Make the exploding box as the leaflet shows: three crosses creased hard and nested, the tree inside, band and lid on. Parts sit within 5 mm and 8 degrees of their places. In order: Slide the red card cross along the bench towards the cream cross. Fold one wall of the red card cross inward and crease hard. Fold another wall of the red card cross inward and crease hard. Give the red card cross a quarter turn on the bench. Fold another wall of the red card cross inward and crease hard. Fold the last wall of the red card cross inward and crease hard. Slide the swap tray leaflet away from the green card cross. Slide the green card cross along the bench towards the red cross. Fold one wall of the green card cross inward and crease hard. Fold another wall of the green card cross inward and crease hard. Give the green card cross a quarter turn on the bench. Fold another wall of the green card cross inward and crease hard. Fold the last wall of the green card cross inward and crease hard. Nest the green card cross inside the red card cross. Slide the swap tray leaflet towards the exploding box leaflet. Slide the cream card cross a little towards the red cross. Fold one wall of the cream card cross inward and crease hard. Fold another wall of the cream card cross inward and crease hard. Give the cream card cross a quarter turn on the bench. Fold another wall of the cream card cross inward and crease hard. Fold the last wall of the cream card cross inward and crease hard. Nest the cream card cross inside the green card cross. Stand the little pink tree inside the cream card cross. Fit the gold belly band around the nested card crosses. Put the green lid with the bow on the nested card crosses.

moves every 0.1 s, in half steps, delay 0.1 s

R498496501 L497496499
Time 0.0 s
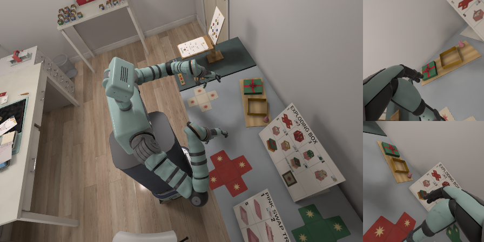C557 R499737370500600500594500533081t513490603i518589604m503590605e472736302 L501742463500600500406500467080t513510603i518411604m503410605e438737504

hold
L497496502
Re508494497 Le505502504
R496494501e512488492 Le510504505
Re514482488 Le514504507
Re513478487 L497492499e515500509
Re512478485 Le518500512
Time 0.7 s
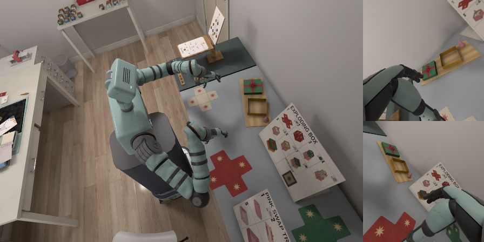C557 R499737370500600500594500533081t513490603i518589604m503590605e475732299 L501742464500600500406500467080t513510603i518411604m503410605e440738506

Re512482490 Le517496515
Re513488494 Le520496516
Re514492496 Le520494516
Re513494498 Le518494517
R497494499e511494498 Le518492517
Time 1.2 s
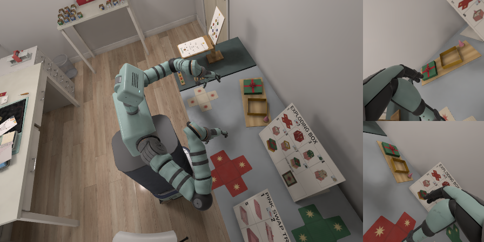C557 R499737370500600500594500533081t513490603i518589604m503590605e478728297 L501742463500600500406500467080t513510603i518411604m503410605e445736510

Re511496498 Le517492515
Re510498501 Le516492513
Re507498500 Le515494512
Re506500501 Le514496510
Re506502501 Le514496510
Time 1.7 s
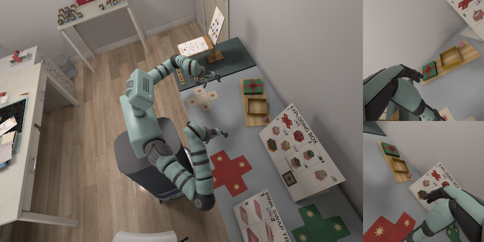C557 R499736370500600500594500533081t513490603i518589604m503590605e480727296 L501742463500600500406500467080t513510603i518411604m503410605e449733514

Re505504504 Le515498509
Re505506504 Le514500507
Re503508505 Le513500506
Re504510507 Le512504504
R496498501e505512508 L496498501e509506503
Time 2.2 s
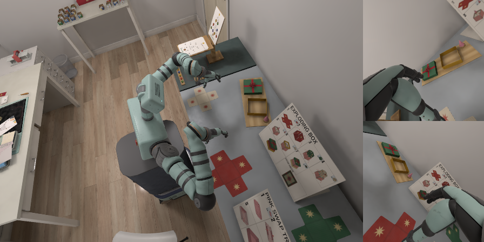C557 R499736370500600500594500533081t513490603i518589604m503590605e480728297 L501742463500600500406500467080t513510603i518411604m503410605e453732516

Re507512507 Le507504503
R498498501e507512507 Le507506500
R498500501e507510507 L498498501
Re508510505
hold
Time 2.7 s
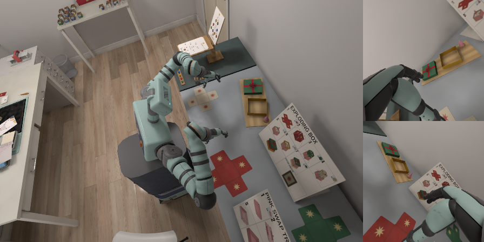C557 R499737370500600500594500533081t513490603i518589604m503590605e481730298 L501742464500600500406500467080t513510603i518411604m503410605e454732517

hold
hold
hold
hold
hold
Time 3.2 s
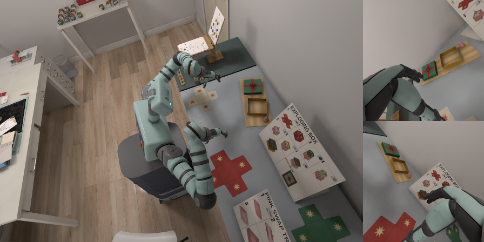C557 R498737370500600500594500533081t513490603i518589604m503590605e481730298 L501742463500600500406500467080t513510603i518411604m503410605e454732517

B499499500
B494495501
B486488503
B476481506
B467474508
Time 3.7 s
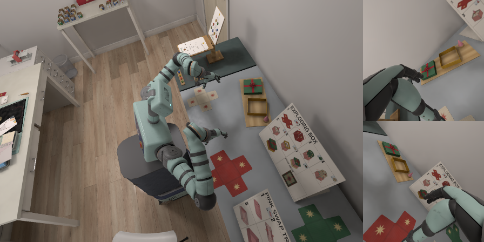C557 R496737367499600500594501534081t513490603i518589604m503590605e477730292 L499743461499600500406499466080t513510603i518411604m503410605e448732511

B461467509
B456463509
L502500496 B453461510
B453461511
B454462511
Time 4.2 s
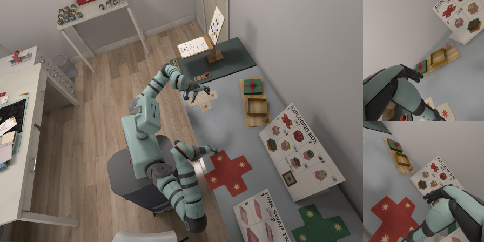C557 R481737343500600500593500537081t513490603i518589604m503590605e466730268 L480742437500600500407500463080t513510603i518411604m503410605e428732486

B457464510
B462468508
B469474507
B477482505
B486489503
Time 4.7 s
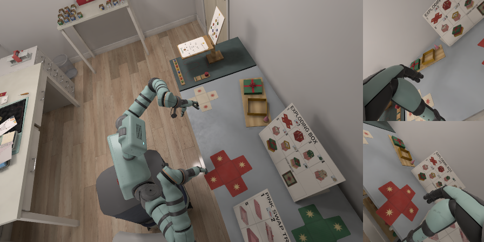C557 R469737322500600501591500540081t513490603i518589604m503590605e457731250 L465742416500600500408500460080t513510603i518411604m503410605e413733465

hold
hold
hold
hold
hold
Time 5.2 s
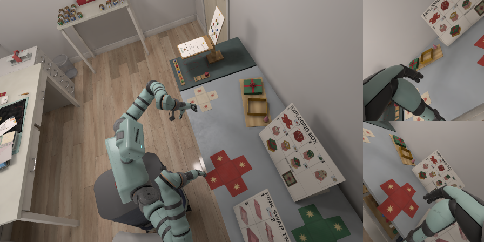C557 R469737322499600500591501541081t513490603i518589604m503590605e456730248 L464743415499600500409499460080t513510603i518411604m503410605e412732464

hold
hold
hold
Ri500501500
Rt500496499i500505498m500502499
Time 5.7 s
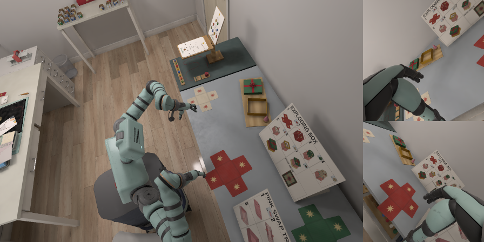C557 R468737321500600500591500541081t513490603i518589604m503590605e456730248 L464742414500600500409500460080t513510603i518411604m503410605e412732464

Rt499489494i500512493m500509495
Rt500484490i500516490m500512492
Rt500484488i500515489m500517488
Ri500512491
Ri500509492m500508493
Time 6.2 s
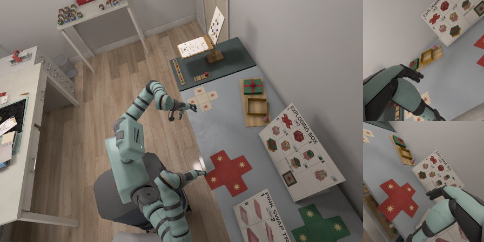C557 R468737321500600500591500541081t512472593i518604597m503605595e456730248 L464742414500600500409500460080t513510603i518411604m503410605e412732464

Rt500498497i500506493
Ri500504495m500502499
Ri500503496
Ri500500499
R501500504501500502500
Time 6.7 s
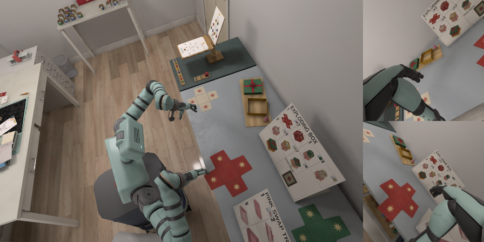C557 R468737321500600500591500541081t512469589i518612589m503611591e456730248 L464742414500600500409500460080t513510603i518411604m503410605e412732464

R509506513502500506500e510502508
R519516526504498509500e511502510
R531524537505498511500e519506514
R542536546506498513500e522506519
R552546554508496512500e522506519
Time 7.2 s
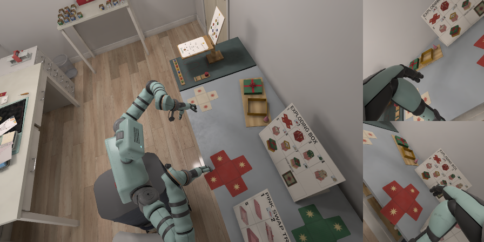C557 R474742328491600503591507542081t512469589i518610590m503611591e460731251 L464742414500600500409500460080t513510603i518411604m503410605e412732464

R560556559507494507500e523504521
R567566559507494503500e524504522
R569576555506492498500e524508522
R570582545505488492500e521506525
R568584535501486487500e518502524 L497496499
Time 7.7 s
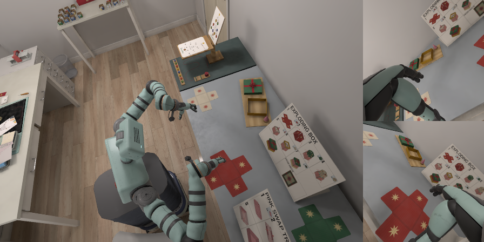C557 R493761343485599507587510548081t512469589i518610590m503611591e466732257 L464742414500600500409500460080t513510603i518411604m503410605e412732464

R559580524497486485500e516500521
R549572513496486483500e513498520
R540562507495486484500e513502516
R530548502496486486500e510500515
R518532498496490491500e505498508
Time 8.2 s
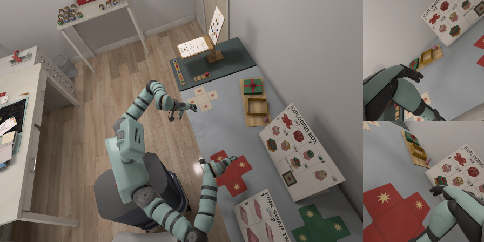C557 R508781348497600502580502560081t512469589i518610590m503611591e469731261 L464742414500600500409500460080t513510603i518411604m503410605e412732464

R506514498498496494500
R500502500
hold
hold
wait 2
R496494501
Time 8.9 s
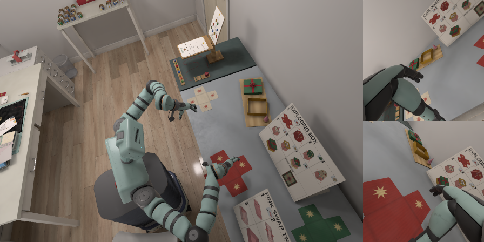C557 R510785347500600501578499562081t512469589i518610590m503611591e469731261 L464742414500600500409500460080t513510603i518411604m503410605e412732464

hold
hold
R497520499
R497546499
R498562501
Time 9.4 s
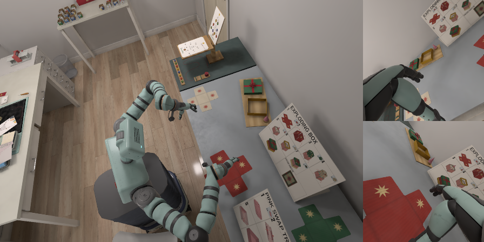C557 R510790347500600501578499562081t512469589i518610590m503611591e470733262 L463742414500600500409500460080t513510603i518411604m503410605e412732464

R498568501
R497562499
R496552501
R497540499
R497526499
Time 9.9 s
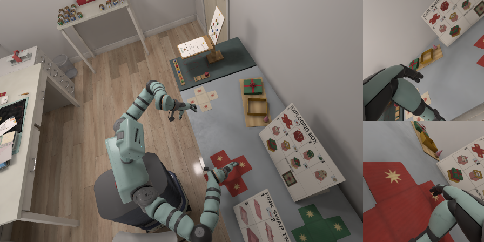C557 R510807347500600501578499562081t512469589i518610590m503611591e473740263 L464742414500600500409500460080t513510603i518411604m503410605e412732464

R497512499
hold
R498500501t501499501
Rt502499500m500498501
R498500504t501500500
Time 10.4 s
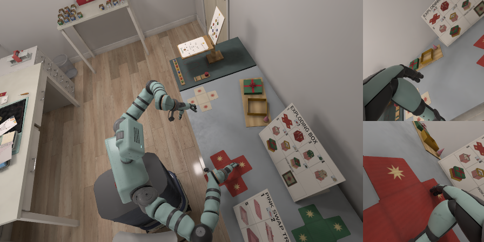C557 R510808347501600501578499562081t513468589i518610590m503612590e473741263 L463742414500600500409500460080t513510603i518411604m503410605e412732464

R496502517t499500500
R497504533t501500500m501498501e520504535
R496504555
R495504577t501500500m502498502
R495504587t501500501
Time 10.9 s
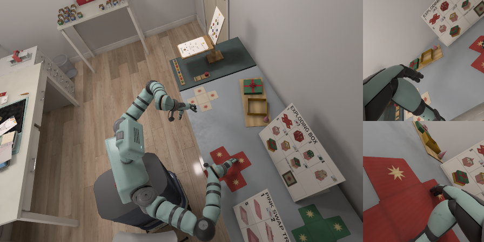C557 R510808359501600501578499562081t512468589i518610590m502612589e479742273 L463742414500600500409500460080t513510603i518411604m503410605e412732464

R493504588m502497503
R493504588t501501501m503497503
R495504587t502501500
R495504587e513508589
R493504588m503496503
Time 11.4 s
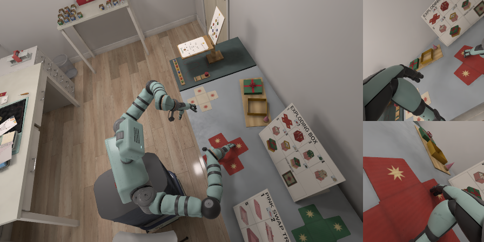C557 R509808382501600501579499562081t512469589i518610590m503612590e485745295 L463742414500600500409500460080t513510603i518411604m503410605e412732464

R492504586t502501501
R494504585m503496504
R494504585t502501501
R492504579m503495504
R493504559
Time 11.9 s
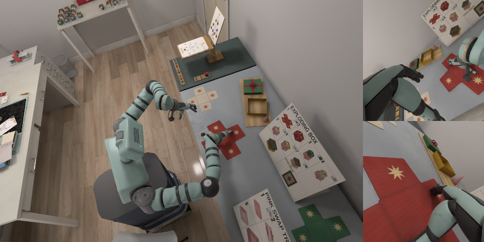C557 R509808405501600501579498562081t513469588i518610590m503612591e484748317 L463742414500600500409500460080t513510603i518411604m503410605e412732464

R496504538
R496504519498498501500
Rm502495503
hold
Rm502494503
hold
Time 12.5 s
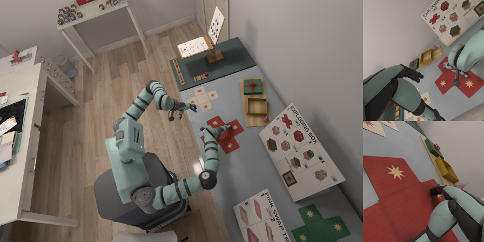C557 R509808411502600501578498562081t514469588i518610590m504611591e483749322 L463742414500600500409500460080t513510603i518411604m503410605e412732464

Rt500501502 Li499500500m500506500
Li498500500m500528495
Li496500500m501547477
Rt500501501 Li496500500m502542464
Rm502494503 Lm503523467
hold
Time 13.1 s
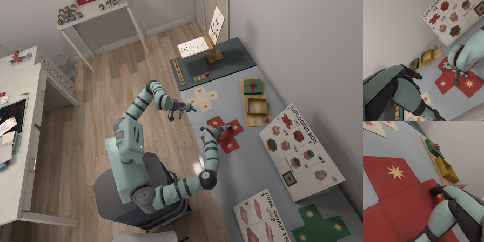C557 R509808411501600501578498562081t513469589i518610590m504611591e483749323 L463742414500600500409500460061t513510603i513412604m505462572e412732464

Lm500502493
Lm500500495
hold
L500502500499502503500
Rt499501501 L501510502498506508500e502514503
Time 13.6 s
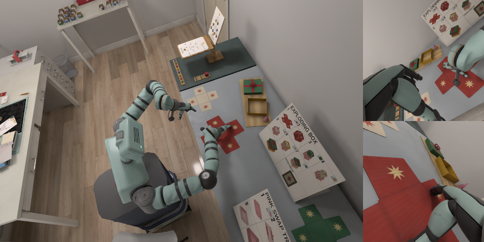C557 R509808411501600501578498562081t513469589i518610590m504611590e483749323 L463742414499600500408499460060t513511603i513412604m505463562e412732464

Rm501493504 L504520502497512514500e501514504
L508530505495520518500e498522508
L513540506491526523500e498524508
L517546508486532523500e497526509
L525550510483538518500e496534512
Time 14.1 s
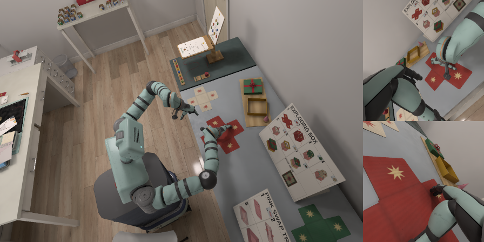C557 R508808411501600501578498562081t513469589i518610590m504611591e483749323 L466752416480598495404479481060t513511603i513412604m505463562e411737466

L533554514482542512500e494538513
Rt500501500 L539556520480544506500e492536513
Rt500501500 L545556525481544496500e490536514
Rt500500501 L552556533485540484500e489538512
L556556542489536476500e489538512
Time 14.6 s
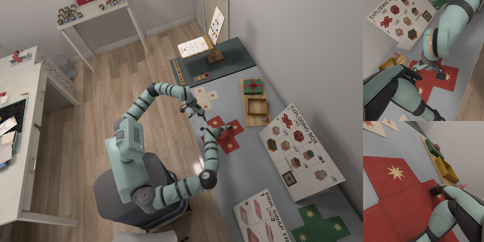C557 R508808411502600501578498562081t513469588i518610590m504611591e483749322 L478768422475596488405478524060t513511603i513412604m505463562e408746470

L554554551495534470500e486532512
L550552555501528468500e488532510
Rt498501500 L546544556504522469500e488526508
L538538551508516471500e492524505
Rt499501500 L528532544511512476500e493520504
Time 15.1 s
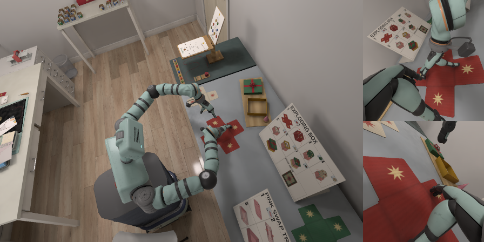C557 R509808411502600501578498562081t512469589i518610590m503610591e483748322 L493782436499600492412503547060t513511603i513412604m505463562e405753473

Rt500501501 L518522531508508483500e497514502
Rm502494503 L509510518505504490500e500508500
hold
Rt501500501
L499498498
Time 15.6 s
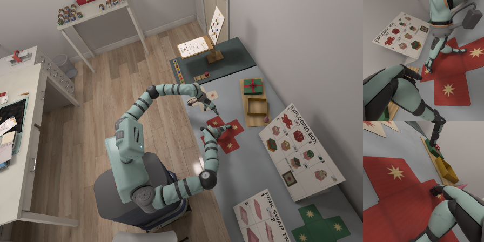C557 R509808411501600501578498562081t513469589i518610590m504610591e483748322 L496786441508600496414509551060t513511603i513412604m505463562e403755474

hold
Rm501494503
Rt500501500
Rt499501500 L499496496
Rt500501500 L499494496
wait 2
Rm501495503
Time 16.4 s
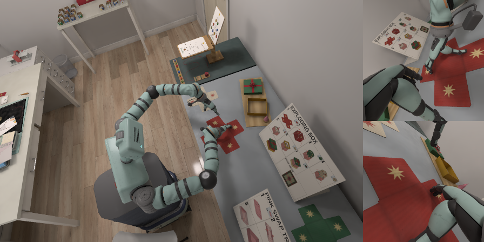C557 R509808411502600501578498562081t513469588i518610590m504610591e483748322 L496785441508600496414509551060t513511603i513412604m505463562e403755473

hold
R496498498t501501501
R496490498
R497474499m501495503
R499456498t500500501
R498458497t499499500m499503499 L496496498
Rm499505498
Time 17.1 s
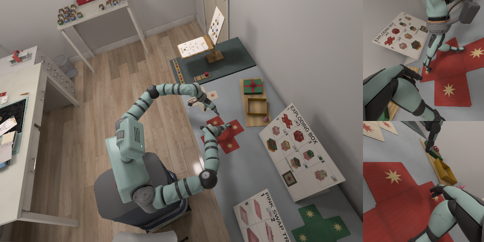C557 R508802411501600501578499562081t513469589i518610590m505606594e483745322 L496785441507600496414509551060t513511603i513412604m505463562e403754474

Rm499504497
R499498498
Rm500501499
hold
R498496497
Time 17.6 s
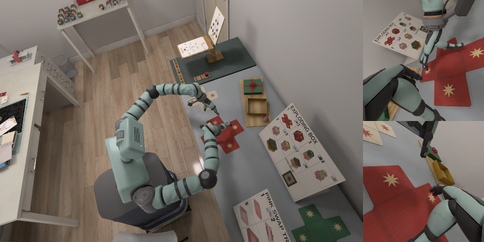C557 R508801411501600500578499562081t512469589i518610590m504611591e483744322 L496785441507600496414509551060t513511603i513412604m505463562e403755474

R499496496
R499498496
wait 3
Rt501501500i500499501m500499501
Rt500504504i498494505m500487505
Rt501511510i497487510m500450502
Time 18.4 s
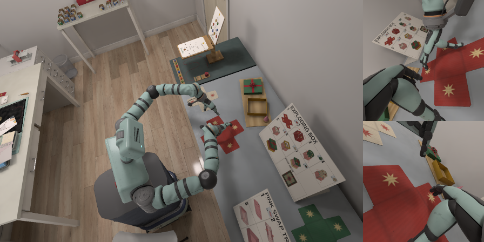C557 R508801411501600500578499562081t513469589i518610590m504610591e483744321 L496786441507600496414509551060t513511603i513412604m505463562e403755474

Rt501516512i496485511m501433481
Rt501516509i497485509m502446468
Rt500511505m502475473
Rt499506502
Rm500498494
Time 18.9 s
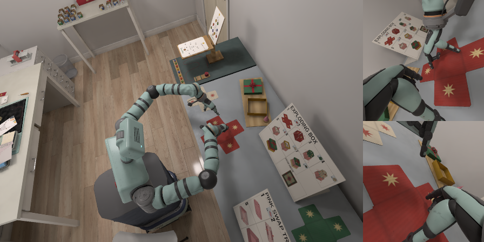C557 R508801411501600500578499562064t514488603i513591603m505538567e483744321 L496786441507600496414509551060t513511603i513412604m505463562e403755474

hold
R498488497 L498498497t500498501i500502501
R498474497 L498502497t500494502i500506502m500500499
R498472497501502502500t500502501i500497501 L499506498t500496501i500503501m500501500
R499480496504502502500 L499508498t500493502i500507502m500500499
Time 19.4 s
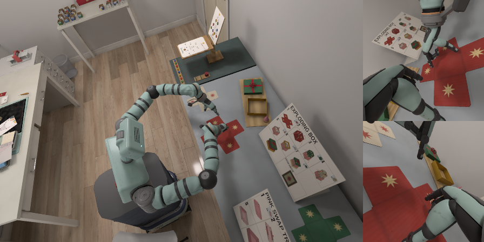C557 R508798410501600501578499562061t513490603i513589604m505537563e483743321 L496786441507600496414509551055t513507604i513416605m505463562e403755474

R501488494508502505500t500505501i500496501 L499510498t500498500i499500500m500500501
R503492491509504506500t500504501i500497501 L498510497t500496501i500502501
R505494485509504506500t500504501i500496501e505500485 L498510497t500489502i500509502m500500498
R505498485509504506500t500507502i500492502m500500499 L497512499t500499499i500501499m500500501
R506502484510504505500t500502500i500498500m501500500 L497514499t500501497i500499497m500500501
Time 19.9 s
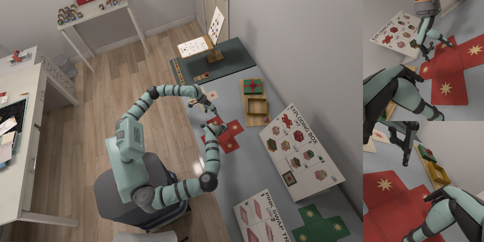C557 R509796408496600508580499560052t513495605i513583606m505537562e484742316 L496790441507600496414509551042t513498606i513423607m505463561e403757474

R505502485512504507500t500502497i499497496m501500500 L499512498t500503496i500497496m500500501
R504506483513506508500m500500501 L498514497t500499493i500502493
R504508483513506508500t500503495i500497494m499500500 L498514497t500497494i500503494
R506508484513504508500t500504494i500497494 L499514498t500496494i500503494
R506508487513504508500t500505493i500496494 L497514499t500495493i500504494
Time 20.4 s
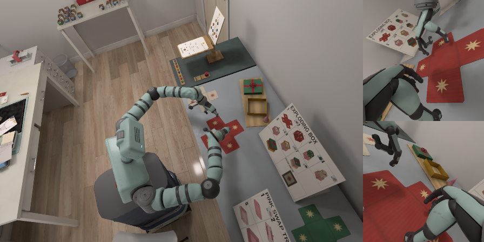C557 R511798405489597520583498556043t513501601i513576601m505536562e485746309 L496795441507600496414509551040t513497599i513425599m505463562e403760474

R503510486513506508500t500505493i500496494 L497514499t500495493i500504494
R503512486513506508500t500505493i500496494 L499514498t500496496i500504496
R504512488512504507500t500505495i500496496 L499514498t499494499i500506498m500500499
R502512489512504507500t500504497i500496498 L497514499t500498499i500501499m501500500
R502510489513506508500t500505499i500495499 L497512499t500496498i500503499m500500501
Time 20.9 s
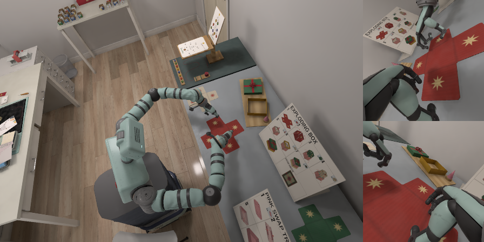C557 R512802402483593531586498551031t513509591i513569592m505537562e485751303 L496800441507600496414509551029t513490592i513432592m505463562e402763474

R502510492512506507500t500505500 L498510497i500503499m500500501
R500510493510504505500t501505500i501495500 L498510497t500496499i500505499
R500510493509504506500t501504500 L499510498t500496500i500505500
R500510493509504506500i501495500 L499508498i500505500
R499508496508502505500t500502500i500496500 L497506499i500504500
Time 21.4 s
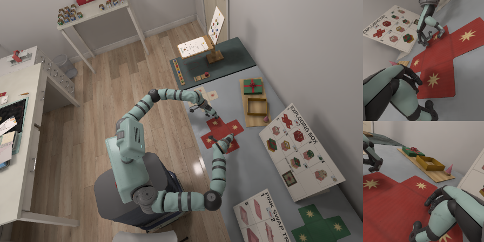C557 R513805401479588542588499547022t514516591i514563591m505537562e485755298 L496804441507600496414509551021t513485590i514438591m505463563e402765473

R498508497505502504500i500497500 L497504499t500498500
R499510498t500502500 Lt501498500i500501500
R499510498 Lt501497500
Rt500502499i501497499m500500499 Lt500499499i500503499m500500499
Rt499505499i501494498m501500497 Lt500499500i500501500
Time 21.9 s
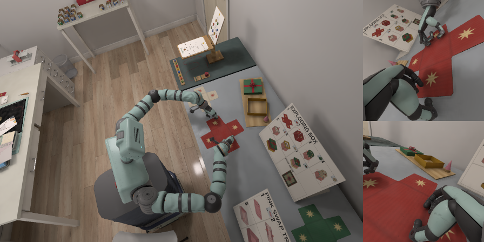C557 R513807400478587545589499546018t515518590i514559591m505536562e485757298 L496805441508600496414509551016t514481590i514441591m505463563e402765473

R498506501t499506499i501493498 Lt500499500i500502500
Ri500497499m500500497 Li500499501
Rt498499502i499505502m500500503
hold
Ri499506502m500500503
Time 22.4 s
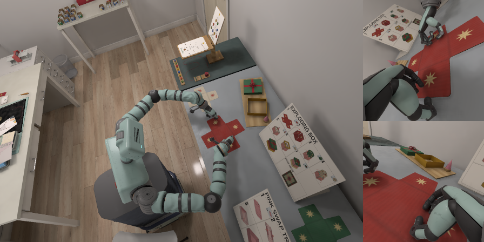C557 R513808400478587545589499546012t515522589i515555590m505536561e485757298 L496805441507600496414509551014t514480590i514442592m505463562e402765473

Rt497497503i499505502
R499498498
Ri499504502
Rt497497501
Rt497497501
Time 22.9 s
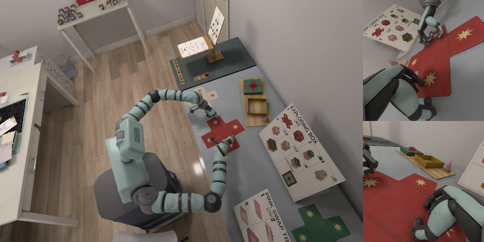C557 R513807400478587545589499546015t514520591i514560592m505536562e485757298 L496805441507600496414509551014t514480590i514441592m505463562e402765473

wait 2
R497506499t498497500
R497510499i500501500
Rt498497501
R497510499
Ri500500501
R499498498500500500500
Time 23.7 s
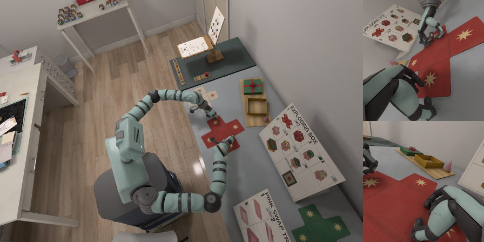C557 R513807400478587545589499546016t514520590i514560591m505536562e485757298 L496805441508600496414509551014t514480590i514441592m505463562e402765473

hold
hold
hold
Ri500499500
R497504499t498499501
R496508498
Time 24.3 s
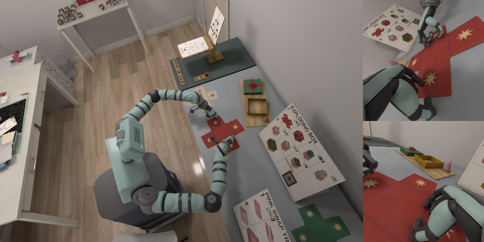C557 R513807401478586545589499546017t514519591i514559592m505536562e485757298 L496805441508600496414509551014t514480590i514441592m505463562e402765473

R496512498499500498500 L497496499
R497512499t498499501
hold
hold
hold
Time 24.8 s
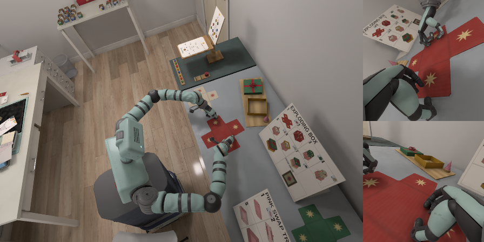C557 R513807400478587545589499546016t514519590i514559592m505536562e485757298 L496804441508600496414509551014t514480590i514441592m505463562e402765473

R497514499 L503508501
R497516499i499500500 L504516502
R497518499 L504512499
L504506495
L505502490
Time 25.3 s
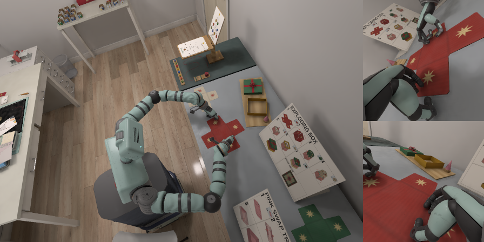C557 R513807400478587545589499546016t514520589i514559591m505536562e485757298 L496807441508600496414509551014t514480590i514441592m505463562e403767472

L506500487
L504498488
L505496490
L505496492
L503494493t503498499
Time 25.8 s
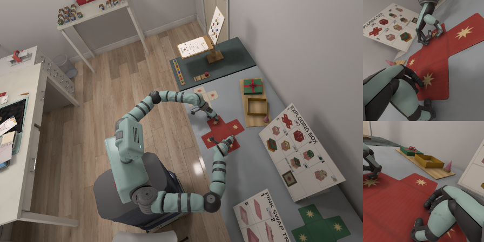C557 R513807400478587545589499546016t514520589i514559591m505536562e485757298 L497807439507600496414508551016t512482591i514441592m505463562e404767472

L503488493496500498500t504498499
L503482493491500497500
Rt497499502i499500501 L503476493487500494500t505497498
L503470493480498491500t505496498
Ri499499502 L504466488476498489500t505495497
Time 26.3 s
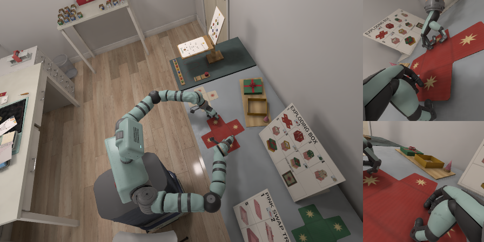C557 R513807400478587545589499546016t514520589i514559591m505536562e485757298 L497802439512598486415517549017t512482591i514441592m505463562e402768473

L506466484472500487500
L509466480470500486500t505495498
L511468476470500486500t505496499
L511470473472500487500
Ri499500501 L513474472475500490500
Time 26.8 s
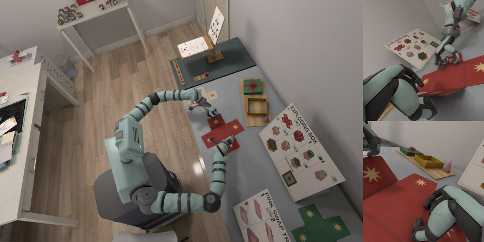C557 R513807400478587545589499546015t514520590i514559591m505536562e485758298 L500792434523589461418539542012t516477588i514441592m505463562e400773473

L514476470480500491500
Rt497500502 L516478466486500493500t500501502
L516484463t499502503
Ri499501502 L515490461t499503503
L517496460499500498500t498503503
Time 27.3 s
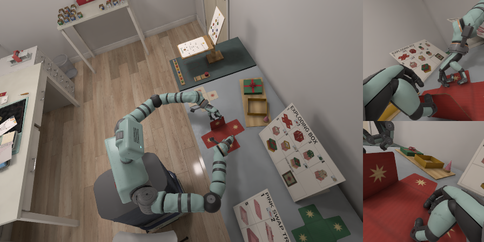C557 R513807400478587545589499546015t514520590i514559591m505536562e485757298 L504787424526583451420547537012t517477590i514441592m505463562e404775470

L520500458t498504502
L519506459t498502501
L517512460t498502500e522500483
L518516465
Ri499501501 L515516469t499500499
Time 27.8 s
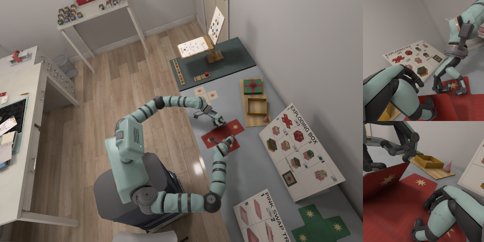C557 R513807400478587545589499546015t514520590i514559592m505536562e485758298 L508790413527583451421548537016t514482592i514441592m505463562e410775465

L509510480
hold
Lt500499500
hold
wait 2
L501502502
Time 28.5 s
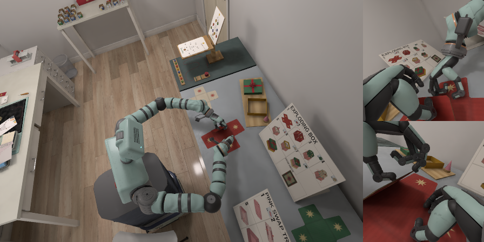C557 R513807400478587545589499546015t514520590i514559591m505536562e485758298 L510791411527583451421548537015t514481591i514441592m505463562e411776463

hold
hold
hold
L505510492498490504500t500501500i499498500
L506522484495482510500t500502500i499497500
L506526484494478513500t500503500
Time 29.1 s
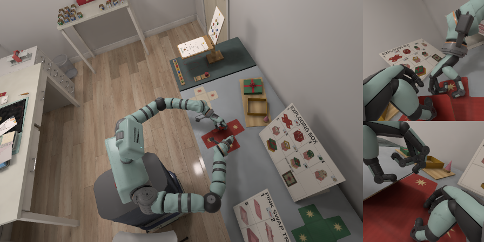C557 R513807400478587545589499546015t514520590i514559591m505536562e485758298 L510794410528583451418546532016t514481591i514440592m505463562e411775463

Ri499501501 L504524488496478512500i500498500
L502522492496480512500t500503500i500498500
L501522497496482512500
L500520500498490508500t500502499
Rt497499502 L499518498502498506500
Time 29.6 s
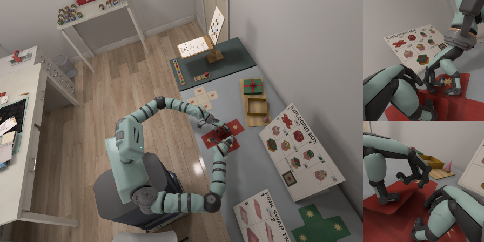C557 R513807400478587545589499546015t514520590i514559591m505536562e485758298 L511800407527584453408537515021t513484591i514437592m505463562e412773464

L499512498502502506500
L499508503502502506500t500502501
L489510524503506512500
L479512545506510520500
Rt497498502 L480510546509512525500
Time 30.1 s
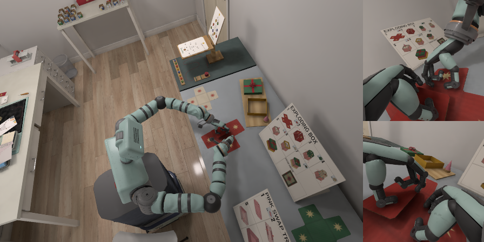C557 R513807400478587545589499546015t514520590i514559591m505536562e485758298 L509803411517587455406528519021t515484590i514437592m505463562e412771465

Ri499501502 L482506535509512528500t499502501
L485506529505508518500
L488508525t500499500
L490508518
R500516500t499502502i500498501 L494508513i500500499
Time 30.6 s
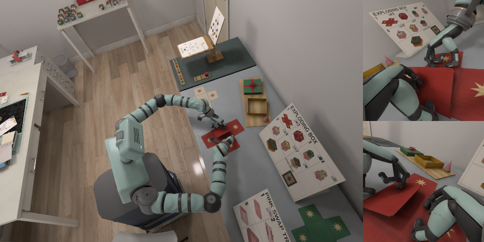C557 R513807400478587545589499546015t514520590i514559592m505536562e485758298 L504806420501591458404513526023t514486591i514437592m505463562e411769466

R504502499500498500500t500502500i501497499 L499506506503502505500
R511488495499494496500t500504500i501496499m500500499 L500502500504504509500
R522476479503474472500i500498499 L499500498503504508500
R524470460505450449500t500499500i500501500 Li499498501
R517478453492438448500t500497500i499504500m500500501
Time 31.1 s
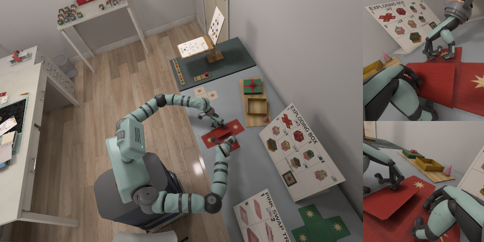C557 R517804397484589543580486558011t514523590i515555591m505536562e485756292 L504807422496592460405508529021t514485591i514438590m505463562e413768465

R514490455477434458500 Li499498502
R513500458469438468500 Li499498502
R510506457468444473500
R506512462474460481500
R504512473478476488500
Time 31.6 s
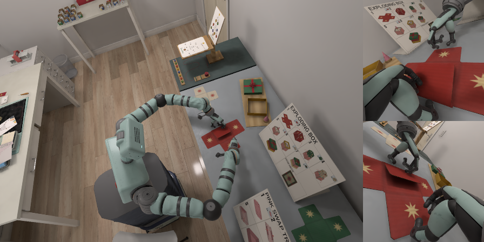C557 R522804384499599517530484594015t514520590i514559591m505536563e484753289 L504807421496592460405508529022t514485591i514437591m505463562e412768465

R503514486487488494500
R501516497
R498512501
R496506505
R492502510i500500501
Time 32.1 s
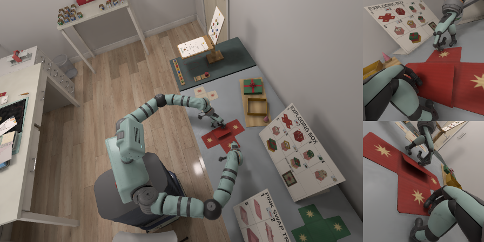C557 R523808381502600509522491597016t514520590i514559591m505536563e484755291 L504807421496592460405508529022t514485591i514437591m505463562e412768465

R491502515
R492502513t500500501e502498518 Li499498502
R495500508
R496500505500500500500
R496498505t502501501 Li499497501
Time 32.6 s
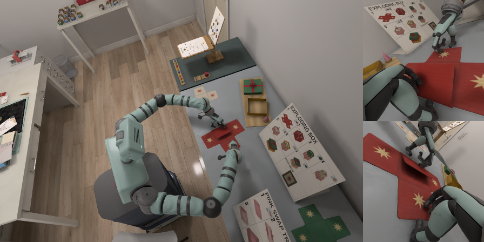C557 R522807383502600509522491597016t513519591i514559592m505536563e485753293 L504807422496592460404508529022t514485591i513437592m505463562e412768465

R498492504503500501500
R498484504508500502500t503502500
R495476503516500506500
R495470503520500509500
R493466507524500511500t503504498 Li499496502
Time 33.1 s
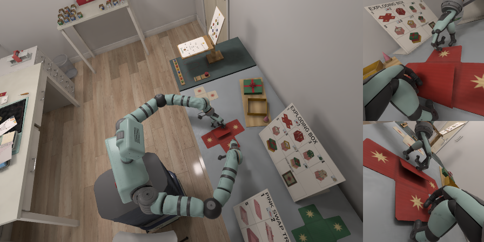C557 R522804384499599517522484596018t513518592i514559592m505536563e484755290 L504807422496592460404508529022t514485591i514437591m505463562e412768465

R493464512528500513500
R491464515530502514500t502505498
R489464519530502514500
R489468524528500513500
R487472528527500511500t502504500 Li499496502
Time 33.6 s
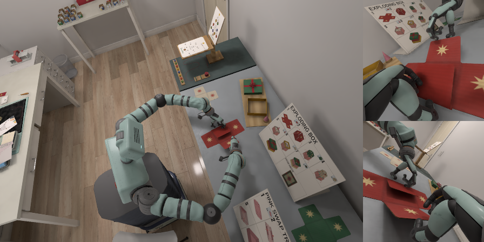C557 R520794388488590541525463589016t514520589i514559592m505536563e483761287 L504807422496592460404508528022t514485591i514437591m505463562e412768465

R485476531521500510500t501503500
R483476533514500507500t499499501
R482482535t499497501 Li499496502
R482488535503500501500t499497501
R482494538e505492530
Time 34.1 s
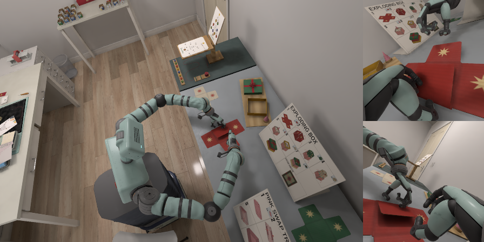C557 R516788398482583553527452584015t515521590i514559592m505536563e484764291 L504807422496592460405508529022t514485591i513437591m505463562e412768465

R482498538
R488498522
Li499495502
R497498499
hold
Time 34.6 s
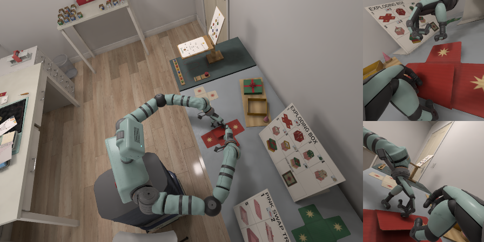C557 R513788404482583553527452583016t515520591i514559592m505536563e484762295 L504807422496592460405508529022t514485591i513436591m505463562e412768465

hold
hold
R500498500
Li499496502
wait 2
R509496477492502495500
R518496455482502490500
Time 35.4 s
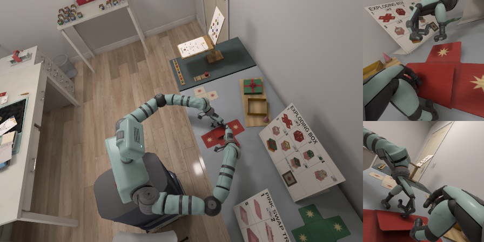C557 R514788402484584551527454584016t515520591i514559592m505536563e484761294 L504807422496592460405508529022t514485591i513436591m505463562e412768465

R523504440476500489500
R527518432471500488500 Li499497502
R526536438468500487500
R521550448471502488500
R517552460473502489500e500490500
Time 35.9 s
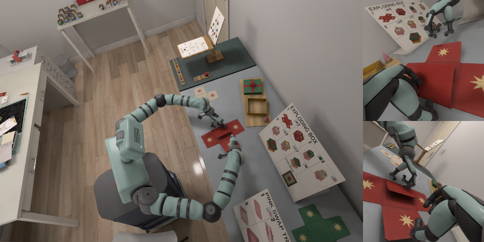C557 R521797385494596528524474594016t515520591i514559592m505536563e484755287 L504807422496592460405508529022t514485591i513436592m505463562e412768465

R510546475479500490500
R499538496492500495500
R493528514503500501500
R488514522504500502500
R488498525504500502500
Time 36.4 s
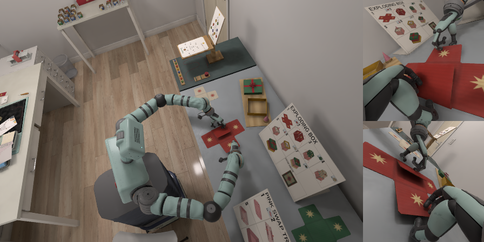C557 R522807384497598521523480595016t514519591i514559592m505536563e484757289 L504807422496592460405508529022t514485591i513437592m505463562e412768465

R490474521513500506500
R489456517527500511500
R492454513530500514500 Li499497501
R493460514529500512500
R490464518527500511500
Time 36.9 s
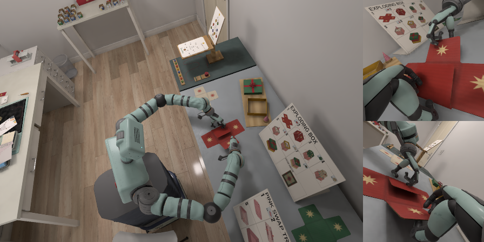C557 R519797390489590541526462589016t514519591i514559592m505536563e483762287 L504807422496592460405508529022t514485591i513436591m505463562e412768465

R490466521523500509500
R488472525517500508500 Li499497502
R487476528510500505500
R485480531507500503500
R483484533e505490526
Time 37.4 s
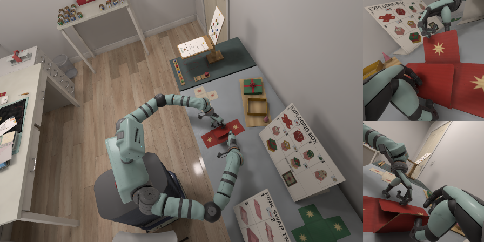C557 R516790397483583554529452583016t514519591i514559592m505536563e483765290 L504807422496592460405508529022t514485591i513436591m505463562e412768465

R483488533t499501500
R485492531
R489496519t500501499
R494498506
hold
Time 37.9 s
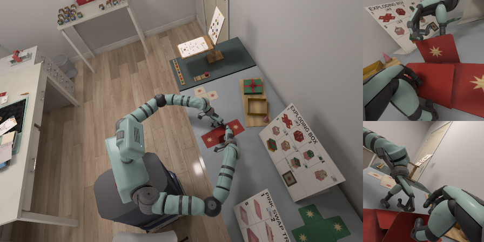C557 R513789404483583554529452583015t514520590i514559592m505536563e484762294 L504807422496592460405508529022t514485591i513436591m505463562e412768465

hold
R498496501 L498500501496496491500
R496496505t500499501 L499498503493492478500i499498502
R494498506 L497496507489482476500
R493498504 L494494506487472477500
R493496504 L490496507488458489500i500501500
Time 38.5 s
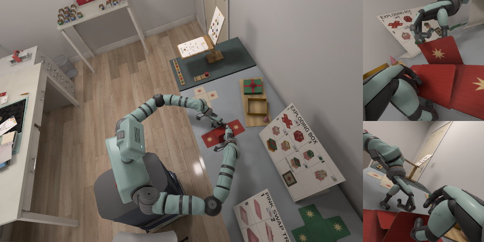C557 R513789405483583554529452583016t514520591i514559592m505536563e484762295 L504806423513588455404523517023t514485591i513434593m505463562e405772470

R495496503 L489498505487448502500t499500500i500501499
R497500502 L491502504485446510500i500501499
R498502504 L493504507484446520500i500501499
R496500505 L495504508483458528500i500501499
R494498506 L498504504483476533500
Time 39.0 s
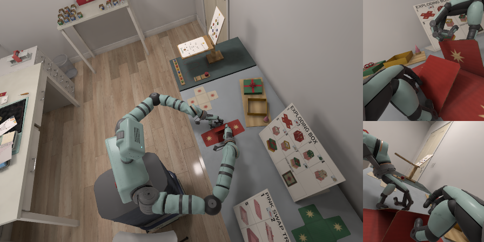C557 R512789406483582554529452583016t514519591i514559592m505536563e485762296 L503807425528585454406514469022t513484590i513436592m505463562e403772472

R494500509t501501500 L497502499490490521500
R492504510 L497498499
R490504514
R491504515
R491508515t500500499
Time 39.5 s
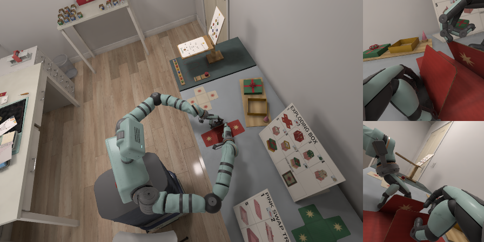C557 R511791409483582554529452583015t514520591i514559592m505536563e485763299 L503808425520585451408500462022t513484590i513436592m505463562e404770471

R488514518 Lt501501500
R487518520
R490518521t499497500i499503500
R491520520t499496500
R494522516t499496500
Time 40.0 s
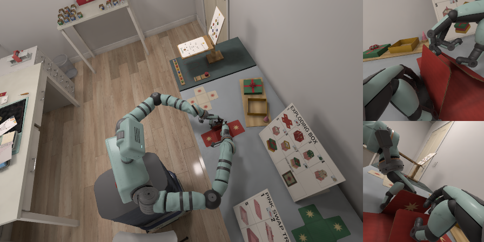C557 R509796415483582554529452583017t514519590i514561592m505536563e484766305 L503807425520585451408500462022t514485590i513436592m505463562e404770471

R495514510t499494500i499504499
R495506508i500503499 Lt500499500
R497504507t499492500i500505500
R497506507t500493500
R497508507
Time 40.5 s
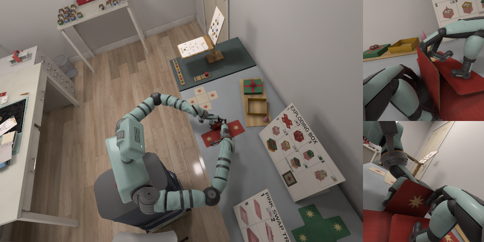C557 R509800418483582554529452583028t513511590i513566591m505536563e484768308 L503807425521585451408500462022t514485590i513436592m505463562e404770471

R496512505
hold
Rt500498499 Lt500501500
hold
hold
Rt500498499 Lt501501501
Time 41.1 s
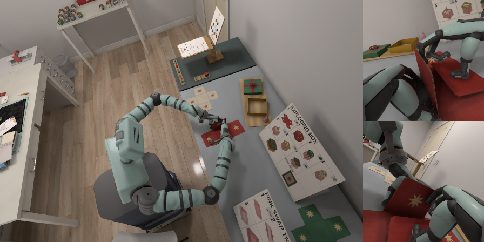C557 R509800419483583553529453583030t513510591i513567592m505536563e484768309 L502807425520585451408500462022t513484590i513436592m505463562e404770471

hold
hold
Rt500499500
Lt501501501
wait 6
Rt500500499 Lt502502501
hold
hold
hold
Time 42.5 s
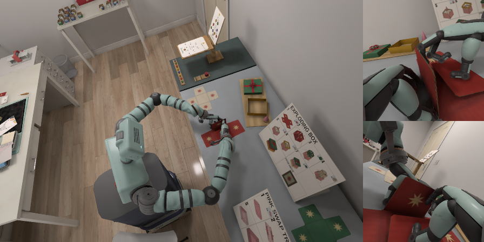C557 R509800418483583553529453583028t514511590i513567592m505536563e484768308 L502807425520585451408500462022t513485591i513436592m505463562e404770471

R494510506t499499500 Lt502501500
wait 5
Rt499498500
Lt503501501
hold
hold
Ri499500500
hold
hold
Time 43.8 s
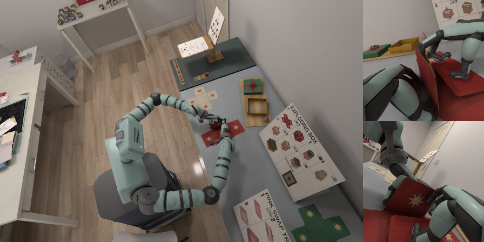C557 R509800419483583553529453583028t513511590i513567592m505536563e484768308 L502807425520585451407500462022t513485590i513436592m505463562e404770471

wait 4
Lt503502500
hold
hold
hold
R493500507497490488500 Lt503501501
R491492508496482479500
R493492507497486485500
R494494499499496496500t500502500i500497500
R497496492503508505500t501503500i501497499 Lt501500500
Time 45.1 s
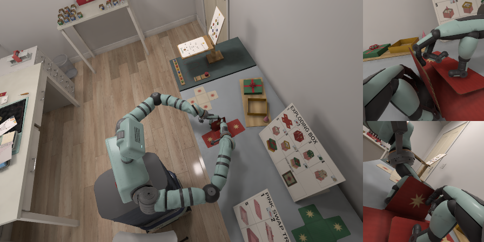C557 R508799420487586549516454587030t512510591i513567592m505536563e484768310 L503808426520585451408500462023t516486591i513436591m505463562e404770471

R500498488507516510500t501510499i501491498m500500498e501494487 Lt498499500
R500498488506518513500t502516497i503485495m500500497e503488486
R500496488505516511500t501515496i502487495
R503484486498508501500t501511497i501490497m500500497
R502470484491496494500t501506499i500495500m500500497
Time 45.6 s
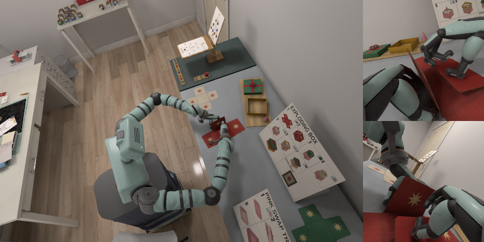C557 R509799417486583554532452582005t514526588i516551587m505536560e485762306 L503807425520585451408500462023t514485591i513436591m505463562e404770471

R502464477482482488500t501502500i500499502
R505466471476472482500t501499501i500500502m500500497
R510472465471464478500t500493503i499507504m500500505
R513480458469460477500t500495503i499504503 L498498501501502502500
R515488450475456480500t500498502 L500492512509512499500
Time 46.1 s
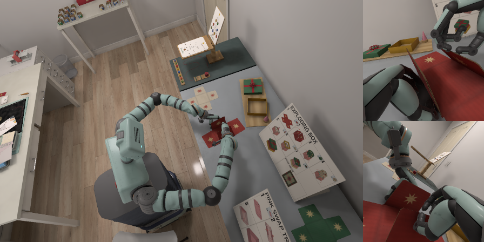C557 R511791409490594533504468595005t515527589i515552590m505536559e485756307 L503807425520585451407500462022t514485591i513436591m505463562e404770471

R514498445483458485500t500502501i500498501 L502484525519524497500t499498500i500502500
R510500460490474492500t500501500i500499500 L499478534531542489500t499498499
R504500481t501506498i501494498m500500498 L495472537540556481500t500495498i501505498m500500498
R500498493t500504500i501496500m499500500e501496504 L491474542546566482500t501496500i501503500m500500501
R498498494i500496501m500500501 L489484545546574487500t500497500i500503500m500500501
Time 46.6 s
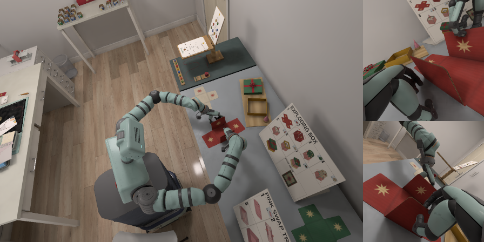C557 R514791399493598520478479595002t515529590i515550591m505536561e485755307 L502803434514594469401515500017t514482590i514440590m505463561e403765473

R499498496t499502501i500496501 L484504541544576495500t501493498i501507498m500500498
Rt499502500i500495500 L482520531540568503500t500501500i500500501m500500501
Rt500503500i501495500 L485514514525542502500t500498500i500503500m500500499
Rt500504500 L492502503t500503501i499497501m500500501
Rt500502500i500500499 Lm500500501
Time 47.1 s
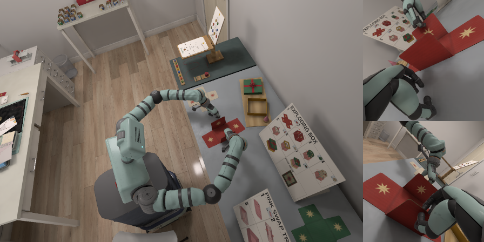C557 R515791399493598520479479595000t514532591i516544592m506536562e485755307 L499805444507600495418509556012t514478590i514444591m505463561e405766471

Rt501505497i501494496m500500499 L499498498500500500500
Rt502510493i502489492m500500497 L499498498
Rt502514490i503485489
Rt502514490i503486490m500500497
Rt502515490i503485489m500500497
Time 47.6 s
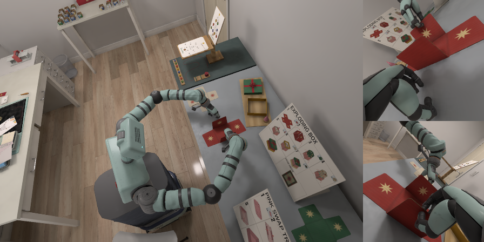C557 R515791399493598520479479595000t515533590i516543591m506536559e485755307 L499805444507600495418509556015t514480590i514441591m505464563e405766471

R496496498 L496496498
Rm500500497 L495494496
R496496498
hold
Rm500500498
hold
R493496497500508500500
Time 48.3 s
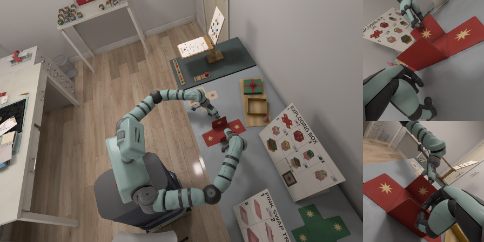C557 R514791398493598520479479595000t515533591i516543592m506537555e485755307 L499805443507600495418509556015t514480590i514441591m505464563e405766471

R484494494500524500500m500501498
R472494490499538498500
R463494491499548498500
R461496495502554499500 L497496499
R460498497500558500500
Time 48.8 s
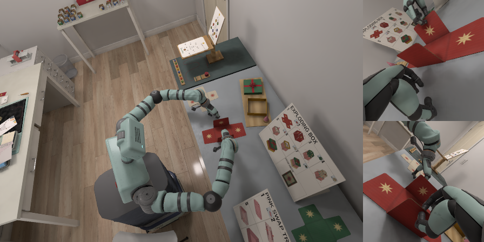C557 R509791397500598520510480597000t514533591i516543592m506538553e485745295 L499805443507600495418509556015t514480590i514441591m505464563e405766471

R457498500501560502500
R457498507501564502500 L496498498
R462496515500568500500 L495498496500498500500
R469494522502570499500e499490572 L495496496
R474494526502566499500e494484585 L492496495500496500500
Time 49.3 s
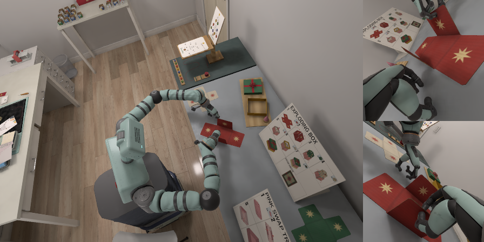C557 R498791399511598517564480574000t514533591i516543592m506538553e484736303 L498805443507600495417509555015t514480590i514441591m505464563e405766472

R479494526501562497500e488484591 L491496494
R482496524499556498500e484488589 L491498494500496500500
R487496520500548500500e480488582 L491498494
R492496517500538500500e481490562 L493496493500496500500
R494496509500520500500 L494496494
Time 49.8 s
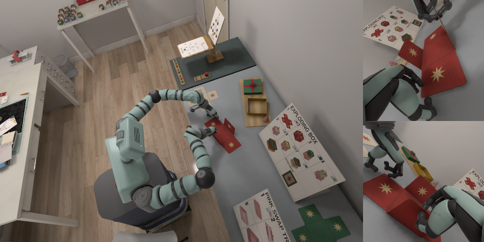C557 R494791406519598509592479533000t514533591i516543592m506538553e479731325 L497805442507600495415509553015t514480590i514441591m505464563e403765473

Rt502511494i502490494 L494496494500498500500
Rt500503499i500497499 L496496493500498500500
Rt500499500i500501500 L497496495
Rt500498500i500502500
R502496492t500497500i500502500 L496496498
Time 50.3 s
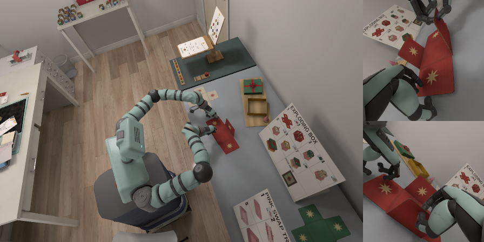C557 R493791407519598508594479528000t514532591i516544592m506538553e479731326 L496805441508600495414509551015t514480590i514441591m505464563e402765473

R510496472t500497500i500503500
R519498449t500493500i499508500m500499502
R527498435i499508500m500500505 L499496496
R532498432502498503500t500497500m500500506
R536502441512492514500m500500505
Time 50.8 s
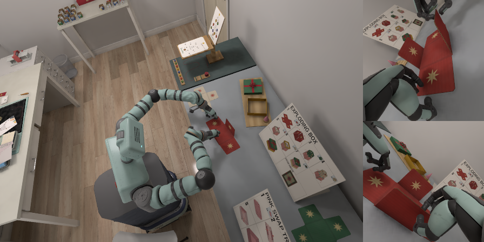C557 R498791395519598509594479528007t514525591i515552592m506537556e482731311 L496805441508600495414509551015t514480590i514441591m505464563e402765474

R543514460522486524500m500500505
R563538490531480532500
R572554520536476536500
R550550539537476535500e507564493 L499498498500498500500
R521538546535480528500e505550516 L497498499
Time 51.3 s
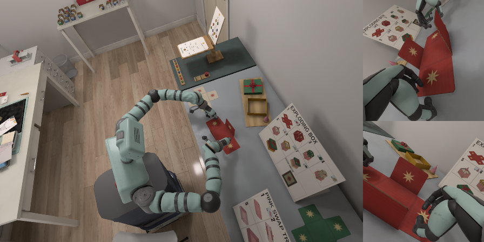C557 R513800393489593534591496541007t514525591i515554592m506537562e485746296 L496805441508600495414509551015t514480590i514441591m505464563e402765474

R501530538521490515500
R492528524
R492522513
R494512506
Rt500499500
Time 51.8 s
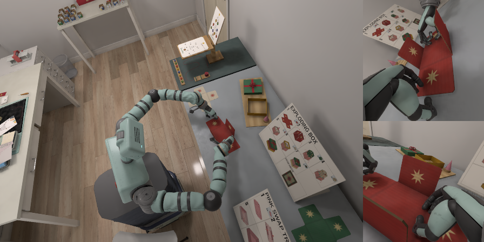C557 R513807400478587545589499547007t514526590i515554592m506537562e485752299 L495805441508600495414509550015t514480590i514441591m505464563e402765474

R497508502
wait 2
Ri499501500
Rt500499502 L500496500
hold
Ri499501501 L500496500
hold
Rt499498502 L500498500
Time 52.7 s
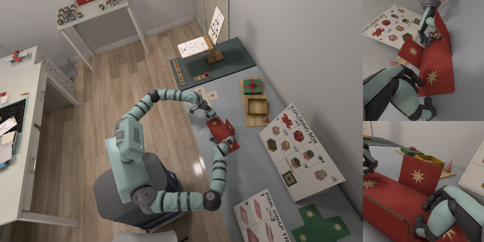C557 R513807400478587545589499547007t515526590i515553591m506537562e485752299 L496805441508600495414509550015t514480590i514441591m505464563e402765473

Rt499498503
hold
R496510501i499501502 L496502498
R497514502 L493510497500496500500
R497516502 L495510496
L500506493500498500500
Rt498497502 L505504490
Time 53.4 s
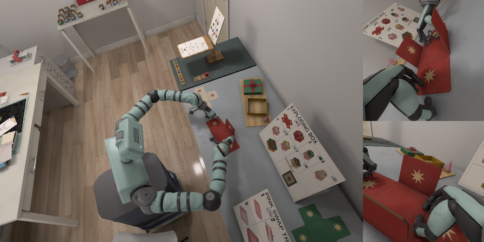C557 R513807400478586545589499547007t515526590i515553591m506537562e485752299 L495807440508600495413509549015t514480590i514441591m505464563e402766474

Rt498497503 L508500487
L505498490
Ri499502502 L503498493
Rt497496503 L503496493t501499500
L501494494
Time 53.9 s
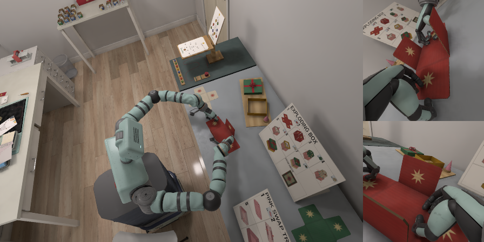C557 R513807400478587545589499546007t515526590i515553591m506537562e485752299 L496807438508600496413509548016t513481591i514441591m505464563e403766473

L502490496497500499500
L502484496493500497500t502498499
L502478496490500495500t503497498
Ri499503502 L501472494483500492500
L503468491478500488500t503496498
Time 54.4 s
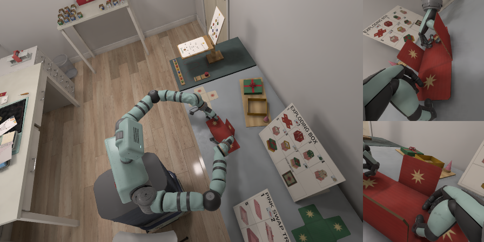C557 R513807400478587545589499546007t515526590i515553591m506537562e485752299 L496804438510599489413514548017t513482591i514441591m505464563e401766474

Rt496496503 L505466490472500487500
L507464486470500486500
Rt496495503 L510466482471500485500t503496499
L511468476472498487500t503497500
L513470472473498489500
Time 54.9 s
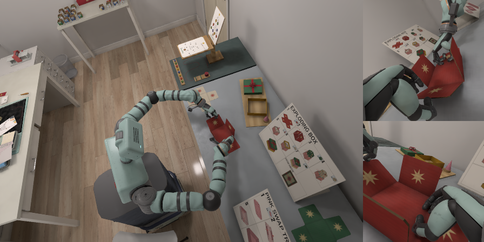C557 R513807400478587545589499546007t515526590i515553591m506537562e485752299 L498794434522591465416536541014t514479589i514441591m505464563e399771474

L515474471479500490500
L515478469485500491500t501500501
Ri499503502 L516482466490500495500t500501501
L518488462t499501502
L520494461t499502502
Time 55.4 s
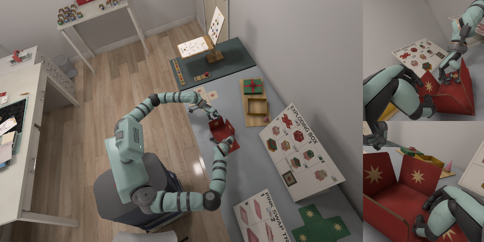C557 R513807400478587545589499546007t515526590i515553591m506537562e485752299 L502788425528583452419547535012t516477589i514441591m505464563e402774471

Rt496495502i499504502 L519500459t499503502e525496484
L519506459t498503501e525498484
L520510461t499502501e526504481
Rt498497501i500502501 L518514462t499502500e525508479
Rt499500501i500498500 L516516466t499501500e522510479
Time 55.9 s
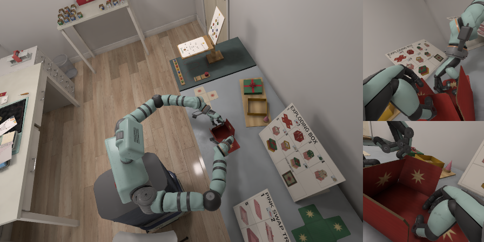C557 R513807400478586545589499546008t515525589i515553591m506537562e485752299 L507789414528583452419547535015t514481591i514441591m505464563e409774467

Rt500502500i501496499m500500498 L511514476e515508483
Rt500504499i501494498m500500497
Ri500496499
Rt499503500i500499500m500500497
Rt498501502i499501502 Lt500499499
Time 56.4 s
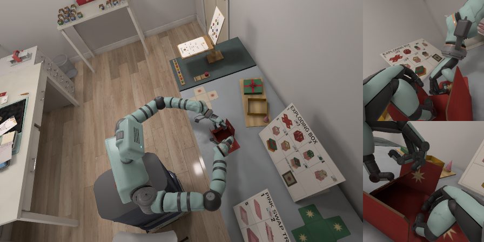C557 R513808400478587545589499546003t516527588i516549589m506537559e485752299 L509792410528583452419548535016t513481591i514441591m505464563e410774465

Rt498499502i499503502m500500497
hold
Ri499503502m499500500 L500500500
Rt498498502m500500502 Lt501500500
Ri499504502
Rm500500503 L500500500
Ri499504503
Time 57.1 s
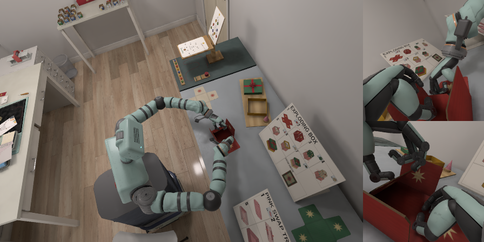C557 R513808400478587545589499546002t516528588i516549589m506537558e485752299 L509792410528583452419548535015t514480590i514441591m505464563e410774465

Rt498497503 L501504497498498501500t500501500i500498500
Rm500500502 L504514488496490505500
L505522482497482509500t500503501i500497500
L504524483495478510500t500504501
L502524489495478510500t499505501i499497500
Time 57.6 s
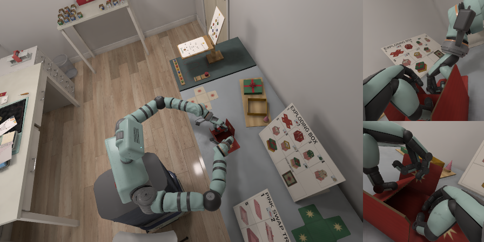C557 R513808400478587545589499546002t516528588i516549589m505537561e485752299 L510796407529583452413543523019t514483591i514438591m505464563e411773465

Rt498497502 L501522494496480512500t499504500
L501520497496484512500
L501520497499492510500
L499518498502498506500
L499510498501502504500t500499500
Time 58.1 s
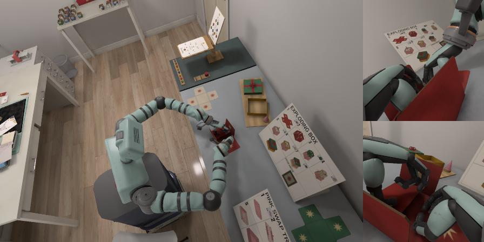C557 R513808400478587545589498546002t516528588i516549589m505537561e485752299 L510801406526585454407536512023t514486590i513436591m505464563e412773464

L497510507502504506500
R498512501498498501500 L487512528504506514500
L477512546507508522500t499502501
L478510543507512526500
L481506534507512526500t499502501
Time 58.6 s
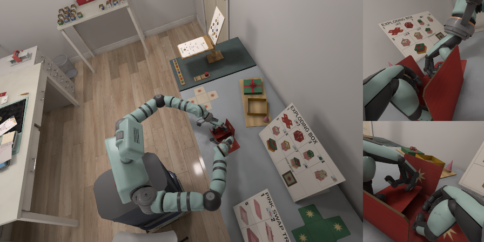C557 R513808400478587545588499547003t516528588i516549589m505537561e485752299 L506805414509590457404520520022t514485590i513436591m505464563e411769466

L484506527504508517500
L488508525t500499500
L490508518
R497508499m500500501 L495506510i500501500
R499494496500498500500t498496502i499505502 L498504504502502506500
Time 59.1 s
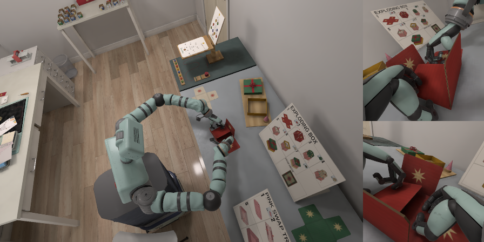C557 R513808400478587544588499547002t516528588i516549589m505537561e485752299 L502807420501591459404512524022t514485591i513437591m505464563e410769467

R507482488502488492500t498494502i499507502 L500502500504504509500
R519472474504466466500t498493502i499507501 Li500500501
R522470460503448450500t499495501i499505501e495476463
R517482460492444455500
R515490464480446463500e498492489 Li500498502
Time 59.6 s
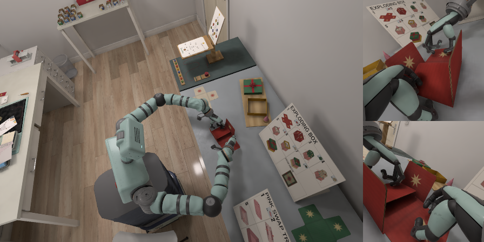C557 R518803393490592538563477574015t514520591i514558592m505537562e484746292 L502807420497592460404508526021t514484591i514438591m505464563e411767466

R512498464475446469500e501528490
R510506457471444474500e501538494 Li499498501
R508510461472454480500
R505512471477470486500
R504512483485486491500
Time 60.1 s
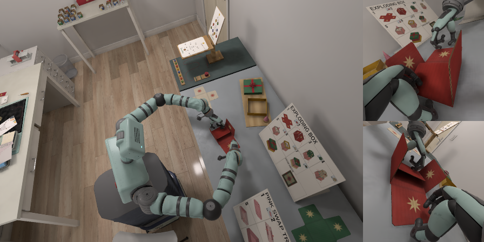C557 R522805382500599512521488597015t514520591i514559592m505537562e484751290 L502807420497592460404508526021t514484591i514438591m505464563e411768466

R500514493
R497514499497500499500 Li499497502
R496508505
R494504509
R493504514
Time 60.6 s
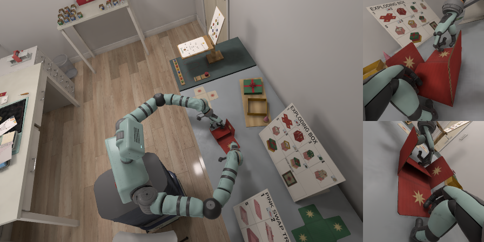C557 R522808382502600509519491598015t513520590i514559592m505537562e484752291 L502807420497592460404508526021t514484591i513437592m505464563e411768466

R493504514
R492504510t501500500 Li499497501
R494502509
R495500508t503501500
R496494505504500502500
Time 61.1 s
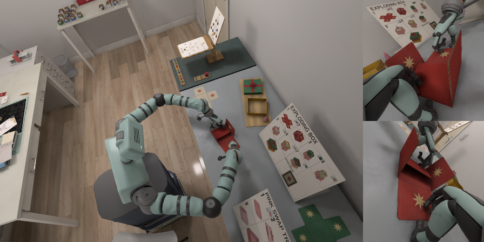C557 R521807383502600508519491598017t512519591i514559592m505537562e485752293 L502807420497592460404508526021t514484591i514438591m505464563e411768466

R496488505507500503500t504502500 Li499496502
R496478505512500504500
R493472504519500507500
R493468507524500511500t503504498 Li499495502
R493464512528500513500
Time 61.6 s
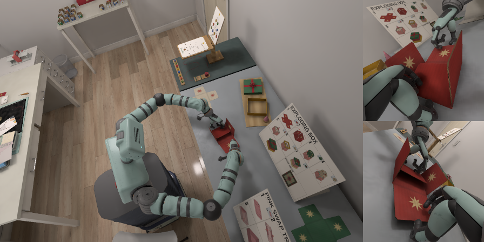C557 R521802384496598522519480596018t514518591i514559592m505537562e484754289 L502807421497592460404508526021t514484591i514437591m505464563e411767466

R491462515529500515500
R489464519529502515500t503504499
R489468524529502515500t502504499
R487472528528500513500 Li499495503
R484476530523500509500t501503500e500522512
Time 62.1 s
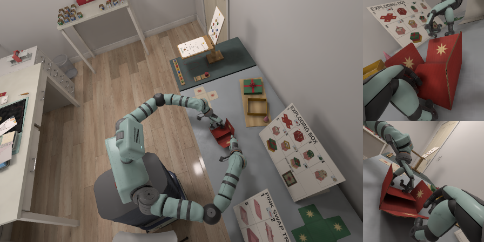C557 R518792389484587546523458588015t516521589i514559592m505537562e483762287 L502807421497592460404508526021t514484591i514437591m505464563e411768466

R481480534517500508500
R482484538
R482490538504500502500t499499502
R478496540t498498503
R478498540t498497503
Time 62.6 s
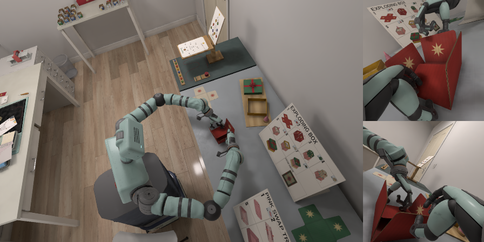C557 R514789399481583553525452584013t515522590i514559592m505537562e484762292 L502807421497592460404509526021t514484591i513437591m505464563e411768466

R484496530t498498502
Rt499498501
hold
hold
hold
Rt500499499 Li499495502
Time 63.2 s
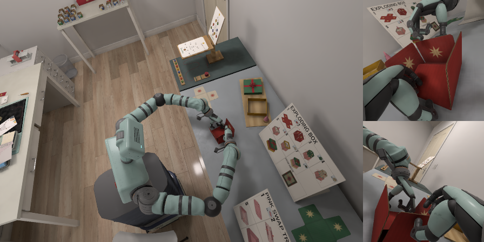C557 R512788403481583553525452584016t514520592i514559592m505537562e484762294 L502807421497592460404509526021t514484591i513437591m505464563e411767466

R500500500
hold
R500498500
hold
Rt500501500
hold
R498498501500502500500 L499502498498498494500
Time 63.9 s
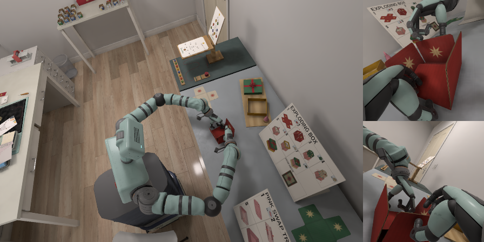C557 R512789403481583553525452584016t514519591i514559592m505537562e484762295 L502807421497592460404509526021t514484591i513437591m505464563e411767466

R495500503500504500500 L498500504494496483500
R494498506500504500500 L495498508492486477500
R494498506 L495496508489476476500e466510522
R495498503 L492496505487464484500i500501500e470498520
R495498503 L489498505486452497500i500502499e477508513
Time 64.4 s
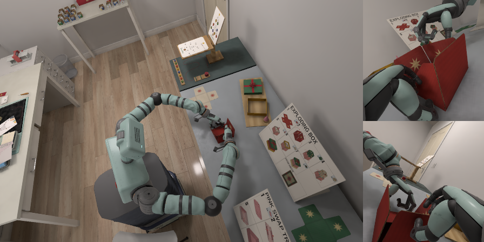C557 R512789405482583553527452583016t514520591i514559592m505537562e484761295 L503806422521587455404527506023t514484590i513432593m505464563e403770472

R495498503 L489500505487446509500t500498500i500499500
R496500505 L493504507485442517500t500491498i501505499m500500498
R496500505t500501499 L495504508482452524500t501486496i502513494m500500497
R494500506 L496504505482470531500t501487496i502514493
R493500507 L498502501488486525500t500509502i500498501m500500502
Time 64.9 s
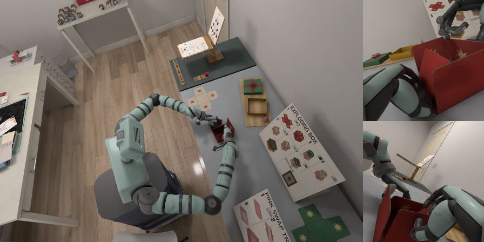C557 R511789406482583553527452583015t514520590i514559592m505537562e485761296 L501807425524585453408505462005t514472587i515444588m505464560e402772471

R494502509 L499498498495496510500
R492504513 Lt499515503m500500502
R490504514t501500501 Lt499509501
R489508517 Lt500506501i500499500
R489512517 Lt500503500
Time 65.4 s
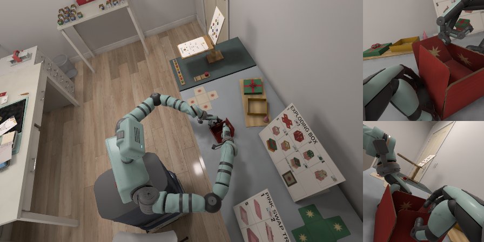C557 R509792410482583553527452583015t514520590i514559592m505537562e485762299 L501808425521585451408500460025t513488591i514437592m505464562e403771471

R489516519 Lt501501500
R487518520t500499500
R489520519t500495501i500503500e499512524 Lt501499500
R492522517t500498501i500501500 Lt501498500
R497516514t499493500i499505499 Lt499499500i500501500
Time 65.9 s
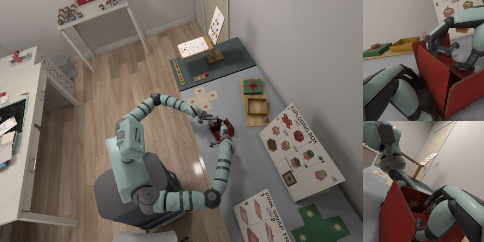C557 R507798416482583553527452583019t514518591i514560592m505537562e485765304 L501808425521585451408500460025t514488591i514437592m505464562e404772471

R497510509t499496500i500501500 Lt499496499i500504499m500500499
R497506507t498492500i499506500 Lt499495499i500505498m500500497
R497504507t498492499 Lt500498500i500498500m499500500
R497506507 Lm500500501
R496512505 L497498499
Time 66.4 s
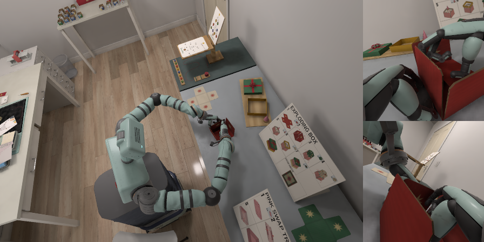C557 R507800418482583554527452583030t512510591i513567592m505537562e484767307 L501807424521585451408500460021t514484590i514438591m505464562e404771471

R495514503i500501500
Rt500497499
hold
hold
Rt500497499
hold
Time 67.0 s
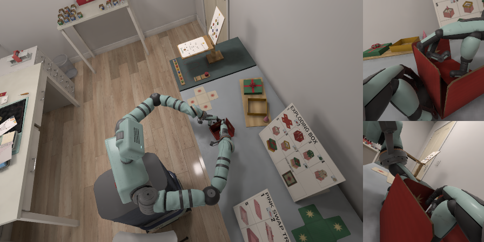C557 R507800418482583553527453584029t513511590i513567592m505537562e484766308 L501808424521585452408500460022t513485591i513437591m505464562e404772471

Li499500500
Rt501497499
hold
hold
Rt500497499
hold
hold
hold
hold
hold
Rt500498499
hold
hold
hold
Li500501500
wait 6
Rt500497500 Lt501500499
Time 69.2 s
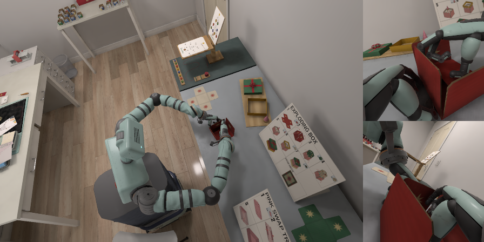C557 R507800418482583553527453584029t513511590i513567592m505537562e484766308 L501807424521585451408500460021t514485590i513437591m505464562e404772471

hold
hold
R495512503 Lt500500501
hold
Li500500501
Li500499500
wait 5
Li500501500
hold
hold
R493502507499486491500
R490494511499474484500
R493494507500482488500
R496496501t500501500i501497500
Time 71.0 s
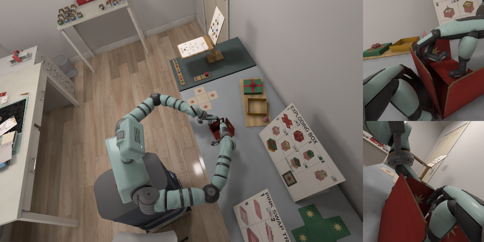C557 R507799419482586549513453587031t513509591i513567592m505537562e484769311 L501808425521585451408500460021t513485591i514437591m505464562e403772471

R497498495504504502500t500505500i500497500
R498498489505512508500i500495500 Li500499501
R500500488505514511500t500505500i500495500 Li500499500
R501498490503512508500t501504500i501495500
R501484487496504501500t501503500
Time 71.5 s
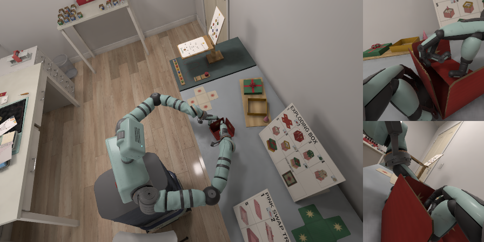C557 R507800418482583553524452584021t513515591i514561592m505537562e484768307 L501808425521585451408500460022t514485591i514437591m505464562e403772471

R504468483490496492500t501502500i501496500
R505462478486484485500t500502500
R509466473478472481500t500503500i500497500e501468516
R513474465473464477500t500504500e500466526
R516480459471460474500t501504500 L498496501
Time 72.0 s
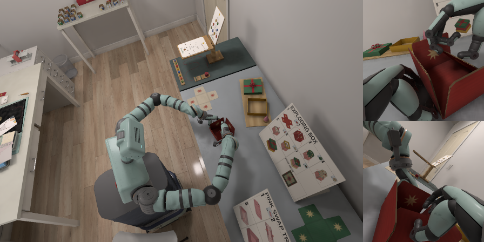C557 R510792410486593535500465594015t514519591i514556592m505537562e485758308 L501807425521585451408500460022t514485591i514436591m505464562e403771471

R516494451471462478500t500502500 L495490510509504499500
R515504450475468483500t500502499i500496499 L491480523519510500500
R511504462483482489500t500501500i500499500 L485466529524516501500
R506498477t500501499i500498499 L482452531525520502500
R503500486t500501500i500501500 L478448524518516502500
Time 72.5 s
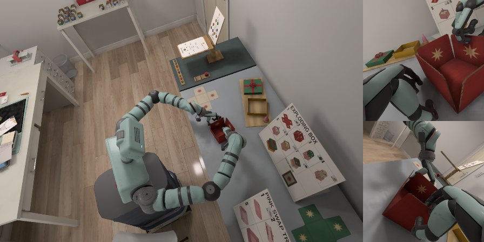C557 R514792399494599515475484595011t514523590i515554591m505537562e485754310 L498801431516592464404506471022t514485591i514436591m505464562e401764474

R501500490i500501500m500499501 L474448515511510502500
L464444511511506502500
L452438510512506504500
R495496503m499500501 L440436510510508505500
R493488507 L430438510512508507500
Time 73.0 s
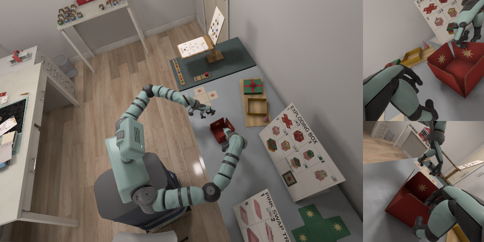C557 R514792398494599515475484595010t514523590i515555591m505536562e485754309 L487786436512596474402506479022t514485591i514436591m505464562e394753479

R494470506500500500500 L421440511513508506500
R494454502 L413444509513510506500
R487456484497510499500 L407448508514510507500
R480464463496520501500 L405452505514508507500
R474468445496526501500e497462426 L408458502513508506500
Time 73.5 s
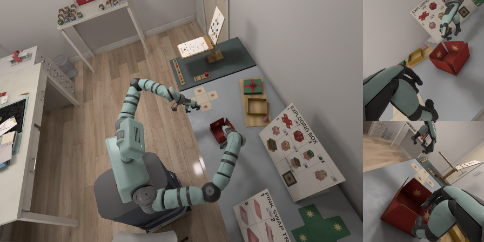C557 R512782396495599513482486597010t514523590i515555591m505536563e485748304 L463771439506599487401504488022t514485591i514436591m505464562e375740484

R469468434496530501500e490456416 L411464503513508506500
R464470426496534501500e484456413 L416470502512508507500
R460472421494536502500e474456409 L420478502512508507500
R459472415494538502500e466452415 L432484501510506505500
R458472413494540502500 L444490503508504505500
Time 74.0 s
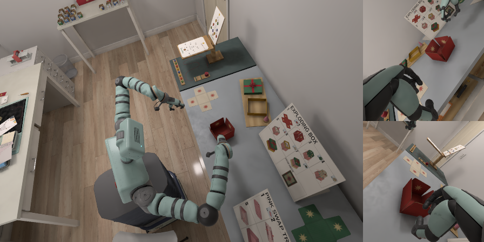C557 R502775375499599510516490598010t514523590i515555591m505536563e478734277 L440765441502600498400501495022t514485591i514436591m505464562e355731482

R457474411492540503500 L468494502
R458474410492540503500
R460476414492538503500
R460478416492538503500 L499498498
R463478421493536500500
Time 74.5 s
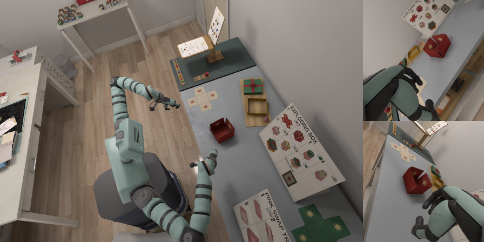C557 R490769351500600505551496586010t514523590i515555591m505536563e463726256 L437764441500600500400500496022t514485591i514436591m505464562e351730481

R466480429493532500500
R471482440494526502500
R477484450494522502500 L500498500
R488490470
R496494491498504501500
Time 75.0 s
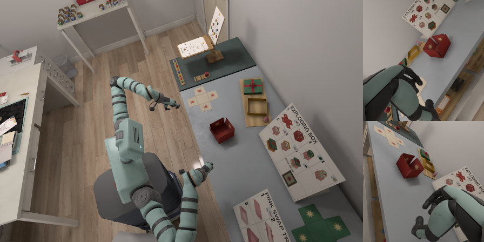C557 R483765336501600500569499572010t514523590i515555591m505536563e452726246 L436764441500600500400500496022t514485591i514436591m505464562e351730481

hold
hold
hold
hold
L496496498
R497496499
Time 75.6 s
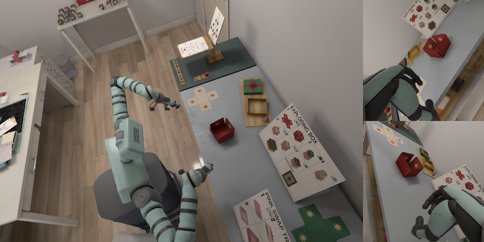C557 R483765336500600500570500572010t514523590i515555591m505536563e452726246 L436764441500600500400500496022t514485591i514436591m505464562e351730481

L497496499
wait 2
Ri500501501
Rt500496505i499507504m500501504
Rt500480512i498524507m499509519
Rt500462509i500540503m499539534
Rt498455496i504543495m498566524
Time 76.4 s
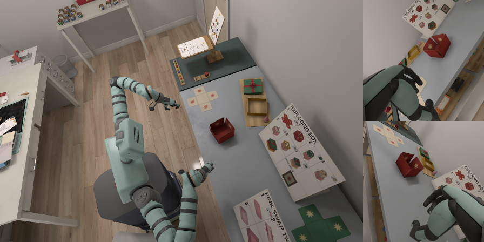C557 R483765336500600500570500572047t514504602i513579599m504547585e452726246 L436764441500600500400500496022t514485591i514436591m505464562e351730481

Rt498467489i505528492m499564506
Rt498482489i504515493m501539493
Rt500493494
Rt501496496i500503498
R499498503t501501500i500498502m500498502
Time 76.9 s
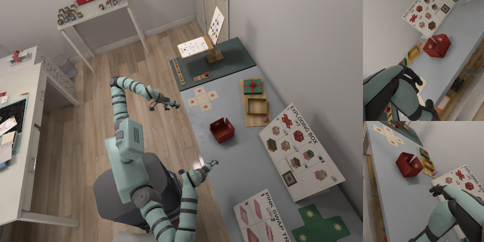C557 R483765336500600500570500572081t513470590i518610590m503610591e452726246 L436764441500600500400500496022t514485591i514436591m505464562e351730481

R504498521500502500500i500497502m500499501
R511498543500506500500t500501501m500498502
R517500558500508500500t500503503m500499501 L498498501500502500500
R520504568500508500500t500505503i500496502m500497501
R523506576501510497500t500500501i500499502m500498502
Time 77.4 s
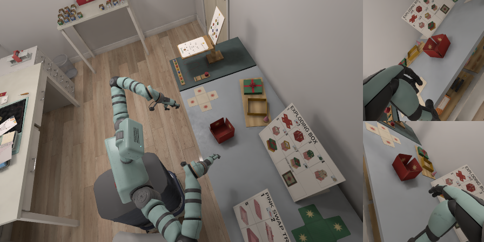C557 R487766349499600500573501568081t513473593i518606593m503607593e464724258 L436764441500600500400500497022t514485591i514436591m505464562e351730481

R524508580501512497500t500502502i500497503m500495504e552486588
R525510586502512499500i500496503e547488594
R527512590502512499500t500505503i500493504m500495503e543496599
R528516591502512499500t500508505i500495504m500495504e538504602
R530516593502512499500t500510506i500496503m500495504e529504603
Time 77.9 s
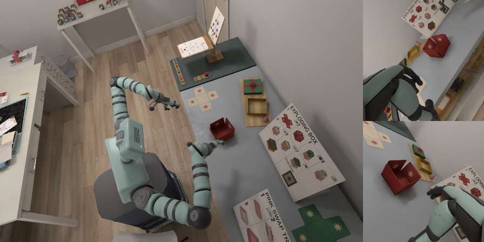C557 R495769373499600500581501559081t513478597i518599598m503601599e476721284 L436764442500600500400500497022t514485591i514436591m505464562e351730481

R528516591501512497500i500496503m500495503
R527516590501512497500t500506503i500494503m500494503
R527518585503512498500t500505502i500494503m500494503
R525518579503512498500t500505502i500494503m500495503
R524518573502512499500m500495503
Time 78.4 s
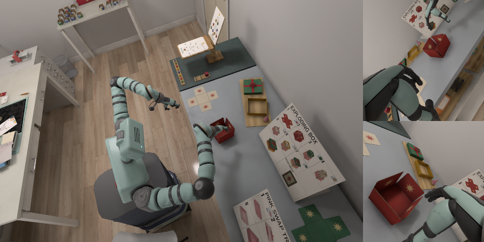C557 R503775398500600500587501549081t513488602i518592602m503592604e480724311 L436764442500600500400500497022t514485591i514436591m505464562e351730481

R521520565502510499500i500496502m500495501
R517520556501508497500i500497502m500495501
R514518543501506497500t500501501i500497501m500495500
R507510522i500497501
Rt500503501i500497501
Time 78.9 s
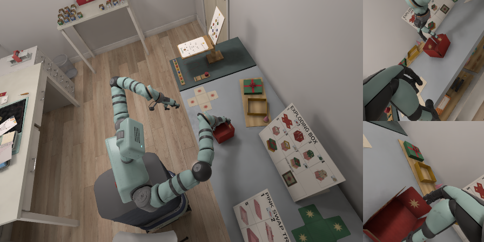C557 R508781412500600499590500543081t513491604i517585606m503585605e478729327 L436764442500600500400500497022t514485591i514436591m505464562e351730481

Rt500509502i500499500
R499496496t500511502i500498500m500498500
Rt500501500i500502499m500499500
Rt500496499i500503499m500501500
R499498498500492500500m500501500
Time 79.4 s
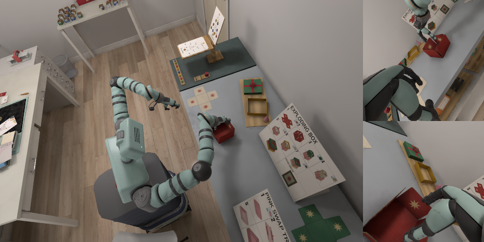C557 R508781412500600499590500543073t513497605i517581607m503584605e478729327 L436764442500600500400500497022t514485591i514436591m505464562e351730481

R499498498502478499500
R501498497502466499500t500501500i500505499m500499500
R498500497500458500500t499500500i500503499
R498502497501450502500t499500500
R497502499501446502500t500499500
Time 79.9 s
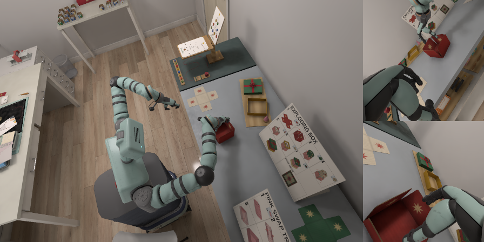C557 R508781413500600500570500571075t512495604i517581607m503584605e481735321 L436764442500600500400500497022t514485591i514436591m505464562e351730481

R499500498500442500500t500501500
R499502498500440500500t500505501i500504499m500498500
R499502498500438500500t500501500i501505498m500499500
R496502498500436500500t500501500
R496502498500438500500t500505501i500501500m500498501
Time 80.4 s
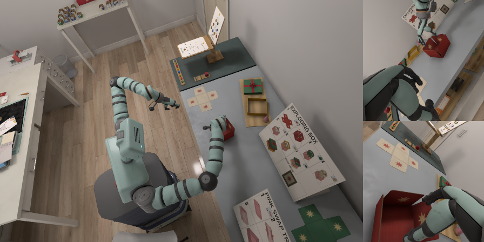C557 R508782413500600500520500598073t512497605i518582606m503583605e483745320 L436764442500600500400500497022t514485591i514436591m505464562e350730481

R499502498500442500500t500499500i500501499m500501500
R499502498500444500500t500502500i500503499m500499500
R497502499500448500500t500505501i500501500m500498500
R496502498500454500500t500498500i500501500m500500499
R498500497502460499500t500496499i500500499m500501500
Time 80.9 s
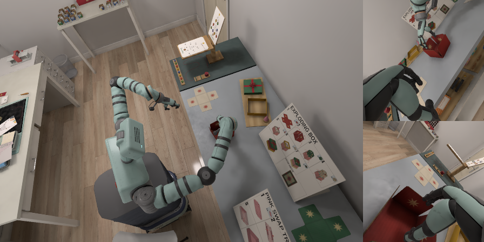C557 R508784413499600500469499595069t513501606i518584606m504581605e481751330 L436764442500600500400500497022t514485591i514436591m505464562e351730481

R498506497501472497500i500501499
R498522497i500502499
R498524494t500497500i500505499m500502500
R501510490
R502498492500500500500
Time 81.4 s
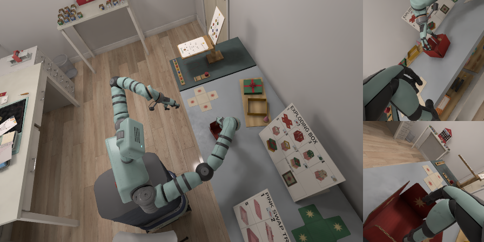C557 R508788413500600500457500590077t512494605i518584606m503584605e480753333 L436764442500600500400500497022t514485591i514436591m505464562e351730481

hold
R496490498
R496480498
R497468495
R498458494
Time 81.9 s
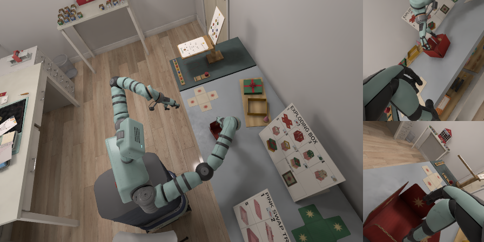C557 R508785413500600500457500590078t512494605i518585606m503584605e479751333 L436764442500600500400500497022t514485591i514436591m505464562e351730481

R498464497
R498480497
R498494497
hold
hold
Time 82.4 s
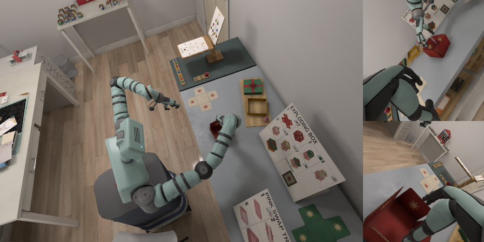C557 R508780413500600500457500590078t512494605i518585606m503584605e479749334 L436764442500600500400500497022t514485591i514436591m505464562e351730481

hold
R497496495
R496498493e498494501
hold
hold
hold
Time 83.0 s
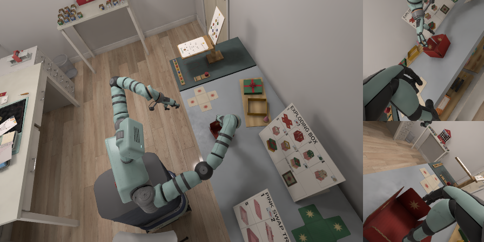C557 R508780412500600500457500590078t512494605i518585606m503584605e479748333 L436764442500600500400500497022t514485591i514436591m505464562e350730481

R498496497
R498494494500502500500t500502500i500500499m500498500
R501490476495510496500i500498500
R507484455490518492500t500504500m500496500
R511482443486524490500
R512484435482526488500t500504500m500496500
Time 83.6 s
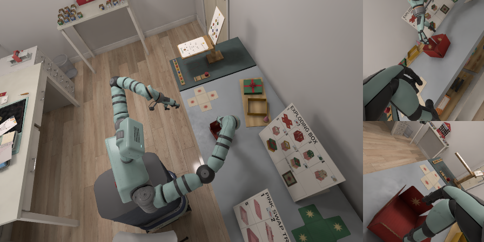C557 R510778406504600495466506594070t513498605i517580607m504581605e482745323 L436764442500600500400500497022t514485591i514436591m505464562e350730481

R515484428481530486500
R516482423481534486500i500506499m500499500
R518482417479536485500t500510501i500499500m500496500
R519484411476536485500t500503500i500502499m500496500
R519482409475538483500t500502499i500495499
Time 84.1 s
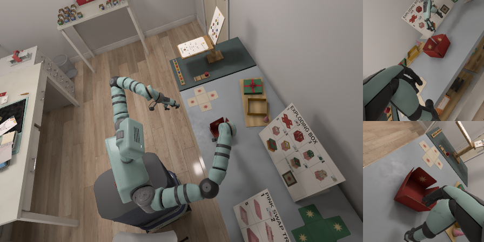C557 R514775384513595473499527596061t513505605i517581607m504576605e484737305 L436764442500600500400500497022t514485591i514436591m505464562e350730481

R521482408476540482500i500493499m500496500
R523484406476540482500m500499500e489460462
R523484404474542481500t500508500i500499500m500495500e486462464
R522484405475542483500t500502500i501500500m500498500
R523484406475540483500t500504500i500497500m500495500
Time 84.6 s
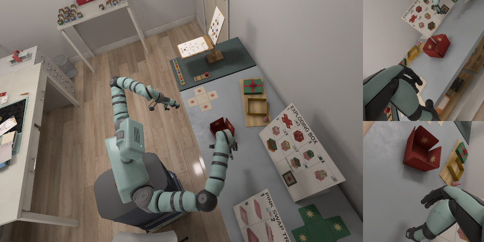C557 R521771357512584447541545579052t513508604i517575606m504571605e480727292 L436764442500600500400500497022t514485591i514436591m505464562e350730481

R524486408475538483500t500502500m500497500
R523486411475538483500t500504500i500496500m500496500
R522486416476538485500i500496500m500497500
R520486420479534485500t500504500i500496500m500496500
R519486426480530484500i500496500
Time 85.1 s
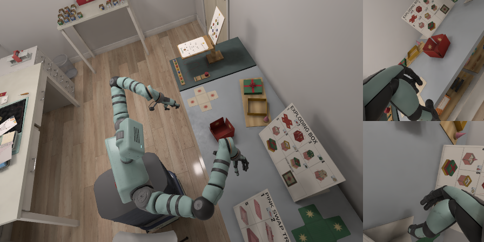C557 R527767332500568427572551547043t513512604i518569606m504566605e477722286 L436764442500600500400500497022t514485591i514436591m505464562e351730481

R517488434481528486500t500504500i500495500m500496500
R515490442483526489500i500495500
R512492452487520492500t500503500
R506494472492512495500t501510498i500493499m500496499
R501496490496504498500t500501500i500498500m500499500
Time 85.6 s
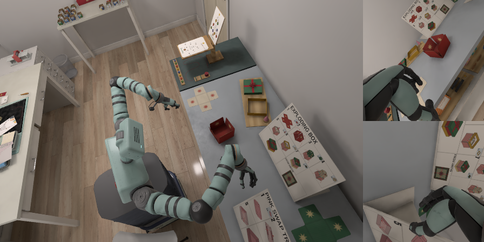C557 R530765316488558419586547521033t513517604i517563606m504562605e476721284 L436764441500600500400500497022t514485591i514436591m505464562e351730481

R497496499m500501500
hold
hold
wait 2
R498498501
hold
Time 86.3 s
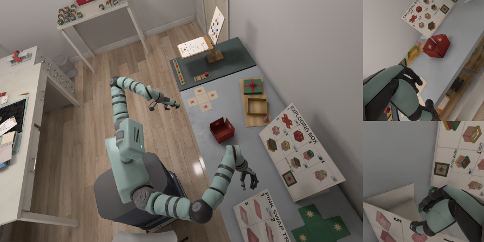C557 R531765315488557418586547520031t513518604i517561606m504562605e476721284 L436764441500600500400500497022t514485591i514436591m505464562e351730481

hold
hold
R509502466
R518506436m500499500
R515506435
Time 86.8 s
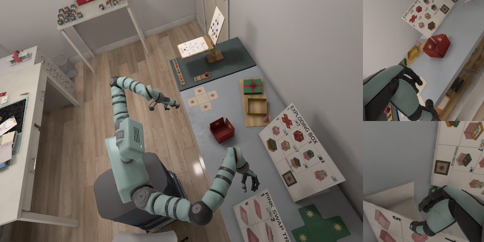C557 R533766309488557419586547520031t513518604i517561606m504562605e475723279 L436764442500600500400500497022t514485591i514436591m505464562e351730481

R508504450t500502500i500498500m500498500
R502502470t500503500i500497499m500499500
R499500484t501508499i500493499m500498500
R499498491t500501500i500498500m500499500
Rt500505499i500497499m500498499
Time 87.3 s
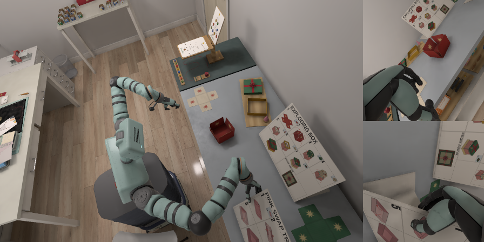C557 R534767301488557418586547520023t513523604i517556605m504559605e474724274 L436764442500600500400500497022t514485591i514436591m505464562e351730481

Rt499497500i500503500m500499500
Rt500500501i500498500m500498500
Rt500502501m500496501
Rm500496500
Rt500505500i500496500m500495500
Rt500504499i500499500m500499500
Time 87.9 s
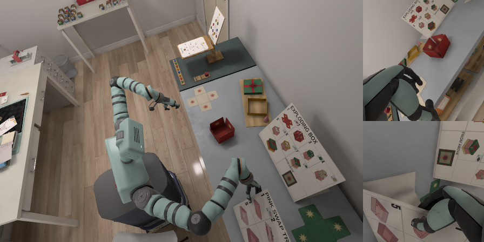C557 R534767301488557418586547520018t513524605i517554605m504555605e474724274 L436764441500600500400500497022t514485591i514436591m505464562e351730481

Rt500511497i500494499m500497499
Rt500503500i500497500m500496500
Rt500501501i500497501
Rt500502500i500499500m500499500
Rt501512496i500492497m500496498
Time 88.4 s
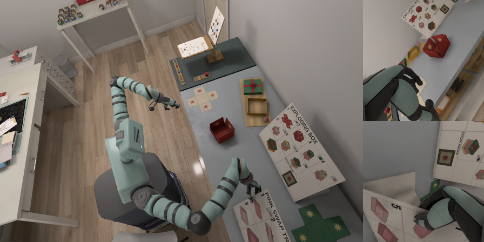C557 R534767301488557418586547520007t513530604i517549605m504550605e474724274 L436764441500600500400500497022t514485591i514436591m505464562e351730481

Rt500501500i500498500m500498500
Rt500496501i500500501m500497501
Ri500503501m500497501
Rm500495500
Rt500499500i501500500m500497500
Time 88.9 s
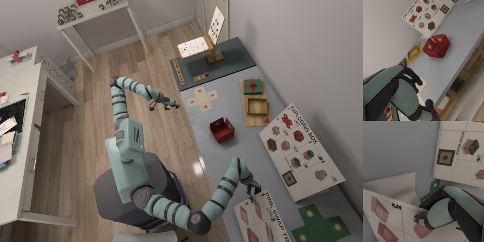C557 R534767301488557418586547520005t513530604i518548605m504546605e474724274 L436764441500600500400500497022t514485591i514436591m505464562e351730481

Rt501509497i500493498m500498498
Rt502518493i499487495m500496497
Rt502523490i499485493m500494496
Rt502520491i499488494m500492496
hold
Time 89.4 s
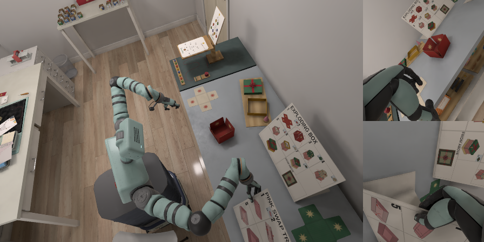C557 R534767301488557418586547520000t513534603i521544604m503545605e474724274 L436764441500600500400500497022t514485591i514436591m505464562e351730481

hold
hold
hold
R499496491
R503496479
R506496465
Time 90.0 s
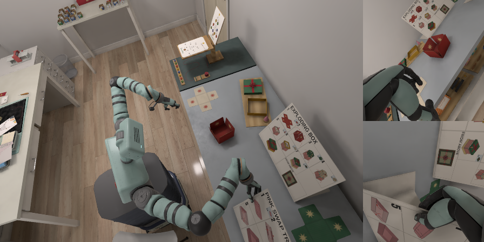C557 R534767300488557418586547520000t513534603i518544604m503545605e473724273 L436764442500600500400500497022t514485591i514436591m505464562e351730481

R507498452
R508498447
R511496447
R511496447
R509496449
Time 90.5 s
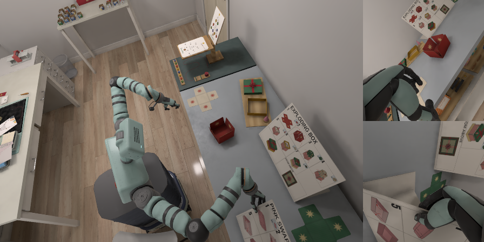C557 R537767287488557419586547520000t513534603i518544604m503545605e470727265 L436764441500600500400500497022t514485591i514436591m505464562e350730481

R509498449
R509498449
R509496449
R511496447
R509496449
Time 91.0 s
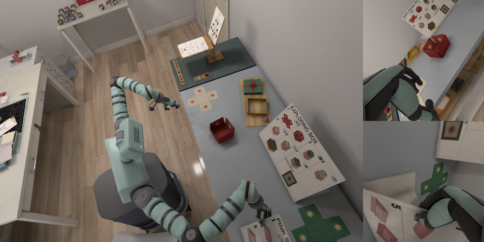C557 R541767272488557419586547520000t513534603i518544604m503544605e467729259 L436764441500600500400500497022t514485591i514436591m505464562e351730481

R509496449
R511498450
R509496449
R509496449
R511498450
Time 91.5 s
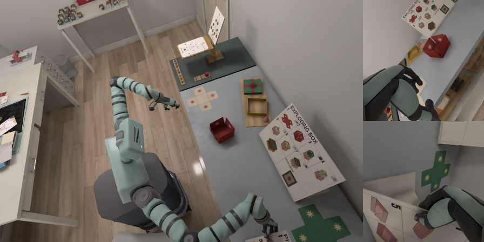C557 R544767258488557419586547520000t513534603i518544604m503544605e464730255 L436764441500600500400500497022t514485591i514436591m505464562e351730481

R509496449
R508496450
R509496451
R508496454
R506496465
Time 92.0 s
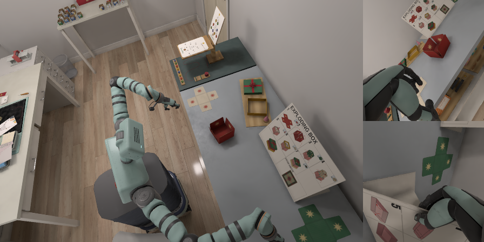C557 R547767244488557419586547520000t513534603i518544604m503544605e463731254 L436764441500600500400500497022t514485591i514436591m505464562e351730481

R503496479
R499496491
hold
R497496499
hold
R496496501t502519491i498487494
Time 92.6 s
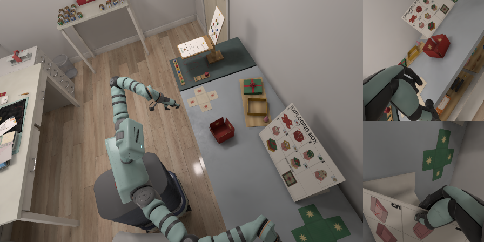C557 R548767240488557419586547520000t513534603i518544604m503544605e463732254 L436764441500600500400500497022t514485591i514436591m505464562e351730481

R487496499
R476496496500498500500
R461496492500496500500
R448496486500494500500
R444496484500494500500
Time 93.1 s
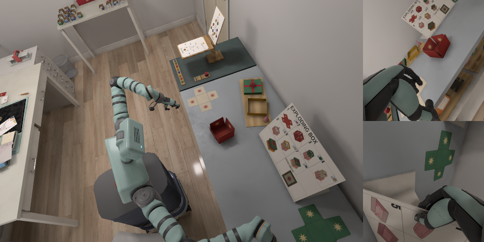C557 R542767239490557418586547522000t513534603i519544604m503544605e455731247 L436764441500600500400500497022t514485591i514436591m505464562e351730481

R444498484501494502500
R445498486501496502500
R451498487500496500500
R462496489500496500500
R474496493
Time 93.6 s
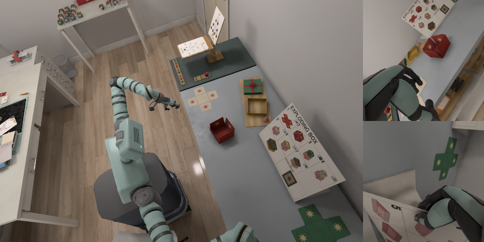C557 R528767235495556418584547527000t513534603i519543604m503545605e442730239 L436764441500600500400500497022t514485591i514436591m505464562e351730481

R486496497
Rt502515494i498490495m501494497
Rt501505498i499497499m500498499
Rt500499500i500501500m500501500
Ri500502500
Rt500499500i500502500m500502500
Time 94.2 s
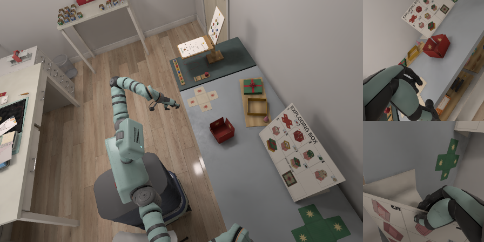C557 R526767234495557418584547527002t513531604i520545604m503546605e441730238 L436764441500600500400500497022t514485591i514436591m505464562e351730481

Rt500499500i500502500m500503500
Rt500498500i500503500m500503500
hold
Ri500503500m500503500
Rt500498500i499503501
Rt500496500i499505501m500504500
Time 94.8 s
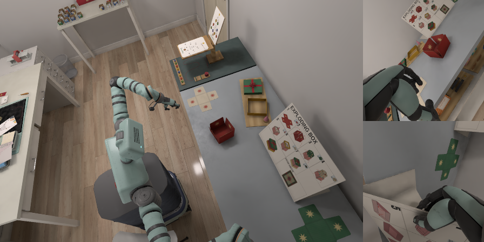C557 R526767234495557418584547527008t512529604i519549604m503550605e441730238 L436764441500600500400500497022t514485591i514436591m505464562e351730481

Rt500492501i499508501m500507501
hold
hold
hold
hold
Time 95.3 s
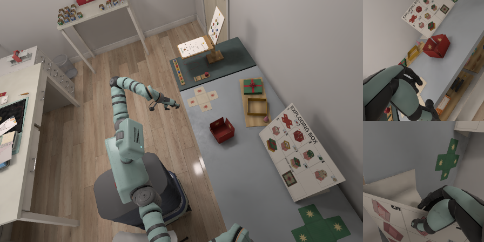C557 R526767234495557418584547527024t512521605i518557605m503557606e441730238 L436764441500600500400500497022t514485591i514436591m505464562e351730481

R498496504t500499500i499502500m501501500
R492492524
R486488548
R482486560
R483486561
R489492538
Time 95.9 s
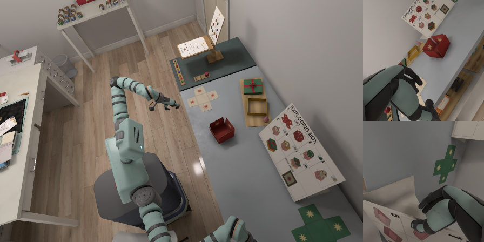C557 R524765245495557418584547527025t512521605i517559605m504558606e443730239 L436764441500600500400500497022t514485591i514436591m505464562e351730481

hold
R497496499
R497496499
R496496505
R488494522507498500500
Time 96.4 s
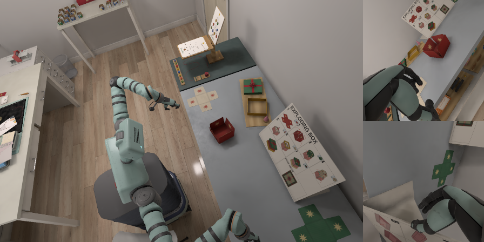C557 R523765248495557418584547527026t512521605i517559605m504558606e444730240 L436764441500600500400500497022t514485591i514436591m505464562e351730481

R478490540516496502500
R471488555518496502500
R466490565520494501500
R462492573524494501500
R459494579528494503500
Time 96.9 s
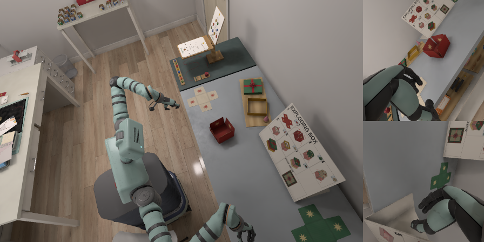C557 R517764262498569427582543538026t512521605i517559605m504558606e442729239 L436764441500600500400500497022t514485591i514436591m505464562e351730481

R457494585528494503500
R455494589530494502500
R453496593531494504500
R451498594531492504500
R452498595533492503500
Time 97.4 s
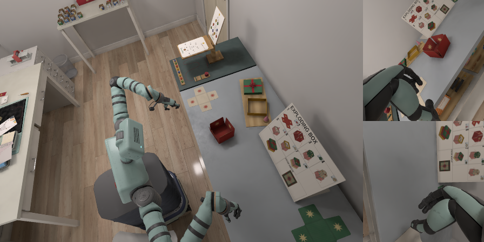C557 R505764288501586448579532553026t512521605i517559605m504558606e443728240 L436764441500600500400500497022t514485591i514436591m505464562e351730481

R451498594534492504500
R453498593534492504500
R455498592531494504500
R456498586530494502500
R460500581530494502500
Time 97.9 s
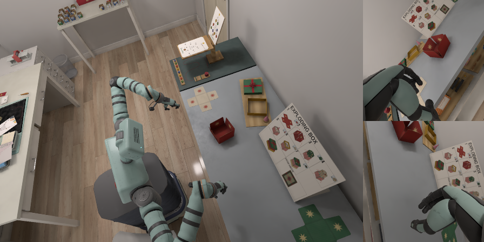C557 R493764314501597475574516565026t512521605i517559605m504558606e447728242 L436764441500600500400500497022t514485591i514436591m505464562e351730481

R463498574527494501500
R465498568524494504500
R469498558521494503500
R474500548517496501500e516494513
R485498529510498501500
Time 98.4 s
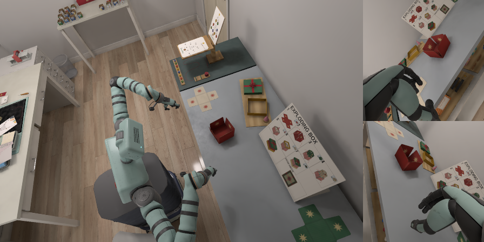C557 R484765334500600497570502571026t512521605i517559605m504558606e452727246 L436764441500600500400500497022t514485591i514436591m505464562e351730481

R494496509
hold
hold
B503499499
B512498498
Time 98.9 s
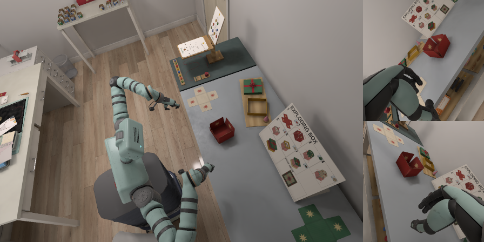C557 R483765336500600500570500572026t512521605i517559605m504558606e453727246 L436764441500600500400500497022t514485591i514436591m505464562e351730481

L502498499 B525495496
B538493494
B547491493
B553489492
B555489492
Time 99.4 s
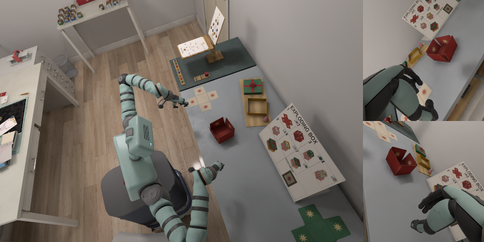C557 R502765338500600499571500570026t512521605i517559605m504558606e473727249 L457765444500600500400500499022t514485591i514436591m505464562e377730486

R492494495502500499500 B554490492
R492494498 B549490492
B541491493
B531494495
B519497497
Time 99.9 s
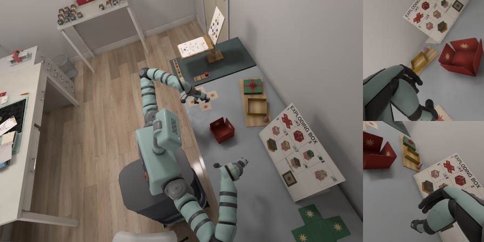C557 R528765340500600500573500568026t512521605i517559605m504558606e494727251 L487764447500600500400500502022t514485591i514436591m505464562e404730491

hold
hold
hold
hold
hold
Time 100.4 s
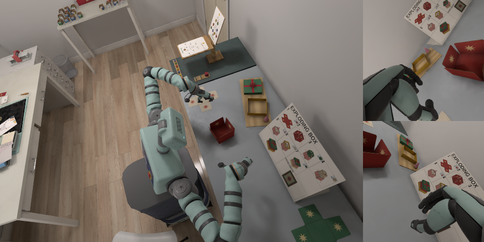C557 R530764340501600500573499568026t512521605i517559605m504558606e496727251 L489764447501600500400501502022t514485591i514436591m505464562e406730491

hold
hold
hold
hold
hold
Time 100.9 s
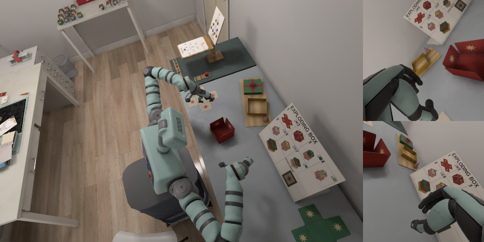C557 R531765340500600500573500568026t512521605i517559605m504558606e496727251 L490764447500600500400500502022t514485591i514436591m505464562e407730491

Rt500496500i500504500m500504500
Rt500490500i500509500m500510500
Rt500485500i500514500m500514500
Rt500482500i500516500m500516500
Rt501483500i500517500m500518500
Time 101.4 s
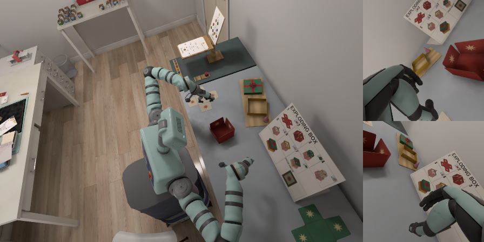C557 R531765340500600500573500568049t512509605i517570606m504570606e496727251 L490764447500600500400500502022t514485591i514436591m505464562e407730491

Rt501483498i500512500m500518499
Rt501484495i500516495m500517496
Rt500483492i500514493m500514494
Rt500482489i500518489m500517490
Rt499484488i500517488m500515489
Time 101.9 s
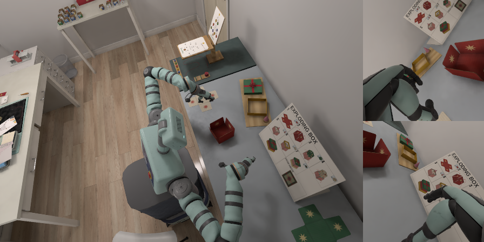C557 R531765340500600500573500568081t513482600i517593602m504596601e496727251 L490764447500600500400500502022t514485591i514436591m505464562e407730491

Rt500490491i500513490m500512491
Ri501508492
R498498497t500498498i501504496
R499504479500506500500i500502498
R500512460500510500500
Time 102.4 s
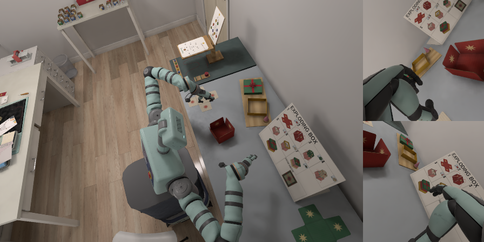C557 R531765339500600500574500567081t513469589i518610590m504611591e494727250 L490764447500600500400500502022t514485591i514436591m505464562e407730491

R512516449500514500500
R526518445500516500500
R538520444500518500500
R547522443500518500500
R554524441499520498500
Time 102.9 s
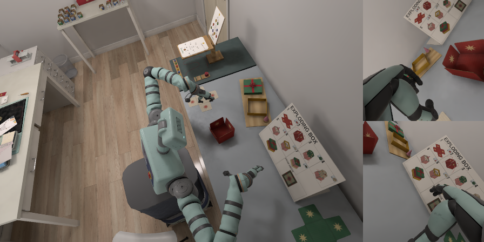C557 R538771325500600501583500556081t513469589i518610590m504611591e484729244 L490764447500600500400500502022t514485591i514436591m505464562e407730491

R559524440499522498500
R564524441499524498500
R569526441499524498500
R573528443497524499500
R575528444499524498500
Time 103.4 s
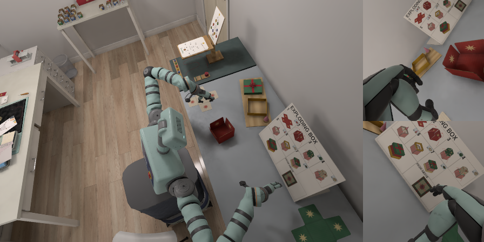C557 R556779308500600500593500537081t513469589i518610590m504611591e485729244 L490764447500600500400500502022t514485591i514436591m505464562e407730491

R578528444499526498500
R579528446499526498500
R580530448499526498500
R580532450499524498500
R580530455499524498500
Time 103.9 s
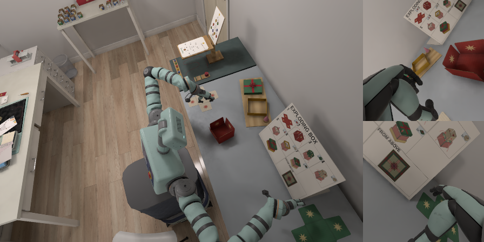C557 R578788292499600500599501513081t513469589i518610590m504611591e495732249 L490764447500600500400500502022t514485591i514436591m505464562e407730491

R580530458499524498500e555514536
R578530461499524496500e557518539
R575526468498522497500
R571530473499522498500
R568530477499520498500
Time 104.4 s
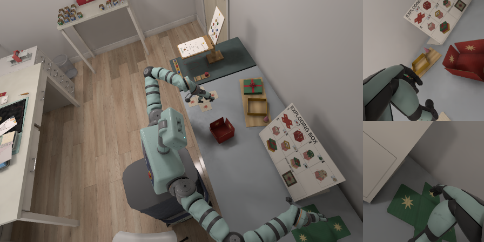C557 R600798280499600500600501491081t513469589i518610590m504611591e509738259 L490764447500600500400500502022t514485591i514436591m505464562e407730491

R563528483499518498500
R556526487499516496500
R551522493499514496500
R542522499499512498500
R524520504499508498500
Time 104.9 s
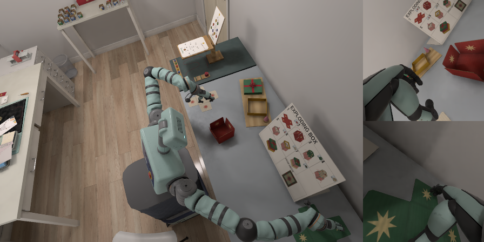C557 R616806275500600500597500476081t513469589i518610590m504611591e522748273 L490764447500600500400500502022t514485591i514436591m505464562e407730491

R505518504
R498510504
hold
Rm499498502
Ri500499500m499497502
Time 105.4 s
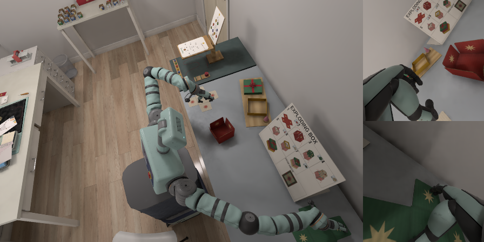C557 R618808275501600499596499473081t513468589i518611589m504612589e523750275 L490764447500600500400500502022t514485591i514436591m505464562e407730491

R495506503
R484508501
R468508499m500496503
R447506496t501501501
R431508493i501499501m499495504
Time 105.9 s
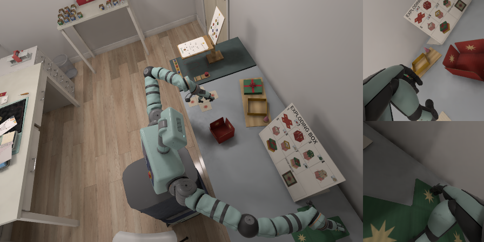C557 R614809275501600499596499473081t513468589i518610589m504613589e518746268 L490764447500600500400500502022t514485591i514436591m505464562e407730491

R422508491m499494504
R426508493t499501501i500500501e458472454
R445508496t498501501m499493504e470480472
R463508498
R480508499t498501501
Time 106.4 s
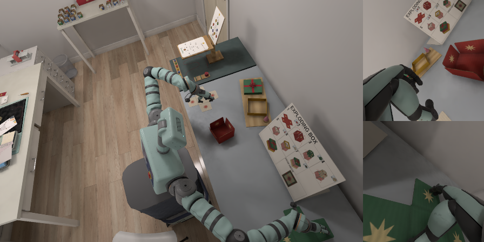C557 R597808273501600499596498473081t514469589i518610590m503613590e507739256 L490764447500600500400500502022t514485591i514436591m505464562e407730491

Rt498501501m500493504
Ri500499500m500492504
Rt497501501
R492508503m499491504
R482508509501498502500
R468508516
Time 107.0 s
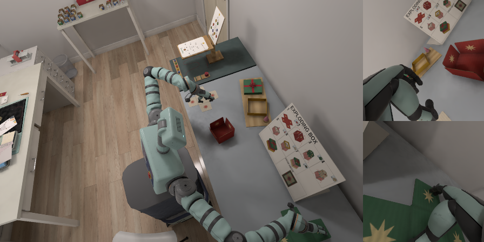C557 R595808273501600499596498473081t512469589i518610590m503611590e505738255 L490764447500600500400500502022t514485591i514436591m505464562e407730491

R445510529
R425510542m501493505
R418510546502498503500t501501501
R417510549t502500501
R418510551t503500501
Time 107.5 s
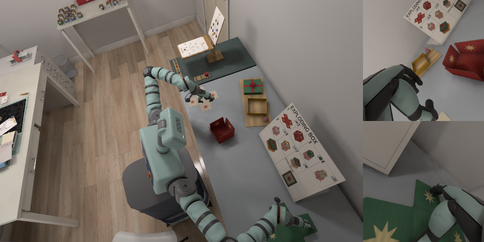C557 R578808282502600499597498474081t510469589i518610590m502611591e497735249 L490764447500600500400500502022t514485591i514436591m505464562e407730491

R422510553502498503500t504500501m502493504
R432510564m502493504
R445510577t504500500
R455510584t504500500m502493504
R459512587t504500500
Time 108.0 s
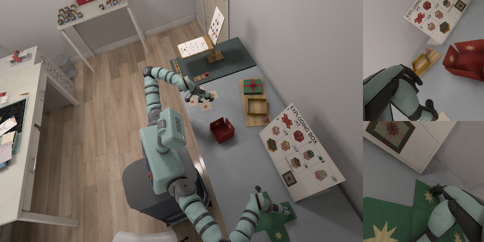C557 R561808299502600499597498475081t511469589i518610590m502610591e498735250 L490764447500600500400500502022t514485591i514436591m505464562e407730491

R460510588t504500500m503493504e552510540
R460510588
R460510588
R460510588501498504500m504493504
R461510587
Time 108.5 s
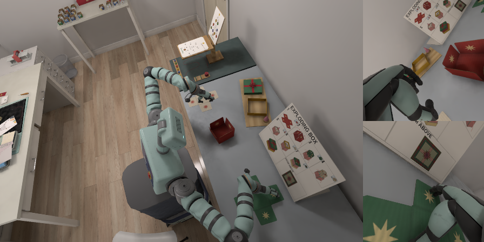C557 R552808322502600499597498475081t513469589i518610590m502611591e512738262 L490764447500600500400500502022t514485591i514436591m505464562e407730492

R463510582m504493504
R469510563m504493504
R478510540t504499500e525500541
R487510520e514500525
R491510508
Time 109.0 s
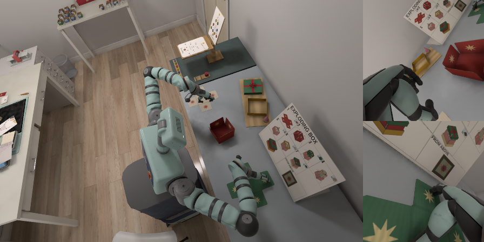C557 R545808338501600499597498475081t513468589i518610590m503611590e521738274 L490764447500600500400500502022t514485591i514436591m505464562e407730491

Rt502500500
Rt500501500
R495508503
R495494503t501500500m503492505
R497480502
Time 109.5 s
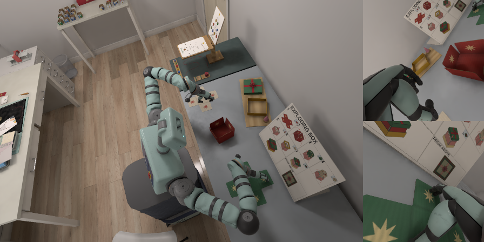C557 R545808338501600499597499475081t513469588i518610590m504611591e521738274 L490764447500600500400500502022t514485591i514436591m505464562e407730492

R497466502501498502500m502494504
R496454501t499500500m499502499
R494446499t498500500m497506497
R497442499m497506496
R500446500
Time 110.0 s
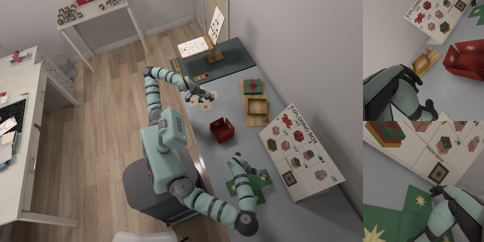C557 R545797339500600499597499476081t513468589i518610590m504608593e518732272 L490764447500600500400500502022t514485591i514436591m505464562e406730491

R500456500
R497474499
R497490499
hold
hold
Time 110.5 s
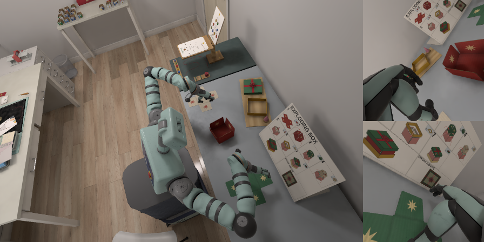C557 R545790339500600499597500476081t513468589i518610590m503610591e517729271 L490764447500600500400500502022t514485591i514436591m505464562e407730491

B496499499
B487495496
B479492494
B479493495
hold
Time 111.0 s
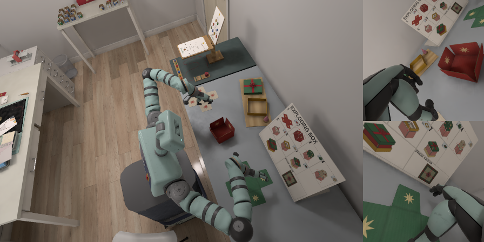C557 R538789331500600500597499474081t513468589i518610590m503610591e509729264 L484763440500600500400500504022t514485591i514436591m505464562e402730486

B497499499
hold
B499500499
B497499499
B496498499
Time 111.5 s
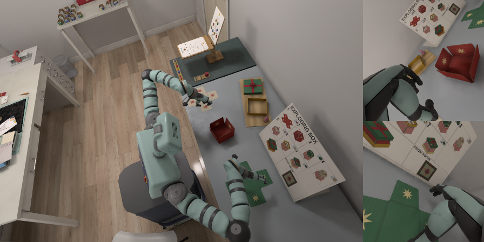C557 R538790331500600499597500474081t513468589i518610590m503610591e508729263 L485765440500600500400500504022t514485591i514436591m505464562e402730485

R494494494 B495498499
B494498499
B494498498
B494498498
B493498498
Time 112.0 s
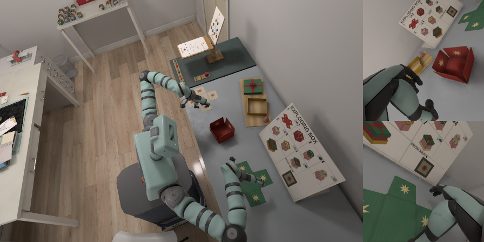C557 R535790327500600499596500473081t513468589i518610590m503610591e505729261 L483764437500600500400500505022t514485591i514436591m505464562e400730483

B492497498
B491497498
B491497498
B491497497
B491497497
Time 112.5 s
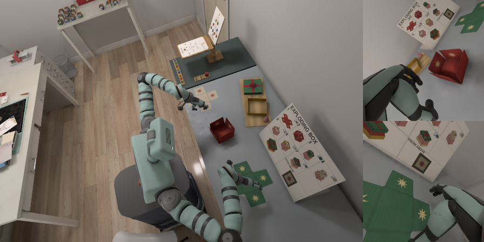C557 R530790323500600499596500473081t513468589i518610590m503610591e500729257 L479764433500600500400500506022t514485591i514436591m505464562e397730480

B490497497
B490497497
B490496497
B490496498
B490497498
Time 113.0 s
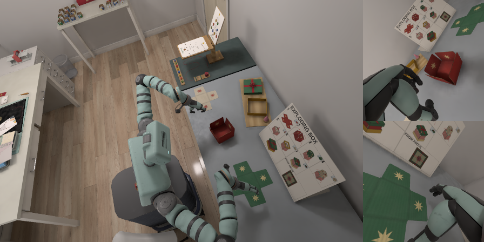C557 R526790318500600499596500472081t513468589i518610590m503610591e495729252 L475764429500600500400500507022t514485591i514436591m505464562e394730476

B491497497
B491497497
B491497498
B491497498
B492497498
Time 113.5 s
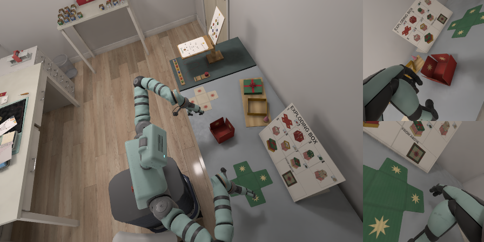C557 R521790313500600499596500471081t513468589i518610590m503610591e489729248 L472764425500600500400500508022t514485591i514436591m505464562e391730473

B492497498
B493497498
B493498498
B494498498
B495498498
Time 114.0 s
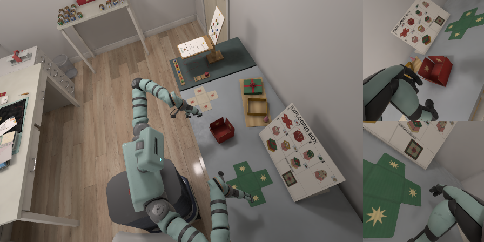C557 R518790310500600499595500470081t513468589i518610590m503610591e485729244 L469764421500600500400500508022t514485591i514436591m505464562e389730471

B496499499
B496499499
hold
B498499500
hold
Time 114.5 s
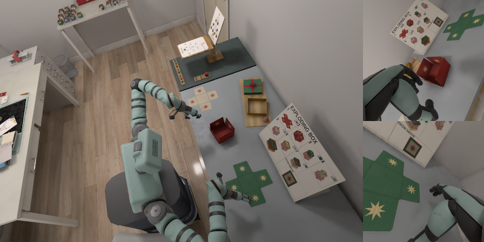C557 R516790308500600499595500470081t513468589i518610590m503610591e484729243 L468764420500600500400500509022t514485591i514436591m505464562e388730469

hold
hold
hold
hold
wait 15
Rt500504504i498496505m500487505
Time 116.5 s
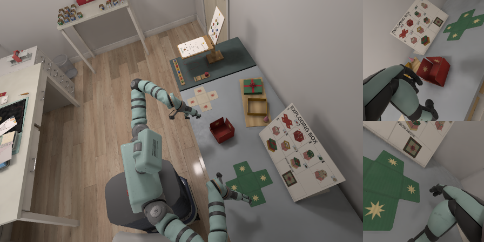C557 R516790308500600499595500470081t513468589i518610590m503610591e484729243 L468764420500600500400500509022t514485591i514436591m505464562e388730469

Rt501510509i496488510m500456504
Rt502516512i496483512m501434484
Rt500517510i497483509m502445470
Rm502471469
Ri499495502
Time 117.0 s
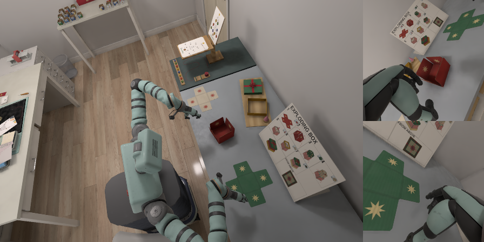C557 R516790308500600499595500470065t513487602i513590603m505539569e484729243 L468764420500600500400500509022t514485591i514436591m505464562e388730469

hold
hold
hold
hold
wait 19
Le502494499
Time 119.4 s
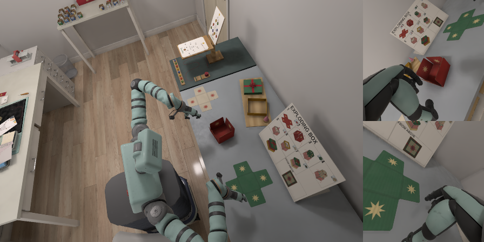C557 R516790308500600499595500470061t513489603i513589604m505536563e484729243 L468764420500600500400500509022t514485591i514436591m505464562e388730469

hold
Le499488496
hold
Le499492498
hold
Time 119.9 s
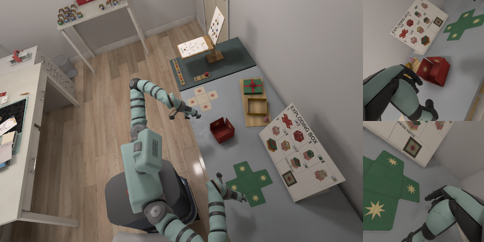C557 R516790308500600499595500470061t513489603i513589604m505536563e484729243 L468764420500600500400500509022t514485591i514436591m505464562e386727468

hold
hold
hold
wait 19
Re506516501
Re509534496
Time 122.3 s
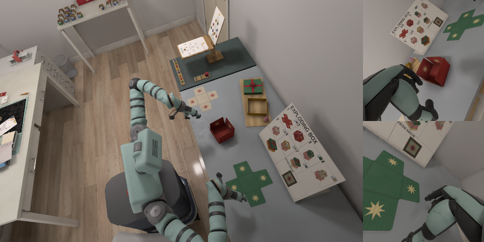C557 R516790308500600499595500470061t513489603i513589604m505536563e484731242 L468764420500600500400500509022t514485591i514436591m505464562e386727468

Re508540495 Le506502501
Re508540497
Re508542497
Re507538500
hold
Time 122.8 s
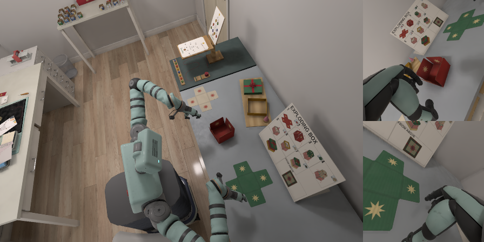C557 R516790308500600499595500470061t513489603i513589604m505536563e485741241 L468764420500600500400500509022t514485591i514436591m505464562e386727468

hold
hold
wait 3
R504500502503496501500t500503501i500498501 L512506485500504500500i500501500
R509504506507492500500t500505502i500495502 L526514471499508498500t500499500
R513508506510490501500 L536518464499510498500e558496498
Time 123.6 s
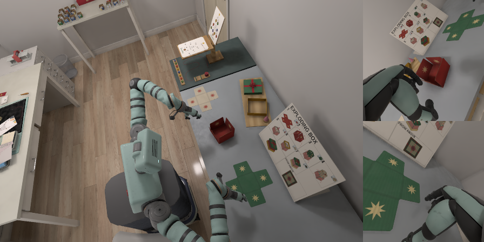C557 R517790309500600501596500472059t513491603i513588604m505536563e485742240 L470766418500600500401500511022t514485591i514437591m505464562e391727469

R516506506512488500500t500506500i500499500 L542520458501512497500
R517506508512486500500i500496500 L546522453501512497500i500501500
R518508510512484500500t500506501i500494501m500500499 L548526449499514498500
R519508511513484498500t500500499i500498500m500501500 L552526447498514497500t500497499i501503499m500500499
R519510511516484499500t500503496i500496494 L555528445499516496500t500500499i500501500m500500501
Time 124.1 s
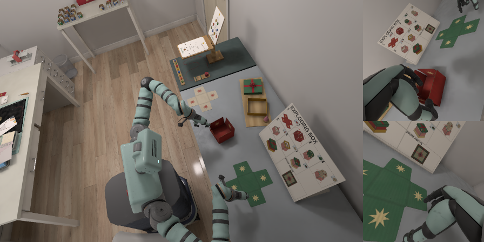C557 R522793312499599511599503485047t513499605i513580606m505536562e482746236 L483773405501600499403501523020t514483591i514438591m505464562e412728466

R522512512516482499500t500503494 L559530440499516496500t500499500
R524512511516482499500t500504494i500497494 L561532439498516497500t500501500m500500501
R522512512516482499500t500504494i500497494m500499500 L561534439498518497500t500499500e580526465
R520512513516482499500t500505499i500496500 L561536439497518495500t500501500
R522512512516482499500t500511499i501489499m500500498 L560534442498518494500t500498500i500503500m500500499
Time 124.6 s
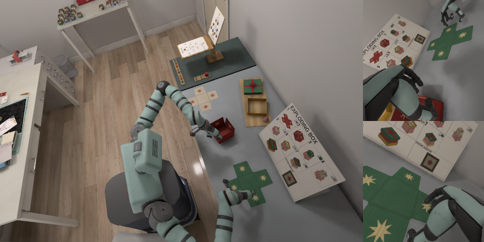C557 R529797315496597525600504502038t513505597i513574597m505537563e480751233 L500783388503600498408503539018t514482590i514439591m505464563e435735457

R522512512516482499500t500503495i500496494m499500500 L558534443499516496500t500500501i500500501
R520514513516482499500i500500494 L558534443498516497500t500497500i500502500
R518514512514484500500t500501494i499501495m500500501 L555536445498516497500t500501500i500501500
R517514511514486500500t500502497i500498498 L553534449498516494500t500499500i500500499
R517514511514486500500t500503498i500496499 L549534454498514494500t500501500i500500499
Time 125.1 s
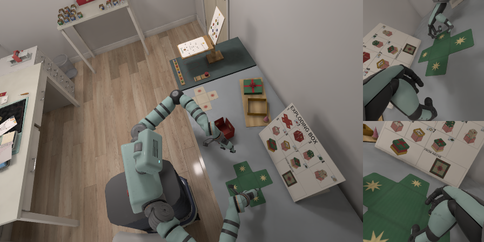C557 R535802319491592538598502519030t513510591i513569592m505537563e479756232 L516793372504600496415506553016t514481591i514441592m505464562e451745443

R514514510512486500500t500505500i500495500 L544532457498512497500t500499500i500499500
R510514508510486501500i500495500 L538532463498512497500t500500499
R506512506510488501500i500495500 L531530470499510496500t500498499i500502500
R505512504509492499500t501502500i501495500 L524526478501508497500t500501500i500500501
R501512502504496499500 L512514490499504498500t500498500i500502500
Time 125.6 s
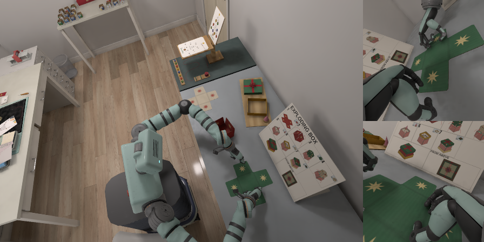C557 R539807321485587546595500532021t513516591i514561591m505537563e480760233 L528803361506600495422508562015t514480590i514441591m505464562e458754432

R498512501t500502500 Lt500500501i500499500
R497512502i500496499m500500499 L498498501i500500499
Rt499507499i501491498m500500497 Li500499500
Rt500512498i502488496
Rt499510499i501493498m500500497
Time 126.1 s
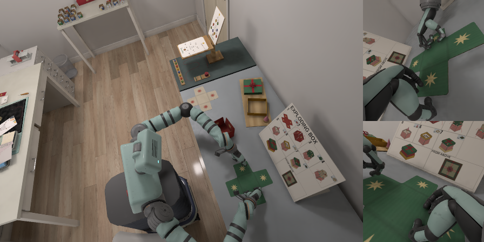C557 R538808321484587547594499533014t516518589i515553590m505537561e480761233 L529805360507600494423509563015t514480591i514441591m505464562e459755431

Rt498506500i500501500m500500497
Rt497496503i498510504m500500502
Rt496492504i498512504m500499503
Rt496490504i498512504m500500504 L498496501
Rt496490504i498511504
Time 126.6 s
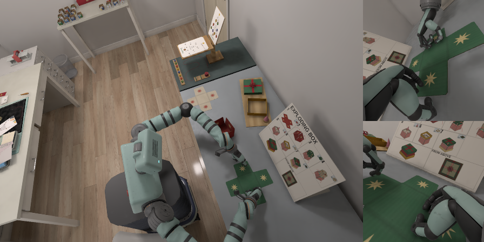C557 R539808321485587547594499533008t516525588i515555589m505536561e480761233 L529805360507600494423509563015t514480591i514441591m505464562e459755431

R498498501500500500500t495490504i498509503
Ri498508503
Rt496493502
Ri499503502
Ri499502501
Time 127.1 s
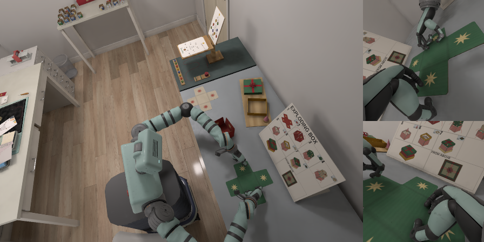C557 R539807322485587548594499533020t514517591i513563592m505537562e480761233 L529805360507600494423509563015t514480591i514441591m505464562e459755431

Rt497496501i500501501
R497510499t497497501i499500501
R498516497i500499500 L499498498
R495518496t497499500i500498500
hold
Rt497499500i500497501
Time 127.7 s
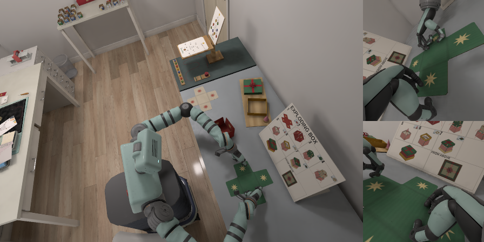C557 R539807321485587548594498533020t514517590i514562591m505537562e480761233 L529805360507600494423509563015t514480591i514441591m505464562e459755431

Rt497500500i500496501 L500498500
hold
R496516498t496502500i499495501
Rt496502499
Ri499495501
Rt496502499
hold
L499498498
hold
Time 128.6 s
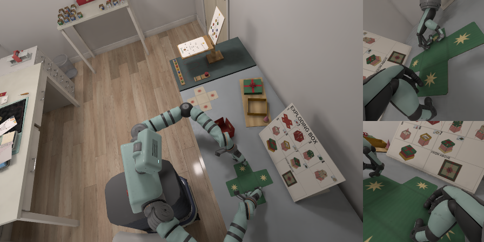C557 R539807321485587548594498533016t514519589i514559591m505537562e480761233 L529805360507600494423509563015t514480591i514441591m505464562e459755431

L499500498
R496518498 L500510500
R496522498 L501516502
L502512499
Rt497501501 L503506493
L506502487
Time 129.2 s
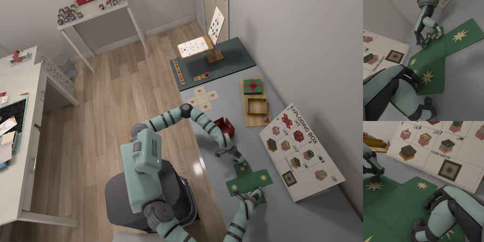C557 R539807321486587548594498533016t514519588i514558591m505537562e480761233 L529808359507600494423509563015t514480591i514441591m505464562e459757430

Ri499499502 L506500484
L504500488
L503500493
L503498493t502499499
L501496494499500498500
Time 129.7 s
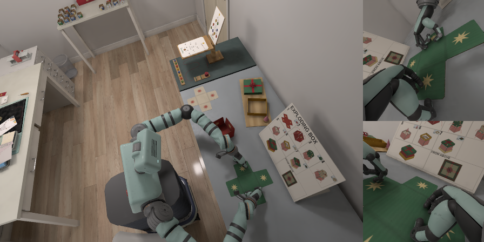C557 R539807321485587548594498533015t514520588i514558591m505537562e480761233 L530807357507600494423509563017t512482591i514441591m505464562e460757428

Ri499499503 L502490496496500498500t503498499
Rt498500501i499500503 L502482496491500497500
L501476494483500496500t503497498
L500476493481500496500t503496498
L501484494
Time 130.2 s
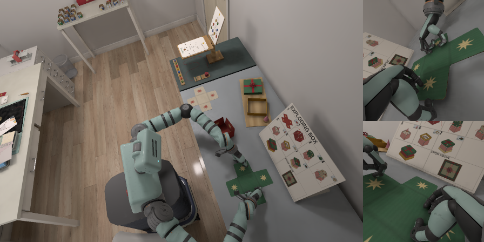C557 R539807321486587548594498533015t514520588i514558591m505537562e480761233 L530803357510598484423518562017t513482591i514441591m505464562e458758432

Ri499501503 Lt503496498
Lt503496499
R502500499500500500500 L501500497
Lt503496499
Rt499500501i499502502 Lt502496499
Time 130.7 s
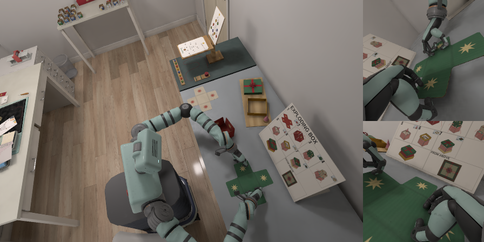C557 R540807321486587548594497533015t512520589i514557592m505537562e480761233 L530803357510598483423518562015t515480590i514441591m505464562e458758432

Rt500500501
Ri499503501 Lt501497500
Rt501499501i499503501
R496504501t501499502 L498496501t500499501
R492512503499500503500t501499502i499503501 L499486496489500498500
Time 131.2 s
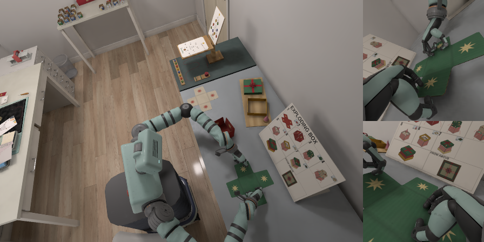C557 R540807321486586548594497533015t513520590i514558592m505537562e480761233 L530802357510598483423519562014t515478590i514441591m505464562e458758432

R489520502498502504500 L499472491476500492500
R491522504t501498502i499502501 L500468488470500491500t500499500
Ri499501501 L503470486468500492500t500501500
L506472484471500492500
Rt500496503 L509472480474500493500t499502500
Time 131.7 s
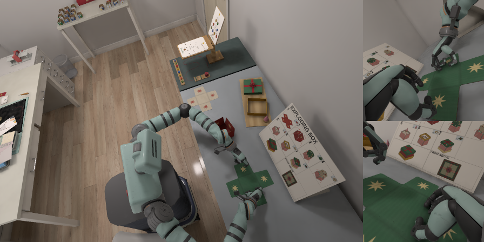C557 R539807321486587548595498532015t515522590i514561591m505537562e480761233 L531794352517589458426539554014t515479590i514441591m505464562e455764435

Ri499500502 L507476474478500495500
Rt499496503i499499502 L508480471483500496500
Rt498496503 L508486468491500497500
L509490466
R492520503t496496502 L508494461
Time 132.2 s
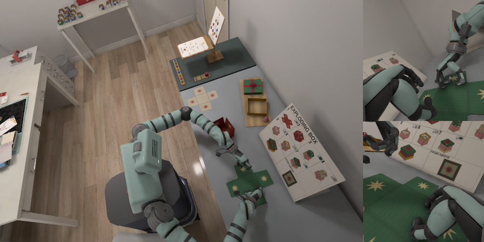C557 R539807321485587548595498532016t516520590i514560591m505537562e480761233 L533789343519583447427548549015t514480590i514441591m505464562e458767430

Ri499499503 L511498462
L509504463
Rt495496502 L508510464
Ri499499503 L509514466
L508514468
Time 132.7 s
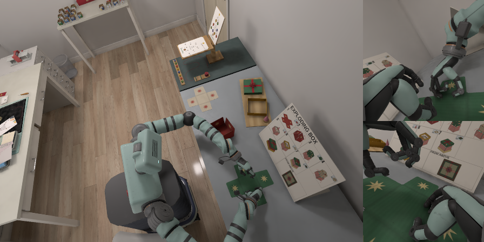C557 R540807321486587548595498532016t516520590i514559591m505537562e480761233 L536792332519583447427548549015t514480590i514441591m505464562e461768421

Rt494497501 L503508479
L500502493
hold
Rt494497501
hold
Rt494498500
L496498512506498501500
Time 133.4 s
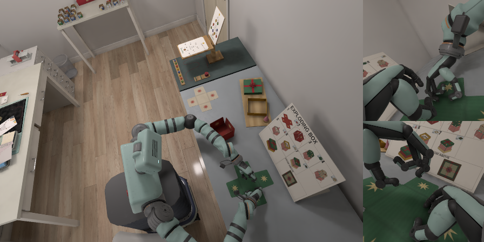C557 R539807321486587548595498532016t515520590i514559591m505537562e480761233 L537793330519583447427548549015t514480590i514441591m505464562e462769418

R493524500 L488494536515498505500
Rt494498499 L483498559526500507500e494458538
L480510572535502510500
Rt494498500 L478526576538500511500
L479540574539500513500
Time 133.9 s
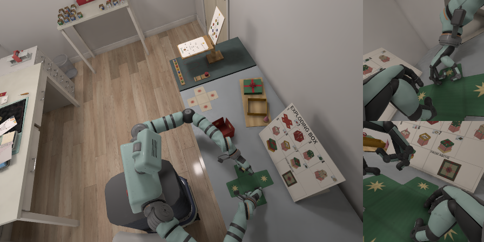C557 R539807321486586548595498532016t514519588i514559591m505537562e480761233 L533795344515593467425532557015t514480590i514441591m505464562e460759428

Rt496498500 L484548563536500512500
Rt495497500 L488548548533500510500
L492540529523500506500
R493524500t496497501 L497522509512500504500
Rt495497501i499501504 L501506494
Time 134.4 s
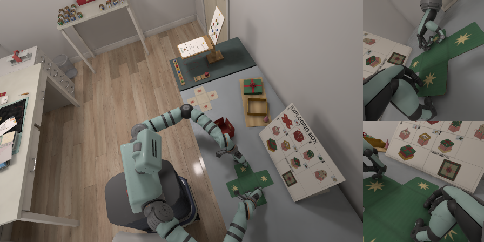C557 R539807321486587548595498532016t513519588i514559591m505537562e480761233 L530807358507600494423510563015t514480590i514441591m505464562e459757429

Rt496496501 L505500485
Rt497496501 L505498485
Rt497495501 L503498491
Rt498495501 L501498494
Rt498494501i498502503 L499496496
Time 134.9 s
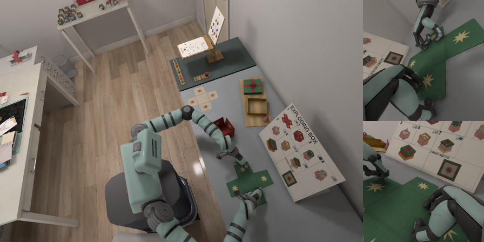C557 R540807321486587548595498532016t514519589i514558591m505537562e480761233 L530808356507600495423508563016t513481591i514441591m505464562e460757427

L501492497497500499500t501498499
Rt499493501 L501486497494500499500
Ri498503503 L501482497489500498500
Rt500492501 L499476496482500495500t502498499
L501472494477500494500
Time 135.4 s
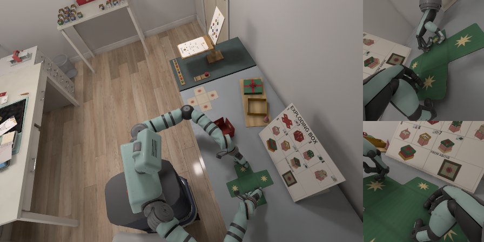C557 R540807321486587548595498532017t514518589i514558591m505537562e480761233 L530804356508599489423513562016t513481591i514441591m505464562e459758429

Rt501493500i498503503 L502470492471500492500t502497499
Rt502493500 L502468489470500491500
Rt502493500 L505468485468500492500
Rt502494500i498504504 L504468481468500492500t502498500
Rt501495500 L505470478471500492500
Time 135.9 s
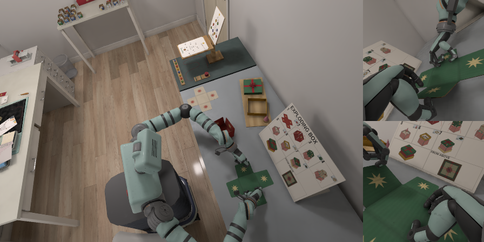C557 R539807321486587548595497532022t517513590i514559591m505537562e480761233 L531796352515592463425535556015t514480590i514441591m505464562e456764434

Rt500497500 L508474476476500492500t501499501
Rt500496499 L509478473481500496500
Rt499498500 L508484468486500497500
L510488465t500501500e514496474
Rt499499499i498504505 L511492462e518492469
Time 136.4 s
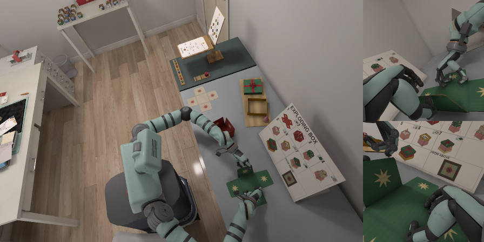C557 R539807321486587548595497532024t519511590i514559591m505537562e480761233 L533790344519583447427548549014t515479591i514441591m505464562e458766430

Rt499496500 L510498460
Rt499498499 L511502462t499500500
Rt499497499 L509508463t499500500
Rt499499499 L509514463
L510516465
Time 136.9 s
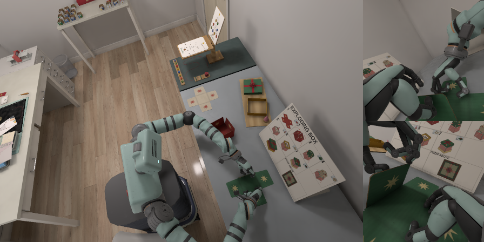C557 R539807321486586548595497532024t519511590i514559591m505537562e480761233 L536790333519583447427548549015t514480591i514441591m505464562e462767420

Rt499497499 L506514472
Rt498497500 L501506487
Rt498499500
Rt498499499i497505506
Rt498497500
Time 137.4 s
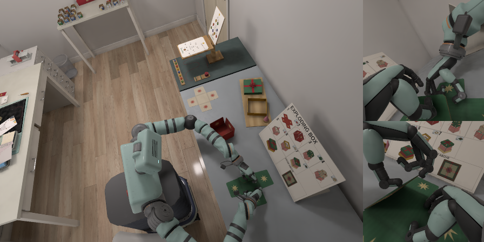C557 R539807321486586548595497532024t518511590i514559591m505537562e480761233 L538793328519583447427548549015t514480591i514441591m505464562e462768417

Rt498499499 L500500500
L500500500500498500500t500502500i500499500
Ri498506505 L500508493501492504500
L500518486498486508500t500502500i500498500
L500522486496480512500t500502500
Rt499497500 L502524489497476514500t500502500i500498500
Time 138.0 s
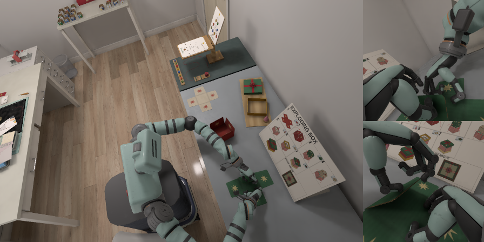C557 R539807321487586548595497532025t518511590i514559591m505537562e480761233 L538796326520583448421545542017t514482590i514439592m505464562e462771414

Rt499499499 L501522494497478514500t499503500i499498500
L500520500499482513500
Ri497506505 L500518500501490509500t500502500
Rt499497500 L500518500t500502500
Rt499499499 L500512500501500504500
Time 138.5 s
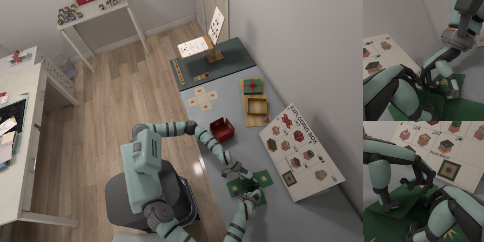C557 R539807321487586548595497532025t518511590i514559591m505537562e480761233 L538802325518585450411536529022t513485590i513437592m505464562e462776410

Rt499499500 L501506502502502506500
Rt499497500 L495506518507506510500
Rt499499499 L489506538509510518500t499502501
L490506543512512526500
L489508538513512527500t500500501
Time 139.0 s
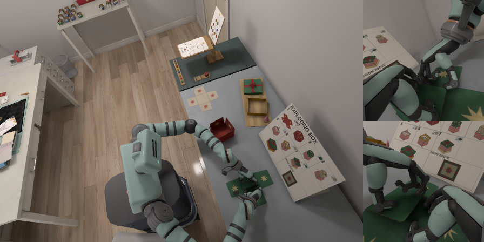C557 R539807321486586548595497532025t518510591i514559591m505537562e480761233 L536804331506589454410524535022t513485590i513437592m505464562e463770414

L489506531508508516500t500499500e502480511
L491508527503504505500
L494508523
R496522501t499498500 L495506515
R498510494t500499500 L500504507502502506500
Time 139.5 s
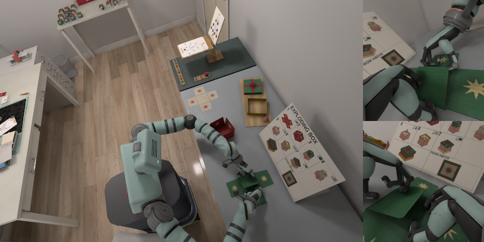C557 R539807321486586548595497532025t518511591i514559591m505537562e480761233 L533806338495591459410513541022t513485591i513437592m505464562e462768418

R503494486497496502500 L501504502504504509500
R513482468496478479500t498504500 L499500498504504507500
R518476455496454453500t497508500i498504501
R514476452484438450500t497508500i500497497
R505486456472434461500t498506500i501495496 Li500499500
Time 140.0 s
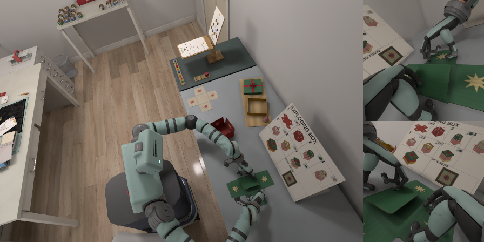C557 R543804313495591542582480554023t515515591i513564596m505537562e476759229 L533807339489592462410508543021t513485591i514437591m505464562e463767416

R502498463464436471500 Li500499500
R503506467464442478500i501498498
R500510471469458485500i500499499
R501514476475474490500 L498500501
R500514486485488495500
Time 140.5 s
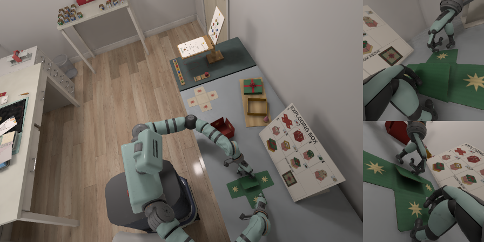C557 R544805302502599512540488591016t514520591i514559592m505537562e478761231 L533807339489592462410508543022t513484591i514437591m505464562e463767416

R498514497
R497512502
R496506505 Li500500501
R495506510
R495506518
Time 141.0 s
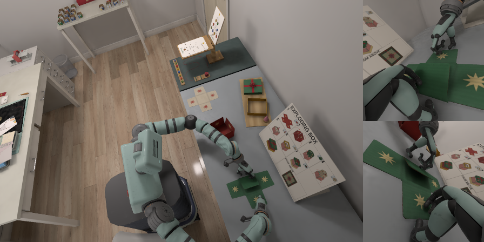C557 R544808301503600508536492593016t513519590i514559592m505537562e478762232 L533807339489592462410508543022t513484591i514436592m505464562e463767416

R494506516t502501501
R496504512
R497504509t503502501
R497502507t504502501
R497496507504500502500 Li499498501
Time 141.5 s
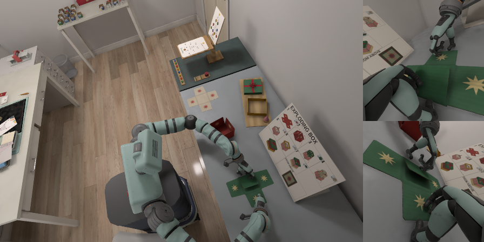C557 R544808303503600507536492593017t512519590i514559592m505537562e479762233 L533807339490592462410508543021t513484591i514438591m505464562e463767416

R496488505508500502500t504503500 Li499497501
R496480505516500502500
R496474505520500506500t503504499 Li499496501
R495468508526502507500t503505499
R496466512529502508500 Li499496502
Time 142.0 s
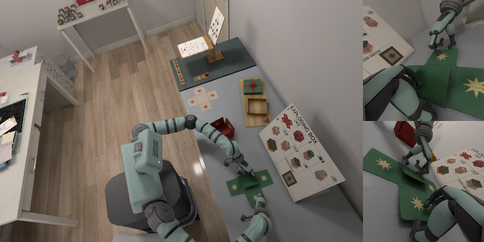C557 R544803304500598520536482591018t515518591i514559592m505537562e477764231 L533807339490592461410508543021t513484591i514438591m505464562e463767417

R494466516532500508500t502505498
R493468519533500510500t501506498
R494470523530502509500
R492472529527502509500
R490476533523500506500e504536514
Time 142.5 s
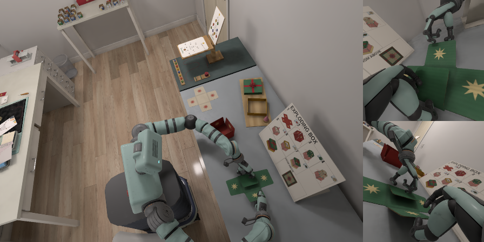C557 R542794309493588546539460583014t516521589i514559592m505537562e476768231 L533806339490592461410508543021t513484591i514437591m505464562e463767417

R491482534517500504500t499502501e505532516
R490488535509500503500t499500502 Li499496502
R487492539t498498502
R487498542t497496503
R490500543t497495503
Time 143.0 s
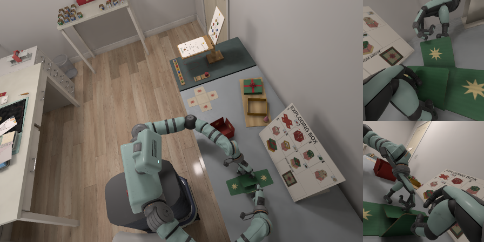C557 R540790318490583555540453579011t515524589i514559592m505537562e478772234 L533806339490592461410508543021t513484591i513437591m505464562e462767416

R491498527t498496502
Rt499497501
hold
Rt501499500
Rt501500499
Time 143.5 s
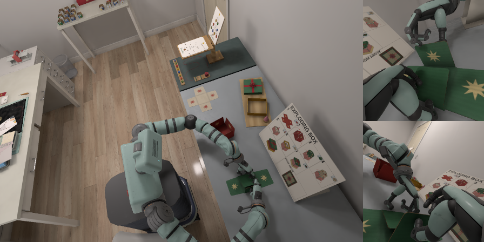C557 R539790323490583555540453578016t513519592i514559592m505537562e479773235 L533806339490592461410508543021t513484591i514437591m505464562e463767416

Rt501501499 L496502501500500500500
R502496506501504497500 L497500507495498492500
R502494511501508497500 L500498514491496482500
R499494510t500503499i500497499m500500499 L498496516487486477500
R495496508t501505499i501495499m500500497 L495494510484474479500i500500501
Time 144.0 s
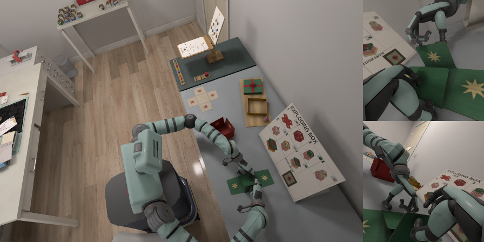C557 R540790324493583556542452577016t514520591i514559592m505537562e479772235 L534806341500590457410519539023t513484591i513433593m505464562e460770422

Ri501495498 L490496507485462491500i500501500
R495498503t501505499i501496499m500500497 L490498507487450502500t500496499i500500499
R496500505t500504499i500497499m500500497 L492500510487444513500t501490498i501507498m500500498
R496502505t500498501i499502502m500500503 L494502513488444522500t501485496i502514494m500500497
R496500505 L497504509489456531500t501491498i502510496
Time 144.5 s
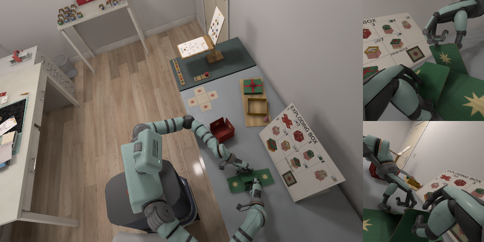C557 R539790325493583556542452577006t514526589i515553590m505537558e479773235 L533806343520585451402521496015t514478589i514438592m505464561e456782422

R495498508t500495501 L497506507490474535500t500509502i500496501m500500502
R495500510t500497501 L495502503494488523500t499515503
R496502512 L496500501498496508500t499516503i499493502
R494502513 Lt499511501
R494504516
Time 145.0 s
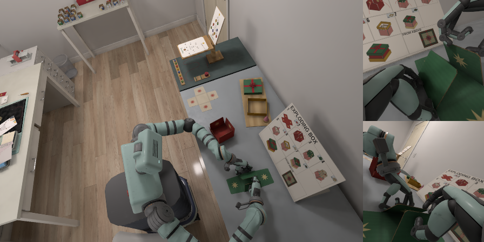C557 R539791328493583556542452577013t514521591i514556592m505537562e480773236 L533807344512585449403500478024t513487591i514437591m505464562e458781419

R492508517 Lt502502500
R491512520 Lt502499500
R493516522 Lt502498499
R493518522t500498500i500503500 Lt501497499
R494518520 Lt500496499
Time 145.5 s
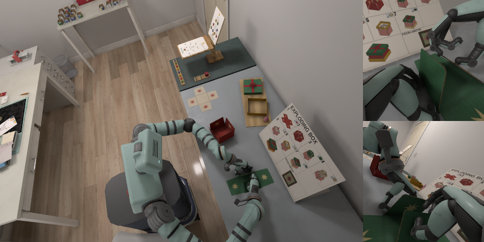C557 R537795333493583556542452577013t514521591i514556592m505537562e481776239 L533807344512585449403500478026t515489591i514436591m505464562e458781419

R496518517t500498499
R498516516t499494500i499505499 Lt499497500
R500512514t499493500
R498510511t499494500
R497510507
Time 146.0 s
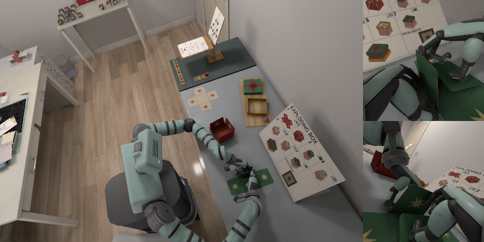C557 R537800337493583556542452577023t513514591i514562591m505537562e482779242 L533807344512585449403500478022t514485590i514436591m505464562e458781419

R496508505t500498500
Rt500499500i500499500
R498508504t501502500i501496499m500500499 L499498503
Rt501505500i501494499m500500497
Rt501505500i501494499 Lt500500501
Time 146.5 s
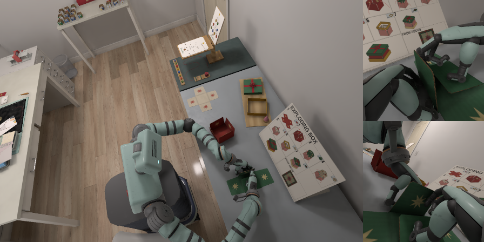C557 R537801337493583555542453577021t514516590i514561591m505537562e482779242 L533807344512585449403500478022t514484590i514436591m505464562e458781419

Rt501499501i499504501m500500501
Rt500499501
Rt499498501
Rm500500501 Lt500501500
hold
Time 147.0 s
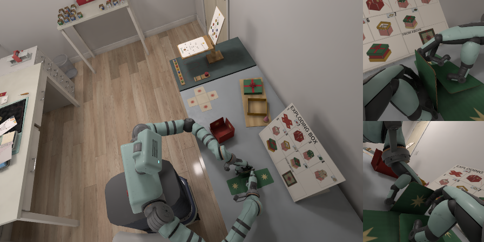C557 R537801337493583555542453577021t514516590i514563591m505537562e482779242 L533807344512585449403500478021t513484591i514436591m505464562e458781419

hold
hold
hold
Lt501501500
Rt499498501 Li500501501
hold
hold
hold
Rt498498502
Lt501500500
hold
Li500500499
hold
Lt501499500
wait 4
Li500500501
hold
hold
hold
Rt499497501
hold
hold
hold
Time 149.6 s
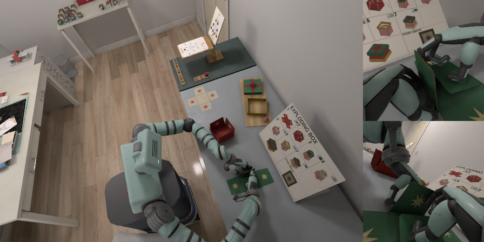C557 R537801337493583555542453577022t513516590i513563591m505537562e482779242 L533807344512585449402500478021t513484591i513437591m505464562e458781419

Li500499500
Rt499497502
Lt500500501
hold
hold
Lt501501500
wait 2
R500498507498492494500 Lt502501500
R501490509496482491500
R500490507498486494500t499498501
R498492504501498497500t500502500i500497500
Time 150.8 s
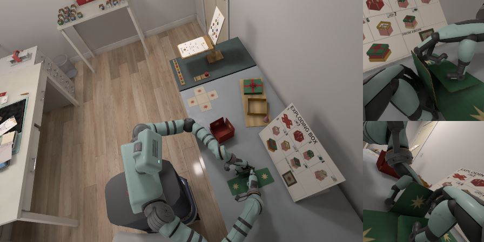C557 R538800338492585553534453581025t513513592i513563591m505537562e484779245 L533808344512585449403500478022t515485590i513436592m505464562e458781419

R498496497504508502500t500504498 Lt499500500
R498494494504512507500t501510497i501492498m500500498
R499482491498506504500t501515495i502488495m500500497 Li500501500
R501472487491496497500t502514496i502488495
R502468482482484488500t501510497i501492497m500500497
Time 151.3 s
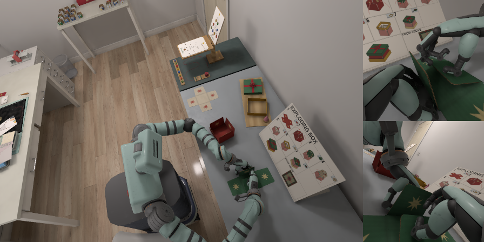C557 R538797336493585552538454581004t514527588i516551587m505537560e484776242 L533807344512585449403500478022t514485590i513437592m505464562e458781419

R502468475475474483500t501504500i500497501m500500497e522460512
R505474468469464482500t500491504i499507505m500500504e525458520
R506482462466458481500t500492503i499504504m500500505 L498496504
R508490457467456483500t500497501i500500501m500500503 L500490514508506497500
R508498457471460485500t500502501i500498501m500500501 L501484528518514495500t500498500i500502500
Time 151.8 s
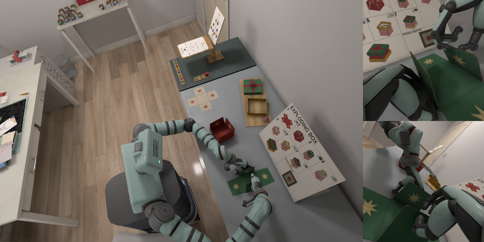C557 R541792325495597524500476597007t515525590i515552591m505536562e489766247 L533807345512586451402502480022t514485590i513437592m505464562e458780420

R505500471482474490500t500503501i500498501 L500478536529532486500
R500498486t500504501i500496501 L497474540538552478500t500495499i501505498m500500498
R498498494i500495500 L496476545542566477500t500496500i500503500m500500501
R498498497t500504500i501495500 L493484548544574483500t500496499i501504499m500500499
Rt500504500i501495500 L489502538544576490500t500501501i500500501m500500501
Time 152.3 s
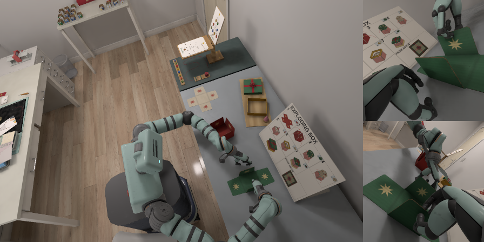C557 R542792320497599516488484598000t515530591i516546592m505536562e490764248 L533802358510597478407517534014t514480590i514442591m505464562e457770430

Rt500504500 L488518525539568498500t500499500i500502500
Rt500504500 L490514511524542501500t500500501i500499501
Rt500502498i500497498 L495502503
Rt501507495i501492494m500500498
Rt502512491i503487490m500500497
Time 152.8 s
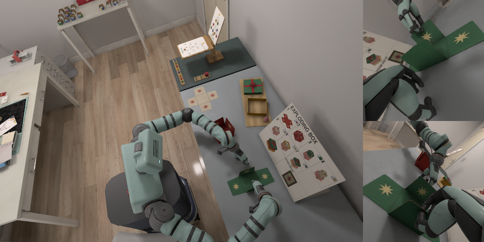C557 R542793320497599515489484598000t515533590i517543591m505536562e490764248 L532805361507600494424509564014t514480591i514442592m505464562e458767430

Rt502514491i503486490
Rt502515491i502486490m500500497
L496498501
Ri503485489m500500497 L494498502
R497496502
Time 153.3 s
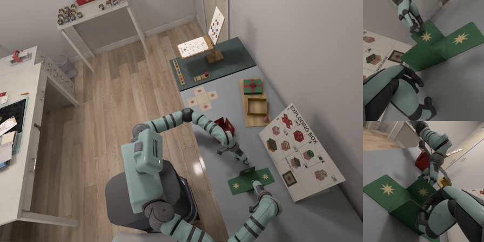C557 R542793320497599516489484598000t514533590i516543592m506536557e490764248 L531805361507600495424509564014t514480591i514442592m505464562e458767430

L497496502
Rm500500497
hold
hold
hold
Rm500501499
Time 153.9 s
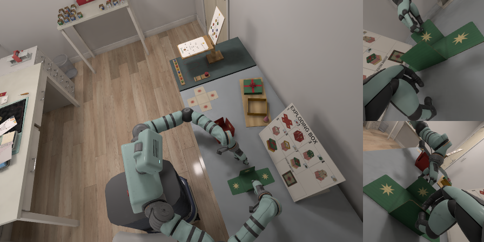C557 R542793320497599516489484598000t514533590i516543592m506537553e490764248 L531805362507600495424509564014t514480591i514442592m505464562e458767430

hold
hold
hold
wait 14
R487494499500518500500
R476492496500536500500
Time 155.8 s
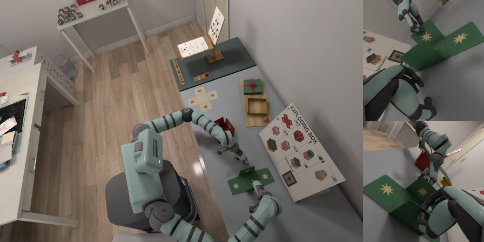C557 R541793320497599516491484598000t514533590i516543592m506537553e489764246 L531805362506600494424509564014t514480591i514442592m505464562e458767430

R468492495500546500500
R465494497500554500500
R462498501499562498500
R460498505500566500500
R462498511500568500500
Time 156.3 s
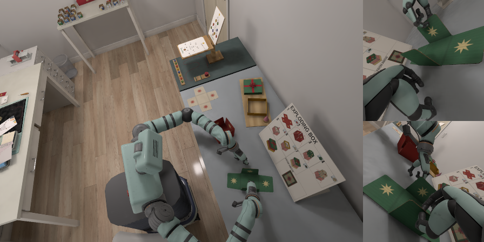C557 R533792320505599514541485590000t514533590i516543592m506537553e479755232 L531805362507600494424509564014t514480591i514442592m505464562e458767430

R465496516500570500500t504515491i503485488 L494496499
R472494523502570499500
R480496525502570499500 L494498499
R485496524500566500500 L493498497
R488494525500560500500 L493496497500498500500
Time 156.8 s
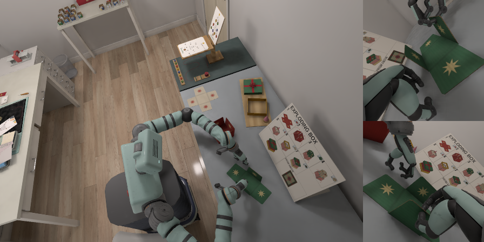C557 R526792325513599508587485546000t514533590i516543592m506537553e485755238 L531805361506600495424508564014t514480591i514442592m505464562e458767430

R489494524502552499500 L493496497
R493496519499540498500 L491496497
R495496510500522500500
R496496505500508500500t503511493i502489491 L494496499
Rt501504498i501496497 L493496497
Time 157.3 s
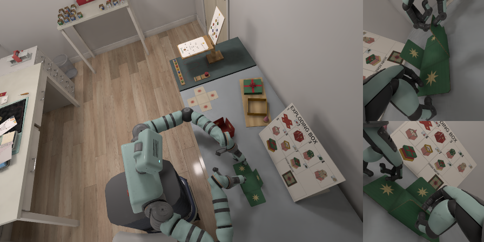C557 R524792329516599504598484513000t514533590i516543592m506537553e492756249 L529805360506600495423508564014t514480591i514442592m505464562e457767430

Rt500499500i500501500
Rt500498500 L496498501500498500500
R499496496t500497500i500502501
R504496476t500497500i500503500 L497496499
R509498456t500495500i499507500m500500501
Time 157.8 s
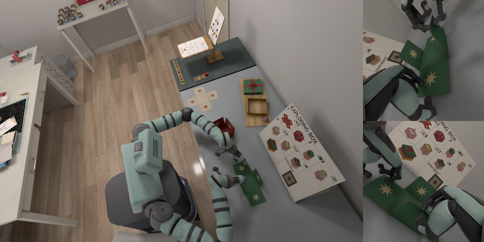C557 R525792328516599503598484512000t514530591i517544592m506537553e491755247 L529805360506600495423508563014t514480591i514442592m505464562e457767430

R515498438t500494501i498509500m500500505
R518498429501500502500t500496500i498507500m500499507
R522502435513494508500m500499506
R530508452524486515500m500500505
R544524483536480522500
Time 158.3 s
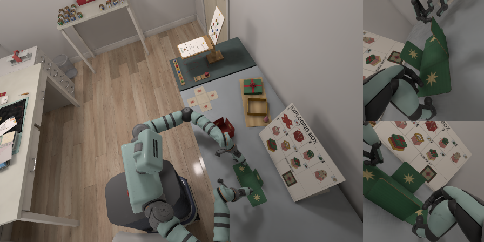C557 R530793311511599511598488515008t514525591i515554592m506536560e477750230 L529805360506600495423508563014t514480591i514442592m505464562e457767430

R555540514544476527500
R546544537544476524500i500500499
R526538547542480520500
R506532542527488511500
R494528530
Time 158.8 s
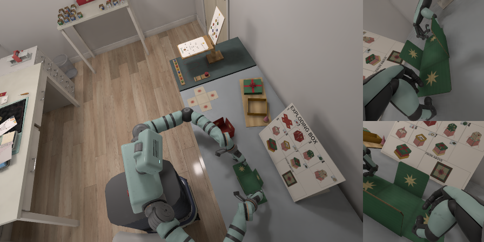C557 R540804318485588546595500532008t514525590i515554591m506537562e479761232 L529805360506600495423508563014t514480591i514442592m505464562e457767430

R492522517
R494514509
R496506505
Rt500500501
hold
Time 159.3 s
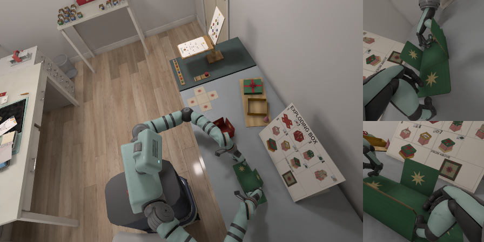C557 R540807321485587547594499533008t515525590i515554591m506537562e480764233 L529805360507600495423508563014t514480591i514442592m505464562e457767430

Rt500502500i500498500m500500499 L498498501
Rt500504499i501496499m500500497
Le504476502
Rm500500497 Le506448506
Rm500500497e506498506 Le507438503
Rt499500501i499501501 Le507438496
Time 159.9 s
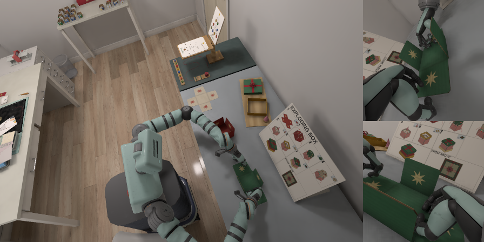C557 R540808321485587547594499533003t516528588i516551590m506537558e480763233 L529805360507600495423508563014t514480591i514442592m505464562e458758431

Le506438491
Rt499498502 Le503456491
Ri499502502m500500502
hold
Rm500500503
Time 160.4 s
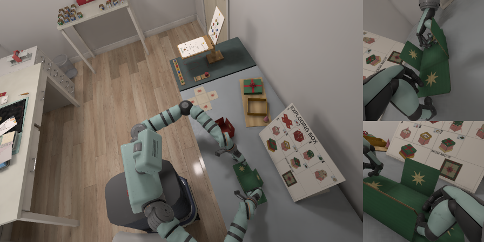C557 R540808321485587547594499533003t515529589i515551590m506537558e480763233 L529805360507600495423508563014t514480591i514442592m505464562e459748430

Rt499497501
hold
R497506502i499503501m500500501 L494504502500496500500
R497510502 L489510502500490500500
Rm500500501 L493510500499490498500
R498510501 L499506496
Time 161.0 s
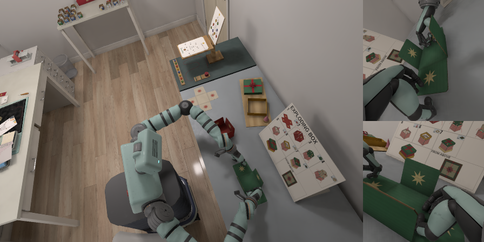C557 R540808321485587547594498533003t515528588i515551590m506536560e480763233 L528807360507600495420509559014t514480591i514442592m505464562e459748430

R498510501 L503504491
L503500486
L501498487t500501500
L503498493
L502496496
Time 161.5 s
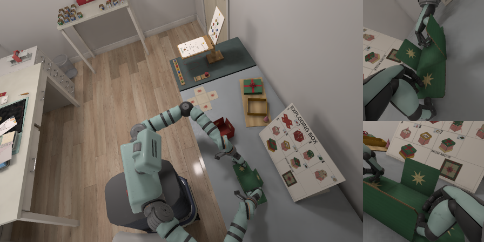C557 R540808321485587547594498533003t515528588i515551589m506536561e480763234 L528808357507600495419509558015t513481591i514442592m505464562e460749428

Rm500500501 L501494497
L499490498497500499500t502499499
L500484500493500497500
L502478499488500496500
L501474497481500493500t502498499
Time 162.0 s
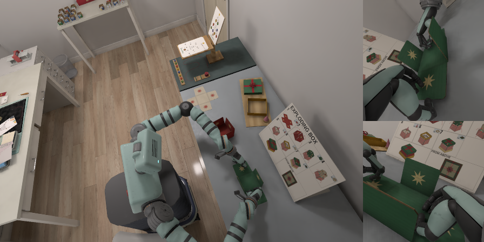C557 R540808321485587547594498533003t515528588i515551589m506536562e480763234 L529805357509599491419512558016t513481591i514442592m505464562e459749430

L500470493476500492500
L502466492472500490500
L503466486469500489500t502498499e489516519
L504466483469500489500t502498499
L506470480470500491500t502498499
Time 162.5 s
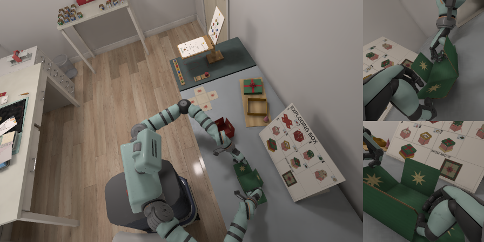C557 R540808321485587547594498533003t515528588i515551589m506536562e480763234 L529797355516593467421532553015t514480590i514442592m505464562e456753436

L508472476473500491500
L509476473478500493500
L509478470484500494500t500500501
L510484467490500495500
L512490464
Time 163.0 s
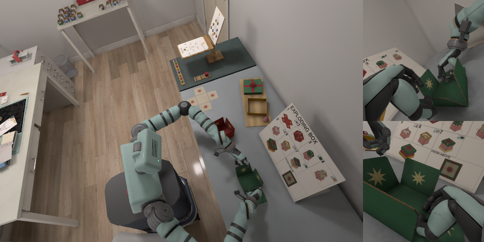C557 R540808321485587547594498533003t515528588i515551589m506536562e480763234 L532790347522583450424547545013t515479589i514442592m505464562e457758434

L513498461t499501502
L513502458t499502502
L513504461t499503502
L512508464
L510514465
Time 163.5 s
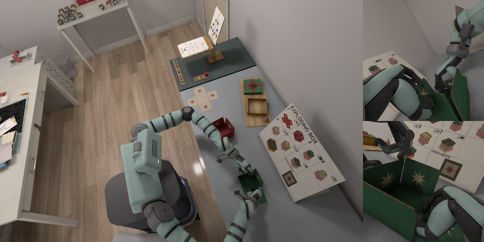C557 R540808321485587547594498533003t515528588i515551589m506536562e480763234 L535790336522583449424548544015t514480591i514442592m505464562e461761424

L510516467t499501500
L506510480
hold
Lt500499500
L498498501
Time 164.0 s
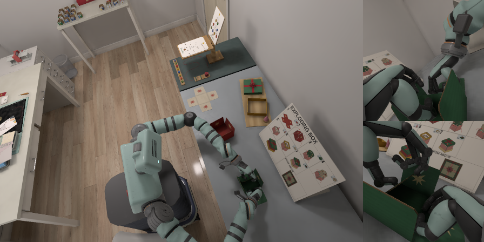C557 R540808321485587547594498533003t516528588i515551589m506536562e480763234 L537793330523583449424548544015t514481591i514442592m505464562e462763419

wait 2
L499508491499492506500t500501500i499498500
L501520483497484509500t500502500i499497500
L502522484496480512500t500503500i499497500
L503522491496478512500t500503500
L501520497496478512500t500504500i500498500
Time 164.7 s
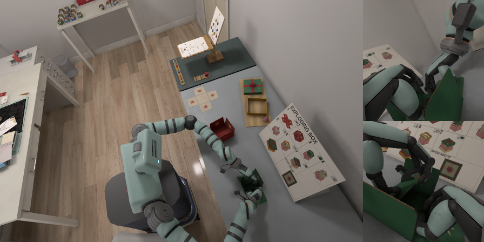C557 R540808321485587547594498533003t516528588i515551589m506536562e480763234 L538797327522583450416543534019t513483591i514439592m505464562e462771414

L497518499499482513500t500504499
L499518498499490510500
L500518500501498504500
L498510501502500503500t501501500
L498506504503502505500
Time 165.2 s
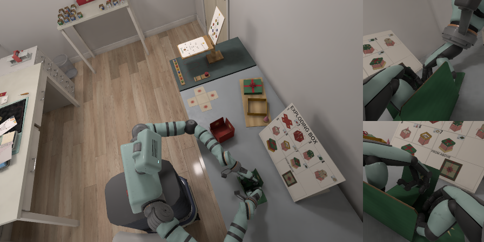C557 R540808321485587547594498533003t515528588i515551589m506536562e480763234 L538802327520585451410535524022t514485590i514437592m505464562e462774412

L494506520505506511500
L487506539508510519500t500502501
L484506541512512526500
L485504536512512526500e507458510
L486506530506508517500t499499500e502478513
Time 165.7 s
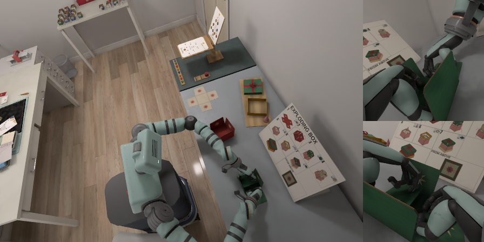C557 R540808321485587547594498533003t516528588i515551589m506536562e480763234 L535804334502590457407518533023t515486590i514437592m505464562e463765416

L490506528
L493506522t499499500
R498508501 L495506515t499499500
R503494501498494501500t499497502i499503502 L496504505503502505500i500499499
R509480496499486496500t499495502i499505502 L498502501504504509500
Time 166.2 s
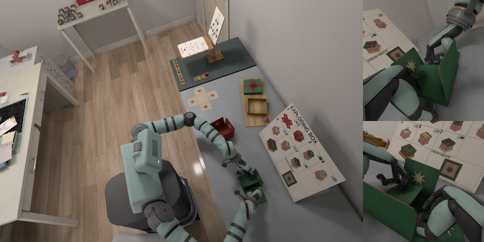C557 R540808321485587547594499534004t516528588i515551590m506536562e480763234 L533807340496591459407512536022t514485590i514437592m505464562e462765420

R517470479501468473500t499493502i499507501 L497500499502504506500
R520468461498448449500m500500501 L496498501501502502500i499499501
R515478457486438449500
R510490457474434460500
R506500462466436470500
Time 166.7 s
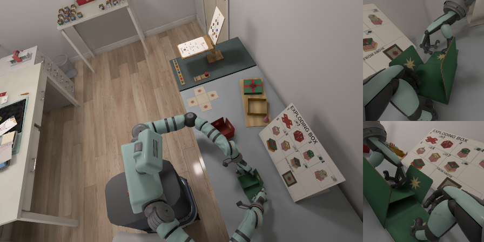C557 R545802312496593535567476570015t514520591i514559591m506536562e478764231 L532807340492592461408508538021t514484590i513436591m505464562e462765419

R503508467466444477500
R503510472470460484500 Li499499501
R502510477476476489500
R501512487487490494500
R499514496494498499500
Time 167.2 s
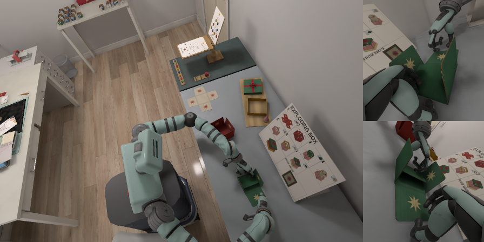C557 R547805303503600509531490594015t514520591i514559591m506536563e480765235 L533807340492592461408508538021t514484590i514437591m505464562e462765419

R497510502 Li499499501
R495506508
R494500513
R494500516 Li499499501
R494500513
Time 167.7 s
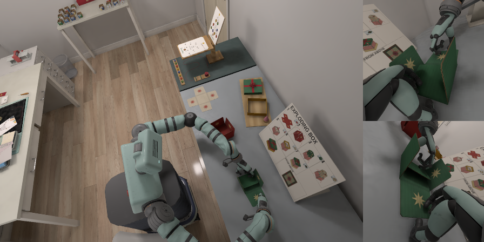C557 R546807304503600508531491595016t514520591i514559591m506536563e481766235 L532807340492592461408508538021t514484590i513437591m505464562e462765419

R495500510 L497500499
R495498508t502501499
R497496507
R496490505506500501500 Li499498502
R496482505509500503500 Li499497502
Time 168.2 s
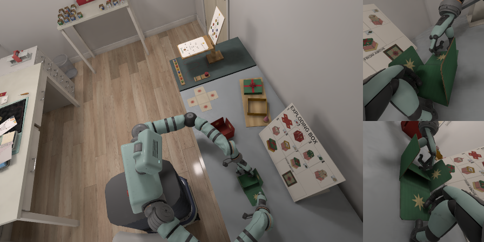C557 R546807305503600508531491595017t513519591i514559591m506536563e481766235 L533807340492592461408508538021t514484590i514438591m505464562e462765419

R498476504515500505500
R497472507520502506500t503502499 Li499496502
R495468508524502508500
R495466510528500510500t503503498 Li499496502
R494466516530500509500 Li499495502
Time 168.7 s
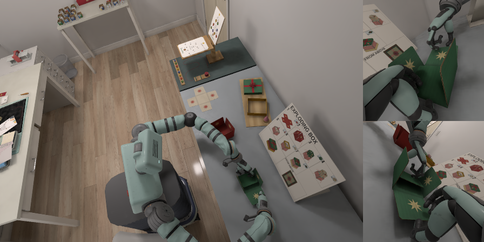C557 R546800307497597526532476592017t514519591i514559591m506536563e480768234 L533807341492592461408508538021t514484590i514438591m505464562e462765419

R493466519531500511500t502503499
R491470523530500509500
R491472527527502509500 Li499495502
R489476531522502507500t500501501
R487480532515500505500
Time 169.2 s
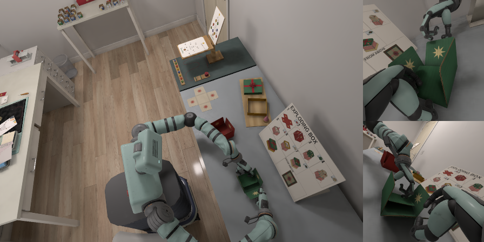C557 R544792313490586550535456583014t516521589i514559591m506536563e479772235 L532807341492592461408508538021t514484590i514437591m505464562e462765419

R487486535508500502500t499500502 Li499495502
R486490538t499499502
R486496540t499498503 Li499494502
R486502540t498496503
R490498525
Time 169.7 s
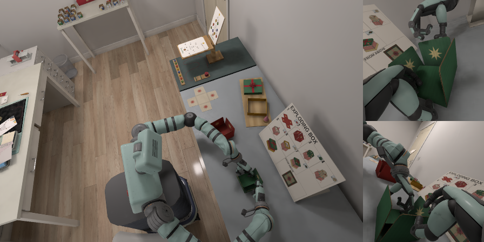C557 R540789323488583554536452580014t515521591i514559591m506536563e481774238 L532807340492592461408508538021t514484590i513437591m505464562e462765419

hold
hold
hold
R499500503t500500499 L498500504496496491500i499496502
R499500506501502502500t500501499i500499500 L498498508491490479500
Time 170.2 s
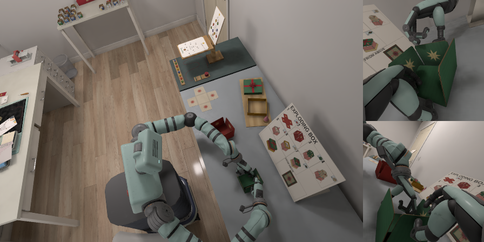C557 R540790325489583555536452580016t514519592i514559591m506536563e481774238 L533806340495591460408511537023t514484590i513434592m505464562e462765421

R497498507t500501499 L497496509487482477500i499498501
R494498506i500499500 L493494507486474478500i500501500
R493498504t500503499i500498499m500500499 L490496507486460490500i500502499
R493498504t501505499i501497499m500500497 L488498508487448502500t500499500i500497500
R495500503 L492500510486442512500t501493499i501505499m500500498
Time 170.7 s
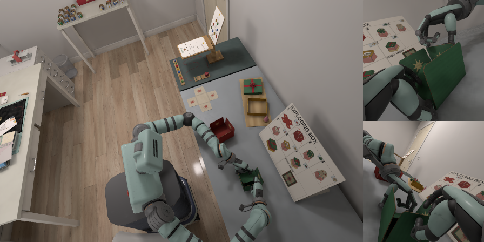C557 R539790326488583555537452580012t514522590i514556591m506537561e481774238 L532806343521586453403525504023t513484590i513433593m505464562e457777425

R496500505i500498499m500500497 L495502510485444521500t501487497i502513495m500500497
R494500506t500502500i500498500m500500498 L495504508486458530500t501485496i502516493
R495500508t500498501i499501501m500500503e505496504 L494504506487476532500t500507501i500498500m500500502
R495500510t500497501e506498506 L496502505493488522500t500514503
R493500512t500497501 L497498502497496507500t499514503
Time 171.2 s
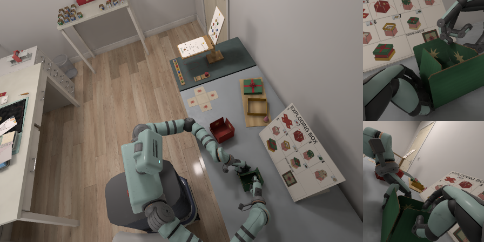C557 R539791328488583555537452580010t514523590i514555591m506536561e481774238 L532808344516585450404500471016t514480590i514439590m505464562e458780420

R493504514t500498500 Lt499509501
R494506516t500498500
R492508517t500499500
R490512518 Lt500498500
R492516517 Lt501497500
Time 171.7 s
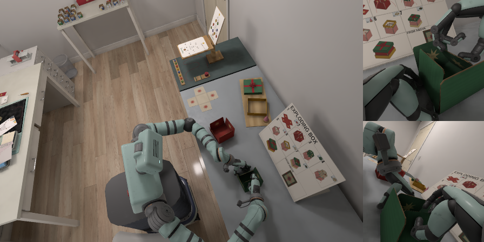C557 R537794332488583555537452580013t514521590i514556591m506536562e482776240 L532807344516585450404500470025t513488591i514437591m505463562e458781420

R494520516i500501500
R493524514 Lt501498500
R493522512
R495518508 L498496501t501498499
R497514507
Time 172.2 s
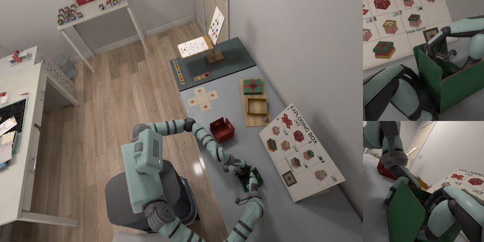C557 R537800335488583555537452580013t514521590i514557591m506537562e482780242 L532807344516585450404500470022t514485591i514437591m505463562e458781420

R497512507 Lt500499500
R496510505 Lt499500500
R496506505
hold
hold
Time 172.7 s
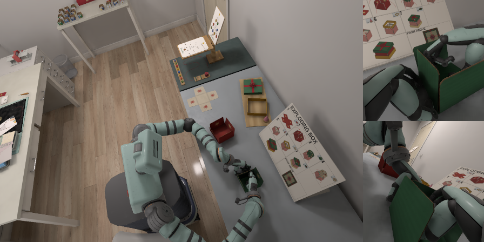C557 R536802336488583555537453580013t514522590i514557591m506537562e482781243 L531807344516585450404500470021t514484590i514437591m505463562e458780420

hold
hold
hold
hold
hold
Li499500501
hold
Rt500499501
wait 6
Li500500499
hold
hold
hold
hold
Lt500501501
Li500500501
hold
hold
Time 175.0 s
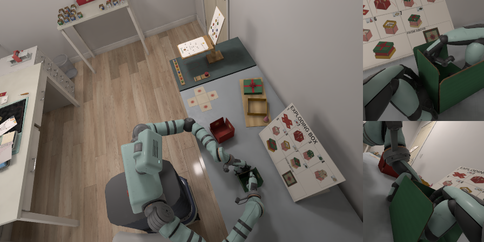C557 R536802336488583554537453580013t514522591i514557591m506537562e482781243 L532807344516585450404500470022t513484591i513437592m505463562e458780420

hold
hold
hold
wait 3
Lt501501500i500500499
hold
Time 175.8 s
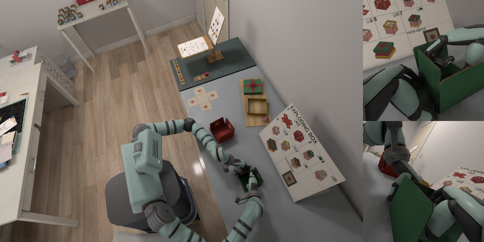C557 R536802336488583554537453580013t514522591i514557591m506537562e482781243 L532807344516585450404500470022t513485591i513437592m505463562e458780420

hold
hold
Li500500501
Rt499499500 Lt501500500
hold
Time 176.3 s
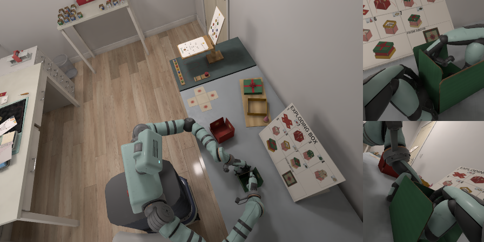C557 R536802336488583554537453580013t514522590i514557591m506537562e482781243 L532807344516585450404500471022t513485590i513437591m505463562e458781420

hold
Rt499499501
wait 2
R499496506
R500486507502498499500
R501478502
R501472494
R501466487t501501499
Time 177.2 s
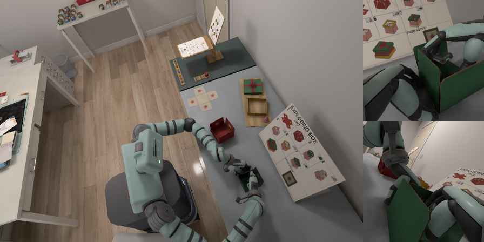C557 R537799336488583555536452580014t513521591i514557591m506537562e483779243 L532807344516585450404500470022t514485590i514437592m505463562e458781420

R502462482 Lt499500500
R505464475
R508468471
R509476470
R509484473 L498496504500502500500
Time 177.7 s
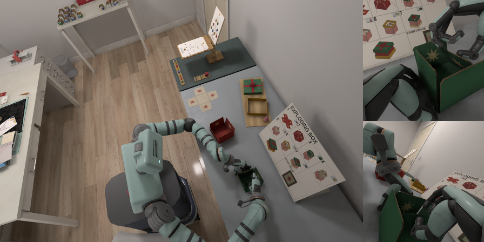C557 R539790329488583555536452580013t514521590i514557591m506537562e482775239 L532807344516585450404500470022t513485590i514437592m505463562e458780420

R505488475 L496490517509506499500
R505490478497500499500 L492480529518510498500
R505478485487506499500e506464494 L490466535522516497500
R503462491478514500500 L485452536525520498500
R498464497477524501500 L480450532519516500500
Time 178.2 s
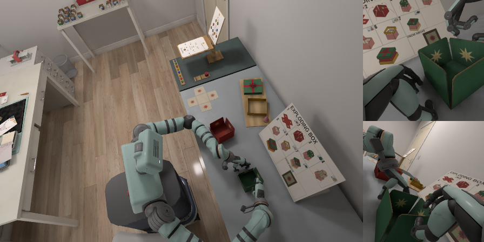C557 R542786323490586550539457582013t514521590i514557591m506537562e482766236 L531802351513591461402505481022t513485590i514437592m505463562e458773425

R494474506476532504500 L478454529510508501500
R491480515476540506500 L473454532507504503500
R488482522473546506500 L467452538507504503500
R487486528471550507500 L458452546508504502500e482462543
R486492530469552508500 L453452552508504502500
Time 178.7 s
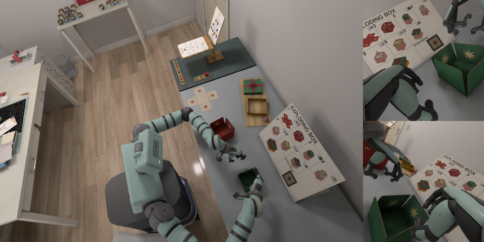C557 R540781326499596529568479570013t514521590i514557591m506537562e484749237 L523790361510595469401506489022t513485590i514437592m505463562e455764435

R487496532470552505500 L448454555509506503500
R491500530472550504500 L444456560509506503500
R492500524476544504500 L439456564511506502500
R491498520481534503500 L434458567512506504500
R493496512488520503500 L432460568510506505500
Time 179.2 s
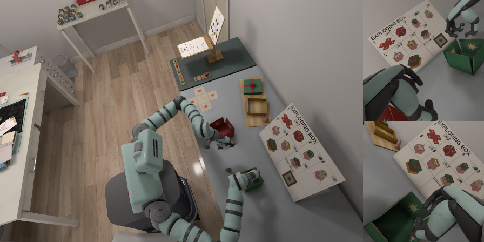C557 R538782332501600503593498536013t514521590i514557591m506537562e493743252 L508778378507597478400506494022t513485590i514437592m505463562e444753451

L430464569510506505500
L429468567512508504500
L431470566512506504500
R497498499 L433472565510506505500
L434474564509506503500
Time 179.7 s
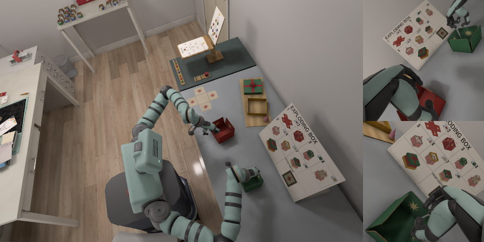C557 R538781333500600499595500531013t514521590i514557591m506537562e494743254 L490769397504599488400504501022t513485590i514437592m505463562e423744465

L438478562509506503500
L440480558509506503500
L444484553509504503500
L451488549508504505500
L456490543507504503500
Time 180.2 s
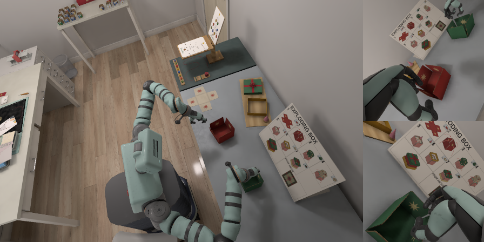C557 R538781333500600499595500531013t514521590i514557591m506537562e494743254 L473765414501600497400501506022t513485590i514437592m505463562e397736471

L464494536506502501500
L478496521
L492496505501500502500
L500498500
hold
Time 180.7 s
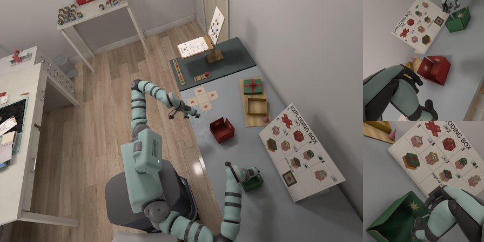C557 R538781333500600499595500531013t514521590i514557591m506537562e494743254 L467764421500600500400500508022t513485590i514437592m505463562e388732470

hold
hold
L496496498
R498498497 L498496497
hold
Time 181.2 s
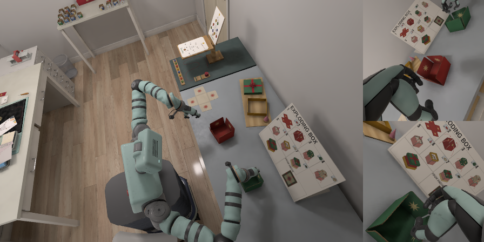C557 R538782333500600499595500531013t514521590i514557591m506537562e494743254 L467764421500600500400500508022t513485590i514437592m505463562e388732470

hold
hold
Rt500499502i500503502
Rt500490509i499512505m499504511
Rt500473512i500533506m498523530
Rt499458503i502540501m498555532
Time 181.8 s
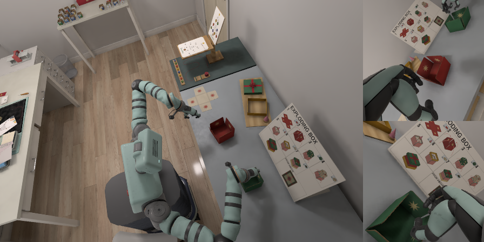C557 R538782333500600499595500531024t514516596i514565596m505538570e494743254 L467764421500600500400500508022t513485590i514437592m505463562e388732470

Rt497460491i504536493m499566515
Rt497473487i504521492m500548500
Rt500487490i502511494m500522494
Rm500510495
hold
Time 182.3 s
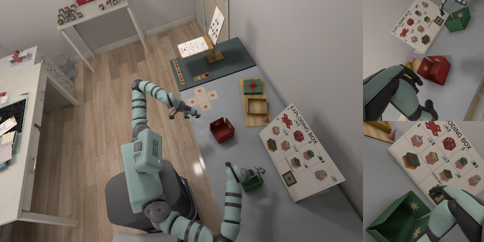C557 R538782333500600499595500531081t512470590i517609590m503606593e494743254 L467764421500600500400500508022t513485590i514437592m505463562e388732470

R499504498t500501501i500498501m500501500
R499516498
R497524499t500502502i500499500m500501500
R499526498t500503502i500498501m500499500
R499528498t500502502i500499501m500498502
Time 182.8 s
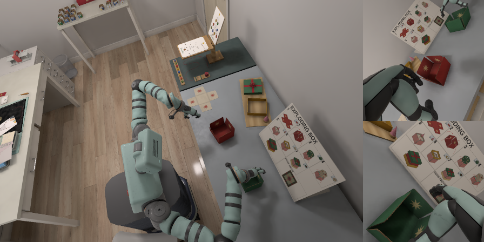C557 R538786333500600499595500531081t513470591i517608591m503610592e494745254 L467764421500600500400500508022t513485590i514437592m505463562e388732470

R499530498t500501500i500501499m500499500
R497522499t500503502i500499501m500499501
R497504499t500503503i500497503m500496504
R499492498t500502503i500491508m500490508
R499490498t500497498i500490508m500490508
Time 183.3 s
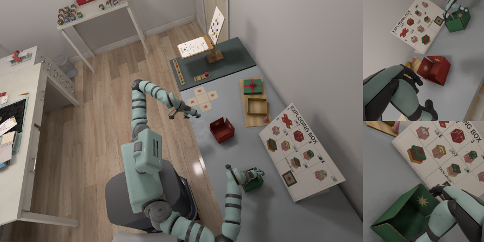C557 R538791333500600499595500531081t513474594i517606593m503606595e494748254 L467764420500600500400500508022t513485590i514437592m505463562e388732470

R499492498t500497497i500490506m500492505
R499492498t500503502i500499500m500500499
Rt500501501i500497502m500497502
Rt500506504i500497502m500496502
Rt500510506i500495503m500495503
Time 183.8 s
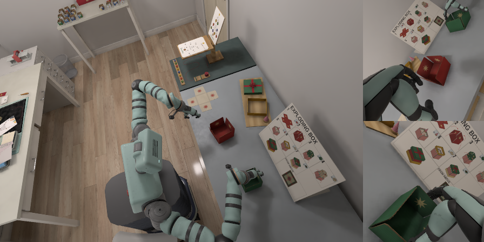C557 R538790333500600499595500531081t513474594i517597600m503597601e494747254 L467764421500600500400500508022t513485590i514437592m505463562e388732470

Rt500511506i500496502m500496502
R497494499t500509506
Rt500501501i500497502
Rt500495497i501499501
Rt500501500
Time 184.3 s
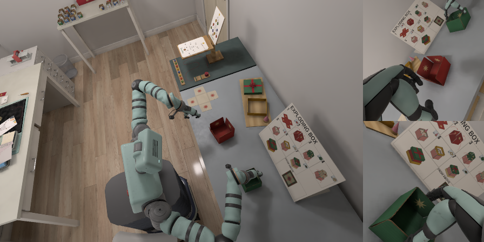C557 R538790333500600499595500531081t513485601i517592603m503592604e494747254 L467764421500600500400500508022t513485590i514437592m505463562e388732470

Rt500504502
Rt501504502i500501499
Rt501503501i500504498
R499498498t500503501
Rt500503501i500505498
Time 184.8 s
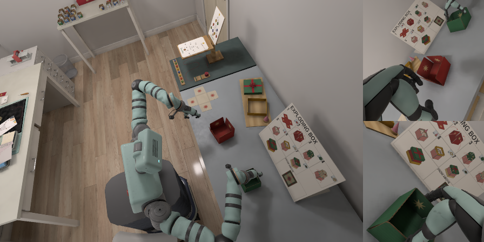C557 R538790333500600499595500531081t513486601i518591604m503592604e494747254 L467764421500600500400500508022t513485590i514437592m505463562e388732470

Rt499503501
hold
R499498498t500501500i500498500
Rt500499500i500497501
hold
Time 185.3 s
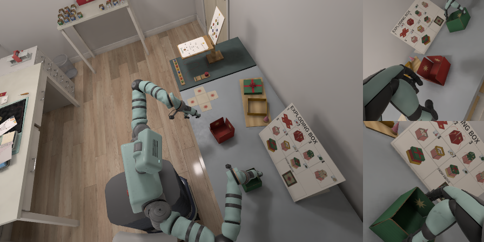C557 R538790333500600499595500531081t513488602i518593602m503592604e494747254 L467764421500600500400500508022t513485590i514437592m505463562e388732470

hold
Rt500504502i500495502m500495501
Rt500510502i500489502m500489501
Rt500505501i499500500m500489501
Rt500505502i500501500m500502500
Rt501510504i500499501m500502500
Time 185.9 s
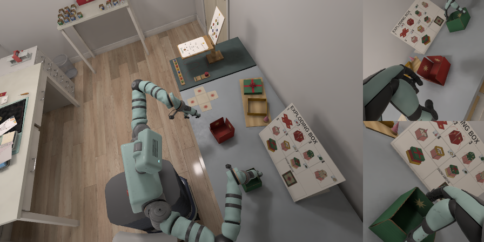C557 R538790333500600499595500531081t512486601i518590603m503588604e494747254 L467764421500600500400500508022t513485590i514437592m505463562e388732470

Rt501511504i500496501
R500498500t500508502m500498500
Rt500506502i500495502
hold
hold
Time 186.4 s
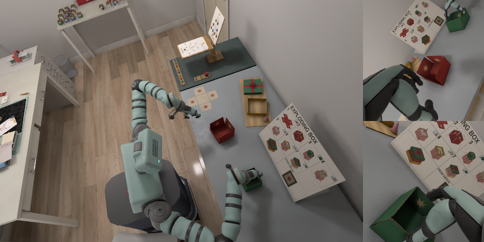C557 R538790333500600499595500531081t513490603i518591603m503590604e494747254 L467764421500600500400500508022t513485590i514437592m505463562e388732470

hold
R499494498
R499488498
R497478499
R497468499
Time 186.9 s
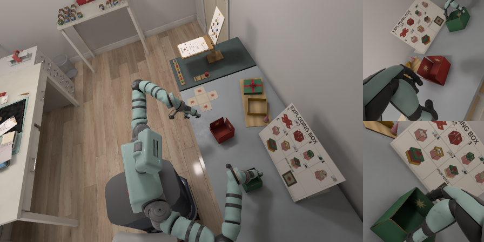C557 R538788333500600499595500531081t513489603i518591603m503590604e494746254 L468764421500600500400500508022t513485590i514437592m505463562e388732470

R497458499
R499454498
R499470498
hold
hold
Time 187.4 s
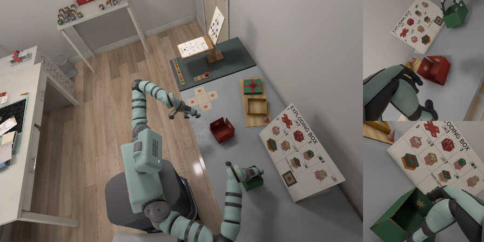C557 R538780333500600499595500531081t513489603i518591603m503590604e494742254 L467764421500600500400500508022t513485590i514437592m505463562e388732470

hold
R493482514500498500500
R486466533
R481458548502498499500
R479458559503498501500
R475458569
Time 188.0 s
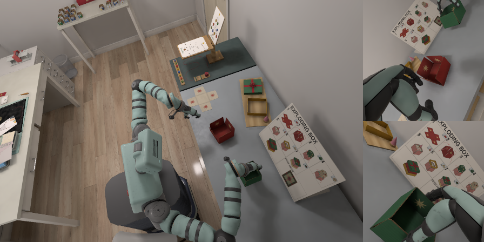C557 R535773342500600500595500532081t513489603i518591603m503590604e496738263 L467764421500600500400500508022t513485590i514437592m505463562e388732470

R471458573503498501500
R472458578
R471458581503498501500
R471462581
R472464578502496499500
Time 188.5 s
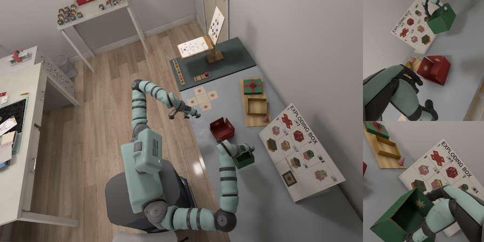C557 R529763364499600501594501534081t513489603i518591603m503590604e498731284 L467764421500600500400500508022t513485590i514437592m505463562e388732470

R475466571503496498500
R475468564504498499500
R478472555t500505502
R482478543
R489486524
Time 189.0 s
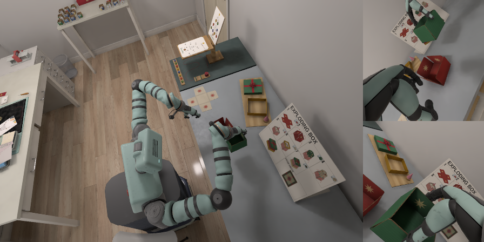C557 R523755383499600503594500535081t513489603i518591603m503590604e496726300 L467764421500600500400500508022t513485590i514437592m505463562e388732470

hold
hold
hold
hold
hold
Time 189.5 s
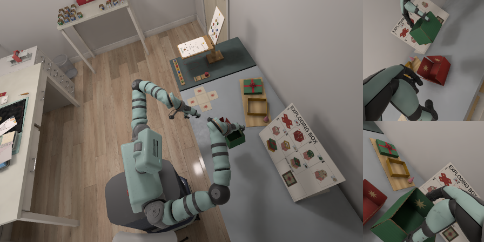C557 R522754385499600503594500535081t513489603i518591603m503590604e495726301 L467764421500600500400500508022t513485590i514437592m505463562e388732470

B499504502
B497516508
B494531516
B493540520
B493539520
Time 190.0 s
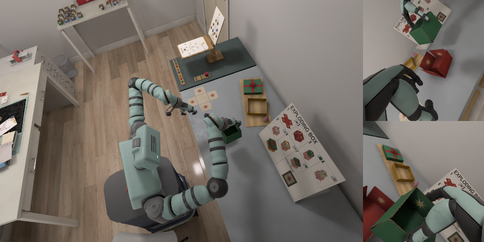C557 R514754401499600504592500539081t513489603i518591603m503590604e491726317 L458764434500600500400500504022t513485590i514437592m505463562e376732481

B494529516
B497514508
hold
hold
hold
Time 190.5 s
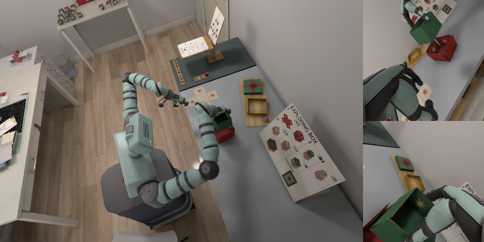C557 R509754411498600504591500542081t513489603i518591603m503590604e488726326 L452764443500600501400500501022t513485590i514437592m505463562e370733488

hold
hold
hold
hold
hold
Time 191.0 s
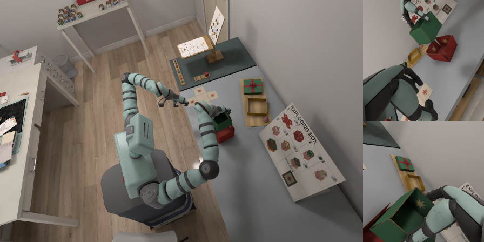C557 R508754412499600503591500542081t513489603i518591603m503590604e488726327 L451764444500600500400500501022t513485590i514437592m505463562e369732488

hold
R497524499
R496552501
R497560499
R499558498
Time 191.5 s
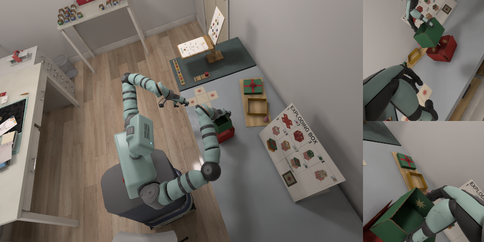C557 R508763413499600503591500542081t513489603i518591603m503590604e489731326 L451764444500600500400500501022t513485590i514437592m505463562e369732488

R498548497
R498538497
R498542497
R498552497i499495501m501498501
R499548498
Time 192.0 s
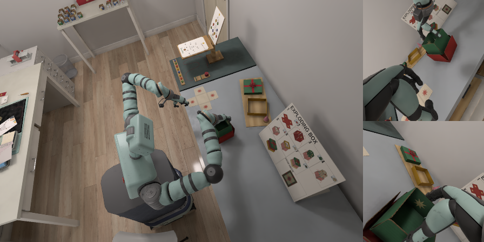C557 R508778413499600503591500542081t513489603i518590604m503590604e491739326 L451764444500600500400500501022t513485590i514437592m505463562e368732488

R499540498
R498532497
R498526494
R498518494
R499514496
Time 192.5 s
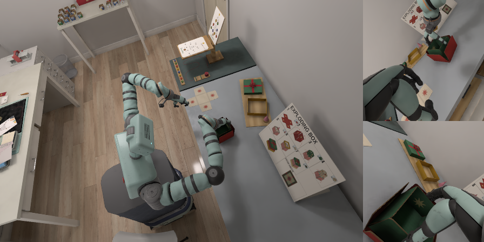C557 R508787412499600503591500542081t513489603i517590603m504590605e492744325 L451764444500600500400500501022t513485590i514437592m505463562e368732488

R501508497
R499504496
hold
hold
hold
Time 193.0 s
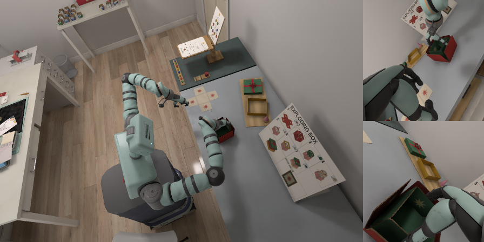C557 R508789412499600503591500542081t513489603i517590603m504590605e492745325 L451764444500600500400500501022t513485590i514437592m505463562e368732488

hold
R499496496
R499498496
Rt500504501i500497501m499498500
Rt500501500i500499500m500499500
R498498497t500499500i500501500m500501500
Rt500499499i500502499m501502499
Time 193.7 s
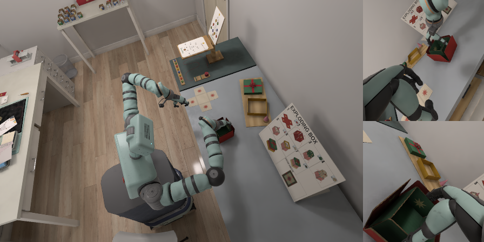C557 R508789412499600503591500542081t513488603i518590603m504590605e492745325 L451764444500600500400500501022t513485590i514437592m505463562e369732488

Rt500498499i500502499m500503499
Ri500502499
Rt500498499i500501499m500502499
hold
Rm500501499
R499490498i500501500
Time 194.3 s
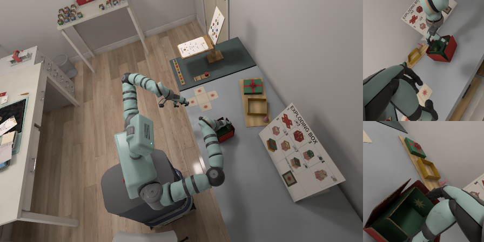C557 R508789411499600503591500542081t513486601i518592602m504593603e492745325 L451764444500600500400500501022t513485590i514437592m505463562e368732488

R499480498
R498468497
R498462497t500502501i500498501m500498501
R499470496t500505502i500496502m500496502
R501484497i500496502
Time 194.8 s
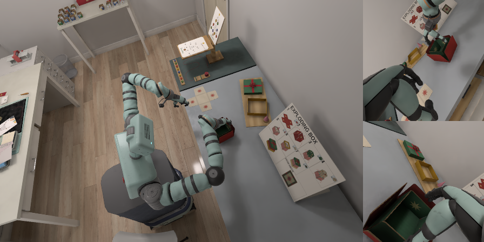C557 R508783411499600503591500542081t513486602i518592602m504593603e492742325 L451764444500600500400500501022t513485590i514437592m505463562e368732488

R499492498i500496502m500496502
Ri500499500m499500500
Rt500499500i500500501m499499500
Ri500501500m500499501
Rt500505502i500495502m500493501
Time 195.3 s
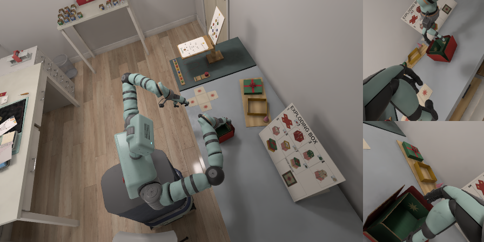C557 R508782411499600503591500542081t513490603i518590604m503589605e492741325 L451764444500600500400500501022t513485590i514437592m505463562e368732488

Rt500504501i500497501m500496500
Ri500497501
Rt500505501i500498501m500501500
Rt500509501i500495501m500499500
R499494498t500501500i500497500m500499500
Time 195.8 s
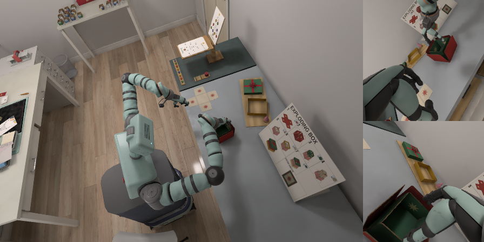C557 R508782411499600503591500542074t513497605i518583606m503585605e492741325 L451764444500600500400500501022t513485590i514437592m505463562e368732488

Rt500502501i500501500m500498500
R498496497t500504501i500501500m500497500
hold
Rt500504500
hold
hold
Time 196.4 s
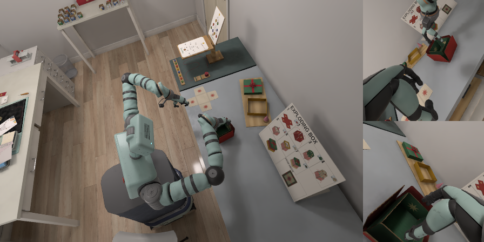C557 R508782411499600503591500542066t513503606i517581607m503582605e492741325 L451764444500600500400500501022t513485590i514437592m505463562e368732488

Rt500494499i500501499
Rt500496499i500499499m500498500
Rt500499499i500495499m500495500
Rm500495500
R499494498t500503500i500497498m500495500
Rt500503500i500502499m500495500
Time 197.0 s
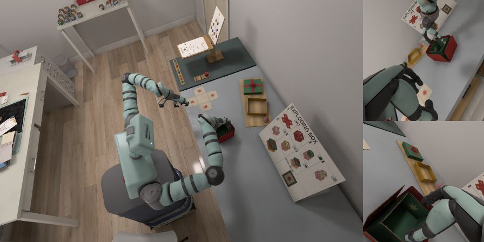C557 R508782411499600503591500542063t513501605i517575606m503577605e492741325 L451764444500600500400500501022t513485590i514437592m505463562e368732488

Rt500504500i500498500
Ri500497500
Rt500500499i500501500
Rt500504500i500499500m500498500
Rt499500500i500501500m500499500
Rt500504500i500497500m500498500
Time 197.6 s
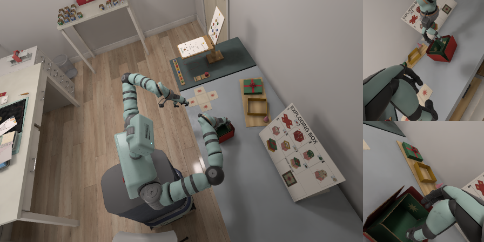C557 R508781412499600503591500542053t513507605i517573606m503571605e492741325 L451764444500600500400500501022t513485590i514437592m505463562e368732488

Rt500502500i501500500m500498500
Rt500503500i500497500
Ri500497500
hold
Rt500503500i500501500m500499500
Rt500507500i500498500m500497500
Rt500501500i500501500m500499500
Rt500498500i500499500m500501500
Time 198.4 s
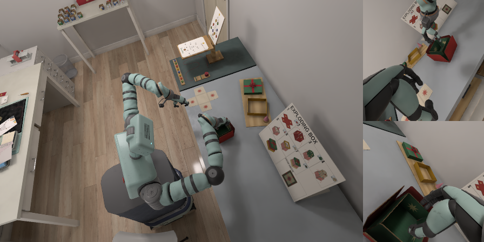C557 R508781412499600503591500542044t513513605i517570606m504568605e492741325 L451764444500600500400500501022t513485590i514437592m505463562e368732488

hold
hold
R497504499496500498500
R498516504492500495500t500499500
R499530503
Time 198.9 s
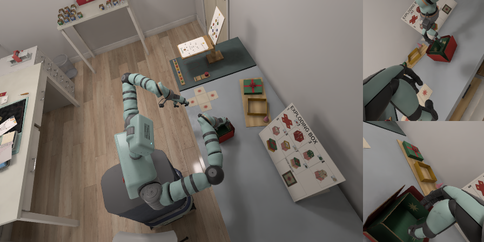C557 R508783412500600500591500542048t513510605i517570606m504570605e491741327 L451764444500600500400500501022t513485590i514437592m505463562e368732488

R499536498t500496500i500502500m500503500
R498522497500500500500i500503500
R498506497
hold
R499496498t500497500i500503500m500503500
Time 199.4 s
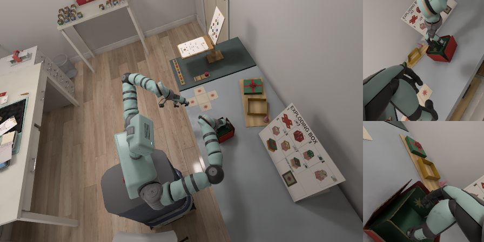C557 R508789412501600499591500542054t512506605i518573606m503572605e492745327 L451764444500600500400500501022t513485590i514437592m505463562e368732488

Rt500496500i500504500m500504500
hold
hold
Rt500496500i500503500m500504500
hold
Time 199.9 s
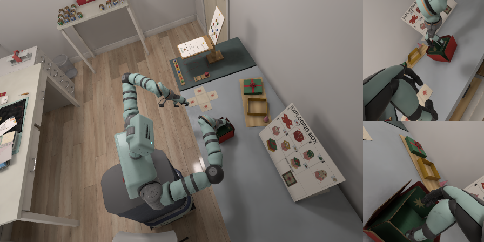C557 R508789412501600499591500542063t512502605i518577606m503577605e492745327 L451764444500600500400500501022t513485590i514437592m505463562e369732488

hold
hold
Rt500496500i500504500m500504500
hold
Ri500503499
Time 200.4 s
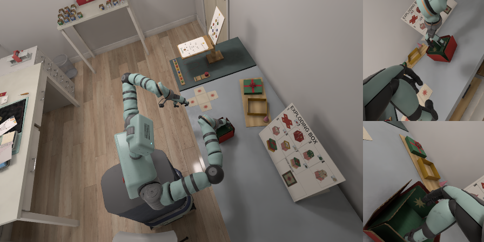C557 R508789412501600499591500542074t512496605i518582606m503582605e492745327 L451764444500600500400500501022t513485590i514437592m505463562e368732488

hold
Rt501497500i500504500m500504500
hold
R501496497
Rt500499500
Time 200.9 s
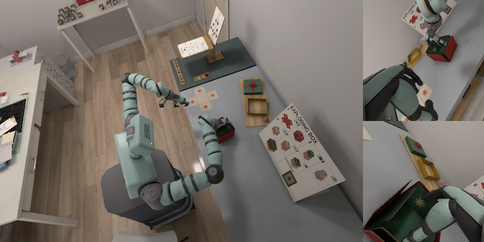C557 R509789412501600499591500542081t513493604i518586605m503586605e492745327 L451764444500600500400500501022t513485590i514437592m505463562e368732488

hold
hold
R498494497t500503500i500496500m500498500
R498476497t500503501i500497501m500499500
R499460498500498500500t500507502i500495501m500498500
R499470498500486500500t500502500i500496500m500496500
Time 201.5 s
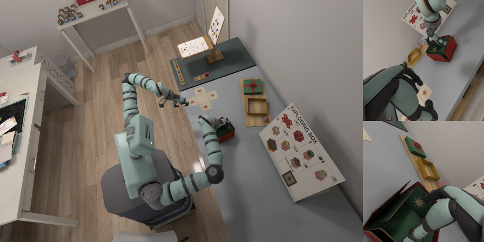C557 R509786412501600500591500542077t513495605i518584606m503585605e491742327 L451764444500600500400500501022t513485590i514437592m505463562e368732488

R498488497500470500500t500502500m500495500
R499496496500460500500t500500499i500498499m500495500
R499498496500454500500t500502499i500497500m500495500
R498498497500448500500t500503500i500496500m500495500
R496498498500444500500t500506500i500495500m500495500
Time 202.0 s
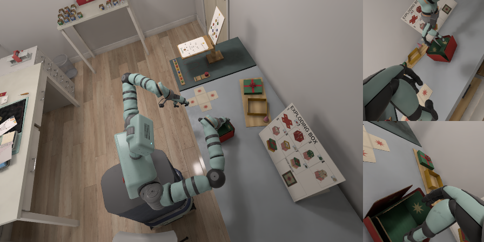C557 R509784412501600499571500570066t513499605i518577605m503578605e493747320 L451764444500600500400500501022t513485590i514437592m505463562e368732488

R499498498501442502500t500504500i500496500m500495500
R499498498501438502500t500506500i500496500m500495500
R498498497500436500500t500503500i500495500m500495500
R498496497500438500500t500503500m500495500
R498496497500440500500t500503500i500497500m500497500
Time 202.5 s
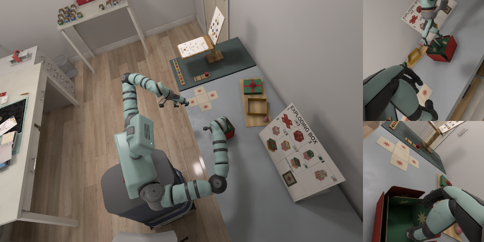C557 R508784412500600500521500598052t513506605i518570605m503571605e494755318 L451764444500600500400500501022t513485590i514437592m505463562e368732488

R499498496500442500500t500503500
R498498497502446499500t500504500
R498498497502450499500i500497500m500498500
R498496497500458500500t500501500i500499500m500499500
R499500498500466500500t500501500i500501500
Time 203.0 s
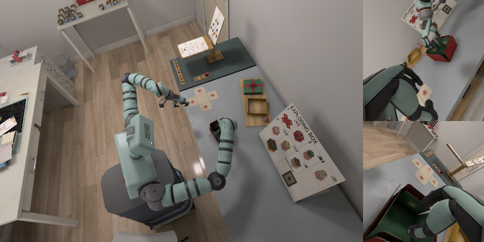C557 R508784412500600501469499595045t513510605i518567605m503568605e492758325 L451764444500600500400500501022t513485590i514437592m505463562e368732488

R499518498499480498500i500501500m500501500
R498532497t500498500i500504500m500504500
R498522497t500497500
R498506497
hold
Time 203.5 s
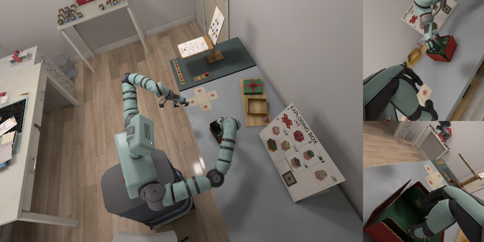C557 R508789412501600500458500591050t513508605i518571605m503571605e491761327 L451764444500600500400500501022t513485590i514437592m505463562e368732488

Rt500497500i500503500m500503500
R499496498t500496500i500504500m500504500
hold
hold
Rt500496500i500503500m500503500
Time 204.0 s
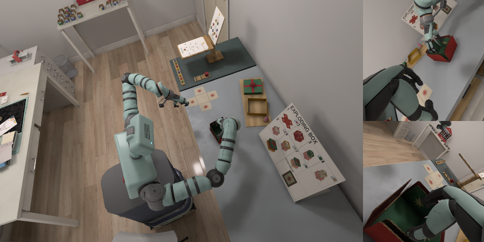C557 R508789412501600500458500591058t513504605i518575605m503575605e491761327 L451764444500600500400500501022t513485590i514437592m505463562e368732488

Ri500503500m500503500
Rm500503500
hold
Ri500501500
hold
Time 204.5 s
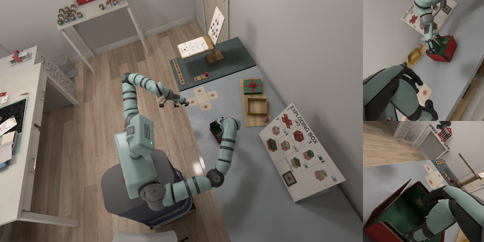C557 R508789412501600500458500591065t513501605i518578606m503578605e491761327 L451764444500600500400500501022t513485590i514437592m505463562e368732488

R499494498
R499484498
R498474497
R498464497
R498458497
R498472497
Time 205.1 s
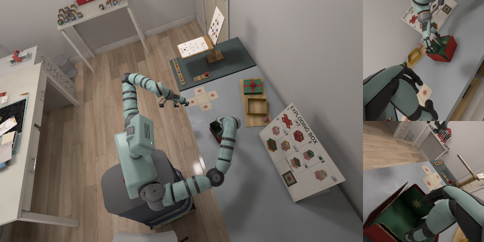C557 R508783412501600500458500591065t513501605i518578606m503578605e492756328 L451764444500600500400500501022t513485590i514437592m505463562e368732488

R498490497
hold
hold
R499492477498504497500t500501500i500499500m500499500
R499488455494510494500t500503500i500498500
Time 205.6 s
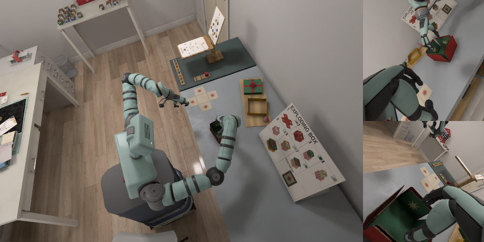C557 R508781411502600499459501591065t513501605i518578606m503578605e492756326 L451764444500600500400500501022t513485590i514437592m505463562e368732488

R502486441494512494500t500501500i500499500m500498500
R503488436491514494500t500503500i500498500
R505488430490516492500t500509500i500494500m500496500
R504488426489516490500t499500500i500501500m500499500
R504488421489516490500t500503500i500497500m500497500
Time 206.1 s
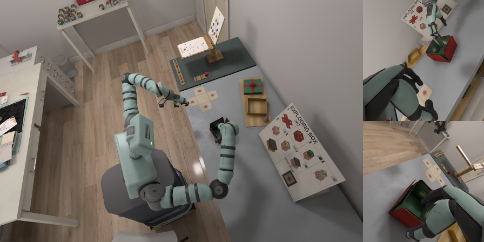C557 R510778392509599490473512596055t513507605i518574606m503575605e495752308 L451764444500600500400500501022t513485590i514437592m505463562e368732488

R505486416487518492500t500498500i500501500m500500499
R506486410487518492500t500503500i500497500m500499500
R507488407486520490500t500500499i500499500m500499500
R507488405486522490500t500501500
R506486403486522490500t500507500i500495500m500496500
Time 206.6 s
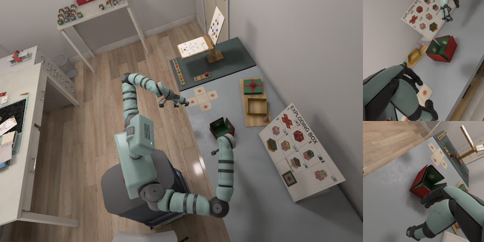C557 R511775367515596477493525597053t513507605i518573606m503573605e492746287 L451764444500600500400500501022t513485590i514437592m505463562e368732488

R507486400485522488500t500501500i500501500m500499500
R507488397484522487500t500505500i500498500m500498500
R509488396485522488500t500498500i500500499
R509486394485524488500t500499500i500498500m500498500
R509486394484524487500i500499500
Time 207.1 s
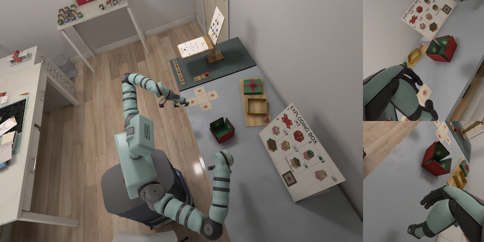C557 R514772338520590460518537591048t513510605i518570605m503570605e482738266 L451764444500600500400500501022t513485590i514437592m505463562e368732488

R509488394482524488500t500500499i500498500m500498500
R508488395483524489500t500504500i500497500m500499500
R508488395485524488500t500501500i500498500m500498500
R509488396484522487500t500504500i500498500
R509488396484522487500t500501500m500498500
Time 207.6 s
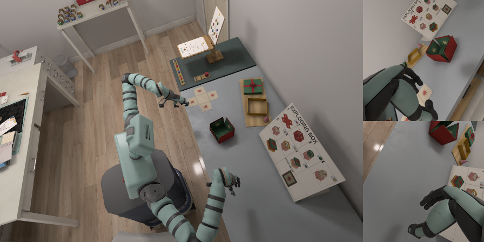C557 R516770309519580443542546578043t513512605i518567605m503568605e466733251 L451764444500600500400500501022t513485590i514437592m505463562e369732488

R508488399485522488500t500504500i500497500
R508490402485522488500t499500500i500499500m500498500
R507490405487522487500
R508490409488522489500t500499500i500499500m500498500
R505490413486520490500t500501500
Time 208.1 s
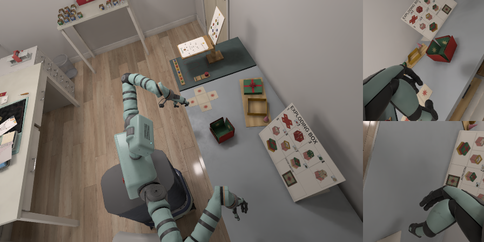C557 R518767281514570430562549561040t512513604i518565605m504566605e450728242 L451764444500600500400500501022t513485590i514437592m505463562e369733488

R506490417486518490500i500498500m500498500
R505490420488518489500t501504500i500497500
R504492426489516490500t500502500i500498500m500498500
R506492432490514492500t500504500i500498500e481500493
R505492437490514492500t500501500m500498500
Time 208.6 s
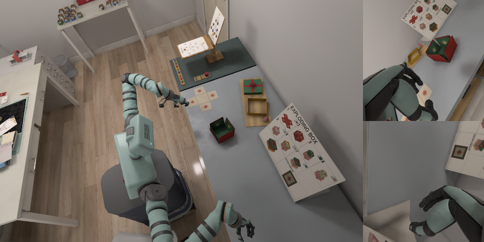C557 R520765259508561421575548545034t513517605i517562605m504563605e441725240 L451764444500600500400500501022t513485590i514437592m505463562e369733488

R503492443490514492500t500503500i500497500
R503492453493510493500t500499500i501500500
R500494474497506495500t500499500i500501500
Rt500499500i500501500
hold
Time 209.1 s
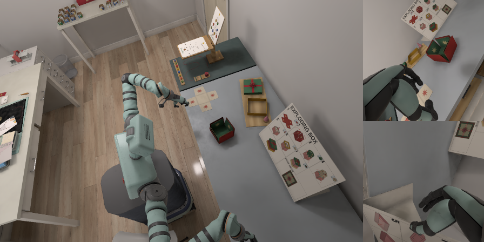C557 R520764249504556418581546536032t513517605i518562605m504562605e437724239 L451764444500600500400500501022t513485590i514437592m505463562e369733488

R498498501
R501498494
R513502465
R525506439500498500500t500501500
R523506440i500499500m500499500
R515504454t500503500i500497500m500497500
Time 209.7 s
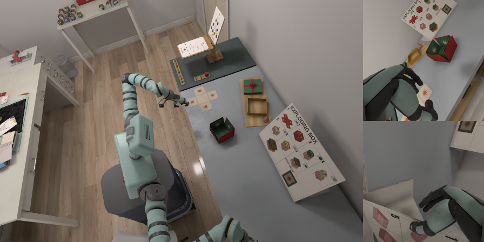C557 R524766240504557418581547536032t513517605i518562605m504561605e437724239 L451764444500600500400500501022t513485590i514437592m505463562e369733488

R509502470t500505499m500499499
R504498483t500502500m500498500
R501496494t500504499i500497499
Rt500499500i500499500
hold
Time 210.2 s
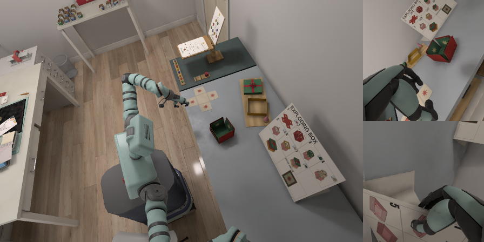C557 R527767234505557418581547536024t513522604i518558605m504559605e437724239 L451764444500600500400500501022t513485590i514437592m505463562e369733488

Rt500500501i500499500m500498500
Rt500503500i500496500m500495500
Rt500504500i500495500
Rt500505500i500496500m500495500
Ri500497500
Rm500499500
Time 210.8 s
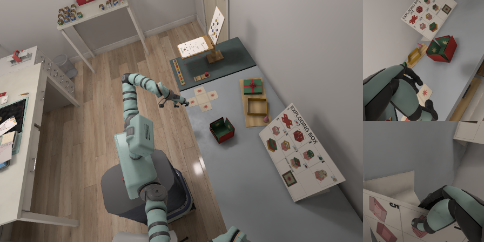C557 R527767234505556418581547536015t513525604i518553605m504553605e437724239 L451764444500600500400500501022t513485590i514437592m505463562e369733488

Rt501508498i500494499m500497499
Rt500502500i500499500m500499500
Rt500506498i500497499m500497499
Rt499499501i500501501m500500501
Rt500505499i500496499m500498500
Rt501512496i499492497m500496498
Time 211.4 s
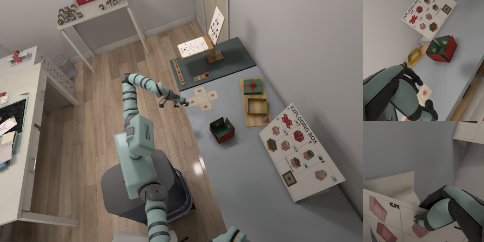C557 R527767234505556418581547536007t513530604i518549605m504550605e437724239 L451764444500600500400500501022t513485590i514437592m505463562e369733488

Rt501513495i499490497m500495498
Rt502516493i499489496m500494498
Rt502517492i500487494m500495498
Rt502518492i500487494m500495498
Rm500495498
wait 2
R504498507500502500500
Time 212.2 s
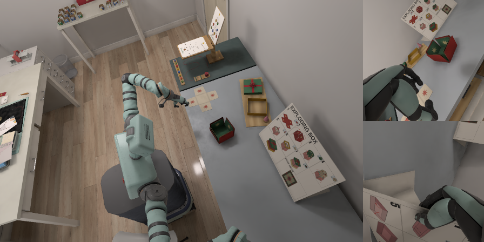C557 R527766234505556418581547536000t513535603i518545604m503546604e437724239 L451764444500600500400500501022t513485590i514437592m505463562e369733488

R515498516500506500500
R527498527500510500500
R536498536500512500500
R536498544500512500500
R531496547499510498500
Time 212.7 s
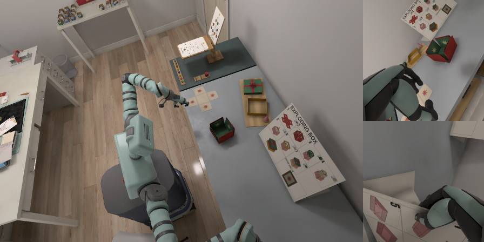C557 R534767242497557418584547529000t513535603i518544604m503546604e450729242 L451764444500600500400500501022t513485590i514437592m505463562e369733488

R526496547499508498500
R521496546500508500500
R514496548500506500500
R508496549500506500500
R504496550
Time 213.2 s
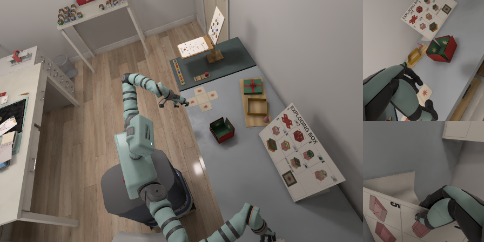C557 R540767255491557418585547523000t513535603i518545604m503546604e462734247 L451764444500600500400500501022t513485590i514437592m505463562e369733488

R501498549500504500500e532506524
R498498549
R497496550500502500500
R495496551500502500500
R494498549
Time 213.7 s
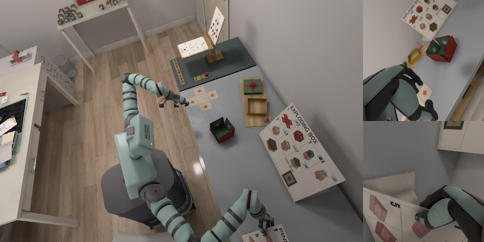C557 R540767269489556418586547520000t513535603i518545604m503546604e469735253 L451764444500600500400500501022t513485590i514437592m505463562e369733488

R491496549
R488496548500502500500
R487498549
R487498549
R485496550
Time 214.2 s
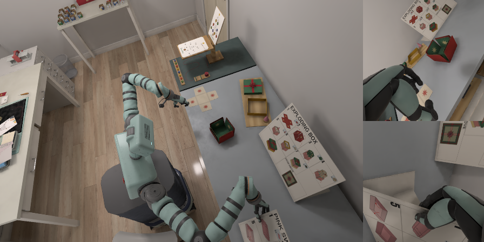C557 R538767282488556418586547519000t513535603i518545604m503546604e475736258 L451764444500600500400500501022t513485590i514437592m505463562e369733488

R485496550
R487496549
R486498548
R486498548
R486496545
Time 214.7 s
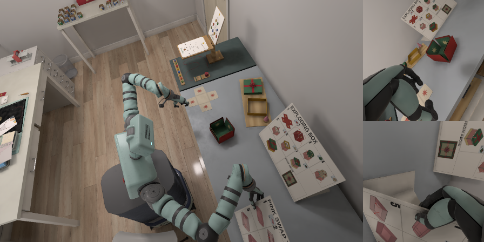C557 R535767296488556418586547519000t513535603i518545604m503546604e480735265 L451764444500600500400500501022t513485590i514437592m505463562e369733488

R490496535t503518492i498487494m501494497
R493498522
hold
hold
R497494499
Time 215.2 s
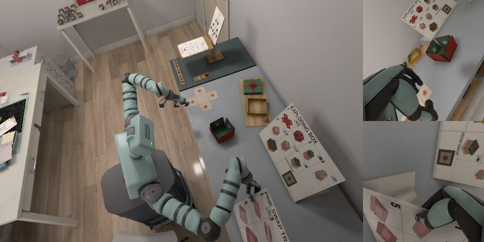C557 R533767301488556418586547519000t512535603i514545604m504546604e482734269 L451764444500600500400500501022t513485590i514437592m505463562e368733488

hold
Rt503514494i502490496m500496498
Rt501505498i501497499m500499499
Rt500499500i499500500m500501500
Rt500499500i499501500m500501500
Rt500498500i499502500m500502500
Rt500498500i500502500m500502500
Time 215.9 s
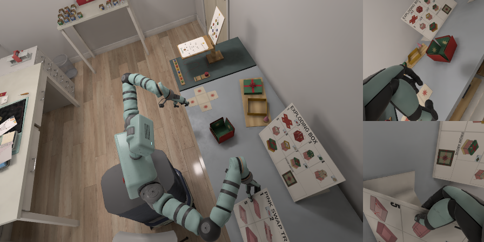C557 R533766301488556418586547519004t512532603i514547604m504549604e482734269 L451764444500600500400500501022t513485590i514437592m505463562e368733488

hold
Rt500498500m500502500
Rt500496501i502503501m500503501
Rt501491501i501509501m500508501
Ri502509501
R497498499t500494500i502506500
Rt500497500
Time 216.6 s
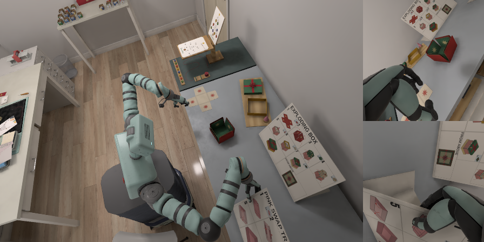C557 R533766301488556418586547519020t513523604i516556606m504556605e482734269 L451764444500600500400500501022t513485590i514437592m505463562e369733488

Ri502501500
R498496504t500498500i501502500m500501500
R494492523
R490488547i500501500m500501500
R490486561
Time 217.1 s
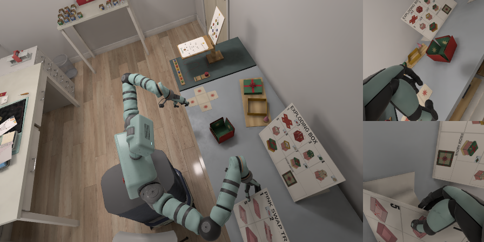C557 R533766305488556418586547519025t513521604i518559605m504558605e484732273 L451764444500600500400500501022t513485590i514437592m505463562e369733488

R485486565502498499500e517476551
R474488555516494499500e501482521
R459490543533490500500
R441494538546488501500
R427492538556486502500
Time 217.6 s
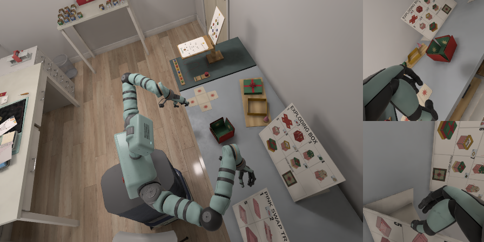C557 R526764321492569428585542532026t512520604i518559605m504558605e483728274 L451764444500600500400500501022t513485590i514437592m505463562e368732488

R418494535560484501500
R414492532562482503500
R413494531562482503500
R417496526559484502500
R428496521549486502500
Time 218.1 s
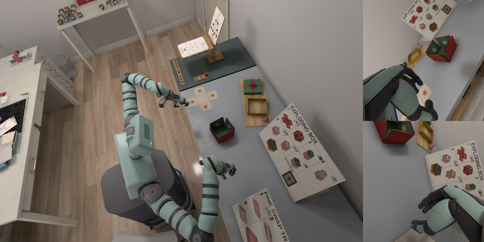C557 R504764333500597476577515562026t513520604i518559605m504558605e470730255 L451764444500600500400500501022t513485590i514437592m505463562e368732488

R443496518539490501500
R468496509524494501500
R489496502
hold
hold
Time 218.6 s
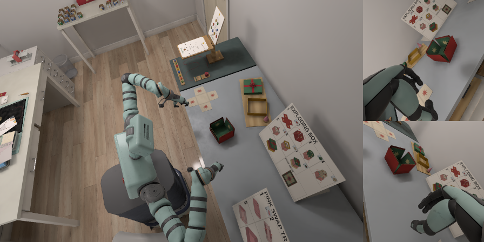C557 R494764337501600499573500569026t513520604i518559605m504558605e462730248 L451764444500600500400500501022t513485590i514437592m505463562e369733488

hold
B499505500
B498513501
B497523501
B496532501
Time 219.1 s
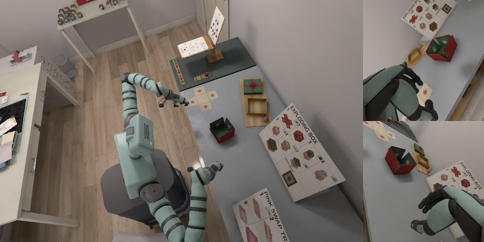C557 R493764339501600500573500569026t513520604i518559605m504558605e459730253 L450764446500600501400500501022t513485590i514437592m505463562e365732493

B495540501
B493546502
B492553502
B492558502
B492562502
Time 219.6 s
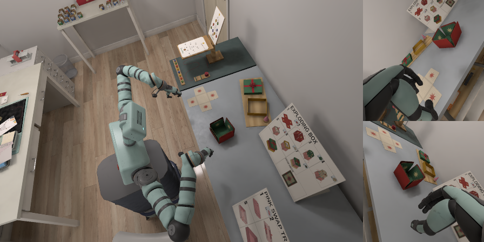C557 R480764363501600500572500569026t513520604i518559605m504558605e446729278 L436764470500600500400500500022t513485590i514437592m505463562e351732516

B491565503
B491566503
B491566502
B491565502
B491563503
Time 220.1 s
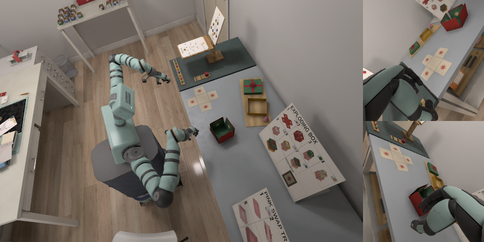C557 R461764397501600499572500570026t513520604i518559605m504558605e429729311 L417764503500600500400500499022t513485590i514437592m505463562e332732549

B492559503
B493553502
B493547501
B494541501
R498498494 B496533501
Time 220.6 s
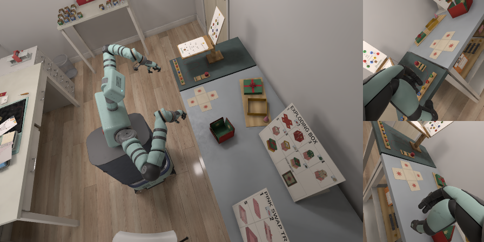C557 R446764424501600499571500570026t513520604i518559605m504558605e415730336 L401764530500600500400500498022t513485590i514437592m505463562e316733574

B497524501
B498514501
hold
hold
hold
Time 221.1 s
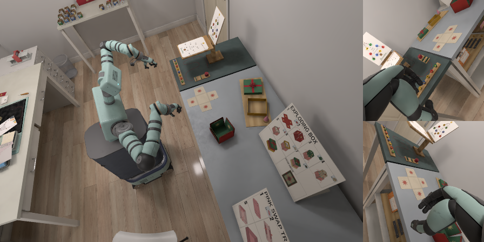C557 R441764433501600499571500571026t513520604i518559605m504558605e411729343 L396764539500600500400500498022t513485590i514437592m505463562e313733580

hold
hold
Rt500497500i500503500m500503500
Rt500491500i500508500m500509500
Rt500486500i500513500m500514500
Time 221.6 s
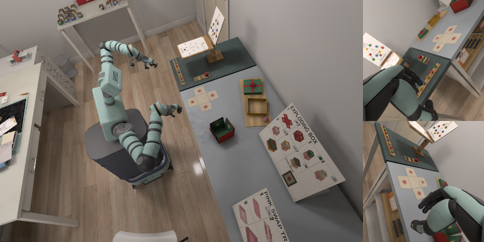C557 R441764432501600499571500571029t512519604i518560605m504560605e412729343 L396764538500600500400500498022t513485590i514437592m505463562e312732580

Rt500483500i500516500m500516500
Rt500483501i500517500m500517500
Rt501484499i500516499m500517499
Rt500483495i500517495m500518496
Rt500483493i500516493m500514495
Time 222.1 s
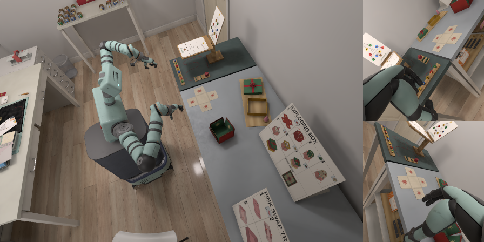C557 R442764432501600499571500571080t513494604i518586605m504586605e412730343 L396764538500600500400500498022t513485590i514437592m505463562e312732580

Rt498482490i500516490m500516491
Rt500483487i500514490m500514490
Ri500512491
Ri500507494m500508494
R502500503t500498498
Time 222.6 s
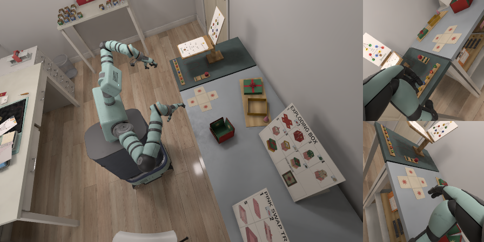C557 R442764432501600499571500571081t513470590i518608592m503607593e412730343 L396764538500600500400500498022t513485590i514437592m505463562e312732580

R512510518500502500500
R522522534500506500500
R529528545500508500500
R536532551499508498500
R539536556501508497500
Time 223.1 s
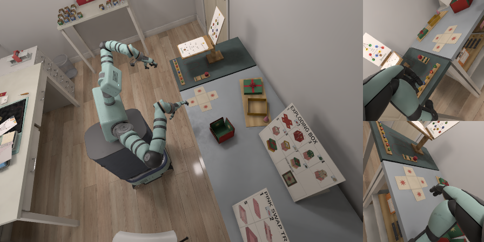C557 R448770440500600499574500567081t512469589i518610590m503611591e424735352 L396764538500600500400500498022t513485590i514437592m505463562e312733580

R539538560502508499500
R541542564502508499500
R546544568501510497500
R548546569501510497500
R548546569501510497500
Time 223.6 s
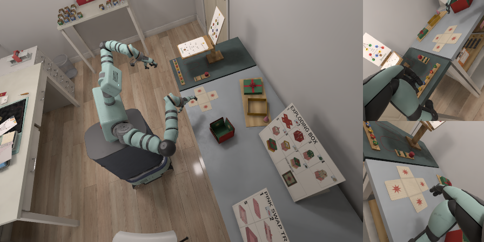C557 R461782458501600499579500561081t512469589i518610590m503611591e437745372 L396764538500600500400500498022t513485590i514437592m505463562e312732580

R546546568501510497500
R545546566501510497500
R543546563501510497500
R540544558502510499500
R536542551503508498500
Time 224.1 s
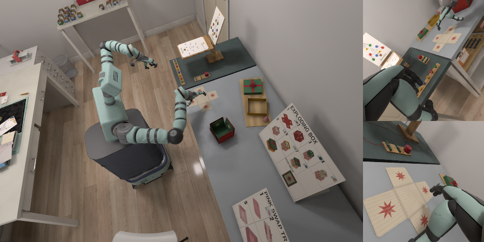C557 R474796477501600498585500553081t512469589i518610590m503611591e443755392 L396764538500600500400500498022t513485590i514437592m505463562e312732580

R531540544502508496500
R526538536501506497500
R518534524501504497500
R509526511
R503516501
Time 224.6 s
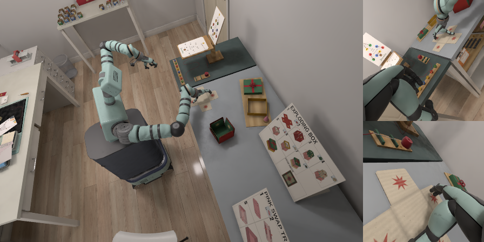C557 R481807487501600498588499548081t512469589i518610590m503611591e443761403 L396764538500600500400500498022t513485590i514437592m505463562e312732580

R499506498
hold
Rm500499501
Rt501500501
R497502492
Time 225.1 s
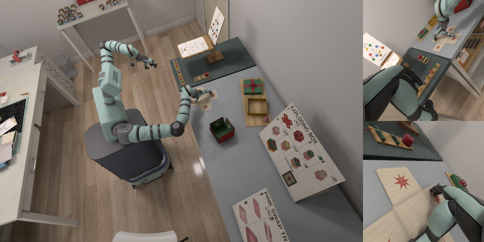C557 R481808487502600499588498548081t512469589i518610590m503611590e442762403 L396764538500600500400500498022t513485590i514437592m505463562e312732580

R490502480m501499501
R482502464
R471504445t499501500e501494447
R467504438t498501500m500498501
R473502448m499497502
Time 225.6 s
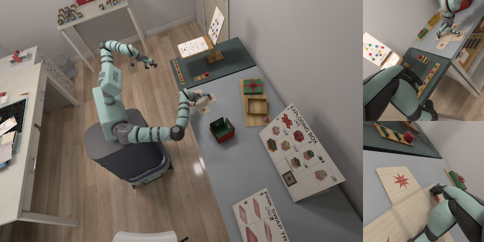C557 R476808478502600499588498548081t513468588i518610589m504612590e442760392 L396764538500600500400500498022t513485590i514437592m505463562e312732580

R483502466t499501501
R489502483
hold
hold
R498494497
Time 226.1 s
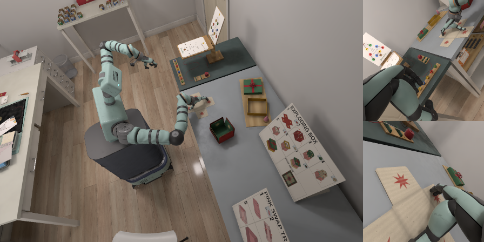C557 R473808474502600499588498548081t513469589i518610589m503612590e442760388 L396764538500600500400500498022t513485590i514437592m505463562e312733580

R499482496m500496502
R499464496
R498454497m500501499
R497468499
Rt500499500m500502499
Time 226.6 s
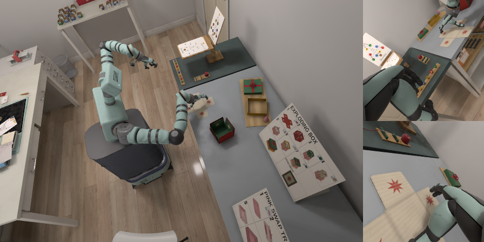C557 R473801473502600499588499548081t512469589i518610589m503609591e442756388 L396764538500600500400500498022t513485590i514437592m505463562e312732580

hold
hold
hold
Rt500502501i499498503m500494503
Rt500507506i497491508m500471507
Rt500514511i496487510m501440493
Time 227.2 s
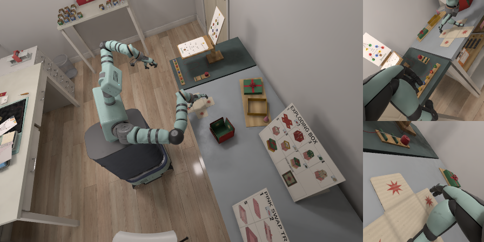C557 R473801474502600499588499548081t512469590i517609591m503606593e442756388 L396764538500600500400500498022t513485590i514437592m505463562e312732580

Rt502516511i496482511m502438472
Rt501514507m501460466
Rt500509504m501485477
Rm501496492
Rm500499497
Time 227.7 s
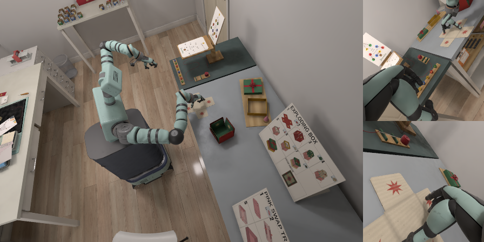C557 R474801474502600499588499548063t513488603i513590603m505537564e442756388 L396764538500600500400500498022t513485590i514437592m505463562e312732580

hold
Le503498501
Le501490497
Le499486496
hold
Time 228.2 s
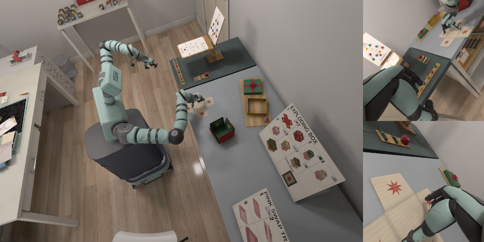C557 R473801474502600499588499548061t513490603i513589604m505537562e442756388 L396764538500600500400500498022t513485590i514437592m505463562e311730579

Le502494499
hold
hold
hold
R499482498 L512504490500504500500t500499500
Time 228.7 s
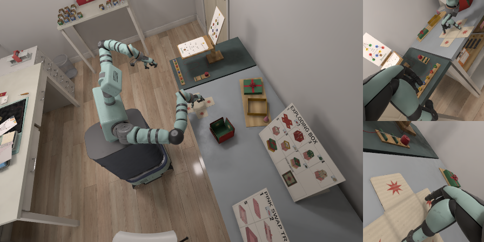C557 R473801474502600499588499548061t513490603i513589604m505537562e442756388 L396764538500600500400500498022t513485590i514437592m505463562e311729578

R498470497501500502500t500502501i500497501 L528512481499508498500t501500500
R499476496504502502500t500504501i500495501 L539518479499510498500t500499500i500501500
R499484496507502503500t500502501i500498501 L544518476501512497500
R501490494508502505500t500504501i500496501 L546520472501514497500t500499500
R501492490509504503500t500504500i500496500 L550522470499516498500
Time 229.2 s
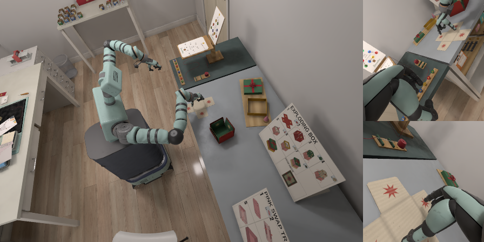C557 R474796473500600502588499547057t513492604i513586605m505537562e442754386 L406769533501600500400501507021t513484590i514438592m505463562e325734581

R501496487509504503500t500504501i500495501 L556524468499516498500t500499500
R501500487510504505500t500511502i500489502m500500498 L557526467499516496500e572526494
R503504486513504506500t500502499i500497496m500499500 L561528465499518496500i500501500e571532492
R503506486513504506500i500499494m500500501 L563528464499518496500e573540488
R504508488513506506500t500497497i500501493 L565530465499518496500t500499500e571542485
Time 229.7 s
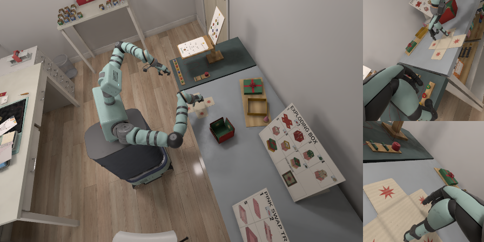C557 R474797470496599513590498543042t513501606i513575605m505536562e441756380 L422777524502600498403502523019t513483590i514438592m505463562e345743579

R502506489513506506500t500501494i500498493 L565528465499518496500t501500500
R501510490513504506500t500504494i500497495 L564532466499520496500t500499500
R501510490515504505500t500505493i500496494 L564532466499520496500
R501510490515506505500t500505493i500497495 L564532466498518497500t500498500i500503499m500500499
R501510490513506506500t500504494i500496496 L562532467498518497500t501500500i500501500m499500500
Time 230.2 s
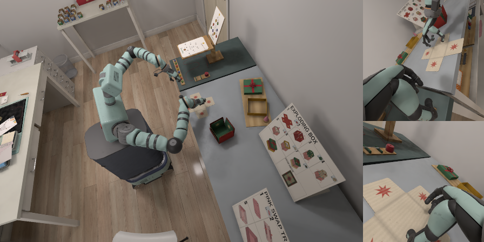C557 R475800468492596526592497538038t513504597i513571594m505537562e438760374 L441787514504600497409505541018t514482590i514439592m505463562e363753571

R500512493513504506500t500504495i500496498 L560532468499518496500t500498499i500503499m500500499
R500512493513504506500t499504497i500495500 L557532470499516496500t500501500i500500501m500500501
R500510493513504506500t500505498i500496500 L554530472501514497500t500499500i500500501
R498508494512504507500t500504499i500495500 L549528473499514496500t500501500i500500501
R499508496510504505500t500504499 L544528476499514496500t500499500i500500499
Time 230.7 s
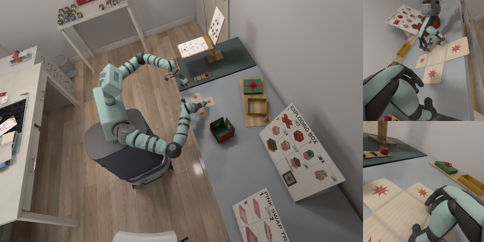C557 R476804466488591539594498534027t513511591i513565592m505537563e436763369 L457796505505600496417506555016t514481590i514440592m505463563e376762560

R499508498509504503500t501505500i501495500 L537528480499514496500t500500501i500501499
R499506498508504502500 L531526485498512497500t500499500
R497504499507502503500 L524524489499508498500
R497510499504502502500t500502500 L513514494
R497512499
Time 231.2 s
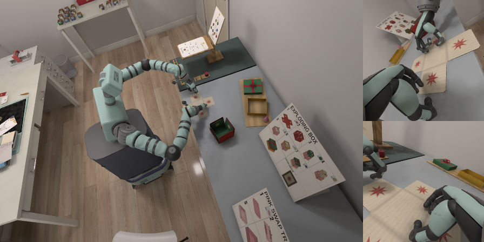C557 R476807466486588546595499531019t514516591i514559591m505537563e435766368 L467805500506600494423508564015t514480590i514441591m505463563e382767551

R496508501t499498500i500498500
Rt499503499i501494498m500500498
R498506501t499506499i501491497m500500497
hold
Rt499501501i499505502m500500501
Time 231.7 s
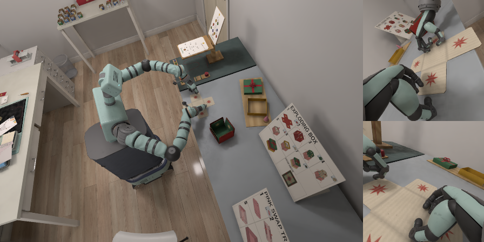C557 R476808466486587547595499530012t515520589i515553589m505537560e435766368 L467805500506600494423509564015t514480590i514441591m505463563e382767551

hold
Rt498499502
Rt498498503i499504502m500500501
R498498501i499504502
Ri499504501
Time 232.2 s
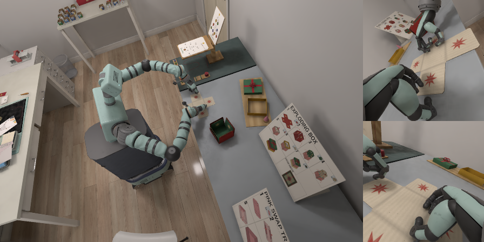C557 R476807466486587547595499530014t515521590i514557591m505537562e435766368 L467805500506600494423509564015t514480590i514441591m505463563e382767551

Rt497498502
hold
hold
R498508497503498501500t498497501i500499500 L499498498
R497514495 L502498496
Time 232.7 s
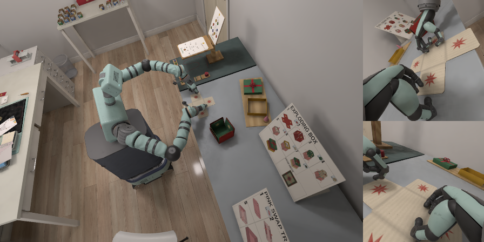C557 R476807466486587548595499531016t515521591i514560592m505537562e435766367 L467805500506600494423509564015t514480590i514441591m505463563e382767551

L501498497500502500500
Rt496497502i500499501
Rt496496502i500498501 L500498500
hold
Rt495496502
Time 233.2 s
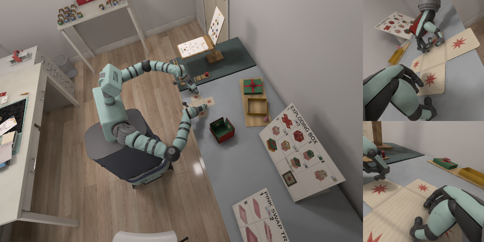C557 R476807466486587548595499531015t516521590i514559591m505537562e435766367 L467805500506600494424509564015t514480590i514441591m505463563e383767551

R500498500500500500500
hold
R497500499t495497501
Ri500501500
L497498499
L497498499
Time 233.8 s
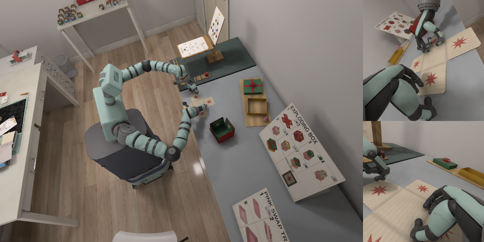C557 R476807466485586548595499531016t513519591i514559592m505537562e435766367 L467805500506600494424509564015t514480590i514441591m505463563e383767551

Rt497498500
R496508498
R495514496
R495514496t497498501
hold
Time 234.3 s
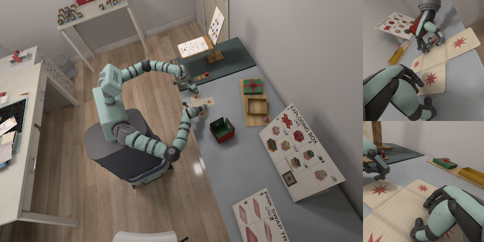C557 R476807466486586548595498531015t514520590i514560591m505537562e434767366 L467805500506600494424509564015t514480590i514441591m505463563e382767551

L499498498
Ri499499500
L500498500
R499516498 L500506500
R499518498 L499514498
Rt496496502 L501514497
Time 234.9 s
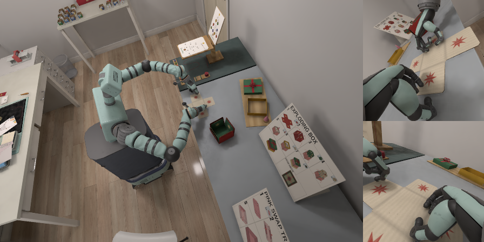C557 R476807465486586548595498531015t515520589i514559591m505537562e434767367 L467807499506600494424509564015t514480590i514441591m505463563e382769550

L504508495
Rt495496501i499499501 L504502488
Ri499500502 L504500483
Rt495497501 L503498486t500500501
hold
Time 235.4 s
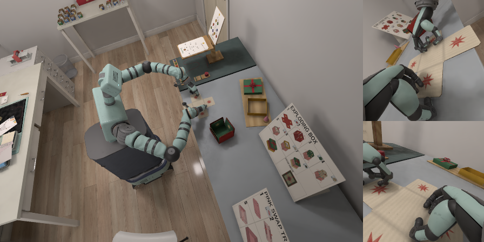C557 R476808466486586548595498531016t515519589i514558590m505537562e434767367 L468808497506600494424509564015t513481590i514441591m505463563e384769548

Rt495498501 L499498496
L499496496t501499500
Rt495498500i499501503 L501490497496500498500t502499500
L501486497493500497500
L501480497486500497500
L499474496480498494500t502498499
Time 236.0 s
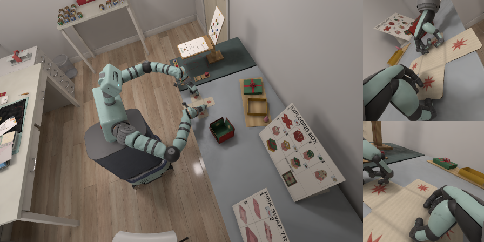C557 R476807465486586548595498531016t514519588i514558591m505537562e434767366 L468806497508599491424512564016t513482591i514441591m505463563e383770550

Rt495497500 L500472493474498493500
Ri499502504 L503470491471500492500
Rt496497501 L503468486468500492500t503497498
Ri499503504 L504470483468500492500
Rt496497501 L506474480471500492500
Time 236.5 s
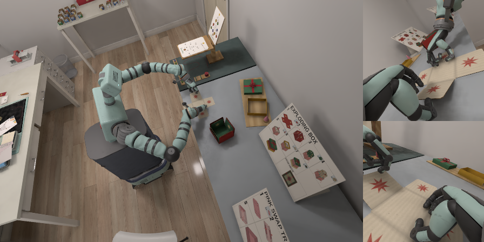C557 R476807465486586548595498531016t514519589i514558591m505537562e434767366 L469798494514593465425533558015t514480590i514441591m505463563e380775552

Rt497496500i498504503 L506476477473500491500
L507478474477500494500t501499501
L508480471483500496500
Rt497495501 L508488468492500498500t500500502
Ri498505504 L509492466t499501502
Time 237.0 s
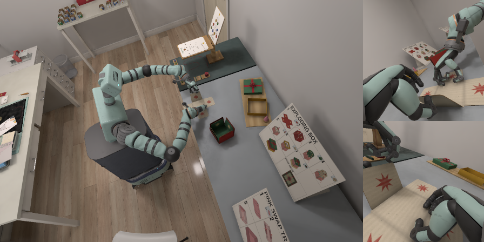C557 R476807465486586548595498531016t514519588i514558591m505537562e434767366 L470791487518583447427547550013t516478589i514441591m505463563e381779548

Rt498494501 L509496463
Rt498493501 L510502460t498503502
Rt499493501i498506504 L509506463
Rt500493500i498506503 L509510466t499502500
Rt500493500 L508512468
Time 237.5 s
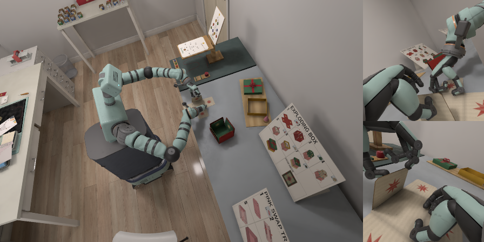C557 R476807465486586548595498531018t514517589i514558592m505537562e434767366 L473792477518583447427547550015t514480591i514441591m505463563e384779542

Rt501494500i498507503 L508512471t499501500
Rt502494500 L504508481
Rt502494500
Rt502495500
R497518499 Lt501499499
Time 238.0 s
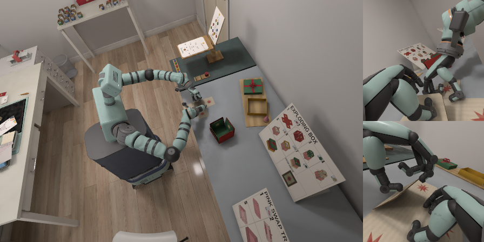C557 R476807465486586549595498531023t517513590i514558591m505537562e434767366 L474794471518583447427548550016t513481591i514441591m505463563e386780539

Rt501496500
Rt500498500i497507504
L503500501
L504502502
R497518499497500502500
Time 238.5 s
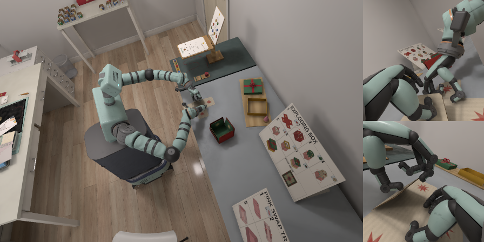C557 R476807465486586549595497531024t519511591i514559591m505537562e434767366 L474794472518583447427548550015t514480590i514441591m505463563e386780539

hold
hold
L501508490498490504500t500502500i500498500
Ri497507505 L501518483497480509500t499503500i499497500e502490503
L502520484498478511500e503486505
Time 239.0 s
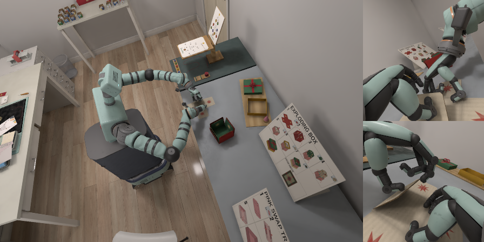C557 R476807465487587548595497531024t519511591i514559591m505537562e434767366 L475796470519583447424546545016t514481590i514440591m505463563e386779539

L501518490496478512500t500503500i500497500
L499520496497480514500t500503501
Rt499499500 L499518498500482514500
L499518498501490509500
L499516498502498506500
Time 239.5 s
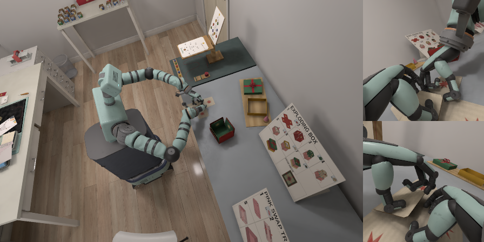C557 R476807465487587548595497531025t519511591i514559591m505537562e434767366 L475802469519584450412537529022t514485591i514437591m505463563e386778540

Ri497508505 L500510500
L501510502503502505500
L497508514506506513500t499502501
L492506529510510520500t498503501
Ri497507505 L490508535513512523500
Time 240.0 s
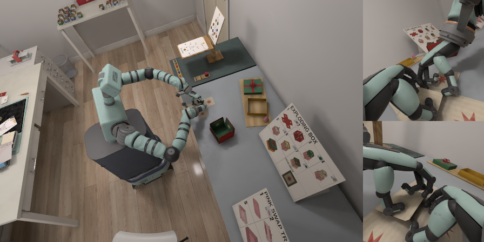C557 R476807465487587548595497531025t518511591i514559591m505537562e434767366 L474804471510588453410528533020t514483590i514437591m505463563e387774539

Rt498499499 L490508533512512526500t499502501
L491506530508508516500
L491506527503504505500t500499500
L493508522
R500516500 L497508514
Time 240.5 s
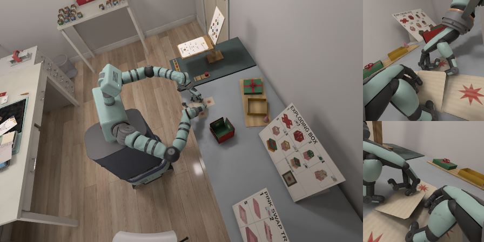C557 R476807465487587548595497531025t518510591i514559591m505537562e434767366 L471806480494591459410513541022t513485591i514437591m505463563e387772541

R501504494 L499504506502502506500
R505490485499494498500 L500502500504504509500i499500500
R515480469498472475500t498505500
R521474455494450451500t498507500 Li499499501
R514478452483438452500t499508500i501496497 L496500501501500502500i499498502
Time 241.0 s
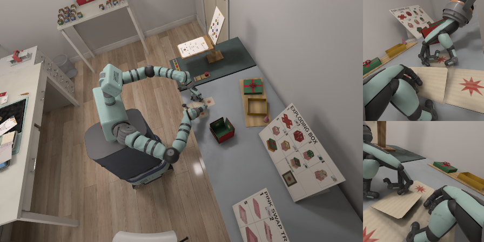C557 R479805460492589545588486545026t515513591i512566596m505537562e432763360 L471807481490591461410508543021t513485591i514439590m505463563e388771540

R505488456470434462500t499505500i501493496 Li499497502
R501498466464438471500t499503500i501494496
R498508475464444478500
R500512478470460486500
R501512480476476492500 Li499497502
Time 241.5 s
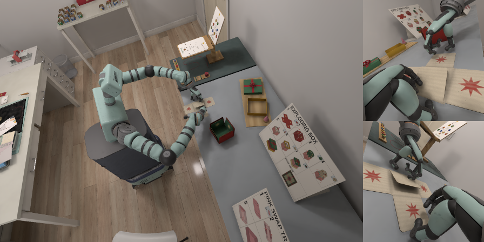C557 R481804449502599516544484589016t514520591i514559592m505537562e432757359 L471807481489592461410508543021t513484591i514438591m505463563e388771540

R500514488486488497500
R498514497
R497512502
R497506507
R496504512
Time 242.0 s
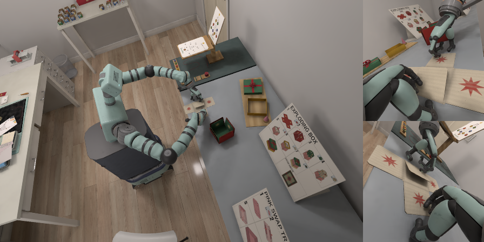C557 R481808447503600508536491593016t513519590i514559592m505537562e432758360 L471807481489592461410508543021t513485591i514437592m505463563e388771540

R494504516t501501500 Li499497501
R494504513
R497504509t502501501 Li499496501
R495502508
R497500507
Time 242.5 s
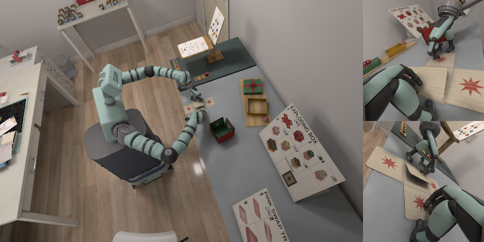C557 R480808449503600508536491593017t512519590i514559592m505537562e433758362 L471807481489592461410508543021t513485591i514437591m505463563e388771540

R497494507504500499500t503502501
R496488505508500502500t503502500
R498482504515500505500 Li499496502
R496474505520502506500t503504499
R495470508526502507500
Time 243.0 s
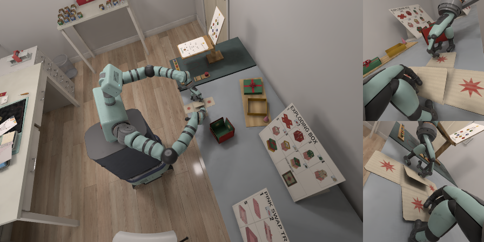C557 R480805449501599516536485592018t513518592i514559592m505537562e432759360 L471807481489592461410508543021t513485591i514437591m505463563e388771540

R495468510530500506500t503505498
R495468515532500508500
R493472519532500508500t503506498 Li499496503
R494474523530500509500
R493476526527502509500
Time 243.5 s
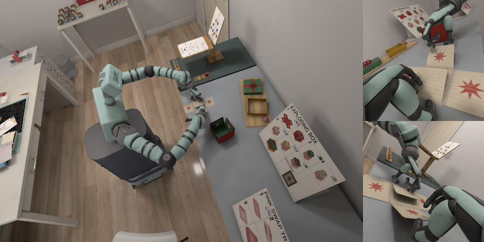C557 R479796453495590542538463585016t515520589i514559592m505537562e429764357 L471807481490592461410508543022t513485591i513437591m505463563e388771540

R491482530522502505500t501503501e502522511
R491484530517500504500t499501502
R490490533t498499502
R490494535t498498502
R489498538t497496503
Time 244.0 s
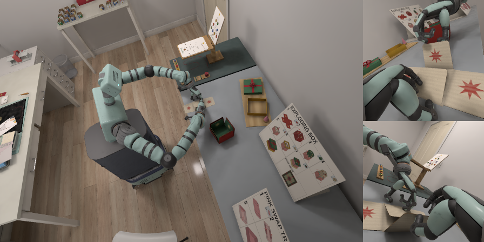C557 R477792461491583555540452578012t516524589i514559592m505537562e431767360 L471806481490592461410508543022t513485591i513437592m505463563e388771540

R488498536t498497502 Li499496502
R491498523t498497501
hold
R498496501t499498500
Rt500499499
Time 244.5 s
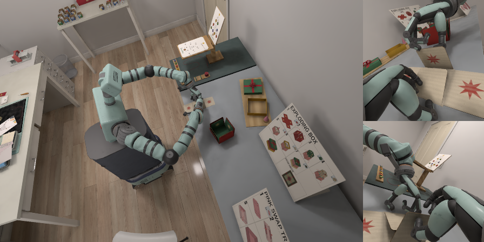C557 R475792467491583555540452578016t513520591i514559592m505537562e432766363 L471806481490591461410508543022t513485591i513437592m505463563e388771540

Rt501500499
Li499496501
R498498501
R499498503
hold
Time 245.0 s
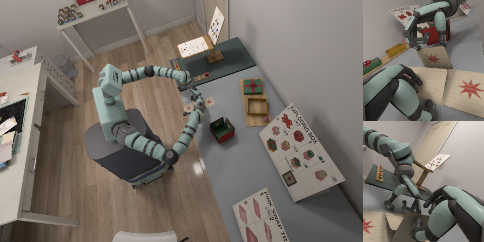C557 R476792467491583555540452578016t514519591i514559592m505537562e432766363 L471807481490592461410508543022t513485591i513436591m505463563e388771540

hold
Rt500501500
hold
R498498501500502500500 L498504501497500495500i499497502
R497498502500506500500 L499500506493498486500
R496498505500506500500t500501499i500498499 L499498510489490479500
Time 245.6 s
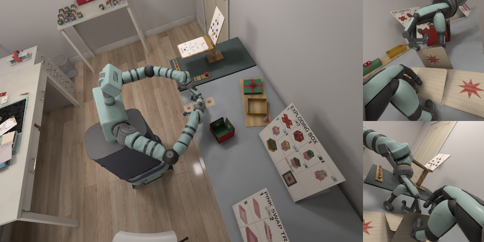C557 R476792467492583556542452577016t514520591i514559592m505537562e432766362 L471807481495591459410514542022t513485591i513435592m505463563e387773542

R496500505t501504499i501496499m500500498 L497496509486478478500
R496498505t501506498i501494498m500500497 L494496509486464485500
R495498503t501506498i501494498 L491500508485454495500i500501500
R495498503t500504499m500500497 L490502507486448507500t500496499i500500499m500500499
R495500503t499497502i499503502m500500503 L491504508486444519500t501490498i501507498m500500497
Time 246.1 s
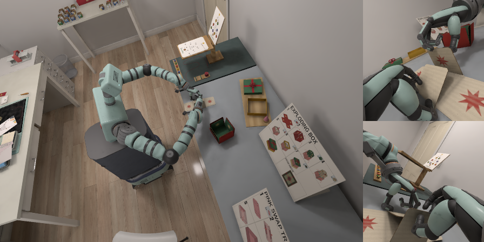C557 R475792469493583556542452577006t515526588i515552589m505537559e433765363 L471806484518585451403524506021t513483590i513434593m505463563e380777550

R496502505i499502502 L494504509489450527500t501487496i502513494
R496500505t500497502i500502502m500500502 L497504507489466534500t501492498i502509496m500500497
R494500506t501500500i500499500m500500501 L498504504491482530500t499510502i499496501m500500502
R494502509t501504499i501497499m500500499
R493502512i500496499m500500497 Lt499513502
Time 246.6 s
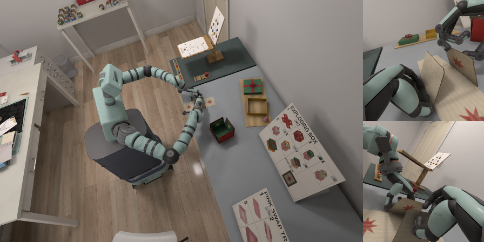C557 R475793470493583556542452577009t515524590i515554591m505537561e433765364 L470808485512585448402500478017t514481590i514439591m505464562e382777547

R493504512t500504499i500496499 L497498499500500500500t500508501
R493508514t500499501i500501501m500500502 L497498499t500505501
R494510516m500500502 Lt501503501
R495512518m500500502
R493514519m500500502 Lt499499500i500502500
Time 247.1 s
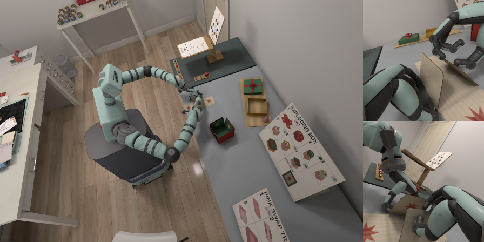C557 R474796474493583556542452577007t515525590i515553592m505536561e434767367 L470808485511585448402500478025t514488591i514437591m505463562e382777547

R493516519t499496501i499503500e508506519 Lt499495499i501504499m500500498
R495516518 Lt499494499i501505499m500500497
R495516515t499493500i499505499 Lt500498500i500498500m500500501
R499512513t499493500 Li499496501m500500502
R499510510t500494500
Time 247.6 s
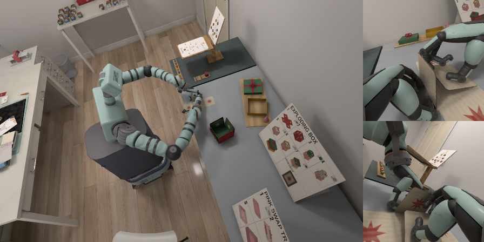C557 R473801478493583556543452577016t514519591i514558591m505536563e436769370 L470808485511585448402500478020t514483590i514438591m505463562e382777547

R495510508 Lt499501500
R496512505t500498500
R496512505 Lt500501500
Rt501500500i500499500m500500499
Rt500503500i500496499m500500498 Lt500501501
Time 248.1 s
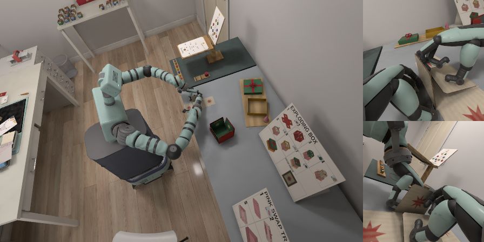C557 R473802479493583555542453577018t514518590i514559591m505536563e436769371 L470808485511585448402500478021t513484590i513437591m505463563e382777547

Rt500504500m500500497
Rm500500497
Ri500501500m500500497
Rt500502500m500500497 Lt501502500
Rt500501500
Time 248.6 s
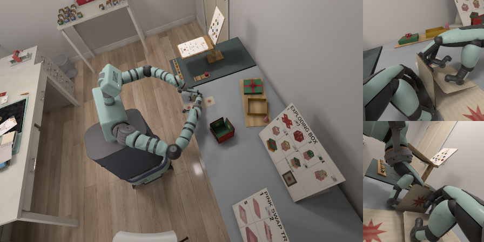C557 R473802478492583555543453577013t514521590i514557591m505536557e436769371 L470808485511585448402500478022t513485590i513437591m505463563e382777547

Ri500502500
Rt500499500m500500501 Lt501501501
Rm500500502
Ri500501501m500500503
hold
Rm500500502
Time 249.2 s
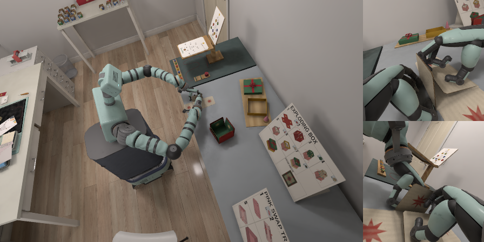C557 R473802479492583555543453577015t514520590i514559591m505536560e436769371 L470808485511585448402500478022t513485590i513437591m505463563e382777547

Lt502500501
hold
hold
hold
Rm500500501
hold
hold
hold
hold
hold
Lt503500501
hold
hold
hold
hold
Rt500499501
Lt503500500
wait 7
Lt504500500
Lt504500501
hold
hold
R495500508500492493500
R496492512498486489500 Lt505500500
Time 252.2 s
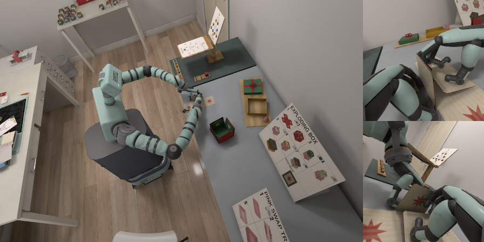C557 R473802479493584554540453579016t514520590i514559591m505536562e436770372 L470808485511585448402500478022t513485590i513437591m505463563e382777547

R497492509500490493500
Li500500501
R498496501503508505500
R500492500504514509500
R499482496499506503500m500500501 Lt501500501
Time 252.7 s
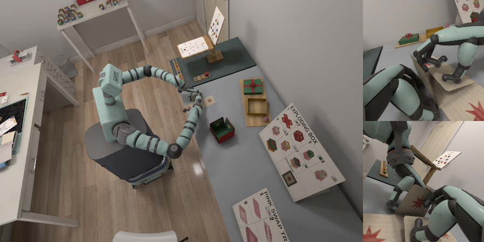C557 R474801480493584554541453578016t514519591i514559591m505536562e436769372 L470808485512585448402500478022t517485590i514437591m505463563e382777547

R501474490491496494500t500502500i500498500 Lt499500501
R501472483482484488500t500504499i500497499m500501500 Lt497500500i500499500
R500472478476474485500t500507498i500494498m500500498 Lt496500499
R503476472469464482500t500502500i500499500m500500501
R506482465465458482500t500502499i500497499m500500499 L498498504
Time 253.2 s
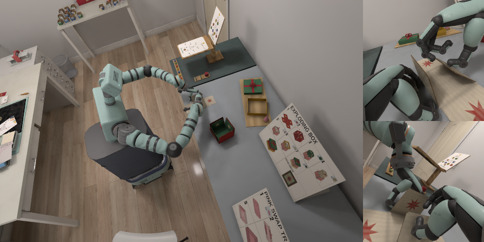C557 R475795474494593537520465592009t514524590i515555590m505536561e438763373 L470808485512585448402500478022t514485590i514437591m505463563e382777547

R507492460467456483500t500498501i500499501m500500501 L498492516508506497500
R506500458471458485500t500502501i500496501 L498484530517516494500t500498500i500501500
R503500472483474492500t500503501 L498476537529534486500t500499500i500502500
R500498486493492497500i500495500 L497474540538554478500t500496500i501505499m500500498
Rt501503500i501495500 L495476544542568477500i500503500m500500499
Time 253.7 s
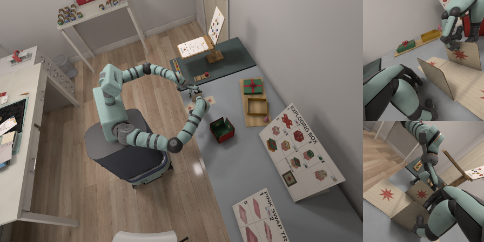C557 R477794465497599516489484598005t514526591i515551592m505536562e439760377 L471804493510593464401513505019t514483590i514439591m505463562e381772551

R498498497i501495500 L495484547545574481500t500495499i500504499
Rt500502500i500495500 L492502532543574489500t500500501i500500501m500500501
R499498498t500503500i501495500 L490518514540568495500t500499500i500502500
Rt500504500i501495500 L493514504526542500500t501495499i501506498m500500498
Rt500504500i500499500 L496502501t501500500i500499500m500500501
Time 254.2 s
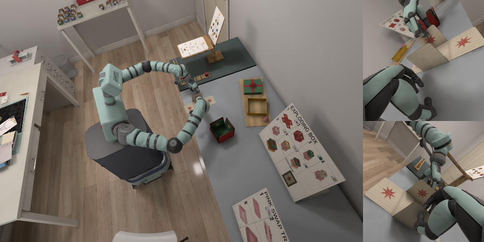C557 R477794464497599516490484598000t515530591i516544592m505536562e439759376 L469806501507600494424509565012t514479590i514444591m505463562e383768550

Rt500505500 L496498501502502499500t500501501m500500501
Rt500501499i500498499 Lt500503501
Rt501506496i502492495m500500499
Rt502511492i503486491m500500497
Rt502514490i503485489
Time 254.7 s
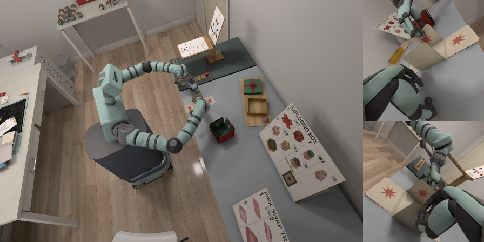C557 R477795464497599516490484598000t515532590i516543591m505536561e439760376 L469806501507600494425509565015t514480591i514441591m505463562e383769550

Rm500500497 L494496499
Rt502516490i503485489m500500497
L496496501
Rm500500497
hold
hold
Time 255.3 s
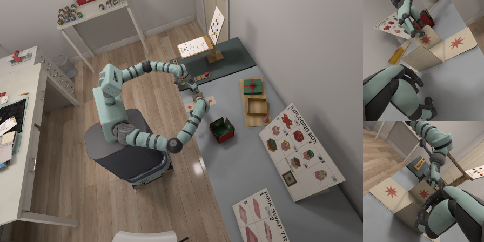C557 R477794464497599516490484598000t515532591i516542592m505537555e439759376 L469806501507600494425509565015t514480591i514441591m505463562e383768550

R487496499500518500500m500500498
R479494497500536500500
R473494496499546498500e489468464
R470496498497554499500m500501499
R466496503500560500500
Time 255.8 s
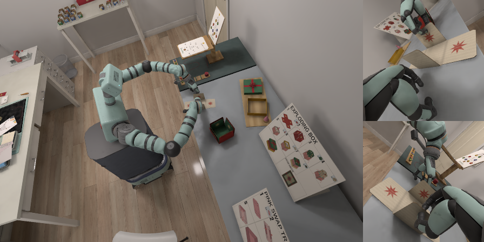C557 R472794463502599514524485596000t515532591i516542592m505537553e436752368 L469805501507600494425509565015t514480591i514441591m505463562e383768550

R464496507500566500500
R466498510500570500500
R474496515502570499500 L496496498
R479496519502570499500
R484496523500570500500 L494498499
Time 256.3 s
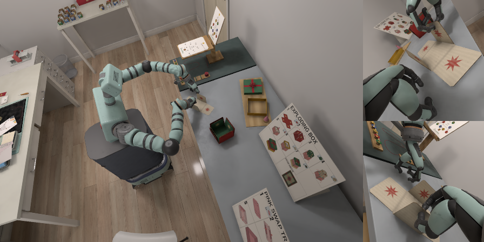C557 R465794466511599511577485562000t515532591i516542592m505537553e438749372 L469805501507600494425509565015t514480591i514441591m505463562e383768550

R486494523500566500500 L493498497
R488494522500558500500
R491496520499550498500 L495496496500498500500
R494498516499542498500 L495496496
R497496509500524500500 L495496496
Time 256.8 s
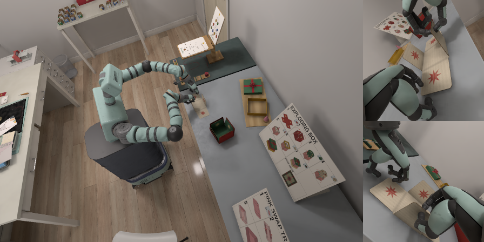C557 R463794472515599504598484515000t515532591i516542592m505537553e443747392 L468806500507600494424509565015t514480591i514441591m505463562e382768550

R497496502500508500500t501512493i502489492
Rt501504498i501496498 L496496498
Rt500499500i500501500 L496496498
Rt500498500 L496498498
R499498496t500498500i499502500
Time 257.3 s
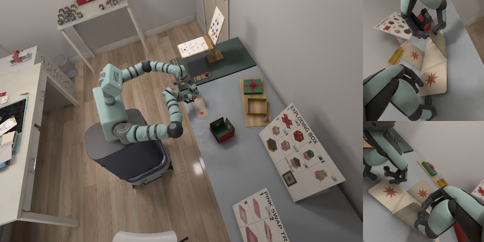C557 R462794472516599503598484512000t515531591i517543592m505537553e443747394 L468806500507600494424509564015t514480591i514441591m505463562e382768551

R504498476t500497500i499502500
R508496454t500495500i499507500m500500501
R515496435t500493500i499510500m500499505
R518498429502500503500t500496500m500500505
R522502435513494508500t500499500m500500505
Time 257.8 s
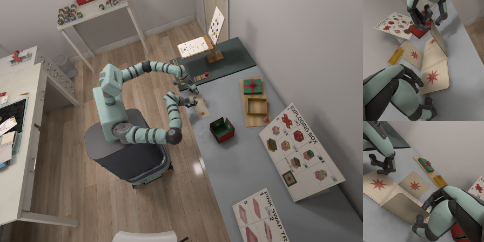C557 R466794459515599504598485512008t515524591i515553592m505537557e440746379 L467806500507600494424509565015t514480591i514441591m505463562e382769551

R529508450526488514500m500500505 L497496499
R537520483535482520500
R541532516542478525500e485528467
R535536539545476525500m500500501
R523536547542480520500
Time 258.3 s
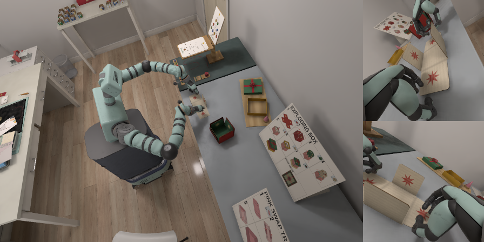C557 R475801458492592537596498527008t515525591i515554592m505537562e434752364 L467806499507600494424509564015t514480591i514441591m505463562e382769551

R509532539527488511500
R496530527
R492522517
R494512509
R494510506
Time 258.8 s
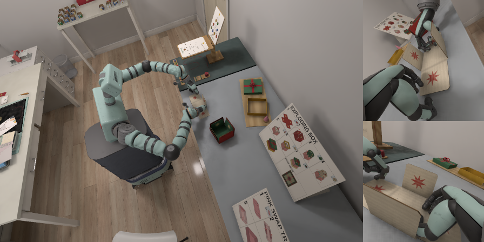C557 R476807465485587548595499532007t516526590i515554591m505537562e435759366 L467805499507600494424509565015t514480591i514441591m505463562e382768550

Rt498499500
Rt498499501i499500501
hold
Rt498499502
hold
Rt498498502
L499496503
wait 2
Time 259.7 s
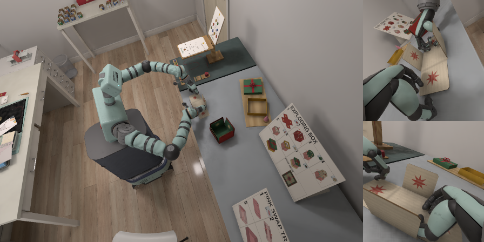C557 R476807465485587548595499532007t515526590i515553591m505537562e435759367 L467805500507600494424509565015t514480591i514441591m505463562e382769550

Ri499501502
Rt497498503
L500498500
Ri499502502 Le506482501
Rt497497502 Le505470504
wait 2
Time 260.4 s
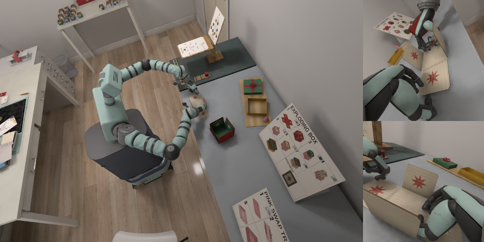C557 R476807465485587548595499532007t515526590i515553592m505537562e435759367 L468805499507600495424509565015t514480591i514441591m505463562e383764551

L496500501498498501500
R497514502i499502501 L491506497500488500500
R497518502t497496502 L486510493500482500500
Rt497496503 L490508492500488500500
R497518502 L498506494500494500500
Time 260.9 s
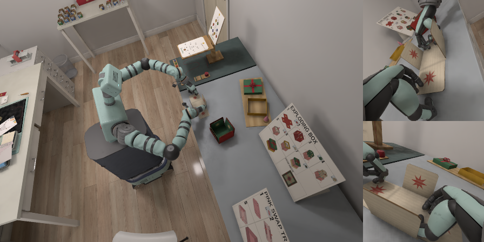C557 R476807465486587548595498532007t515526590i515554591m505537562e435759367 L465807498507600495418509557015t514480591i514441591m505463562e382764553

Ri499502502 L503504491
L506500487
L505500490
Rt497495504 L503500493
L501498497
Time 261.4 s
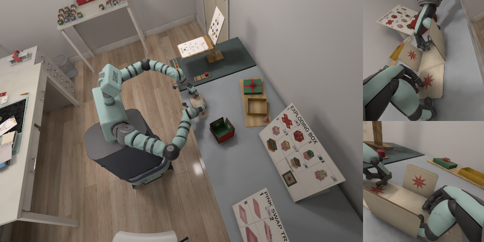C557 R476807465485587548595499532007t515526590i515554591m505537562e436759367 L466808496507600495418509556016t514481591i514441591m505463562e383765551

L501496497
L502490499496500498500
Rt496495503 L500484500491500497500t501499499
L499478498485500495500
Ri499503502 L501476497481500493500
Rt496495503 L501474494476502492500
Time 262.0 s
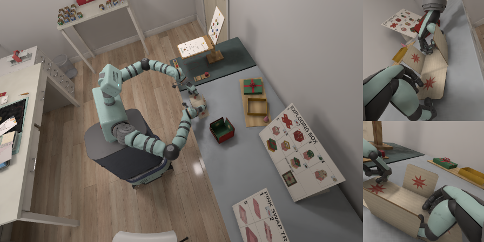C557 R476807465485587548595499532007t515526590i515553591m505537562e435759367 L466804495510599487418516555016t514481590i514441591m505463562e381766553

L503470493472502490500
Rt496495502 L505470490471500488500t501499500
Rt499497502i500500501 L506470487471498488500e491522504
Rt499501500i500497499m500500499 L506472484472500490500e494522499
Rt500503499i501495498m500500497 L509476480475500490500
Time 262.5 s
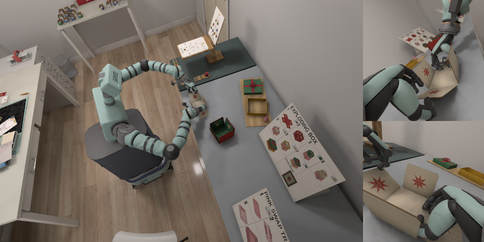C557 R476807465486587548595498532007t515525589i515553591m505537562e435760367 L468796492519590461421538548016t514481590i514441591m505463563e378772555

Rt500504500 L508478476480500494500t501498500
Ri500497500m500500497 L509480473485500495500
Rt499501501i500499501m500500497 L511486469
Rt498500502i499501502 L511492469
Rt498499502i499502502m500500497 L511496466
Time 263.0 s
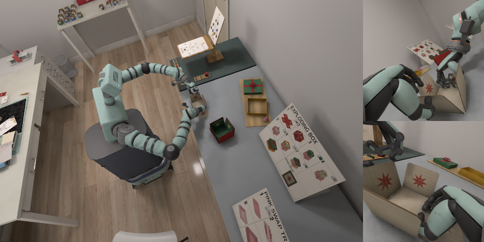C557 R476808465486587548595498532002t516528588i516549589m505537557e435760367 L471791484523583449423548543014t515479590i514441591m505463563e380774551

Rm500500499 L512500464t500501500
Rt498498502i499503502m500500501 L510506465
Rm500500502 L513510468
Rm500500503 L511514469t499501500
L509514473
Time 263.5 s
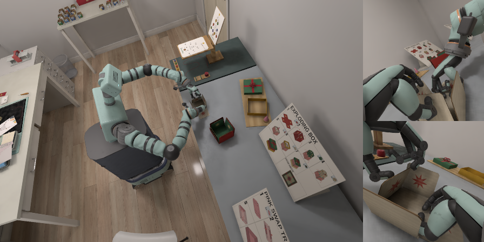C557 R476808465486587548595498532002t516529588i516550589m505537557e435760367 L474792474523583449423547543015t515480590i514441591m505463563e385774544

Rt498497503m500500502 L506508484
Ri499503503m500500502 L501502494
hold
hold
Rm500500501
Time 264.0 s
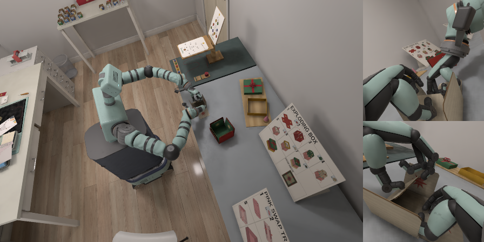C557 R476808465486587548595498532002t516529588i515550589m505536561e435760367 L475794471523583449423548543016t514480590i514441591m505463563e386775542

hold
L500500500
hold
Rm500500501
Lt501500501
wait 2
Lt500499500
L500500500498498501500t500501500i500499500
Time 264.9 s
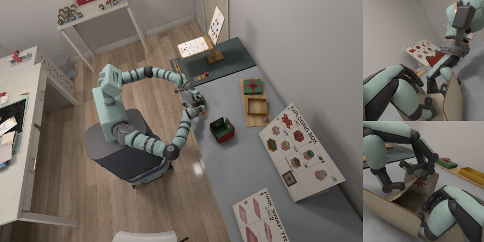C557 R476808465486587548595498532002t516529588i515550589m506536562e435760367 L475794471523583449423548543015t514480591i514441591m505463563e386775542

L500508493498492504500
L500516486495484508500t499503500i499497500
L501520487496480512500t499504500
L501520490496478512500t499504500
L501518494496478512500t500504500i500499500e503504493
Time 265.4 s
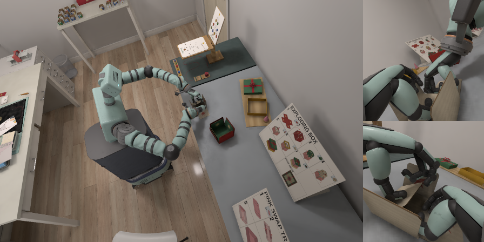C557 R476808465486587548595498532002t516529588i515550589m506536562e435760367 L475798469524583450415543531020t514483591i514438591m505463563e386775541

L500518500497482514500t500503500i500499500
L498518501499490510500
L499516498502498506500
L500510500
L499510503502502506500
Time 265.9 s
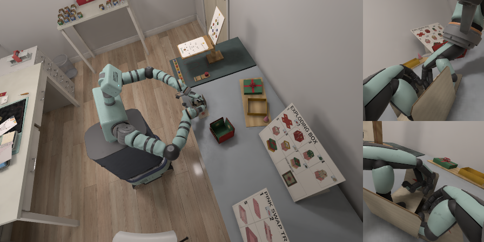C557 R476808465486587548595498532002t516529588i515550589m505536562e435760367 L475802469521585452409535522022t514485590i514437591m505463563e387775540

L495508515506506513500
L490508528508510519500
L487508535509512525500
L486506533510512527500t498501500
L486506530506508517500
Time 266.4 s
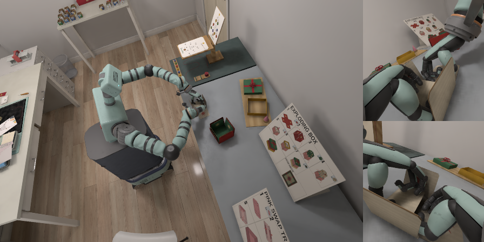C557 R476808465486587548595498532002t516529588i515550589m505536562e436760367 L473805475503590457406518530023t514486591i514437591m505463563e388769541

L489508527t500499500
L491506520
R498512501i499504502 L494506513t501499500
R505500497498490501500t498496502 L497504507503502505500
R513486491499478496500t498495502i499505502 L498502501504504509500
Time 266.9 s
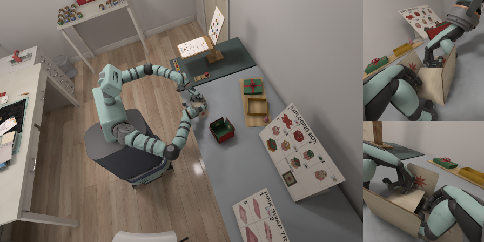C557 R476808465485587547594499533002t516529588i515550589m505536562e436759367 L470807480497591459406512533022t513485590i514437591m505463563e387769543

R521474474501462473500t498493502i499508502m500500501
R522468460501446450500t499494501 L497500499501502502500
R517478456489438450500 Li499498502
R512490459474436460500
R506498470468438469500
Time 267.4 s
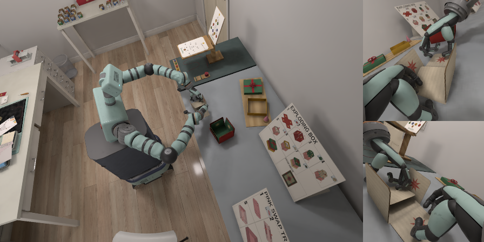C557 R482803455495593536566476571015t514520591i514559592m505536562e432754360 L470807480493592460407508535021t514485590i514438591m505463563e387769543

R499506477466444474500 Li499498501
R499512479470458484500
R501512480476474489500
R503512486487488494500 Li499497501
R499514496494496499500
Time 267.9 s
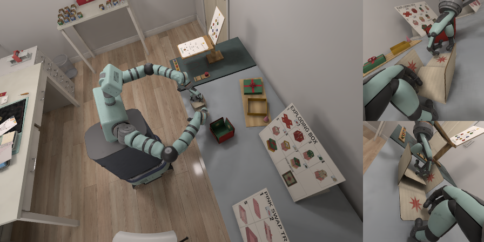C557 R483806448503599510529490595015t514520591i514559592m505536563e434755363 L470807480493592460407508535021t514485590i514438591m505463563e387769543

R497512502
R494506506 Li499497502
R493506512
R492504517
R494504513
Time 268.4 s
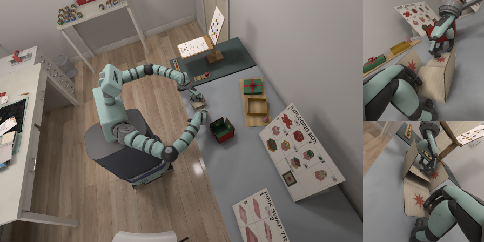C557 R483808449503600508528491596015t513520590i514559592m505536563e434756364 L470807480493592460407508535022t514485590i513437592m505463563e387769543

R495504510
R497502509t502500501 Li499497501
R495500508
R497496507503500501500t503501500
R497490507508500502500t504502500
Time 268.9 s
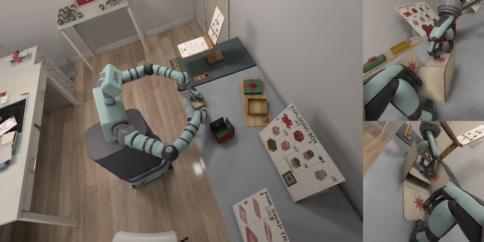C557 R482807450503600508528491596017t512518591i514559592m505536563e435756364 L470807481493592460407508535022t514485590i514437591m505463563e387769543

R496482505515502505500
R496474505522502507500t503504499 Li499496502
R495470508525500510500t503505498
R493468512528500510500e496514493
R493468514531502511500t502506498 Li499496502
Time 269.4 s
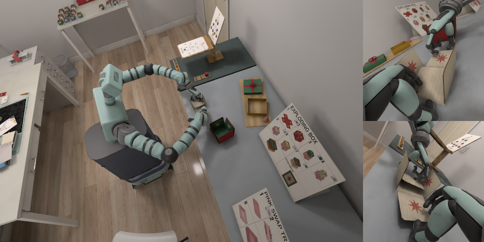C557 R482802451496597526529477593018t514517591i514559592m505536563e433758361 L470807481493592460407508535022t514485590i514437591m505463563e387769543

R492470517531502511500t502506498
R493472522528500510500
R490476525525500510500t501505499 Li499496502
R490480528522500507500
R489484531516500506500 Li499496502
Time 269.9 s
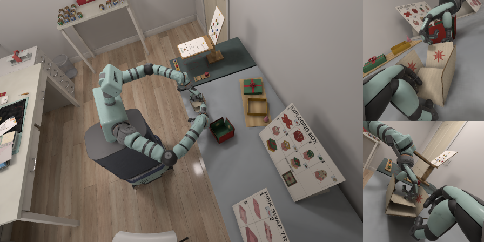C557 R480793456488586549532456584013t516522588i514559592m505536563e432764360 L470807481493591460407508535022t514485590i514437591m505463563e387769543

R487488532509502503500t499500502
R485492536
R484498537t498497503
R485500536t498496503
R491498523t498497502
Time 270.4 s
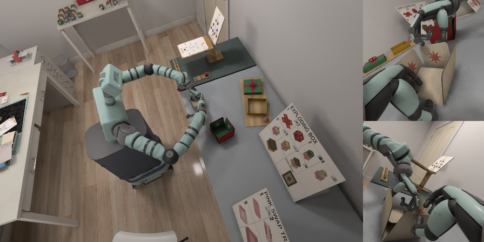C557 R477792465487583554533452581013t515523590i514559592m505536563e434765364 L470807481493591460407508535022t514485590i514437591m505463563e387769543

Rt499497501
R497498502 Li499496503
hold
L496504498500500500500
R498498504501502502500t500499499 L497504502496500491500
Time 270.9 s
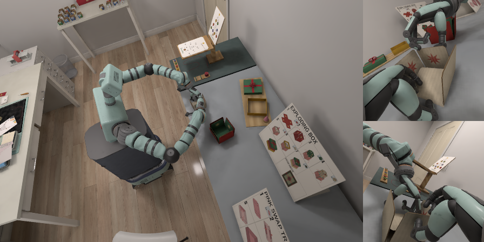C557 R476792467487583554533452581016t513519592i514559592m505536563e434765365 L470806481493591460407508535022t514485590i513437592m505463563e387769543

R496498505501506502500t500501499i500499500 L498500508492496481500
R496498505500506500500 L499498510489486479500
R496498505t501500500i500498500 L495498508487474480500i500498500
R495498503t501502499i500498499m500500499 L490498507488460489500
R495500503t501505498i501496498m500500498 L487500506486450500500i500501499
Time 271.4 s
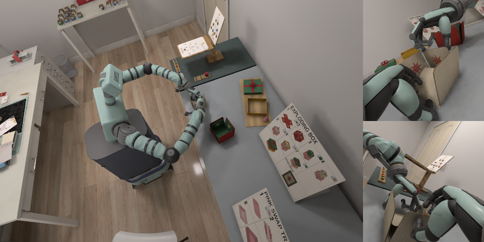C557 R476792468488583555536452580015t514519591i514558592m505536563e434764364 L471806483514587453405526519023t514484590i513433594m505463563e381774551

R495500503t501504499m500500497 L491502508485444510500t500497500i500500499m500500499
R496500505t500503499m500500497 L494504509486444519500t500490498i501507498m500500497
R496500505t500502500i500498500 L495504508485458529500t501485496i503514494
R496500505t500502500m500500498e503498508 L496504505486474533500t501490497i502511495m500500497
R494502506t500502500i500498500 L498502501491488523500t500510502i499496501m500500502
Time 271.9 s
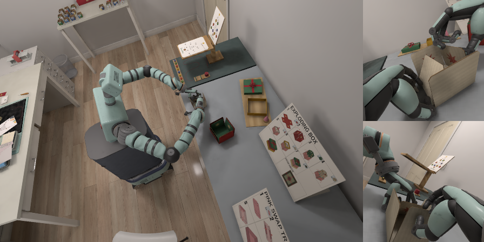C557 R475793469488583555536452580008t514525589i515553590m506536559e434764365 L470807485520585451404507474007t514473588i515443589m505463560e381778548

R493502507t500502500i500498500m500501498 Lt499516504m500500503
R492504513t500502500i500498500 Lt499516503
R493504514t501503500i501497500m500500498 Lt499511501
R493508514m500500498
R493510514t501501500i500499500 Lt499501500i500502500
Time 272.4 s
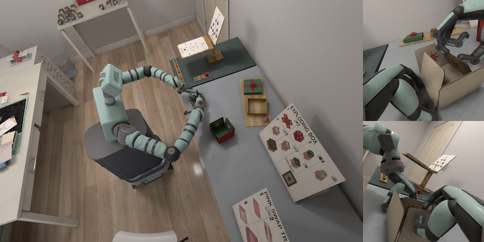C557 R474794472488583555536452580004t514527589i515551590m506537556e435765367 L470808485516585449404500470026t514489591i513437591m505463562e382777547

R493514514 Lt500494499i501505499m500500499
R493520514m500500501 Lt500489498i501508497m500500497
R494522513t500499501m500500502 Lt500489498i501508497
R495518510m500500503 Lt501500500i499495501m500500501
R494516506i500499500m500500503 Lt500504501
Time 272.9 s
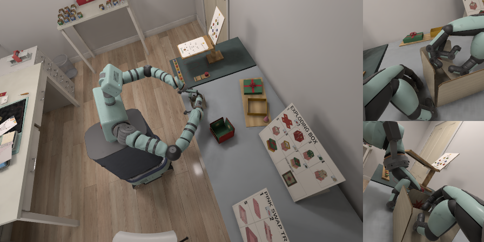C557 R473800476488583555536452580003t515529588i515552592m506537556e436768370 L470808485516585449404500470013t514479589i515445589m505463560e382777547

R494516506m500500503 L496496501
R496514505 Lm500500501
R496516505m500500502 L498498501
Ri501498498
R496512505
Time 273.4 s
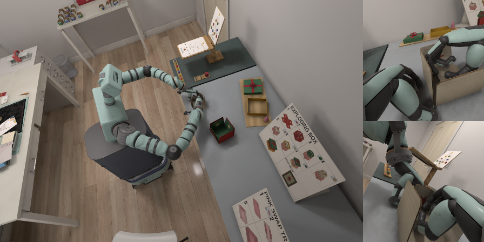C557 R473803476488583554536453581001t515532587i514554595m506537560e436769371 L469808485516585449404500471021t514484590i514437591m505463562e382777547

Rt499495503i500500498
Rt499494503m500500502
R496508505t499493503
Rt499492503i500501500 Lt499501500
Rt498492503 Li500500501
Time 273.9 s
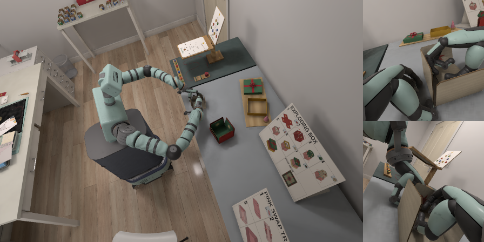C557 R473803477488583554536453580003t516529589i515553592m506537562e436769371 L469808485516585449404500471021t514484590i514437591m505463562e382777547

R498498501500500500500t498491503
Rt498491503
Rt498492502 Lt500500501
hold
Li500499500
Rt499495501
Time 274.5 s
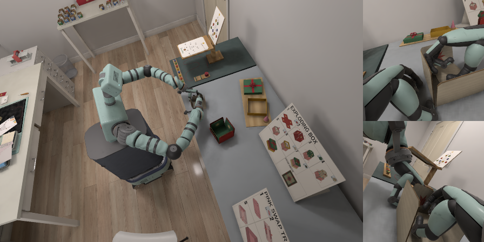C557 R473802477488583554536453580009t514524591i515553592m506537562e436769371 L469808485516585449404500471022t514485591i514437592m505463562e382777547

R496506501t499496500 Li500499500
R493512500502500499500 L498498497
R493514500t499497500
R496514501503500501500
hold
hold
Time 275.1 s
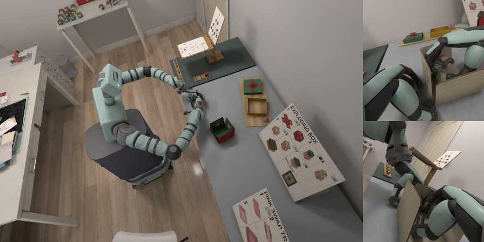C557 R473802477488583554537453580007t514526589i515553592m506537562e436770371 L469808485516585449404500471021t513484591i514436592m505463562e382777547

hold
Lt501501500
R495512503t500495501
hold
Rt500495500
Lt501501500
Rt500494501
Rt500493502
hold
Rt499492502
Rt499492502
Rt499491502 Li499501499
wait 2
Rt499491502 Li500500501
hold
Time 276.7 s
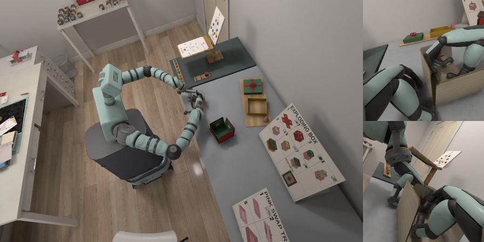C557 R473802477488583554536453580008t515524587i515553592m506537562e436769371 L469808485516585449404500471022t513485590i514437591m505463562e382777547

Rt500492502 Lt502500500
Rt501491502
Li500499500
Lt501500501
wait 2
Rt501492502
Rt502492502
hold
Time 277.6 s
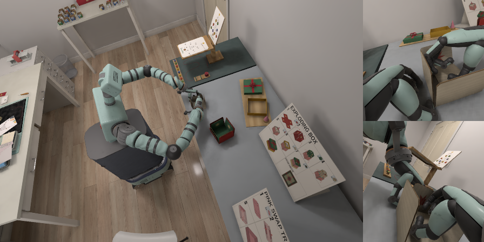C557 R473802477488583554536453580011t516522588i515553592m506537562e436769371 L469807485516585449404500471022t513485591i514436592m505463562e382777547

Rt502491503
Rt501493502
Rt501494501 Lt502500500
Rt500495500
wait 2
R498506501503518498500
R501498497503534498500
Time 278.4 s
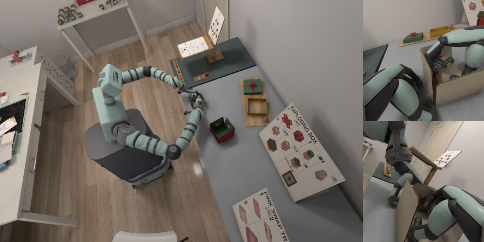C557 R473802476491584554541453579014t517519589i515553592m506537562e436766370 L469808485516585449404500471022t514485590i514436592m505463562e382777547

R497486492504524499500 Lt503500500
R495478492t500496501e497478492 L498498501500498500500
R497470488 Lt500499500
R498466482t498504501 Lt498500500
R497468478t498508501
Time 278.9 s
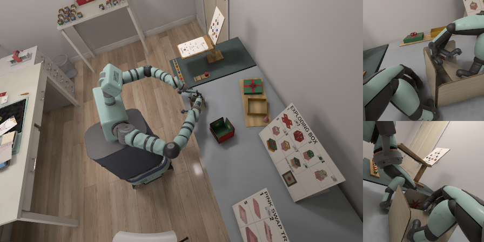C557 R474797473497583556549452573017t516515590i515553592m506537562e435755366 L469808485516585450405500470022t515485590i514436592m505463562e382777547

R500470474t498509500
R501476473 Lt499500500
R501484476 L498498501502504499500
R500490478t500502500 L505492511509524499500
R500492481497500499500 L511480521517542496500
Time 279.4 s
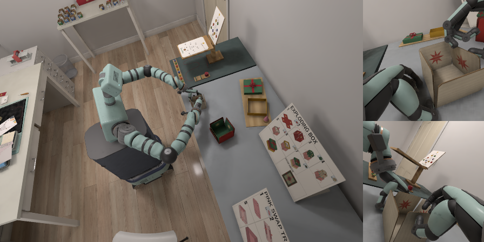C557 R475792465497583556548452573008t514525590i515553592m506537562e432755360 L470807486512586451402501478022t514485590i514436592m505463562e382776547

R498478487488506500500 L505464530523540495500
R499462491478514503500 L494452535526530495500
R496464498476522506500 L483448533518516498500
R496474505477532508500 L474452526509504499500
R494480513478540510500 L465452527507500500500
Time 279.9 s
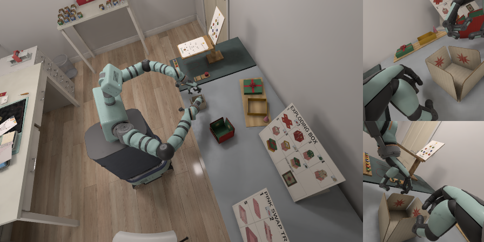C557 R475785463501591541562467571007t514525590i515553592m506537562e432739362 L468796494506593465400506501022t513485590i514436592m505463562e381766553

R494482520476548511500e520474549 L457448533508498502500
R494486528472552511500e527472571 L446446538509498503500
R495490532470554510500e528468587 L435448540509500503500
R492496532472554511500 L427450543511500502500
R492500529472550511500 L422452546512498504500
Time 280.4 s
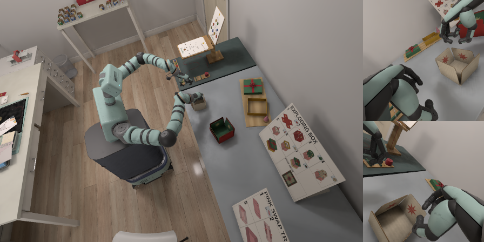C557 R475783469505599515592490538007t514525590i515553592m506537562e437731380 L453782505505596474400505501022t513485590i514436592m505463562e372755565

R493500526475542509500 L418456546512498504500
R493500519481534508500 L412458545512500504500
R495500510489520505500 L411460546512500504500
L411464546512498504500
L411468543512498504500
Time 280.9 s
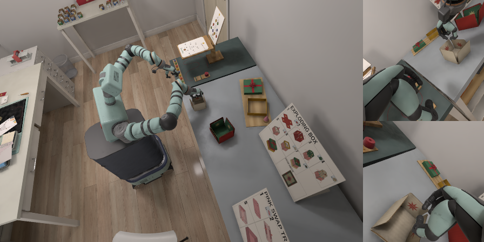C557 R474784473501600500599499515007t514525590i515553592m506537562e439726396 L430772519504599485400504500022t513485590i514436592m505463562e352744576

L413470542510500505500
L417474542510500505500
L419478541510498505500
L424482537509498503500
L433486532509500503500
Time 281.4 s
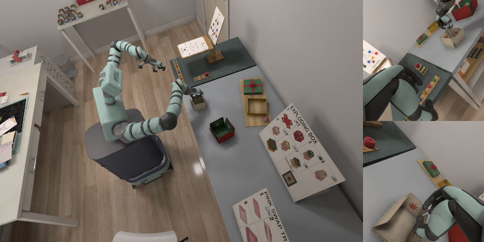C557 R474784473501600500599499515007t514525590i515553592m506537562e439726396 L407766531502600495400502499022t513485590i514436592m505463562e327735581

L442490528507500503500
L451494524505498504500
L471496514504500502500
hold
hold
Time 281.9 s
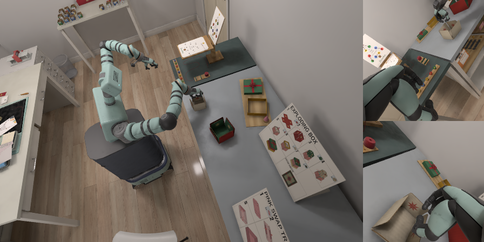C557 R474784473501600500599499515007t514525590i515553592m506537562e439726396 L397765537500600500400500499022t513485590i514436592m505463562e313731579

hold
hold
hold
R497496495 L497496495
L497494495
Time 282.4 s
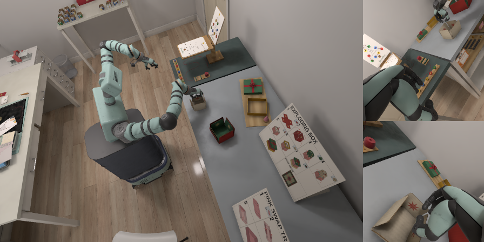C557 R474784473501600500599499515007t514525590i515553592m506537562e439726396 L397765537500600500400500499022t513485590i514436592m505463562e313731579

hold
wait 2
Rt500499501i499503501
Rt500489509i498515506m499503511
Rt500468512i500532507m498521529
Rt499454503i502543500m498555532
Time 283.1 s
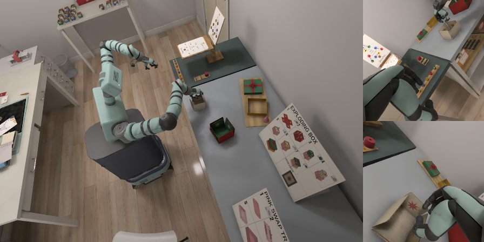C557 R474784473501600500599499515019t515519596i513563597m505538570e439726396 L397764537500600500400500499022t513485590i514436592m505463562e313731579

Rt498458492i504536494m499567516
Rt498473486i504525490m500549500
Rt499487490
Rm500510495
hold
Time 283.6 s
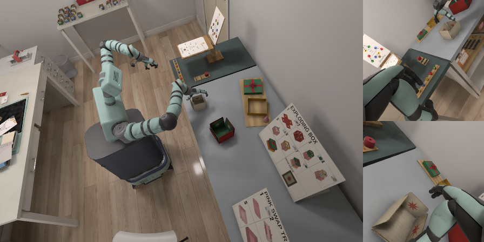C557 R474784473501600500599499515081t513470590i518609590m503606593e439726396 L397764537500600500400500499022t513485590i514436592m505463562e313731579

R496502498t500502502m500501500
R494514499500498500500t500503503i500498502m500498502
R493522500500496500500t500501501
R493524500500494500500t500504503i500495504m500495504
R494526499i500495504m500495504
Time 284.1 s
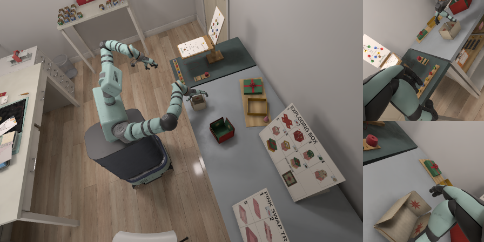C557 R473788473501600500599500517081t513471591i518608591m503608593e440729396 L397764537500600500400500499022t513485590i514436592m505463562e313731579

R498528497i500495504
R499522498t500506505i500491506m500495504
R502504499t500509506i500495504m500495504
R503492498t500509505i500492505m500490506
R502490499t500507504i500495503m500494503
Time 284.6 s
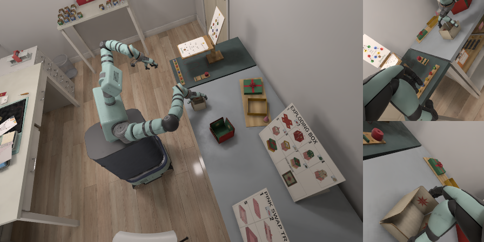C557 R473793473500600500598500518081t513480598i518599598m503600600e440731396 L397764537500600500400500499022t513485590i514436592m505463562e313731579

R501492497t500506503i500493504m500494503
R501492497t500505503m500495503
Rt500506503i500496503
Rt500504502i500496502m500498501
R499496498t500505502m500499500
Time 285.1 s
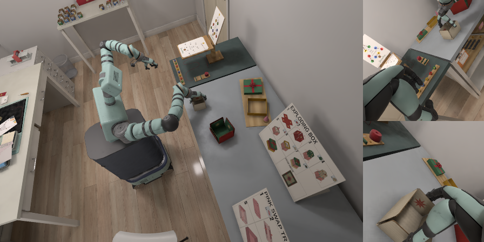C557 R474792473500600500598500518081t513489603i518591603m503591605e440731396 L397764537500600500400500499022t513485590i514436592m505463562e313731579

Rt500502501m500497501
Rm500499500
Rt500506502i500497501m500498501
Rt500501500m500497500
Rt500504501
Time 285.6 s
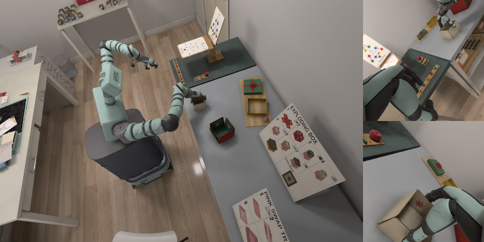C557 R474792473501600500598500518081t513494605i518587605m503588605e440731396 L397764537500600500400500499022t513485590i514436592m505463562e313731579

Rt500508501i500496501m500496500
Rt500506501i500497501m500498500
Rt500504501m500498500
Rt500501500i500498501m500499500
Rt500501500i500498501
Rt500502500i500496501
Rt500506501i500495501m500498500
hold
Rt500507501i500496501m500497500
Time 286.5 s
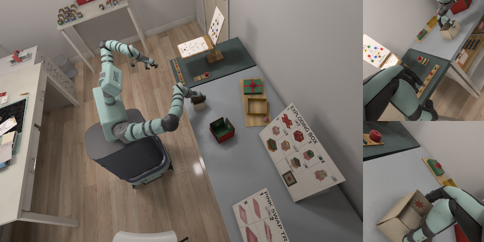C557 R474792473501600500598499518075t513497605i518585605m504584605e440731396 L397764537500600500400500499022t513485590i514436592m505463562e313731579

Rt500507501
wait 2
R499492498
R499486498
R499478498
R497468499
R496460498
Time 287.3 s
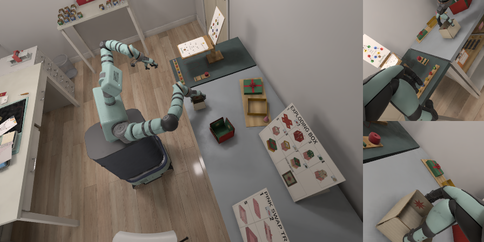C557 R474787473500600500598500518075t513497605i518585605m503584605e440729395 L397764537500600500400500499022t513485590i514436592m505463562e313731579

R498456497
R499470498
R499488498
L499498498
hold
R499492496
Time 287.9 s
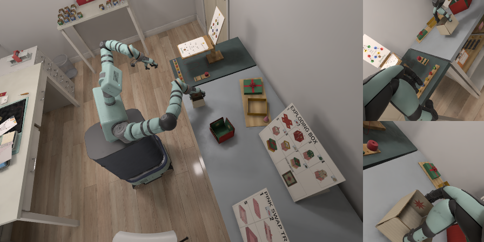C557 R474782473500600500598500518075t513497605i518585605m503584605e439726395 L397764537500600500400500499022t513485590i514436592m505463562e313731579

R506476487500498500500
R512460475500494500500
R520454458502492499500
R529454443502494499500
R536460431501492502500
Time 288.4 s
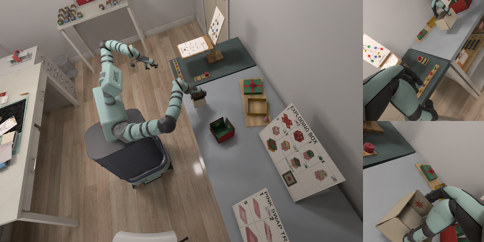C557 R478773466501600500597499522075t513497605i518585605m503584605e437724386 L397764537500600500400500499022t513485590i514436592m505463562e313731579

R542468422501490502500
R547476415502492499500e484508439
R548482412500492500500e482508443
R549486411500490500500e483514449
R549490411501490497500e484516453
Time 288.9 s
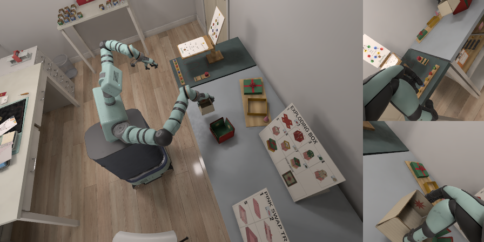C557 R490767444500600501595499531075t513497605i518585605m503584605e431726368 L397764537500600500400500499022t513485590i514436592m505463562e313731579

R548494412499492498500
R545494416500492500500
R541496423502492499500
R538496430502492499500
R533496440500494500500
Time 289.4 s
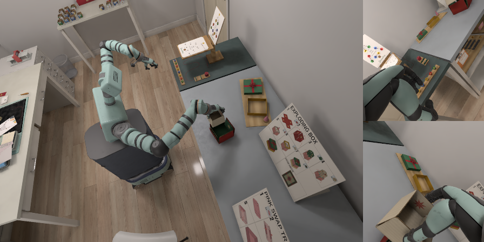C557 R503766421501600503592498539075t513497605i518585605m503584605e427730359 L397764536500600500400500499022t513485590i514436592m505463562e313731579

R524494453499494498500
R513494472
hold
hold
hold
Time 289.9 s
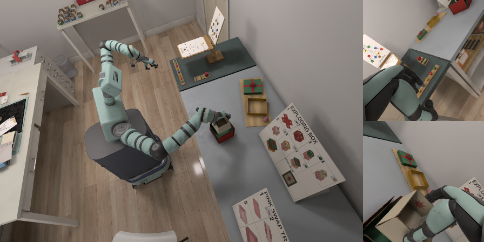C557 R508766412501600502591498542075t513497605i518585605m503584605e427731358 L397764536500600500400500499022t513485590i514436592m505463562e313731579

hold
hold
R497496502
hold
hold
hold
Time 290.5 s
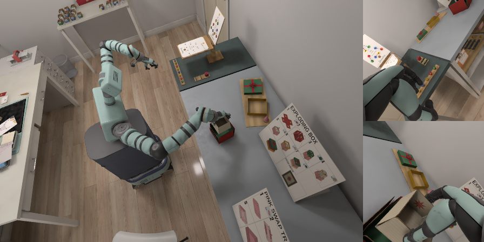C557 R508765412501600502591498542075t513497605i518585605m503584605e427731358 L397764536500600500400500499022t513485590i514436592m505463562e313731579

R498508501
R498520504501500502500
R499522506
R499522503
R498526501
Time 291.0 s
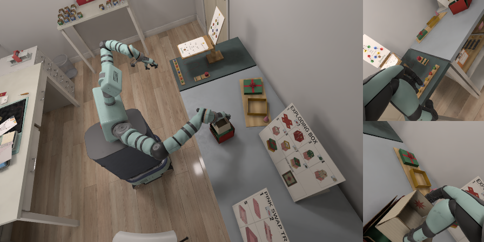C557 R508771413500600503591499542075t513497605i518585605m503584605e428733358 L397764536500600500400500499022t513485590i514436592m505463562e313731579

R497530499
R497542499
R497552499
R497544499e508510505
R497530499e508504505
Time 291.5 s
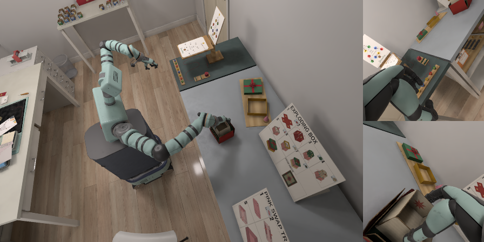C557 R508783413500600503591499542075t513497605i518585605m503584605e428736357 L397764536500600500400500499022t513485590i514436592m505463562e313730579

R497522499
R498522497
R498518494
R497514495
R498508497
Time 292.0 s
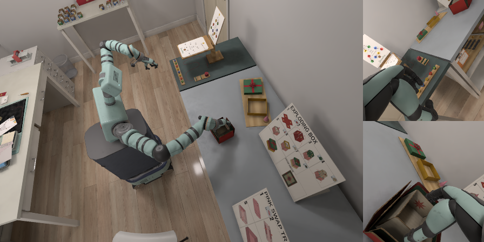C557 R508790413500600503591499542075t513497605i518585605m503584605e428738357 L397764536500600500400500499022t513485590i514436592m505463562e313731579

R498502497
R497500499
hold
R497496499
hold
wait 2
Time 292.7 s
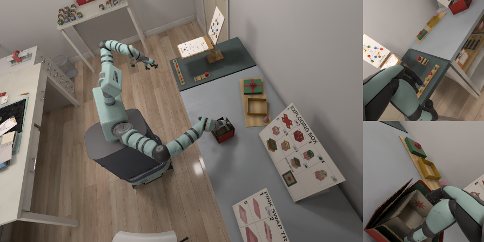C557 R508790412500600503591499542075t513497605i518585605m503584605e428738357 L397764536500600500400500499022t513485590i514436592m505463562e313731579

hold
R497498499t501505501i499498501
Rt500502500i500499500m500499500
Rt500499500i500499500m500501500
Rt500499500i500501500m500502500
Rt500498500i500502500m500502500
Rt500498500i500502499m500503500
Ri500501500
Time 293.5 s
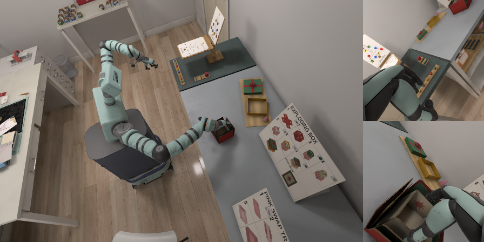C557 R508791412500600503591499542081t513494604i518587605m503586605e428738357 L397764536500600500400500499022t513485590i514436592m505463562e313731579

Rt500499500
R498498501i500502499
Ri500501500
R500496500i500499500
R500488500i500499500
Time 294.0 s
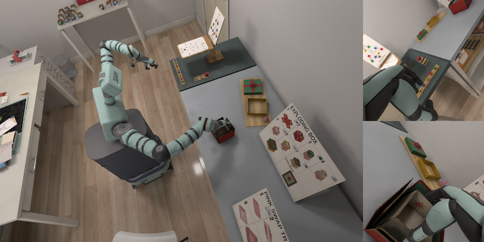C557 R508791412500600503591499542081t513492604i518589604m503588605e428738357 L397764536500600500400500499022t513485590i514436592m505463562e313731579

R497480499
R496468501t500499500
R497462499
R497474499
hold
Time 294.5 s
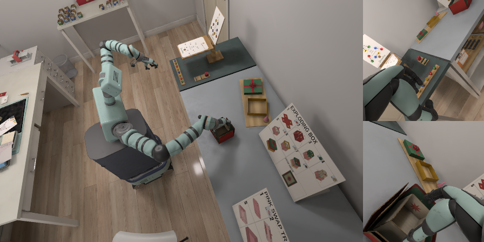C557 R508784412500600503591498542081t512491604i518587604m503588605e428736357 L397764536500600500400500499022t513485590i514436592m505463562e313731579

hold
hold
R512490507494500506500
R523484514492500513500
R529486519490498514500
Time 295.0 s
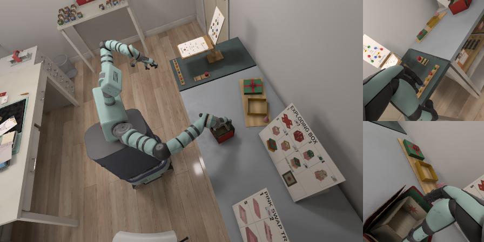C557 R511783414495600499591505542081t512491604i518587604m503588605e431736362 L397764536500600500400500499022t513485590i514436592m505463562e313731579

R528492517490498511500
R517510511494500506500
R502524503
R496520498500500500500
R493508497
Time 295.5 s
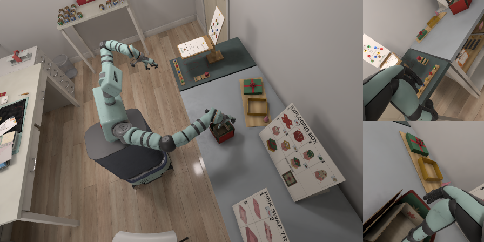C557 R515786416489599495590512542081t512491604i518587604m503588605e436739370 L397764536500600500400500499022t513485590i514436592m505463562e313731579

R481500493
R470496486
R478496488
R492494495
R501478502
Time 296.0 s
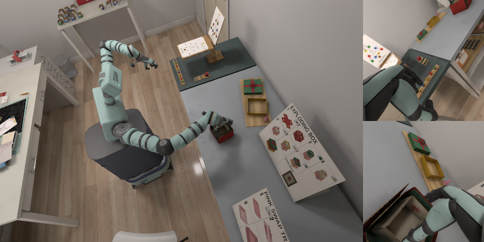C557 R511786414489599495590512542081t512491604i518587604m503588605e433738365 L397764536500600500400500499022t513485590i514436592m505463562e313731579

R501464504
R480472510502500499500
R460488516502500496500e489484483
R448494522502500496500
R439496528502500496500
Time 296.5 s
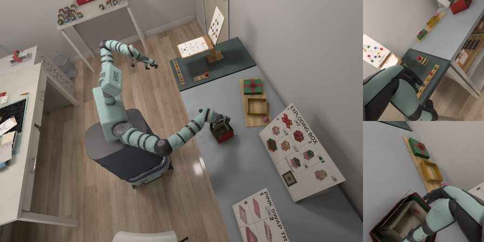C557 R504782418492600496590509542081t512491604i518587604m503588605e430734362 L397764536500600500400500499022t513485590i514436592m505463562e313731579

R436500530502500496500
R436500530502500496500
R443500525502500496500
R454504518
R474518512
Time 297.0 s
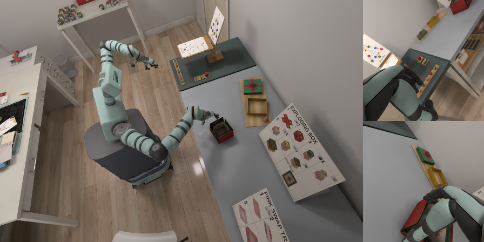C557 R489783426496600498591505542081t512491604i518587604m503588605e426732356 L397764536500600500400500499022t513485590i514436592m505463562e313731579

R491528504
R497520499
R501506497
R505498485
R508496476
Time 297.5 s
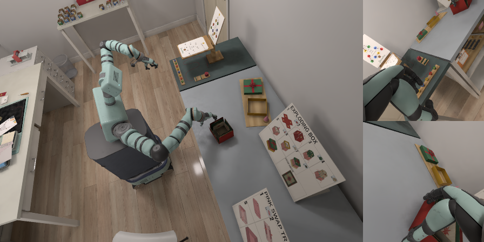C557 R489787425495600498590505542081t512491604i518587604m503588605e426734356 L397764537500600500400500499022t513485590i514436592m505463562e313731579

R507498481
R503496493
R497478502
R497464502501500497500
R507470486503500493500
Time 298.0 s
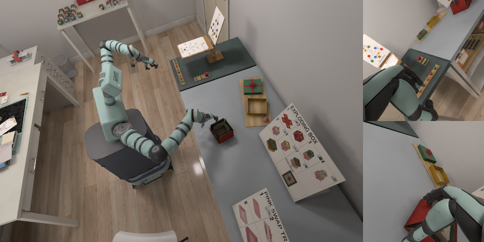C557 R490784423496600498590505542081t512491604i518587604m503588605e425733354 L397764537500600500400500499022t513485590i514436592m505463562e313731579

R523484469505500490500
R533492455507500486500
R537496450507500486500
R534498454507500486500
R528500463506500487500
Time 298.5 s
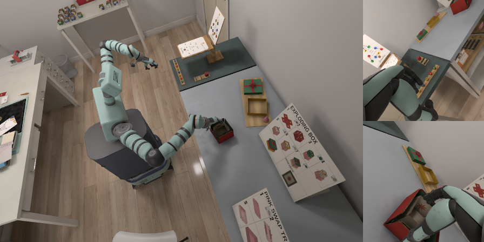C557 R499782412508600504590491542081t512491604i518587604m503588605e420734349 L397764536500600500400500499022t513485590i514436592m505463562e313731579

R515514479
R500526493501500497500
R497520499
R501508502
R513498508
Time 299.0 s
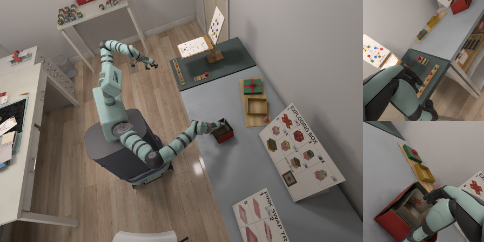C557 R501787409511599505590487542081t512491604i518587604m503588605e420736348 L397764536500600500400500499022t513485590i514436592m505463562e313731579

R522496512e524502525
R515496509e518500520
R504494502e509500511
R496478498
R493462497
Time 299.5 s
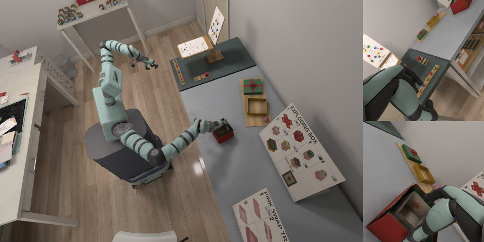C557 R505785411511599505590488542081t512491604i518587604m503588605e422735351 L397764536500600500400500499022t513485590i514436592m505463562e313731579

R493458500
R494466499
R497480499
hold
hold
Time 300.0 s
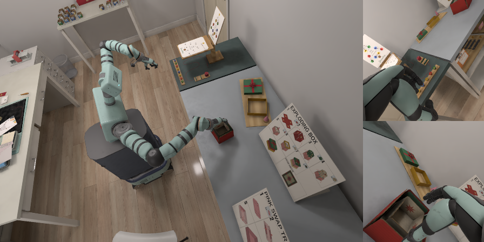C557 R504779411511599505590487542081t512491604i518587604m503588605e421734350 L397764536500600500400500499022t513485590i514436592m505463562e313731579

hold
R497476499
R497456499
R497446499
R498442501
R498446501
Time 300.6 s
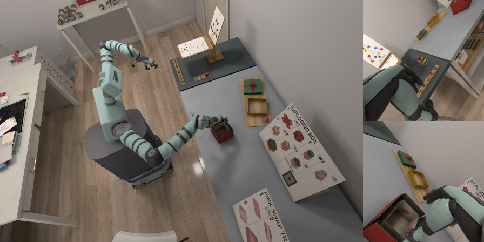C557 R504770410511599505590487542081t512491604i518587604m503588605e421731351 L397764536500600500400500499022t513485590i514436592m505463562e313731579

R497454499
R497472499
hold
hold
hold
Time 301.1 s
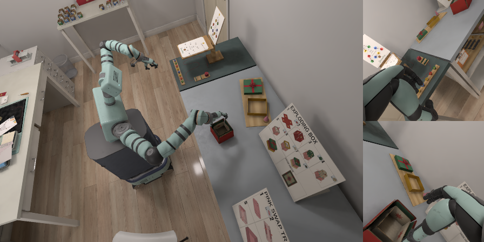C557 R504762410511599505590487542081t512491604i518587604m503588605e421730351 L397764536500600500400500499022t513485590i514436592m505463562e313731579

hold
R497496499
B504496498
B511490495
B519482491
B527475487
B533469484
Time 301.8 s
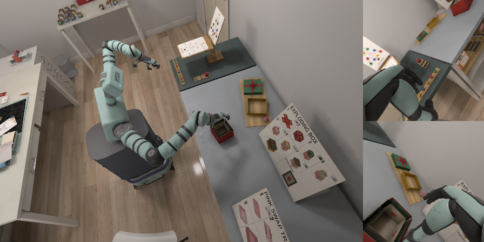C557 R511762404512599505591487540081t512491604i518587604m503588605e429730345 L406764532500600500400500501022t513485590i514436592m505463562e328731576

B538465482
B542461481
B545457479
B547456477
B547456477
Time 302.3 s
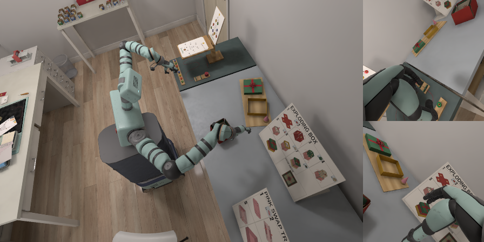C557 R537762378512599504593487534081t512491604i518587604m503588605e451730324 L442764514500600500400500509022t513485590i514436592m505463562e368731562

B546456478
B544458479
B540462481
B535467483
B530473486
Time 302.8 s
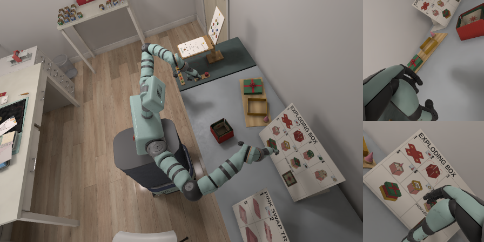C557 R563763347512599503596488526081t512491604i518587604m503588605e471730302 L479764490500600500401500517022t513485590i514436592m505463562e407731546

B523479489
B516485492
B508492496
hold
hold
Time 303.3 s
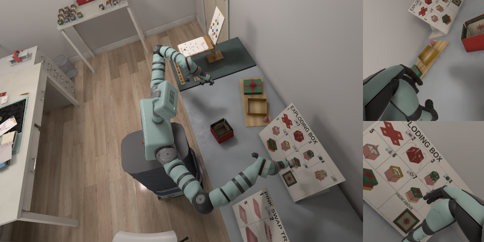C557 R572763335512599503597488523081t512491604i518587604m503588605e478730294 L493764480500600500402500520022t513485590i514436592m505463562e419731540

hold
hold
hold
hold
hold
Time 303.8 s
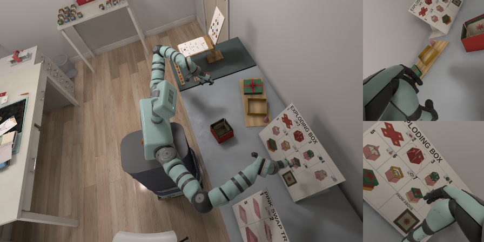C557 R571763335512599503597488523081t512491604i518587604m503588605e478730295 L493764481500600500402500520022t513485590i514436592m505463562e419731540

hold
hold
R494498502i500499501m500499500
R476498504t500501500m500498500
R454496511t500502501i500496501m500497500
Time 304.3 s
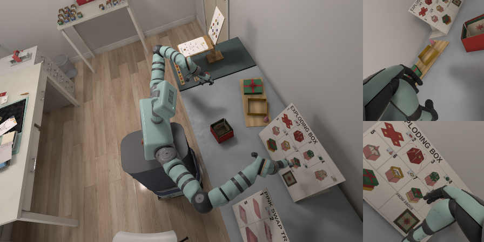C557 R570763336512599503597488523081t513492604i518588605m503587605e476730294 L492764481500600500402500520022t513485590i514436592m505463562e419731540

R442494524499500503500t500503501i500495501m500498500
R439494538t500509502i500493501m500497500
R444498553499502503500t500503500i500499500m500499500
R451500568t500506501i500497500m500497500
R459502579501500504500t500498499i500501499
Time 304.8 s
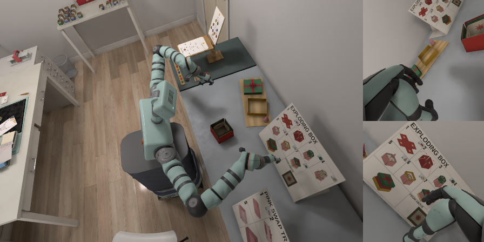C557 R555762346511599502597489522072t513498605i518581606m503584605e472729291 L492764481500600500402500520022t513485590i514436592m505463562e419731540

R467504588501500504500t500501499i500498499m500495500
R478506598499502503500t500501499i500498499m500495500
R486508602499502503500t500503500i500496500m500495500e563490557
R497510605501500504500m500499500e566488569
R505510607501500504500t500509501i500493501m500497500e569492579
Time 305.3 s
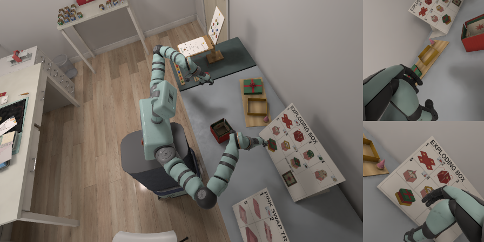C557 R549765372508600501598492521064t513500605i518577605m504577605e487726304 L492764481500600500402500520022t513485590i514436592m505463562e419731540

R513514604499500503500t500504500i500497500m500496500e566498586
R519516602499502503500i500497500m500495500e560502592
R526520598t500500499e554508594
R535522594501500502500t500502499i500497500m500496500
R541522585501500502500t500503500
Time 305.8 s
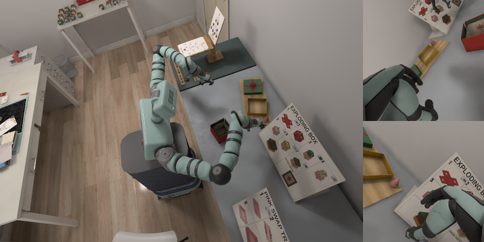C557 R555770401504600501598496520054t513506605i518572605m504572605e503727329 L492764481500600500402500520022t513485590i514436592m505463562e419731540

R544526579t500506500i500496500
R548528569500502500500t500515499i500490499m500495499
R551528560t500504500i500496500m500495500
R552526550500500500500t500503500i500497500m500497500
R551526538501500502500t500506499i500495499m500496500
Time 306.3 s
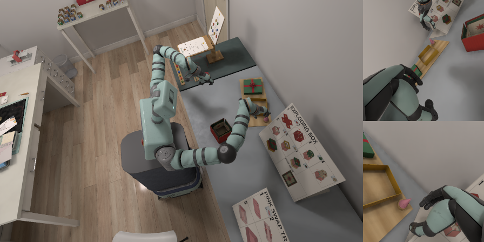C557 R569778422501600500598499519037t513515604i517564605m504566605e509735353 L492764481500600500402500520022t513485590i514436592m505463562e419731540

R547524529t500499500i501500500m500501500
R541520519t500503500i500498500m500498500
R523512506t500497500i500502500
R508502497t500498500i500501500
R501496494
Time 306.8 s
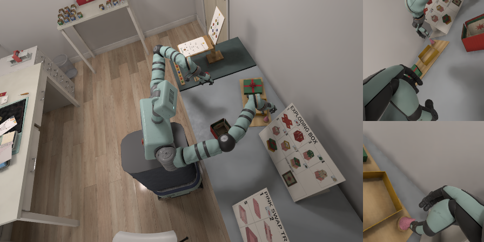C557 R579784429500600500598500518034t513517604i518562605m504564605e509740365 L492764481500600500402500520022t513485590i514436592m505463562e419731540

hold
R498498497
R497508495t500504500i500498500m500499500
R497518492t500501500m500498500
R496520491t500503500m500499500
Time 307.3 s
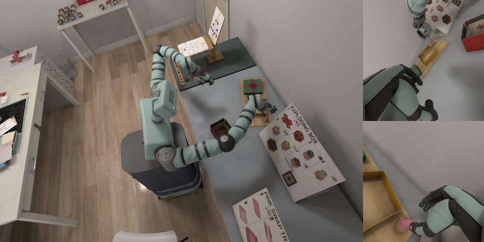C557 R579786428501600500598499519033t513517604i518562605m504563605e510742364 L492764481500600500402500520022t513485590i514436592m505463562e419731540

R497522492t500501500m500499500
R497526495t500502500i500499500
R498530497t500506499i500496500m500498500
R498526497t500499500i500501500m500501500
R498520497t500503500i500498500m500499500
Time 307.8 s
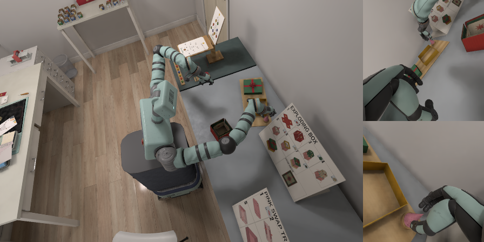C557 R579794427501600500598499518027t513521604i518559605m504561605e510746363 L492764481500600500402500520022t513485590i514436592m505463562e419731540

R496510498t500498500i500500501m500499500
Rt500502500i500498500m500499500
Rt500498500i500501500m500499500
R498496497t500501501i500497500m500498501
Ri500498500m500501500
Rt500505499i500495499m500499499
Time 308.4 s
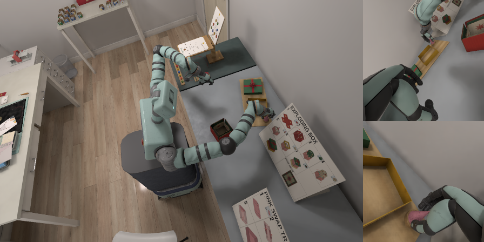C557 R579796427501600500598499518026t513520604i518558606m504559605e510747363 L492764481500600500402500520022t513485590i514436592m505463562e419731540

Rt500501500i500499500m500499500
Rt500504499i500497499m500497500
Rt500499500i500501500m500499500
Rt500501500i500499500
Rt500504499i500498500m500499500
Rt500499500i500501500m500501500
Rt500503500i500499500m500499500
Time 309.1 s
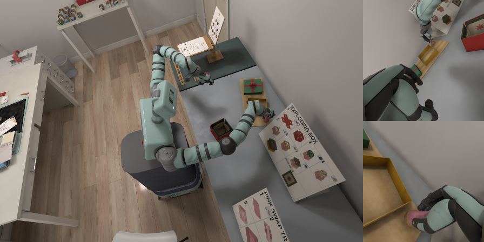C557 R579796427501600500598499518019t513525604i518555605m504558605e510746363 L492764481500600500402500520022t513485590i514436592m505463562e419731540

Rt500497501i500502501m500498501
R497496495
R498496494m500499500e499498506
hold
hold
hold
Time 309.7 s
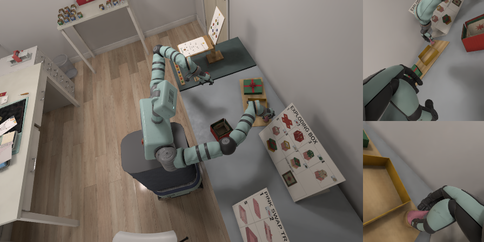C557 R579796427501600500598499518021t513523605i518556606m504556605e510746362 L492764481500600500402500520022t513485590i514436592m505463562e419731540

Rt500505500i500493500m500495500
hold
Rt500505500i500493499m500495500
Rt500500499i500498499m500495500
Rt500505498i500495498m500499499
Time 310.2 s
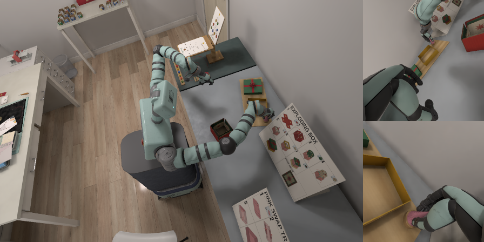C557 R579796427501600500598499518014t513525605i518551606m504551606e510746362 L492764481500600500402500520022t513485590i514436592m505463562e419731540

Rt500506498m500501499
hold
Ri499497500
Rm500498500
hold
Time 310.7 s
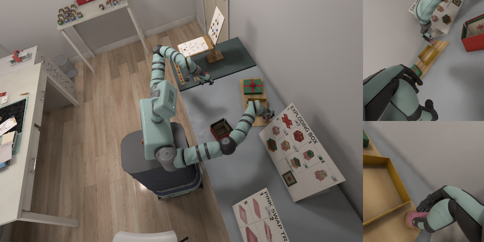C557 R579796427501600500598499518012t512526604i518550606m504552605e510746362 L492764481500600500402500520022t513485590i514436592m505463562e419731540

hold
R498492497
R496486498
R496472498
R498458497
R496442498
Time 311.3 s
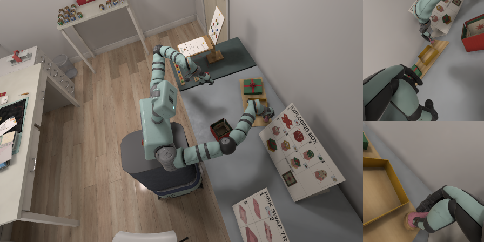C557 R579792427501600500598499518012t512526604i517549606m504552605e510743362 L492764481500600500402500520022t513485590i514436592m505463562e419731540

R496436498
R496456498
hold
Rt501503500m500498499
hold
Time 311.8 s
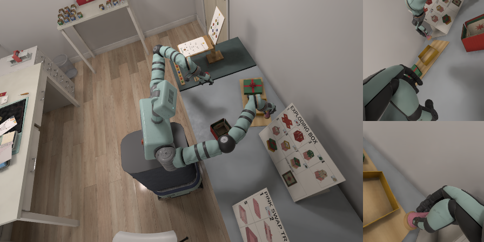C557 R579782427501600500598499518012t512526604i517549606m504552605e509739363 L492764481500600500402500520022t513485590i514436592m505463562e419731540

R496492498
R482476495500490500500
R467460490500480500500
R450456485501474502500
R431460483501470502500e497474440
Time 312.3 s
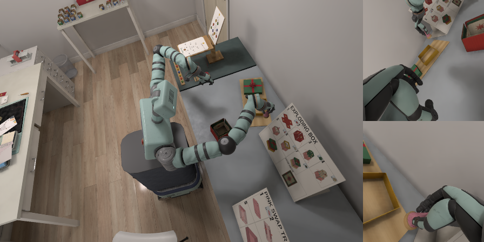C557 R574777426501600500596499528012t513526605i517549606m504552605e509736355 L492764481500600500402500520022t513485590i514436592m505463562e419731540

R418468480501466502500
R406478477501462502500
R399486477499460503500
R397490477499458503500
R395496475502458503500
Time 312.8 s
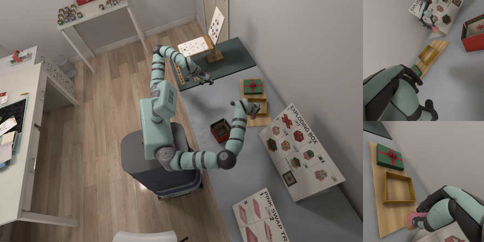C557 R550771421501600501580499560012t513526605i517549606m504551605e506732334 L492764481500600500402500520022t513485590i514436592m505463562e419731540

R394502476501458504500
R397504477499460503500
R400504479499462503500
R409506481501464504500
R417506482501466504500
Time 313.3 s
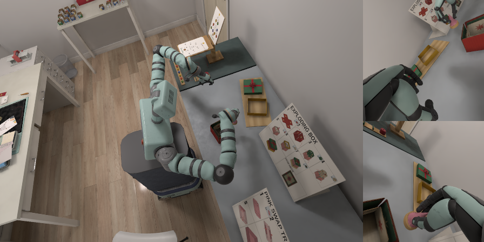C557 R522772415500600501553499585012t513526605i517549606m504551605e501733320 L492764481500600500402500520022t513485590i514436592m505463562e419731540

R428504485499470503500
R442502488501476502500
R466498491501486502500
hold
R497498499
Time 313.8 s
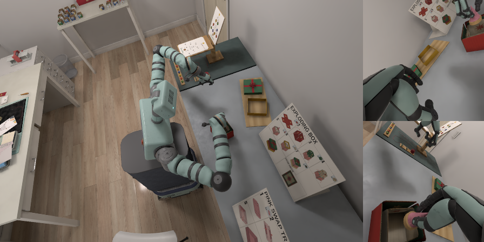C557 R507773413499600502534499594012t513526605i517549606m504551605e499734316 L492764481500600500402500520022t513485590i514436592m505463562e419731540

hold
Rt499504499
R499506498
R499516498
R499518498499500503500
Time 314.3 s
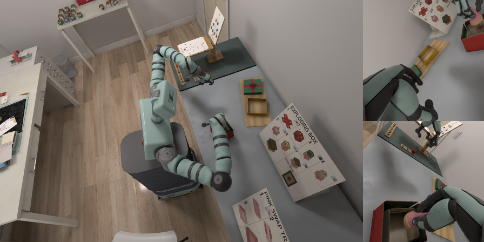C557 R507774413499600502534499594011t512526605i517549606m504552605e499735316 L492764481500600500402500520022t513485590i514436592m505463562e419731540

R497522499
R497542499
R497560499e506528498
R499560498e506530501
R499550498
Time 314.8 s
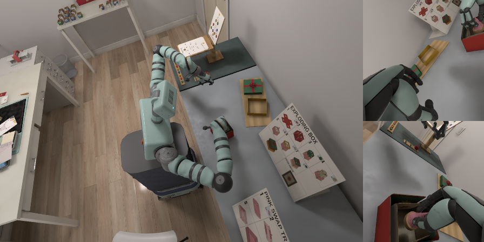C557 R507786413497600501534500594011t512526605i517549606m504552605e500742316 L492764481500600500402500520022t513485590i514436592m505463562e419731540

R497536499
R497524499
R499516498
R499510498
R497504499
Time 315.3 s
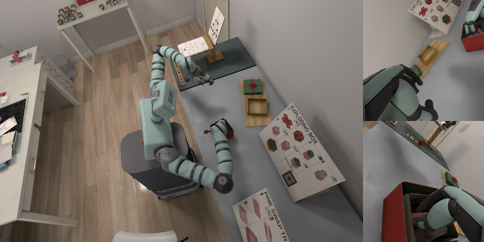C557 R508795413497600501534500594011t512526605i517549606m504552605e501746316 L492764481500600500402500520022t513485590i514436592m505463562e419731540

R497502499
hold
Rt501503499i500499499
R499498498t500501500i500499500m500499500
Rt500499500i500501500m500501500
Rt500499500i500502500m500502500
Rt500498500i500503500m500503500
Rt500497500i500503500m500503500
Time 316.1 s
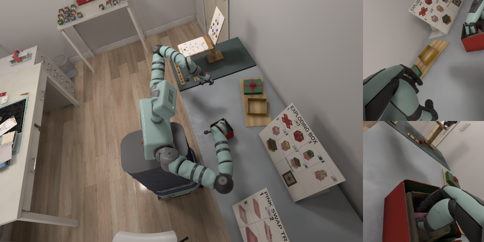C557 R507796413497600501534500594014t512525605i517550606m504553605e501747316 L492764481500600500402500520022t513485590i514436592m505463562e419731540

Rt500494500i500507500m500505500
Rt500496500i500507500
hold
hold
hold
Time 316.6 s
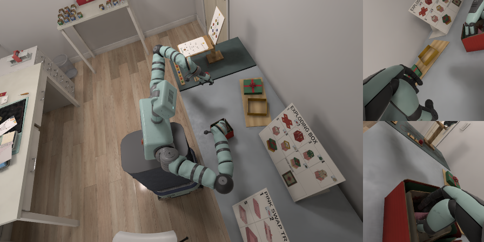C557 R507796413497600501534500594026t512520605i518558606m503558605e501747316 L492764481500600500402500520022t513485590i514436592m505463562e419731540

hold
R499496498
R499488498
R497476499
R497460499
R497448499
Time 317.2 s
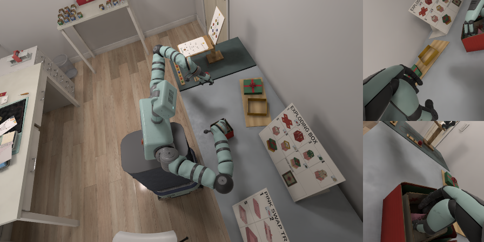C557 R508791413497600501534500594026t512520605i518559606m503558605e501744316 L492764481500600500402500520022t513485590i514436592m505463562e419731540

R497436499
R499434498
R499458498
R497484499
hold
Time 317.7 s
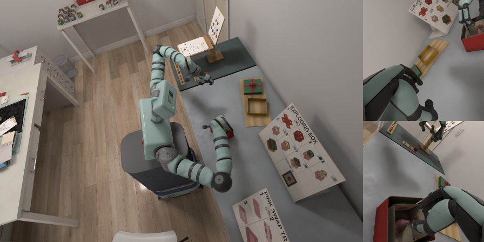C557 R507779413497600501534500594026t512520605i518559606m503558605e499737316 L492764481500600500402500520022t513485590i514436592m505463562e419731540

hold
hold
hold
R499498498
R500500500
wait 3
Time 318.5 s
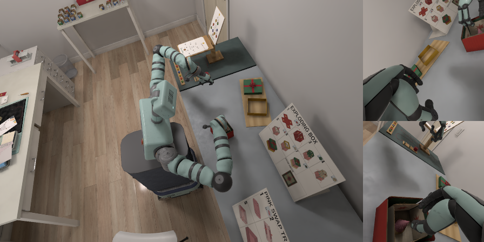C557 R508780413497600501534500594026t512520605i518559606m503558605e500737316 L492764481500600500402500520022t513485591i514436592m505463562e419731540

Lt500501501i500498501m500500501
Lt500508508i499488505m499497511
Lt500522511i501471504m498479528
Lt500534504i503463498m498445531
Lt499536492i505468493m499433516
R497496499 Lt499525489m500451501
Lt500513491
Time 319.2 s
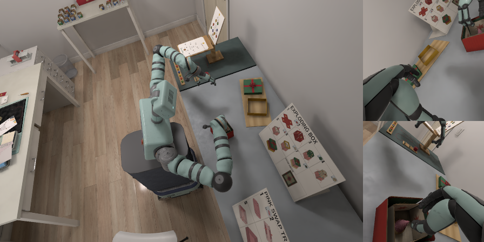C557 R508780413497600501534500594026t512520605i518559606m503558605e500737316 L492764481500600500402500520080t513522596i517394592m503405597e419731540

Lt500506495m500490496
Lt500502497m500495497
R506496501502506499500 L506492491t500499501m500499500
R518496505503514501500 L520482480497500499500m500502501
R530496509504522502500 L538478470496498501500t500495504i500504504m500505504
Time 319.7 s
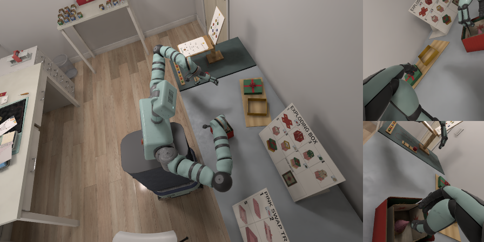C557 R509779413497600502537499593026t512520605i518559606m503558605e500737317 L494763480500600500402500520080t513530590i518391590m503391592e423731540

R539498513504528502500 L553482468494498502500
R543500515506532501500 L565490472494498502500t500496503i500505504m500505504
R546502515507534503500 L573498476493498500500i500506504m500504503
R549504516507536503500t501499500i500501500m500501500 L581508481493498500500t500494504i500506504m500505503
R551504519508538502500 L587516486493498500500t500497502i500505503m500504503
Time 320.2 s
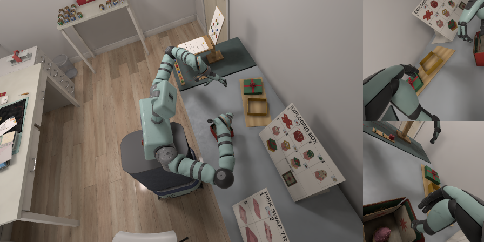C557 R521780418495600508562497578026t512520605i518559606m503558605e503738322 L511761472498600493402499518080t513525595i518397596m503398597e445737534

R554506520508540502500t500499500m500501500 L590524492493498500500t500495503i500505503m500504503
R555506519508542502500t500499500m500501500 L592530495490498499500t500496503i500504503m500504503
R555508519508544502500i500501500 L593534499490498499500t500494503m500505503
R556508521508544502500 L590538503492496498500t500496502i500504503m500505503
R555508522508542502500t500499500m500501500 L589540504492496498500t500495503i500505503m500505503
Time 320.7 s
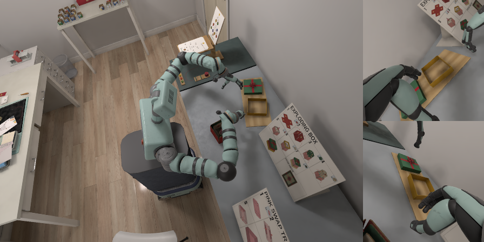C557 R537783423497599517588495547028t513519605i518560606m503560605e507739332 L537770470496599485401498517080t513517599i518404600m503404602e462747525

R551510519507540503500 L586540504492498498500t500494504i500506504m500505503
R550512518507540503500 L582540504493498500500t500493503i500507503m500505502
R547512517508538502500 L576540507494496499500i500506502m500505501
R544512517506536501500t500499500i500501500 L569540507494496499500t500495501i500505501m500505500
R540512514506532501500 L564538506494498499500t500496501i500502500m500505500
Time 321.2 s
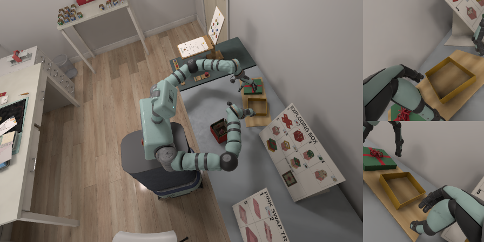C557 R552787429501597524599496511030t513518605i518560606m503561605e510741344 L560781470494597477401498514080t513509603i517415606m503412605e474755512

R532514513506528501500t500499500m500501500 L557534506494498499500t500494501i500501499m500505500
R525514510506526501500e503508538 L545530504496498498500m500505500
R516508506503518501500 L530520502498498497500
R506502501 L511508502
Li501496498
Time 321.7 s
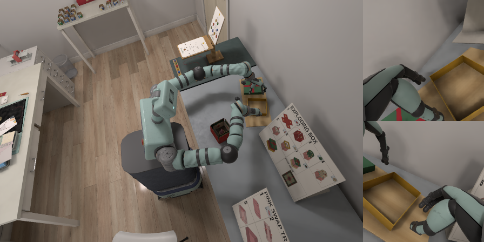C557 R560791432505596527599498488032t513518605i518561606m503562605e510743351 L573790471494596473401498513069t513502605i517421607m504419605e481758501

R497496499 Li501493498
Li500494498
R498506501 L496504498i500498499
R499520503 L497520495i500499499
R499530506 L496530493i500499499
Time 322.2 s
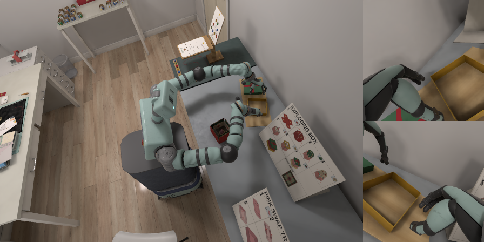C557 R560793432505596527599498489032t513517605i518561606m503562605e511744352 L573792471495596473401498513070t513502605i517420607m504419605e481759501

R498536504 L496534493i500497498
R497532502 L497532495i500497498
R498522501 L497522495t500499500i500493498
R499512503 L494512494
R500502507 L493502490
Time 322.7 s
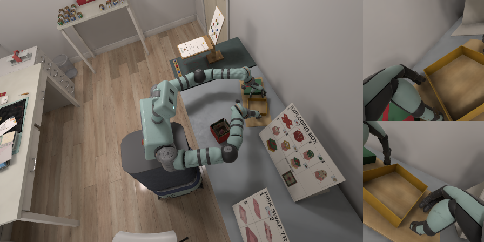C557 R561801434505596527599498489032t513517605i518561606m503562605e511749354 L573800470495596473401498513069t513501605i517419607m504419605e480764501

R498496508 L493496490
R497496507 L495494492
R498498504 L496496493t500501500i501500499
L497496495i501500499
R498494501 L498492497i501500499
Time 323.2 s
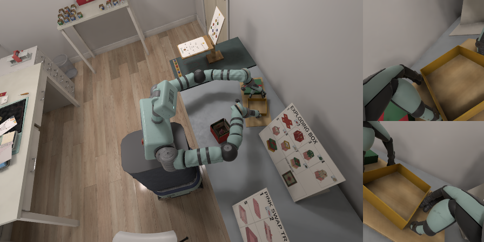C557 R561802435505596527599498488031t513517605i517561606m503562605e511749355 L573801468495596473401498513070t512502605i517418606m504419605e480764501

R498488501i501501499 L496486498i501499499
R497478499 L496478498i501498499
R497468499 L496468498i501498499
R497458499i501502500 L496460498i501494498
R497450499 L496452498
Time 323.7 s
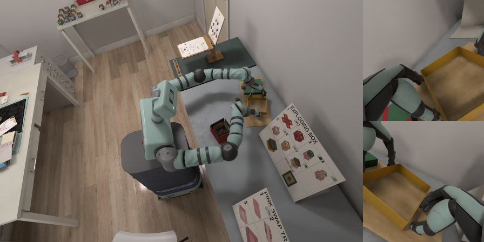C557 R561797436505596527599498488031t513517605i518561605m503562605e511746355 L573796468495596473401498513070t512502605i517420607m504419605e481761501

R497460499 L495458496
R499480498i500501501
R499492498 L496494498
hold
hold
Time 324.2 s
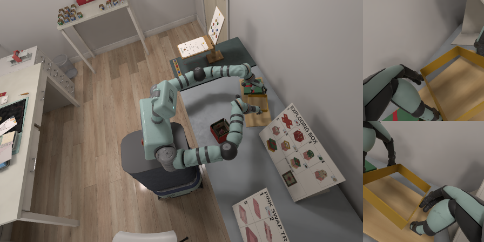C557 R561790436505596527599498488032t513517605i518562605m503562605e511744355 L573790468495596473401498513070t512502605i517418606m504419605e481758501

R488484486502494499500 L481482489500494500500
R480472473502488499500 L463470476500486500500e485486531
R472470461500482500500e496484446 L448468465500482500500
R467472450500478500500 L440472456500480500500
R462474441500476500500 L433476448497476499500
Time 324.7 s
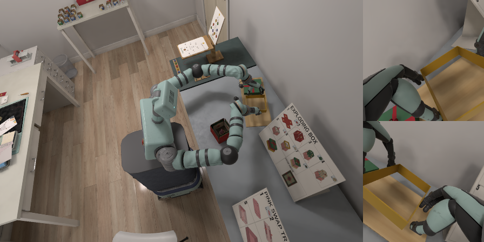C557 R556786429503596528600497499032t513517605i518562605m503562605e509740342 L565785462498596473400499502070t512502605i517418606m504419605e476754510

R459480436498474501500i501500500 L426480441498474501500
R457482435498472501500 L422480436498474501500
R454482432500470500500 L423482433498474501500
R454484432500472500500 L422484431499474503500
R456486436498474501500 L424486430501474502500
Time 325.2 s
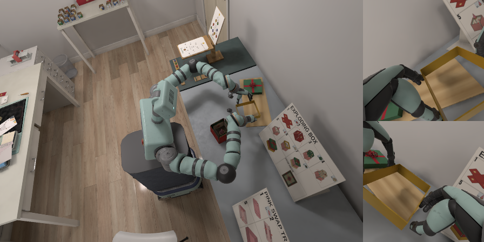C557 R545781411497596528597496524032t513517605i518562605m503562605e501739319 L544780446506596472403499476070t512502605i517418606m504419605e474747512

R459488441499474503500 L429488434500476500500
R461490444499476503500 L436488439498478501500
R467490452498480501500 L446488447499482503500
R473490463500482500500 L456490457501484502500
R484494479 L472494475
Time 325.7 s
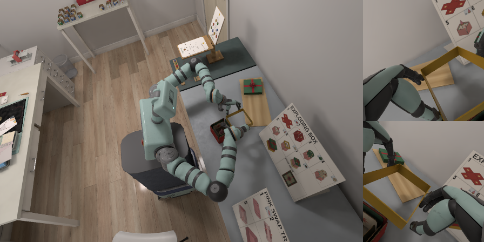C557 R535778396491596526590496544032t513517605i518562605m503562605e490737303 L527778430512596474410499457070t512502605i517418606m504419605e479736502

hold
Ri499500500
R498496504
hold
hold
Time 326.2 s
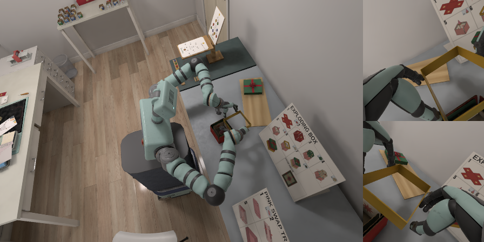C557 R534778395490596526588497546032t513517605i517561605m503562605e490737303 L525777428512596475411499454071t513502605i518418606m504419605e479735501

R496496501 L497496499i500496499
hold
Ri501501500
hold
R497496502
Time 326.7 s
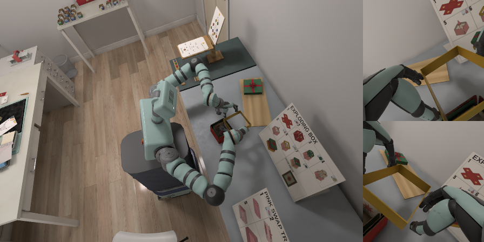C557 R533778395490596526589497546032t513517605i518562605m503562605e490737303 L525777428512596475411499455072t512502605i517414605m504419605e479735500

hold
B496501500
B484502500
B468504500
Ri500499500 B458505500
B456506500
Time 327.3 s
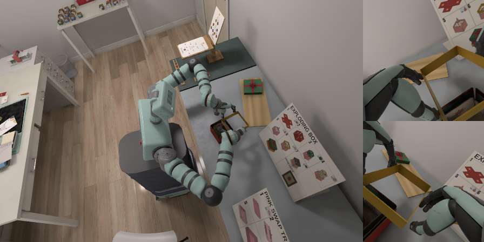C557 R525779394490596526589497546032t513517605i518562605m503562605e477737302 L516778427511596475411499455072t512502605i517414605m504419605e467735500

B462505500
B476503500
hold
R513506501499500503500
hold
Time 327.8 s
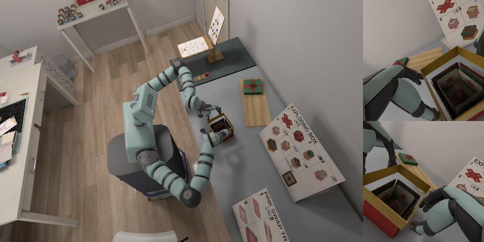C557 R510778393490596525589497546032t513517605i518561605m503562605e467738302 L501777426512596475411499455072t512502605i517414605m504419605e456736499

Ri501500500
hold
hold
hold
hold
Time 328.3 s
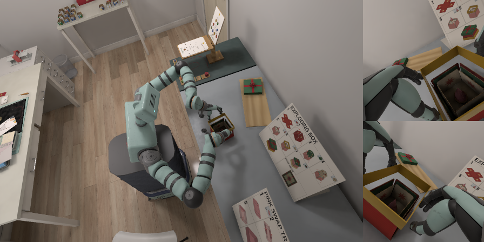C557 R509777393490596525589497546032t513517605i518561605m503562605e466737301 L501777426512596475411500455072t512502605i517414605m504419605e456735499

hold
hold
R497502502i500501500 L494502502
R498510504498498501500 L495508503499498503500
R499512503499496503500 L497512502
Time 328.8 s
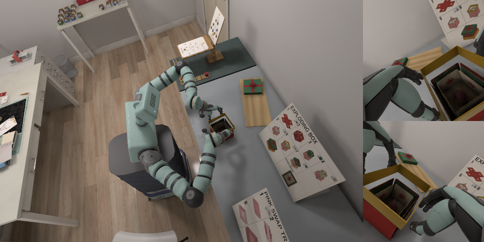C557 R510779393490596525588497547032t513517605i518562605m503562605e467738302 L501778426512596475411499454072t512502605i517414605m504419605e456736499

R499510503 L498512501500498500500
R498508501 L498508501500498500500
R497506502 L496506501
R497506502i499500500 L496506501
R498508501 L498508501
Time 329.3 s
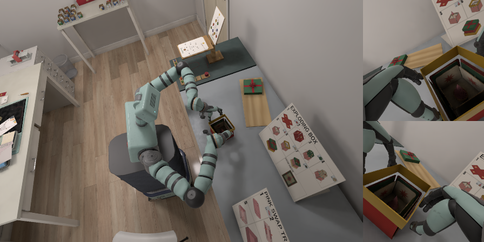C557 R510782394488596525588498548032t513517605i518562605m503562605e467739302 L501782427511596475412498453072t512502605i517414605m504419605e457737499

R498510501i500499500 L498510501
R498514501 L497514499
R497524502 L497524499
R497534502 L498532501
R498540501 L498540501
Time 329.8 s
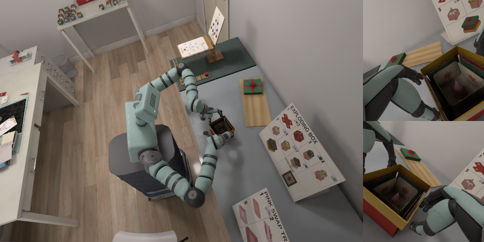C557 R510788394488596525588498548032t513517605i517561605m503562605e468742302 L501787427511596475412498453072t512502605i517414605m504419605e457742499

R498542501 L497544502
R497540499 L497540502
R496534501 L498534501
R497526502 L498528501
R498520501i501501500 L497520499
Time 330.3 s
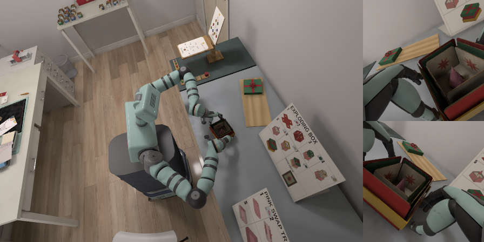C557 R510799393488596525588498548032t513517605i517561605m503562605e469748302 L501799427511596475412498453072t512502605i517414605m504419605e458749499

R498512501 L497512499
R497506502 L498506501
R497502502 L498502501
R497502502 L498500501
hold
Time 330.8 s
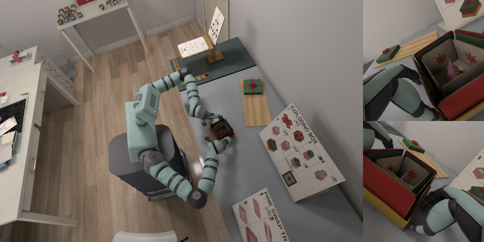C557 R511803393488596525588498548032t513517605i518562605m503562605e469749302 L501802427511596475412498453073t512502605i517414605m504419605e458751499

R498496501t500497500i501503500m500503500 L497498502
R501496494t500496500i501505500m500504500 L493498507t501501500
R504494488i500506500 L492496513t501503500i501501500m500498500
R505488485i500503500 L490488518t500503500i501502500m500496500
R505478482i499500500 L489478519t500503500
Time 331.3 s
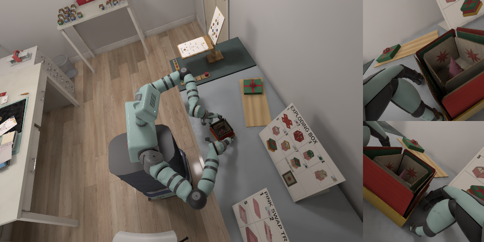C557 R512803391488596525588498548040t512514605i518567605m503565605e468749301 L500802429511596475412498453074t512504605i518415605m504418605e457750502

R505452482 L489452519
R508424483 L489424519
R506406487i500499500 L488406515
R502406489 L492408513
R501440494 L495442508
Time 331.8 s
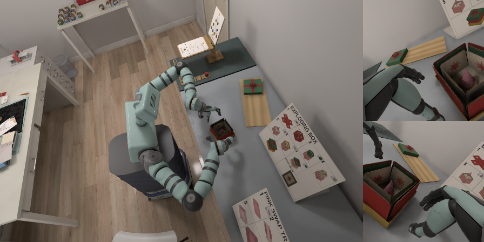C557 R514785387489596525588498548040t512514605i518566605m503566605e464739298 L498784434511596475412498453078t512506605i518416605m503416605e453737506

L497478502
hold
hold
R496496501500500500500
hold
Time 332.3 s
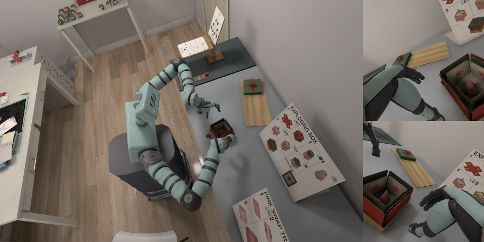C557 R514781386488596525588498548040t512514605i518566605m503566605e463739298 L498780434511596475412498453078t512506605i518416605m503416605e452735506

hold
L497498502
hold
R498496501
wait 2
B504502498
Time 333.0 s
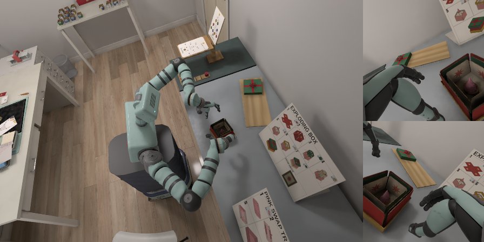C557 R514780386488596525588498548040t512514605i518566605m503566605e463739298 L498780434511596475412498453078t512506605i518416605m503416605e452735506

B514509492
L502500503 B527516484
B534519480
B533518482
B523513487
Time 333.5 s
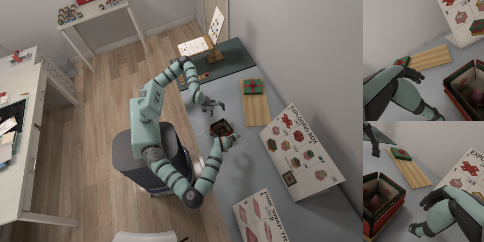C557 R524781389489596525590499544040t512514605i518566605m503566605e470739303 L510781438509596474410497457078t512506605i518416605m503416605e470736512

hold
hold
hold
hold
hold
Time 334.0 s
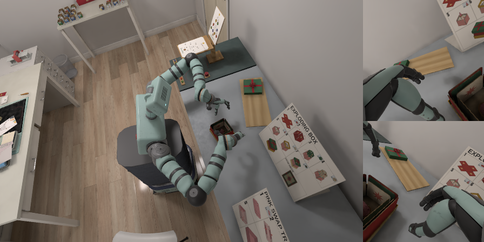C557 R525779388490596526591498542040t512514605i518566605m503566605e470739304 L512779437510596475409499459078t512506605i518416605m503416605e473735512

hold
hold
hold
hold
hold
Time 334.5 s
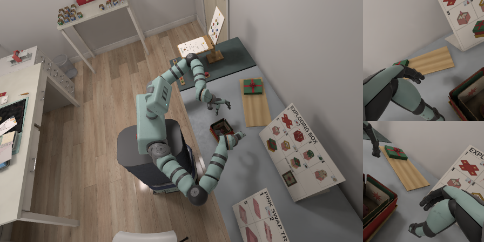C557 R526780389490596526591498542040t512514605i518566605m503566605e471739304 L513780438509596474409498459078t512506605i518416605m503416605e473735513

R494492499497500499500 L516496518503504501500t500499500i500501500
R487484494496498498500 L532492534504510499500t500495501i499504501m500502500
R481478493495498496500 L539492546504512499500t500499500i500503500
R476478489493498497500 L545492552507514500500t500497500i500503500
R474478486493498497500 L554494558509516499500t500489501i500507501m500504500
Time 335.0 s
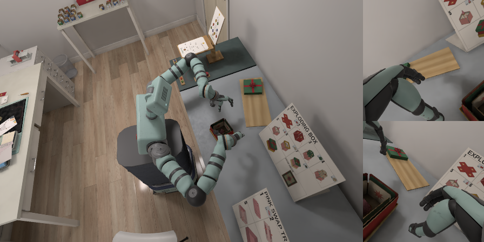C557 R524777387491597523590498543040t512514605i518566605m503566605e468736302 L521779445507597477406499466072t513503605i518419606m503417605e470739519

R473478484492498495500 L559496562509516499500t500497500i500502500m500504500
R472480483491498497500 L561498565509518499500t500498500i500503500m500502500
R469480482491498497500 L564500568510518501500t500493500i500506500m500504500
R468478480491498497500 L566500572510518501500t500500499i500500499m500502500
R468478480491496497500 L566500569509520499500t500497500i500502500m500503500
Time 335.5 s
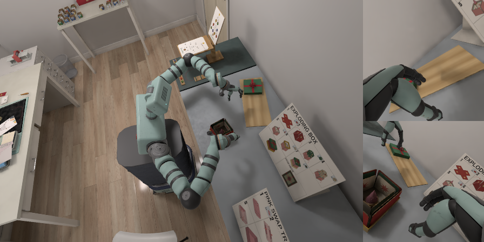C557 R516772382495599515589498545040t512514605i518566605m503566605e461733299 L539779463503599485402500482058t513495605i518426606m504422605e467745524

R466480481491496497500 L566504569511520498500t500504499i500498499
R468482480492498495500 L564504568512520500500t500499500i500502500
R470482479492498495500 L561504565511518498500t500494500i500506500m500503500
R469482482492498498500 L559506562509518499500t500498500i500501500m500503500
R470484484492498498500 L555508555509516499500t500497500i500503500
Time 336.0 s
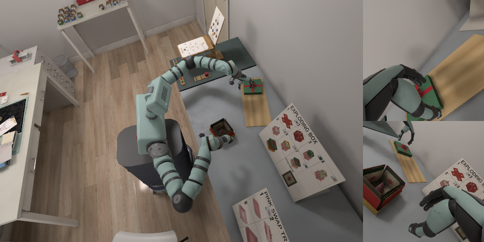C557 R508768376499600506588498547040t512514605i518566605m503566605e453730295 L558781482500600494400500501053t513493605i518429605m504425605e470750520

R476484485493498497500 L549510549509514499500t500501499i500499500m500502500
R480486487494498499500 L542510542509512499500t500499500i500502500m500501500
R482488490496498498500 L531510532506510498500t500494500i500505500m500503500
R488492493 L515506516503506498500t500501500i500499500m500501500
R494496499 L502498503t500502500
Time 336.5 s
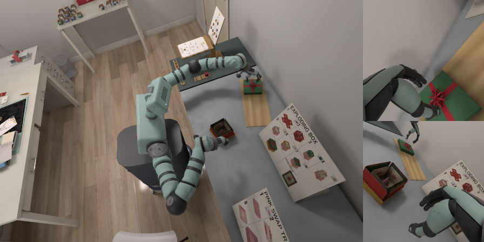C557 R503765372501600501587498549040t512514605i518566605m503566605e448728294 L570785494499600500401499513047t513490605i518432605m504428605e475752511

L497496499i500497500
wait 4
R498496501
hold
hold
L497510499
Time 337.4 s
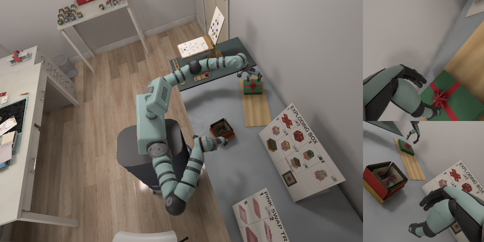C557 R502765372501600501587499549040t512514605i518566605m503566605e448728294 L571785494500600500401500513051t513493605i518429605m504428605e476752511

L497522499
R498498501 L497526502t500499500i500501500m500501500
L497526502i500502500m500502500
L496526501i500501500m500501500
L497522499
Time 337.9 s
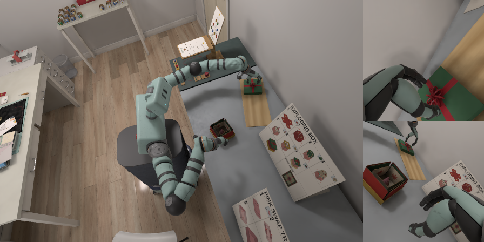C557 R503765372501600501587499549040t512514605i518566605m503566605e448728294 L571792495500600500401500513050t513492605i518430605m504430605e475756512

L496518501t500497500i500503500m500503500
L496510501t500499500i500501500m500501500
L497502499i500501500
Lm500501500
Lt500499500i500501500m500501500
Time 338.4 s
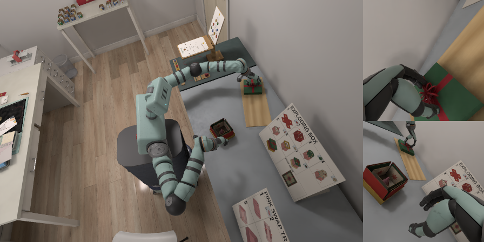C557 R503765372501600501587499549040t512514605i518566605m503566605e448728294 L571796494500600500401500513047t513491605i518431605m504431605e475757512

L496496501i500502500m500502500
Lt500496500i500505500m500505500
Lt500496500i500505500m500505500
Lt500496500
Lt500499500i500501500m500501500
Lt500499500i500501500
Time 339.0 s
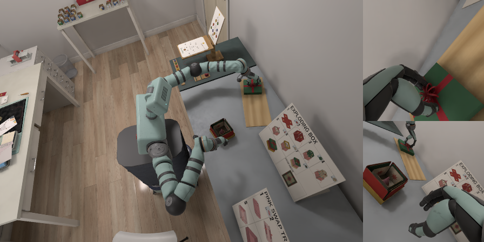C557 R503765372501600501587499549040t512514605i518566605m503566605e448728294 L571796494500600500401500513037t513487605i518437606m504437605e475757512

hold
Lt500498500i500502500m500501500
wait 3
L496492501
L496488501
L497478499
L497466499
L496454501
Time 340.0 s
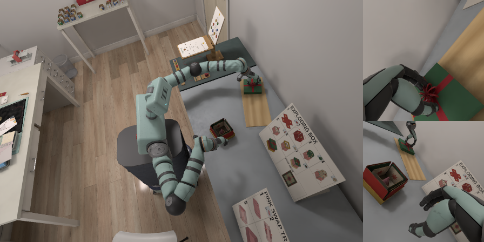C557 R503765372501600501587499549040t512514605i518566605m503566605e448728294 L571793494500600500401500513037t513487605i518437606m504437605e475755511

L496448501
L496464501
L496486501
hold
hold
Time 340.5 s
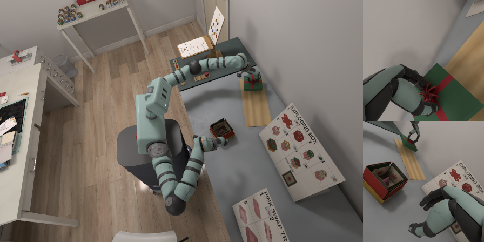C557 R503765372501600501587499549040t512514605i518566605m503566605e448728294 L571785494500600500401500513037t513487605i518437606m504437605e476752511

L484484487500496500500
L471474471500492500500
L462472460500490500500e487482520
L455472453500488500500
L449472447498486501500
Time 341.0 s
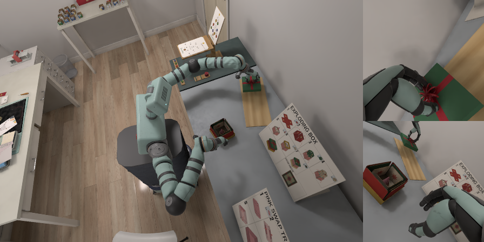C557 R502765372501600501587498549040t512514605i518566605m503566605e448728294 L565780488500600501400500507037t513487605i518437606m504437605e472748517

L445472441498484501500
L441474436500484500500
L439474432499484503500
L438472431499482503500t500497500i500502500m500501500
L436472427500482500500
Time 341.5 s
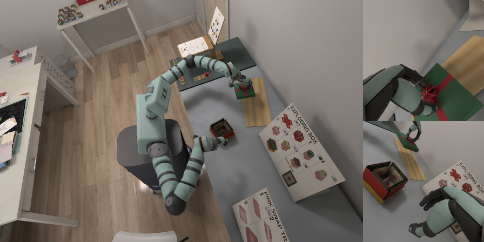C557 R503765372501600501587499549040t512514605i518566605m503566605e448728294 L549774470500600501400500491037t513487605i518437606m504437605e471741518

L435474426498482501500
L436476427499482503500
L437476429499482503500t500498499
L436476432498482501500
L440478434500484500500
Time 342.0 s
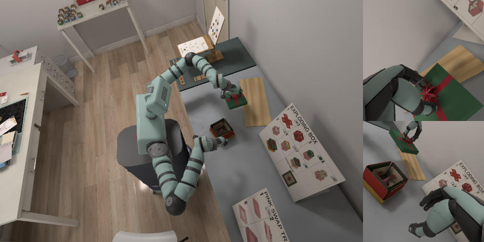C557 R503765372501600501587499549040t512514605i518566605m503566605e448728294 L531768451500600500404500474036t513486605i518438606m504438605e473729509

L442480437501484502500
R498496501 L447480444499486503500
L453482450498488501500
L459484455500488500500
L465486465500490500500
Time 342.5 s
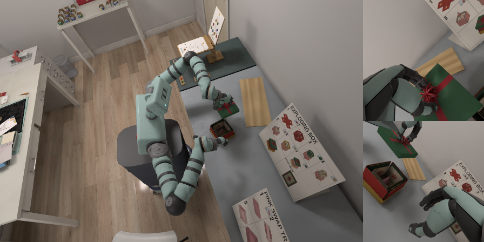C557 R503765372501600501587499549040t512514605i518566605m503566605e448728294 L517763434500600500408500461036t513486604i518438606m504438605e473716496

L481490481
L492494495
hold
hold
hold
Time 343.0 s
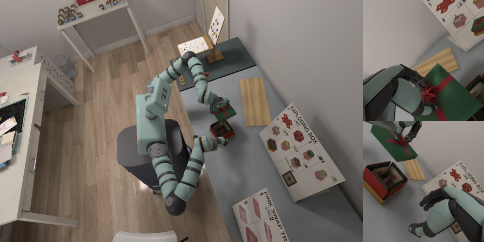C557 R503765372501600501587499549040t512514605i518566605m503566605e448728294 L514762431500600500409500457035t513486604i518438606m504438605e472714493

hold
B499496500
B494484500
B488471500
B485463500
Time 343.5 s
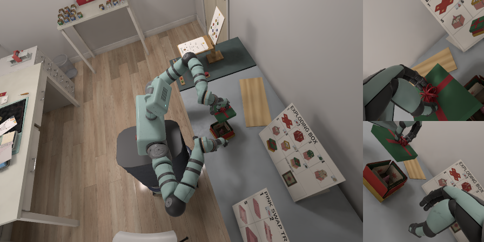C557 R501765367501600500587499549040t512514605i518566605m503566605e446728287 L512762426499600499409499457035t513486604i518438606m504438605e470714486

B486464500
B490473500
B496488500
hold
hold
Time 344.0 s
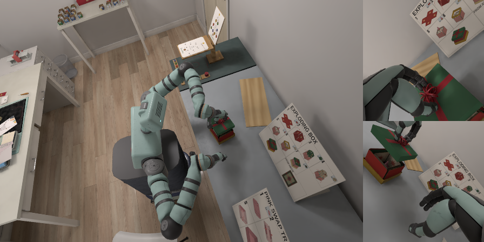C557 R498765353501600501587499549040t512514605i518566605m503566605e445729275 L509762412500600501409500458035t513486604i518438606m504438605e468715475

hold
hold
R493498490500500500500
hold
hold
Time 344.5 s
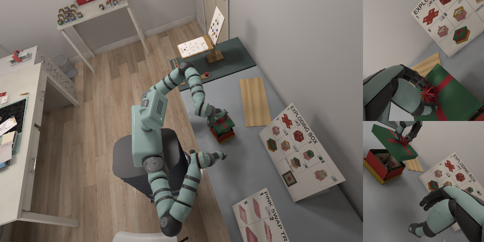C557 R498765352501600501587499549040t512514605i518566605m503566605e444728275 L509762411500600501409500458035t513486604i518438606m504438605e468714474

hold
hold
L500520500499500506500
L504546502498498511500
L506554506496498512500
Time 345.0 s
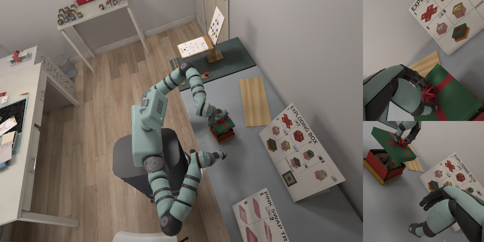C557 R498765353501600501587499549040t512514605i518566605m503566605e444728275 L510767412495600500410496457035t513486604i518438606m504438605e469717474

L504550507495498510500
L501534504497498507500
L497516502
L496510501
L496512501
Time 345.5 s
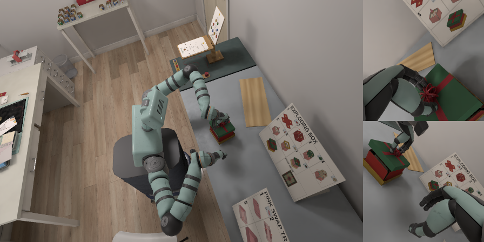C557 R498765353501600501587499549040t512514605i518566605m503566605e444728275 L510777413490599498411490456035t513486604i518438606m504438605e472723475

L496508501
L493502500
hold
L494496499
L494498499501500494500
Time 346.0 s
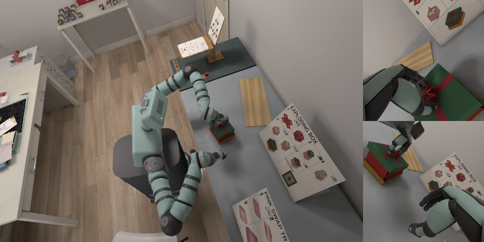C557 R498765353501600501587499549040t512514605i518566605m503566605e444728275 L509778412490599498411490456035t513486604i518438606m504438605e472723475

L492502498504500488500
L492504498506500487500
L493506500507500488500
L496508501505500492500e507514496
L498510501i500502499e507518500
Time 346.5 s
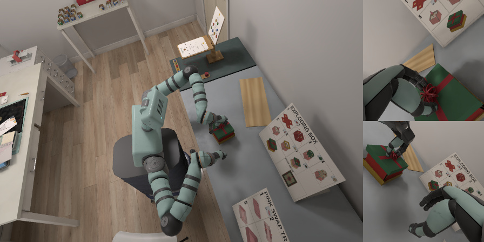C557 R498765353501600501587499549040t512514605i518566605m503566605e444728275 L508780412500600502410501456035t513486604i518438606m504438605e472723473

L499508503
L499504503m500501500
L498502501i500501500
L498500501
hold
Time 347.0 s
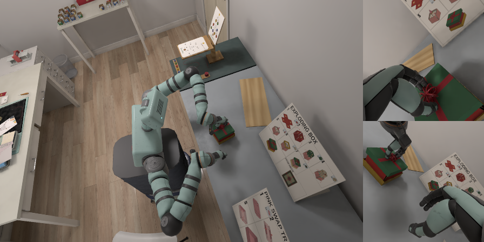C557 R498765353501600501587499549040t512514605i518566605m503566605e444728275 L509783412500600502410501456035t513486604i518438605m504438605e473724473

hold
Lt500499500i500501500
Lt500501500i500499500m500499500
Lt500502500i500498500m500498500
Lt500502500i500497500m500497500
Lt500503500i500497500m500497500
Lt500506500i500493500m500493500
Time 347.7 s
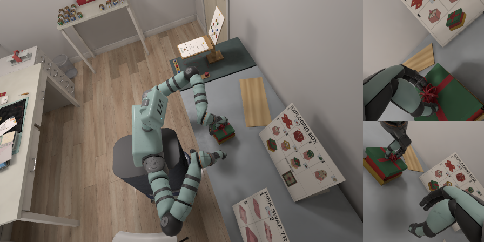C557 R498765353501600501587499549040t512514605i518566605m503566605e444728275 L509783412500600502410501456039t512487604i518436605m504436605e473724473

Lt500504500
hold
hold
L497496502
L497490502
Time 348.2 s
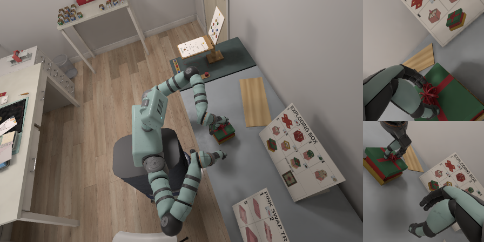C557 R498765353501600501587499549040t512514605i518566605m503566605e444728275 L509782412500600502410501456049t512492604i518430605m504430605e473724473

L497480502
L498466501
L498452501
L497438502
L497434502
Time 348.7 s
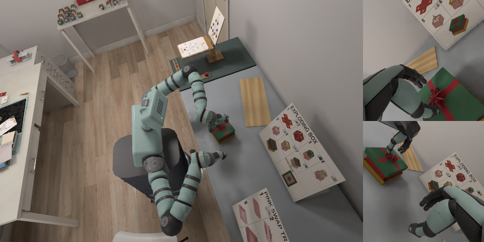C557 R498765353501600501587499549040t512514605i518566605m503566605e444728275 L509772412500600502410501456049t512492604i518430605m504430605e470718473

L497458502
L498484501
hold
hold
L497498502
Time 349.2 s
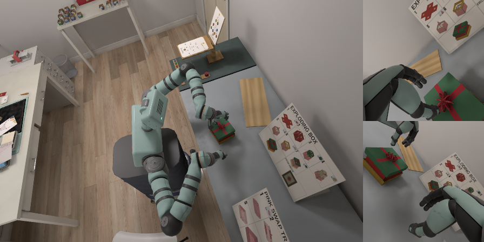C557 R498765353501600501587499549040t512514605i518566605m503566605e444728275 L509767412500600502410501456049t512492604i518430605m504430605e469715473

hold
R497494499t500496500i500504500m500504500 L492492513500504500500t500504500i500496500m500496500
R497490495 L481484534500512500500
R496486491t500495500i500504500m500504500 L471480555500520500500t500504500i500496500m500496500e482514571
R496486486t500495500i500504500m500504500 L465480571498524501500t500504500i500496500m500496500e472522590
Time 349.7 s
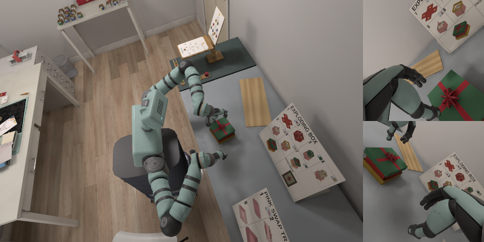C557 R498764352501600501587499549047t512510605i518569605m503569605e442728274 L506765418501600502407501464056t512495604i518426605m504426605e466716482

R495488484t500495500i500504500m500504500 L461482580498526501500t500504500i500496500m500496500e460526600
R494488480t500494500i500506500m500506500 L457484588500528500500t500506500i500495500m500494500e449536605
R496490476i500504500m500504500 L453488593500530500500t500504500m500496500e431538610
R496490476t500493500i500507500m500507500 L452490595499532503500t500506500i500494500m500494500e414540606
R495490477t501496500i500504500m500504500 L451490597499532503500i500496500m500496500
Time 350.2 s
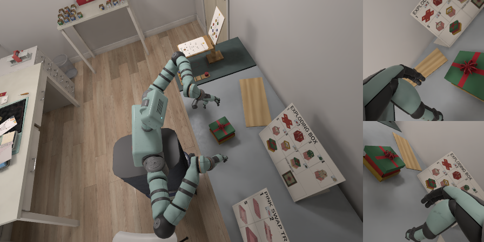C557 R497762346501600501587499549062t512502605i518577605m503577605e435728273 L494761443501600501400501491071t512502604i518418606m504419606e449724512

R495492477500500500500t501493500i500507500m500507500 L452492595501532502500t500506500i500494500m500494500
R496490476i500504500m500504500 L456490591501530502500
R495492477t500493499i500504500m500507500 L458492582498528501500t501506498i500494498m500493499
R496494479500500500500i500504500 L463492572500526500500t501503499i500497499m500496499
R498494482t500493498i500507498m500507499 L469492563501522502500t500507497i500494497m500493497
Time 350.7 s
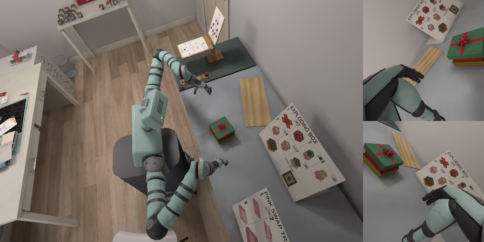C557 R496760339501600501587498549080t513493604i518585605m503586605e428728271 L483760466501600500402501520080t513510603i518411604m503410605e414729529

R500496488m500505499 L478494543501514502500
L490496518
R499498498 L498498504
hold
L497498499500500500500
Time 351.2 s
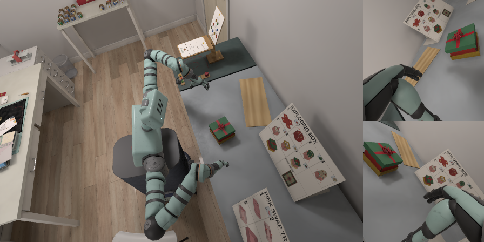C557 R496760338501600501587499549081t513488603i518591603m503591605e427728271 L481759472501600500403501526080t512515601i518406602m503405603e405728529

R496496501
hold
hold
L500498500
hold
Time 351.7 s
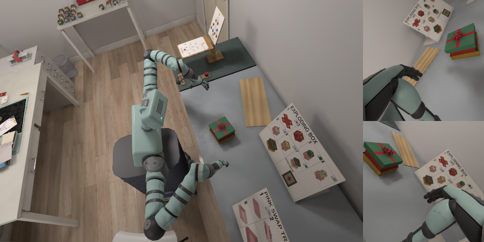C557 R496760338501600501587499549081t513487602i518591603m503591605e427728271 L481759472501600500403501526080t512515601i518406602m503405602e405728529

L499498498
L499498498
hold
hold
hold
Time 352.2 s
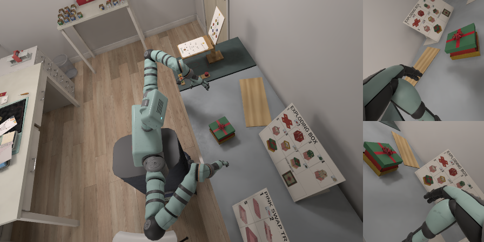C557 R496760338501600501587499549081t513487602i518591603m503591605e427728271 L481760472501600500403501526080t512515601i518406602m503405602e405728529

hold
hold
hold
hold
hold
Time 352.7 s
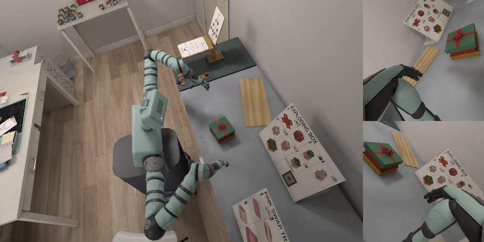C557 R496760338501600501587499549081t513487602i518591603m503591605e427728271 L481760472501600500403501526080t512515601i518406602m503405602e405728529

done
